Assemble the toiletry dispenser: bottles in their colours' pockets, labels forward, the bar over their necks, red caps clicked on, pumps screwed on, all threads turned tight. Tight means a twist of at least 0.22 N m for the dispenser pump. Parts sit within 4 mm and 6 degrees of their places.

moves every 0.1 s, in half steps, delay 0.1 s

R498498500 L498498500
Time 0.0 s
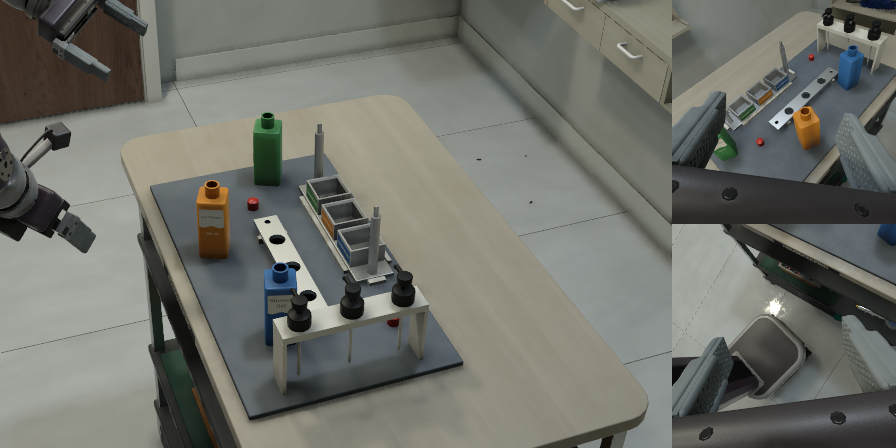C537 R418728545517581556588513455094e394614523 L428716640585542469454532418094e382622660

R498492500 L498494500
R498480502e500480502 L498480502e498480500
R500464502e500464500 L498462502e500464500
R500454502e500456500 L498454502e502456500
R498458500e502458498 L500458500e502460500
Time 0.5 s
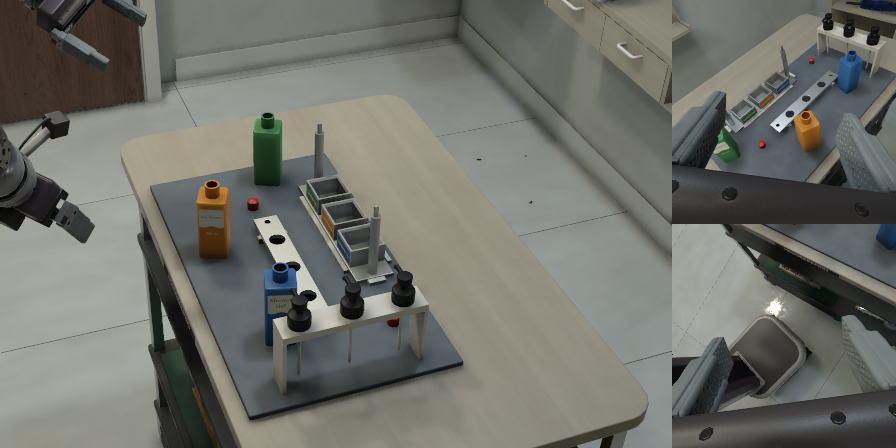C537 R418723545517581556588513455094e394610523 L428710640585542469454532418094e381618660

R498470500e505470495 L500470500e505472503
hold
hold
hold
hold
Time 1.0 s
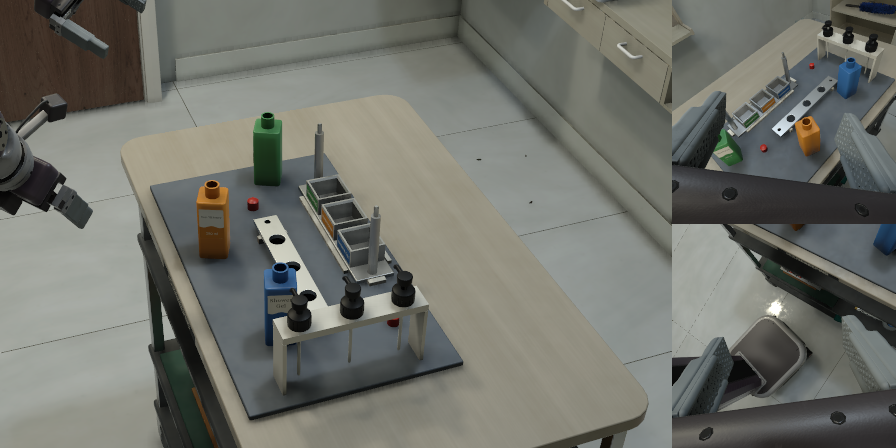C537 R418718545517581556588513455094e394604523 L428705640585542469453532418094e382612660

L498486502
L498472502
L498454500
L498440500
L498432500
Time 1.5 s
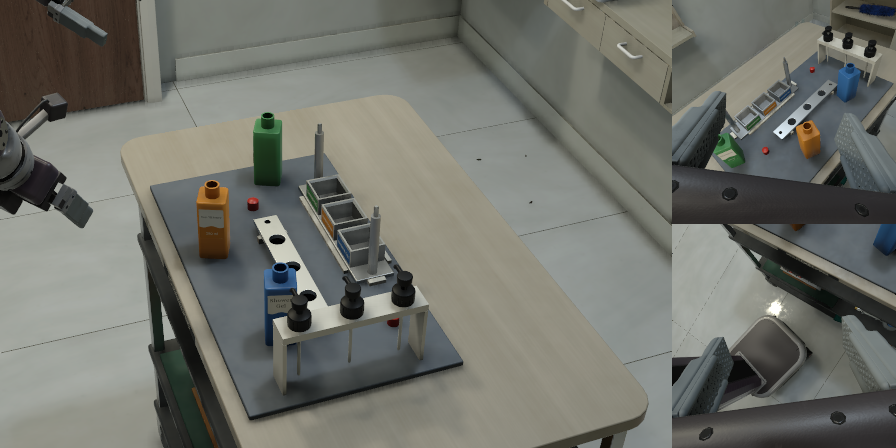C537 R418718545517581556588513455094e394604523 L428697640585543469454532418094e374603656

L496436499
L498448500
L500462500e452478474
L500480500e471492484
L500494502e489498494
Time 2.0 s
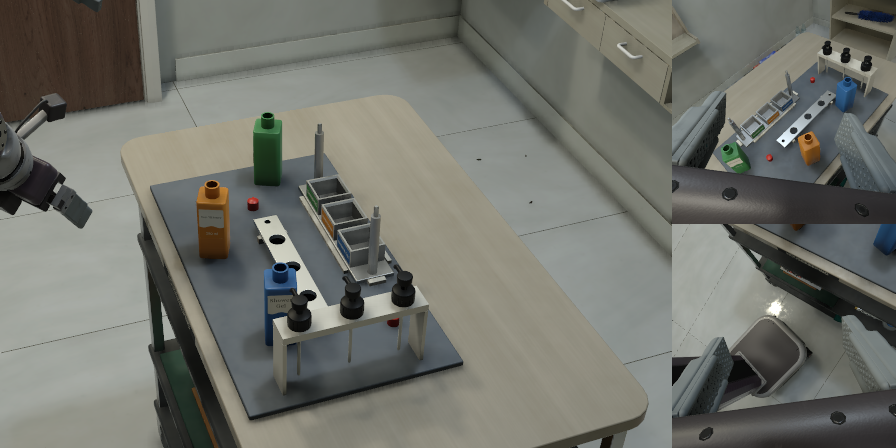C537 R418718545517581556588513455094e394604523 L428685639585543469454533418094e361595649

Le500500500
hold
B501500501
B508502506
B522506516
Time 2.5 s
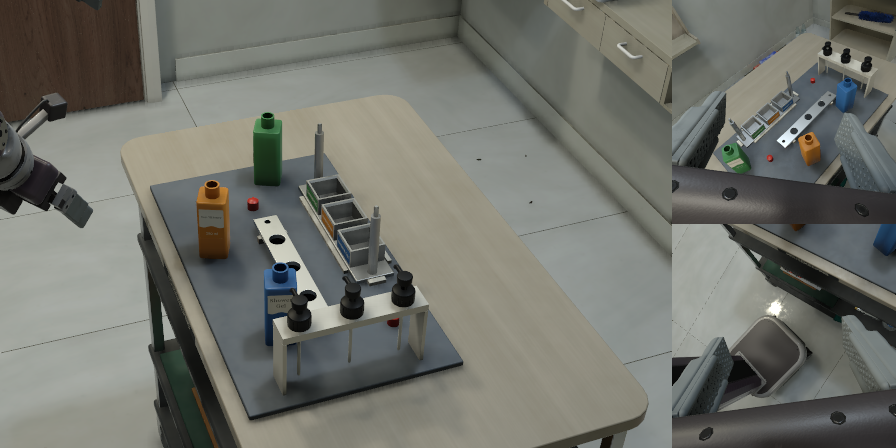C537 R419718546516581557589513456094e395604524 L428685640585542469454533417094e361595649

B536511528
B548516537
B555518542
B556518543
B551516540
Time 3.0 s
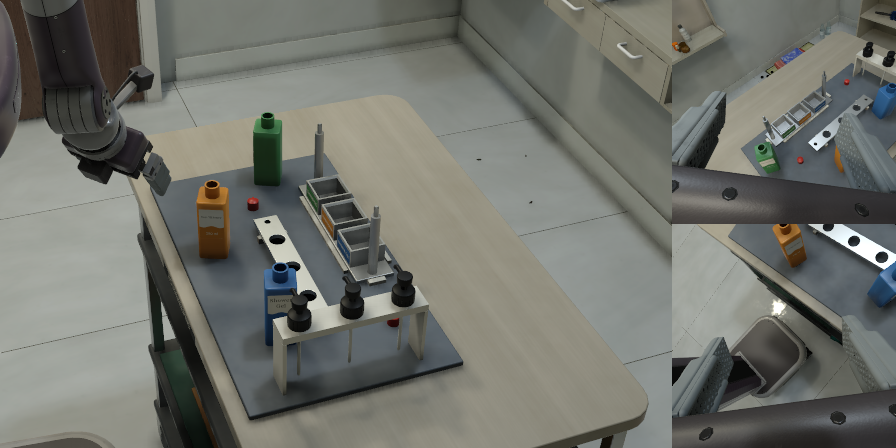C537 R448718569508581558594513468094e426604543 L446686664588543481465532412094e376595663

B541513533
B529509523
B513504510
hold
hold
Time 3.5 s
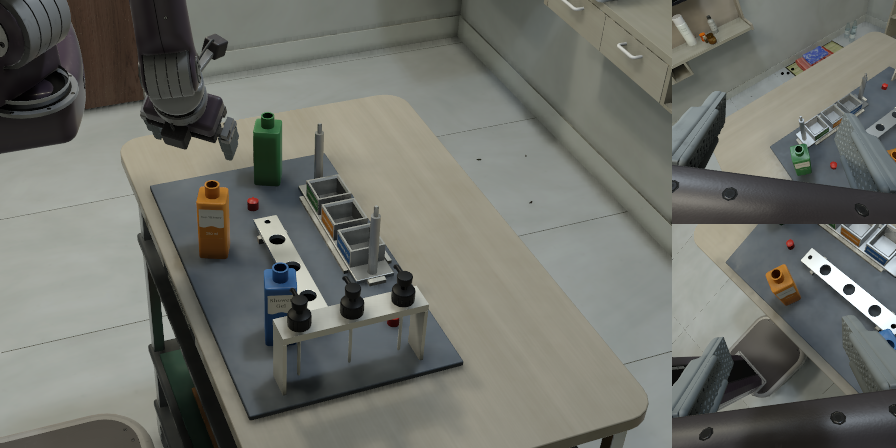C537 R461718583505581558596513474094e441604555 L451685677590542487471532410094e382595671

hold
hold
hold
hold
hold
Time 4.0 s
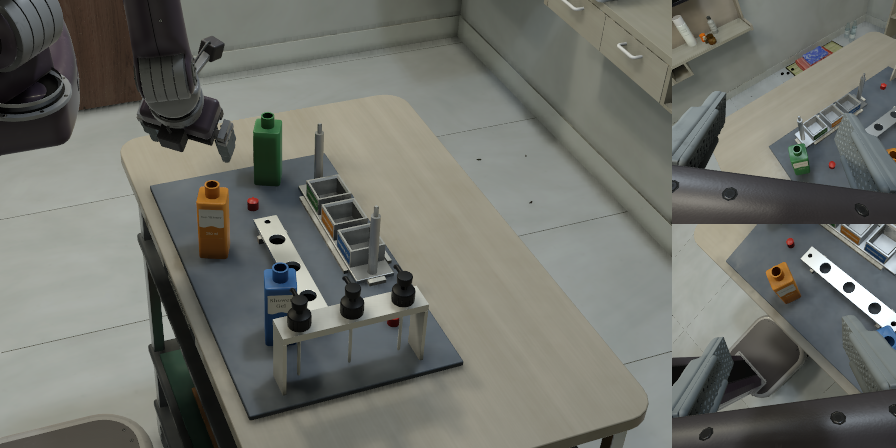C537 R461718582505581559596513474094e441604555 L451685676590543487471532410094e383595671

hold
hold
R509510495501504498500
R525526493502508496500
R541546489502514494500
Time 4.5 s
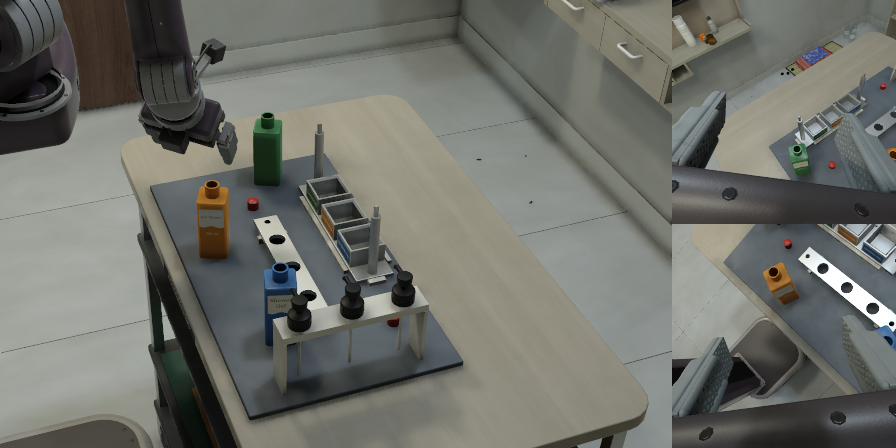C537 R463720581507580559595512472094e444607554 L451685676590542487471533410094e383595671

R555562484503520493460
R564574477502524490460
R567582474504526486460
R570584473504526486484
R570582473504528486500
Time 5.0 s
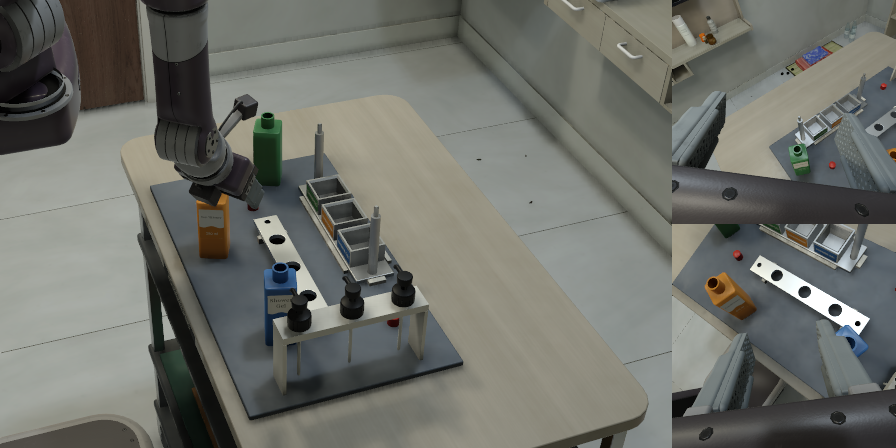C537 R477738577523577559589507456049e454622547 L451685676590543487471532410094e383595671

R565576475504526486500
R556570480502524486500
R539556486500516489500
R521542492501510494500
R509520495
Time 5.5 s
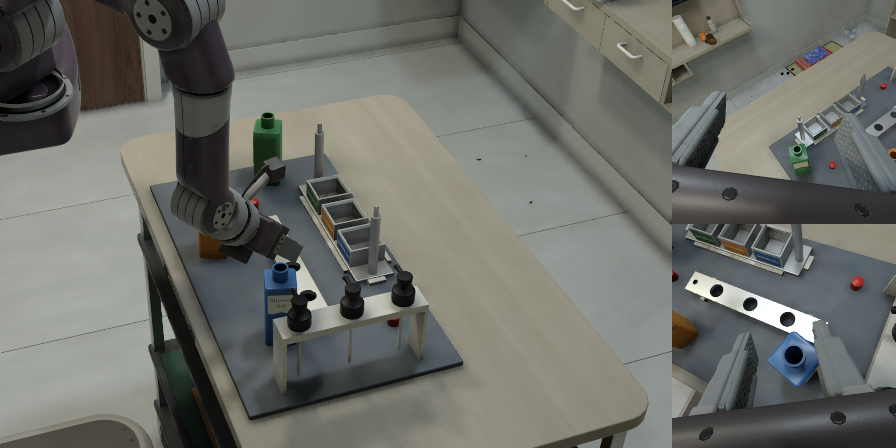C537 R492757572541572556580501440048e462647541 L451685676590543487471532410094e383595671

hold
R497498501
hold
R497500501
R499506502
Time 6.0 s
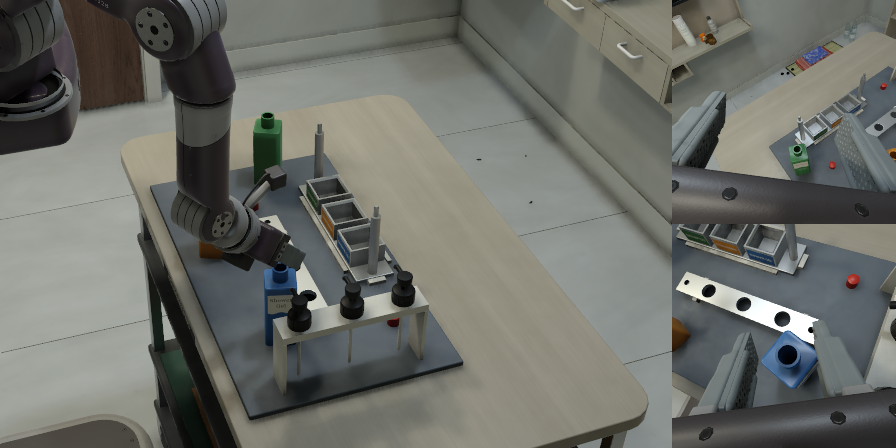C537 R492758572542572556580500440048e462648541 L451685676590543487471532410094e383595671

R498516504
R498524504500502500500
R498530504
R498528504
R497522501
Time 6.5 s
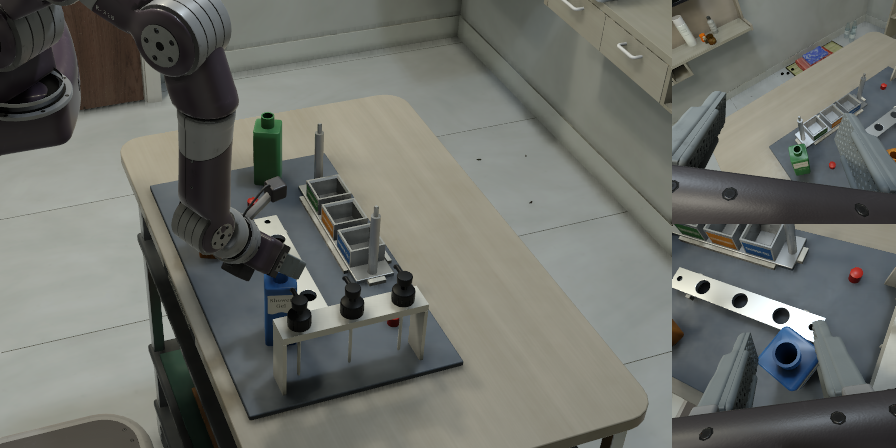C537 R492764573543571556579500439048e463653541 L451685676590543487471532410094e383595671

R497510501
hold
hold
R497498501498500499463
hold
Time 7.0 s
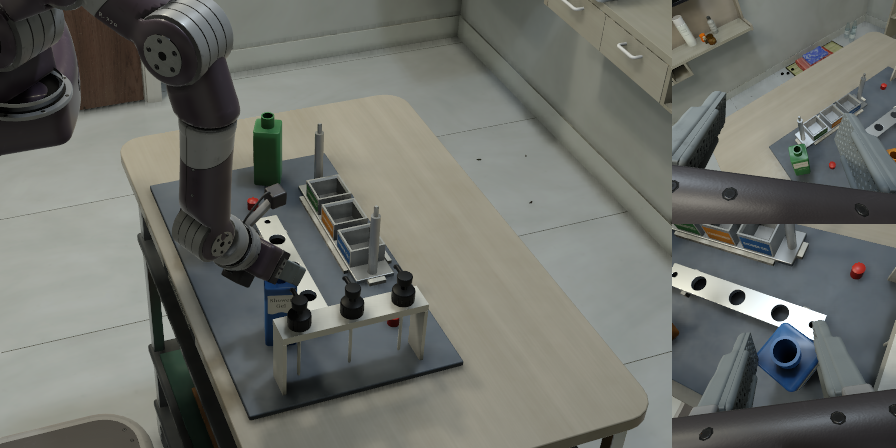C537 R492766573543572555579500439048e464656541 L451685676590543487471533410094e383595671

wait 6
R497498501
hold
hold
hold
Re486502507
Re470502515 Le500500500
Re464504517
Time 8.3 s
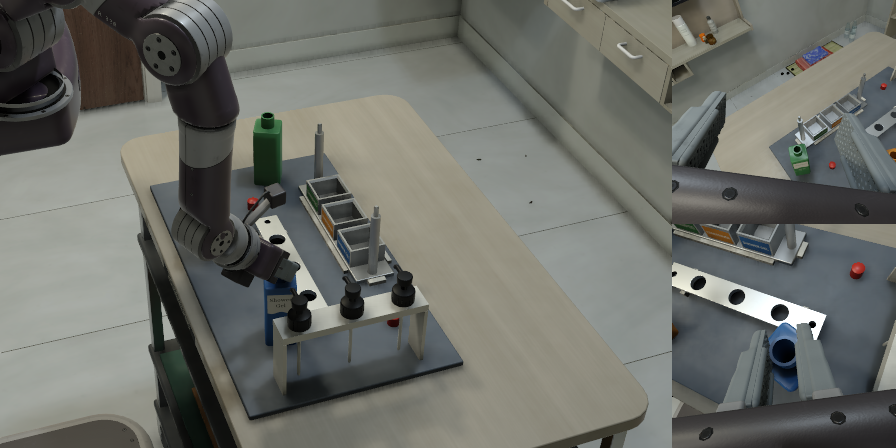C537 R492766573542572555579500439023e461656543 L452686676590543487471533410094e382595670

Re463506521 Le503498503
Re462508518
Re461508520 Le503498503
R499490502e468502519
R501476507e480484516
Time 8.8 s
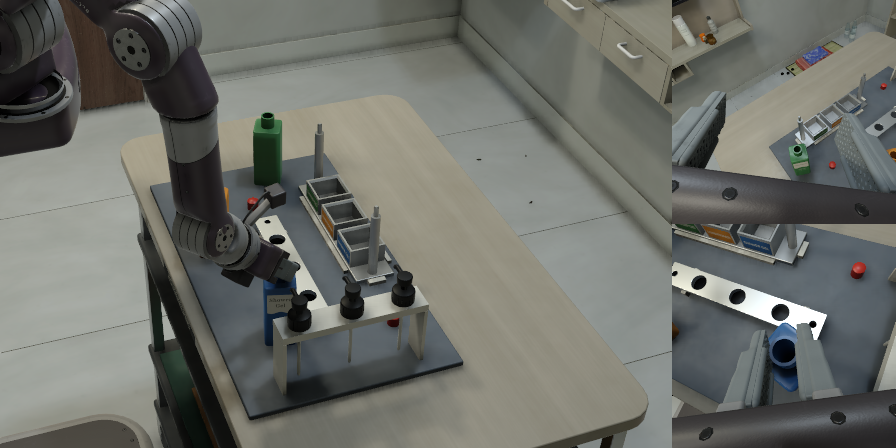C537 R492766573543572555579500439023e453657547 L451685676590543487471533410094e382595670

R509460519
R523446538501504498500
R535442556500508500500
R545448573499516502500
R549456578497524503500
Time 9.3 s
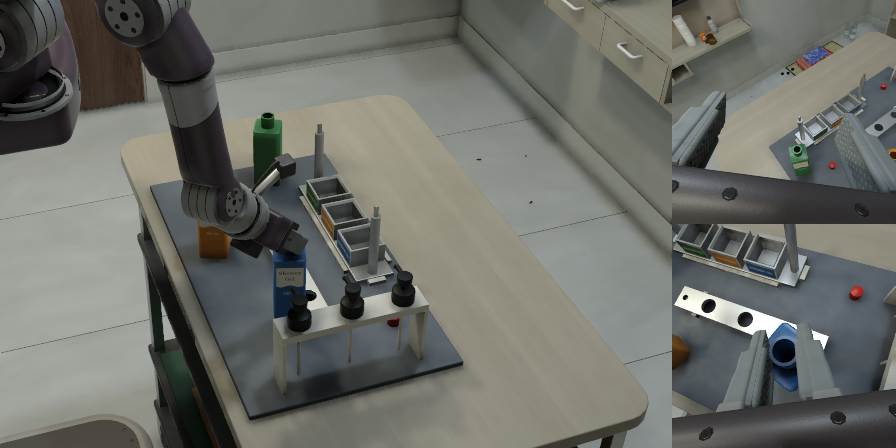C537 R497756580544572553577500436023e451648556 L451685676590543487471533410094e383595671

R547462572493530506500
R542468564492532509500
R537472557491534511500
R533474549493534512500
R529476543493534510500
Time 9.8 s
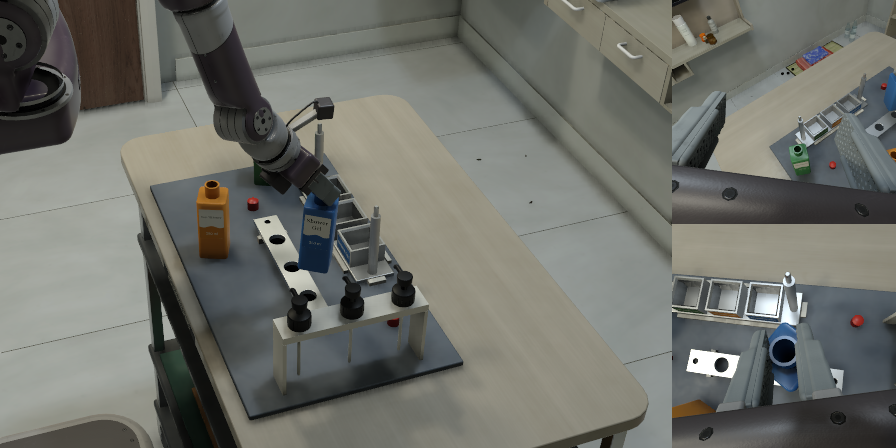C537 R510747600551580533555499417023e448639578 L451685677590543487471532410094e383595671

R526478537496532509500
R518482534499530506500
R514484532500526504500
R514486528499526502500
R519482526500530496500
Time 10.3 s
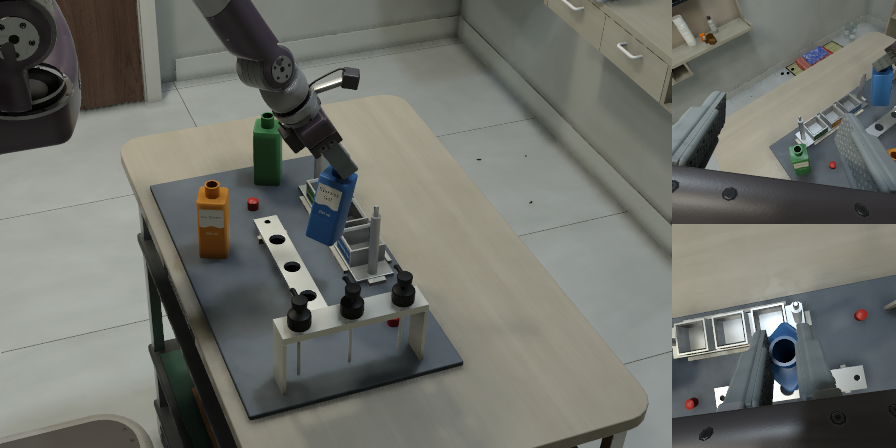C537 R516743610551584517531501405023e443641586 L451685677590543487471532410094e383595671

R524484525500532489500
R527488529501536483500
R525494533503536484500
R519506528501536487500e513526540
R516516520501536487500e519530543
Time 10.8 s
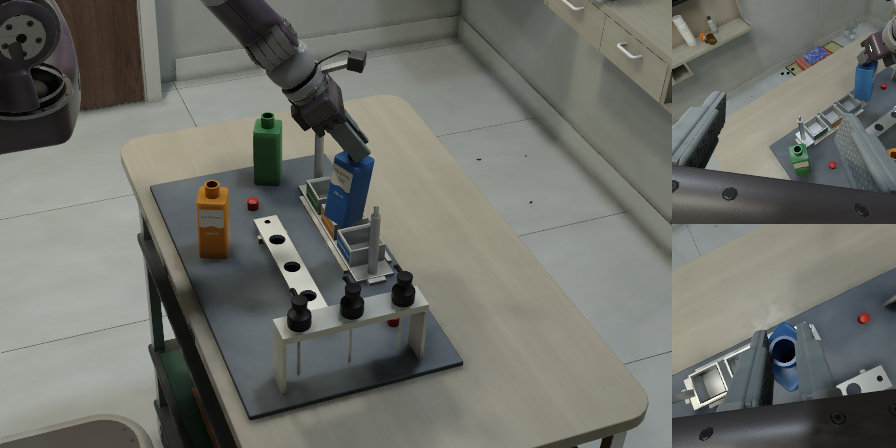C537 R522740616561579502504499400023e442646592 L451685677590543487471532410094e383595671

R511524511500536489500e518538540 Le495502496
R505528504499536491500e520538539
R500530500498534490500e520538539 Le505498504
R496532498499528493500e522534535
R494532498500520496500e518530525
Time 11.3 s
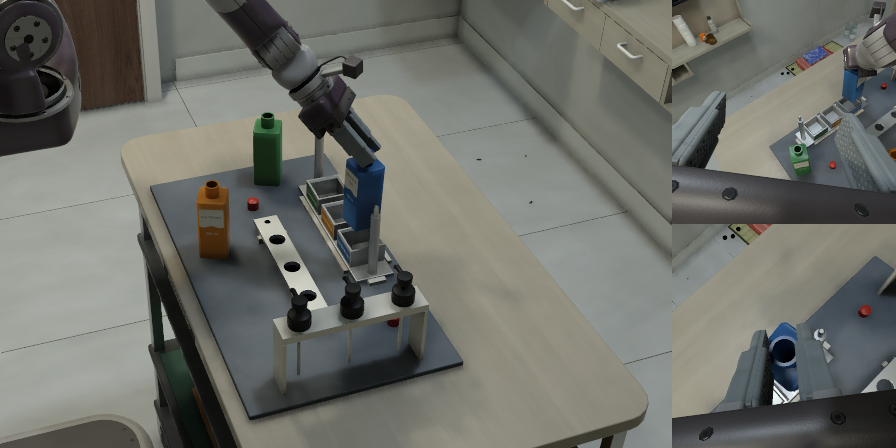C537 R525748620566572479470500405023e448657604 L451685677590543487471532410094e383595671

R495530496500512500500e510530513 Le499502497
R497516497500506500500
hold
hold
hold
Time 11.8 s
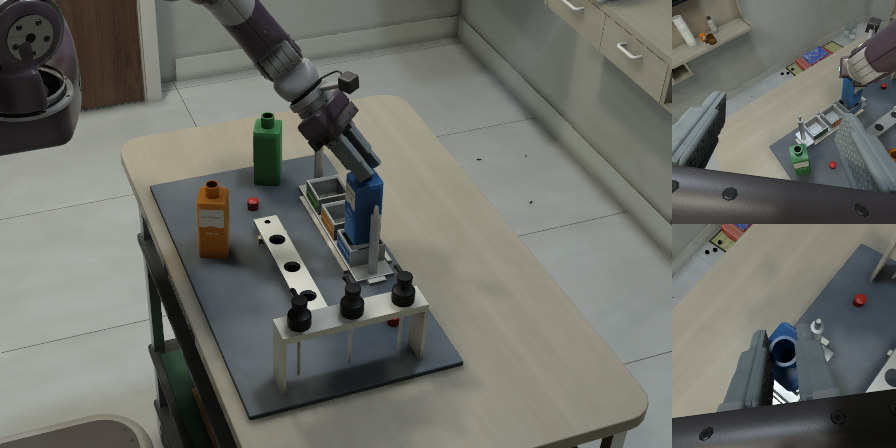C537 R525753619565571473462500407023e450661606 L451685677590543487471532410094e382595670

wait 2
R497498501
R498498504
R498498504
R497500501
R497504501501500498500
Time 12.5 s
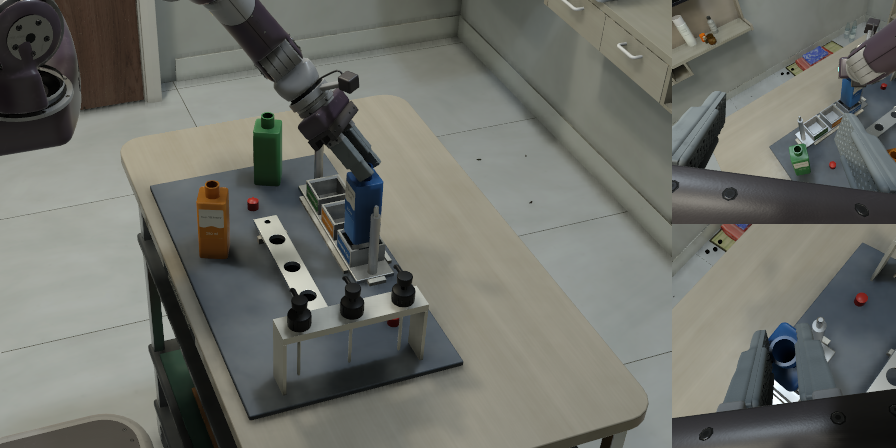C537 R525753620565571474462500407023e450661607 L451685677590543487471532410094e382595670

R498506499
R498508499
R498508499
R496510498
R498508499
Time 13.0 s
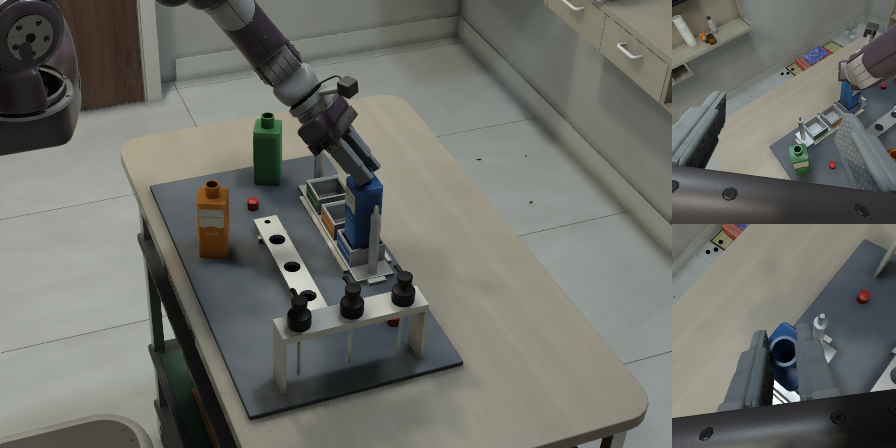C537 R525756620565571474462500407023e450664607 L451685677590543487471532410094e382595670

R498508499
R498508499
R496508498
R496508498
R498510499
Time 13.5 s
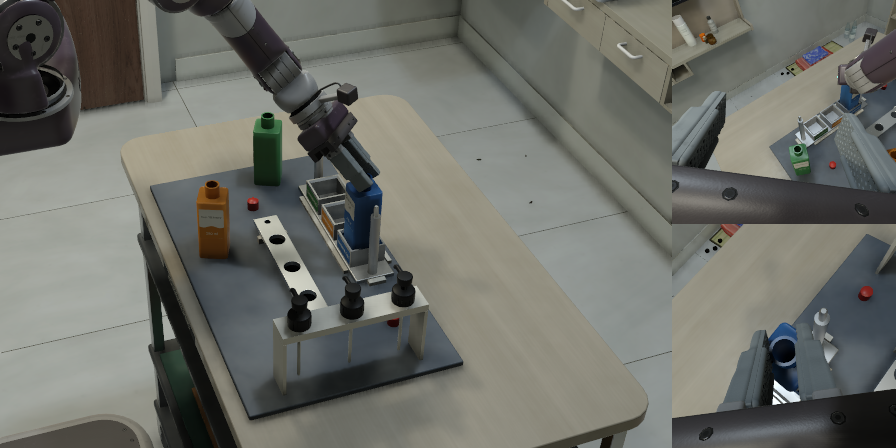C537 R525759620565571474462501407023e450666607 L451685677590543487471532410094e382595670

R498508499
R499508497
R499508497
R498508499
R496508498
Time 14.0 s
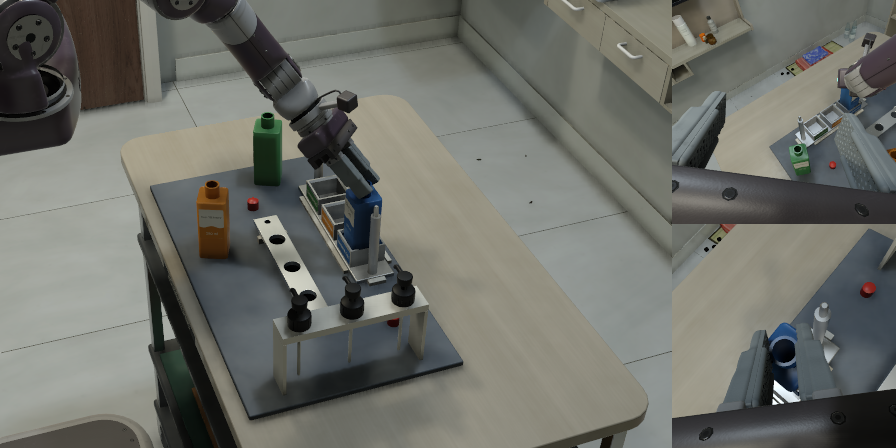C537 R525762620565571474462501407023e451669607 L451685677590543487471532410094e382595670

R496508498
R498504499
hold
hold
hold
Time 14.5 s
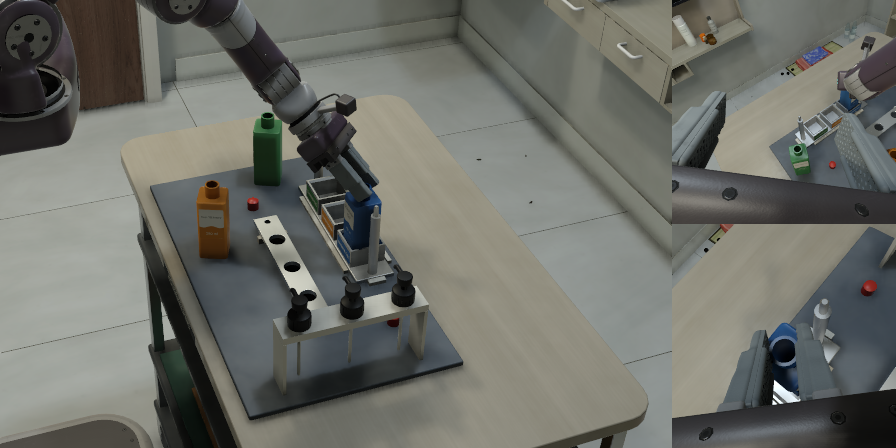C537 R525763620566571474462501407023e451670608 L451685677590542487471532410094e383595671

hold
Re492516492 Le502500501
Re484522487
Re482526486 Le499502497
R498504499500500500521e486522487
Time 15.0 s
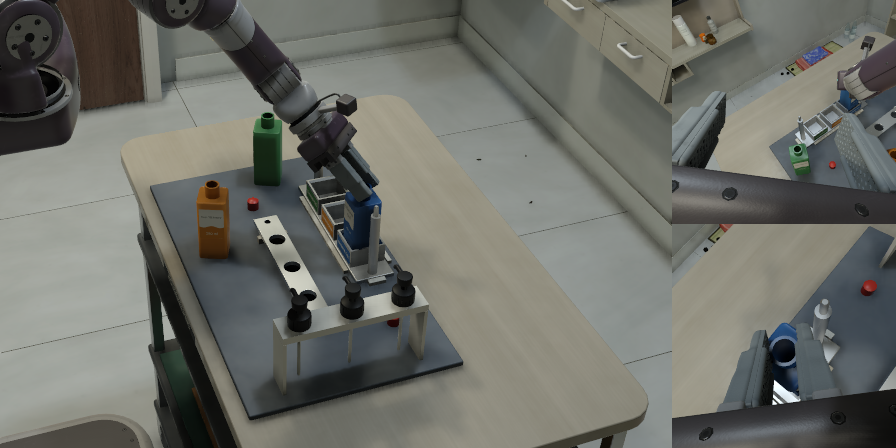C537 R525763620565571473462500407023e448673606 L451685677590542487471532410094e382595670

Le505498504
R499500497
R501490498
R496482498e502480501
R495470502e505464504 Le498502499
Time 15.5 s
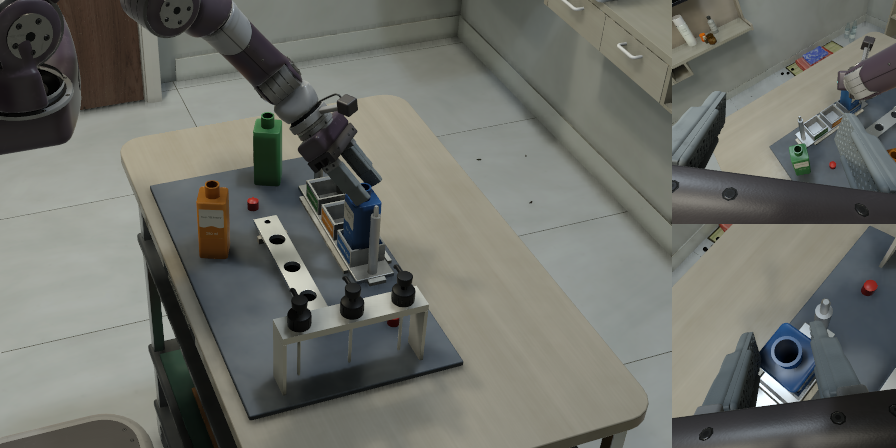C537 R525763620565571473462500407044e448673605 L452686677590543487471532410094e383595671

R489460511500498500500e494466504
R473456532500494500500
R459458556500490500500
R445476577498484499500
R439490587499482497500
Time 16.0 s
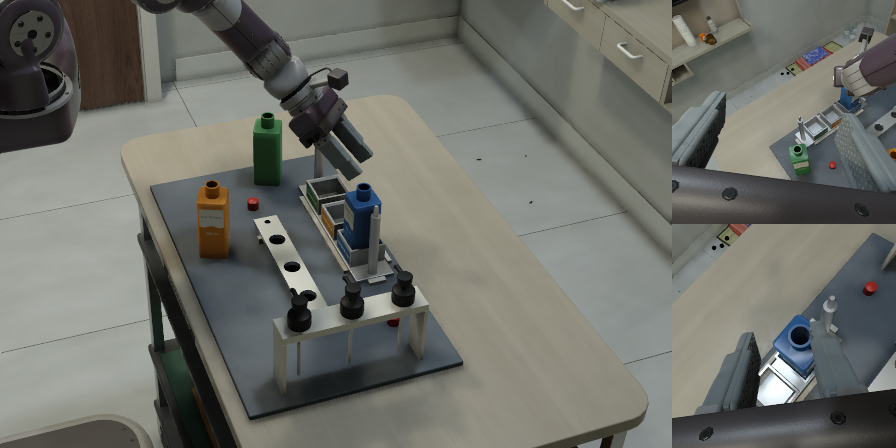C537 R520754627567571476466500406044e444665607 L451685677590542487471532410094e383595671

R433500591499482497500
R433502591500482500500
R433504591500480500500
R434504594501480498500
R432504593501480498500
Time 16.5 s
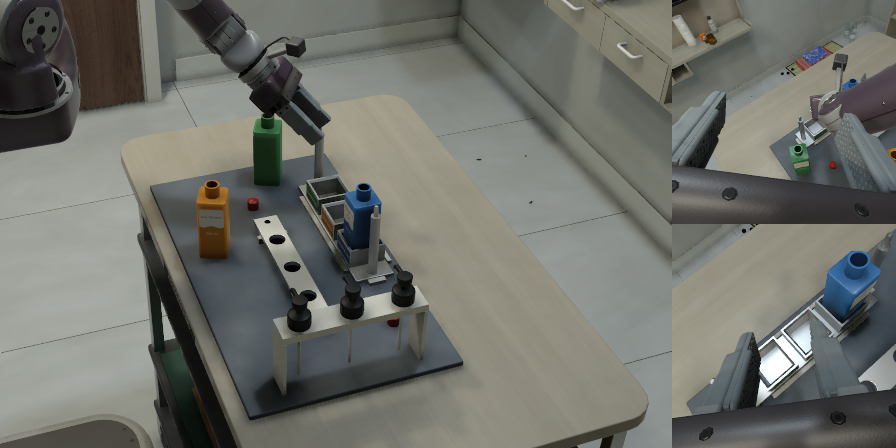C537 R501754653571569488484500401044e433666619 L451685677590543487471532410094e383595671

R434504589500482500500
R438504584500482500500e467520532
R447508573501484498500e470526524
R464516550e482524523 Le502500501
R479518528502494501500e493516521
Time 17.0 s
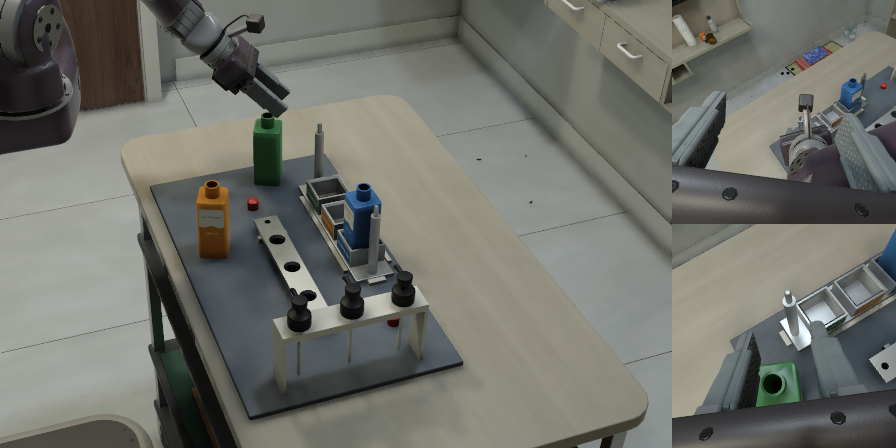C537 R487755673573568498498499400044e426670625 L451686677590543487471532410094e382596670

R491512511
hold
hold
hold
hold
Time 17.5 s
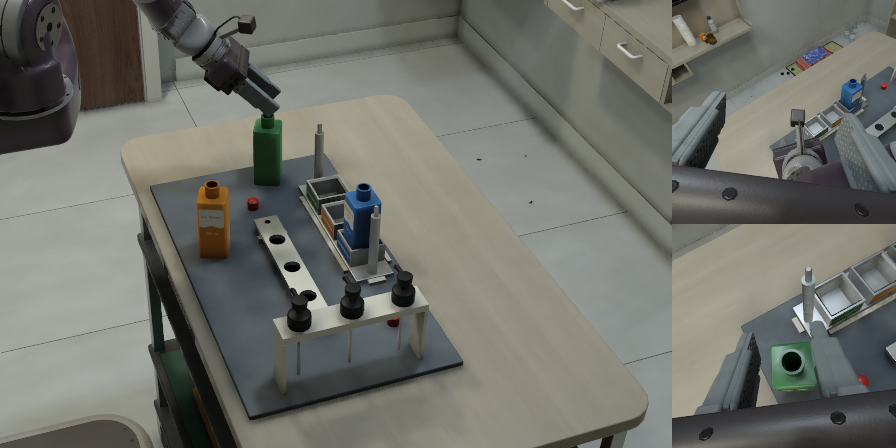C537 R484758677573568500500500400044e425672628 L451685677590543487471532410094e383595671

hold
R500498496
hold
hold
hold
R497506497
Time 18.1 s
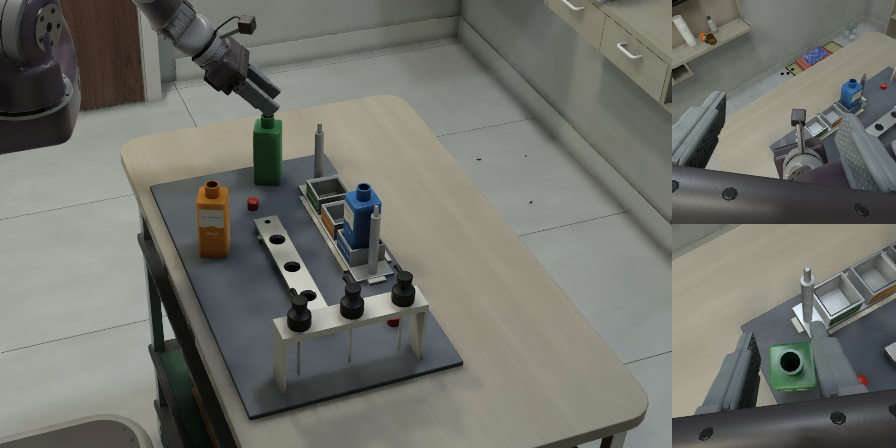C537 R484758677573568500500500400044e425672628 L451685677590542487471532410094e383595671

R495516496e501508509
R494526498e503510514
R496532498
R497530497
R499520497
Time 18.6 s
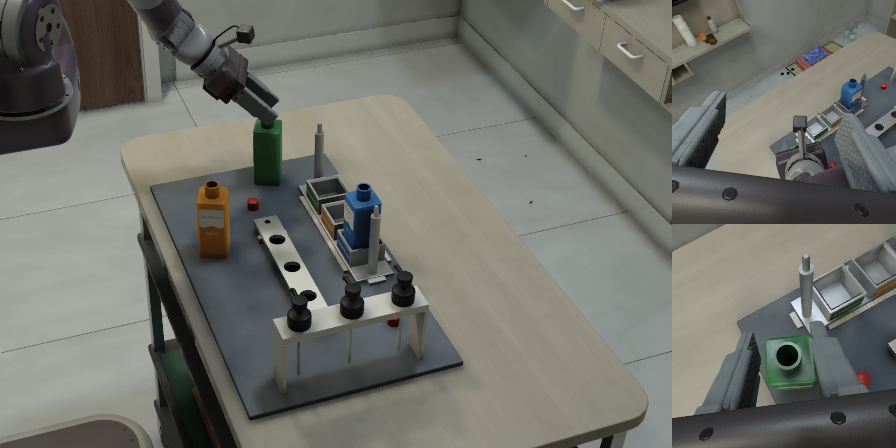C537 R483763677573568500500500400044e425675630 L451685677590542487471532410094e383595671

R499510497
hold
hold
R499498497500500500467
hold
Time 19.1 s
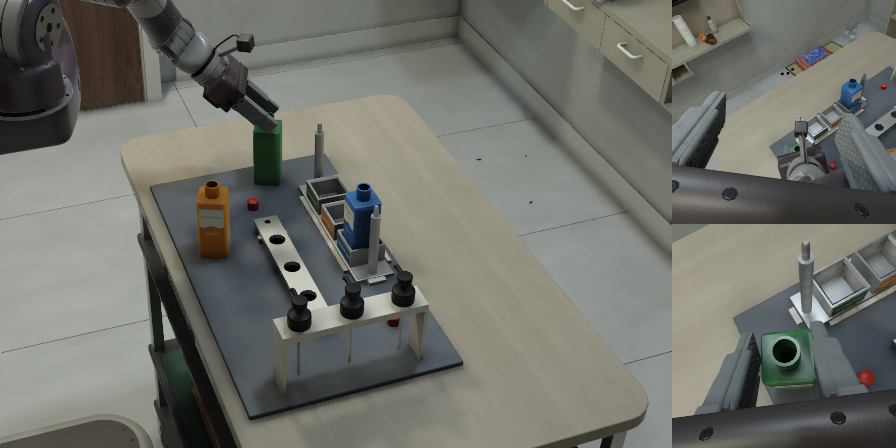C537 R483766677573568500500500400044e425677630 L451685677590542487471532410094e383595671

hold
hold
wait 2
R500482496
R501462492500498500500
R509440480501490498500
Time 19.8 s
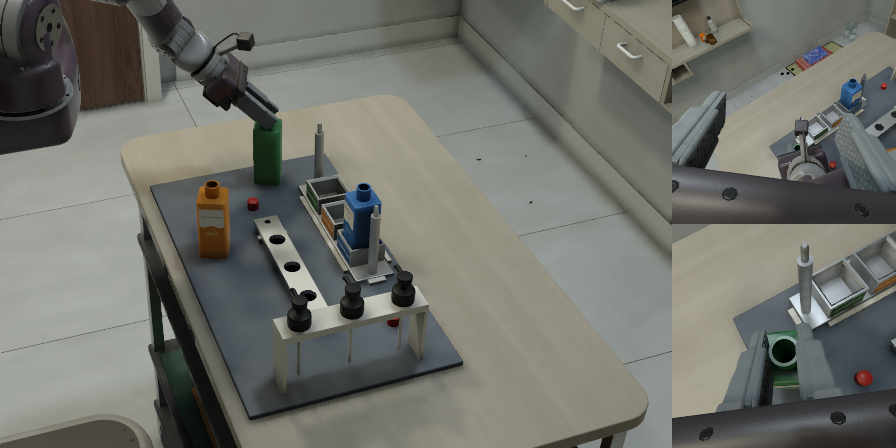C537 R483763676573569501501500400024e425674629 L451686677590542487471532410094e383595671

R515428461501480498500
R524440434500474500500e510422435 Le498500499
R534462415500472500500e520434432 Le496500498
R550482413498470499500e532454435 Le496500498
R564494427498470499500
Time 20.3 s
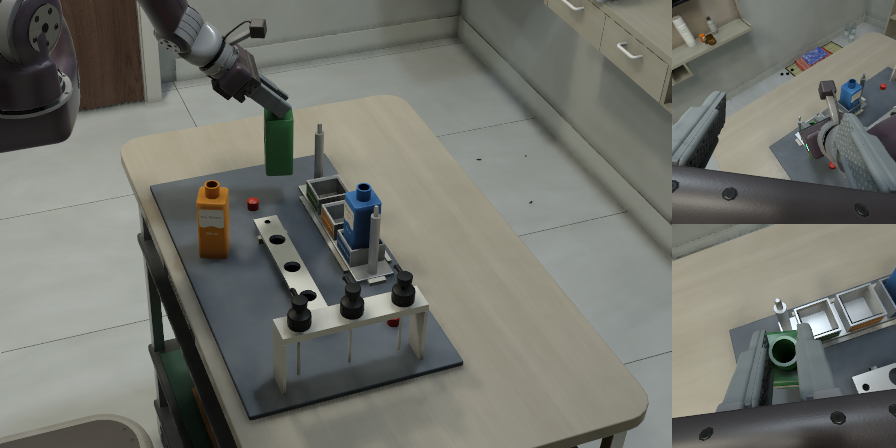C537 R490751662571568516522501402024e427659617 L451685677590542486471532410094e382595670

R577504461498472499500e555494469
R581508493500476500500e562508492 Le503498503
R567506511500484500500e550514504
R546502513501490498500e533514505
R520498509 Le502502501
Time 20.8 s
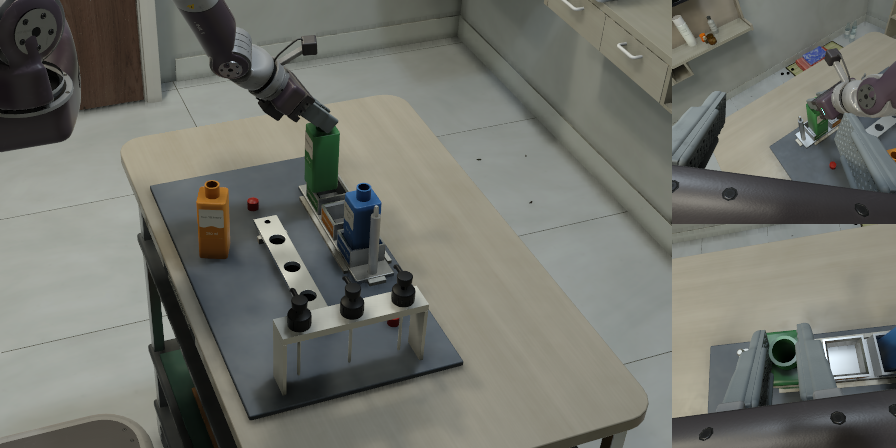C537 R510753657566569530542500409024e442658609 L452686677589543487471532410094e382595670

R504494502
hold
hold
hold
hold
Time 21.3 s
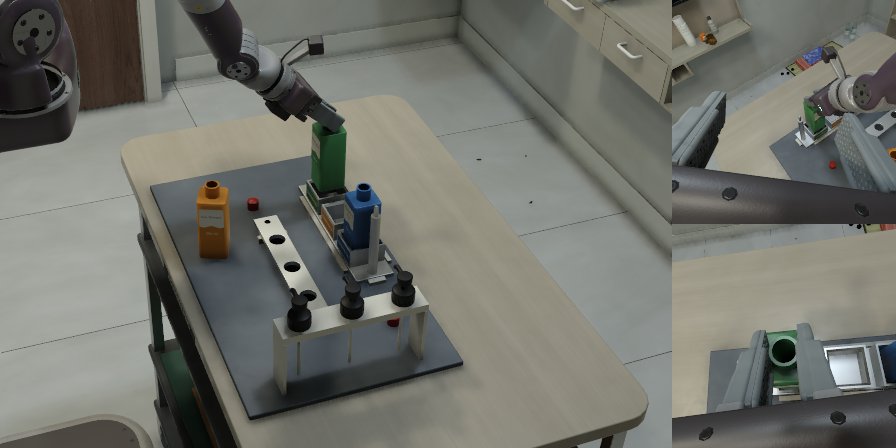C537 R511753657566568531542500409024e443658610 L451685677590542487471532410094e383595671

R499496502
hold
hold
hold
hold
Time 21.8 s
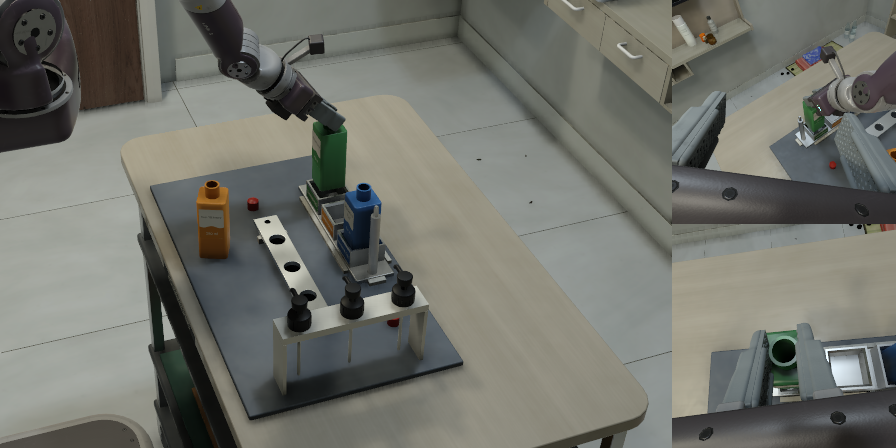C537 R511753658566568531542500409024e443658610 L451685677590542487471532410094e383595671

hold
R501500498
R501502498498500499500
R501504498
R498506499
R497508497
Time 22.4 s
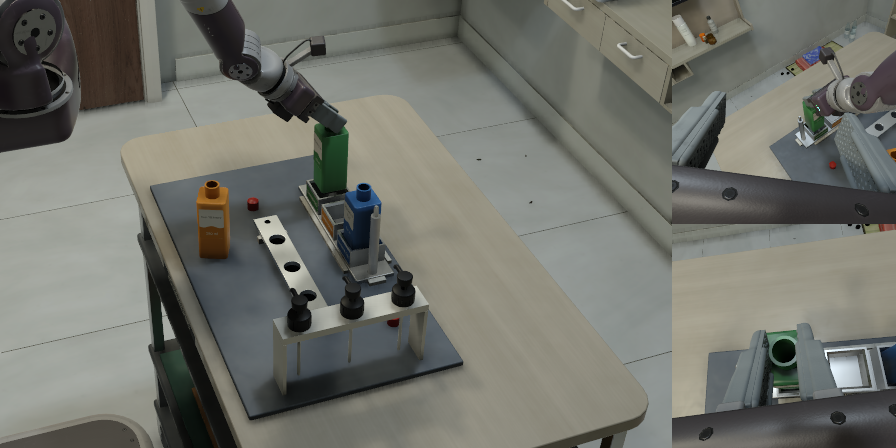C537 R511755658567568530542499409024e443660611 L451685677590543487471532410094e383595671

R497508497500500500500
R499508497
R498510499
R498508499
R498508499500500500500
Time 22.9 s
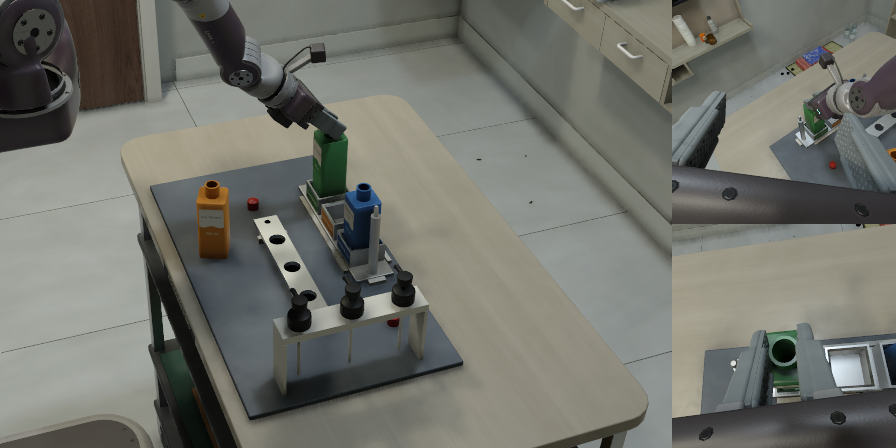C537 R511758658566568530542499409024e444662611 L451685677590543487471532410094e383595671

R496508498
R497508497
R497508497
R499508497
R498508499
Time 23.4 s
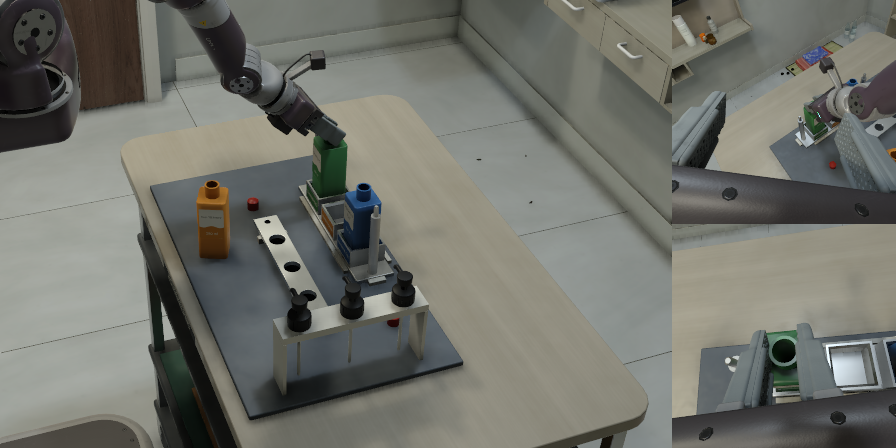C537 R511761658566569530542499409024e444664611 L451685677590542487471532410094e383595671

R498508499
R496508498
R497508497
R497510497
hold
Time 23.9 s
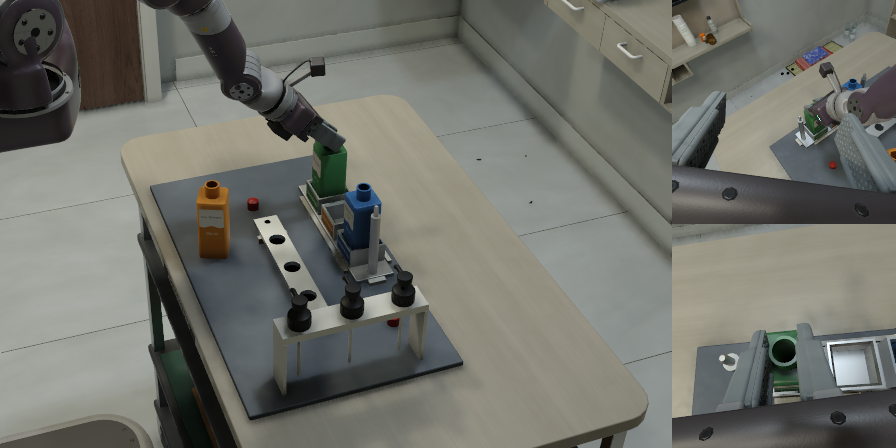C537 R511764658566569530542499409024e444667612 L451685677590543487471532410094e383595671

hold
hold
R499500497499500502520
hold
R498492499
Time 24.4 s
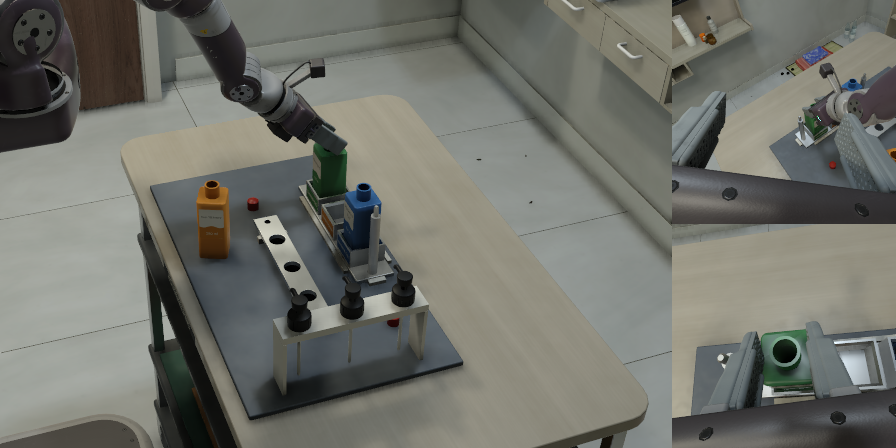C537 R511764658566569530542499409044e444668611 L451686677590543487471532410094e383595671

R496484498
R495474496
R493468495
R492472494496496509500
R490482493490492518500
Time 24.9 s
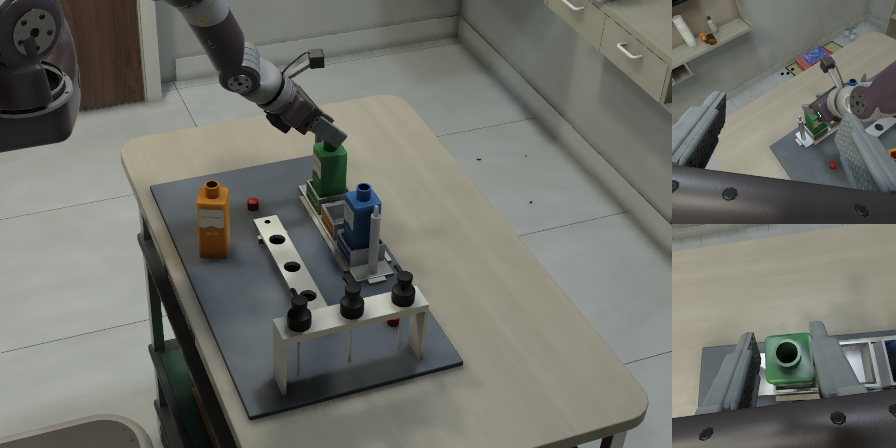C537 R510758657564571530543499410044e444661611 L451685677590542487471532410094e383595671

R490492493487492525500
R489498495485492530500
R487498495484492532500
R486494492486488529500
R477490488489480521500
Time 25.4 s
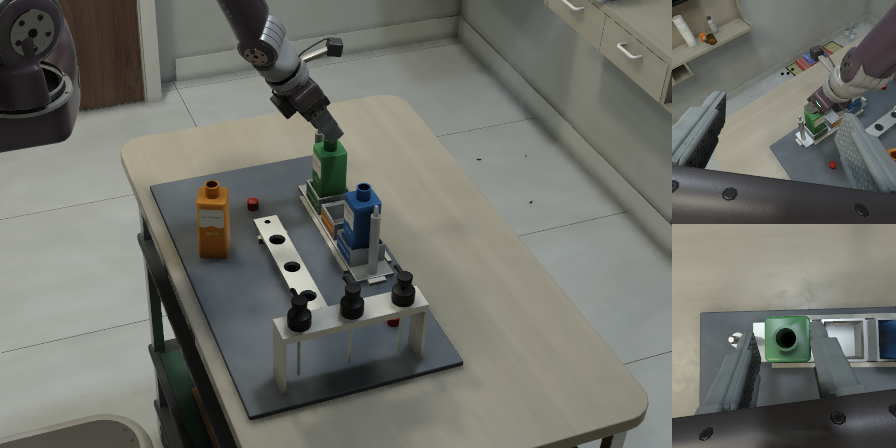C537 R507757656542588524551499414044e455648616 L451685677590542487471532410094e383595671

R467484480493472512500
R455484472498468506500
R444488463500468500500
R448494465503474497500
R458498471503480497500
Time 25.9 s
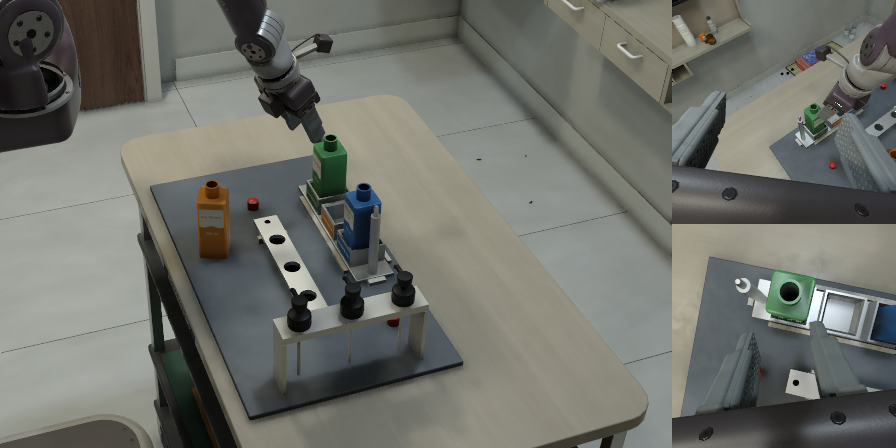C537 R498755650531590530570499429044e451645609 L451685677590542487471532410094e383595671

R466500477503486499500e462514462
R468502478503488499500e468506469 Le500502500
R466502479503486497500e476500475
R462500477505486498500e488488482
R461500475505488498500e499478491 Le501500503
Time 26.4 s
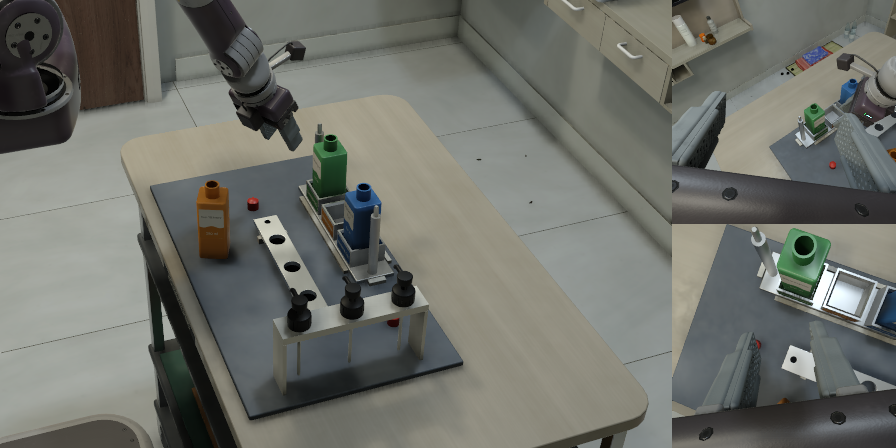C537 R487755643528588538580500440044e439647598 L451686677590543487471532410094e382595670

R462498473503488497500e503478493 Le501498503
R462500473503488497500
R452502469506486496500
R439502459509482493500
R429502452515480491500
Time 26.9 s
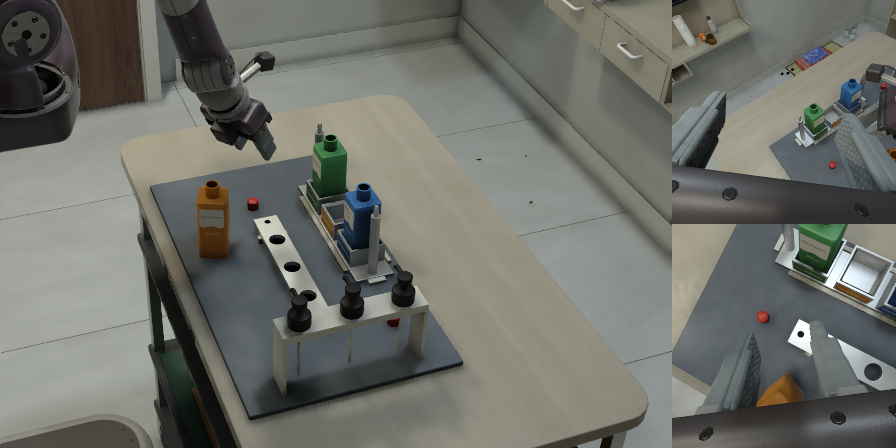C537 R475755635527585546587500450044e439642594 L451685677590542487471532410094e383595671

R430502455517482490500
R442506462517486492500
R459514474510490496500
R474518485504494500500e523520497 Le498500499
Re514512502
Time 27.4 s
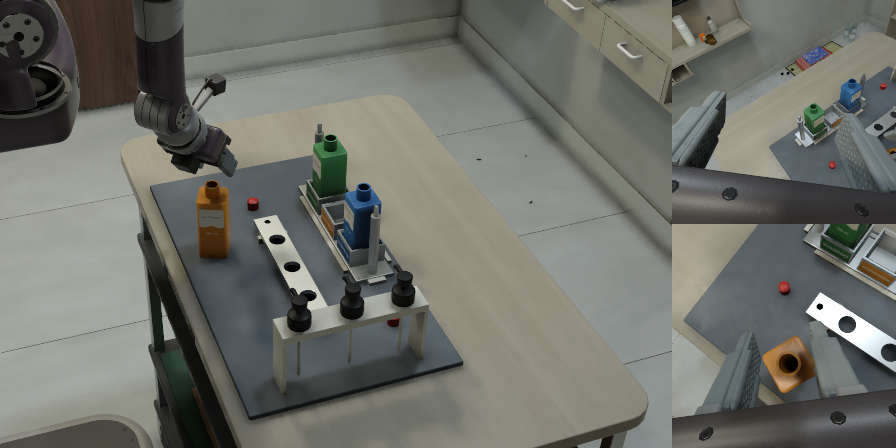C537 R463758626526578558592500460044e443644590 L451685676590542487471532410094e382595670

R496502498500498500500
hold
hold
R498500499
hold
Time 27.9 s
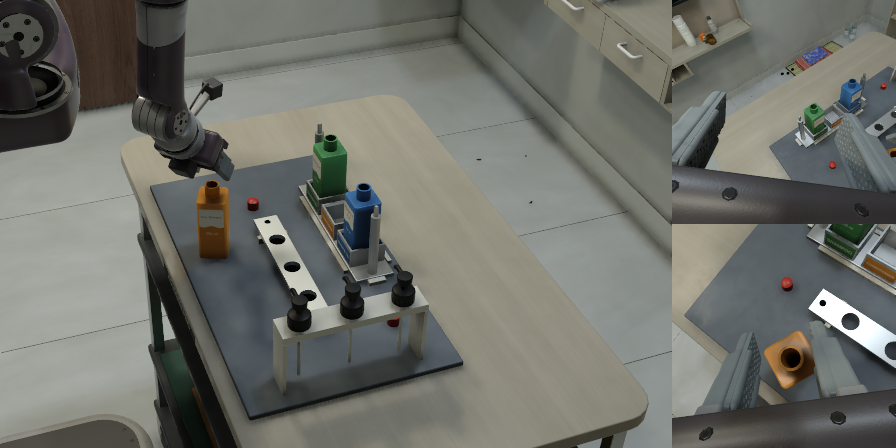C537 R462758626525578558592500461044e444644590 L451685677590542487471532410094e382595670

R498512499e509512504
R499526497e525526508 Le505498504
R502534496e529536508
R502534496e527536507
R499524497e519526506 Le500502500
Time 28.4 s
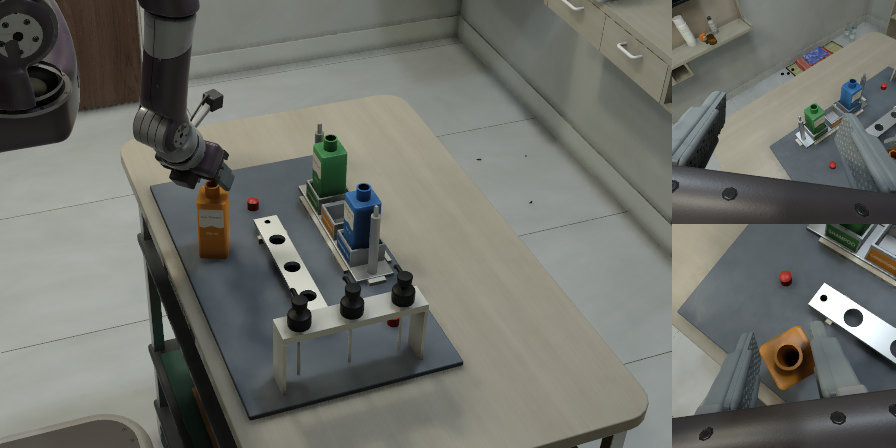C537 R463764626525578558592500461044e448649591 L451685677590542487471532410094e383595671

R497510497
hold
R498498499500500500467
hold
hold
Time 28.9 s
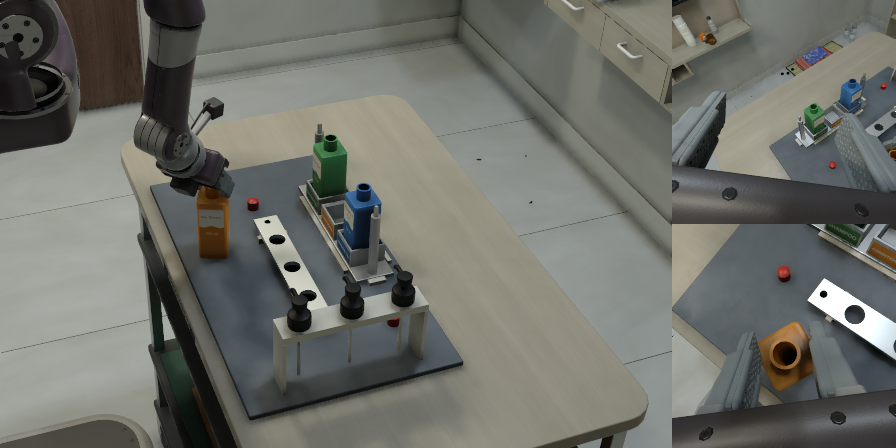C537 R463766625525578558592500461023e451652592 L451685677590542487471532410094e383595671

hold
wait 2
R504484502
R514468504500502500500
R538456512500504500500
R562454518497508501500
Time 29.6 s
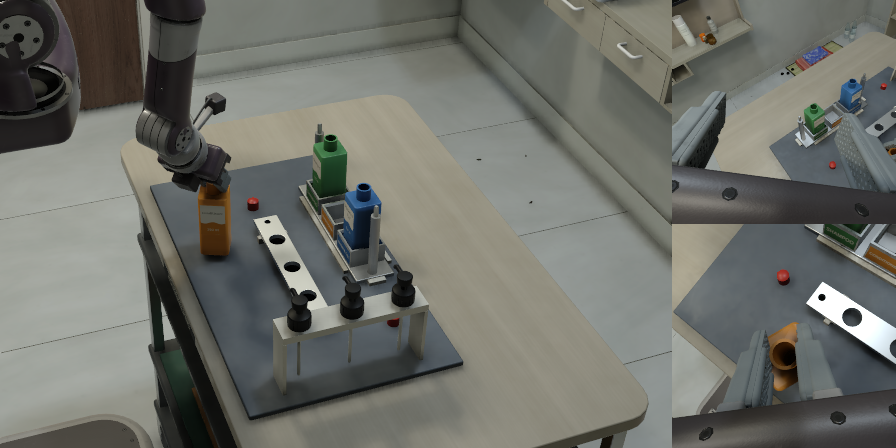C537 R464763626525578557592500460023e450649592 L451685677590543487471532410094e383595671

R576462520490516504500
R579474519483524508500
R573482518483530510500
R569486516485534509500
R564486514488536508500
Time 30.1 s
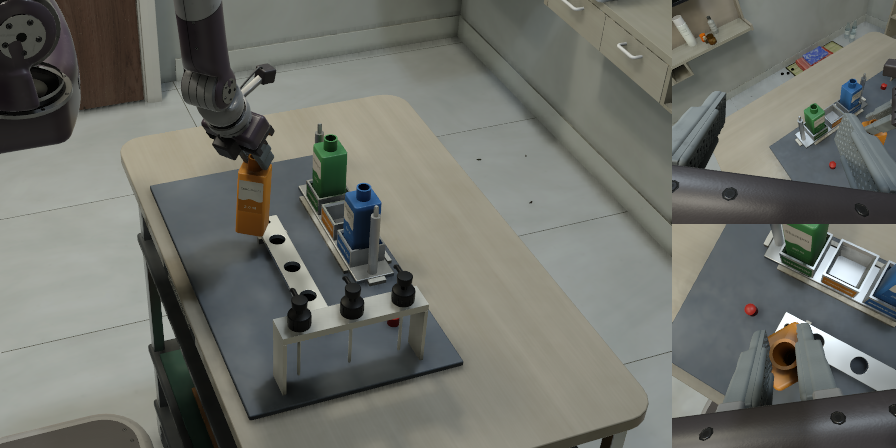C537 R484755631529586542582501443023e452638598 L451685677590543487471532410094e383595671

R554488510491536507500
R550488510493536506500e493504512
R548488510494538504500e482516506 Le503500503
R546488509497538501500e469530496 Le508498506
R544486510500538500500e462542488 Le508496508
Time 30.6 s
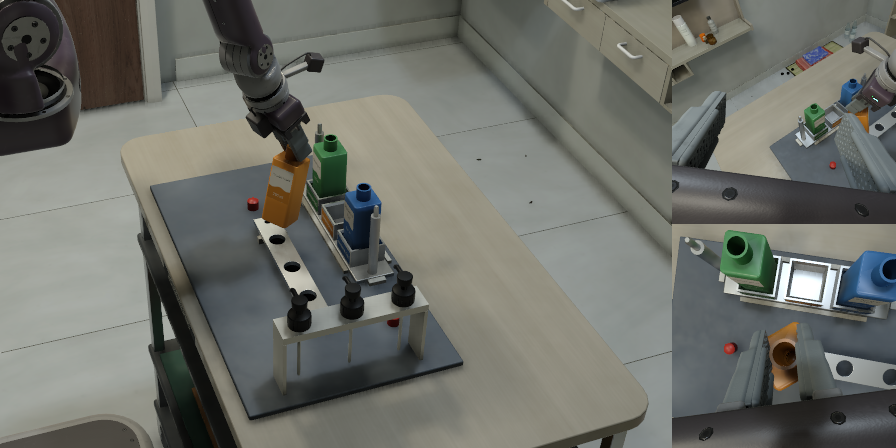C537 R497753634534590526562500421023e451639601 L451686677589543487471532410094e382596670

R538490508502538496500e459552485 Le504500502
R538488508503538493500e465550490 Le503500499
R537490505505536489500e476544496 Le500500500
R537490505504536486500e489534506
R533492505503534484500e493528512 Le495504496
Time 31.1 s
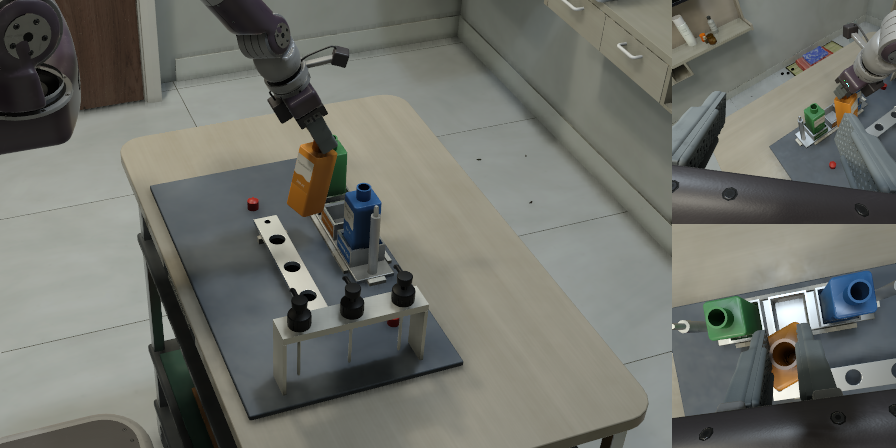C537 R509751637545588514529500404023e442653600 L451685677590543487471532410094e383595671

R529494504502532479500e496528515 Le500502500
R524496504503528477500e497526516
R523500503502524479500e499528517 Le503498503
R518510503501516487500e510524517
R514516504501510494500e516518518
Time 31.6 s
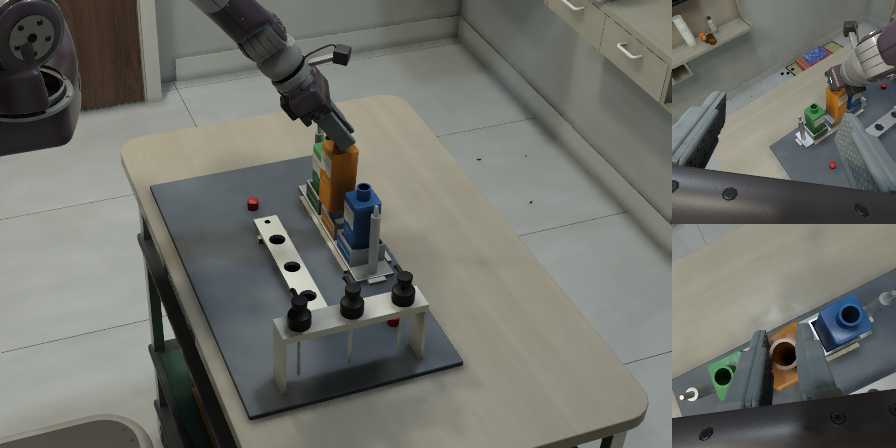C537 R516751638561579502504500400023e441659603 L451685677590543487471532410094e382595670

R504514500e513510510
Re506502502
R496498498
hold
R496498498
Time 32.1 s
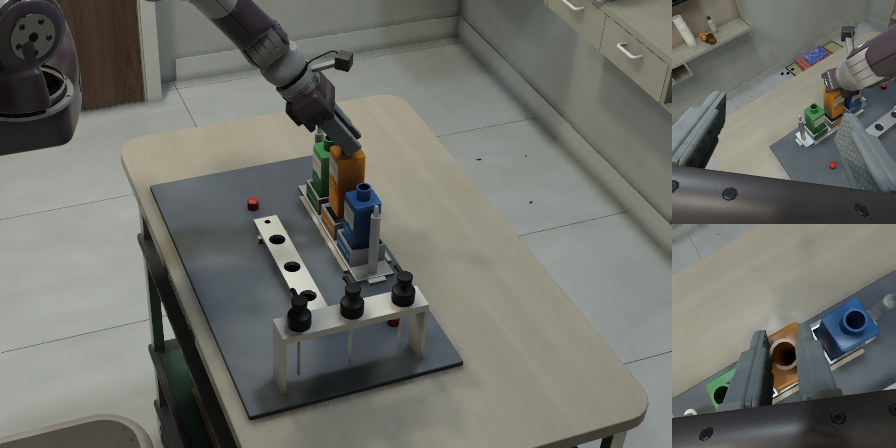C537 R519753639563578500500500400023e443661606 L451685677590542487471532410094e382595670

R498500499502500501500
R498504499
R496506498
R496508498501498498500
R496508498
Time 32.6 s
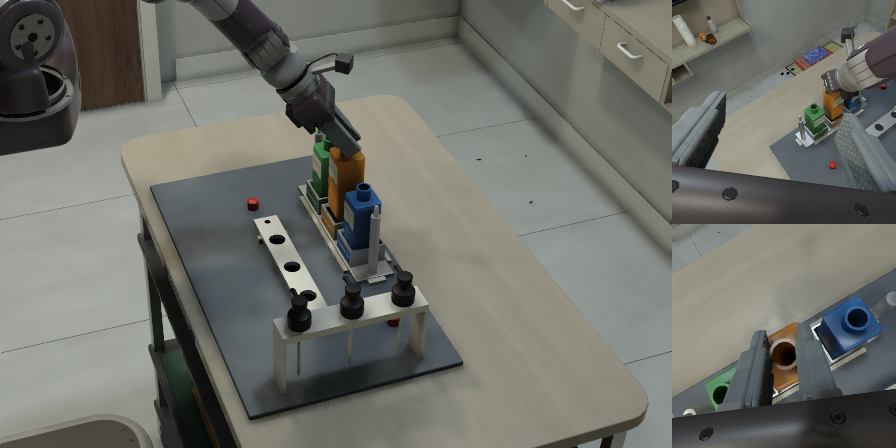C537 R519755639563578500500501400023e444662605 L451686677590543487471532410094e382595670

R496508498
R496508498e508502506
R498510499
R498510499
R498508499
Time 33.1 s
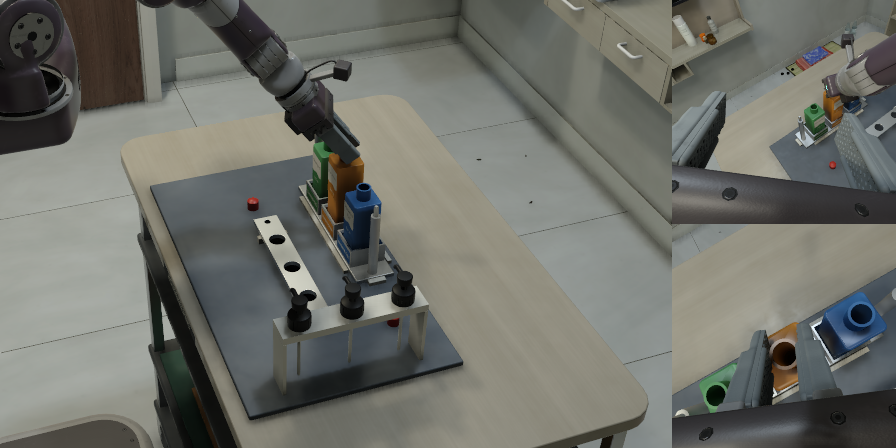C537 R518758639563577501501501400023e445665606 L451685677590543487471532410094e383595671

R496506498
R497508497
R497508497
R498508499e508504506
R498508499
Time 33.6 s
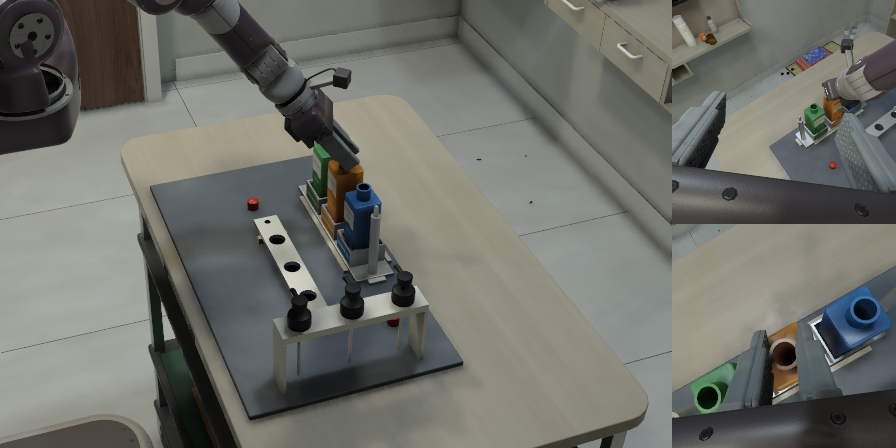C537 R518761639563577501501501400023e445667607 L451685677590543487471532410094e383595671

R498510499
R498508499
R496508498
R496506498
hold
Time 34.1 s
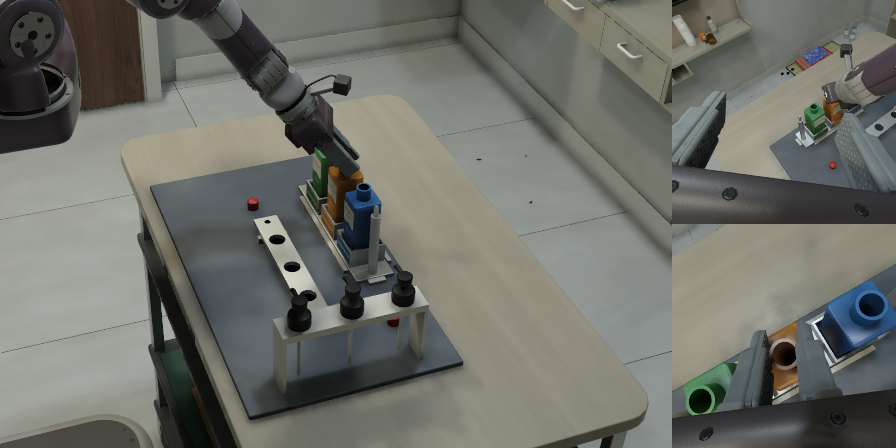C537 R518764639563577501500501400023e446668607 L451685677590543487471532410094e383595671

hold
hold
R499502497502500501521
R499500497
R498494499500500500500
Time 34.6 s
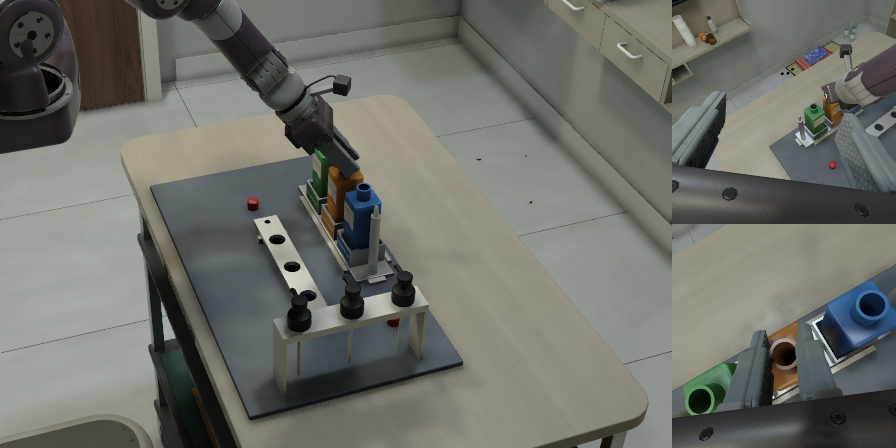C537 R519764639563577501501501400025e446668607 L451685677590543487471532410094e383595671

R496484498
R495474496
R493466491500502500500e500462500 Le498500499
R487462479500512500500e499454502 Le496500498
R478464465500524500500e495454502 Le496500498
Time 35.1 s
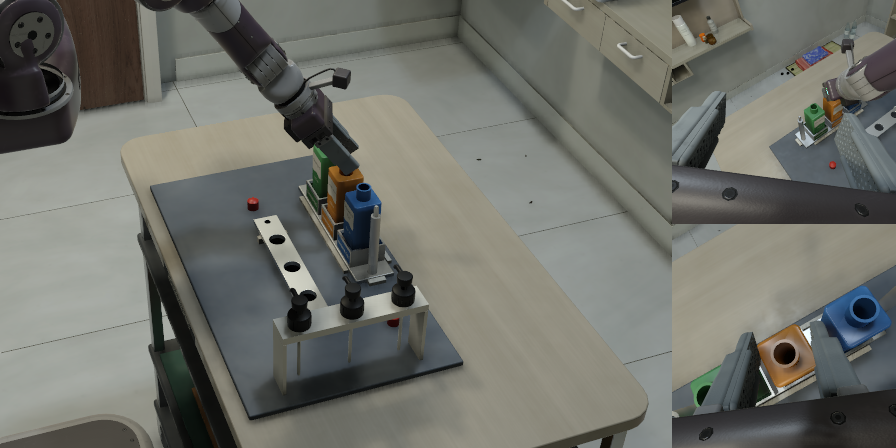C537 R518760638563577501500501400044e445664607 L451686677590543487471532410094e383595671

R471476455500532500500
R467486449498536499500
R466496446497538501500
R464502446497538501500
R464506448498538499500
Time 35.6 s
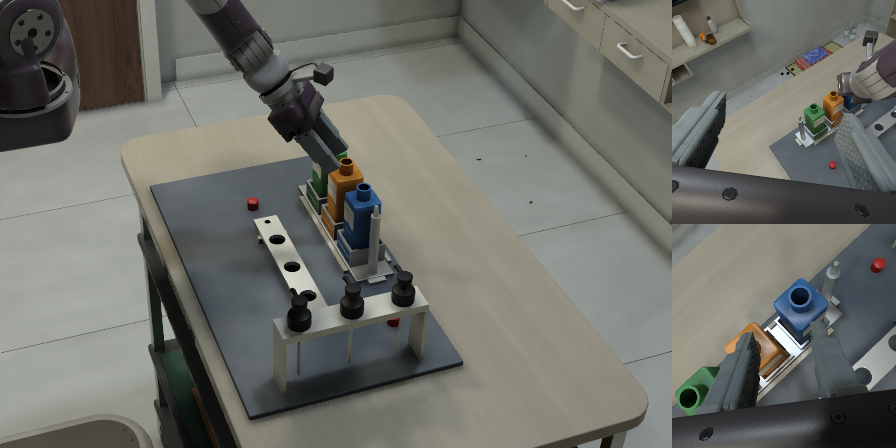C537 R510754626561578482471501404044e443656607 L451685677590542487471532410094e383595671

R464508448498540499500
R466510448500540500500
R467516451500538500518
R467524455498538499500
R470530459498538499500
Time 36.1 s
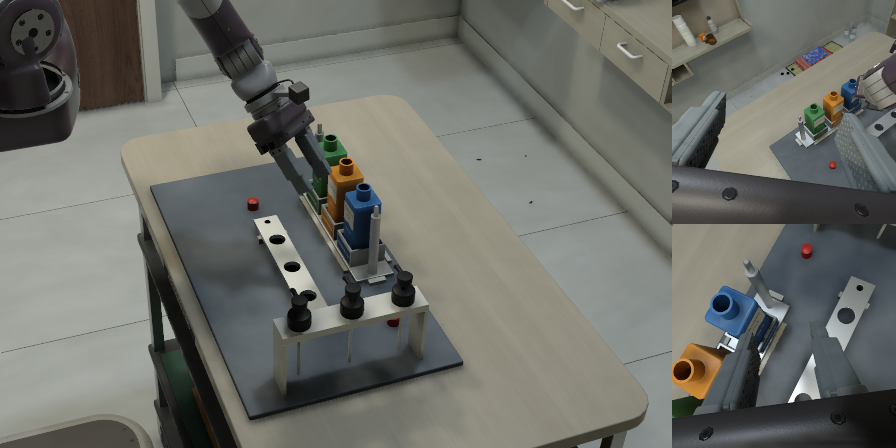C537 R502758613551577463440501420061e442658607 L451685677590542487471532410094e383595671

R475538467499538502500e527524523 Le498500499
R481544474499536502500e533532525
R486548481498536499500 Le502500501
R489550489498536499500
R490548493500534500500
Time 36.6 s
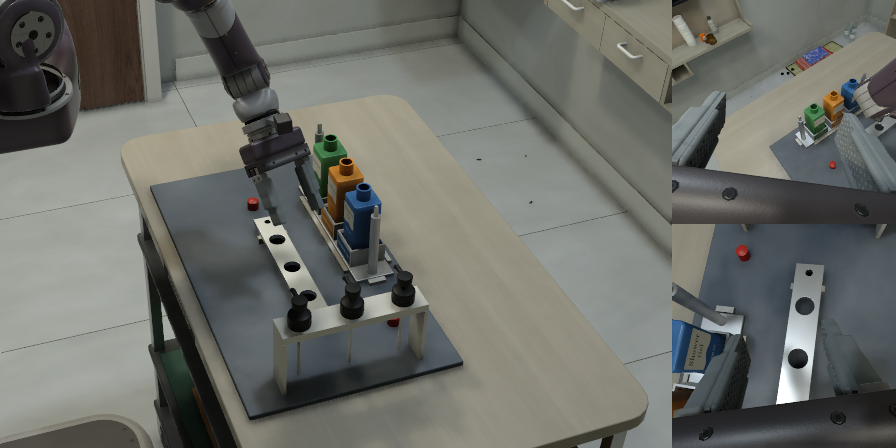C537 R497768606537577448418500442062e448666611 L451686677590543487471532410094e382595670

R492546494500530500500
R495538496501522498500
R496530498500514500500
R496518498502508501500
hold
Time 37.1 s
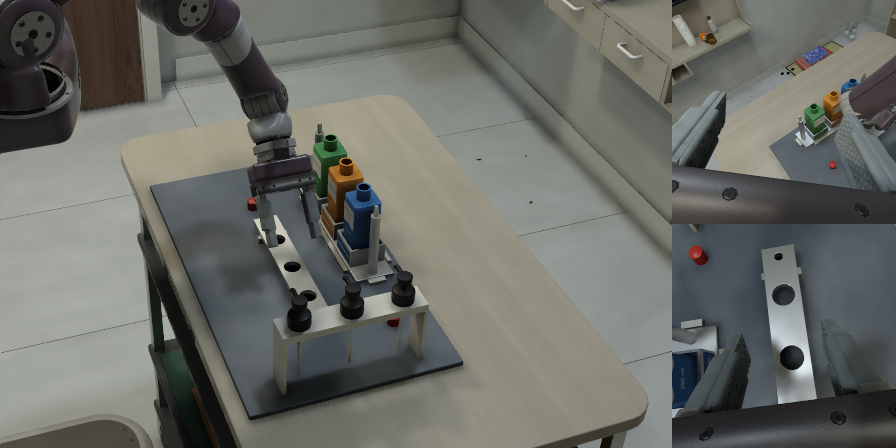C537 R496780605523576440407499464062e452680614 L451685677590543487471532410094e383595671

hold
hold
hold
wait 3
R497510497
R497524497
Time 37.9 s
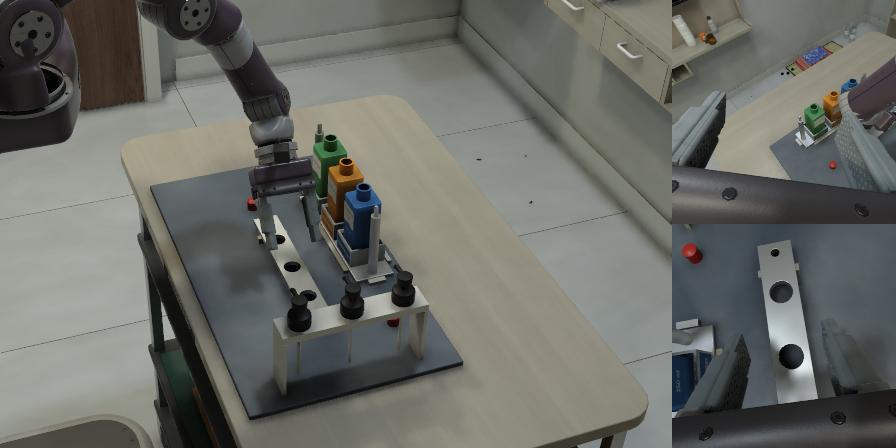C537 R496780605522577440406500465062e452680614 L451685677590543487471532410094e383595671

R498540495
R500548496
R499544497
R499534497501498498500
R498518499
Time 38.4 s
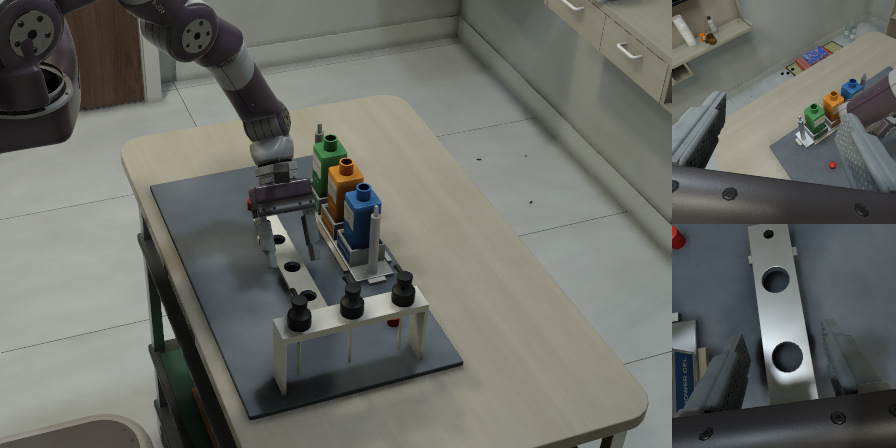C537 R496791605522577440406499465062e453691613 L451685677590543487471532410094e383595671

hold
hold
R500498500500500500467
hold
hold
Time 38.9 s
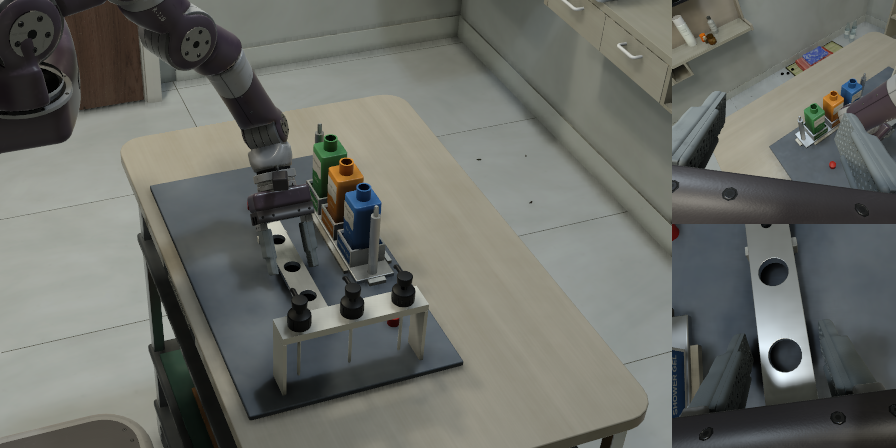C537 R495793605523577440407500464041e452692613 L451685677590542487471532410094e383595671

R499498497
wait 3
R498482499
R498464504
R500440515
R503422528
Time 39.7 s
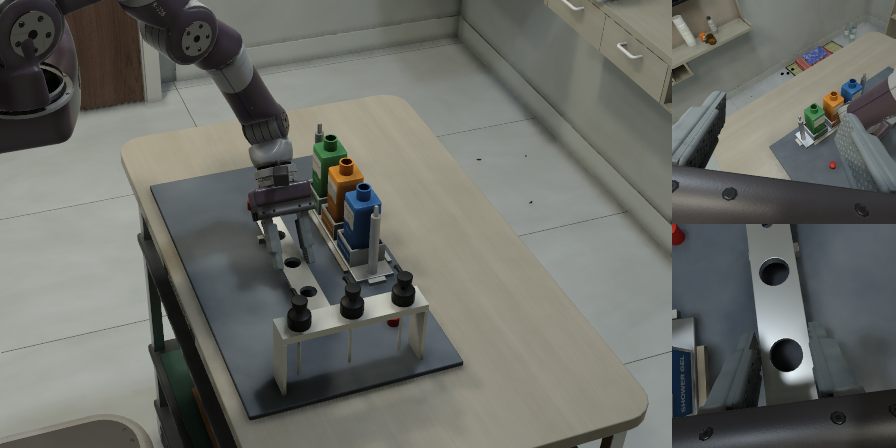C537 R496788605523577440407500464042e452685614 L451685677590543487471532410094e383595671

R505412544
R506410557
R508412567
R515418572
R533432571
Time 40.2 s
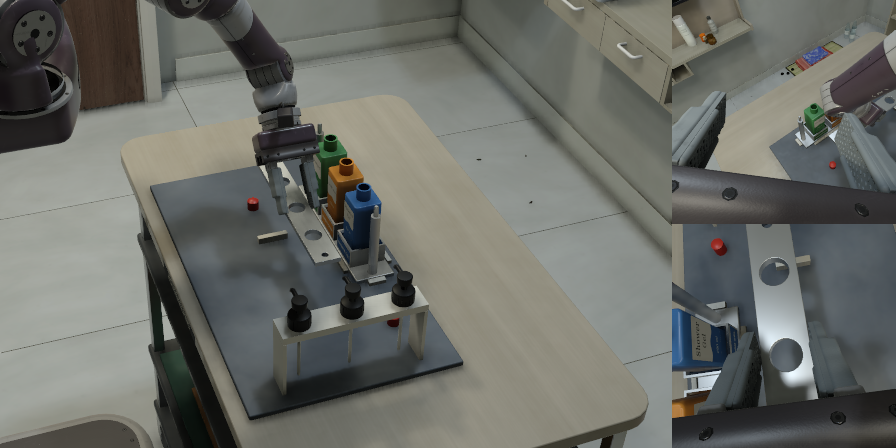C537 R497766619523577440407500464042e451671621 L451685677590542487471532410094e383595671

R553446568
R569470558
R575490543
R563502527e528564510 Le502500501
R543504516e519552506 Le504500502
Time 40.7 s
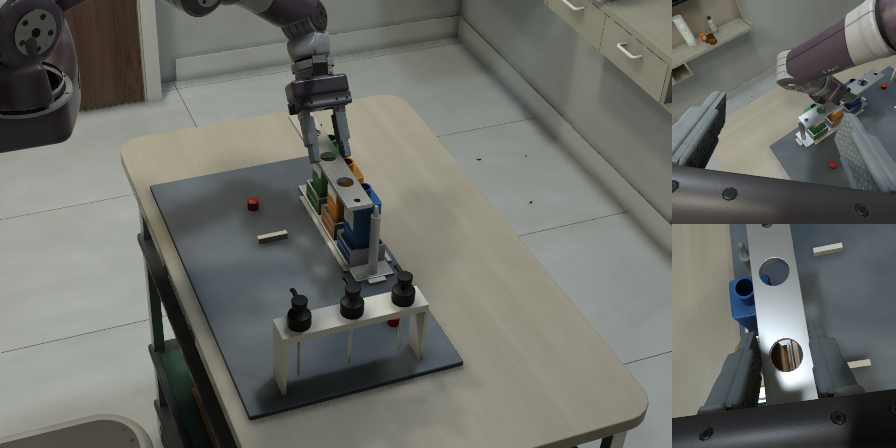C537 R511757634522577439406499465042e457679625 L451686677590543487471532410094e383595671

R522502505
hold
hold
hold
hold
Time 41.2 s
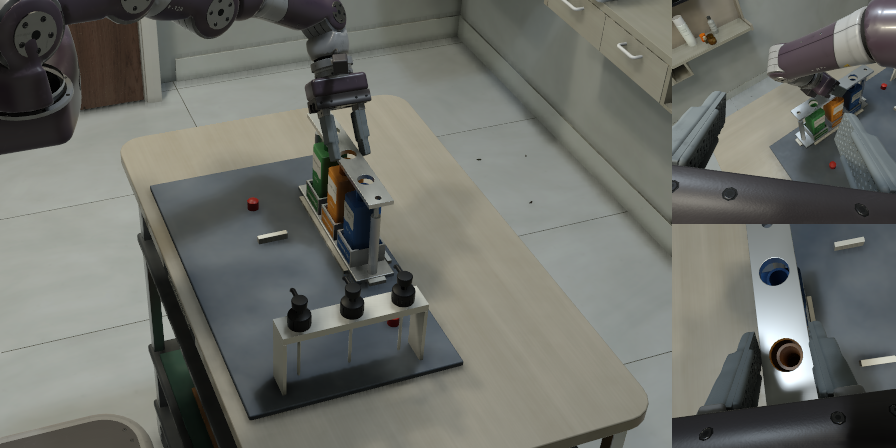C537 R517758636523577440407500464042e459686626 L451685677590542487471532410094e383595671

hold
hold
hold
hold
R497498497
R495502496
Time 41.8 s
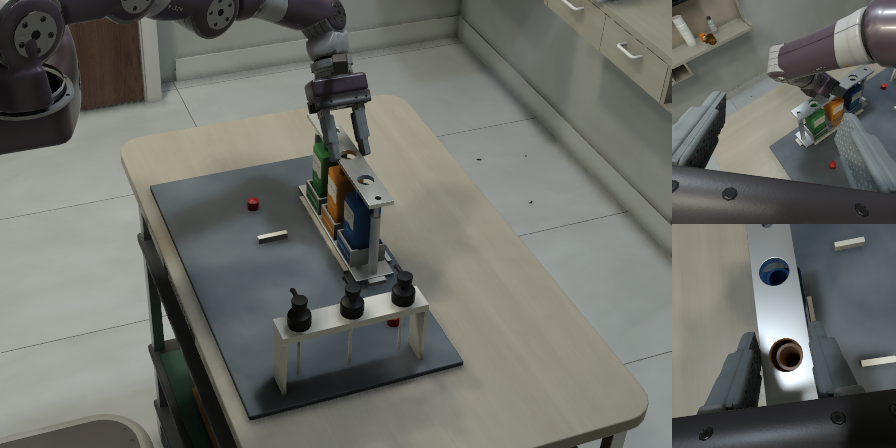C537 R517758636523577440407500464042e459686626 L451685677590542487471532410094e383595671

R495506496499500502500e502502501
R496508498e504506502 Le500500500
R499510497e502508501
R498508499
R497510497
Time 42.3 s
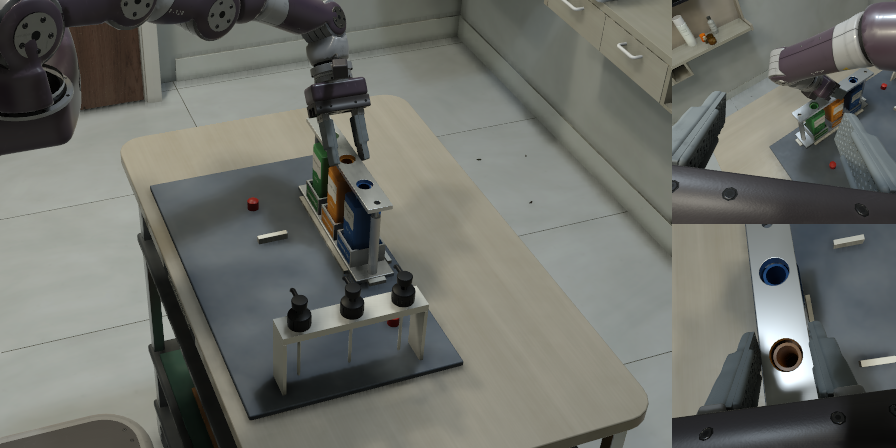C537 R517761636522577440407499464042e460687626 L451686677590543487471532410094e382595670

R498508499
R499510497
R498508499
R498508499
R498510499
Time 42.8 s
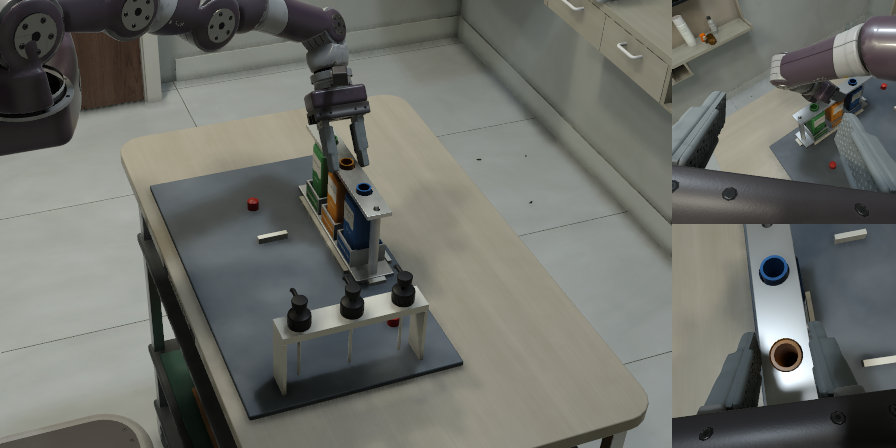C537 R517764636522577440407499464042e459692626 L451685677590543487471532410094e382595670

R497508497
R497496497
hold
hold
hold
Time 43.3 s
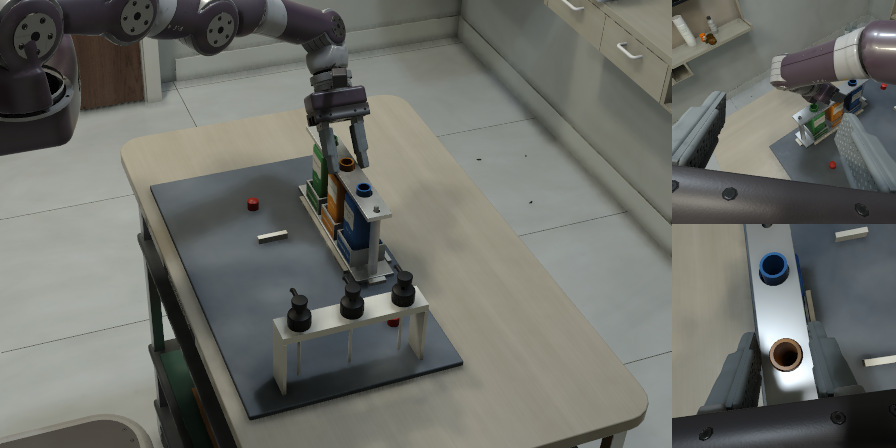C537 R517764636522577440407499464042e459693626 L451686677590543487471532410094e382595670

hold
hold
R497496497500500500516
hold
R499496497
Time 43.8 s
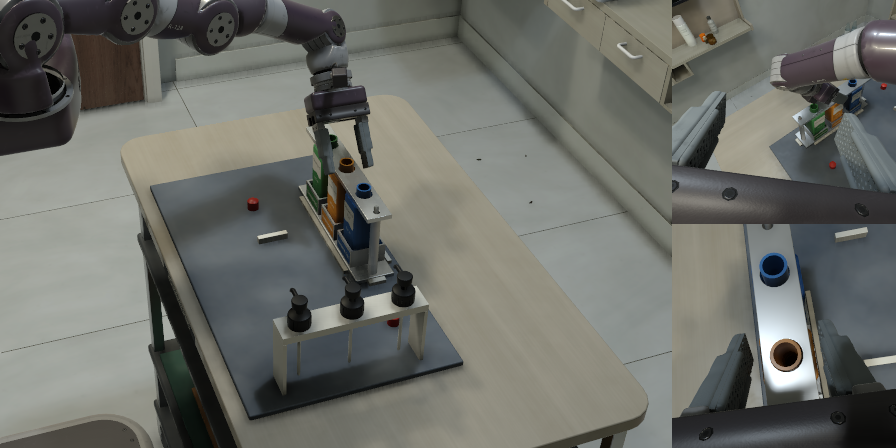C537 R517764636522577440407499464058e459692626 L451685677590542487471532410094e382595670

R499490497
R497484497
R496472498
R496460498500498500500
R499436497500494500500
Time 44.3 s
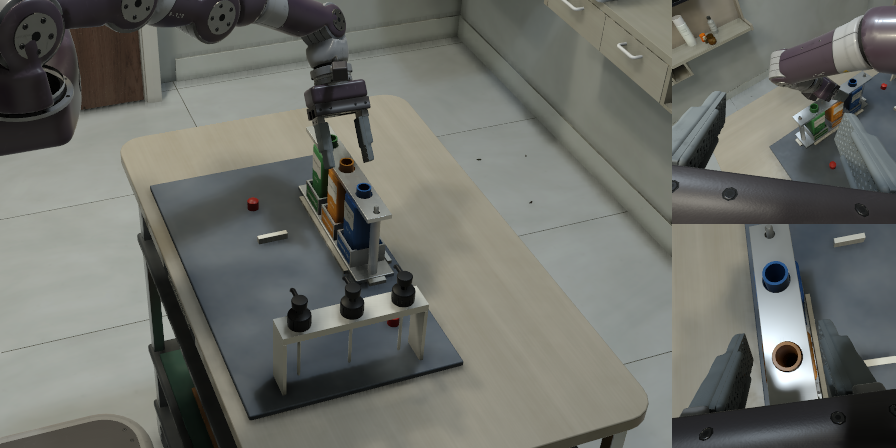C537 R517760636522577440407499464058e460688626 L451685677590542487471532410094e382595670

R501414498498488499500
R501398498498484499500
R501392494498480499500
R507396479496478498500
R513414460496478498500
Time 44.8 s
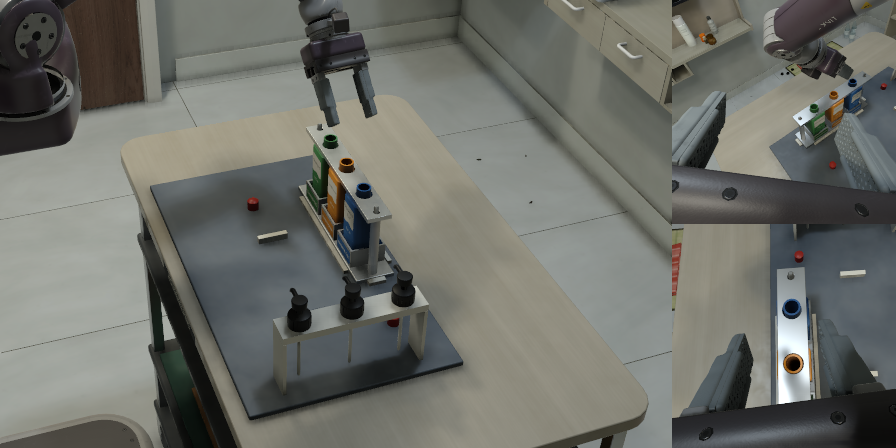C537 R518737635532576443413500451058e458662626 L451685677590542487471532410094e382595670

R519470434496480498500
R525522417496478498500
R525554411496478498500
R525562415497478497500
R525564417499478497500
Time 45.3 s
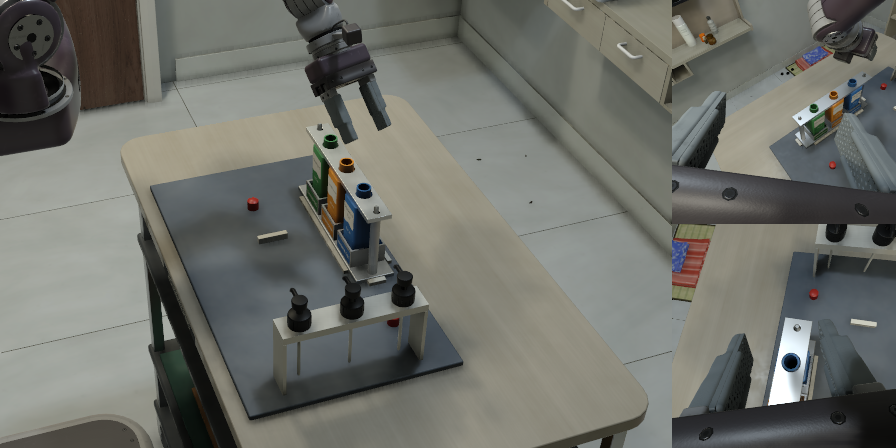C537 R524737617544573448424499435058e458649616 L451685677590542487471532410094e382595670

R523564416499478497484
R522562418498478495500
R523566416498476495500e510546446
R524566419499476497500e506552440 Le500500500
R524566419499478497500
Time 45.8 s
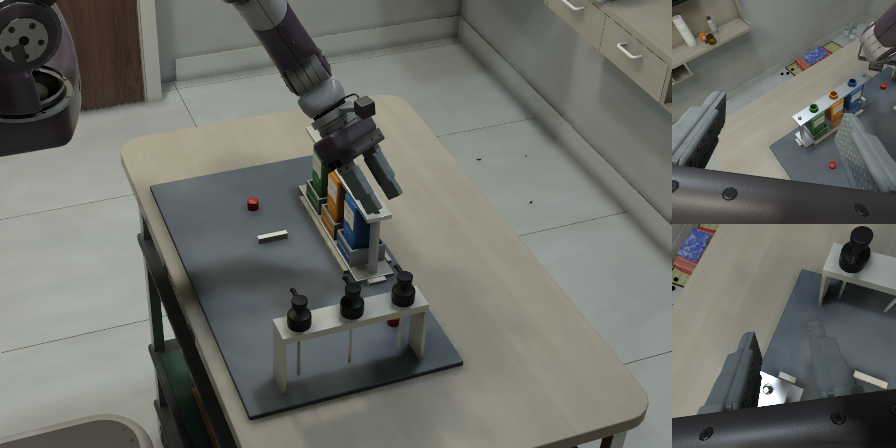C537 R531755596555571457439500421042e461657603 L451686677590542487471532410094e382596670

R522572427498478495500
R518582438498478495500
R513586454500482496500
R508582471
R503566484501496498500
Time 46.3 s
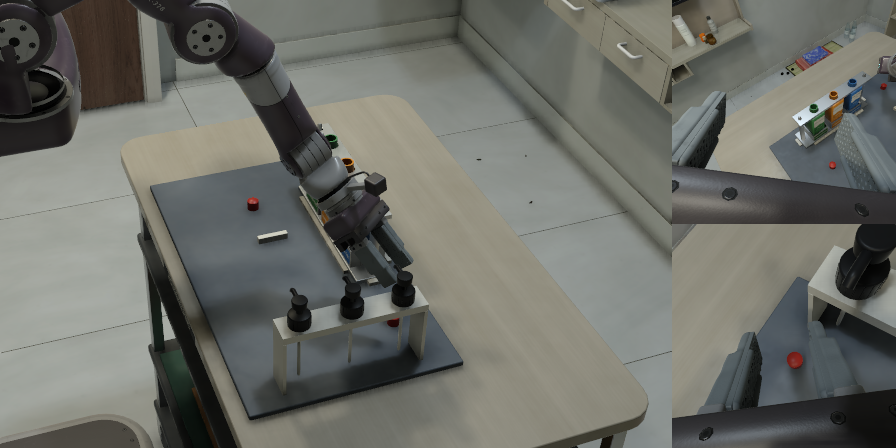C537 R536775580563569466453500412042e463675589 L451685676590543487471532410094e382595670

R501546494
R500522500
hold
hold
R498498499
hold
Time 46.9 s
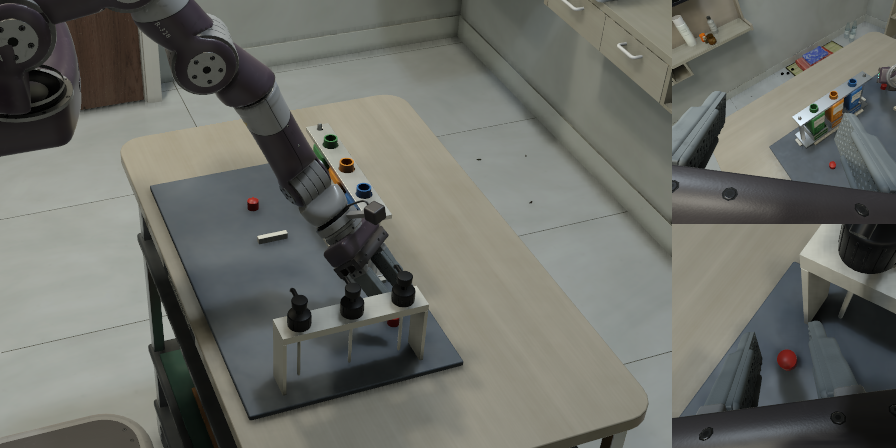C537 R537784578564569467454500411042e463686588 L451685677590543487471532410094e382595670

hold
R499498502
hold
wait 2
R500508500
R502520501
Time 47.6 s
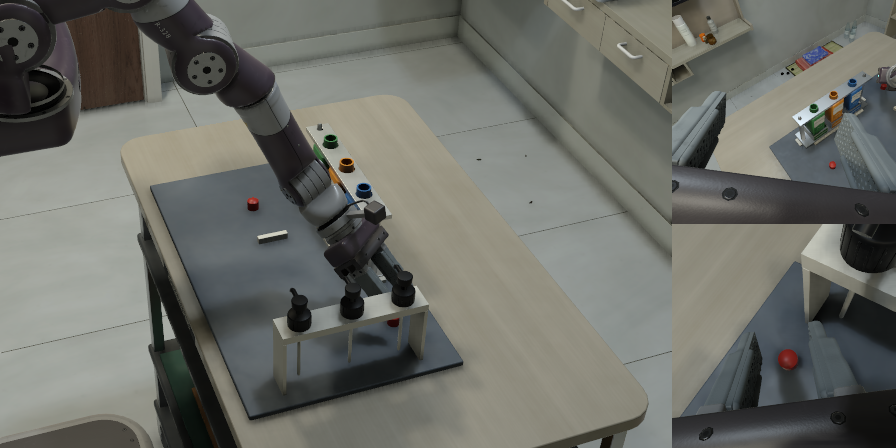C537 R537785579564569467454500411042e463687588 L451685677590543487471532410094e382595670

R502532501
R502538501
R499536502
R497526501499498497500
R497512501
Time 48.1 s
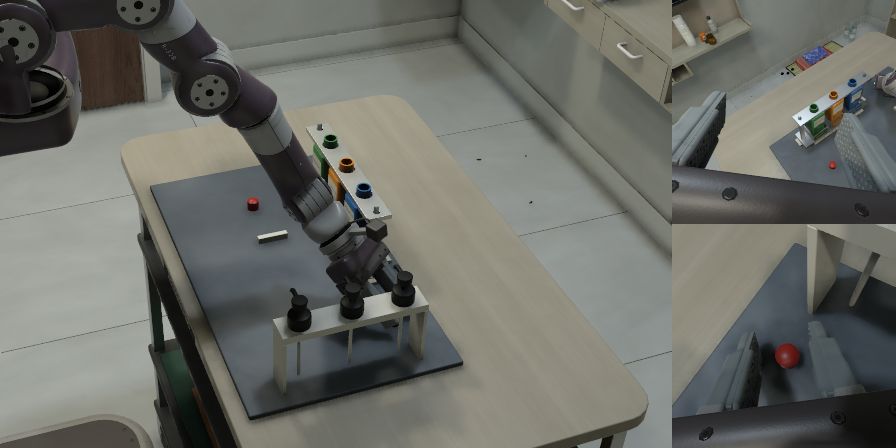C537 R538793579564569467454500411042e463695588 L451685677590543487471532410094e382595670

R498502499
hold
R498498499500500500467
hold
hold
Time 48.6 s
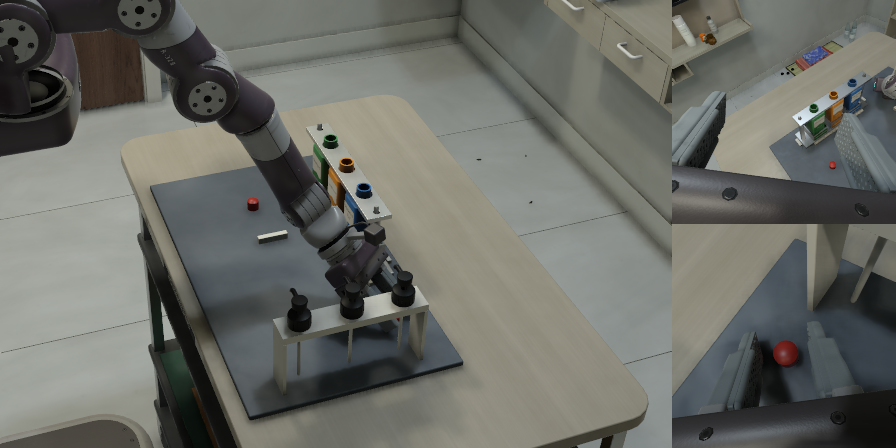C537 R537794579565568467455500411024e463697588 L451685677590543487471532410094e382595670

hold
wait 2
R498484499
R498466499
R500442500500496500500
R499426502500490500500
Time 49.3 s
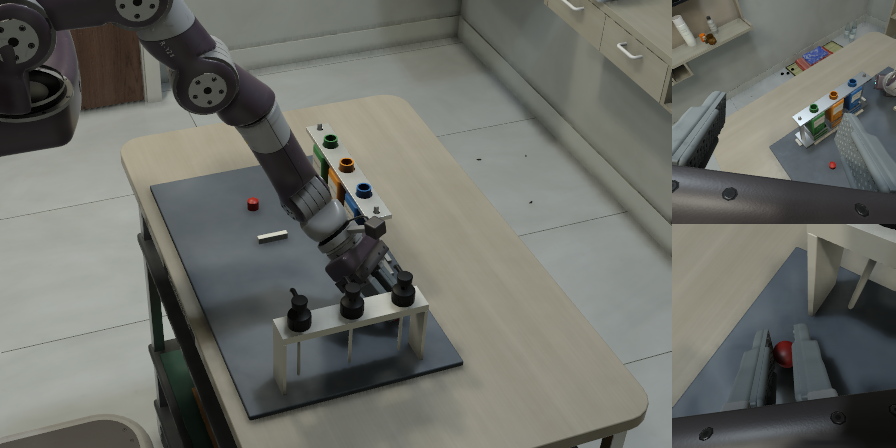C537 R537790579565568467455500411019e463694588 L451685676590543487471532410094e382595670

R497410507500484500500
R496402514500482500500
R493406532500480500500
R486416553499478502500
R480432572499478502500
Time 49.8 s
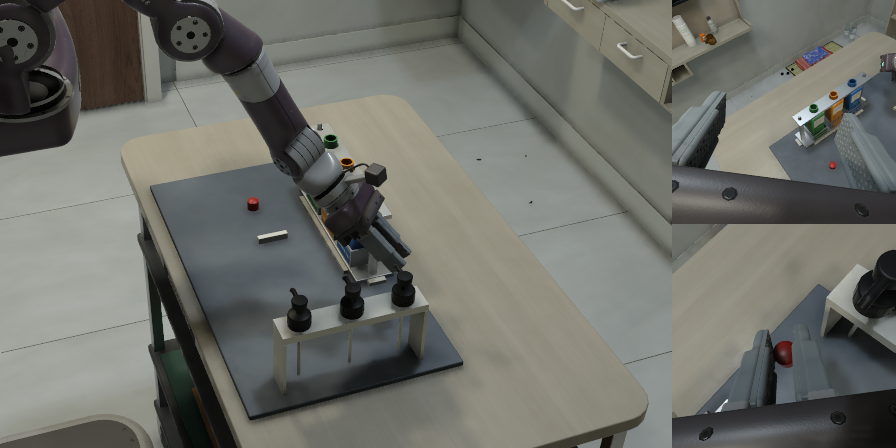C537 R536767584570568478469500405019e459672586 L451685676590542487471532410094e382595670

R476450586500478500500
R476464587500480500500
R479474580500482500500e488472532
R484490558500488500500e498486525
R489506537502492501500e501502518
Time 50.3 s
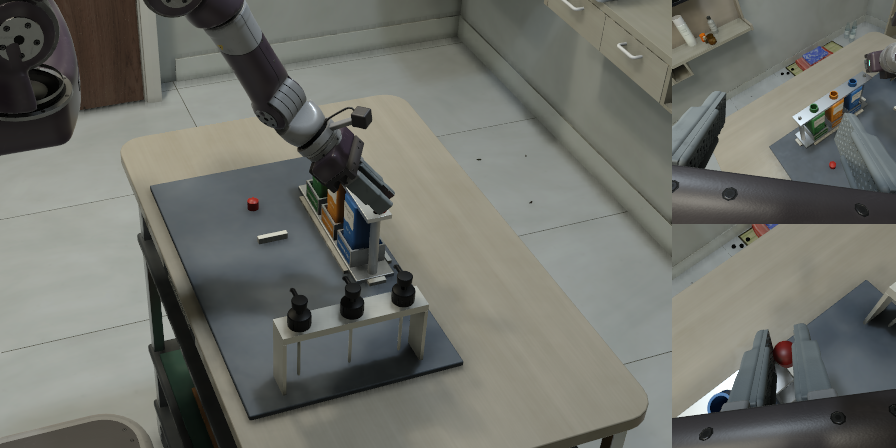C537 R531756606572568490487499401019e453660595 L451685677590542487471532410094e383595671

R494508519e499508508
Re499504502
hold
hold
hold
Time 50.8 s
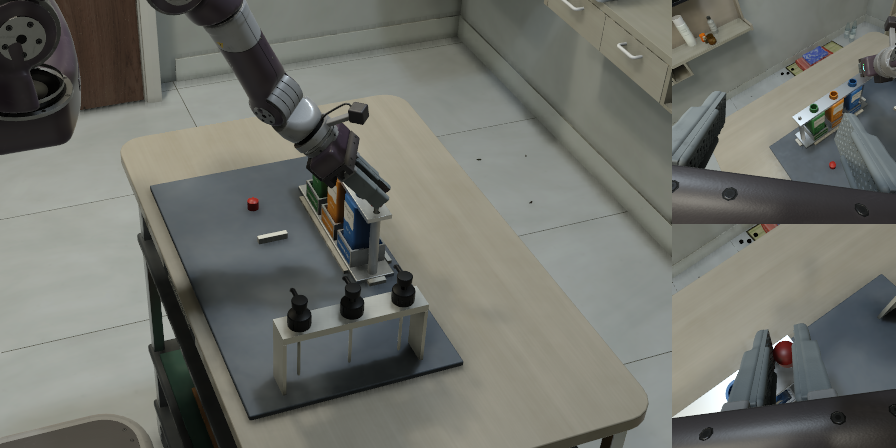C537 R530757608572569492488500401019e453661596 L451685677590543487471532410094e383595671

R497500501
hold
R496504500
R496508498
R498510499
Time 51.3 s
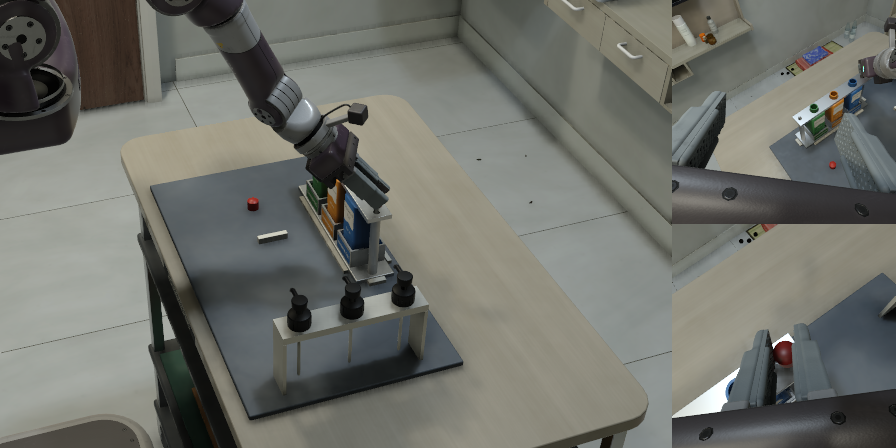C537 R530758608572569492488500401019e453661596 L451685677590543487471532410094e383595671

R498510499
R496510498
R496510498500500500500
R496510498
R496510498
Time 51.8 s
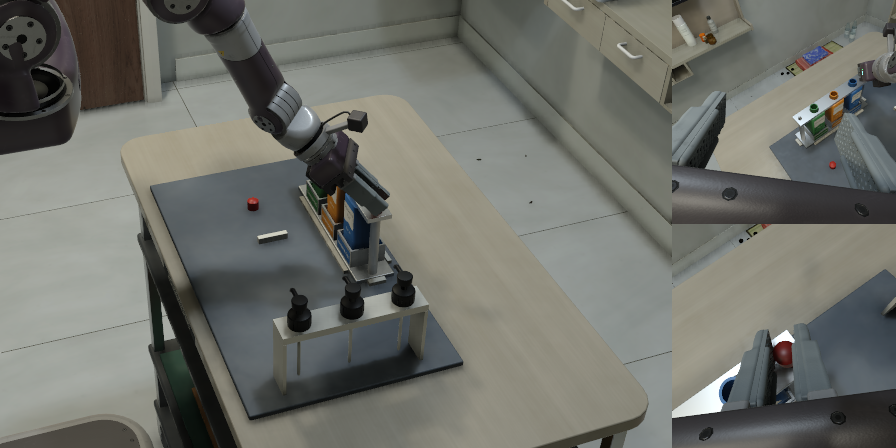C537 R530761608573568492488500401019e453664596 L451685677590543487471532410094e383595671

R496516498
R496520498
R501500498500500500500
R498500499501500503500
hold
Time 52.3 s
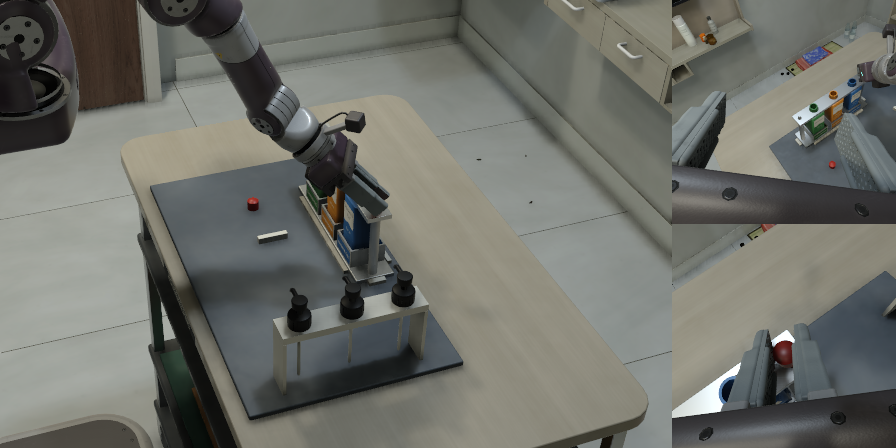C537 R530761608574567492488501401019e453665596 L451685677590542487471532410094e383595671

R496500498499500502500
hold
hold
R496498498499500502519
R496494498
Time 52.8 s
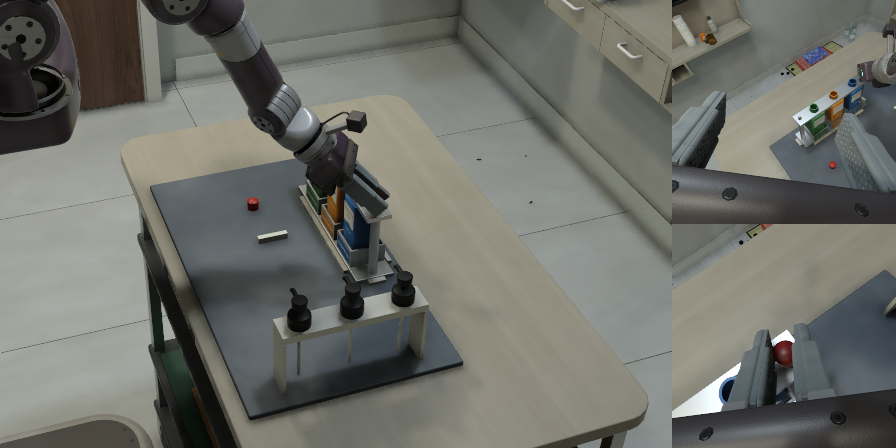C537 R530761608573568491488500401020e453664596 L451685677590542487471532410094e383595671

R496490498
R498484499
R498472499
R498464499
R498474499
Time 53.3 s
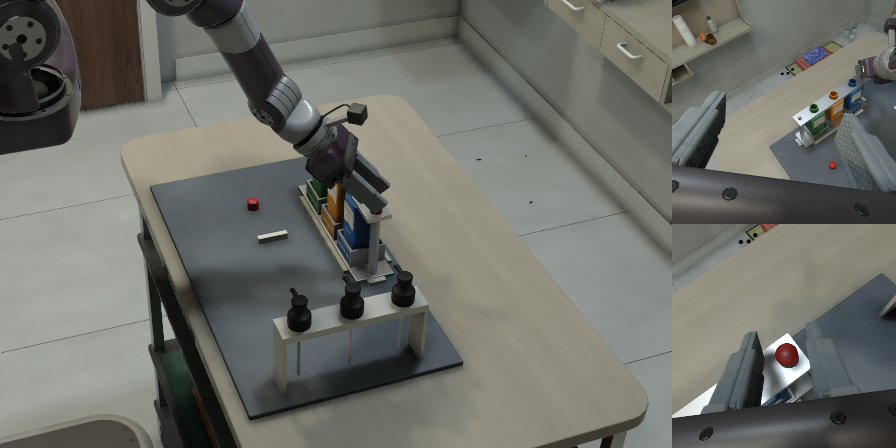C537 R530756608573568491488500401038e452659596 L451685677590542487471532410094e383595671

R498488499
hold
hold
R498500499500500500462
hold
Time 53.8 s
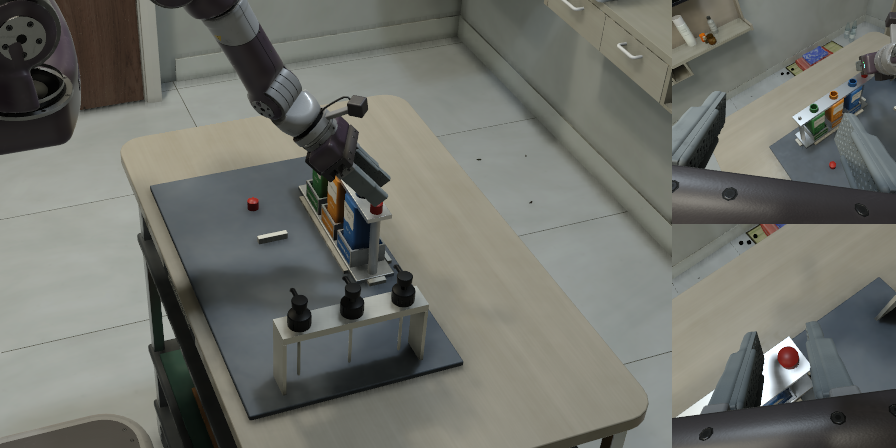C537 R530755608572568491488500401038e452658596 L451685677590543487471532410094e383595671

R498498499
hold
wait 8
R498502499
R497506501
R497508501
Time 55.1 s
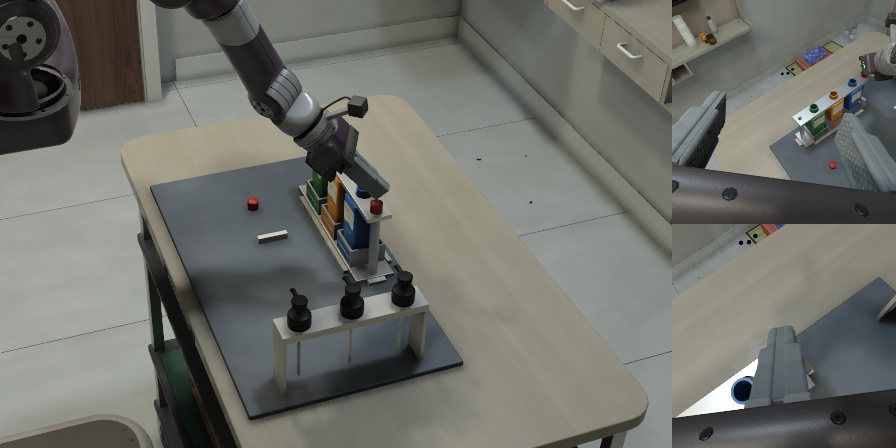C537 R530755608572568491488500401000e452659596 L451685677590543487471532410094e383595671

R498510499
R498510499
R498510499
R494514498
R495520496
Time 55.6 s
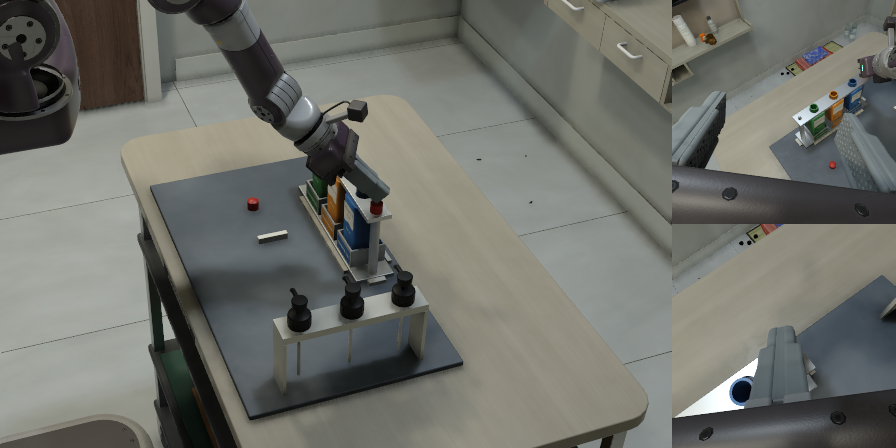C537 R530757609573568491488500401000e453661596 L451685677590542487471532410094e383595671

R495524496
R495528496
R496532494
R497536492
R493538491
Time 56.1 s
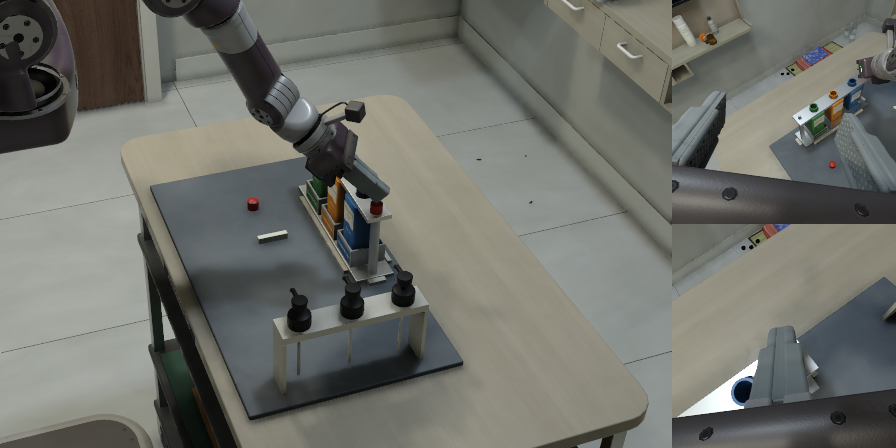C537 R530757610575566492488500401000e453662596 L450685677590542487471532410094e383595671

R503502497499500502500
hold
hold
hold
hold
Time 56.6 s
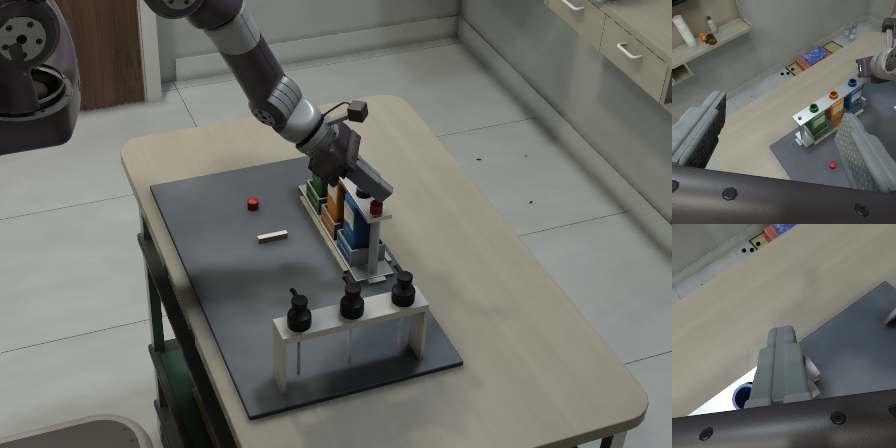C537 R532758610575566491488500401000e453662597 L452686677590543487471532410094e383595671

R492500499
R490498498502500501537
R485492494502500505500
R480488491501500507500
R487486495500500504500
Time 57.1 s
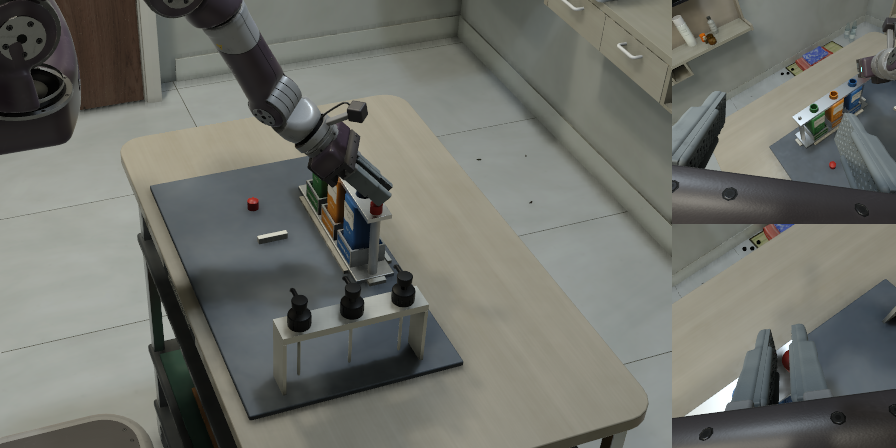C537 R530757609574567492488501401030e452661596 L451685677590542487471532410094e383595671

R494494498
R498508499
R498518499
R498522499
R501520498
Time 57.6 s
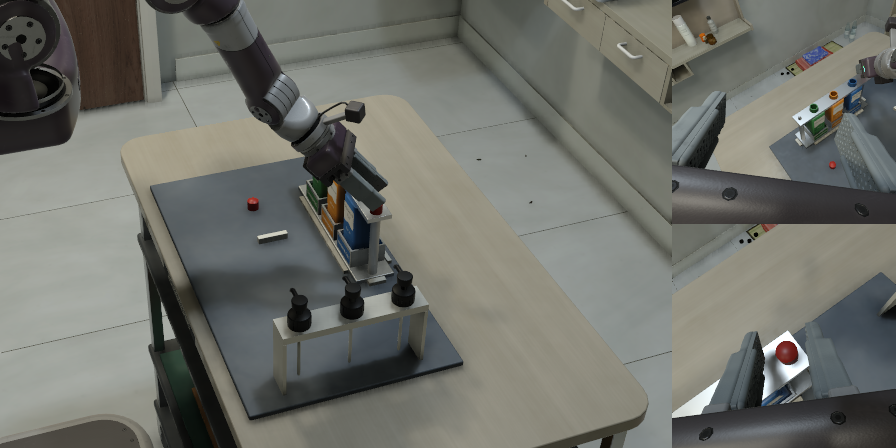C537 R529758608572569492488500401037e452662596 L451685677590543487471532410094e383595671

R499512497
hold
hold
R497498501500500500472
hold
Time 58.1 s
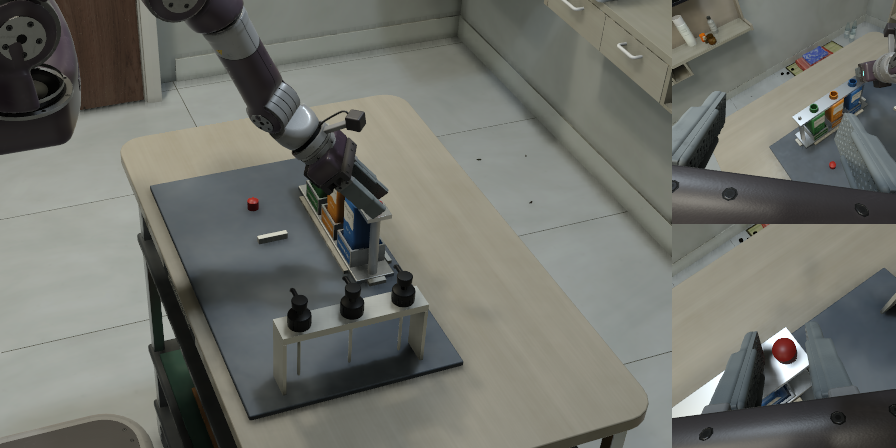C537 R529761608572568492488501401037e453663596 L451685677590543487471532410094e383595671

hold
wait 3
R498496499
hold
R498494499
hold
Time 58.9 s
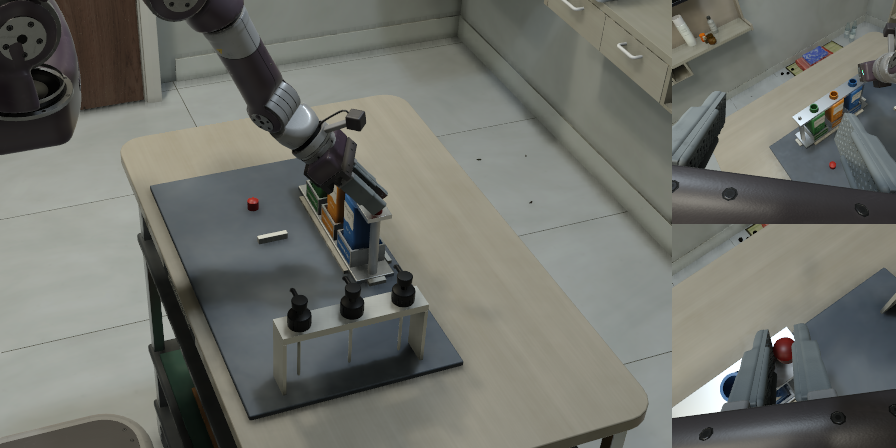C537 R529761609572569492488500401019e453663596 L452685677590543487471532410094e383595671

hold
R498496499501500498519
hold
R496496498
R496490498
R496478500
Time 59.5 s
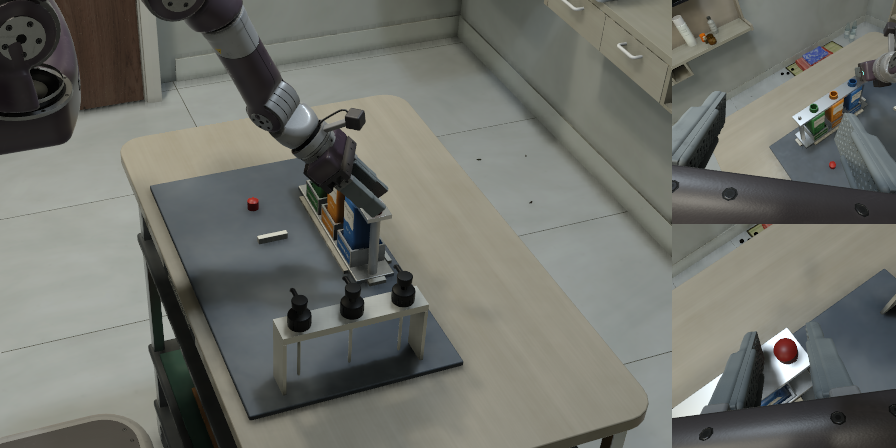C537 R529760608573568492488501401038e452662596 L451685677590542487471532410094e383595671

R491468507
R471468522499498502500e489462515 Le498500499
R450476542499496502500e481466524
R434498557500492500500e476484535 Le503498503
R427520564500490500500e479500545 Le500500500
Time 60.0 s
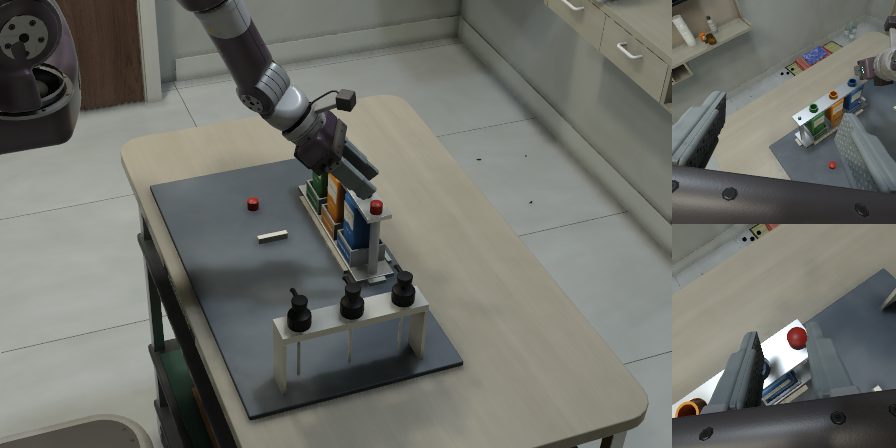C537 R522753615572569493491501400038e448655600 L451685676590542487471532410094e383595671

R424534565499490502500
R423536567499490502500
R424536565502490501500
R424536565502490501500
R424536565501490503500
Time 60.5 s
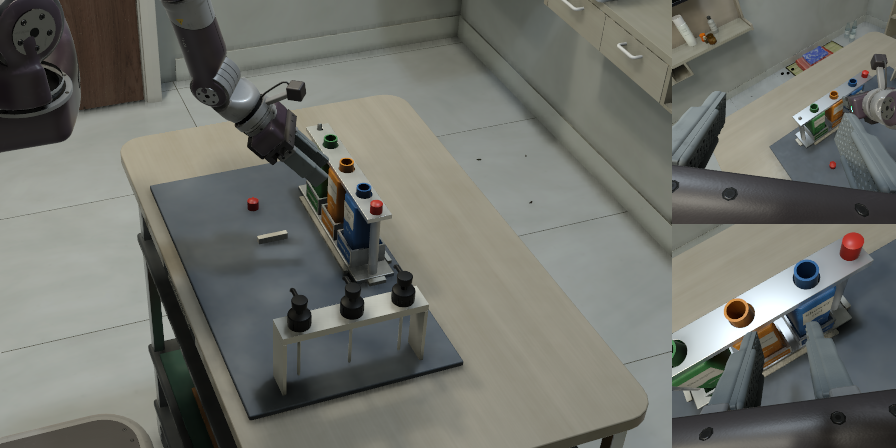C537 R502762632572569500499500400038e440660613 L451685677590543487471532410094e383595671

R424536565499490502500
R424538565501490503500
R429542565502490501500
R440552555502490501500
R452558541501490503500
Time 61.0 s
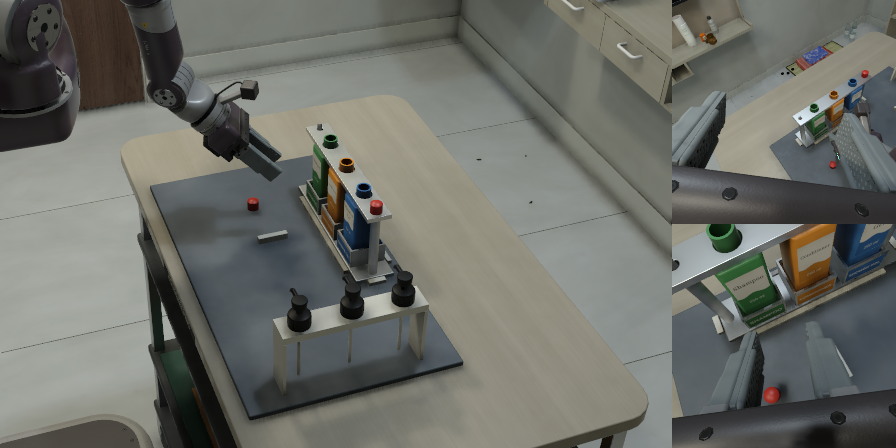C537 R484772648572570505507500400038e431667622 L451685677590543487471532410094e383595671

R471552522
R487540510
R497522503500498500500
hold
hold
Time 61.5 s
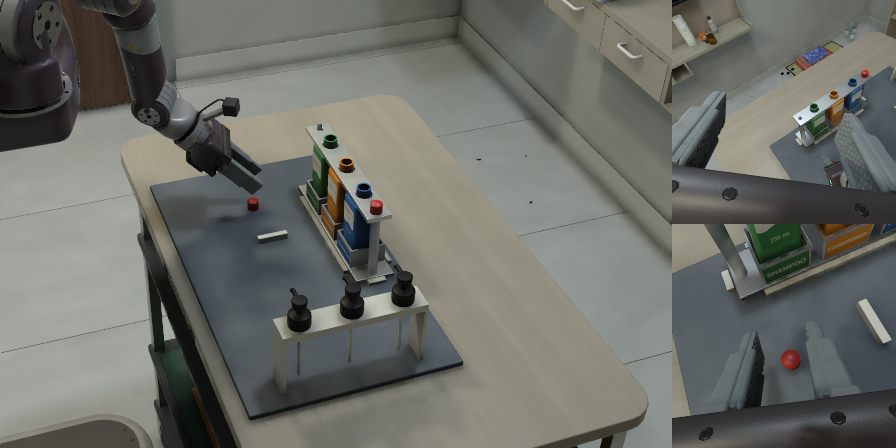C537 R477784654571570508511500401038e427679626 L451685677590543487471532410094e383595671

hold
hold
hold
R502498496
hold
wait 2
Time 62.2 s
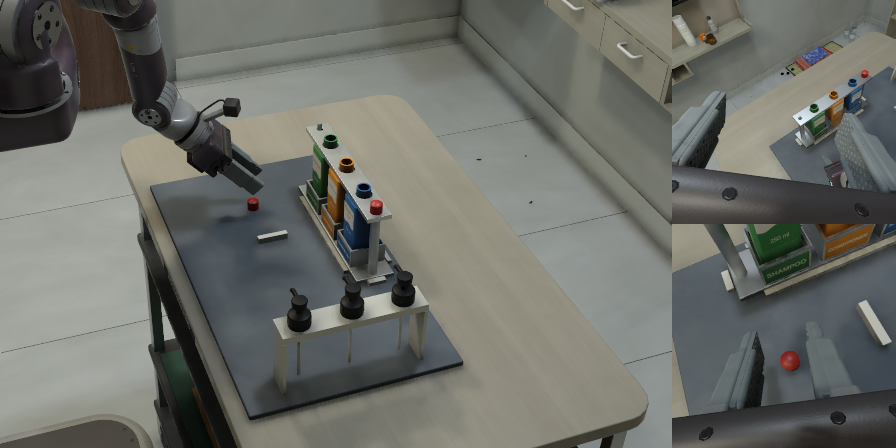C537 R478783654571570508512500401038e427678626 L451685677590542487471532410094e383595671

hold
Re504496506
Re505494513
R499506497
R499516497
R498528499
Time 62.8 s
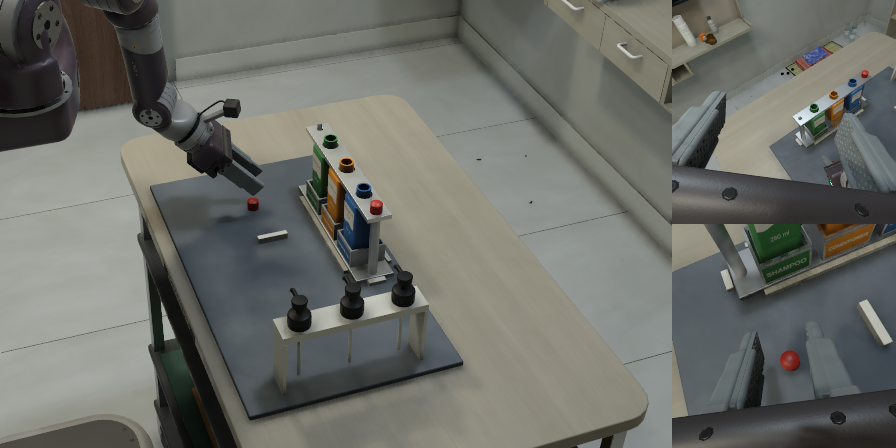C537 R478785654571570508511500401038e428679627 L451685677590542487471532410094e383595671

R498538499
R498540499
R499532497
R499520497
R499508497
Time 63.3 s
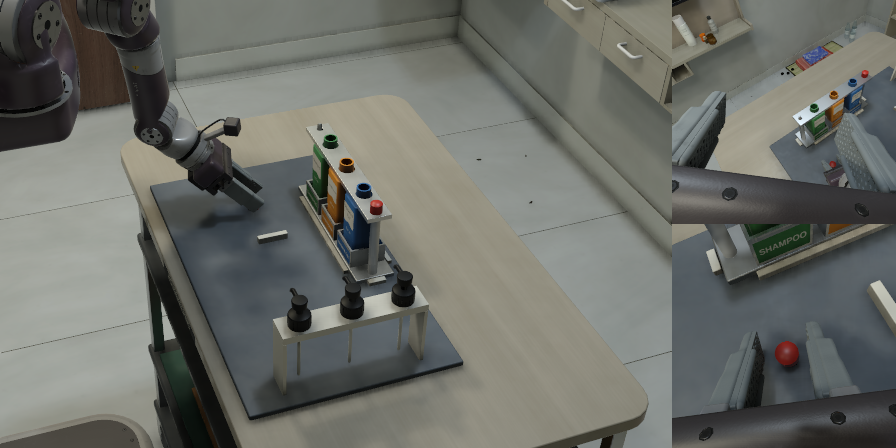C537 R478794654571570508511500401038e428688627 L451685677590543487471532410094e383595671

hold
hold
R498498499502500501471
hold
hold
hold
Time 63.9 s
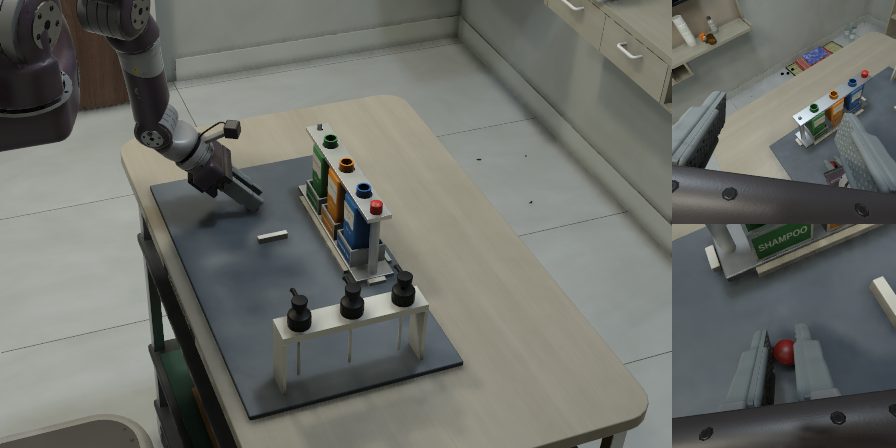C537 R477794654571570509512501401019e428688627 L451685677590542487471532410094e383595671

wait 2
R501482498
R503462499500498500500
R509438504498490504500
R516422509497480507500
R533414519498472510500
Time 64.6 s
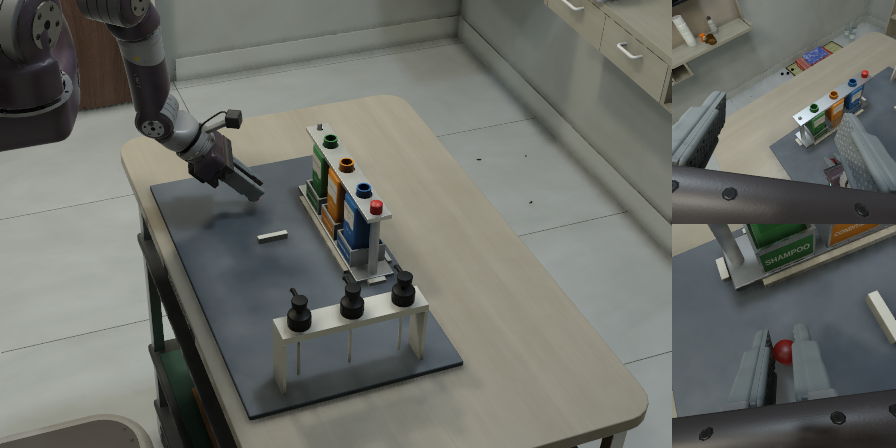C537 R478787655570571511515500401019e429681627 L451685677590542487471532410094e383595671

R549414528497468512500
R564422534496466514500
R571430537495464513500
R572438535496466509500
R568440534499470502500
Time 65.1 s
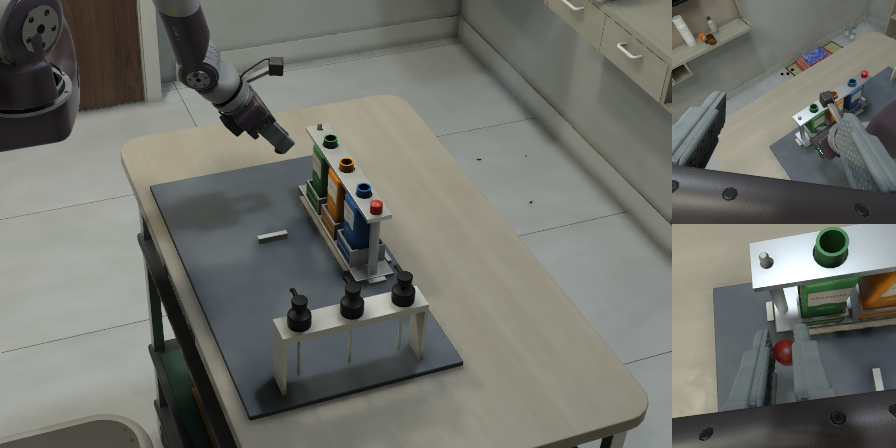C537 R491767662556578526542500409019e440660620 L451685677590542487471532410094e383595671

R552456526507478490500
R535472519512486481500
R523486512514492482500
R519496510509494489500e496530485
R511502505e502516496
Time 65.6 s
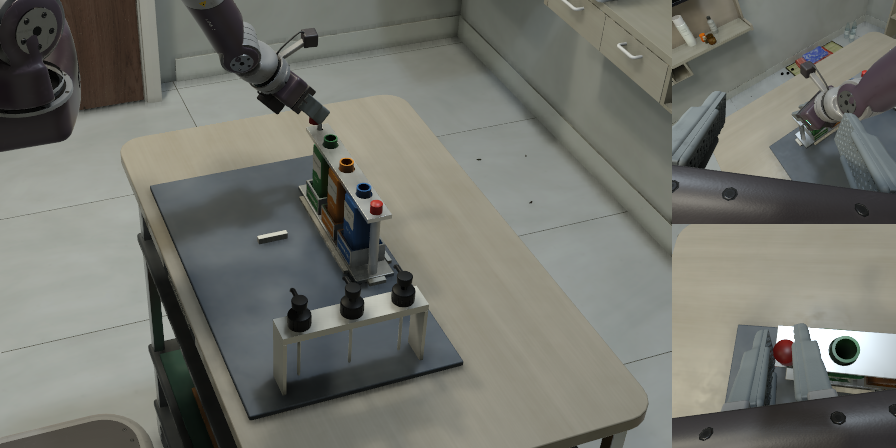C537 R504757669556572540558500419019e442661613 L451685677590542487471532410094e383595671

R504500502501498498500e502506501
Re500500500
hold
hold
R497504497502500501500
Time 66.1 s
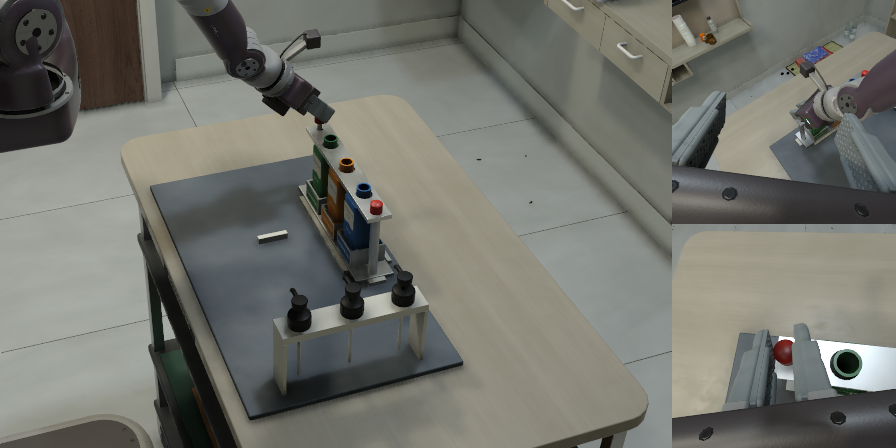C537 R506757670557570542560500420019e443663613 L451685677590543487471532410094e383595671

R499508497
R499510497
R499508497
R499510497
R499510497
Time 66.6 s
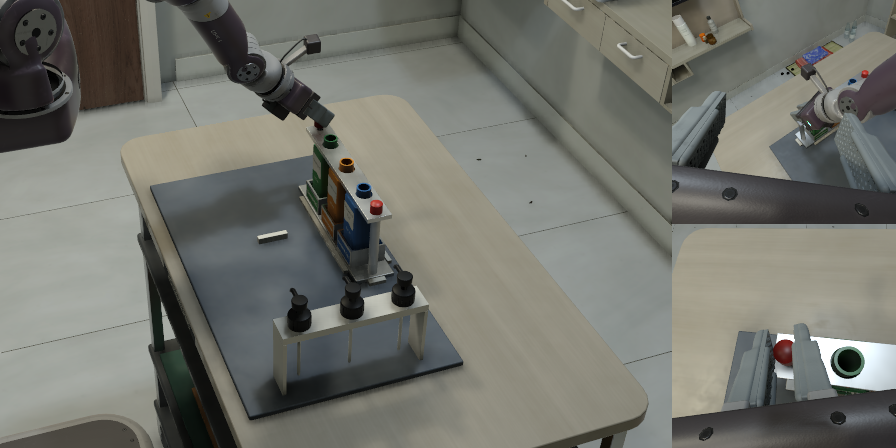C537 R506759670557570543560501420019e443665612 L451685677590543487471532410094e383595671

R498510499
R499510497
R497516497
R497520497
R497526497
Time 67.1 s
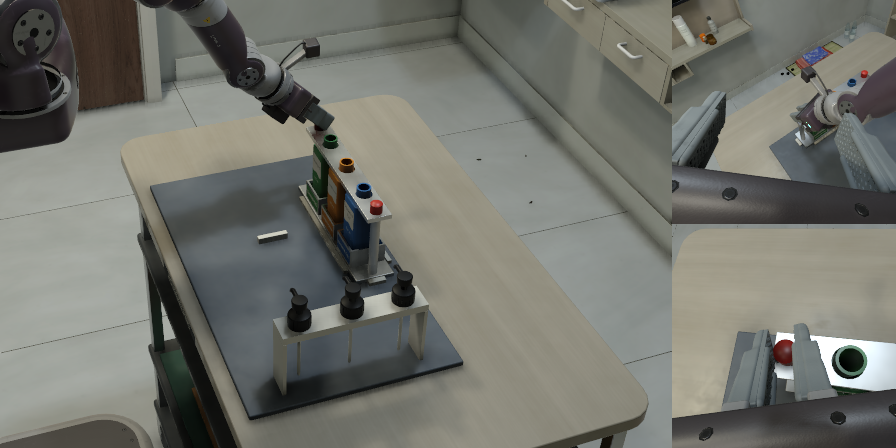C537 R506761670558569543559501420019e443668613 L451685676590542487471533410094e383595671

R501500498499500502500
R501496498
hold
hold
hold
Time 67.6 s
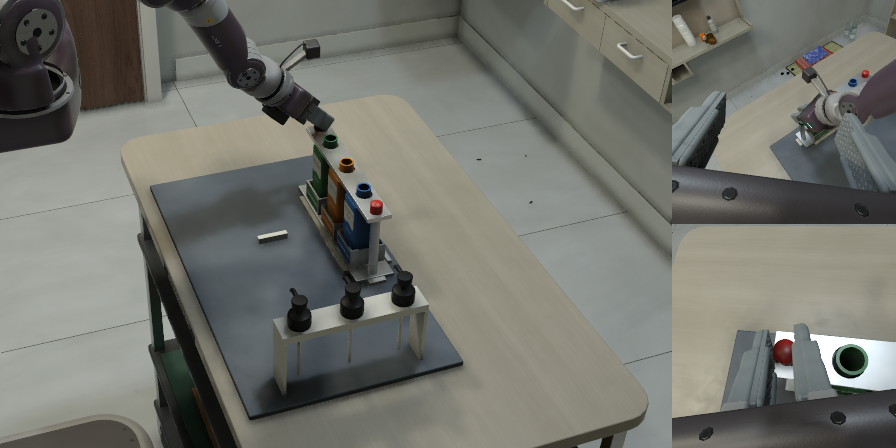C537 R506761670557570543560501420019e443667612 L451686677590543487471532410094e383595671

hold
R499498497499500502519
hold
R497496497
R497490497
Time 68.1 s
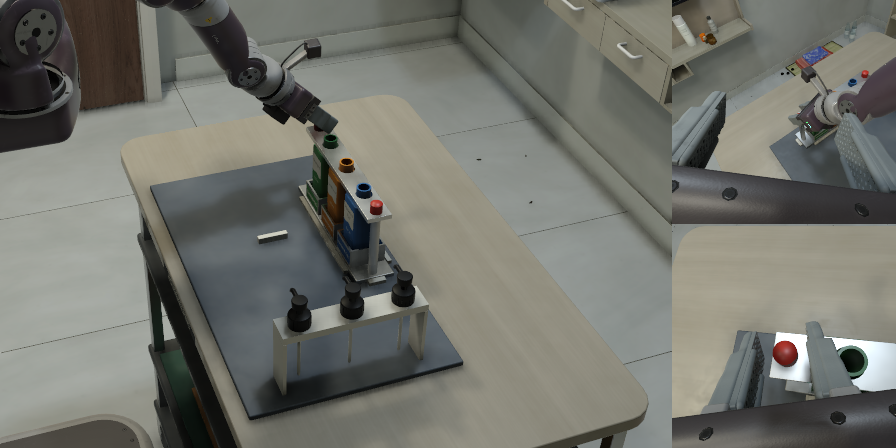C537 R506761670557570543560501420038e443667612 L451685677590543487471532410094e383595671

R498476495
R499464491498498504500
R502460479493492510500
R504466465487482514500
R508476451484478517500e496496448
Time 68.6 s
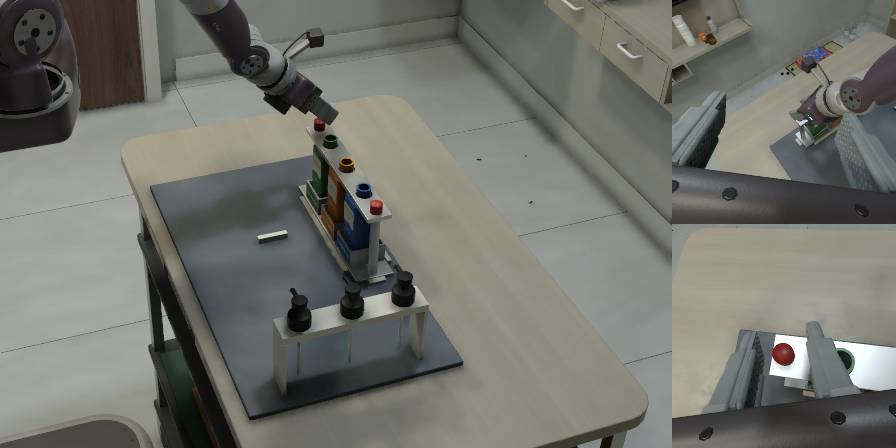C537 R506754667552574543563501422038e442660607 L451685677590542487471532410094e383595671

R507484442481474520500e511494459
R507492442481472520500e529484473
R510498441481470518500e535482480
R511502439482470516500e539484484
R511502437480468516500e538488483
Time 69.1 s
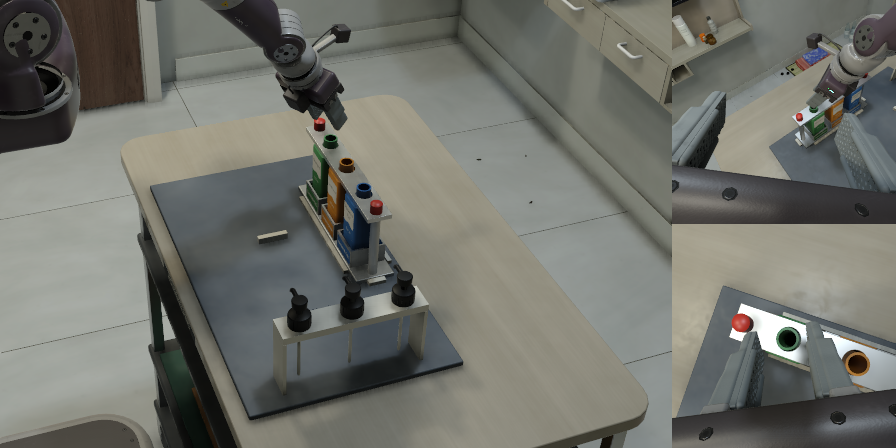C537 R509751654531587539578501437038e446658600 L451685677590542487471532410094e383595671

R512500436479468513500e535494484
R510500435478470510500e532498486
R510500435478470510500
R512500436476470509500
R513500434477470508500
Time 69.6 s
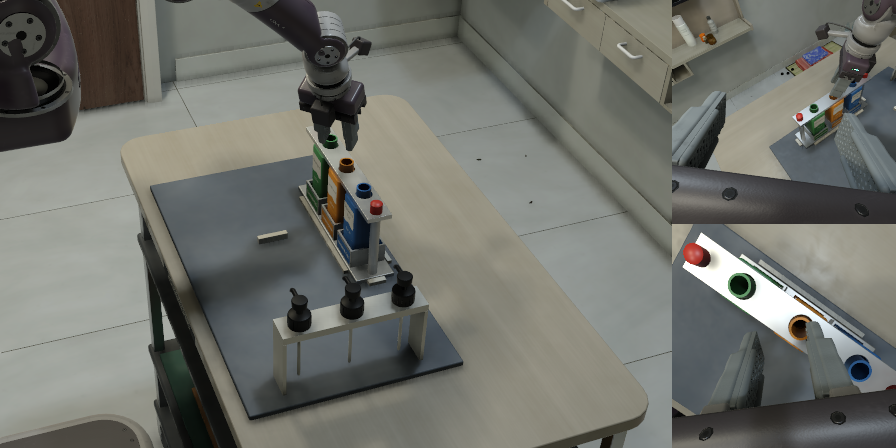C537 R513752638511595528592501462038e455657596 L451685677590542487471532410094e383595671

R515500435478470506500
R514500432476470505500e532492496 Le498500499
R515498435475470502500e536482498 Le496500498
R516498431478468501500e533482494 Le496500498
R517498429482466501500e529484488 Le496500498
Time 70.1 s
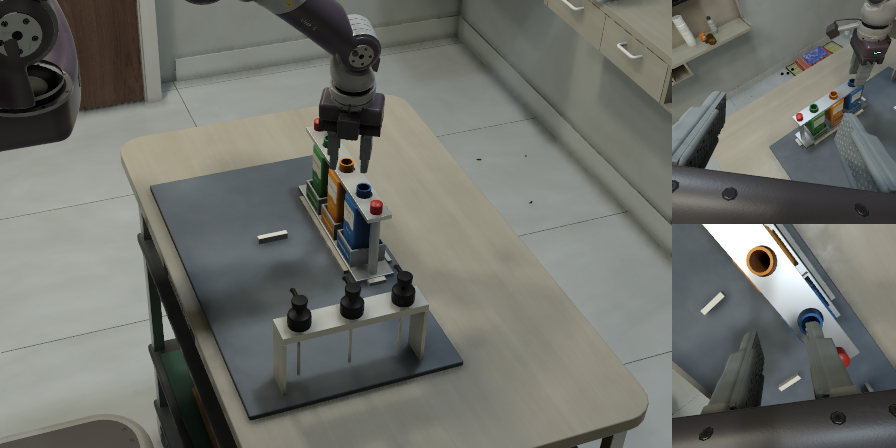C537 R517753620501600509599500488038e463655594 L451685677590543487471532410094e383595671

R521498426489464500500
R521498424496462498500
R520500424498462499500
R521498424499462497500
R523498425499462497500
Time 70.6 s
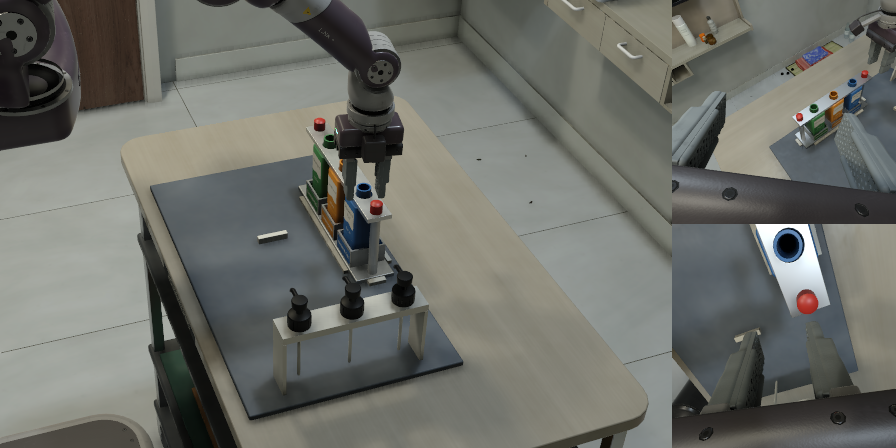C537 R523753601499600501598501521038e469654587 L451685677590542487471532410094e382595670

R523498425500460500500
R521498426500460500500
R521498424500462500500
R521498424498462499500
R523498425499462497500
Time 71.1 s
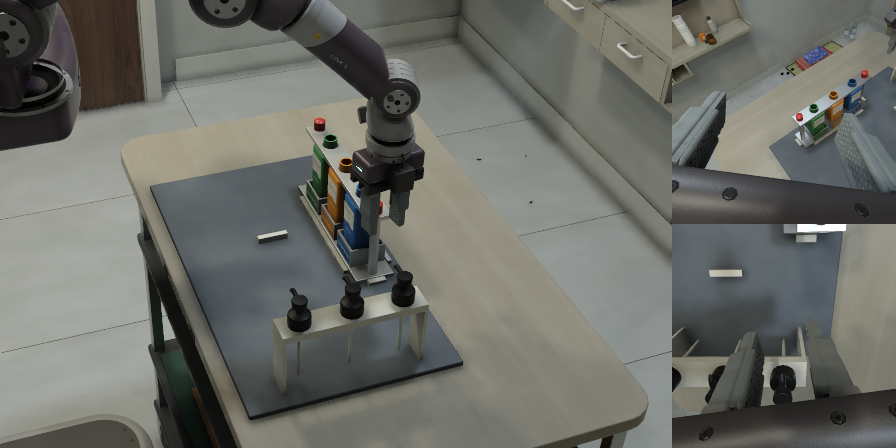C537 R529753581499600501584500554038e473656577 L451685676590543487471532410094e382595670

R522500429501464498500
R518504434500468500500
R512510451498476499500
R508516471498476499500
R503512488499446497500
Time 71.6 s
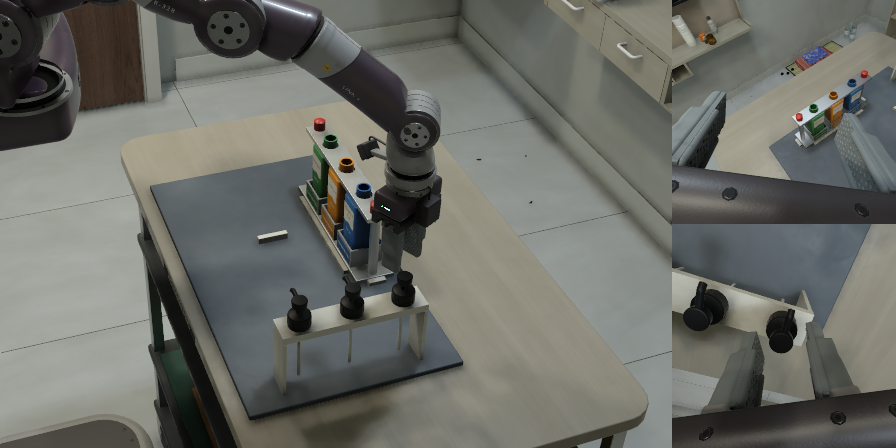C537 R535755563499600500563500578038e476662567 L451685676590543487471533410094e382595670

R499502497501410498512
R496498500500390500500
R497498501500386500500
R497498501501386498500
R497496501501386498500
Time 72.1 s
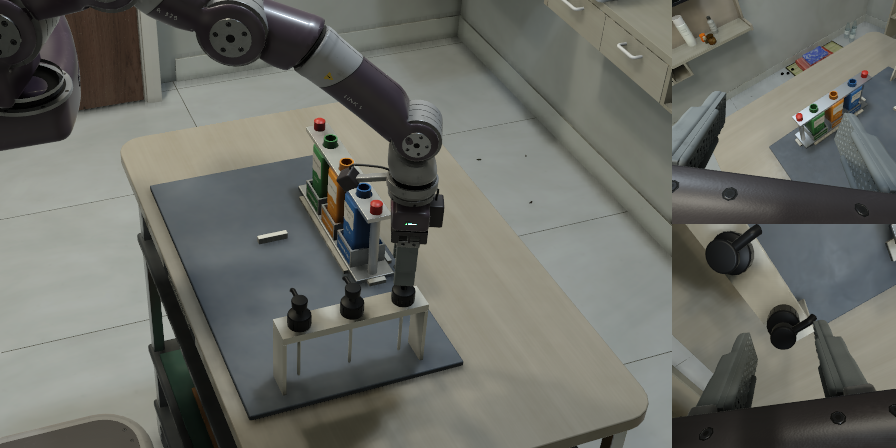C537 R536756562500600500483500599050e476662566 L451685676590543487471532410094e382595670

R498496499500386500500
R498498499500384500500
R497498501500386500500
R497498501500386500500
R497496501500386500500
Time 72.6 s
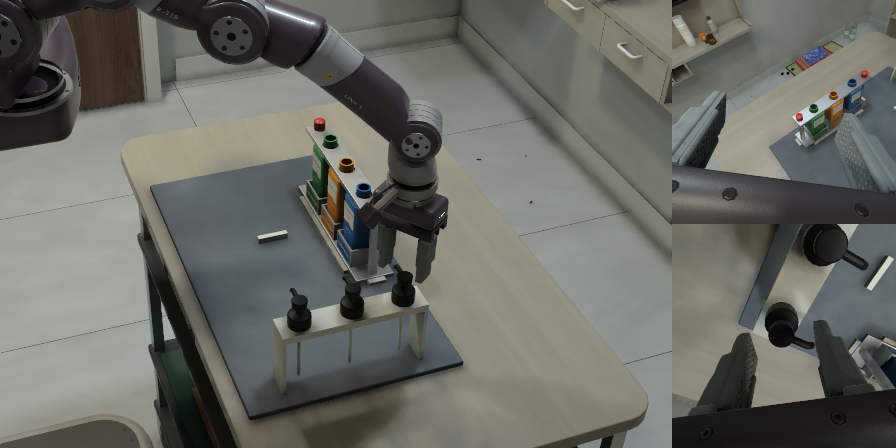C537 R536756562500600500411500545050e477662566 L451685676590543487471532410094e382595670

R497498501502394501500
R497498501503430499500
hold
hold
hold
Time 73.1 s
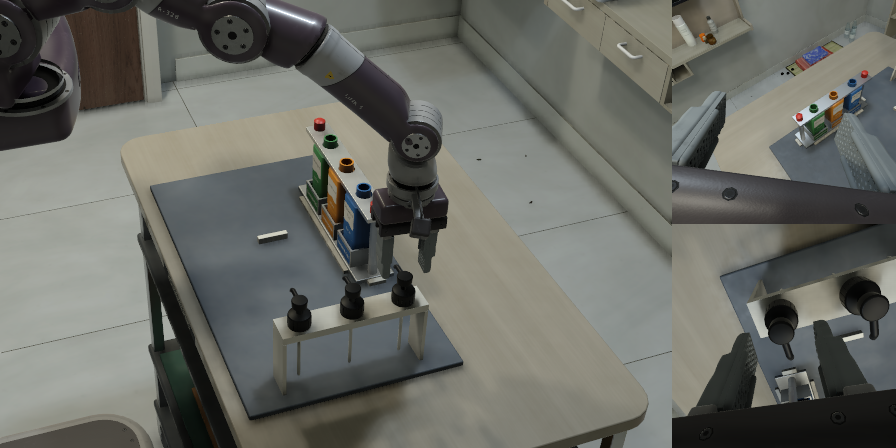C537 R535756562500600501403500474050e477661566 L451685676590543487471532410094e382595670

hold
R497498501498500499500
R497496503
hold
hold
R497498501
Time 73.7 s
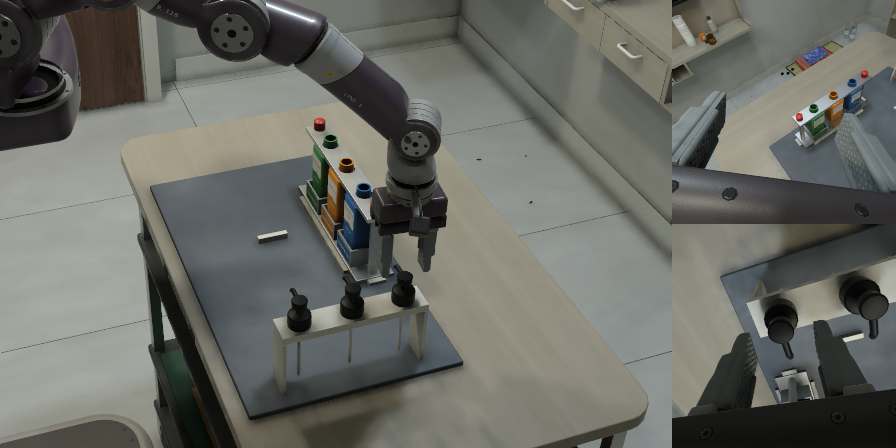C537 R535756562500600500403500474050e477661566 L451685676590543487471532410094e382595670

hold
R496496500
R490488498
R479482493e498466495 Le498500499
R459482485e489452489 Le496500498
R440486477500498500500
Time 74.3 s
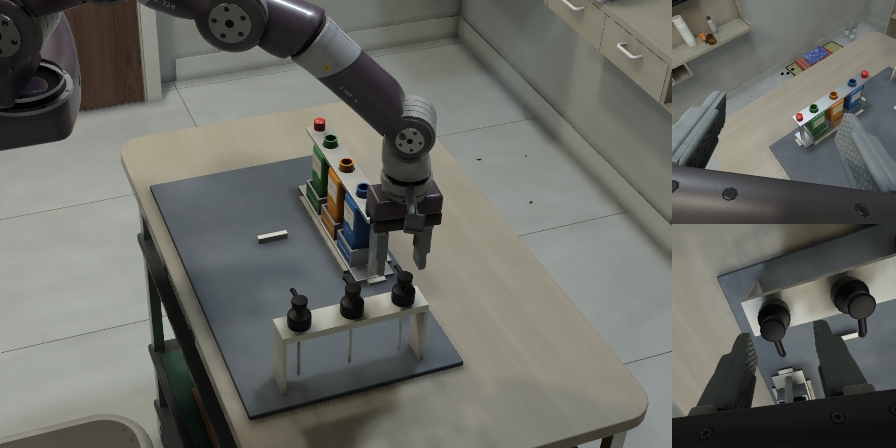C537 R531753560500600500403500475050e475654565 L452685676589543487471532410094e382595670

R431494473
R433500474
R450510481501498503500
R470516489
R487512495
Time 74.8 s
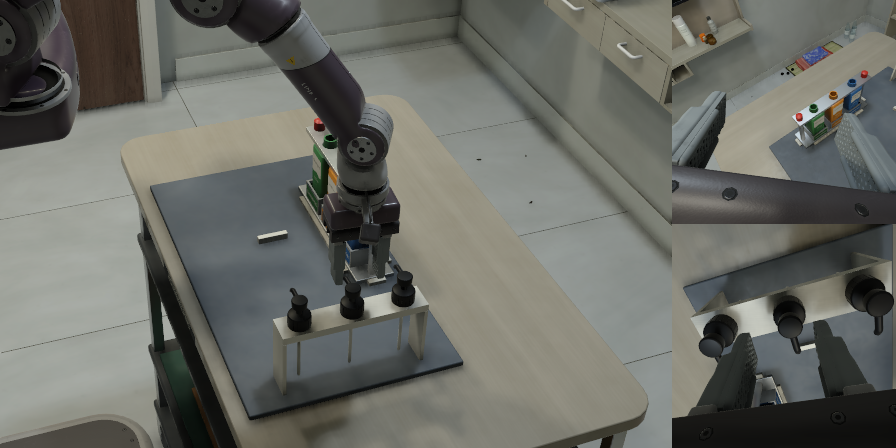C537 R518754555500600500404500473050e470647562 L451685676590542487471533410094e382595670

hold
R497498501
hold
hold
hold
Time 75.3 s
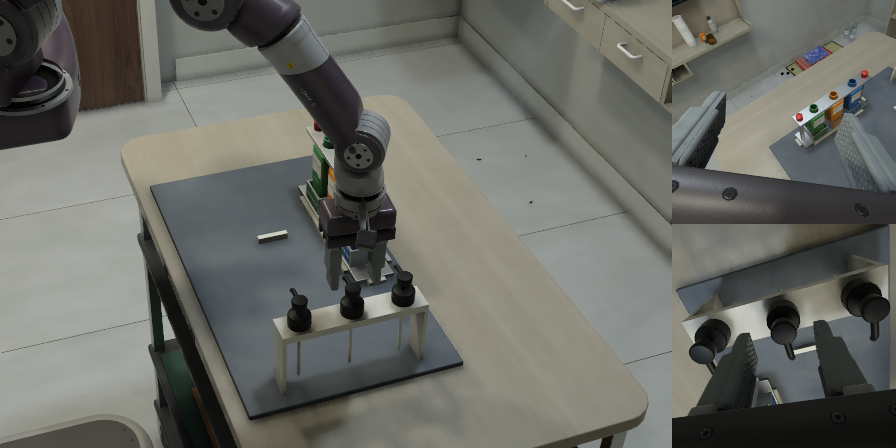C537 R517755554499600500404500473050e470648562 L451685676590543487471532410094e382595670

R498512499
R498528499
R498544499499502497500
R497550501
R497546501
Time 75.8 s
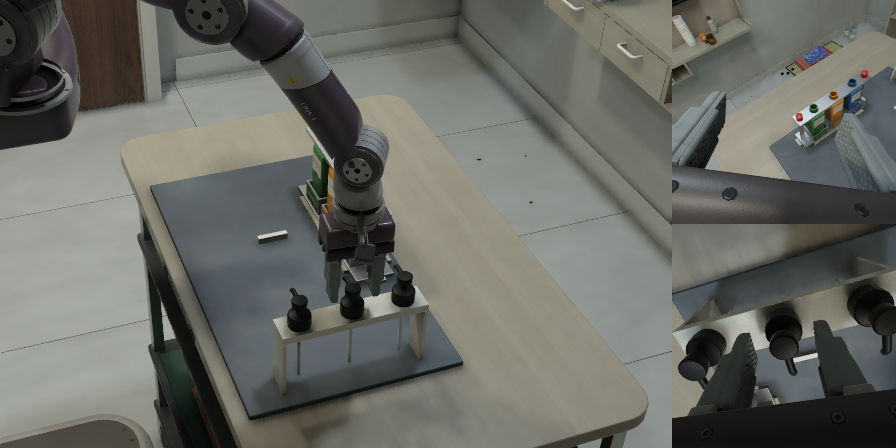C537 R517763554500600500404500474050e471652561 L451685676590543487471532410094e382595670

R497536501
R498518499
hold
hold
R497498501500500500471
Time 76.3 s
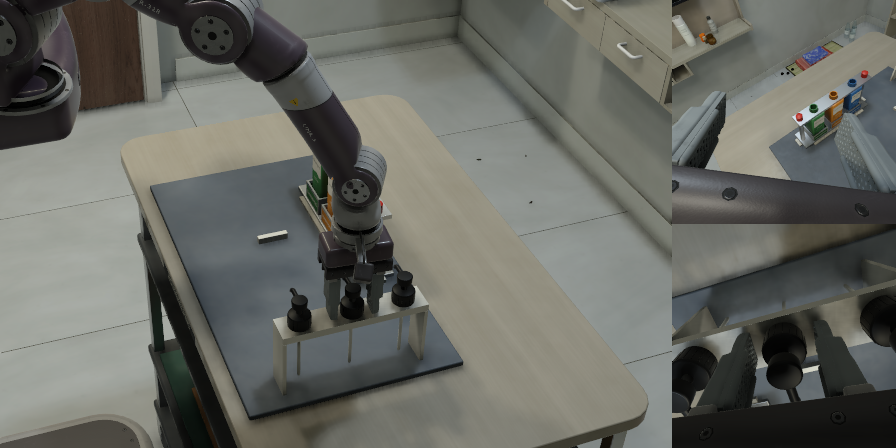C537 R518769554500600500404500474050e472659561 L451685676590543487471532410094e382595670

R497498501
hold
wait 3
R497480501
R497458501
R497432501
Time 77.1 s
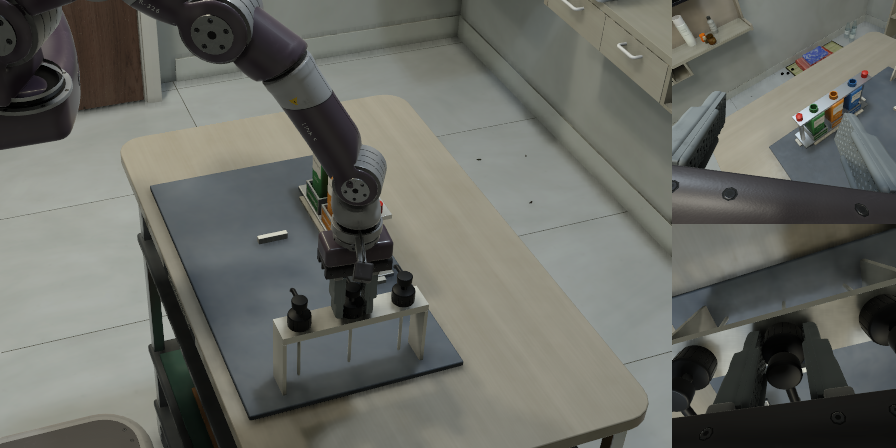C537 R518767554501600500404500474033e472655561 L452685676589543487471532410094e382595670

R497412501500498500500
R497398501500490500500
R498394506501478503500
R496410524501468503500
R496430546499464502500
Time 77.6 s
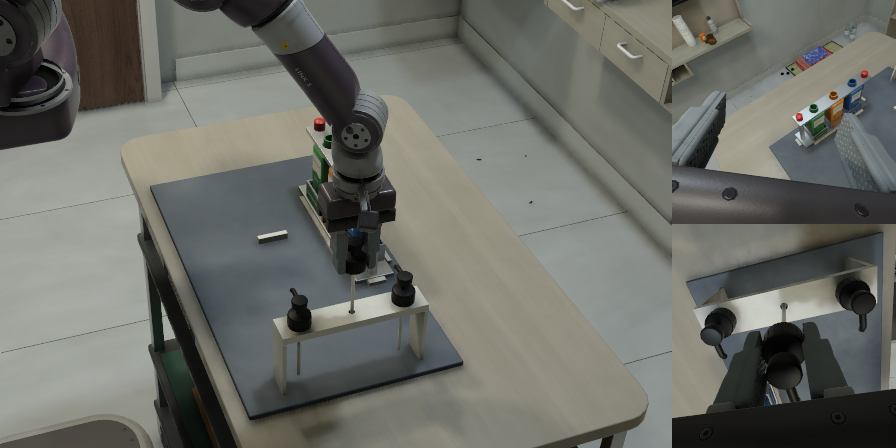C537 R518743555501600500407501464033e466637563 L451685676590542487471533410094e382595670

R495458567500460500500
R492480584502460501500
R492492590502460501500
R492494590500462500500
R492494590500460500500
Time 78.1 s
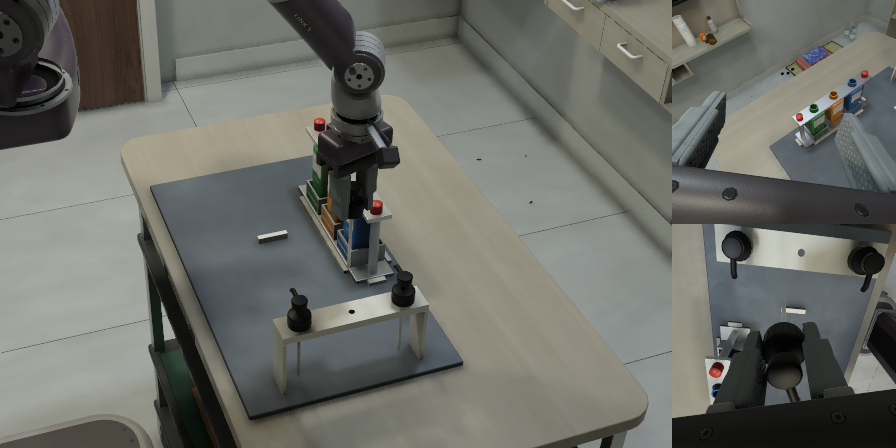C537 R516736572500600500423500436033e464632572 L451685676590543487471532410094e382595670

R491494587502460501500
R491494587502460501500
R493496588503462499500
R493496588503462499500
R493494588502460501500e494510545
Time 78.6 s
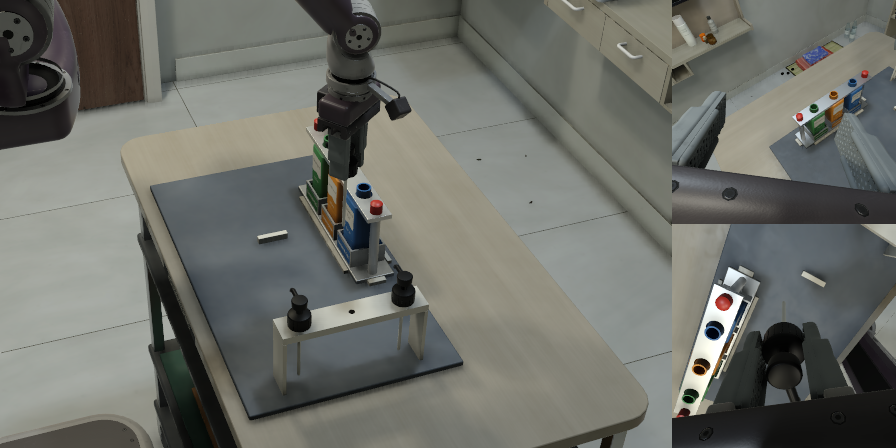C537 R514735598500600500453500412033e463632587 L451685677590543487471532410094e382595670

R493494588502460501500e494514545 Le501500503
R493494588502462501500
R493494588501462498500
R493496588501462498500
R493494588502460501500
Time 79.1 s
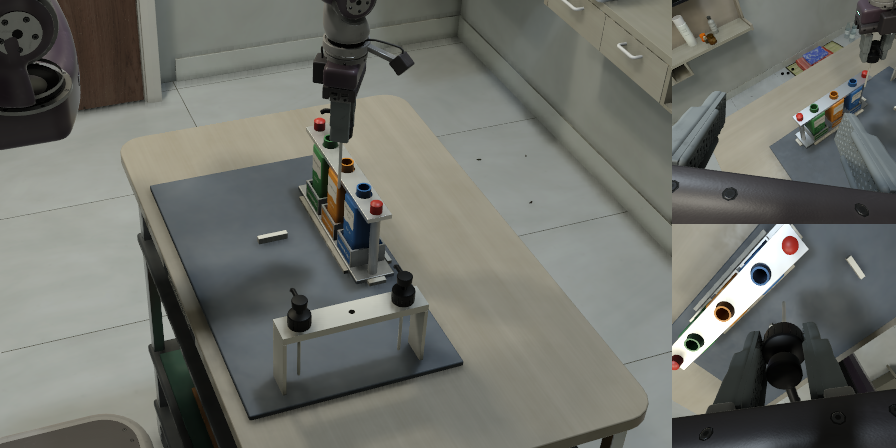C537 R513734619500600500484500401033e462634597 L451685677590543487471532410094e382595670

R494494586502460501500e506512548 Le498500499
R494494586502462501500e507508551 Le496500498
R494496586503462499500e507510551 Le496500498
R493496582503464499500
R494496576503468499500
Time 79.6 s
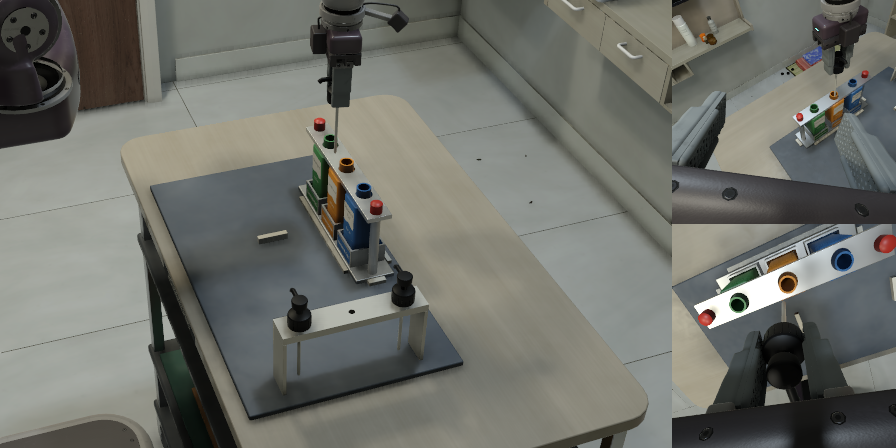C537 R511733645500600500523500403033e463639612 L451685677590543487471532410094e382596670

R495502557500476500500
R497510538500482500500
R498510519
Re504492506 Le507498505
hold
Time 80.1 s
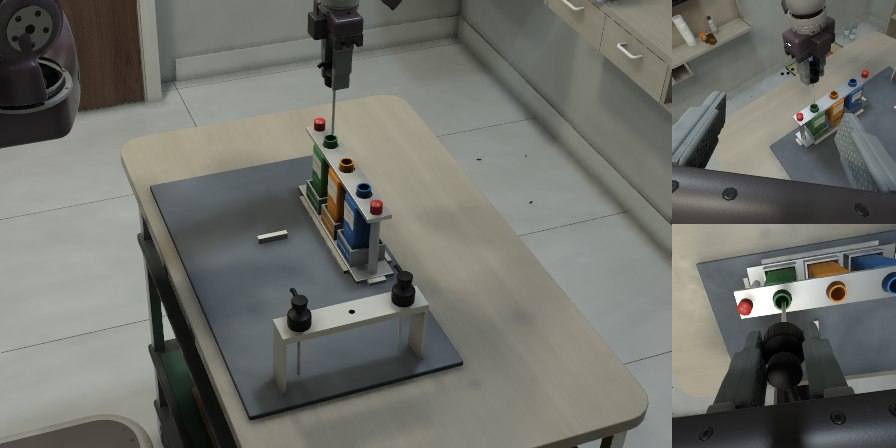C537 R510734656500600499539500408033e463644618 L451686677590543487471532410094e382596670

hold
R497498497
R497500497
R494512498
R494526499
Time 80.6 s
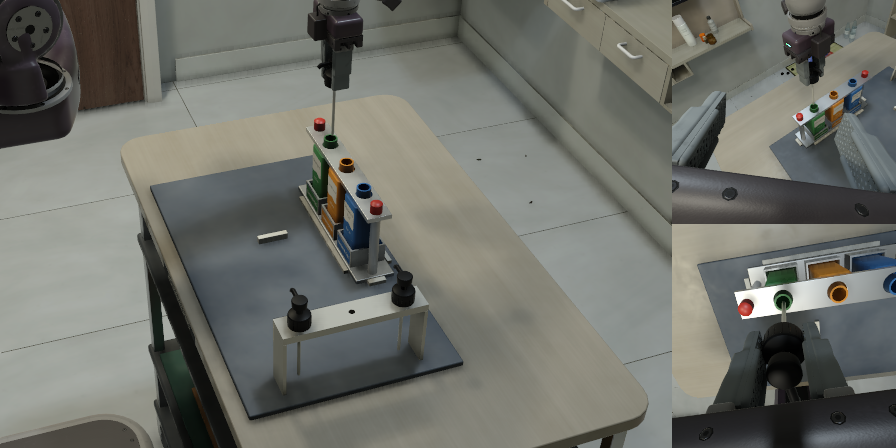C537 R510735656500600500539500408033e463644618 L451685677590543487471532410094e382595670

R494548499
R494564499
R494574498
R497574497
R499566497
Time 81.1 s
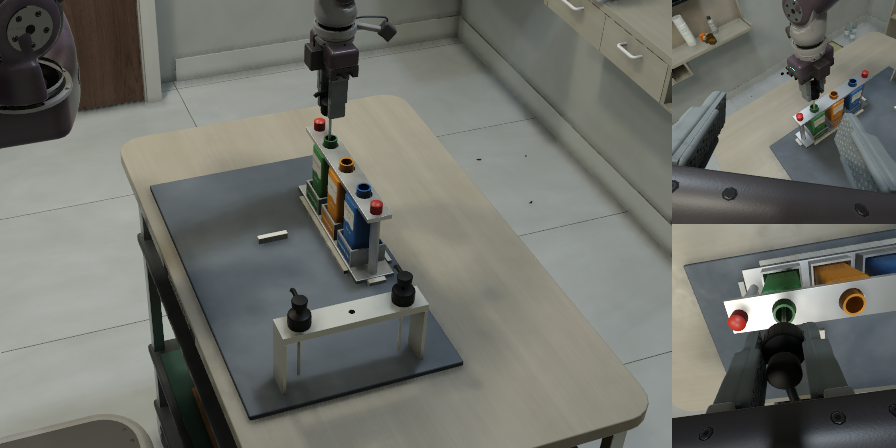C537 R509752656499600499539500408033e465655620 L451685677590543487471532410094e382595670

R498554499
R498536499
R498522499
R499514497
R499512497
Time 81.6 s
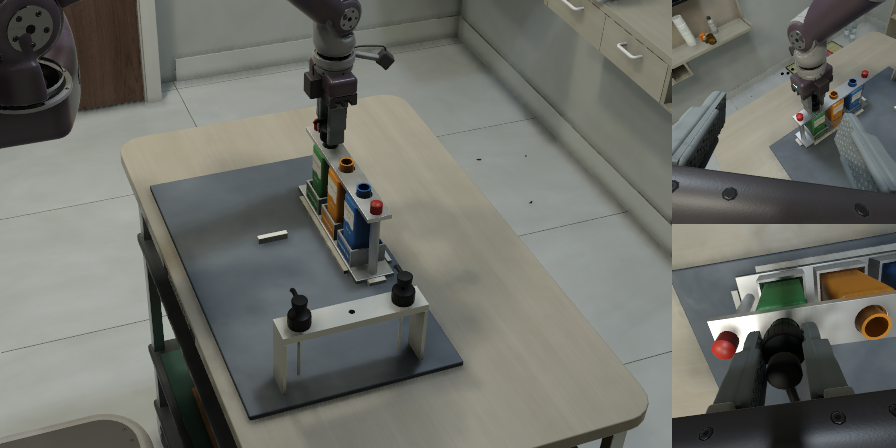C537 R509762656500600500538500408033e465663621 L451685677590543487471532410094e382595670

R499508497
hold
hold
R499500497500524500500
R499500497500568500500
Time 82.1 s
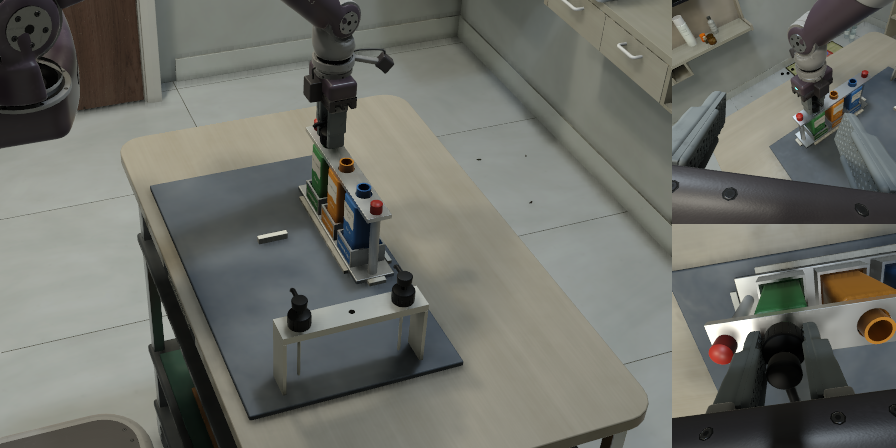C537 R509763656500600500533500406033e466665621 L451685677590542487471532410094e382595670

R499502497500602500500
R499502497500614500500
R499500497500614500500
R499500497498614499500
R499500497498616499500
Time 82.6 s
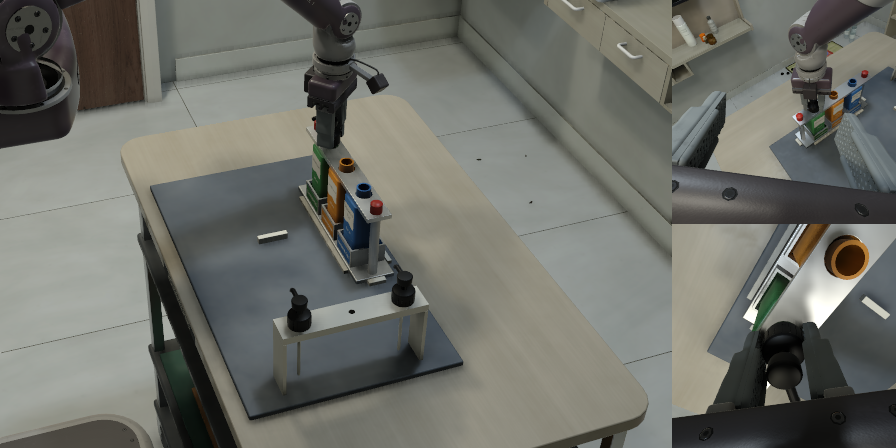C537 R509763656500600500440500420033e466665620 L451685677590542487471532410094e382595670

R499500497498614499500
R497502497498614499500
R499500497498614499500
R499500497498614499500
R499500497498612499500
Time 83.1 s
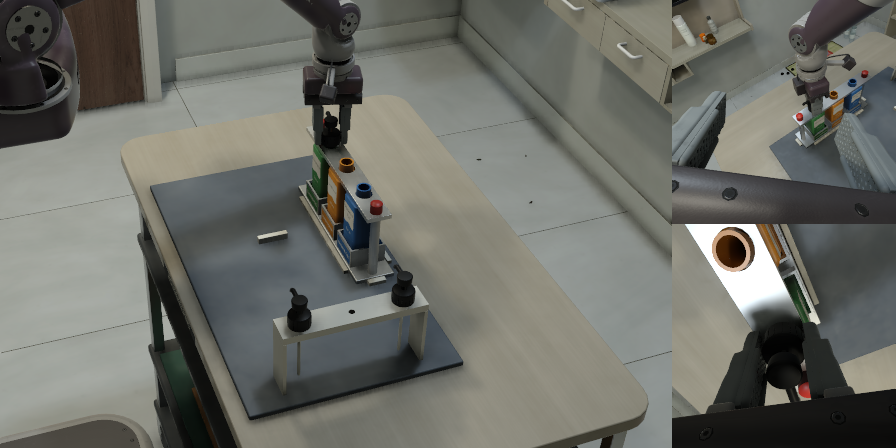C537 R509763656500600500401500512033e466664621 L451685677590542487471532410094e382595670

R499500497498612499500
R499500497498614499500
R499500497498616499500
R499500497498616499500
R499500497498614499500
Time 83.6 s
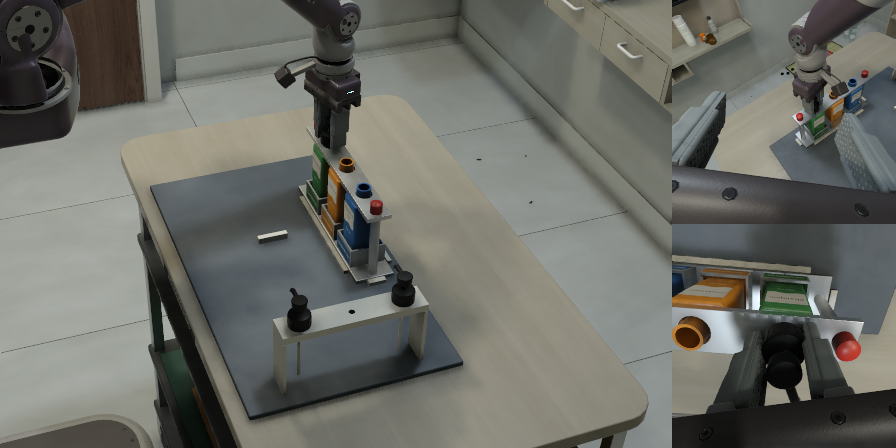C537 R509763656500600500459500591033e466664621 L451685677590542487471532410094e382595670

R499500497498612499500
R499500497498614499500
R497502497498614499500
R497502497498614499500
R497502497498614499500
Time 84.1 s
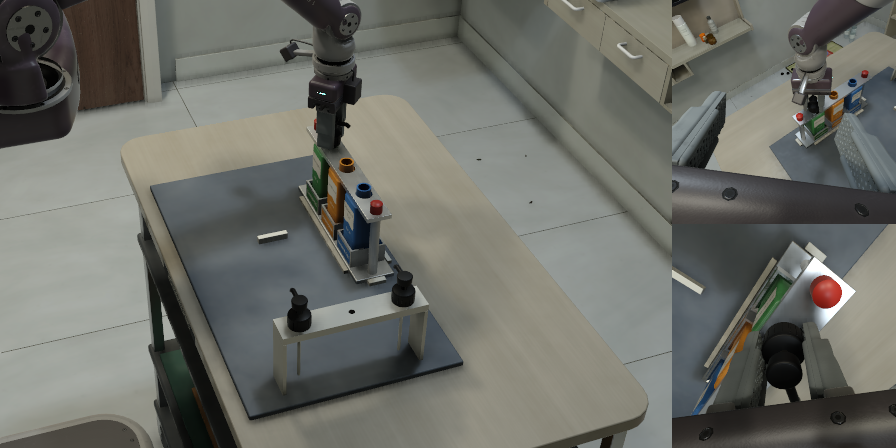C537 R509763657500600500557500582033e466664621 L451685677590542487471532410094e382595670

R497500497498614499500
R497500497497614501500
R499502497499614502500
R497502497499616502500
R497500497498614499500
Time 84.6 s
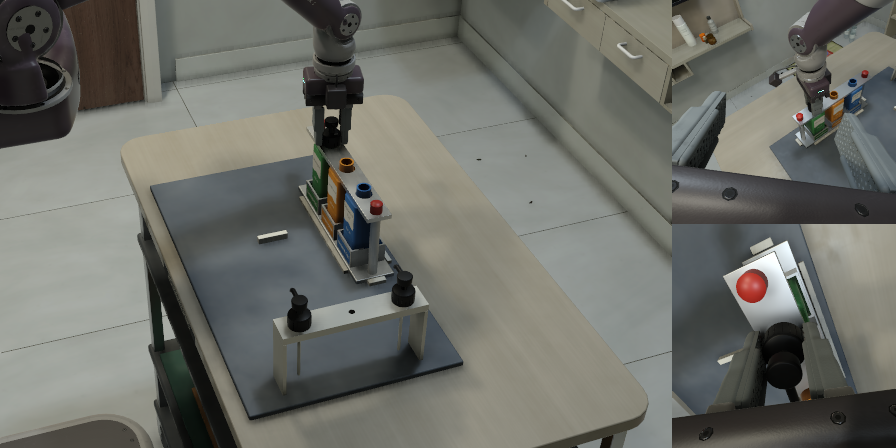C537 R509763657500600500600500503033e466665621 L451685677590542487471532410094e382595670

R497500497498612499500
R497500497499588502500
R497500497499546502500
hold
hold
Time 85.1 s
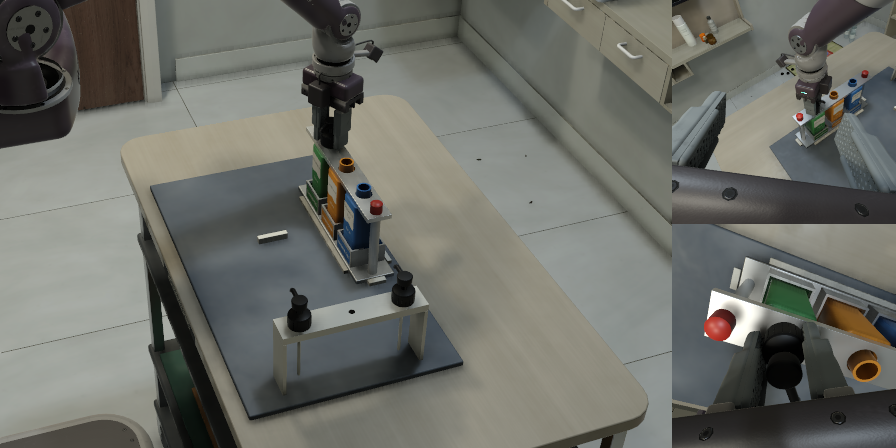C537 R509763656500600500577500436033e466664621 L451685677590542487471532410094e382595670

hold
R499498497500496500513
R499496497500492500500
R499490497499490502500
R498484499501488503500
R498470499502488501500
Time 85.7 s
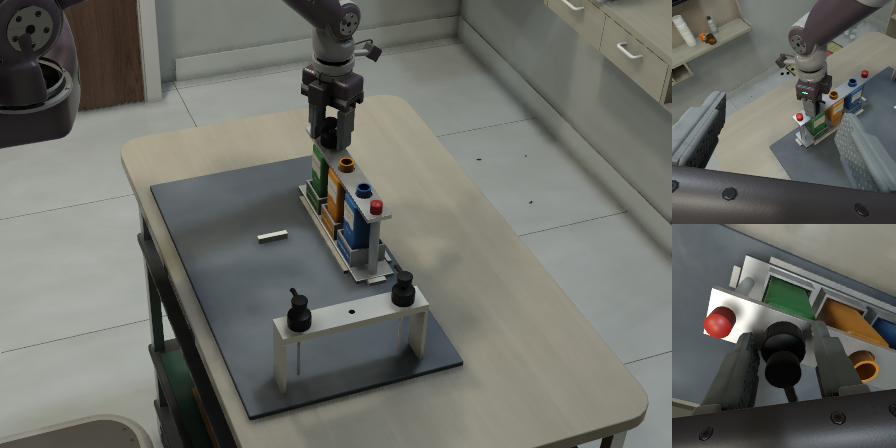C537 R509763656500600500580500440046e466664621 L451685677590543487471532410094e382595670

R498458499501488498500
R499450497500490500500
R498452499500486500500
R499468497500454500500
R497488497500418500500
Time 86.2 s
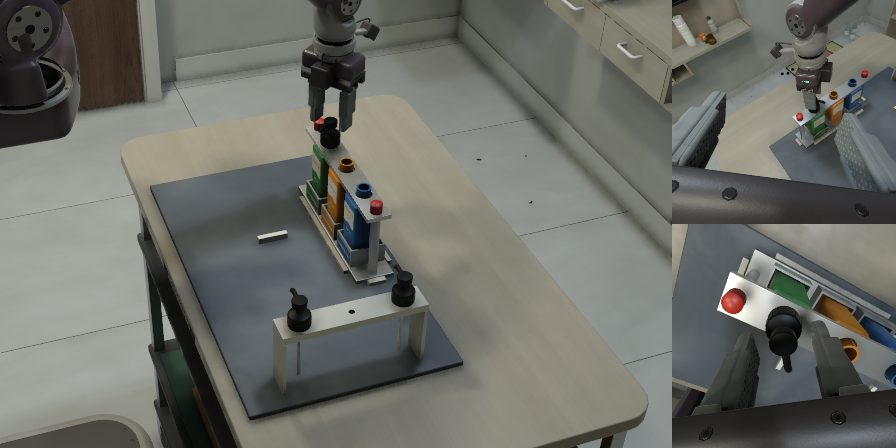C537 R509753656500600500586500449046e465655620 L451685677590542487471532410094e382595670

R499498497499400502500
R498498499500396500500
R498498499502396501500
R498498499502396501500
R499498497500396500500
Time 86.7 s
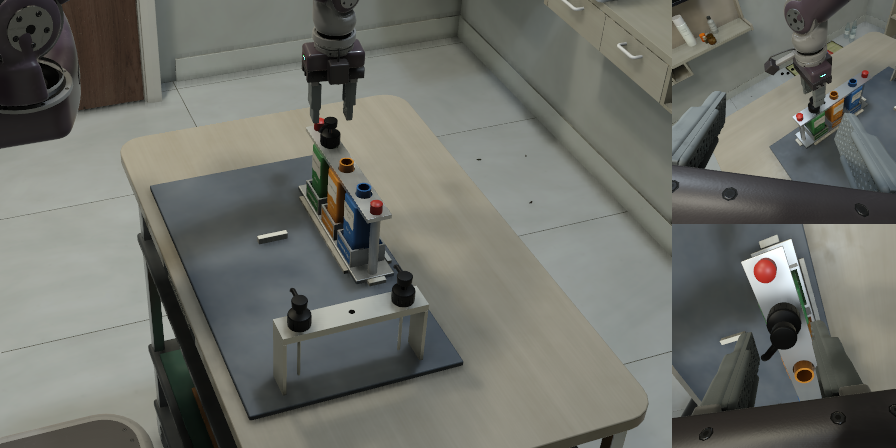C537 R509752656500600500592500540046e465654620 L451685677590543487471532410094e382595670

R499498497500396500500
R499498497502396501500
R498498499502396501500
R498498499500396500500
R498498499500394500500
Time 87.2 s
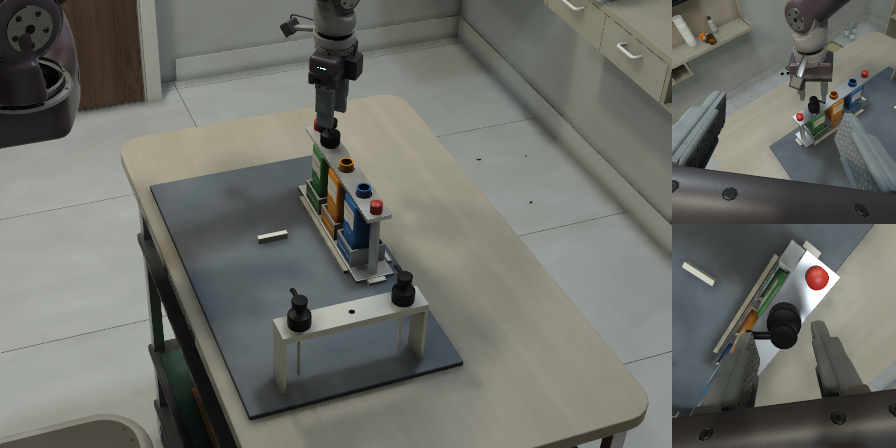C537 R509752656500600500521500598046e465654620 L451685677590543487471532410094e382595670

R499498497500396500500
R497498497500396500500
R497498497502396501500
R498498499502396501500
R499498497500394500500
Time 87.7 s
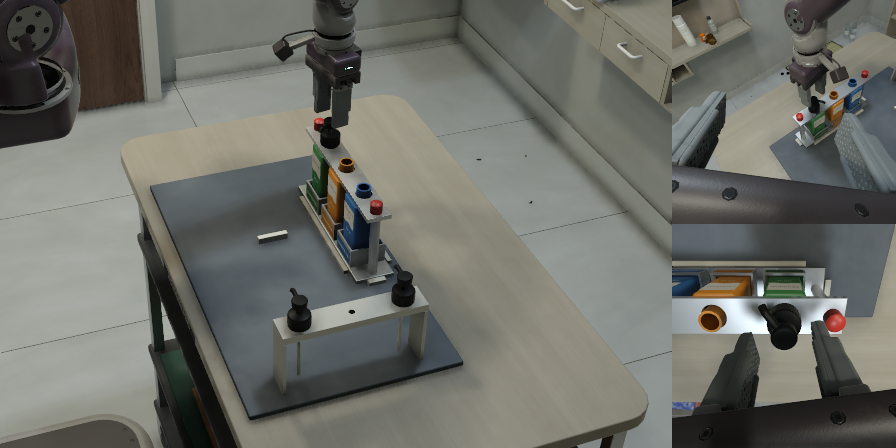C537 R509752656500600500433500574046e465654620 L451685677590542487471532410094e382595670

R499502497500400500500
R498520499500426500500
R498538499500456500500
R497548497500476500500
R499546497500486500500
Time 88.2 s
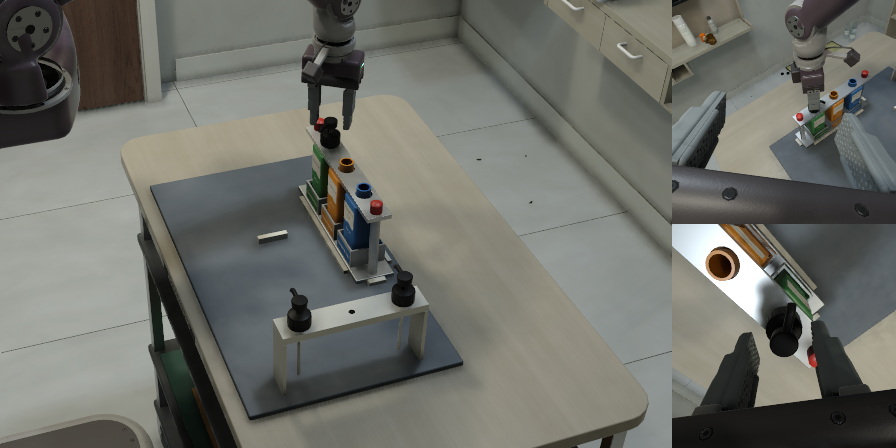C537 R509756656500600500402500519046e465657621 L451685677590542487471532410094e382595670

R499534497501492498500
R498518499501496498500
hold
hold
R499498497500500500474
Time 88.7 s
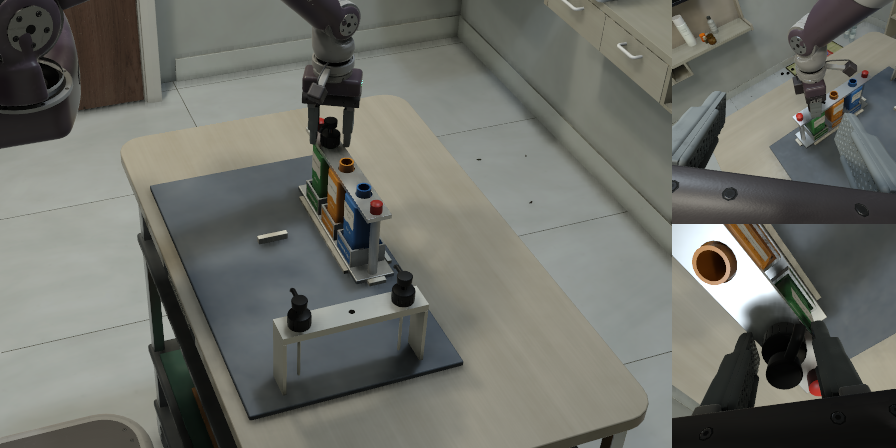C537 R509764656500600500401500511046e466664621 L451685677590543487471532410094e382595670

hold
hold
hold
R498498499500508500500
R498498499500546500500
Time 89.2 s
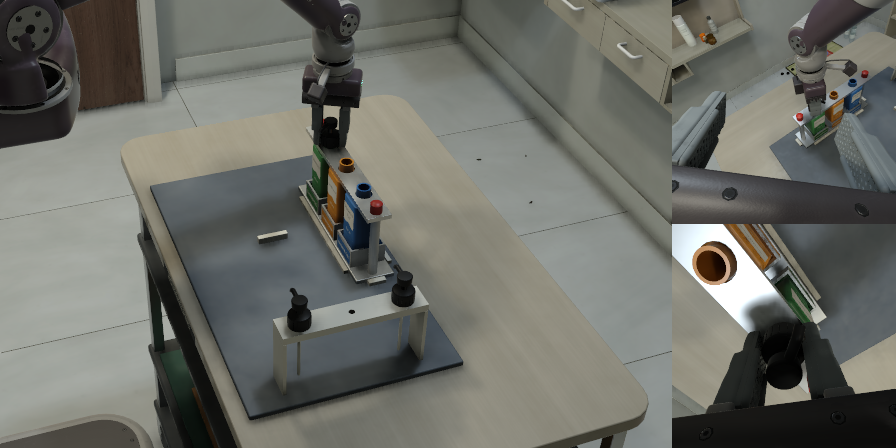C537 R509764656500600499401500513033e466664621 L451685677590542487471532410094e382595670

R499498497500588500500
R499498497500608500500
R499498497500612500500
R498498499498614499500
R499498497498614499500
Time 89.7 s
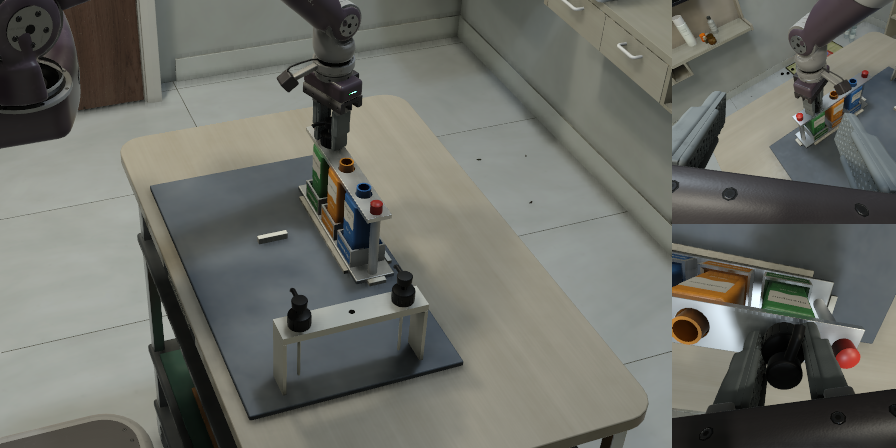C537 R509764656500600500441500581033e466664621 L451685677590542487471532410094e382595670

R499498497498612499500
R499498497498612499500
R499498497498614499500
R497500497498614499500
R497500497498614499500
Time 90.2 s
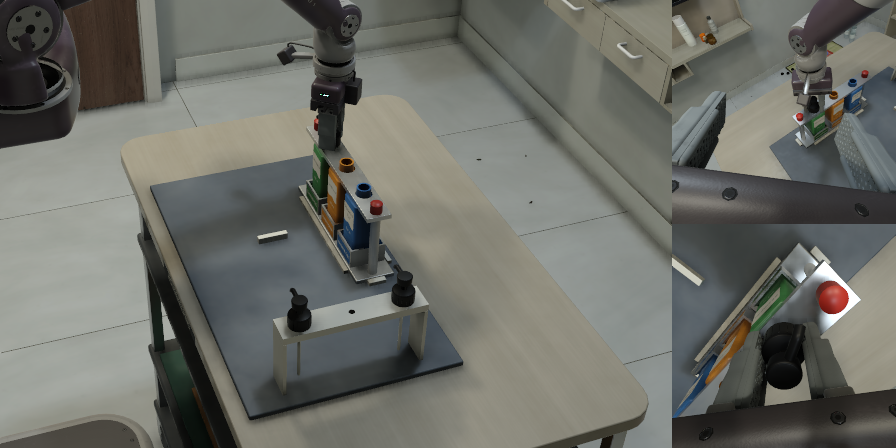C537 R509764656499600500539500592033e466665621 L451685677590542487471532410094e382595670

R497500497498614499500
R497498497498614499500
R497498497497614501500
R499498497497612501500
R497498497497614501500
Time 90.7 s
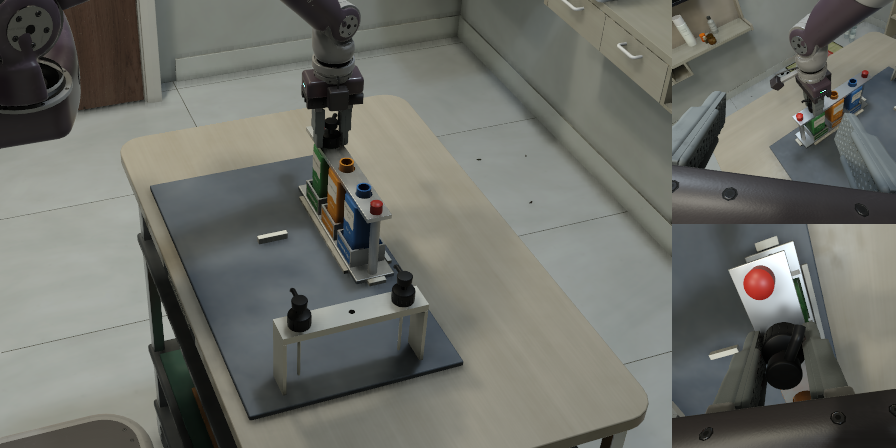C537 R509764656500600501599500514033e466664621 L451686677590543487471532410094e382595670

R497498497497614501500
R496498498499606502500
R496498498500568500500
R496498498500526500500
hold
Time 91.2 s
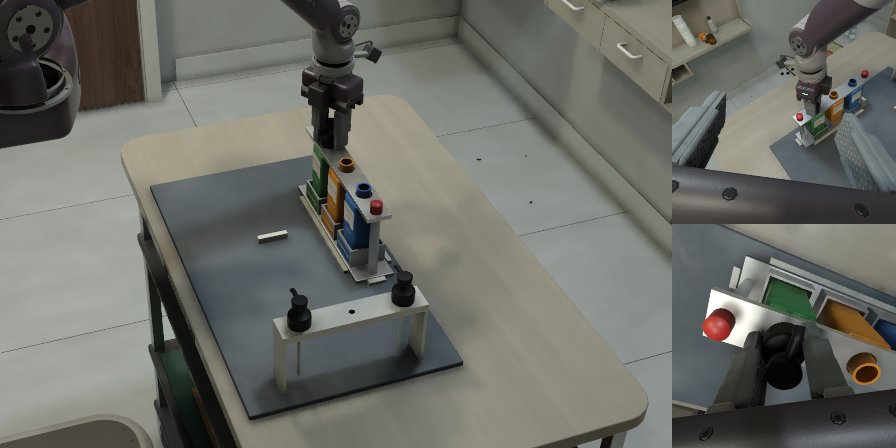C537 R509764656501600500578500438033e466664621 L451685677590542487471532410094e382595670

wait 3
R497498497
hold
hold
R497496497499498502513
R497494497499494502500
R499490497500492500500
R499484497500490500500
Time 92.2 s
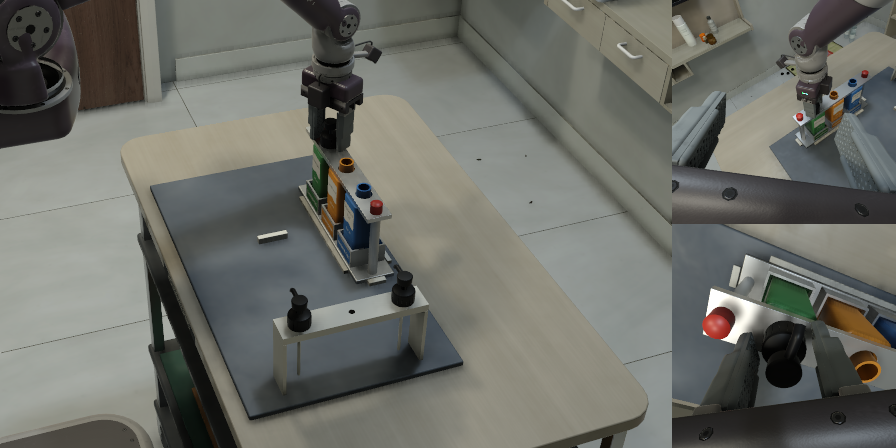C537 R509764656500600500579500439046e466664621 L451685677590542487471532410094e382595670

R499472497500488500500
R499460497502486501500
R498450499502490501500
R498450499500486500500
R499468497500452500500
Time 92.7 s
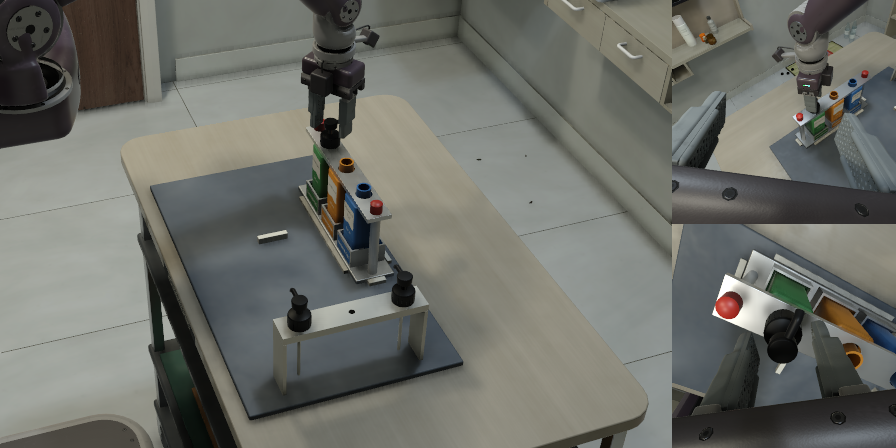C537 R509755656500600501585500448046e465655620 L451685677590542487471532410094e382595670

R497488497499416502500
R499498497499396502500
R500498500500392500500
R498500499502392501500
R496500498502390501500
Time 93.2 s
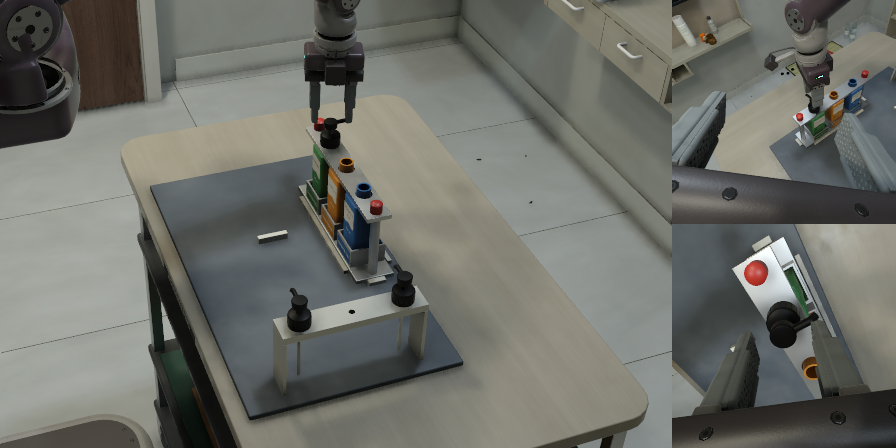C537 R509752656500600500599500515046e465654620 L451685677590543487471532410094e382595670

R497498497502392501500
R499496497500392500500
R499498497500392500500
R498498499502392501500
R498498499502392501500
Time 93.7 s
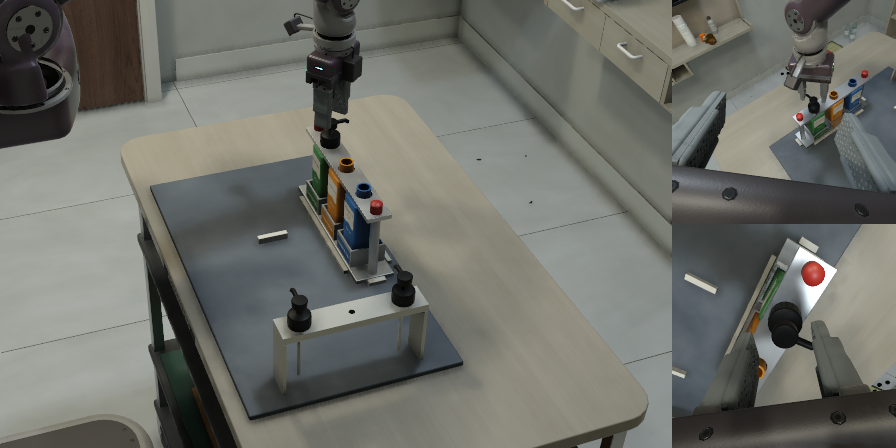C537 R509752656500600499533500595046e465654620 L451685677590542487471532410094e382595670

R499498497502390501500
R499498497500392500500
R499498497500394500500
R498498499500392500500
R498498499502390501500e499506497
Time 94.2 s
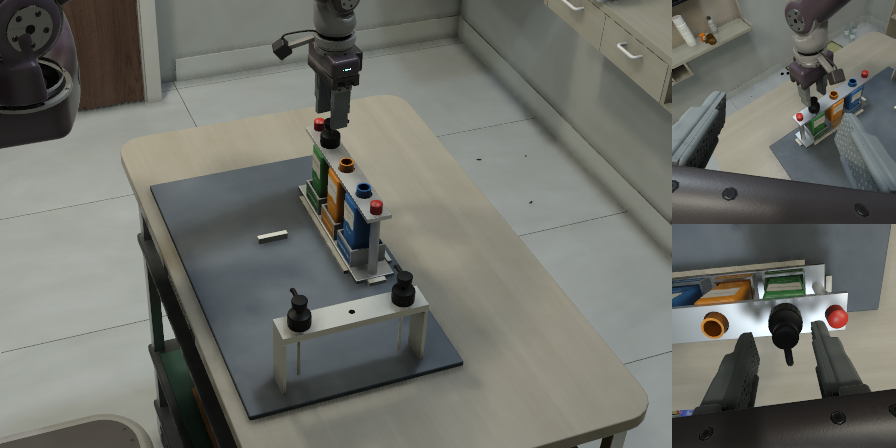C537 R509752656500600500439500580046e465654620 L451685677590542487471532410094e382595670

R498498499502390501500 Le500502500
R497498497500392500500
R499498497500392500500
R499500497502392501500
R498498499502392501500
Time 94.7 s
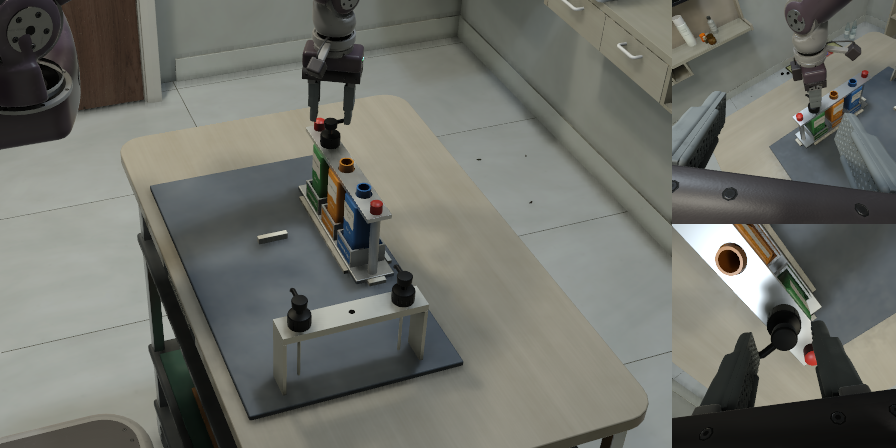C537 R509752656500600500400500503046e465654620 L451685677590543487471532410094e382595670

R498498499500392500500
R498498499501392498500
R499498497502392501500
R497498497502390501500
R499498497502390501500
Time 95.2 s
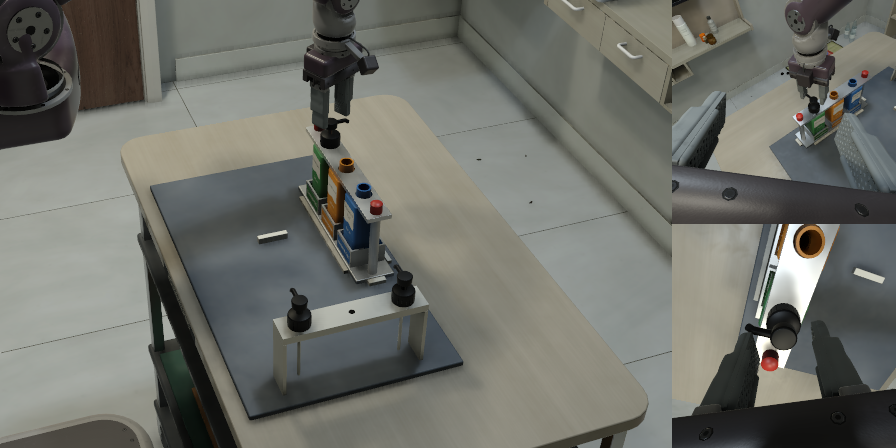C537 R509752656500600500442500419046e465654620 L451685677590542487471532410094e382595670

R499498497500392500500
R499500497500398500500
R496520498502424501500
R496540498502454501500
R499548497501476498500
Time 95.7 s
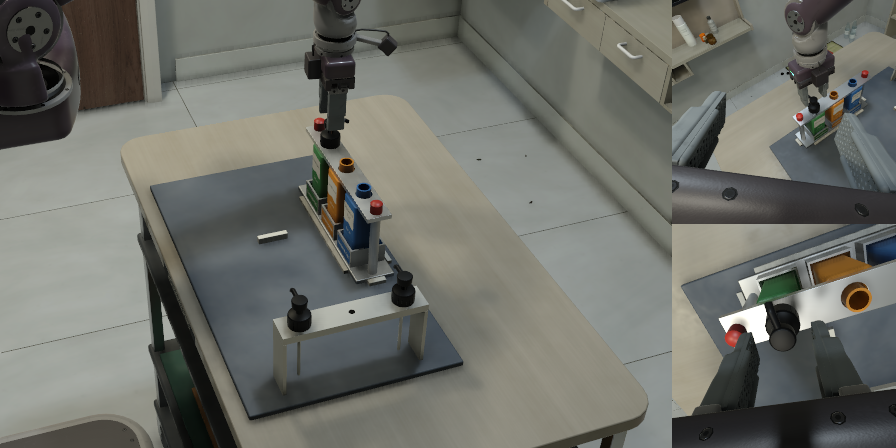C537 R509754656500600500528500404046e465656620 L451685677590542487471532410094e382595670

R501546498501486498500
R498532499501492498500
R496518498
hold
R499500497500500500500
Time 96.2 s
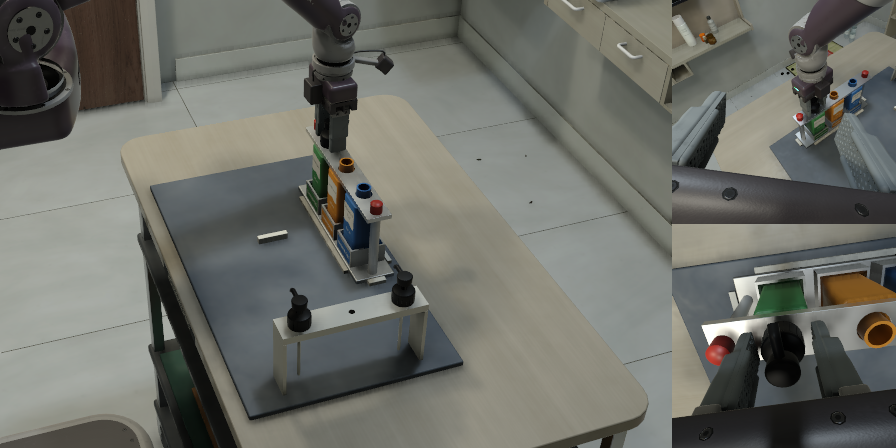C537 R509764656500600500541500409046e466664621 L451685677590543487471532410094e382595670

hold
R499498497502500501474
R498498499
R498498499500500500500
hold
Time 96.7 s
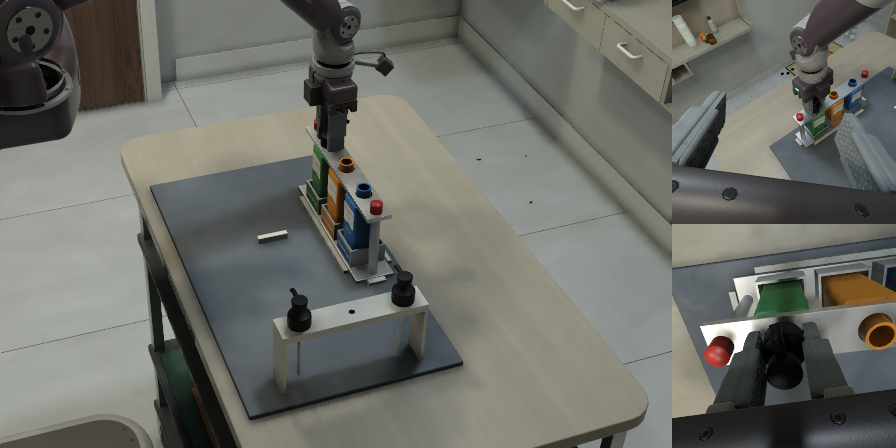C537 R509764656500600500541500409033e466664621 L451685677590542487471532410094e382595670

R499498497500506500500
R499498497500542500500
R499498497500580500500
R499498497500602500500
R499498497498604499500
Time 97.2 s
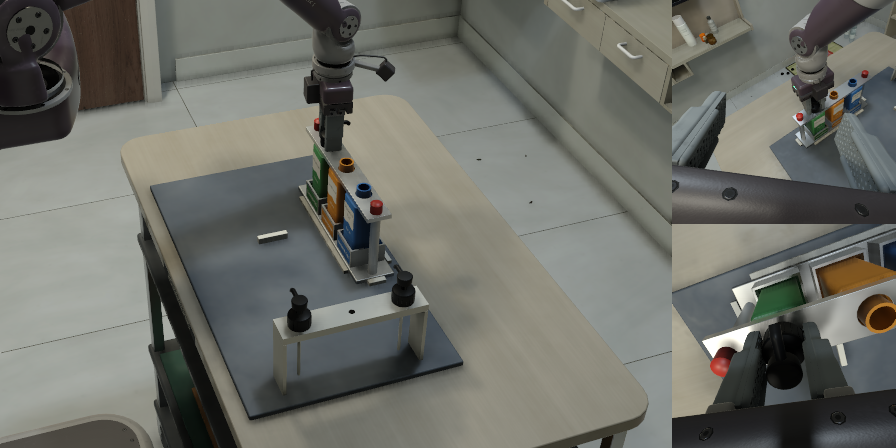C537 R509764656500600500513500401033e466665621 L451685677590542487471532410094e382595670

R499498497498604499500
R499498497498604499500
R499498497498604499500
R499498497498606499500
R500498496498604499500
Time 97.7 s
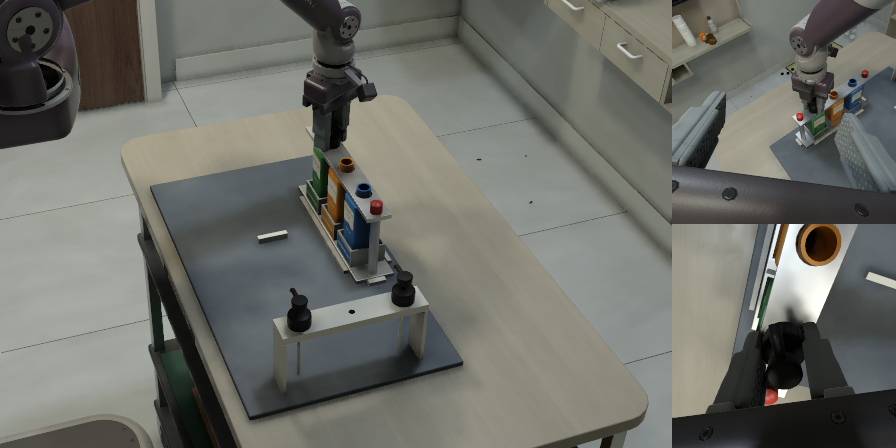C537 R509764656500600500427500432033e466665621 L451685677590542487471532410094e382595670

R498498495498604499500
R497498497498604499500
R499498497498604499500
R499498497498604499500
R499498497500606500500
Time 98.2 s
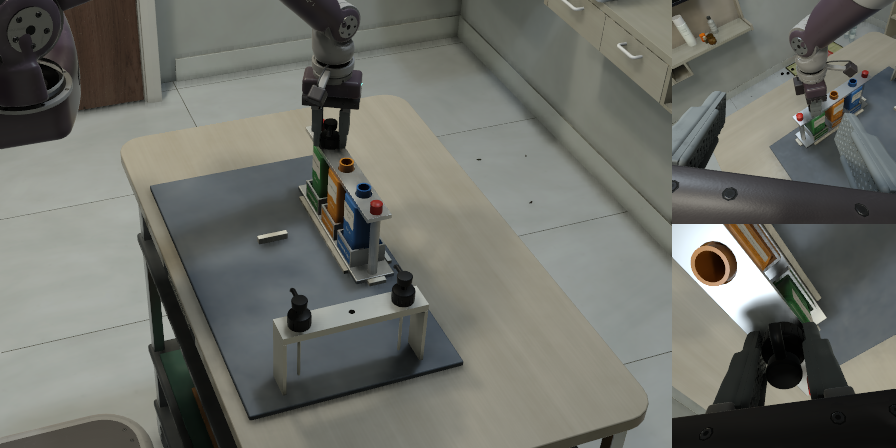C537 R509764656500600500404500529033e466665621 L451686677590542487471532410094e382595670

R499498497498606499500
R499498497498598499500
R498498495498562499500
hold
hold
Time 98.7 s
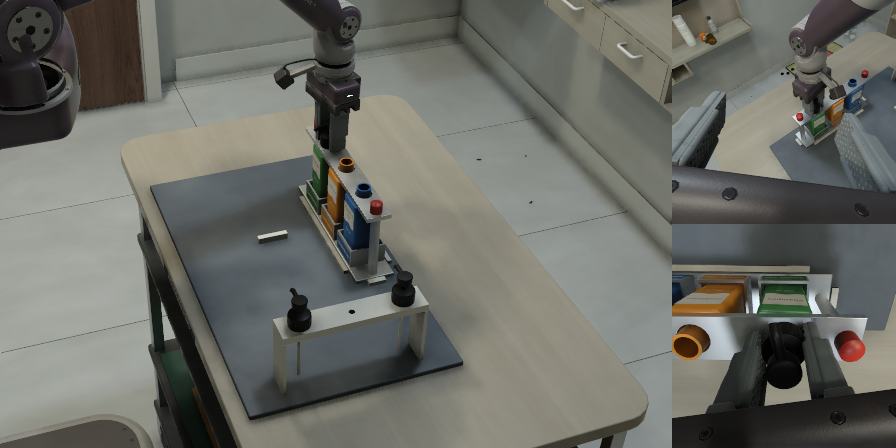C537 R509764656500600500449500586033e466665621 L451685677590542487471532410094e382595670

R499498497498500499500
hold
hold
hold
hold
R498498495501514498500
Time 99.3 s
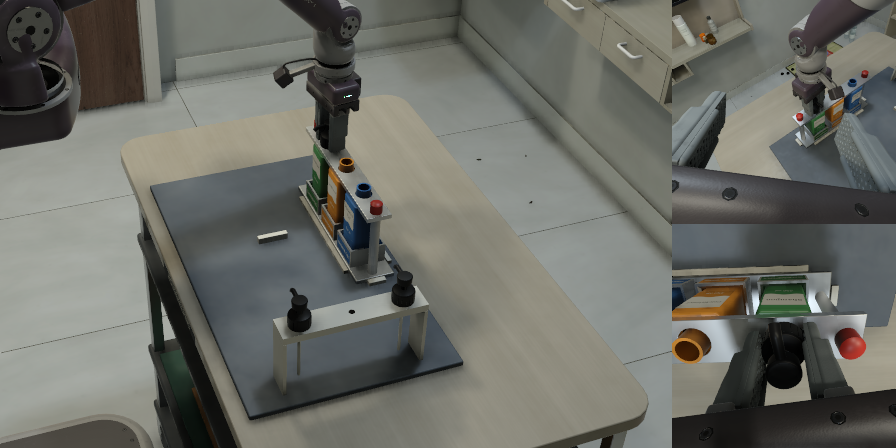C537 R509765656500600500451500587033e466665621 L451685677590542487471532410094e382595670

R498498495499530497500
R499498497498538499500
R499498497498540499500
R499498497500540500500
R499498497500536500500
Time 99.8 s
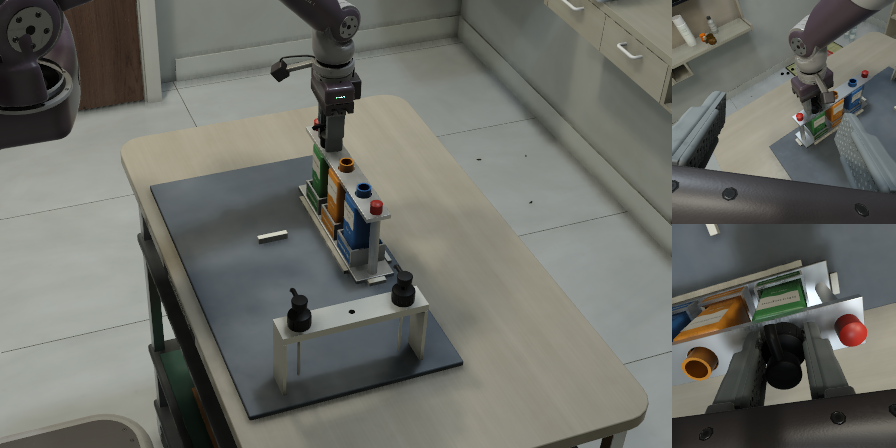C537 R509764656500600500476500597033e466665621 L451685677590542487471532410094e382595670

R502498496500524500500
R502498496
hold
hold
R502496496501502498513
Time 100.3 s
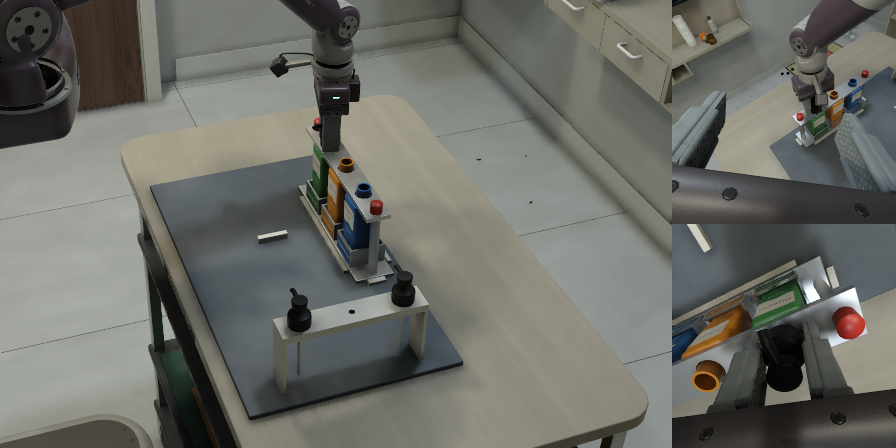C537 R508765656499600500489500599033e466665621 L451685677590542487471532410094e382595670

R502494496
R502488496
R499482497
R498470499500496500500
R498458499500492500500
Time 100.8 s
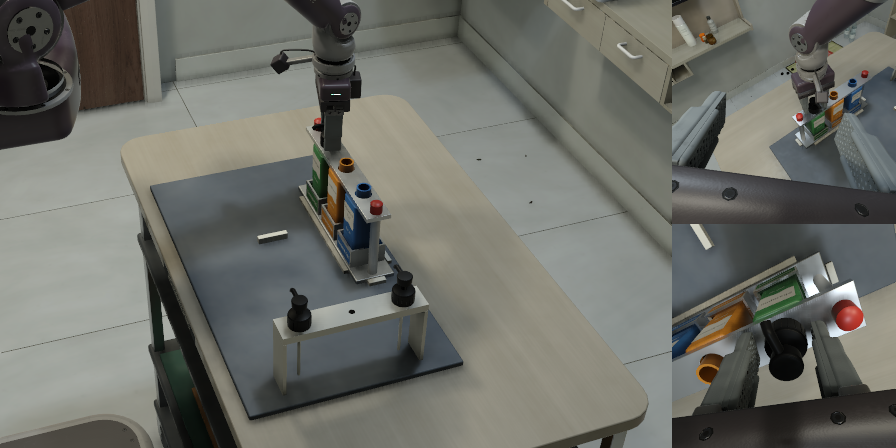C537 R509761656500600500489500599046e466661621 L451685677590543487471532410094e382595670

R498448499500486500500
R498448495500480500500
R501456487500482500500
R505470474499484502500
R510484450499480502500
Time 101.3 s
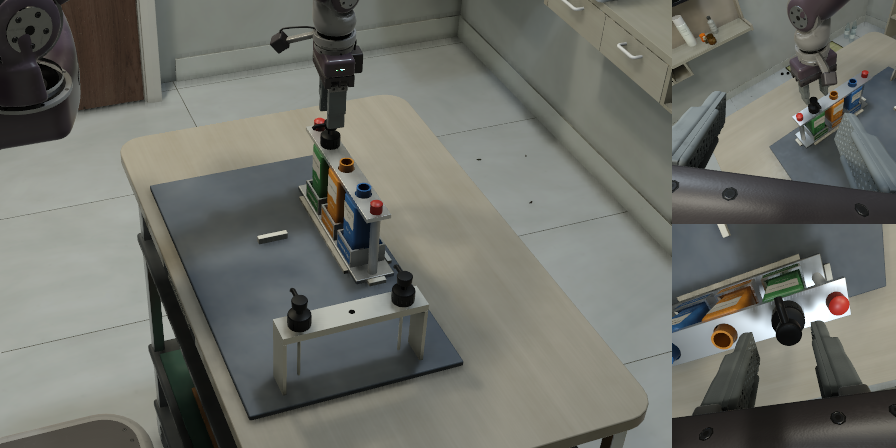C537 R509750655500600500476500597046e465652620 L451685677590542487471532410094e382595670

R518492432500472500500
R519498419500464500500
R520502413500462500500
R521502411500462500500
R522500414500462500500
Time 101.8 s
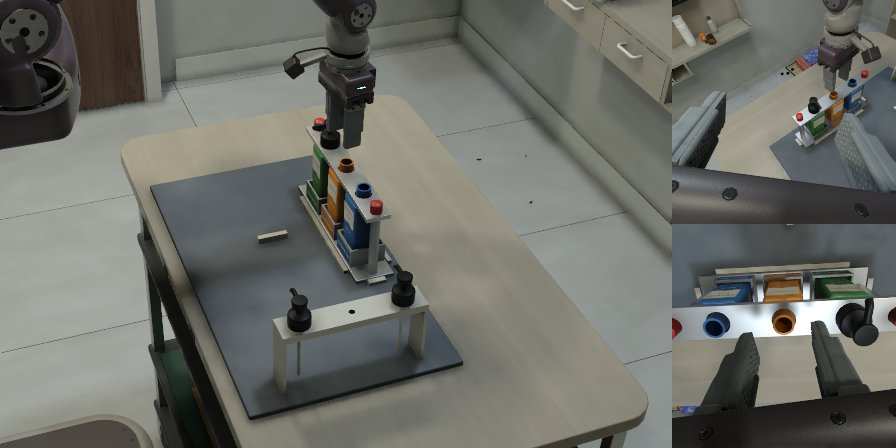C537 R515750633500600501446499584046e470646608 L451685677590542487471532410094e382595670

R522500414498460499500e514496452
R521502411498460499500e512502451 Le504500502
R522502412500460500500
R522502414500462500500
R522502414498460499500
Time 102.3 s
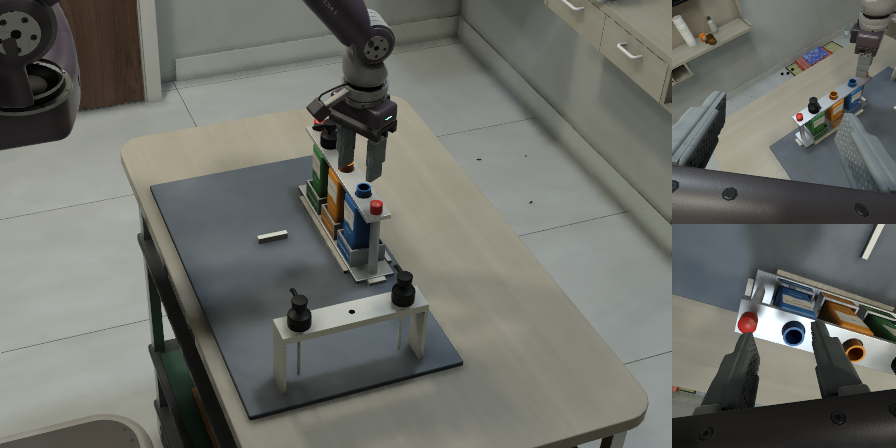C537 R521750613500600501422499563046e473645597 L451685677590542487471532410094e382595670

R522502414498460499500
R521502415500462500500
R521502415501462498500
R522500414501460498500
R522500414498460499500
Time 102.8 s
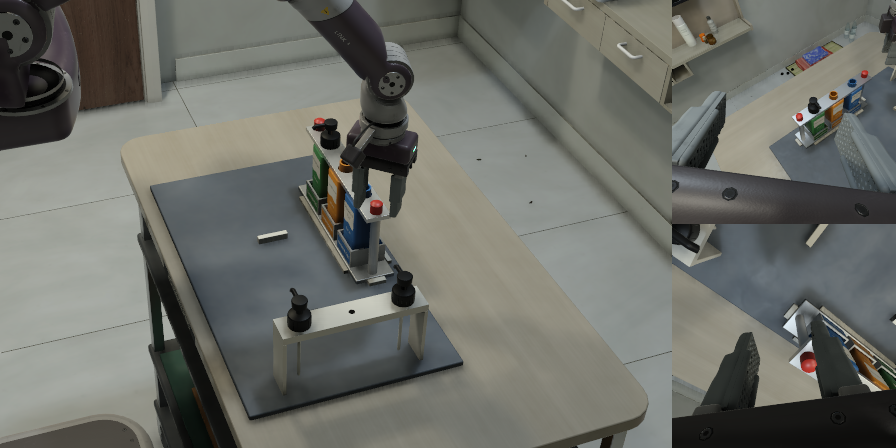C537 R528751588500600501404500528046e477647581 L451685676590542487471532410094e382595670

R522502414498462499500
R519502415500462500500
R520502417501462498500
R519506425498466499500
R515512445498476499500
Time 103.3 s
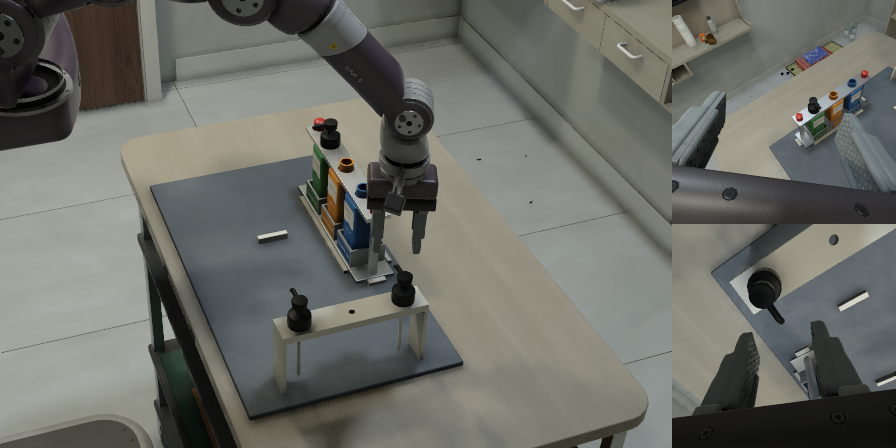C537 R534753566500600501400500494046e480652568 L451685676590543487471532410094e382595670

R505518467498484499500
R502512486
hold
R497498501
hold
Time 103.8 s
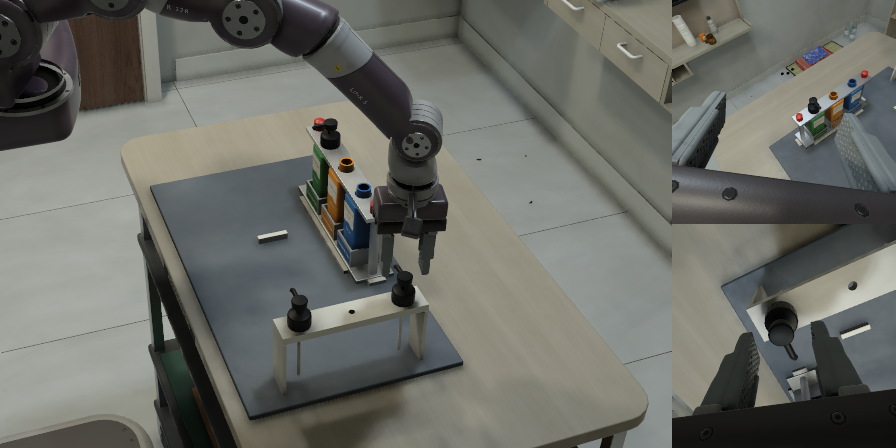C537 R536755561500600500401500487046e481656566 L451685676590543487471532410094e382595670

hold
hold
hold
R498498504
hold
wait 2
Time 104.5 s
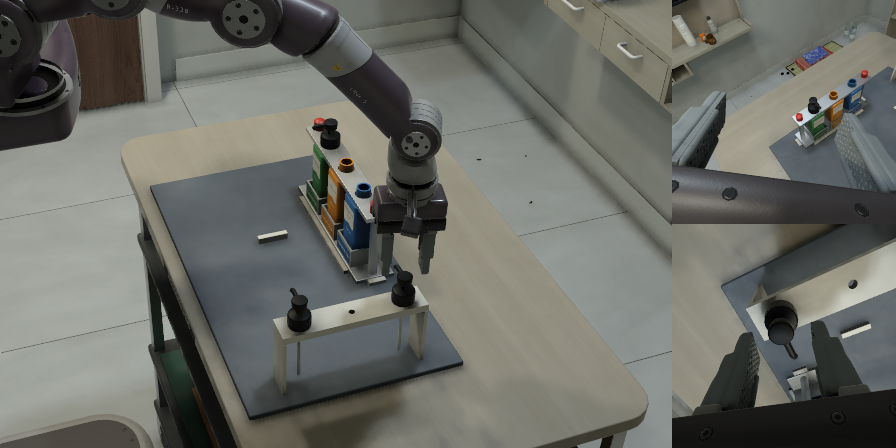C537 R536756562500600500401500488046e481656566 L451685676590543487471532410094e382595670

R498512499
R501526498500498500500
R503544499
R501552498501496498500
R498548499
R498534499
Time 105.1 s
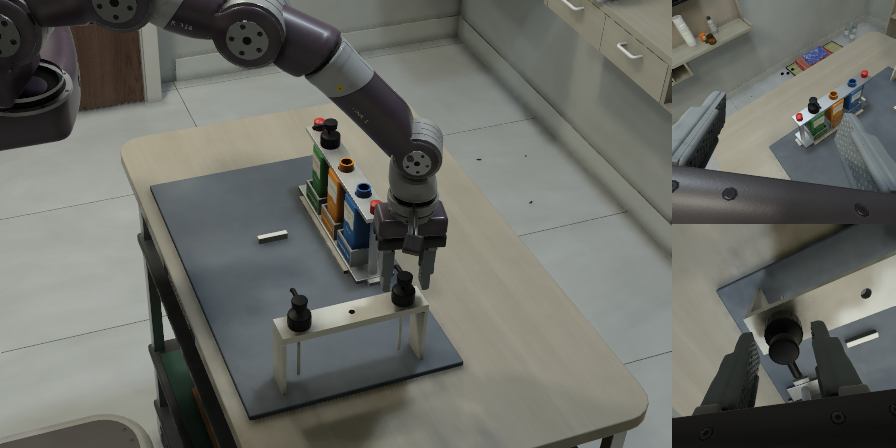C537 R536764561500600500401500486046e482664566 L451685676590543487471532410094e382595670

R497518501500500500500
hold
hold
R497498501501500498475
hold
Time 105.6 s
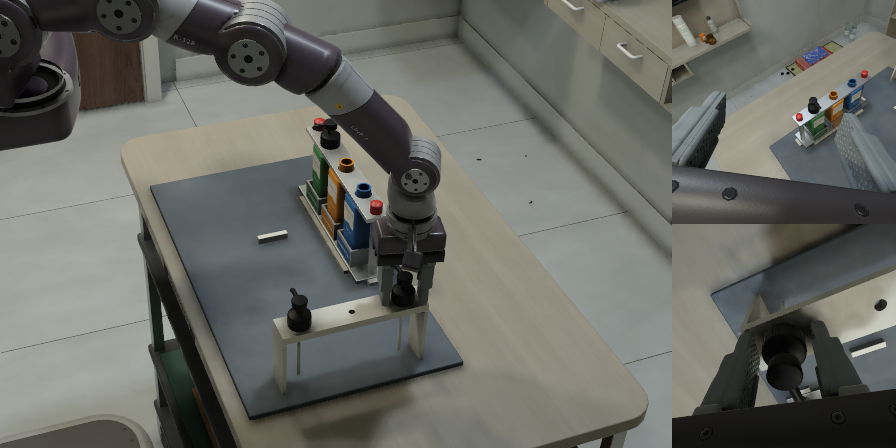C537 R536769561500600500401500485043e482668565 L451685676590543487471532410094e382595670

R498498499500500500500
hold
hold
R497498501
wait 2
R497480501
R497458501
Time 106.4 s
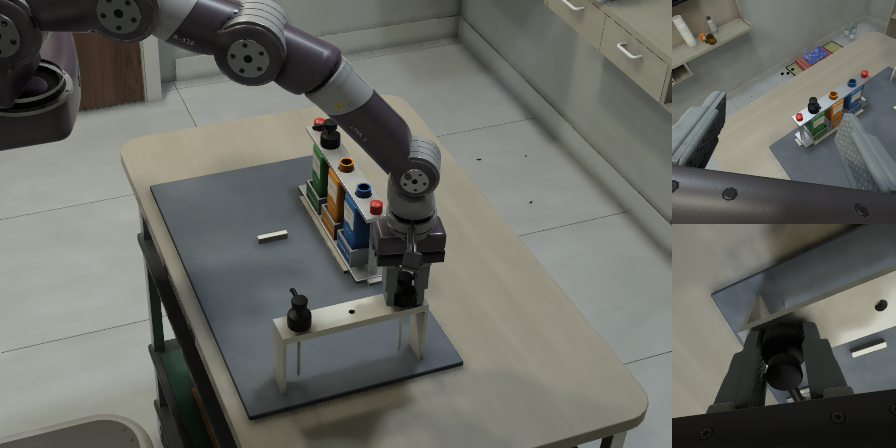C537 R536769561500600501401500485033e482667565 L451685676590543487471532410094e382595670

R497430501
R497408501500498500500
R497394501500490500500
R497390503499480502500
R494392508499470502500
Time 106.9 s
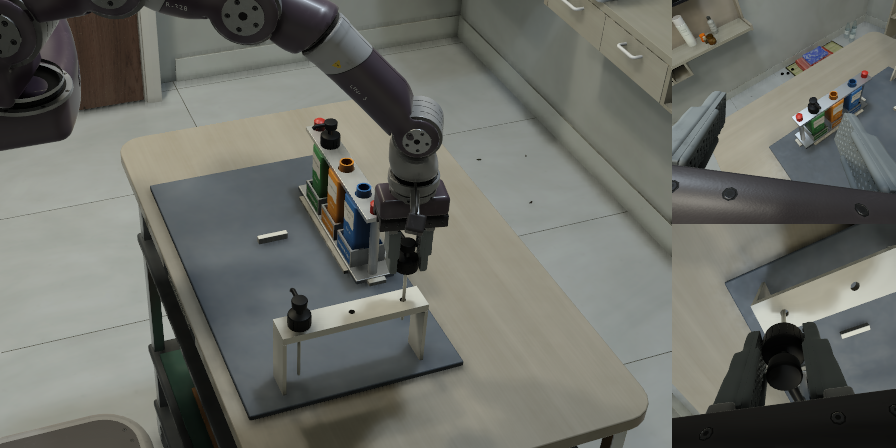C537 R536748561501600500402501481033e479648566 L451685676590543487471532410094e382595670

R492402523499462502500
R486434553501460503500
R478464582502460501500
R474488597500460500500
R472496601500460500500
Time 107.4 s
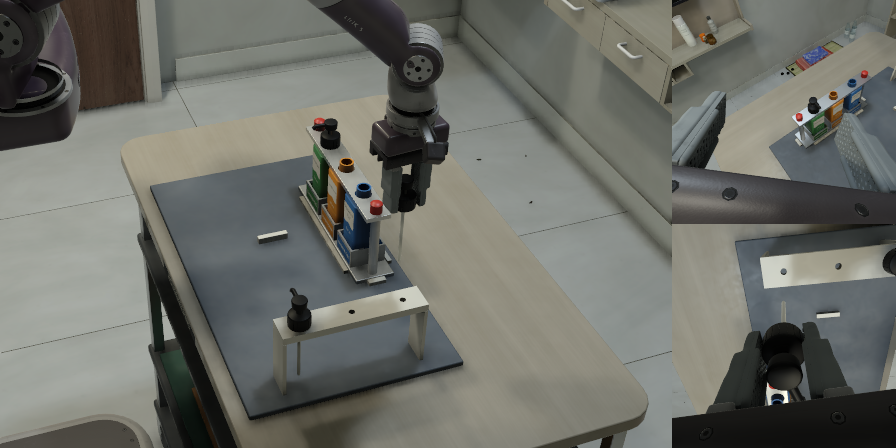C537 R533731574500600500414501449033e475635574 L451685676590543487471533410094e383595671

R472500601502460501500
R473500599502460501500
R473500599502460501500
R473500599502460501500
R473502599500462500500
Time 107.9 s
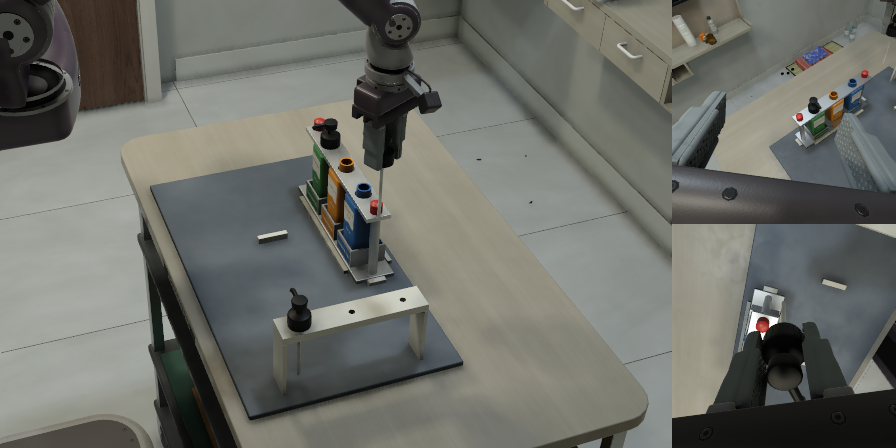C537 R526731600500600500438500422033e471633589 L451685676590543487471532410094e382595670

R474502597500462500500
R474500597502460501500
R474500596503460499500
R476500592503464499500
R477502584502468501500
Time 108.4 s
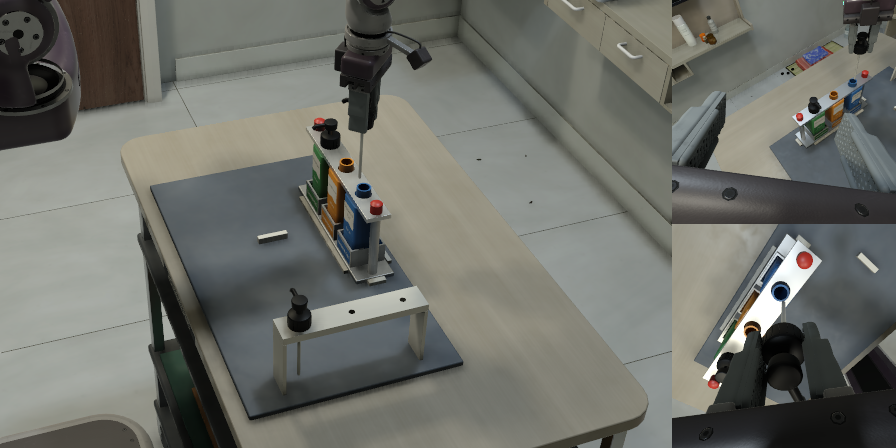C537 R520732623500600500466500406033e469634600 L451685677590543487471532410094e382595670

R484508563502476501500
R489514541502476501500
R494508519503446499500
R496502505501418498500
R499498497500436500500
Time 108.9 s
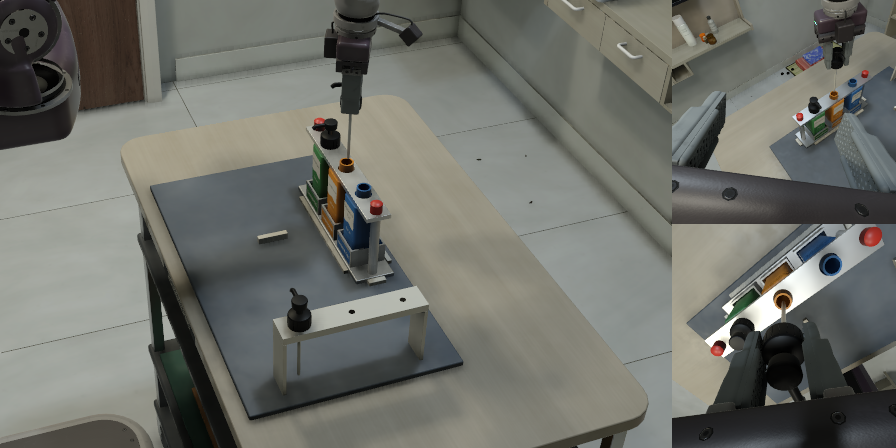C537 R517735639500600500507500400033e467638609 L451686677590543487471532410094e382595670

hold
hold
hold
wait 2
R497498497
hold
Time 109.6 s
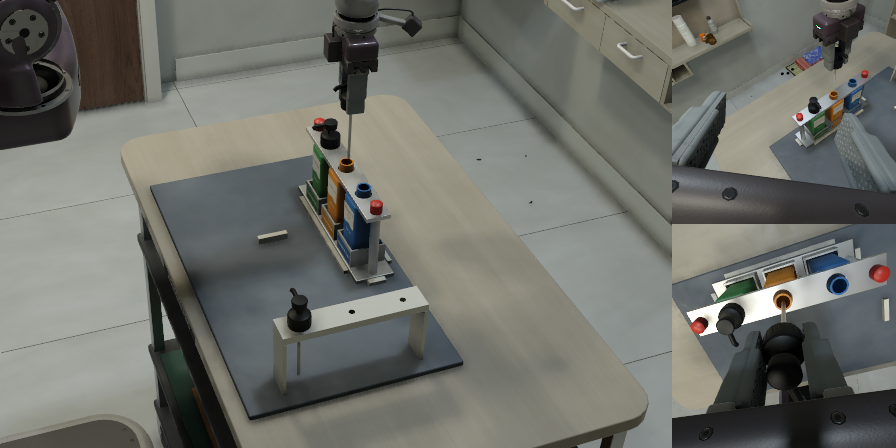C537 R517735638500600500526500403033e467639609 L451685677590543487471532410094e382595670

hold
R499498497
hold
R498500499
R496512500
R494526499
R494548499
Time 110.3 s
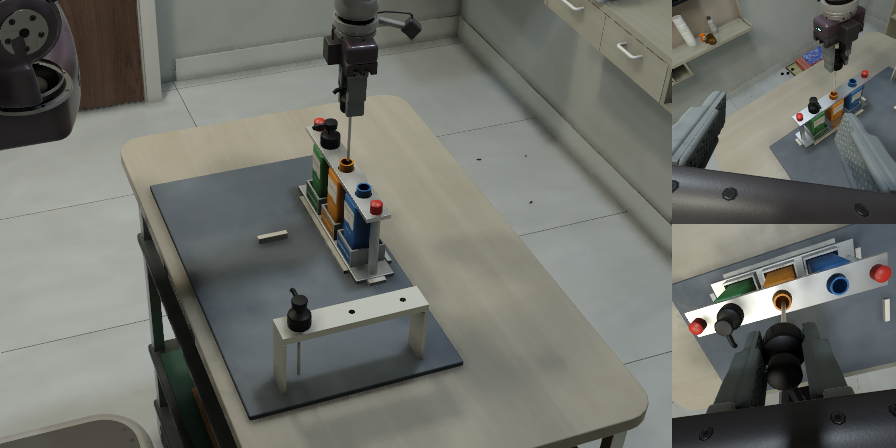C537 R516736638499600500525500403033e467639609 L451685677590543487471532410094e382595670

R496564500
R496574498500498500500
R498574499
R498566499502500501500
R498552499
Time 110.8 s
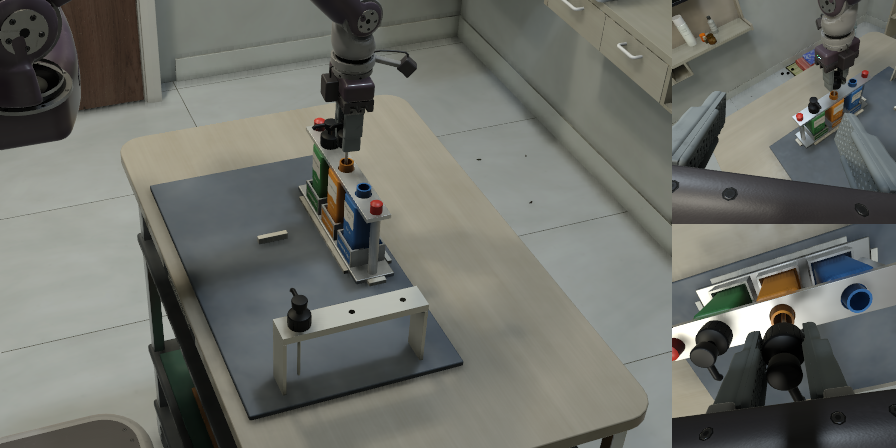C537 R516754638499600499526500404033e470651611 L451685677590543487471532410094e382595670

R499534497
R497524497
R498516499
R498512499
R498506499
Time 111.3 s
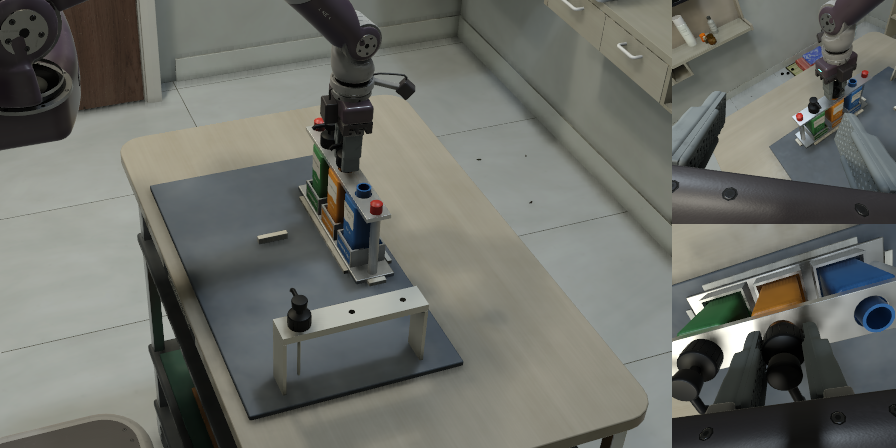C537 R516763638499600500526501403033e471660611 L451685677590543487471532410094e382595670

hold
hold
R499500497500508500500
R499500497500546500500
R499502497500588500500
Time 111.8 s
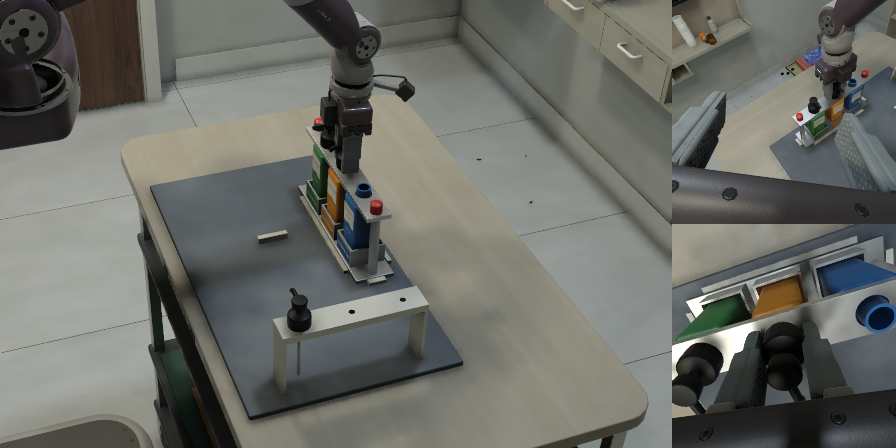C537 R516763638499600500513500401033e471660611 L451685677590542487471532410094e382595670

R499500497498610499500
R498500499498614499500
R498500499498614499500
R499500497500614500500
R499500497500614500500
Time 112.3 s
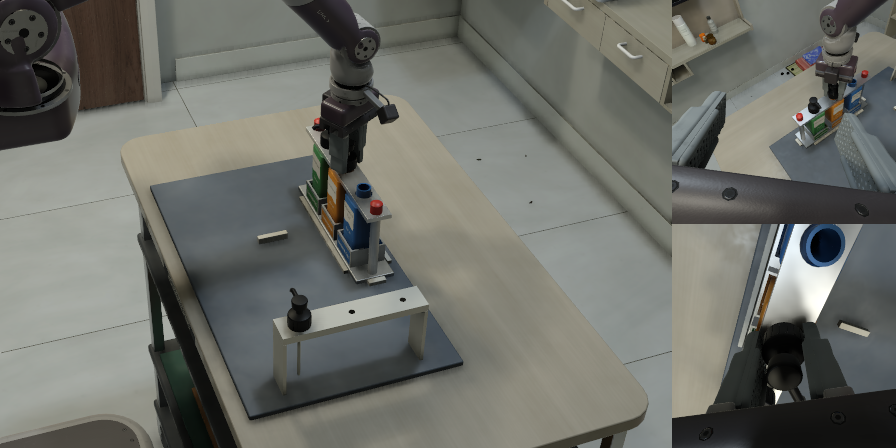C537 R516763638500600502423501437033e471660611 L451685677590543487471532410094e382595670

R498500499497614501500
R498502499497614501500
R499500497500614500500
R499500497500614500500
R499500497497614501500
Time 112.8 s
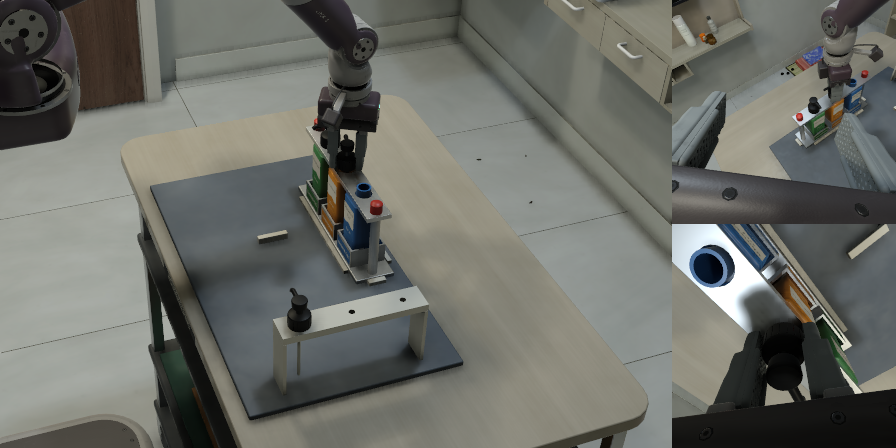C537 R516763638501600502406500534033e471659611 L451685677590542487471532410094e382595670

R499500497497614501500
R499500497500614500500
R499500497500616500500
R499500497498616499500
R499502497498614499500
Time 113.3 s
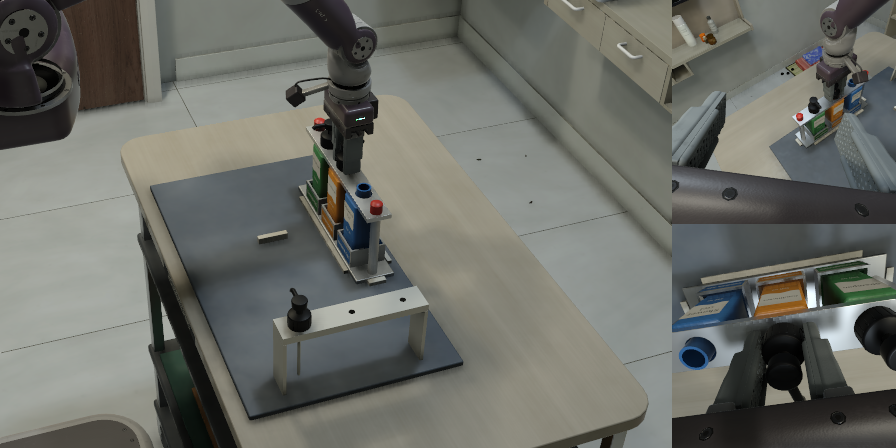C537 R516763638501600500482500598033e471659611 L451685677590542487471532410094e382595670

R499500497498616499500
R499500497498614499500
R499500497498614499500
R499502497498614499500
R499500497498614499500
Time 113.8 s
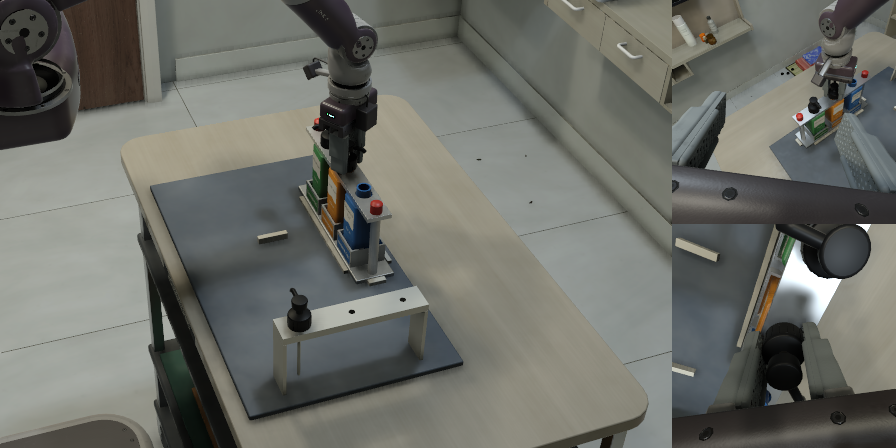C537 R516764638501600499568500573033e471660612 L451685677590542487471532410094e382595670

R497500497497614501500
R497500497497616501500
R497500497497614501500
R497500497500614500500
R497502497500614500500
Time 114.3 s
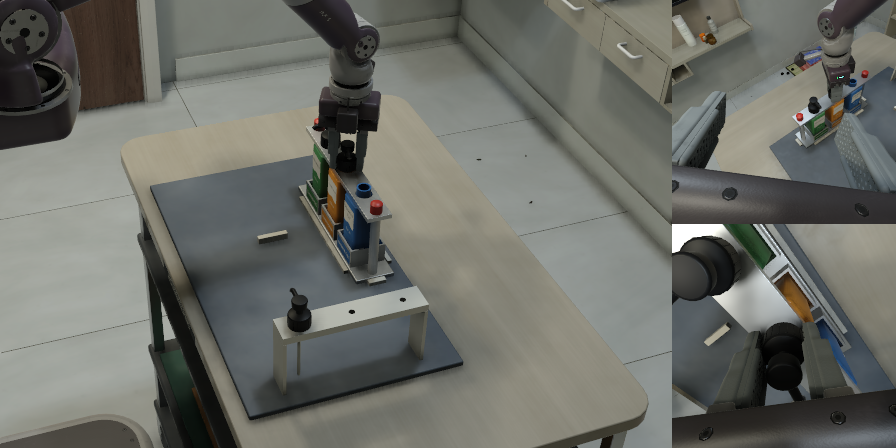C537 R516764638500600499595500468033e471660612 L451685677590542487471532410094e382595670

R497500497499606502500
R499500497499568502500
hold
hold
R497500497500500500500
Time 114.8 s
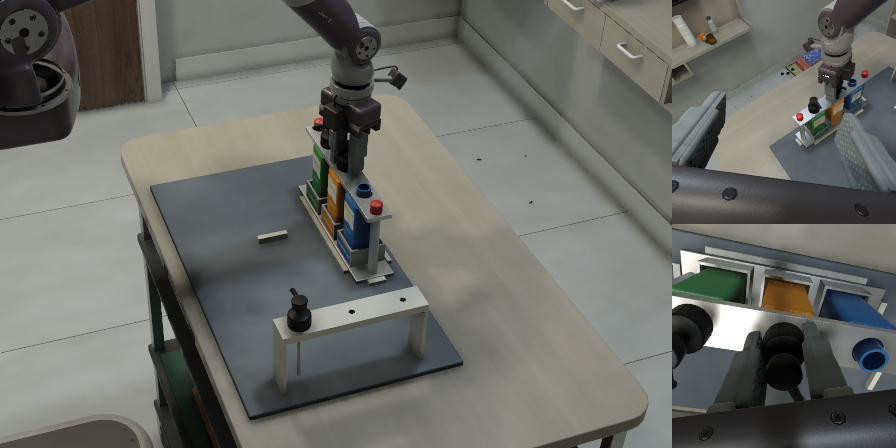C537 R516764638499600499567500426033e472661611 L451685677590542487471532410094e382595670

hold
hold
R499498497499498502513
R499496497500494500500
R499492497500490500500
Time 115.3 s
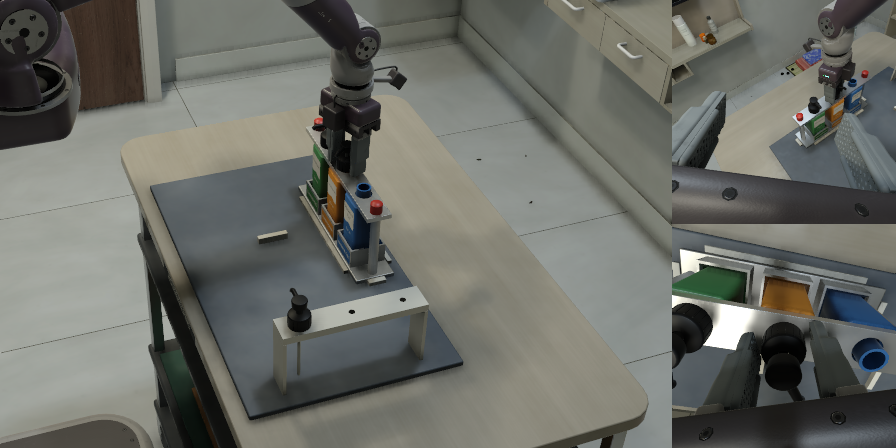C537 R516764638499600499568500426046e472661611 L451685677590543487471532410094e382595670

R496484498500488500500
R498470499500488500500
R498458499500488500500
R498450499500490500500
R498452499500486500500
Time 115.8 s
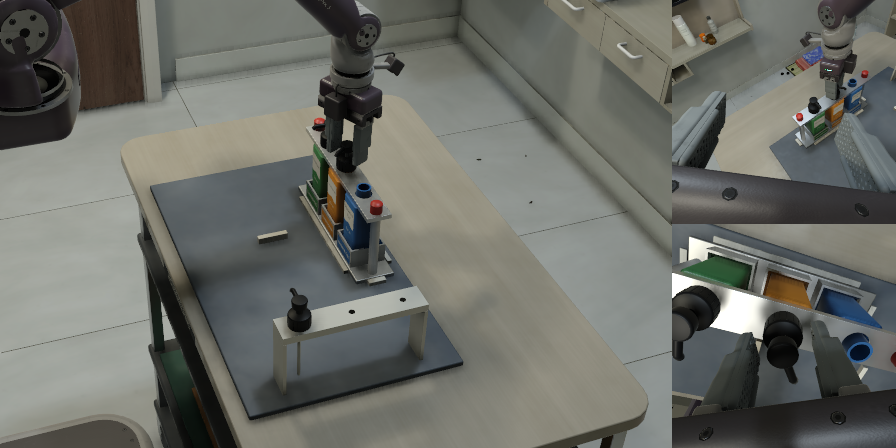C537 R516757638499600499575500434046e471656611 L451685677590542487471532410094e382595670

R498468499500452500500
R499488497502414501500
R499498497501396503500
R499500497500392500500
R498498499500390500500
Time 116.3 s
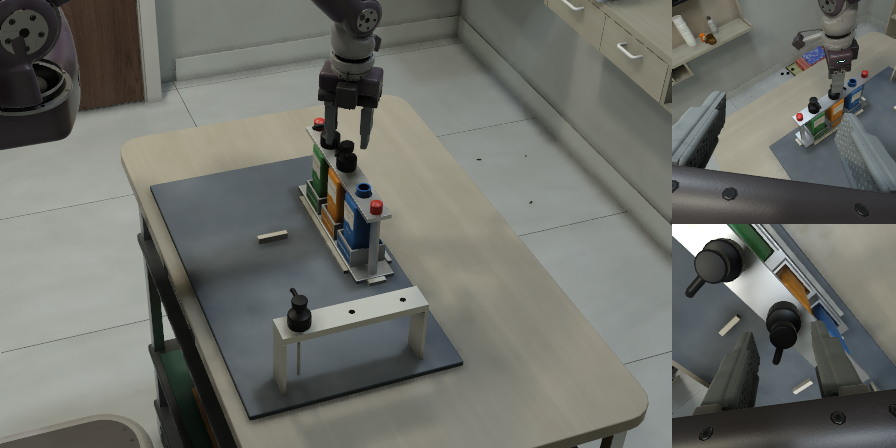C537 R516752638500600499600500500046e470650611 L451685677590543487471532410094e382595670

R498498499500390500500
R498498499502392501500
R498498499502392501500
R498498499502392501500
R498498499500390500500
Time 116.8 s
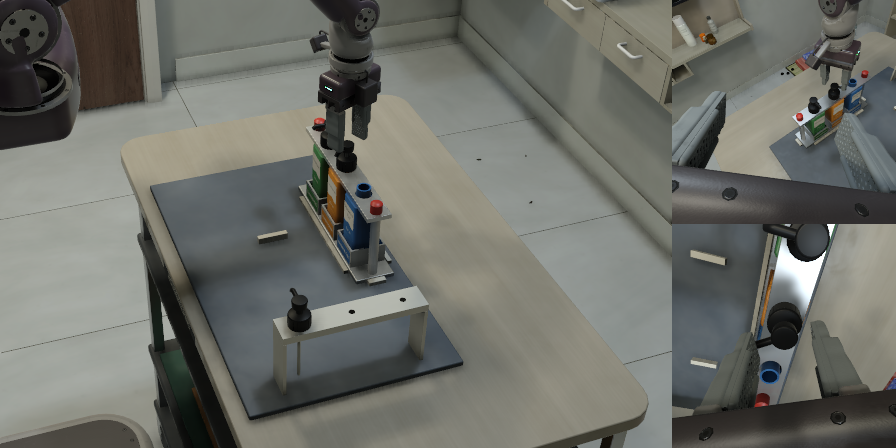C537 R516752638501600499555500583046e470650611 L451685677590542487471532410094e382595670

R499498497500390500500
R498498499500392500500
R498498499502392501500
R498498499502392501500
R499498497500392500500
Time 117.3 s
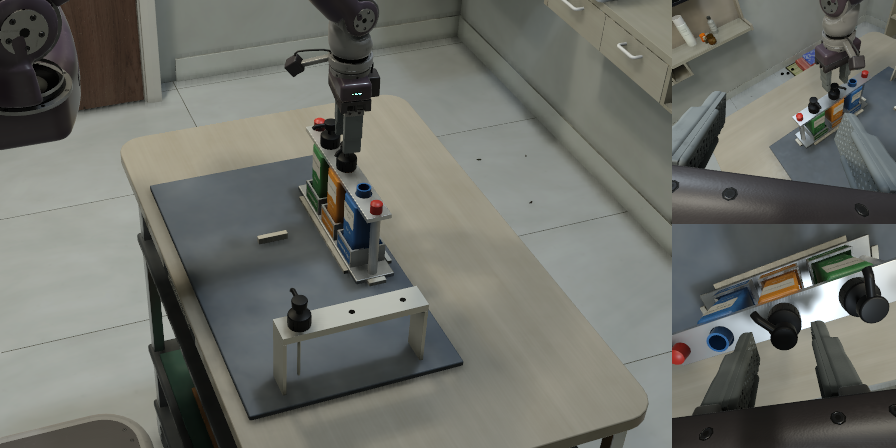C537 R516752638501600500469500595046e470649611 L451685677590542487471532410094e382595670

R498498499500392500500
R498498499502392501500
R498502499502396501500
R498520499500422500500
R498540499500454500500
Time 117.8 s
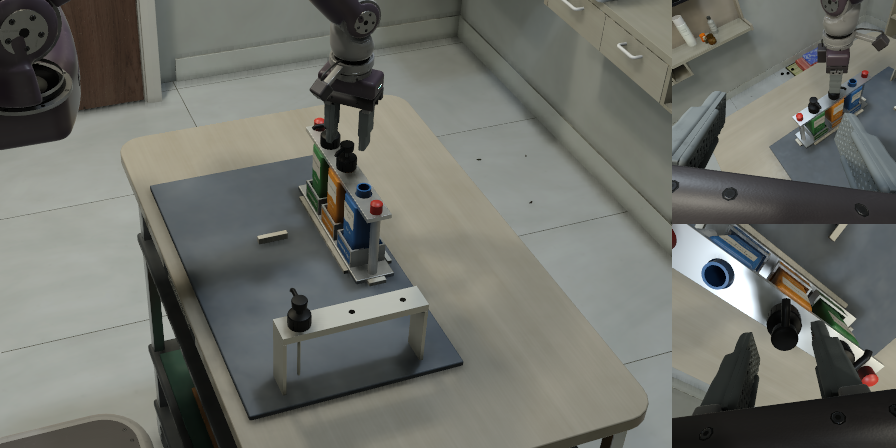C537 R516754638500600501403500526046e470651610 L451685677590542487471532410094e382595670

R498548499501476498500
R499546497501486498500
R497532497500492500500
R497518497500496500500
R498506499
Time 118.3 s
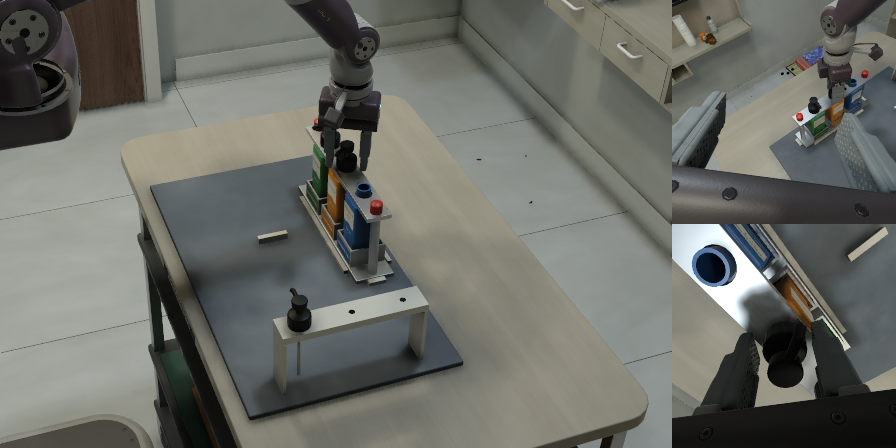C537 R516764638500600501401500512046e472659611 L451685677590543487471532410094e382595670

hold
hold
R498498499500500500474
hold
hold
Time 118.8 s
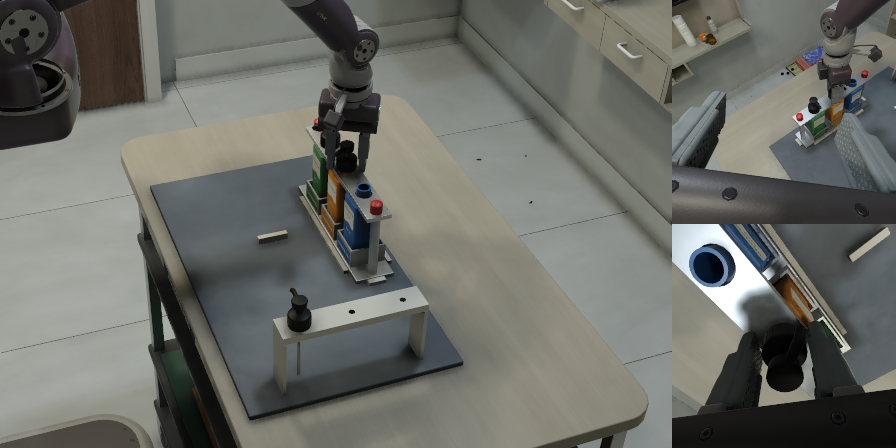C537 R516764638500600501401500512033e472660611 L451685677590542487471532410094e382595670

hold
R499498497500506500500
R499498497500542500500
R499498497500582500500
R499498497498602499500
R499498497498604499500
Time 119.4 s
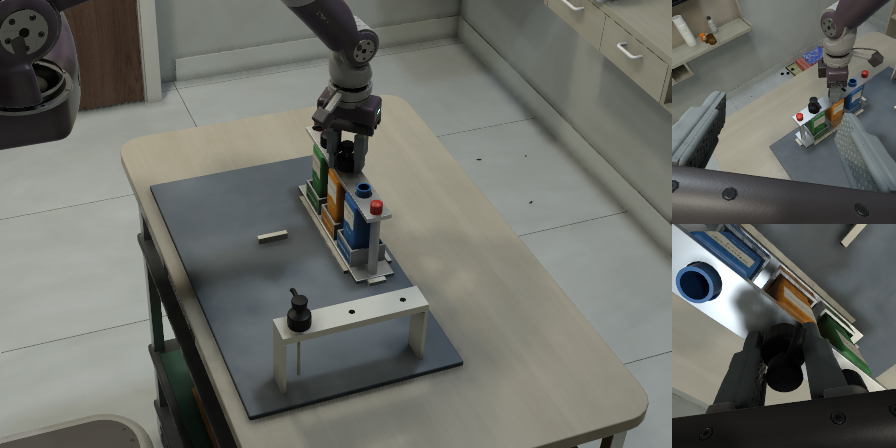C537 R516764638500600501413500549033e472660611 L451685677590542487471532410094e382595670

R499498497498606499500
R499498497498606499500
R499498497498606499500
R499498497498606499500
R499498497498606499500
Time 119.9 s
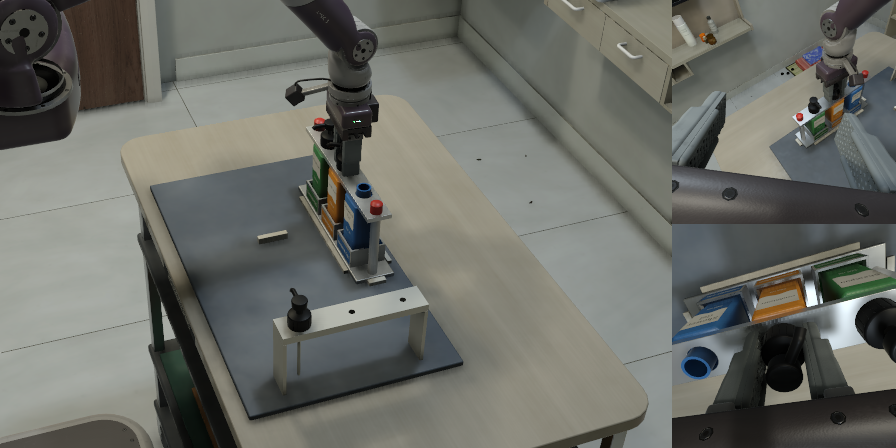C537 R516764638501600501481500598033e471660611 L451685677590542487471532410094e382595670

R499498497498606499500
R499498497498606499500
R499498497497606501500
R497498497497606501500
R497498497498606499500
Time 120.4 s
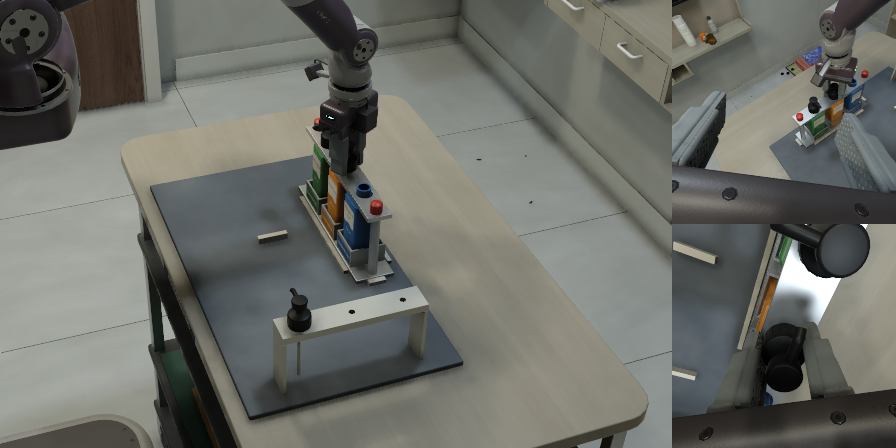C537 R516764639501600500576500564033e471660612 L451685677590543487471532410094e382595670

R497498497497604501500
R497498497497606501500
R497498497497608501500
R497498497497606501500
R497498497497604501500
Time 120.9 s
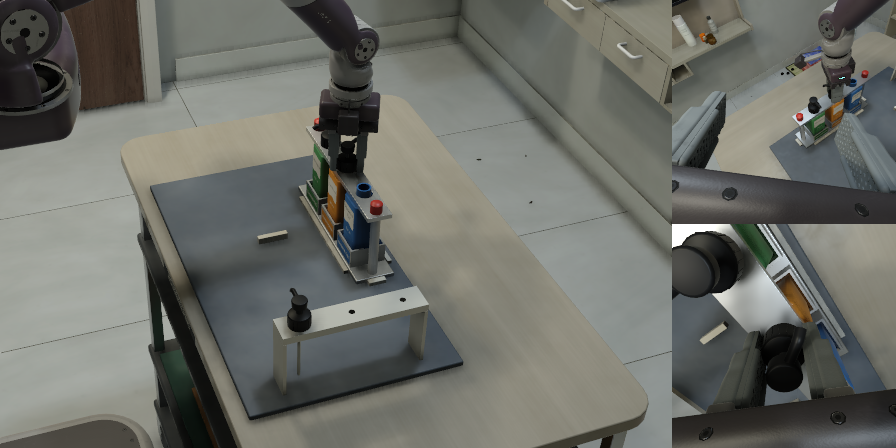C537 R516765638500600499597500474033e472661612 L451685677590543487471532410094e382595670

R497498497499600502500
R497498497500564500500
hold
hold
hold
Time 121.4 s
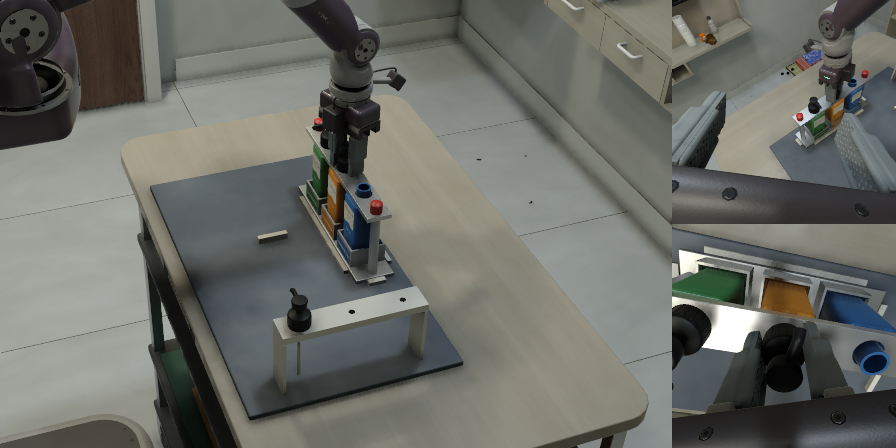C537 R516765638500600499568500426033e472661612 L451685677590542487471532410094e382595670

R497496497499496502513
R497492497499494502500
R498488499500492500500
R498486499500490500500
R498472499500486500500
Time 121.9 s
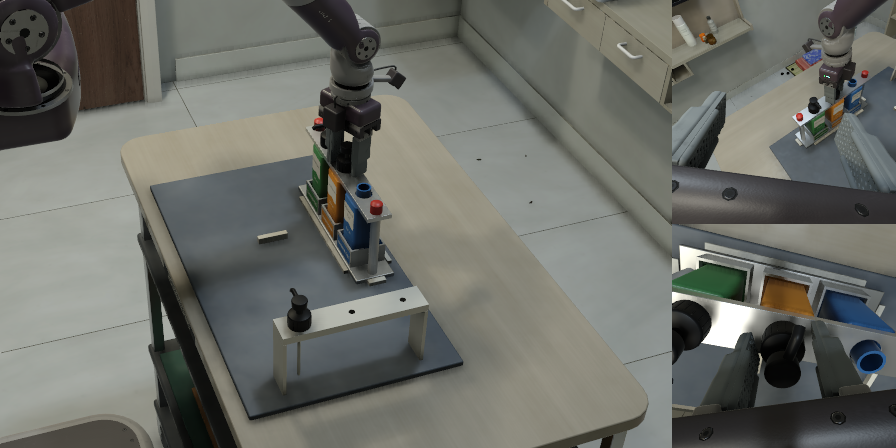C537 R516764638499600499570500429046e472660612 L451685677590543487471532410094e382595670

R498458499500486500500
R498450499500490500500
R496452498499486502500
R499468497501452503500
R499488497502416501500
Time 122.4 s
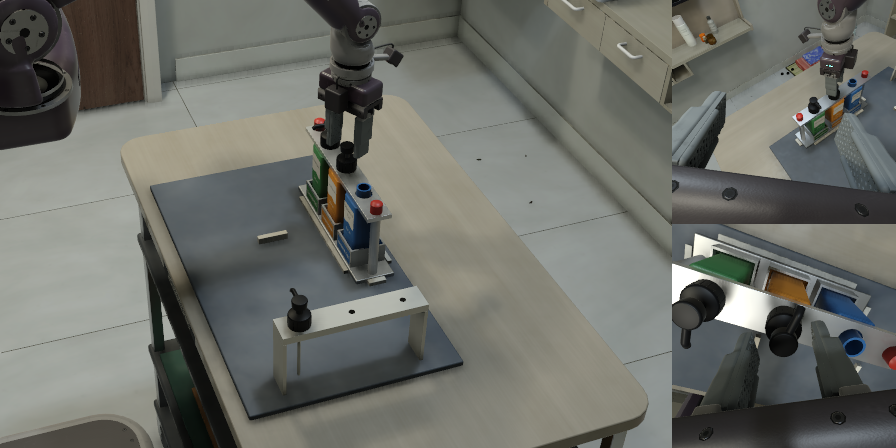C537 R516753638499600499580500441046e470651611 L451685677590542487471532410094e382595670

R499498497500396500500
R498498499500392500500
R498498499502392501500
R498498499502392501500
R498498499500392500500
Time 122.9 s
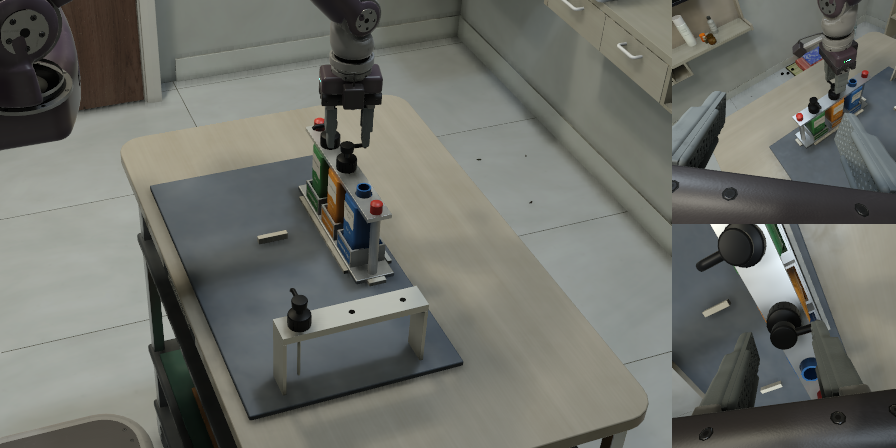C537 R516752638500600499596500530046e470650611 L451685677590543487471532410094e382595670

R498498499500392500500
R498500499502392501500
R499500497502390501500
R499498497500392500500
R498498499500392500500
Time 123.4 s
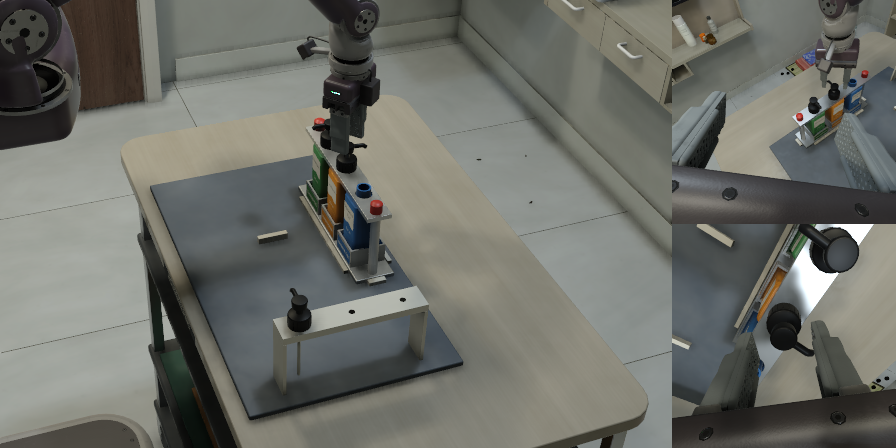C537 R516753638501600500537500593046e470650611 L451685677590543487471532410094e382595670

R498498499500392500500
R498498499502392501500
R498498499502390501500
R498498499500390500500
R498498499500392500500
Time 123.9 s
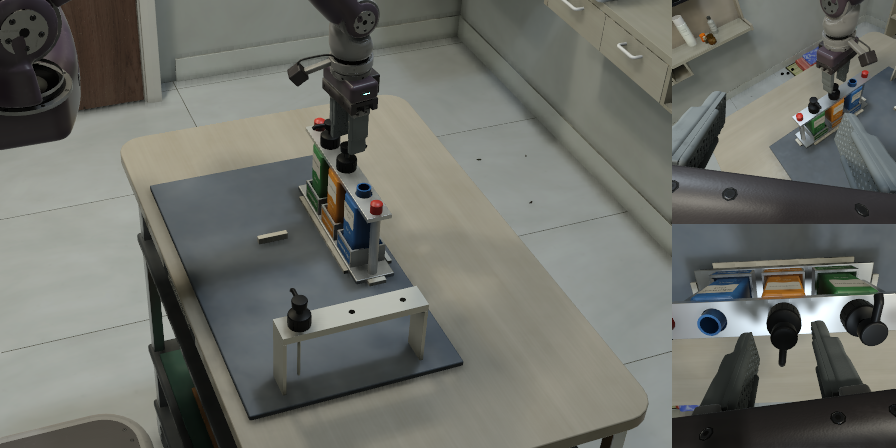C537 R516753638501600501435500576046e470650611 L451685677590542487471532410094e382595670

R498498499502392501500
R498498499502392501500
R497498497500392500500
R496498498500392500500
R496498498502392501500
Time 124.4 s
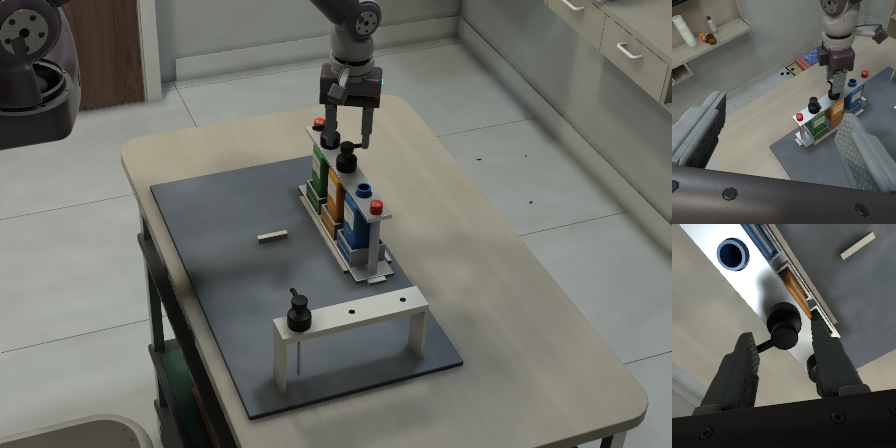C537 R516753638500600501401500488046e470650610 L451685677590543487471532410094e382595670

R498498499502392501500
R499498497503392499500
R498498499501392498500
R498498499501392498500
R498498499500392500500
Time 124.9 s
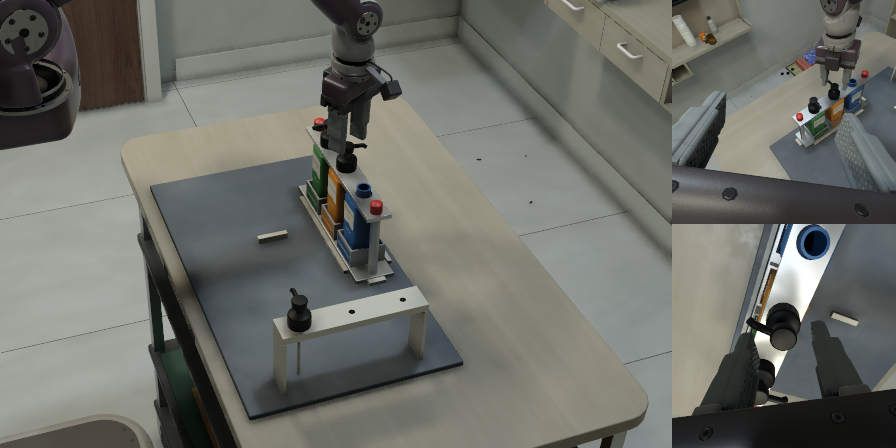C537 R516753638499600501455500411046e471650611 L451685677590543487471532410094e382595670

R499502497502396501500
R499520497502424501500
R499538497500454500500
R498548499500476500500
R498546499501486498500
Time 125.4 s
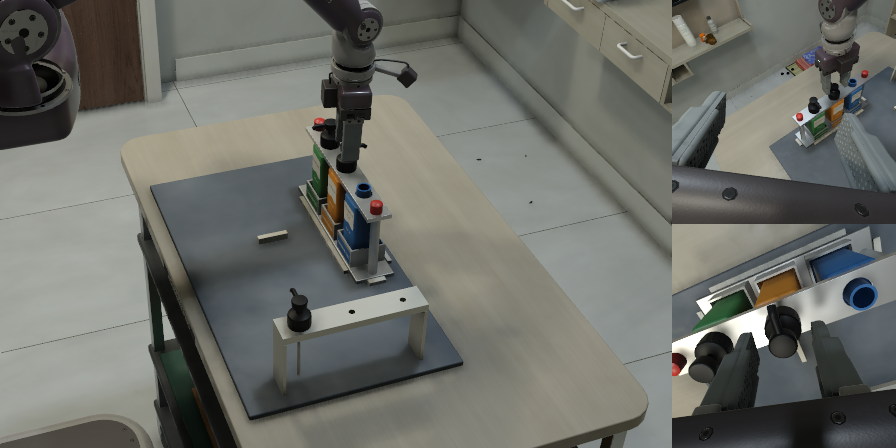C537 R516758638498600499522500402046e472657611 L451685677590543487471532410094e382595670

R496534498501492498500
R496518498
hold
R499500497500500500500
R499498497500500500474
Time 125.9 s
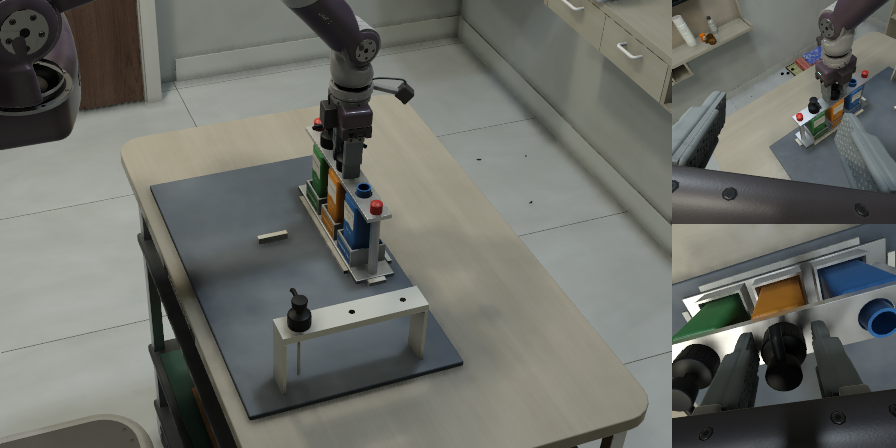C537 R516765638499600500527500404046e472661612 L451685677590543487471532410094e382595670

hold
hold
R498498499
R498498499500506500500
R498498499500544500500
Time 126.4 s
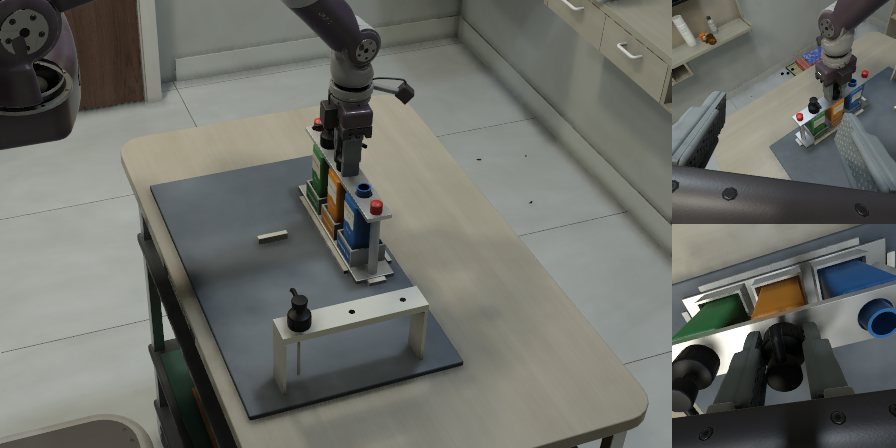C537 R516765638499600499526500404033e472661612 L451685677590543487471532410094e382595670

R498498499500588500500
R499498497500610500500
R499498497500612500500
R499498497498612499500
R499498497498614499500
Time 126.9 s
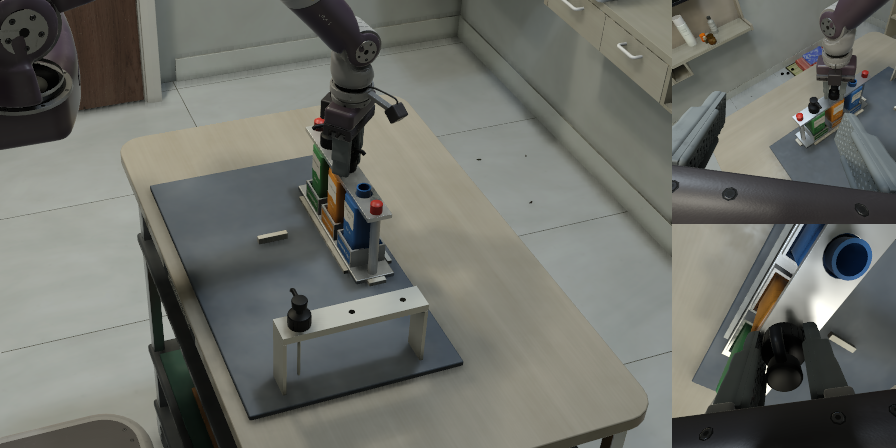C537 R516765638499600501448500415033e472661611 L451685677590542487471532410094e382595670

R499498497498614499500
R499498497498614499500
R499498497498612499500
R499498497498612499500
R499498497498612499500
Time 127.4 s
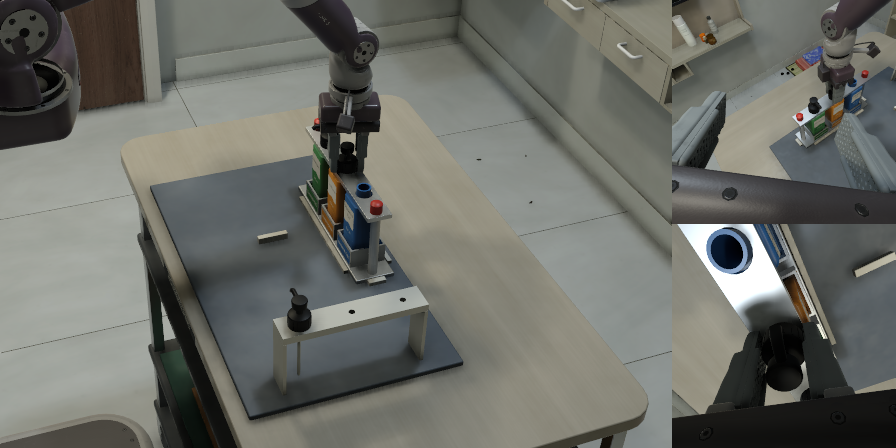C537 R516765639500600502401500511033e472660611 L451685677590543487471532410094e382595670

R499498497498612499500
R499498497498614499500
R499498497500606500500
R499498497500566500500
R499498497500526500500
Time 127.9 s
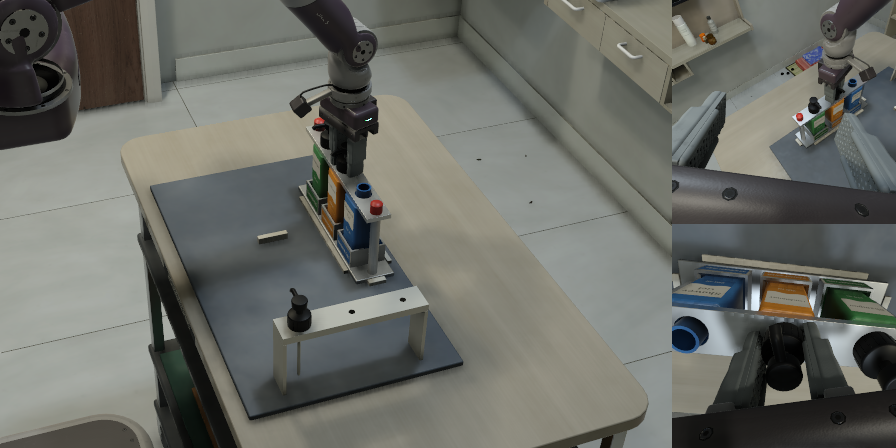C537 R516765638501600501446500584033e472660611 L451685677590542487471532410094e382595670

hold
hold
R499498497500516500500
R499498497500532500500
R497498497500538500500
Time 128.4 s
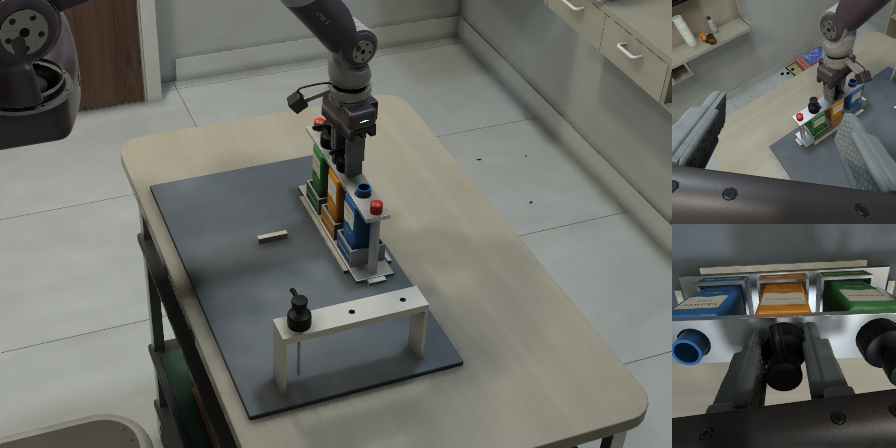C537 R516765638501600501458500591033e472660611 L451685677590542487471532410094e382595670

R497498497500538500500
R499498497500540500500
R501498498500538500500
R501498498500524500500
hold
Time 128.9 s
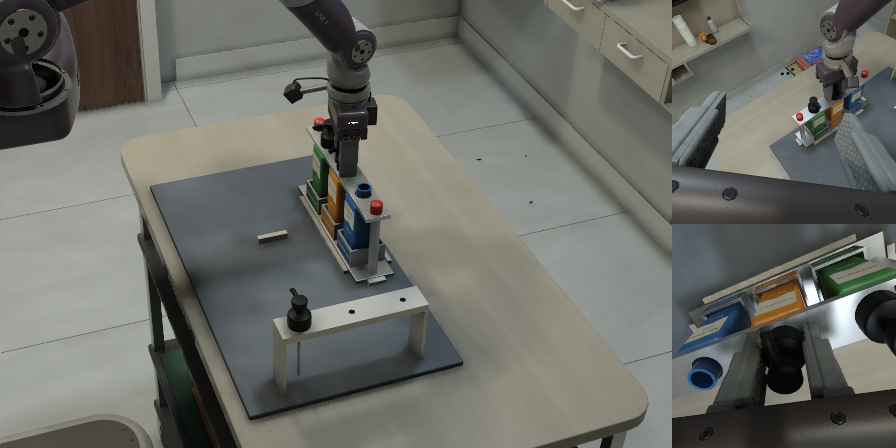C537 R515765638501600500486500599033e472660612 L451685677590542487471532410094e382595670

hold
hold
R503496499501502498513
R503494499
R501488498
R499484497
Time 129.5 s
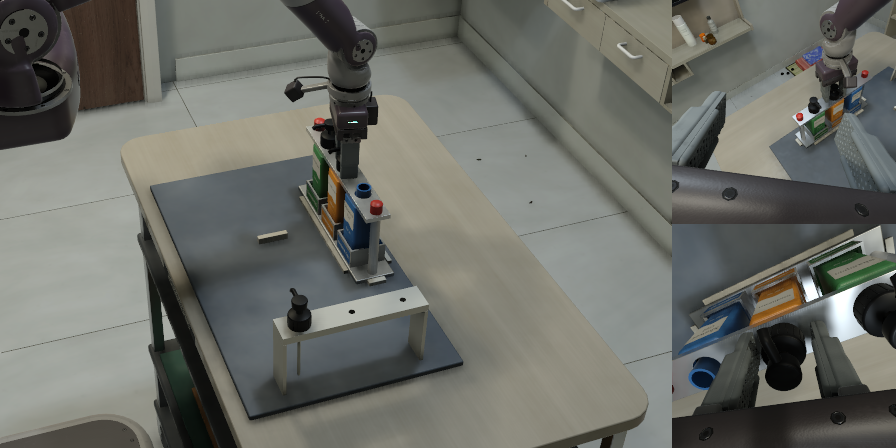C537 R516764638501600500487500599046e472660612 L451685677590542487471532410094e382595670

R498470499500496500500
R496458498500492500500
R498448499500486500500
R497448497500480500500
R495456487500482500500
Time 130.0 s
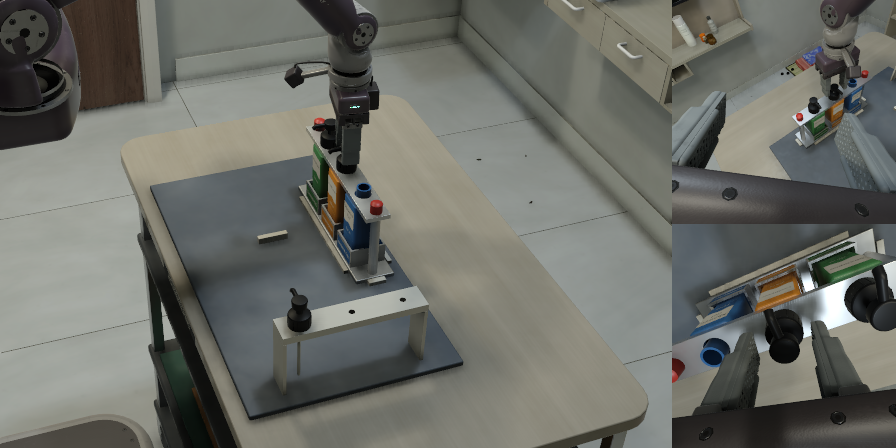C537 R516756638502600501482500598046e471652611 L451685677590542487471532410094e382595670

R492470473499484502500
R489484450499480502500
R485494428500472500500
R480498413500466500500
R478500408500462500500
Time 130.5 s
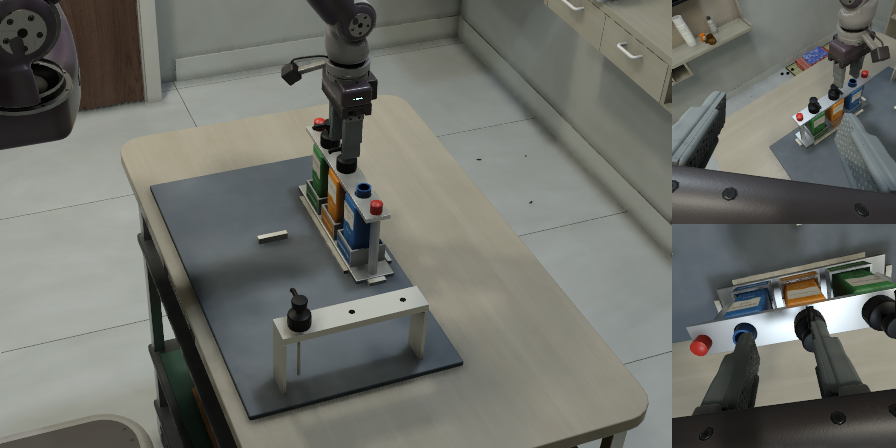C537 R514750627501600501460500592046e470641603 L451685677590542487471532410094e382595671

R479502406499460502500
R479504406497460501500
R479504406498462499500
R478502408500462500500
R478502408499460502500
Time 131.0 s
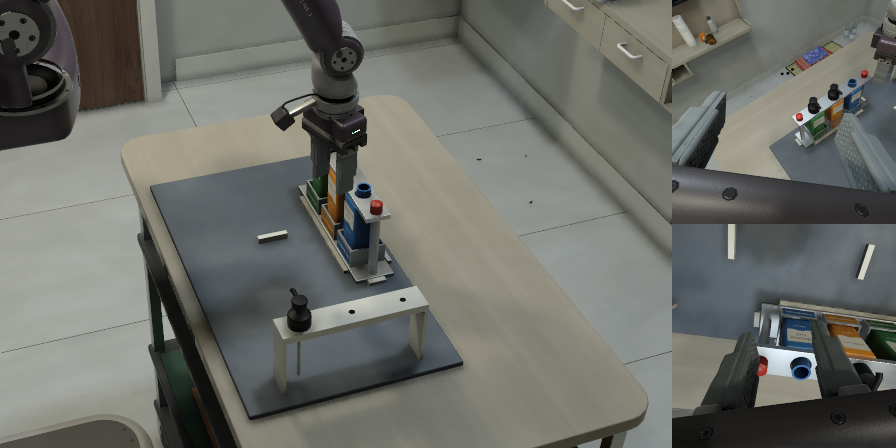C537 R509751602501600501431500572046e470635589 L451685677590542487471532410094e383595671

R479502406497460501500
R481502407498462499500
R480502409500462500500
R480502409500462500500
R478504408498460499500
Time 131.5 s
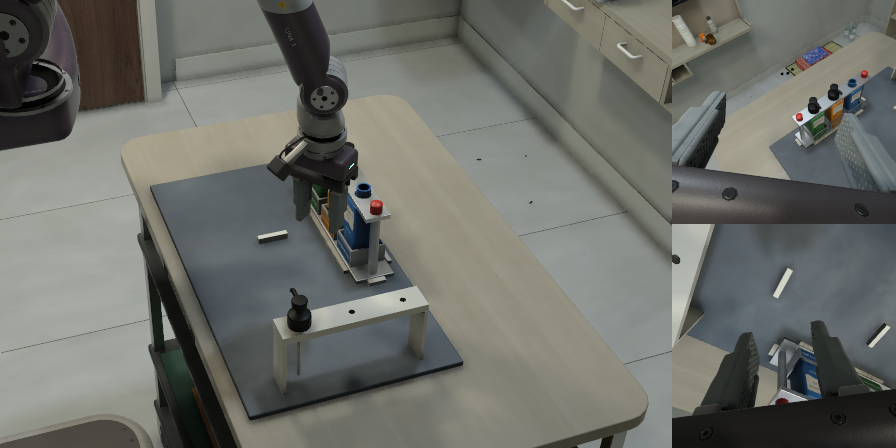C537 R505751580501600501411500547046e470633577 L451685676590542487471532410094e383595671

R480502409498460499500
R480502409498460499500
R481504412498464499500
R483506419497468501500
R487514440497476501500
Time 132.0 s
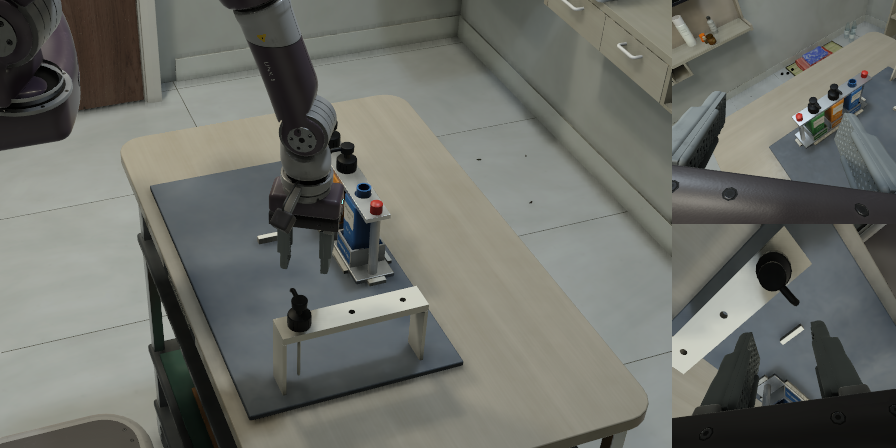C537 R500753554501600501401500510046e468634558 L451685676590543487471532410094e383595671

R492518464500484500500
R496512483
R498504495498498499500
hold
R497498503
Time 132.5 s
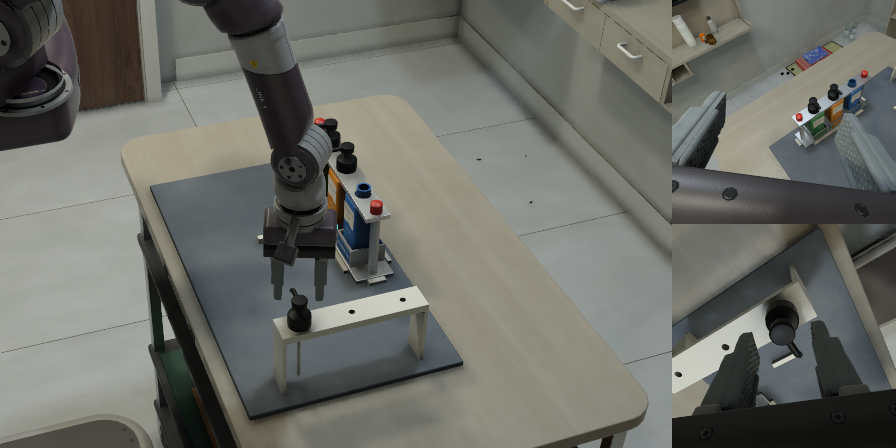C537 R499756547500600501400500500046e468636555 L451685676590543487471532410094e383595671

R497500501
R497512501500502500500
R500526500
R500540500500504500500
R500548500498504499500
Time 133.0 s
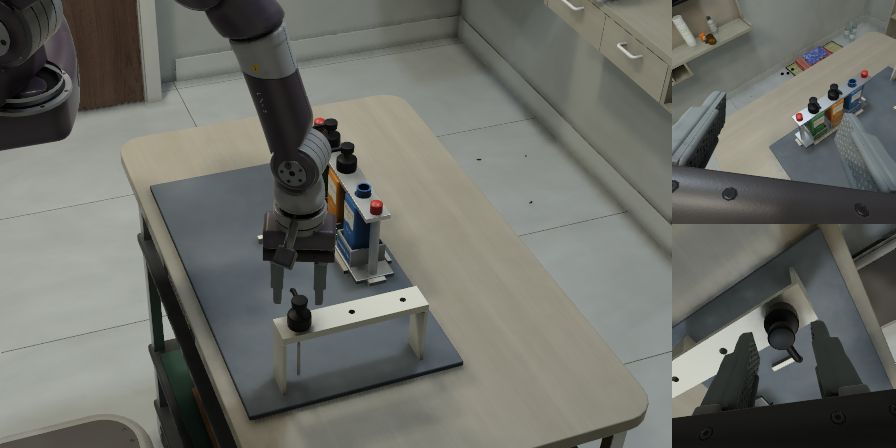C537 R499760547500600501400500501046e470641554 L451685676590543487471532410094e383595671

R498546499498504499500
R497534501
R499518502
hold
hold
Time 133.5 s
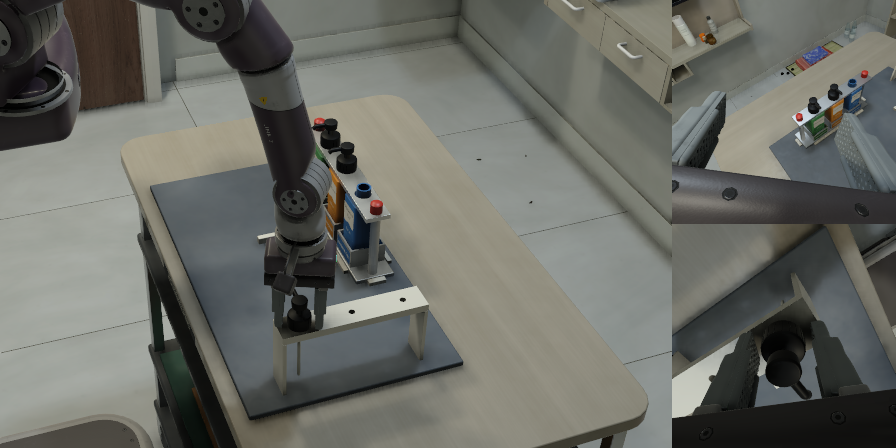C537 R499769547500600500400500503046e472648554 L451685676590543487471532410094e383595671

R497496501500500500475
hold
hold
R498498499
hold
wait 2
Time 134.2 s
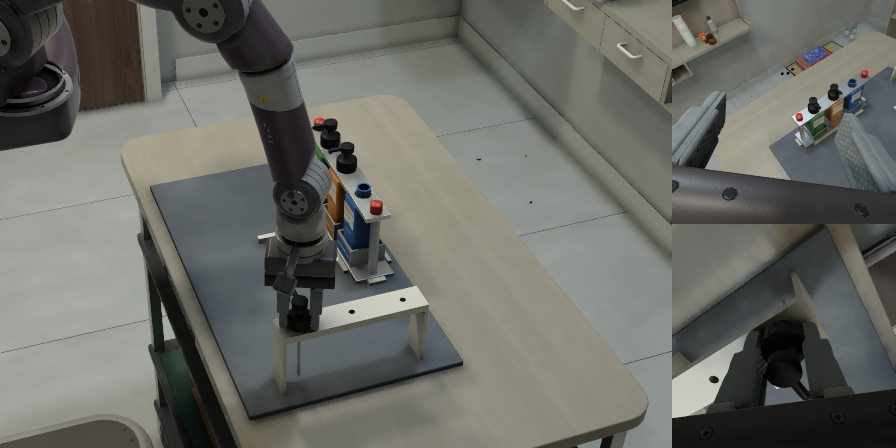C537 R499769547500600500400500503033e472648554 L451685676590543487471532410094e383595671

hold
hold
R498498504
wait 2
R497496501
hold
R497494501
R497482501
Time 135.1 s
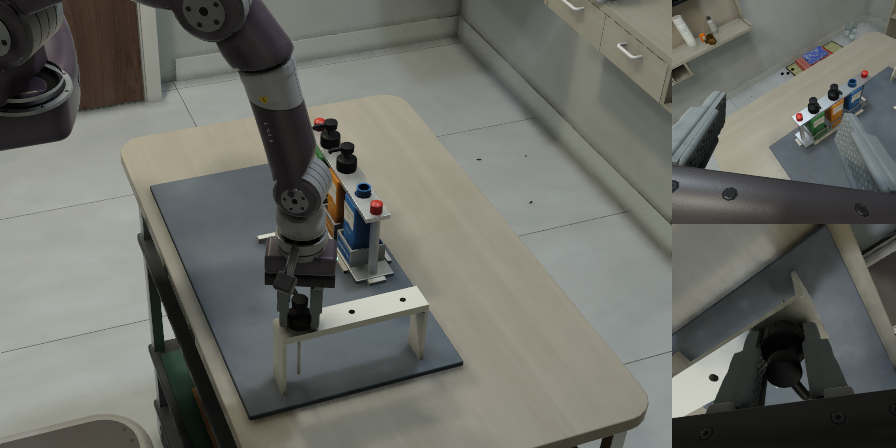C537 R499769547500600500400500503033e472648554 L451685676590543487471532410094e383595671

R497464501
R497440501
R497418501500498500500
R497404501500492500500
R498400504499484502500
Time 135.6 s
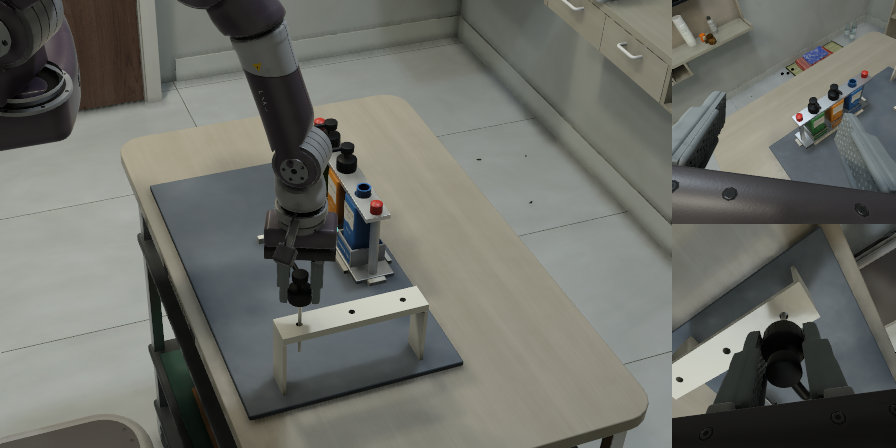C537 R499755547501600500400501502033e469637555 L452685676590543487471532410094e383595671

R502410516501474503500
R509424530502466501500
R516450550500464500500
R522472570500462500500
R525488580502462501500
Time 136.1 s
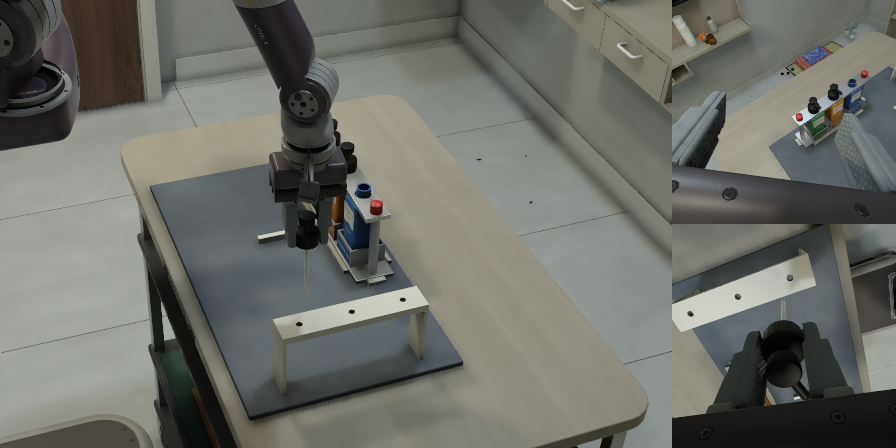C537 R502736557500600499404500473033e463621564 L451685676590543487471533410094e382595670

R526492581502462501500
R525494580500464500500
R526494581501464498500
R525494580503462499500
R525494580502462501500
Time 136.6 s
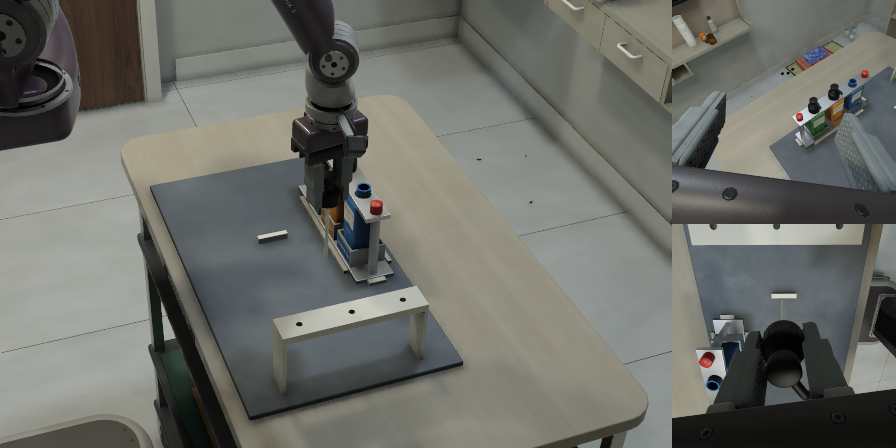C537 R509735579500600499418500442033e465623576 L451685676590543487471532410094e382595670

R525494578502462501500
R525494578503464499500
R527494579501464498500
R525494580501464498500
R525492578503464499500
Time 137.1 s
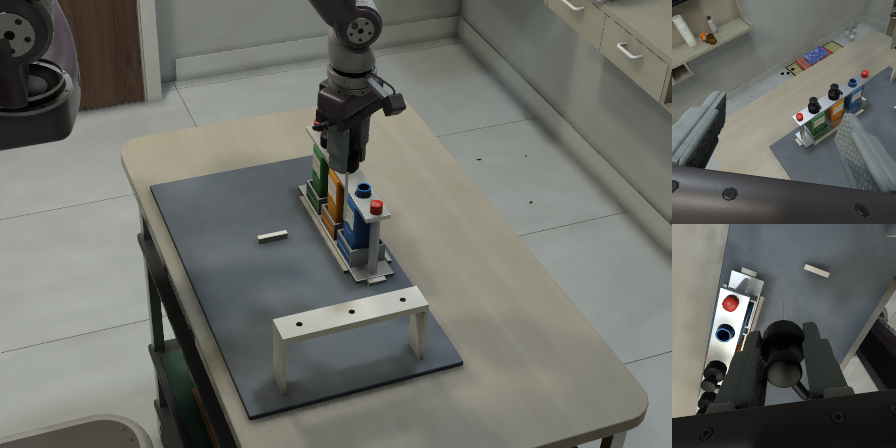C537 R516734598500600499440499420033e468626586 L451685676590543487471532410094e382595670

R525492578503464499500
R524494576501464498500
R521496568500468500500
R516504550502478501500
R510510533503478499500
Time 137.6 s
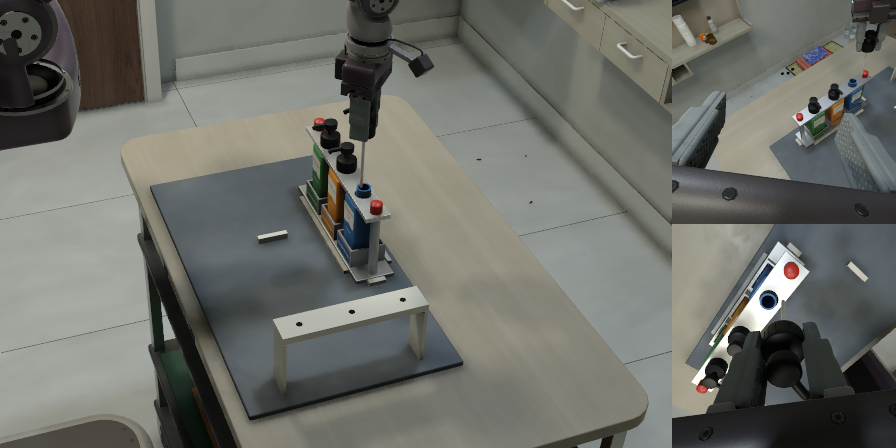C537 R522732617500600499467499406033e470632596 L451685677590543487471532410094e382595670

R504508515503448499500
R501500503501418498500
R499498497500436500500
R496498498500474500500
hold
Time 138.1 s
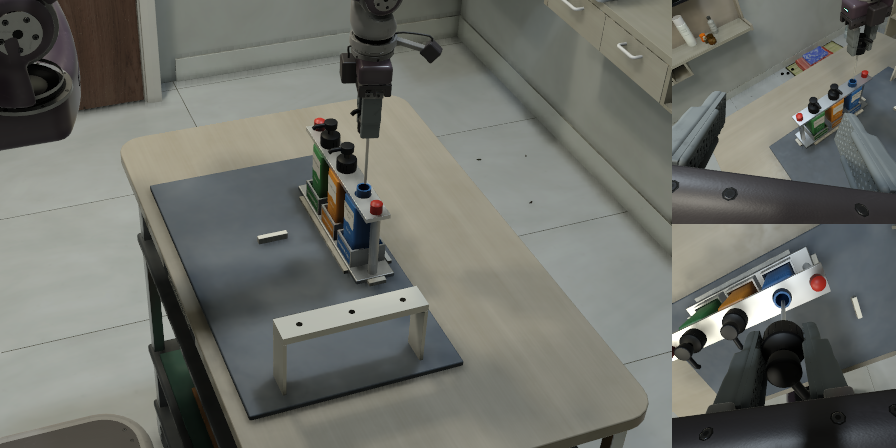C537 R523734620500600500512500401033e471635599 L451685676590542487471532410094e382595670

hold
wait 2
R499498497
R498500495
hold
hold
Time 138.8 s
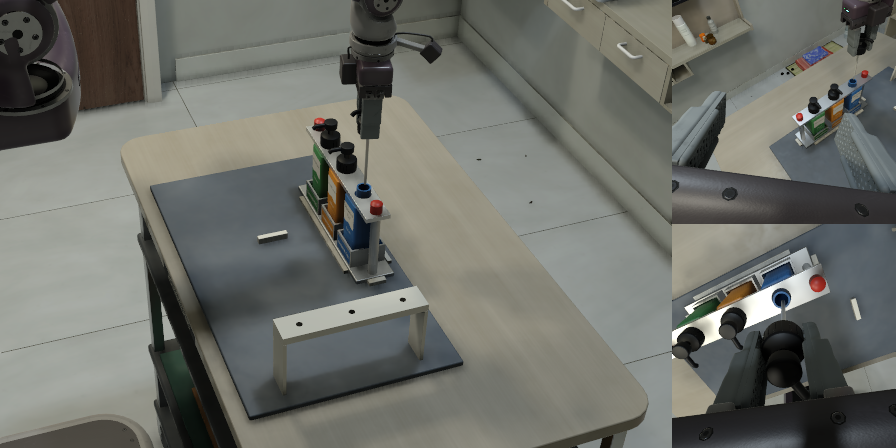C537 R523734620500600500512500401033e471635599 L451685677590543487471532410094e382595670

hold
R497510501
R496526505
R496548505
R497564503
R497574501
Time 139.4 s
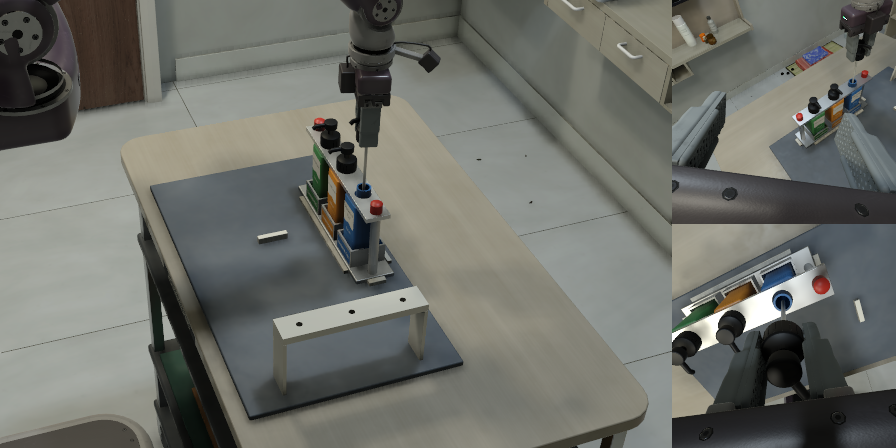C537 R522740620500600499512500401033e472639600 L451685677590543487471532410094e382595670

R497574501
R498566499
R498552499
R496534498
R496522498
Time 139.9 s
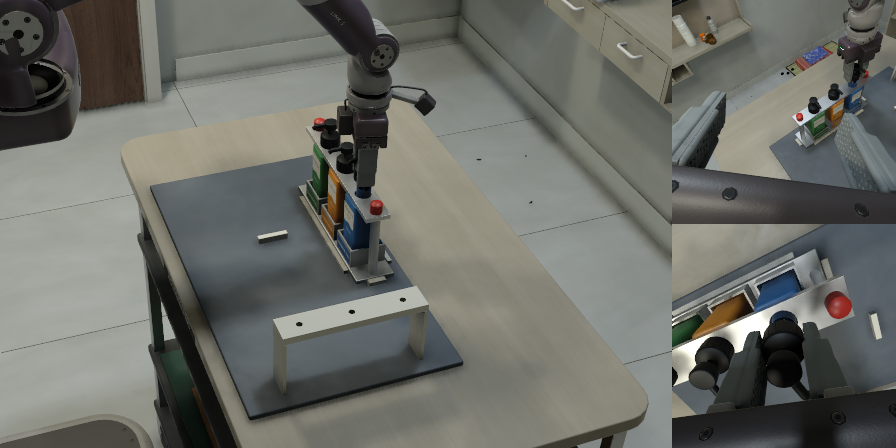C537 R522758621500600500512500401033e475653601 L451685677590543487471532410094e382595670

R498516499
R498514499
hold
hold
R498498499
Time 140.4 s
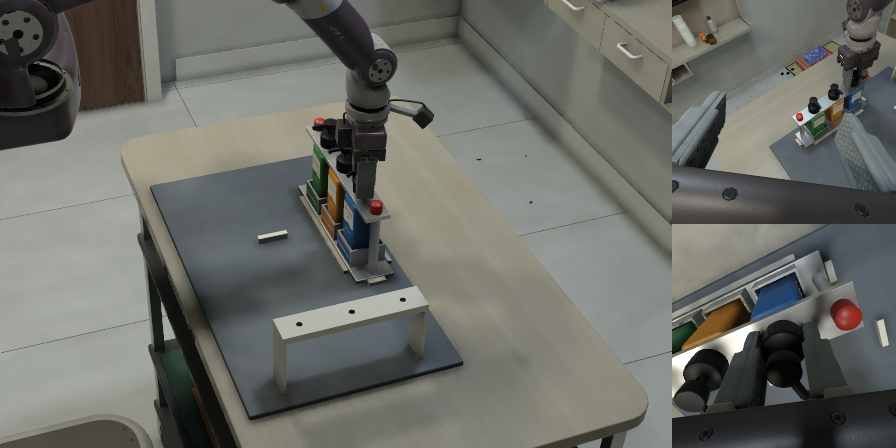C537 R522763621500600500512500401033e476657601 L451685677590543487471532410094e382595670

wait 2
R498500499
R498500499502508501500
R498502499503546499500
R498502499501588498500
R498502499500608500500
R498500499500614500500
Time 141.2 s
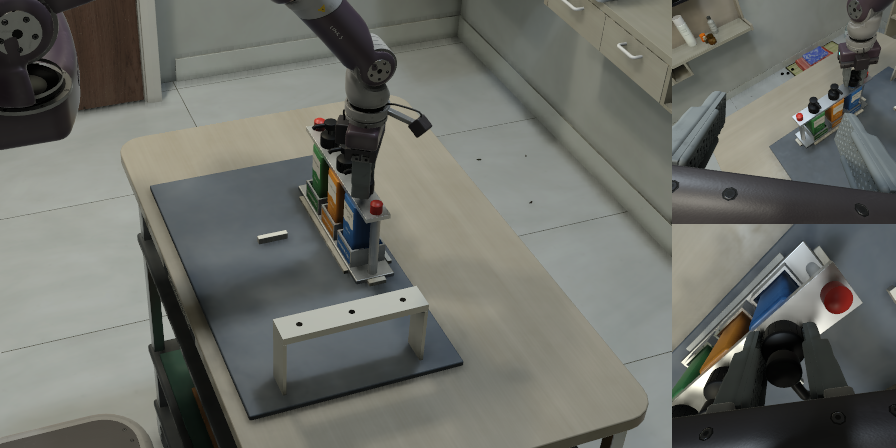C537 R522763621500600500471500404033e476657601 L451685677590542487471532410094e382595670

R499500497500616500500
R499502497500614500500
R497502497498614499500
R497500497498614499500
R497500497500616500500
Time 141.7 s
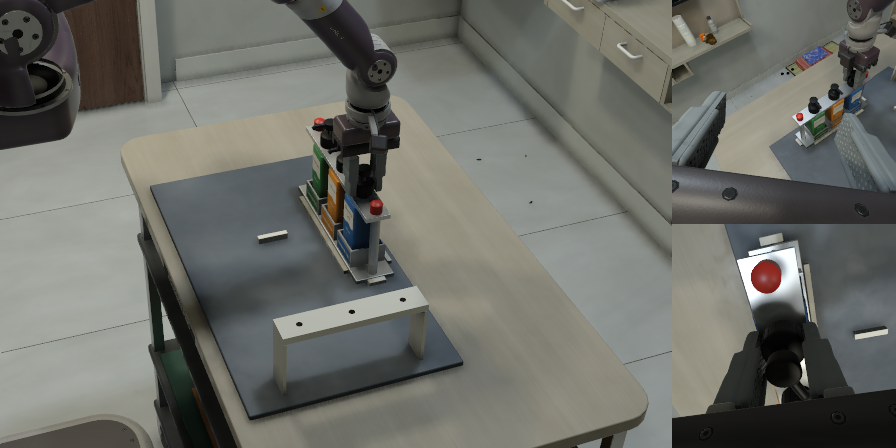C537 R522763621501600500401501487033e476657601 L451685677590542487471532410094e382595670

R495502496500614500500
R495500496497614501500
R495500496499614502500
R495500496499614502500
R494502498499614502500
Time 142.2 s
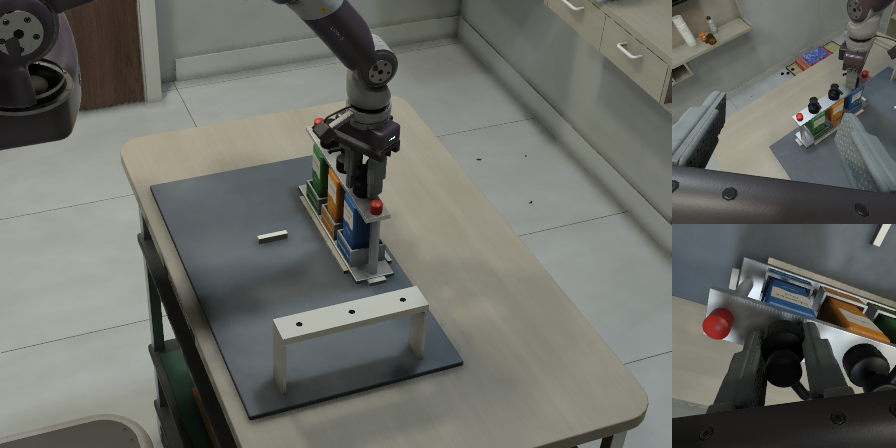C537 R523763621501600500438500579033e476657601 L451685677590543487471532410094e382595670

R494502498497614501500
R493502497497614501500
R493502497499614502500
R493502497499614502500
R494502499499614502500
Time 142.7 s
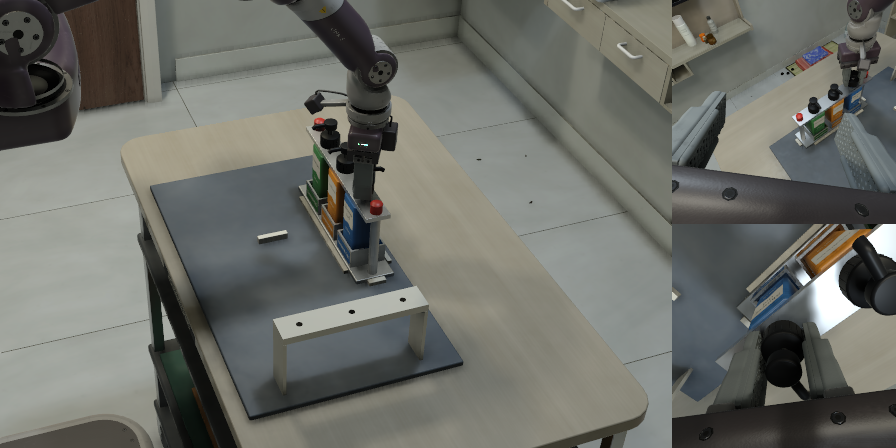C537 R523763621501600500536499593033e476657601 L451685677590543487471532410094e382595670

R494502499499614502500
R494502499499614502500
R494500499499614502500
R494500499499614502500
R494502499499614502500
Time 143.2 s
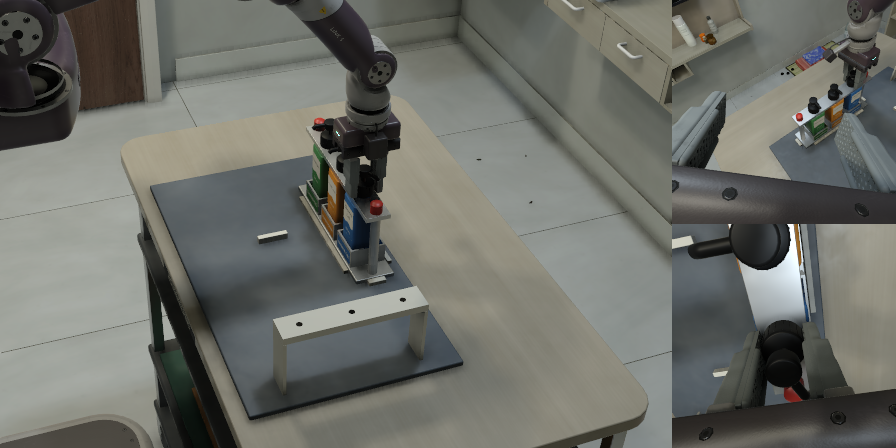C537 R523763620501600500596499527033e476657601 L451685676590543487471532410094e382595670

R496502500499616502500
R496502500499614502500
R496500500499614502500
R496500500499606502500
R497500501501566503500
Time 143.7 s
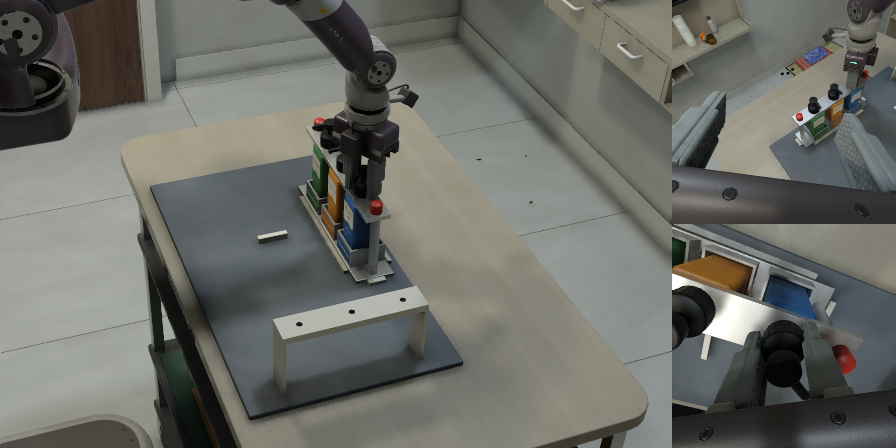C537 R522764620501600500566499425033e476657601 L451685677590543487471532410094e382595670

R497500501501526503500
hold
hold
R497498501502496501513
R497496501502494501500
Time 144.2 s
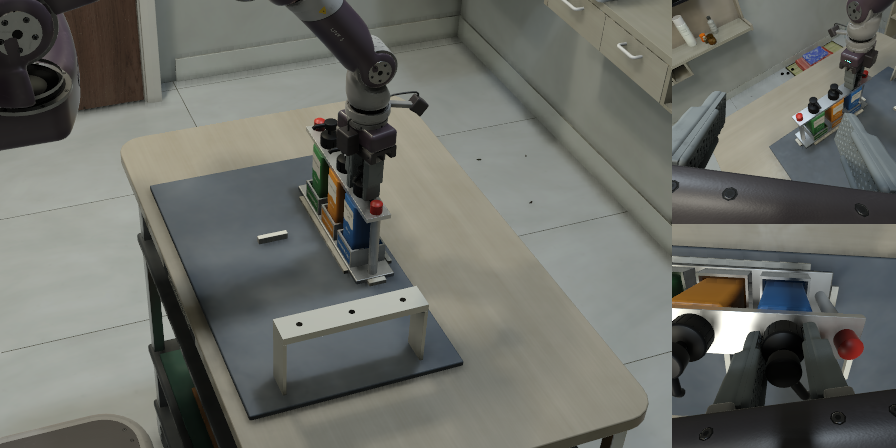C537 R522764621500600500557500418037e476658601 L451685677590543487471532410094e382595670

R497492501500490500500
R498486499500488500500
R496472498500488500500
R496458498502488501500
R498448499500488500500
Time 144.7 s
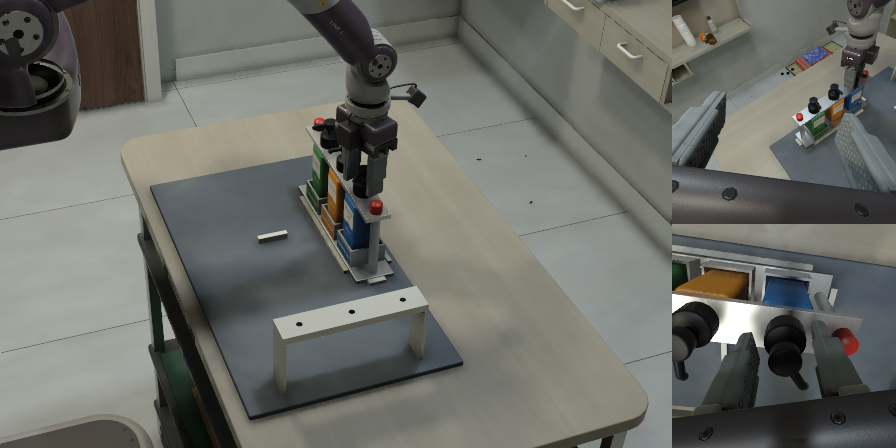C537 R522758621500600500565500424046e475653601 L451685677590542487471532410094e382595670

R499452497500486500500
R498468499500456500500
R498488499499420502500
R498498499499402502500
R498500499502398501500
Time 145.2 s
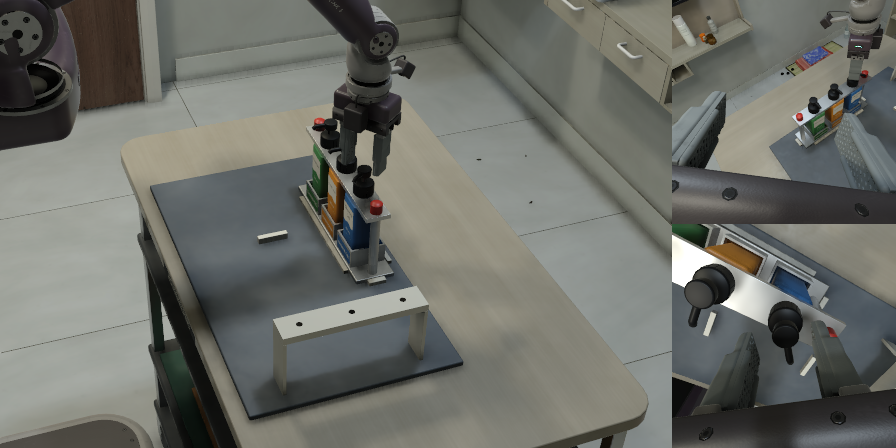C537 R522752621500600500590500457046e474648601 L451685677590542487471532410094e382595670

R500498500502398501500
R498498499502400501500
R498498499500400500500
R498498499501398498500
R498498499502396501500
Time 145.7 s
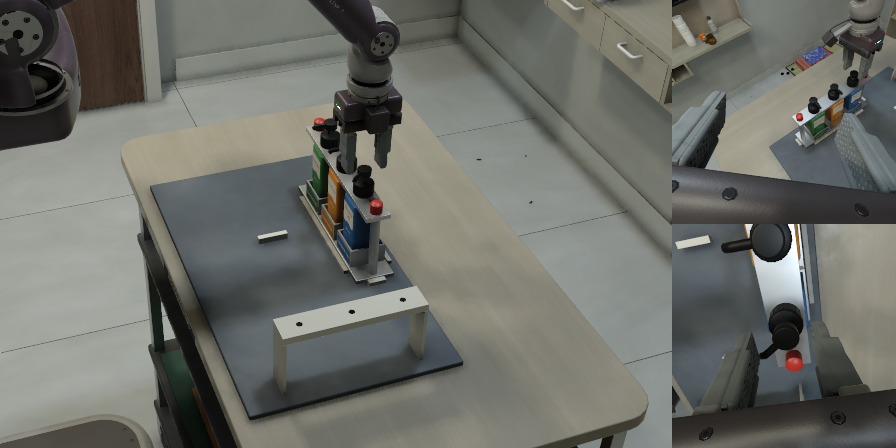C537 R522752621500600499589500545046e475648601 L451685677590543487471532410094e382595670

R498498499502398501500
R498498499500400500500
R498498499500398500500
R496498498500398500500
R498498499502398501500
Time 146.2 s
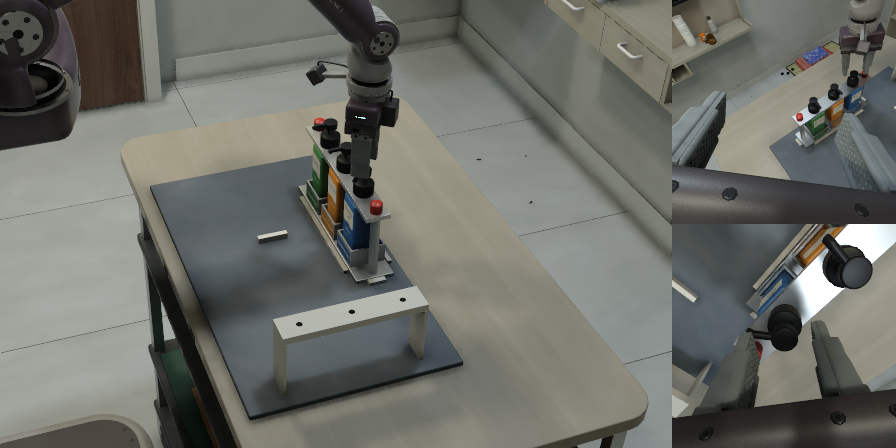C537 R522752621500600500508500600046e474648601 L451685677590543487471532410094e382595670

R498498499502398501500
R499498497500398500500
R499498497500400500500
R498502499500404500500
R498520499500428500500
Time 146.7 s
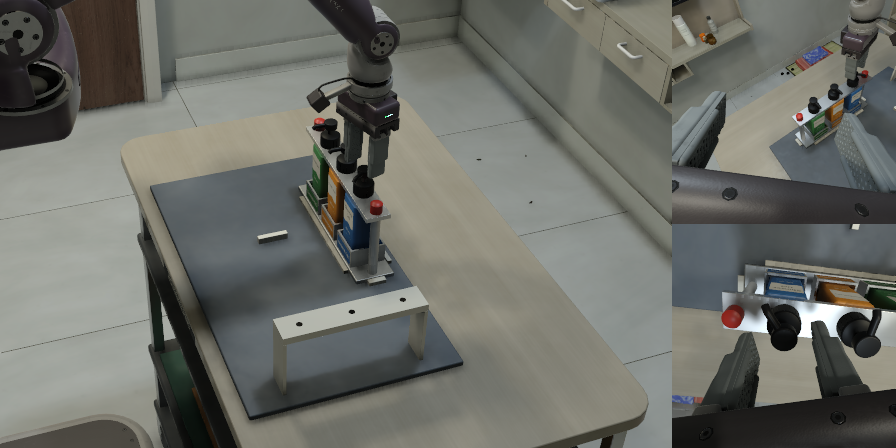C537 R522752621500600500426500567046e475648601 L451685677590543487471532410094e382595670

R498538499500456500500
R496548498500476500500
R498546499501486498500
R498532499501492498500
R498518499
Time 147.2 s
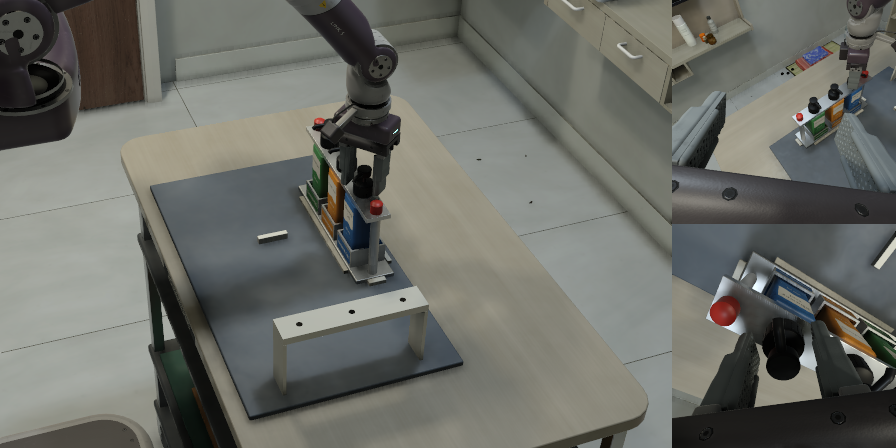C537 R522763621500600500412500547046e476657601 L451685677590543487471532410094e382595670

R496506498500498500500
hold
hold
R498498499500500500474
hold
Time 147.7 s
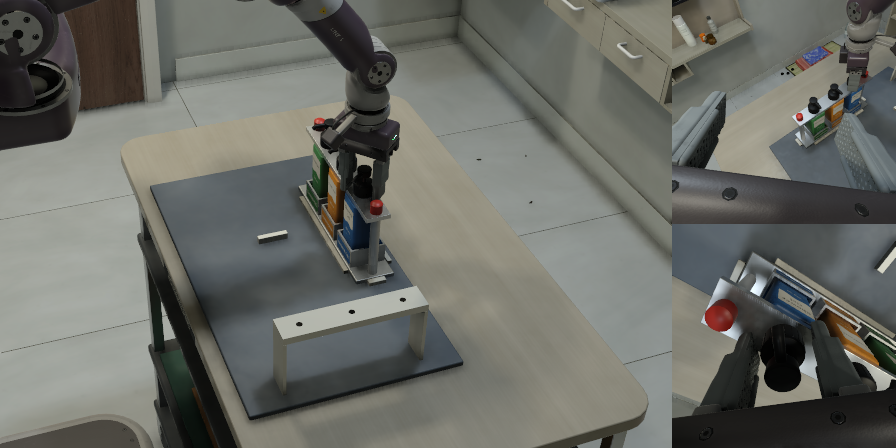C537 R522764621500600500411500546033e476658601 L451685677590543487471532410094e382595670

hold
hold
R498498499500508500500
R498498499500546500500
R498498499500586500500
R498498499500606500500
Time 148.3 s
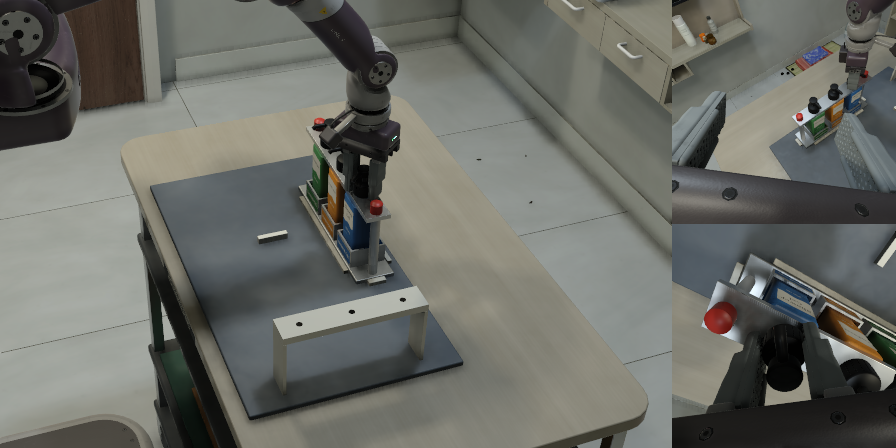C537 R522764621500600500418500557033e476658601 L451685677590543487471532410094e382595670

R498498499498610499500
R498498499498612499500
R498498499498612499500
R498498499498610499500
R499498497498610499500
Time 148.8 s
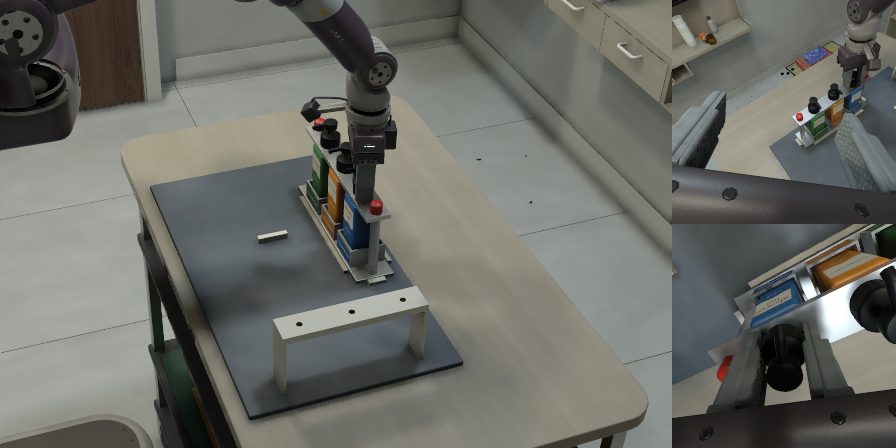C537 R522764621500600501503499600033e476658601 L451685677590543487471532410094e382595670

R497498497497612501500
R497498497497612501500
R497498497497610501500
R497498497497612501500
R497498497497610501500
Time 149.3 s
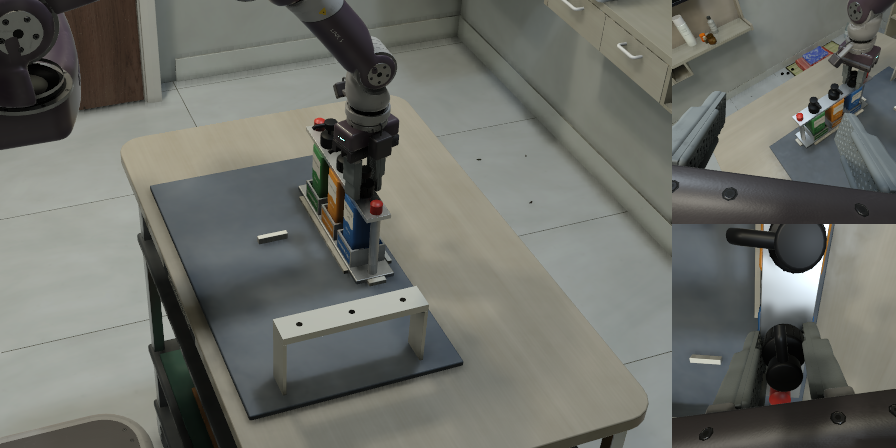C537 R522764621501600501591499542033e476658601 L451685677590543487471532410094e382595670

R495498496497612501500
R495498496499612502500
R495498496499612502500
R494498498499610502500
R494498498499602502500
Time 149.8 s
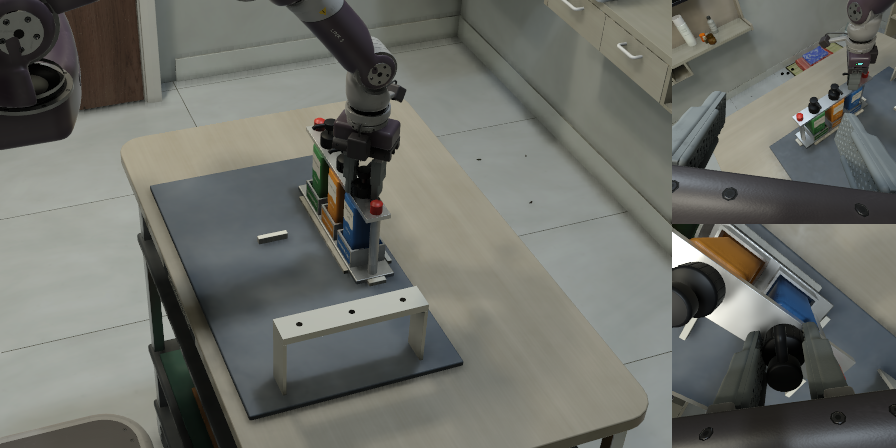C537 R523764621501600500589499454033e476658601 L451686677590543487471532410094e382595670

R494498498499568502500
hold
hold
hold
R494496498499496502513
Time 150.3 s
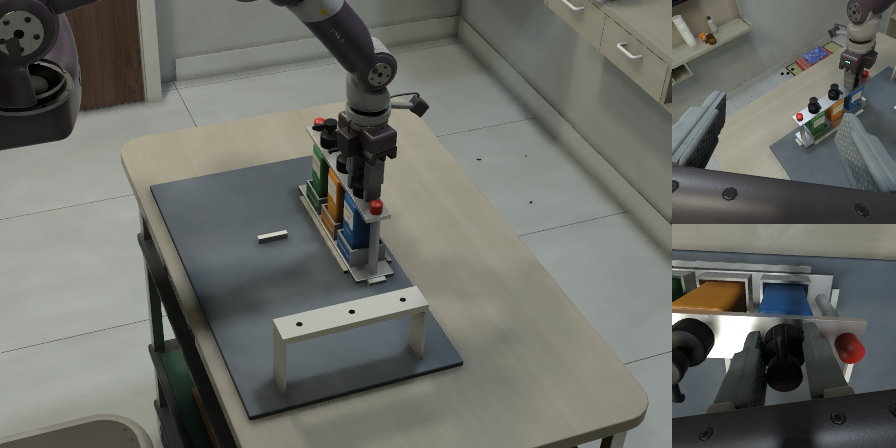C537 R523764621501600500556500417033e476658601 L451685677590543487471532410094e382595670

R494494498499494502500
R496490498499490502500
R496486498499488502500
R498472499502486501500
R498458499502486501500
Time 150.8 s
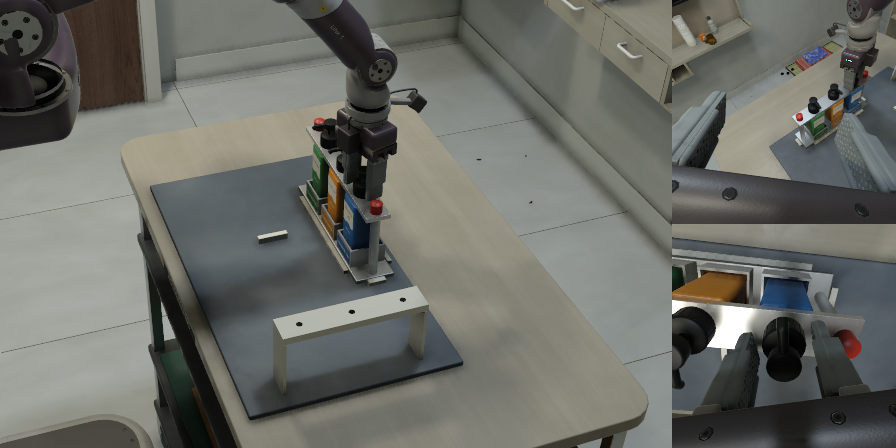C537 R522762620500600500562500421046e476657601 L451685677590542487471532410094e382595670

R498450499500490500500
R496452498500486500500
R498468499500456500500
R498488499500420500500
R498498499500402500500
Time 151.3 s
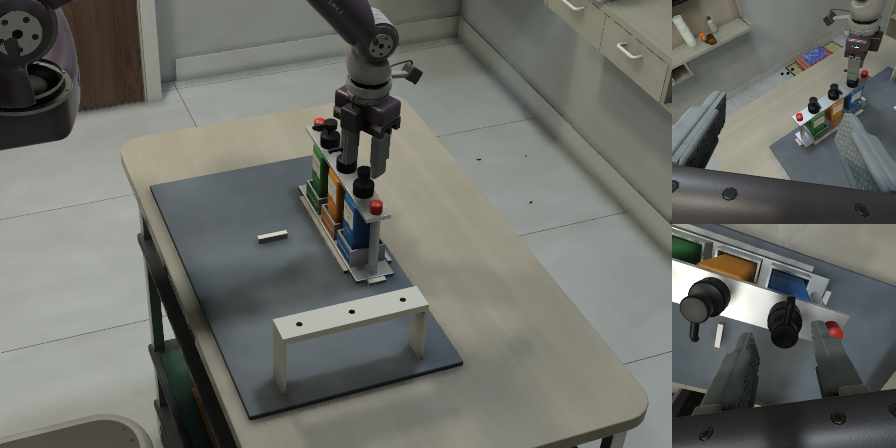C537 R522752621500600500585500448046e475648600 L451685677590542487471532410094e382595670

R498500499500398500500
R498498499500398500500
R498498499502400501500
R498498499502398501500
R498498499500400500500
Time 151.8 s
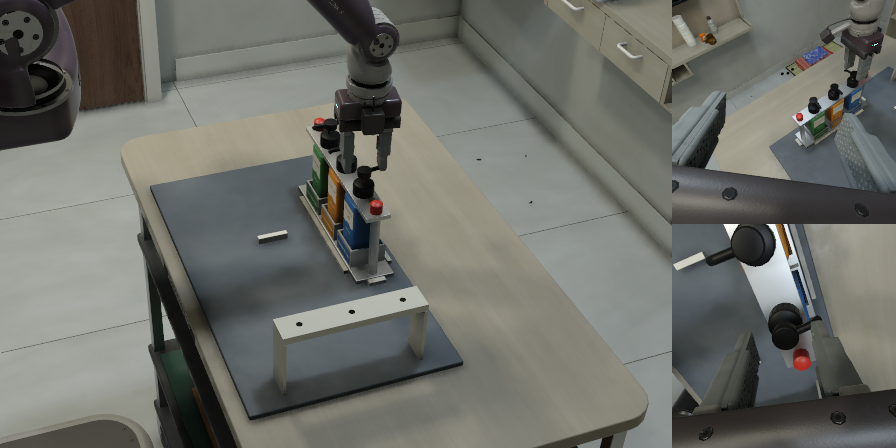C537 R522752621500600500593500537046e475648600 L451685677590543487471532410094e382595670

R498498499500398500500
R498498499500398500500
R498498499500398500500
R498498499502398501500
R498498499502398501500
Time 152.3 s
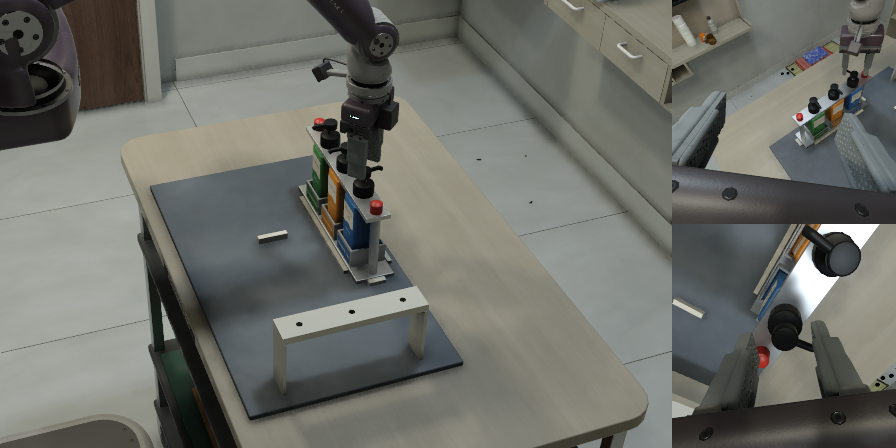C537 R522752621500600500535500594046e475648601 L451685677590543487471532410094e382595670

R498498499500398500500
R498498499500398500500
R498498499500398500500
R498498499500398500500
R496502498500404500500
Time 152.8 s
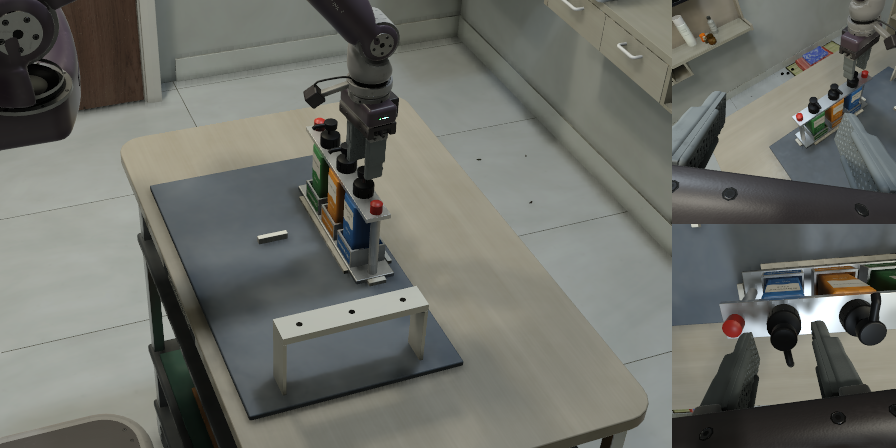C537 R522752621500600500446500584046e475648601 L451685677590543487471532410094e382595670

R496520498502428501500
R498538499502456501500
R498548499500476500500
R498546499501486498500
R498532499501492498500
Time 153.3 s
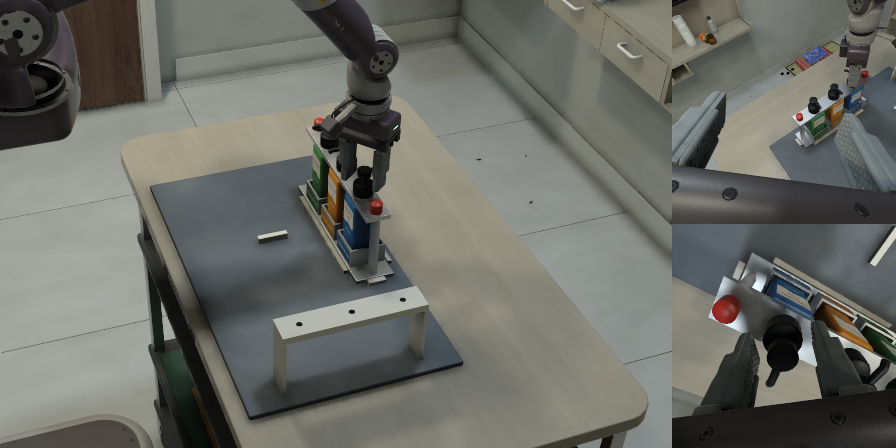C537 R522762621500600500412500548046e476656601 L451685677590543487471532410094e382595670

R498516499
R498506499
R498500499500500500500
hold
R498498499500500500474
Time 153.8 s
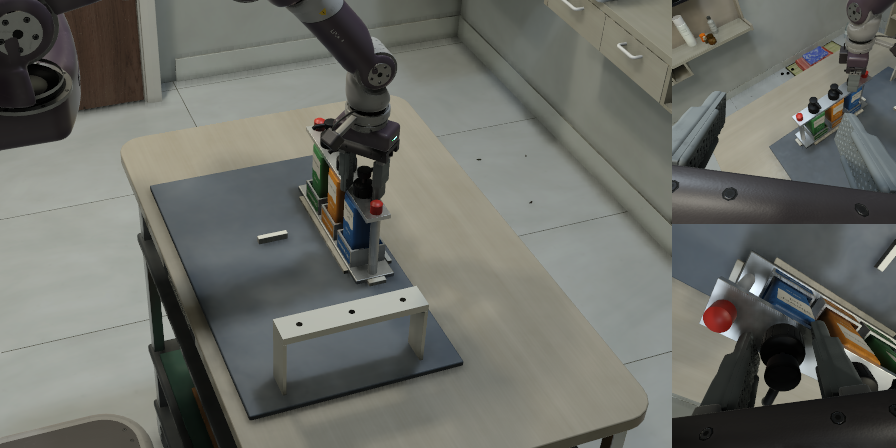C537 R522764621500600500412500547046e476658601 L451685677590542487471532410094e382595670

hold
hold
hold
R496498498500506500500
R496498498500542500500
R496498498498582499500
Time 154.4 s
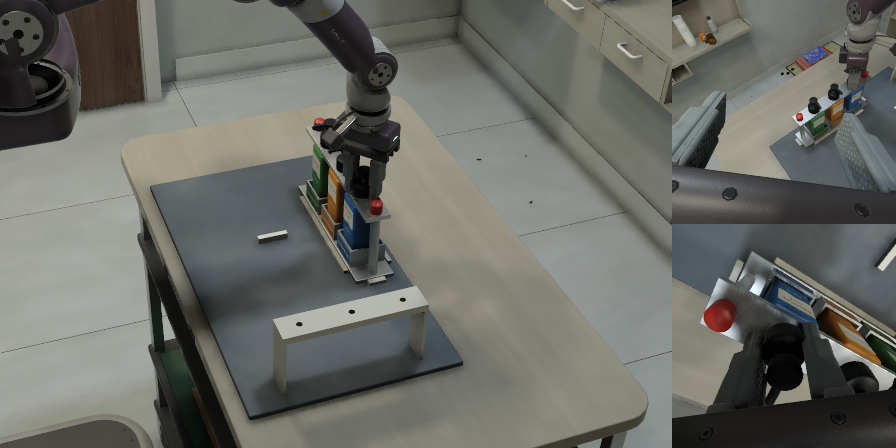C537 R522764621500600500414500551033e476658601 L451685677590543487471532410094e382595670

R496498498498604499500
R498498499498608499500
R498500499498608499500
R496498498498606499500
R496498498498606499500
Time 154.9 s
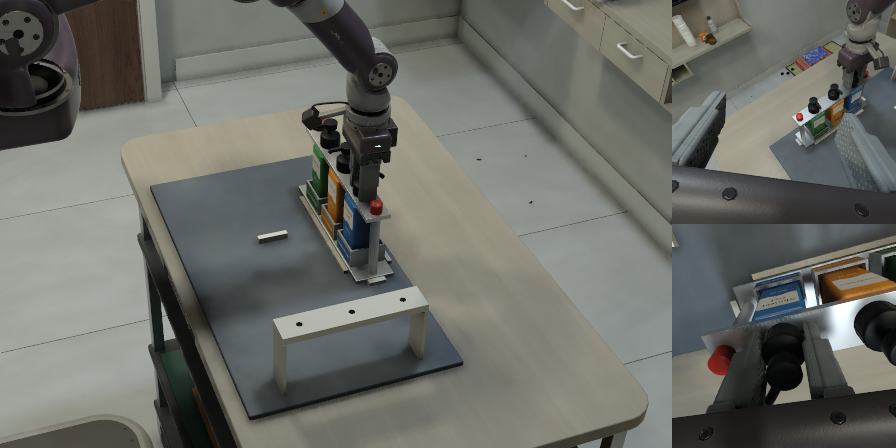C537 R522764621500600500480500598033e476658601 L451685677590543487471532410094e382595670

R496498498497606501500
R496498498497608501500
R496498498498608499500
R497498497498606499500
R497498497497608501500
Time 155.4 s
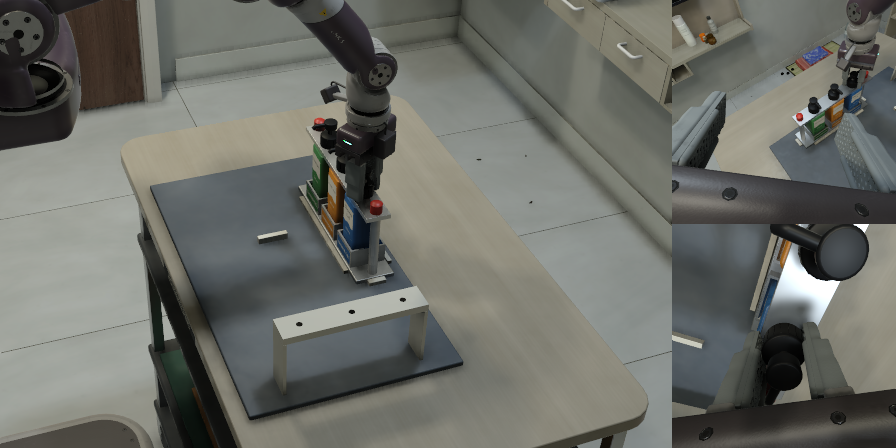C537 R522765621500600500576500565033e476658601 L451685677590543487471532410094e382595670

R496498498499608502500
R496498498499606502500
R496498498499606502500
R494498498499600502500
R494498498499564502500
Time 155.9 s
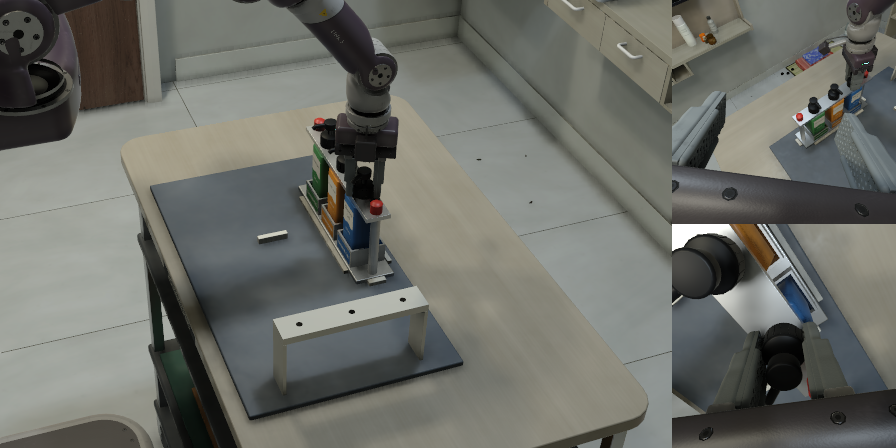C537 R523765621500600500598500483033e476658601 L451685677590543487471532410094e382595670

R494498498499524502500
R494498498499504502500
hold
R494498498499502502500
R494498498499516502500
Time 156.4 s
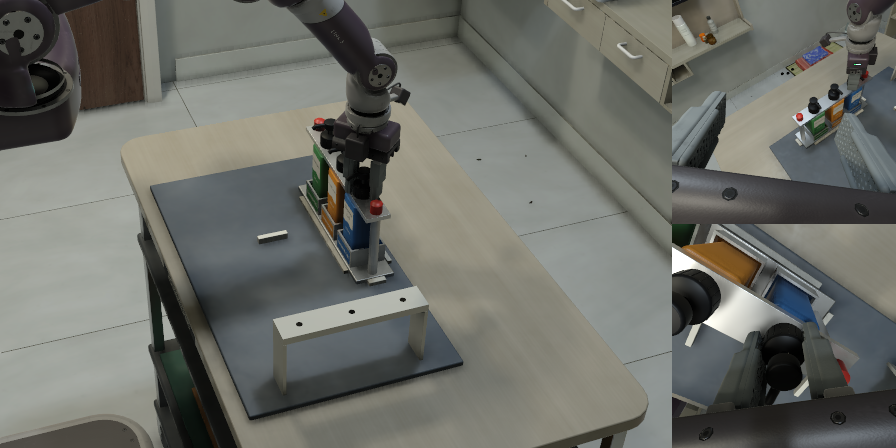C537 R523765621500600500589500455033e476658601 L451685677590543487471532410094e382595670

R494498498499532502500
R494498498499542502500
R496498498499544502500
R496498500500544500500
R497498501500542500500
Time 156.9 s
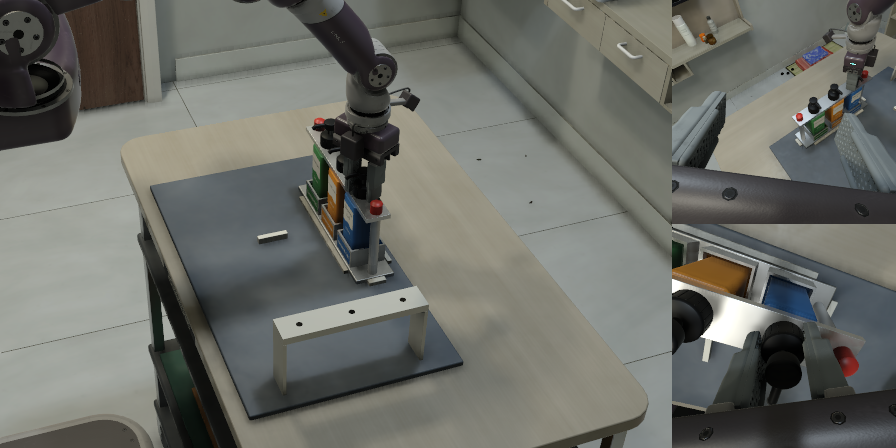C537 R522765620500600500572500430033e476658601 L451685676590542487471533410094e382595670

R499498502500528500500
hold
hold
R499496502502502501517
R499494502
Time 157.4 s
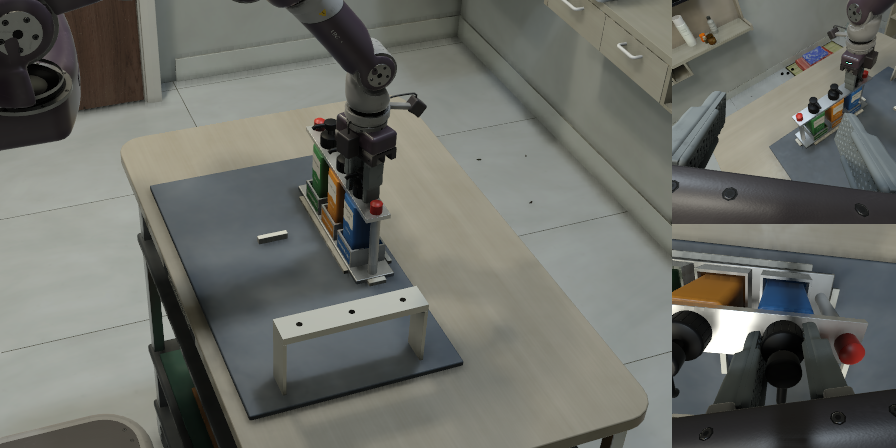C537 R522765620500600500560500420033e476658601 L451685676590543487471532410094e382595670

R497490501
R496484498
R499472497
R499458497
R498436499
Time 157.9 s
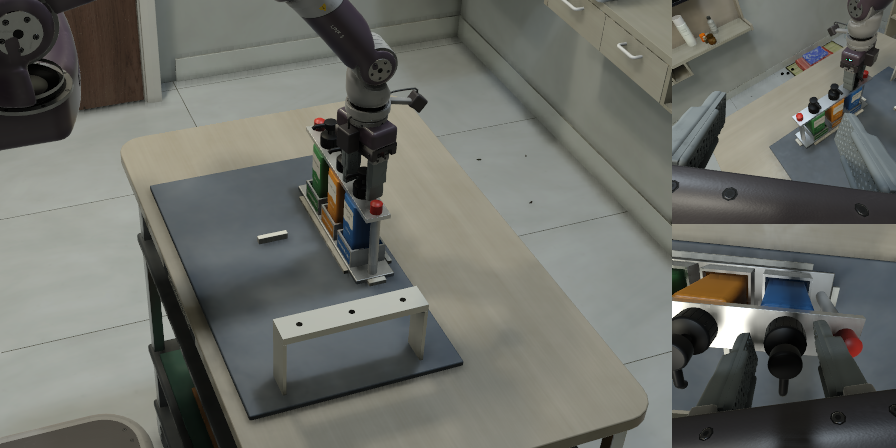C537 R522760621500600501560501420050e476654601 L451685677590543487471532410094e382595670

R494418499501500498500
R479410493507500488500
R458418486516500478500
R433440478523500473500
R420466473523500473500
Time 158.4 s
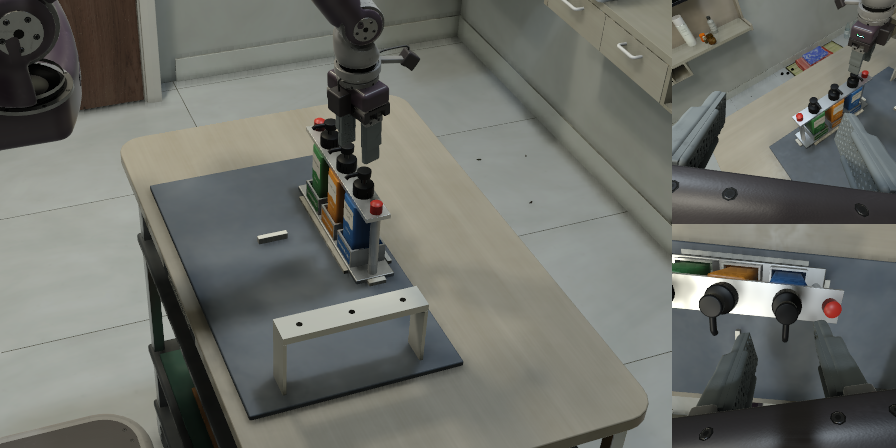C537 R518742620508599506560500420050e469634598 L452686677590543487471532410094e382595670

R426482470517500475500
R436490473514500478500
R445494476512500481500
R451496481511500485500
R464498487508500492500
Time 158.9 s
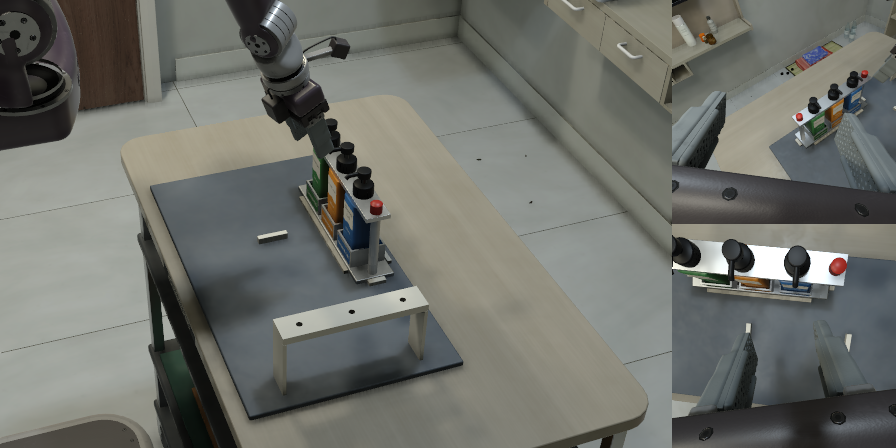C537 R501737613530593522560500420050e447626587 L451686677589543487471532410094e383595671

R481500494
hold
R500502500
hold
hold
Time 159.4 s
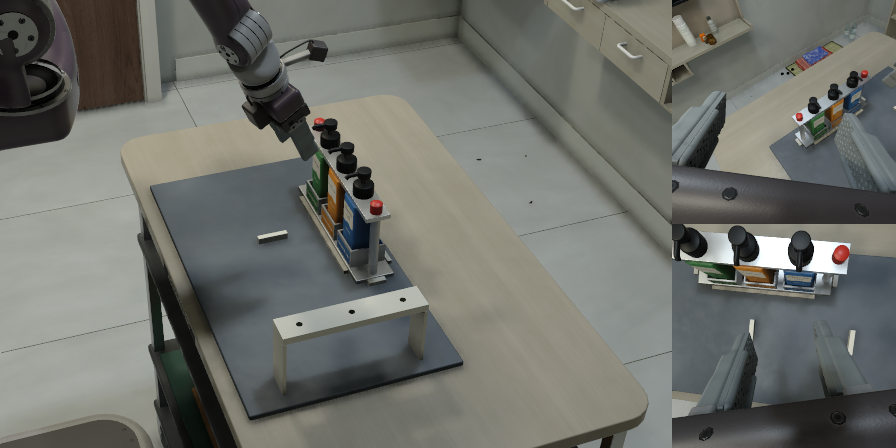C537 R497736611533591525560500420050e439628584 L451685677590543487471532410094e383595671

hold
hold
hold
hold
hold
hold
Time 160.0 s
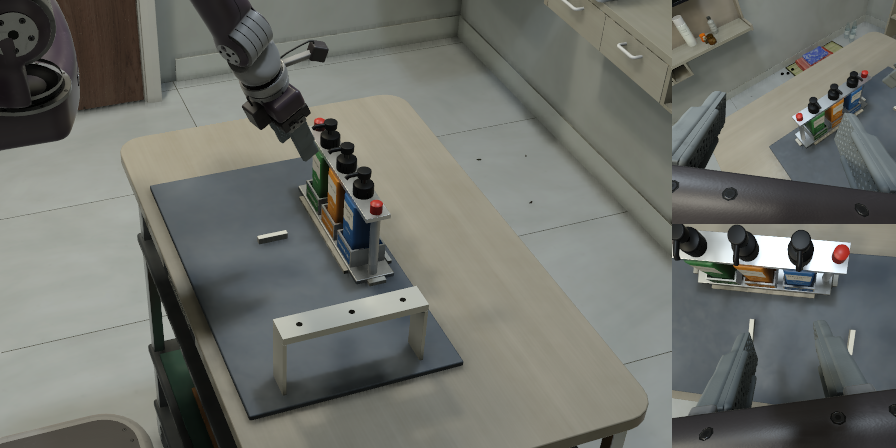C537 R497736611533591525560500420050e439628584 L451685677590542487471532410094e383595671

hold
hold
hold
hold
hold
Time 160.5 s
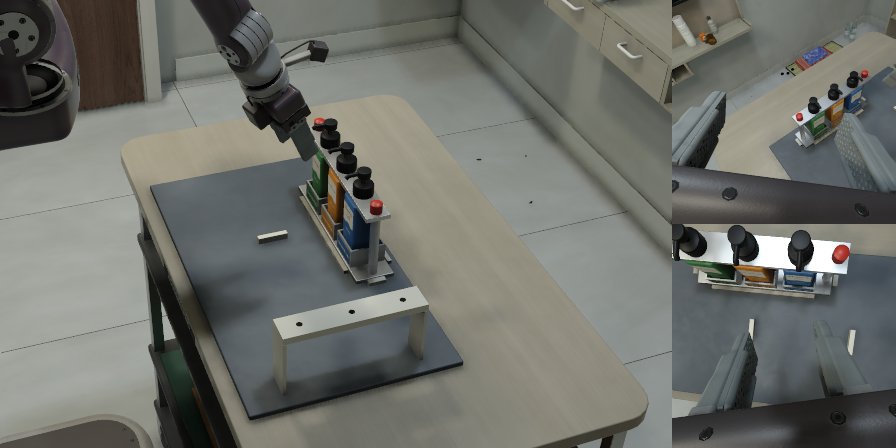C537 R497736611533591525560500420050e439628584 L451685677590542487471532410094e383595671

hold
hold
hold
hold
hold
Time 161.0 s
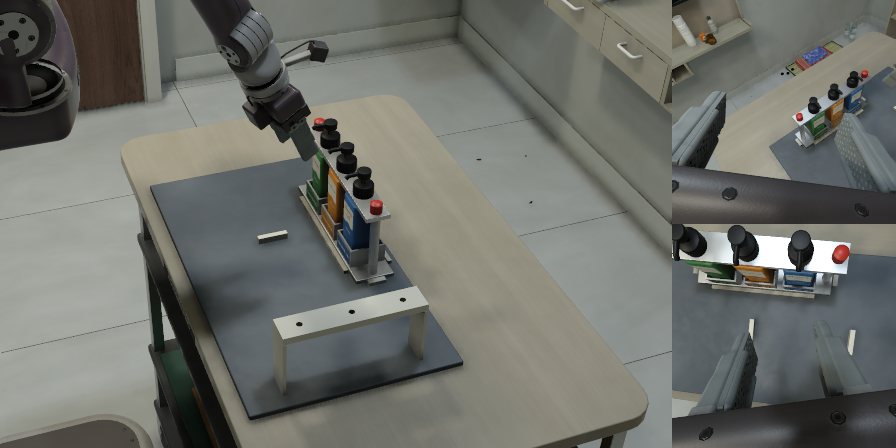C537 R497736611533591525560500420050e439628584 L451685677590542487471532410094e383595671

done
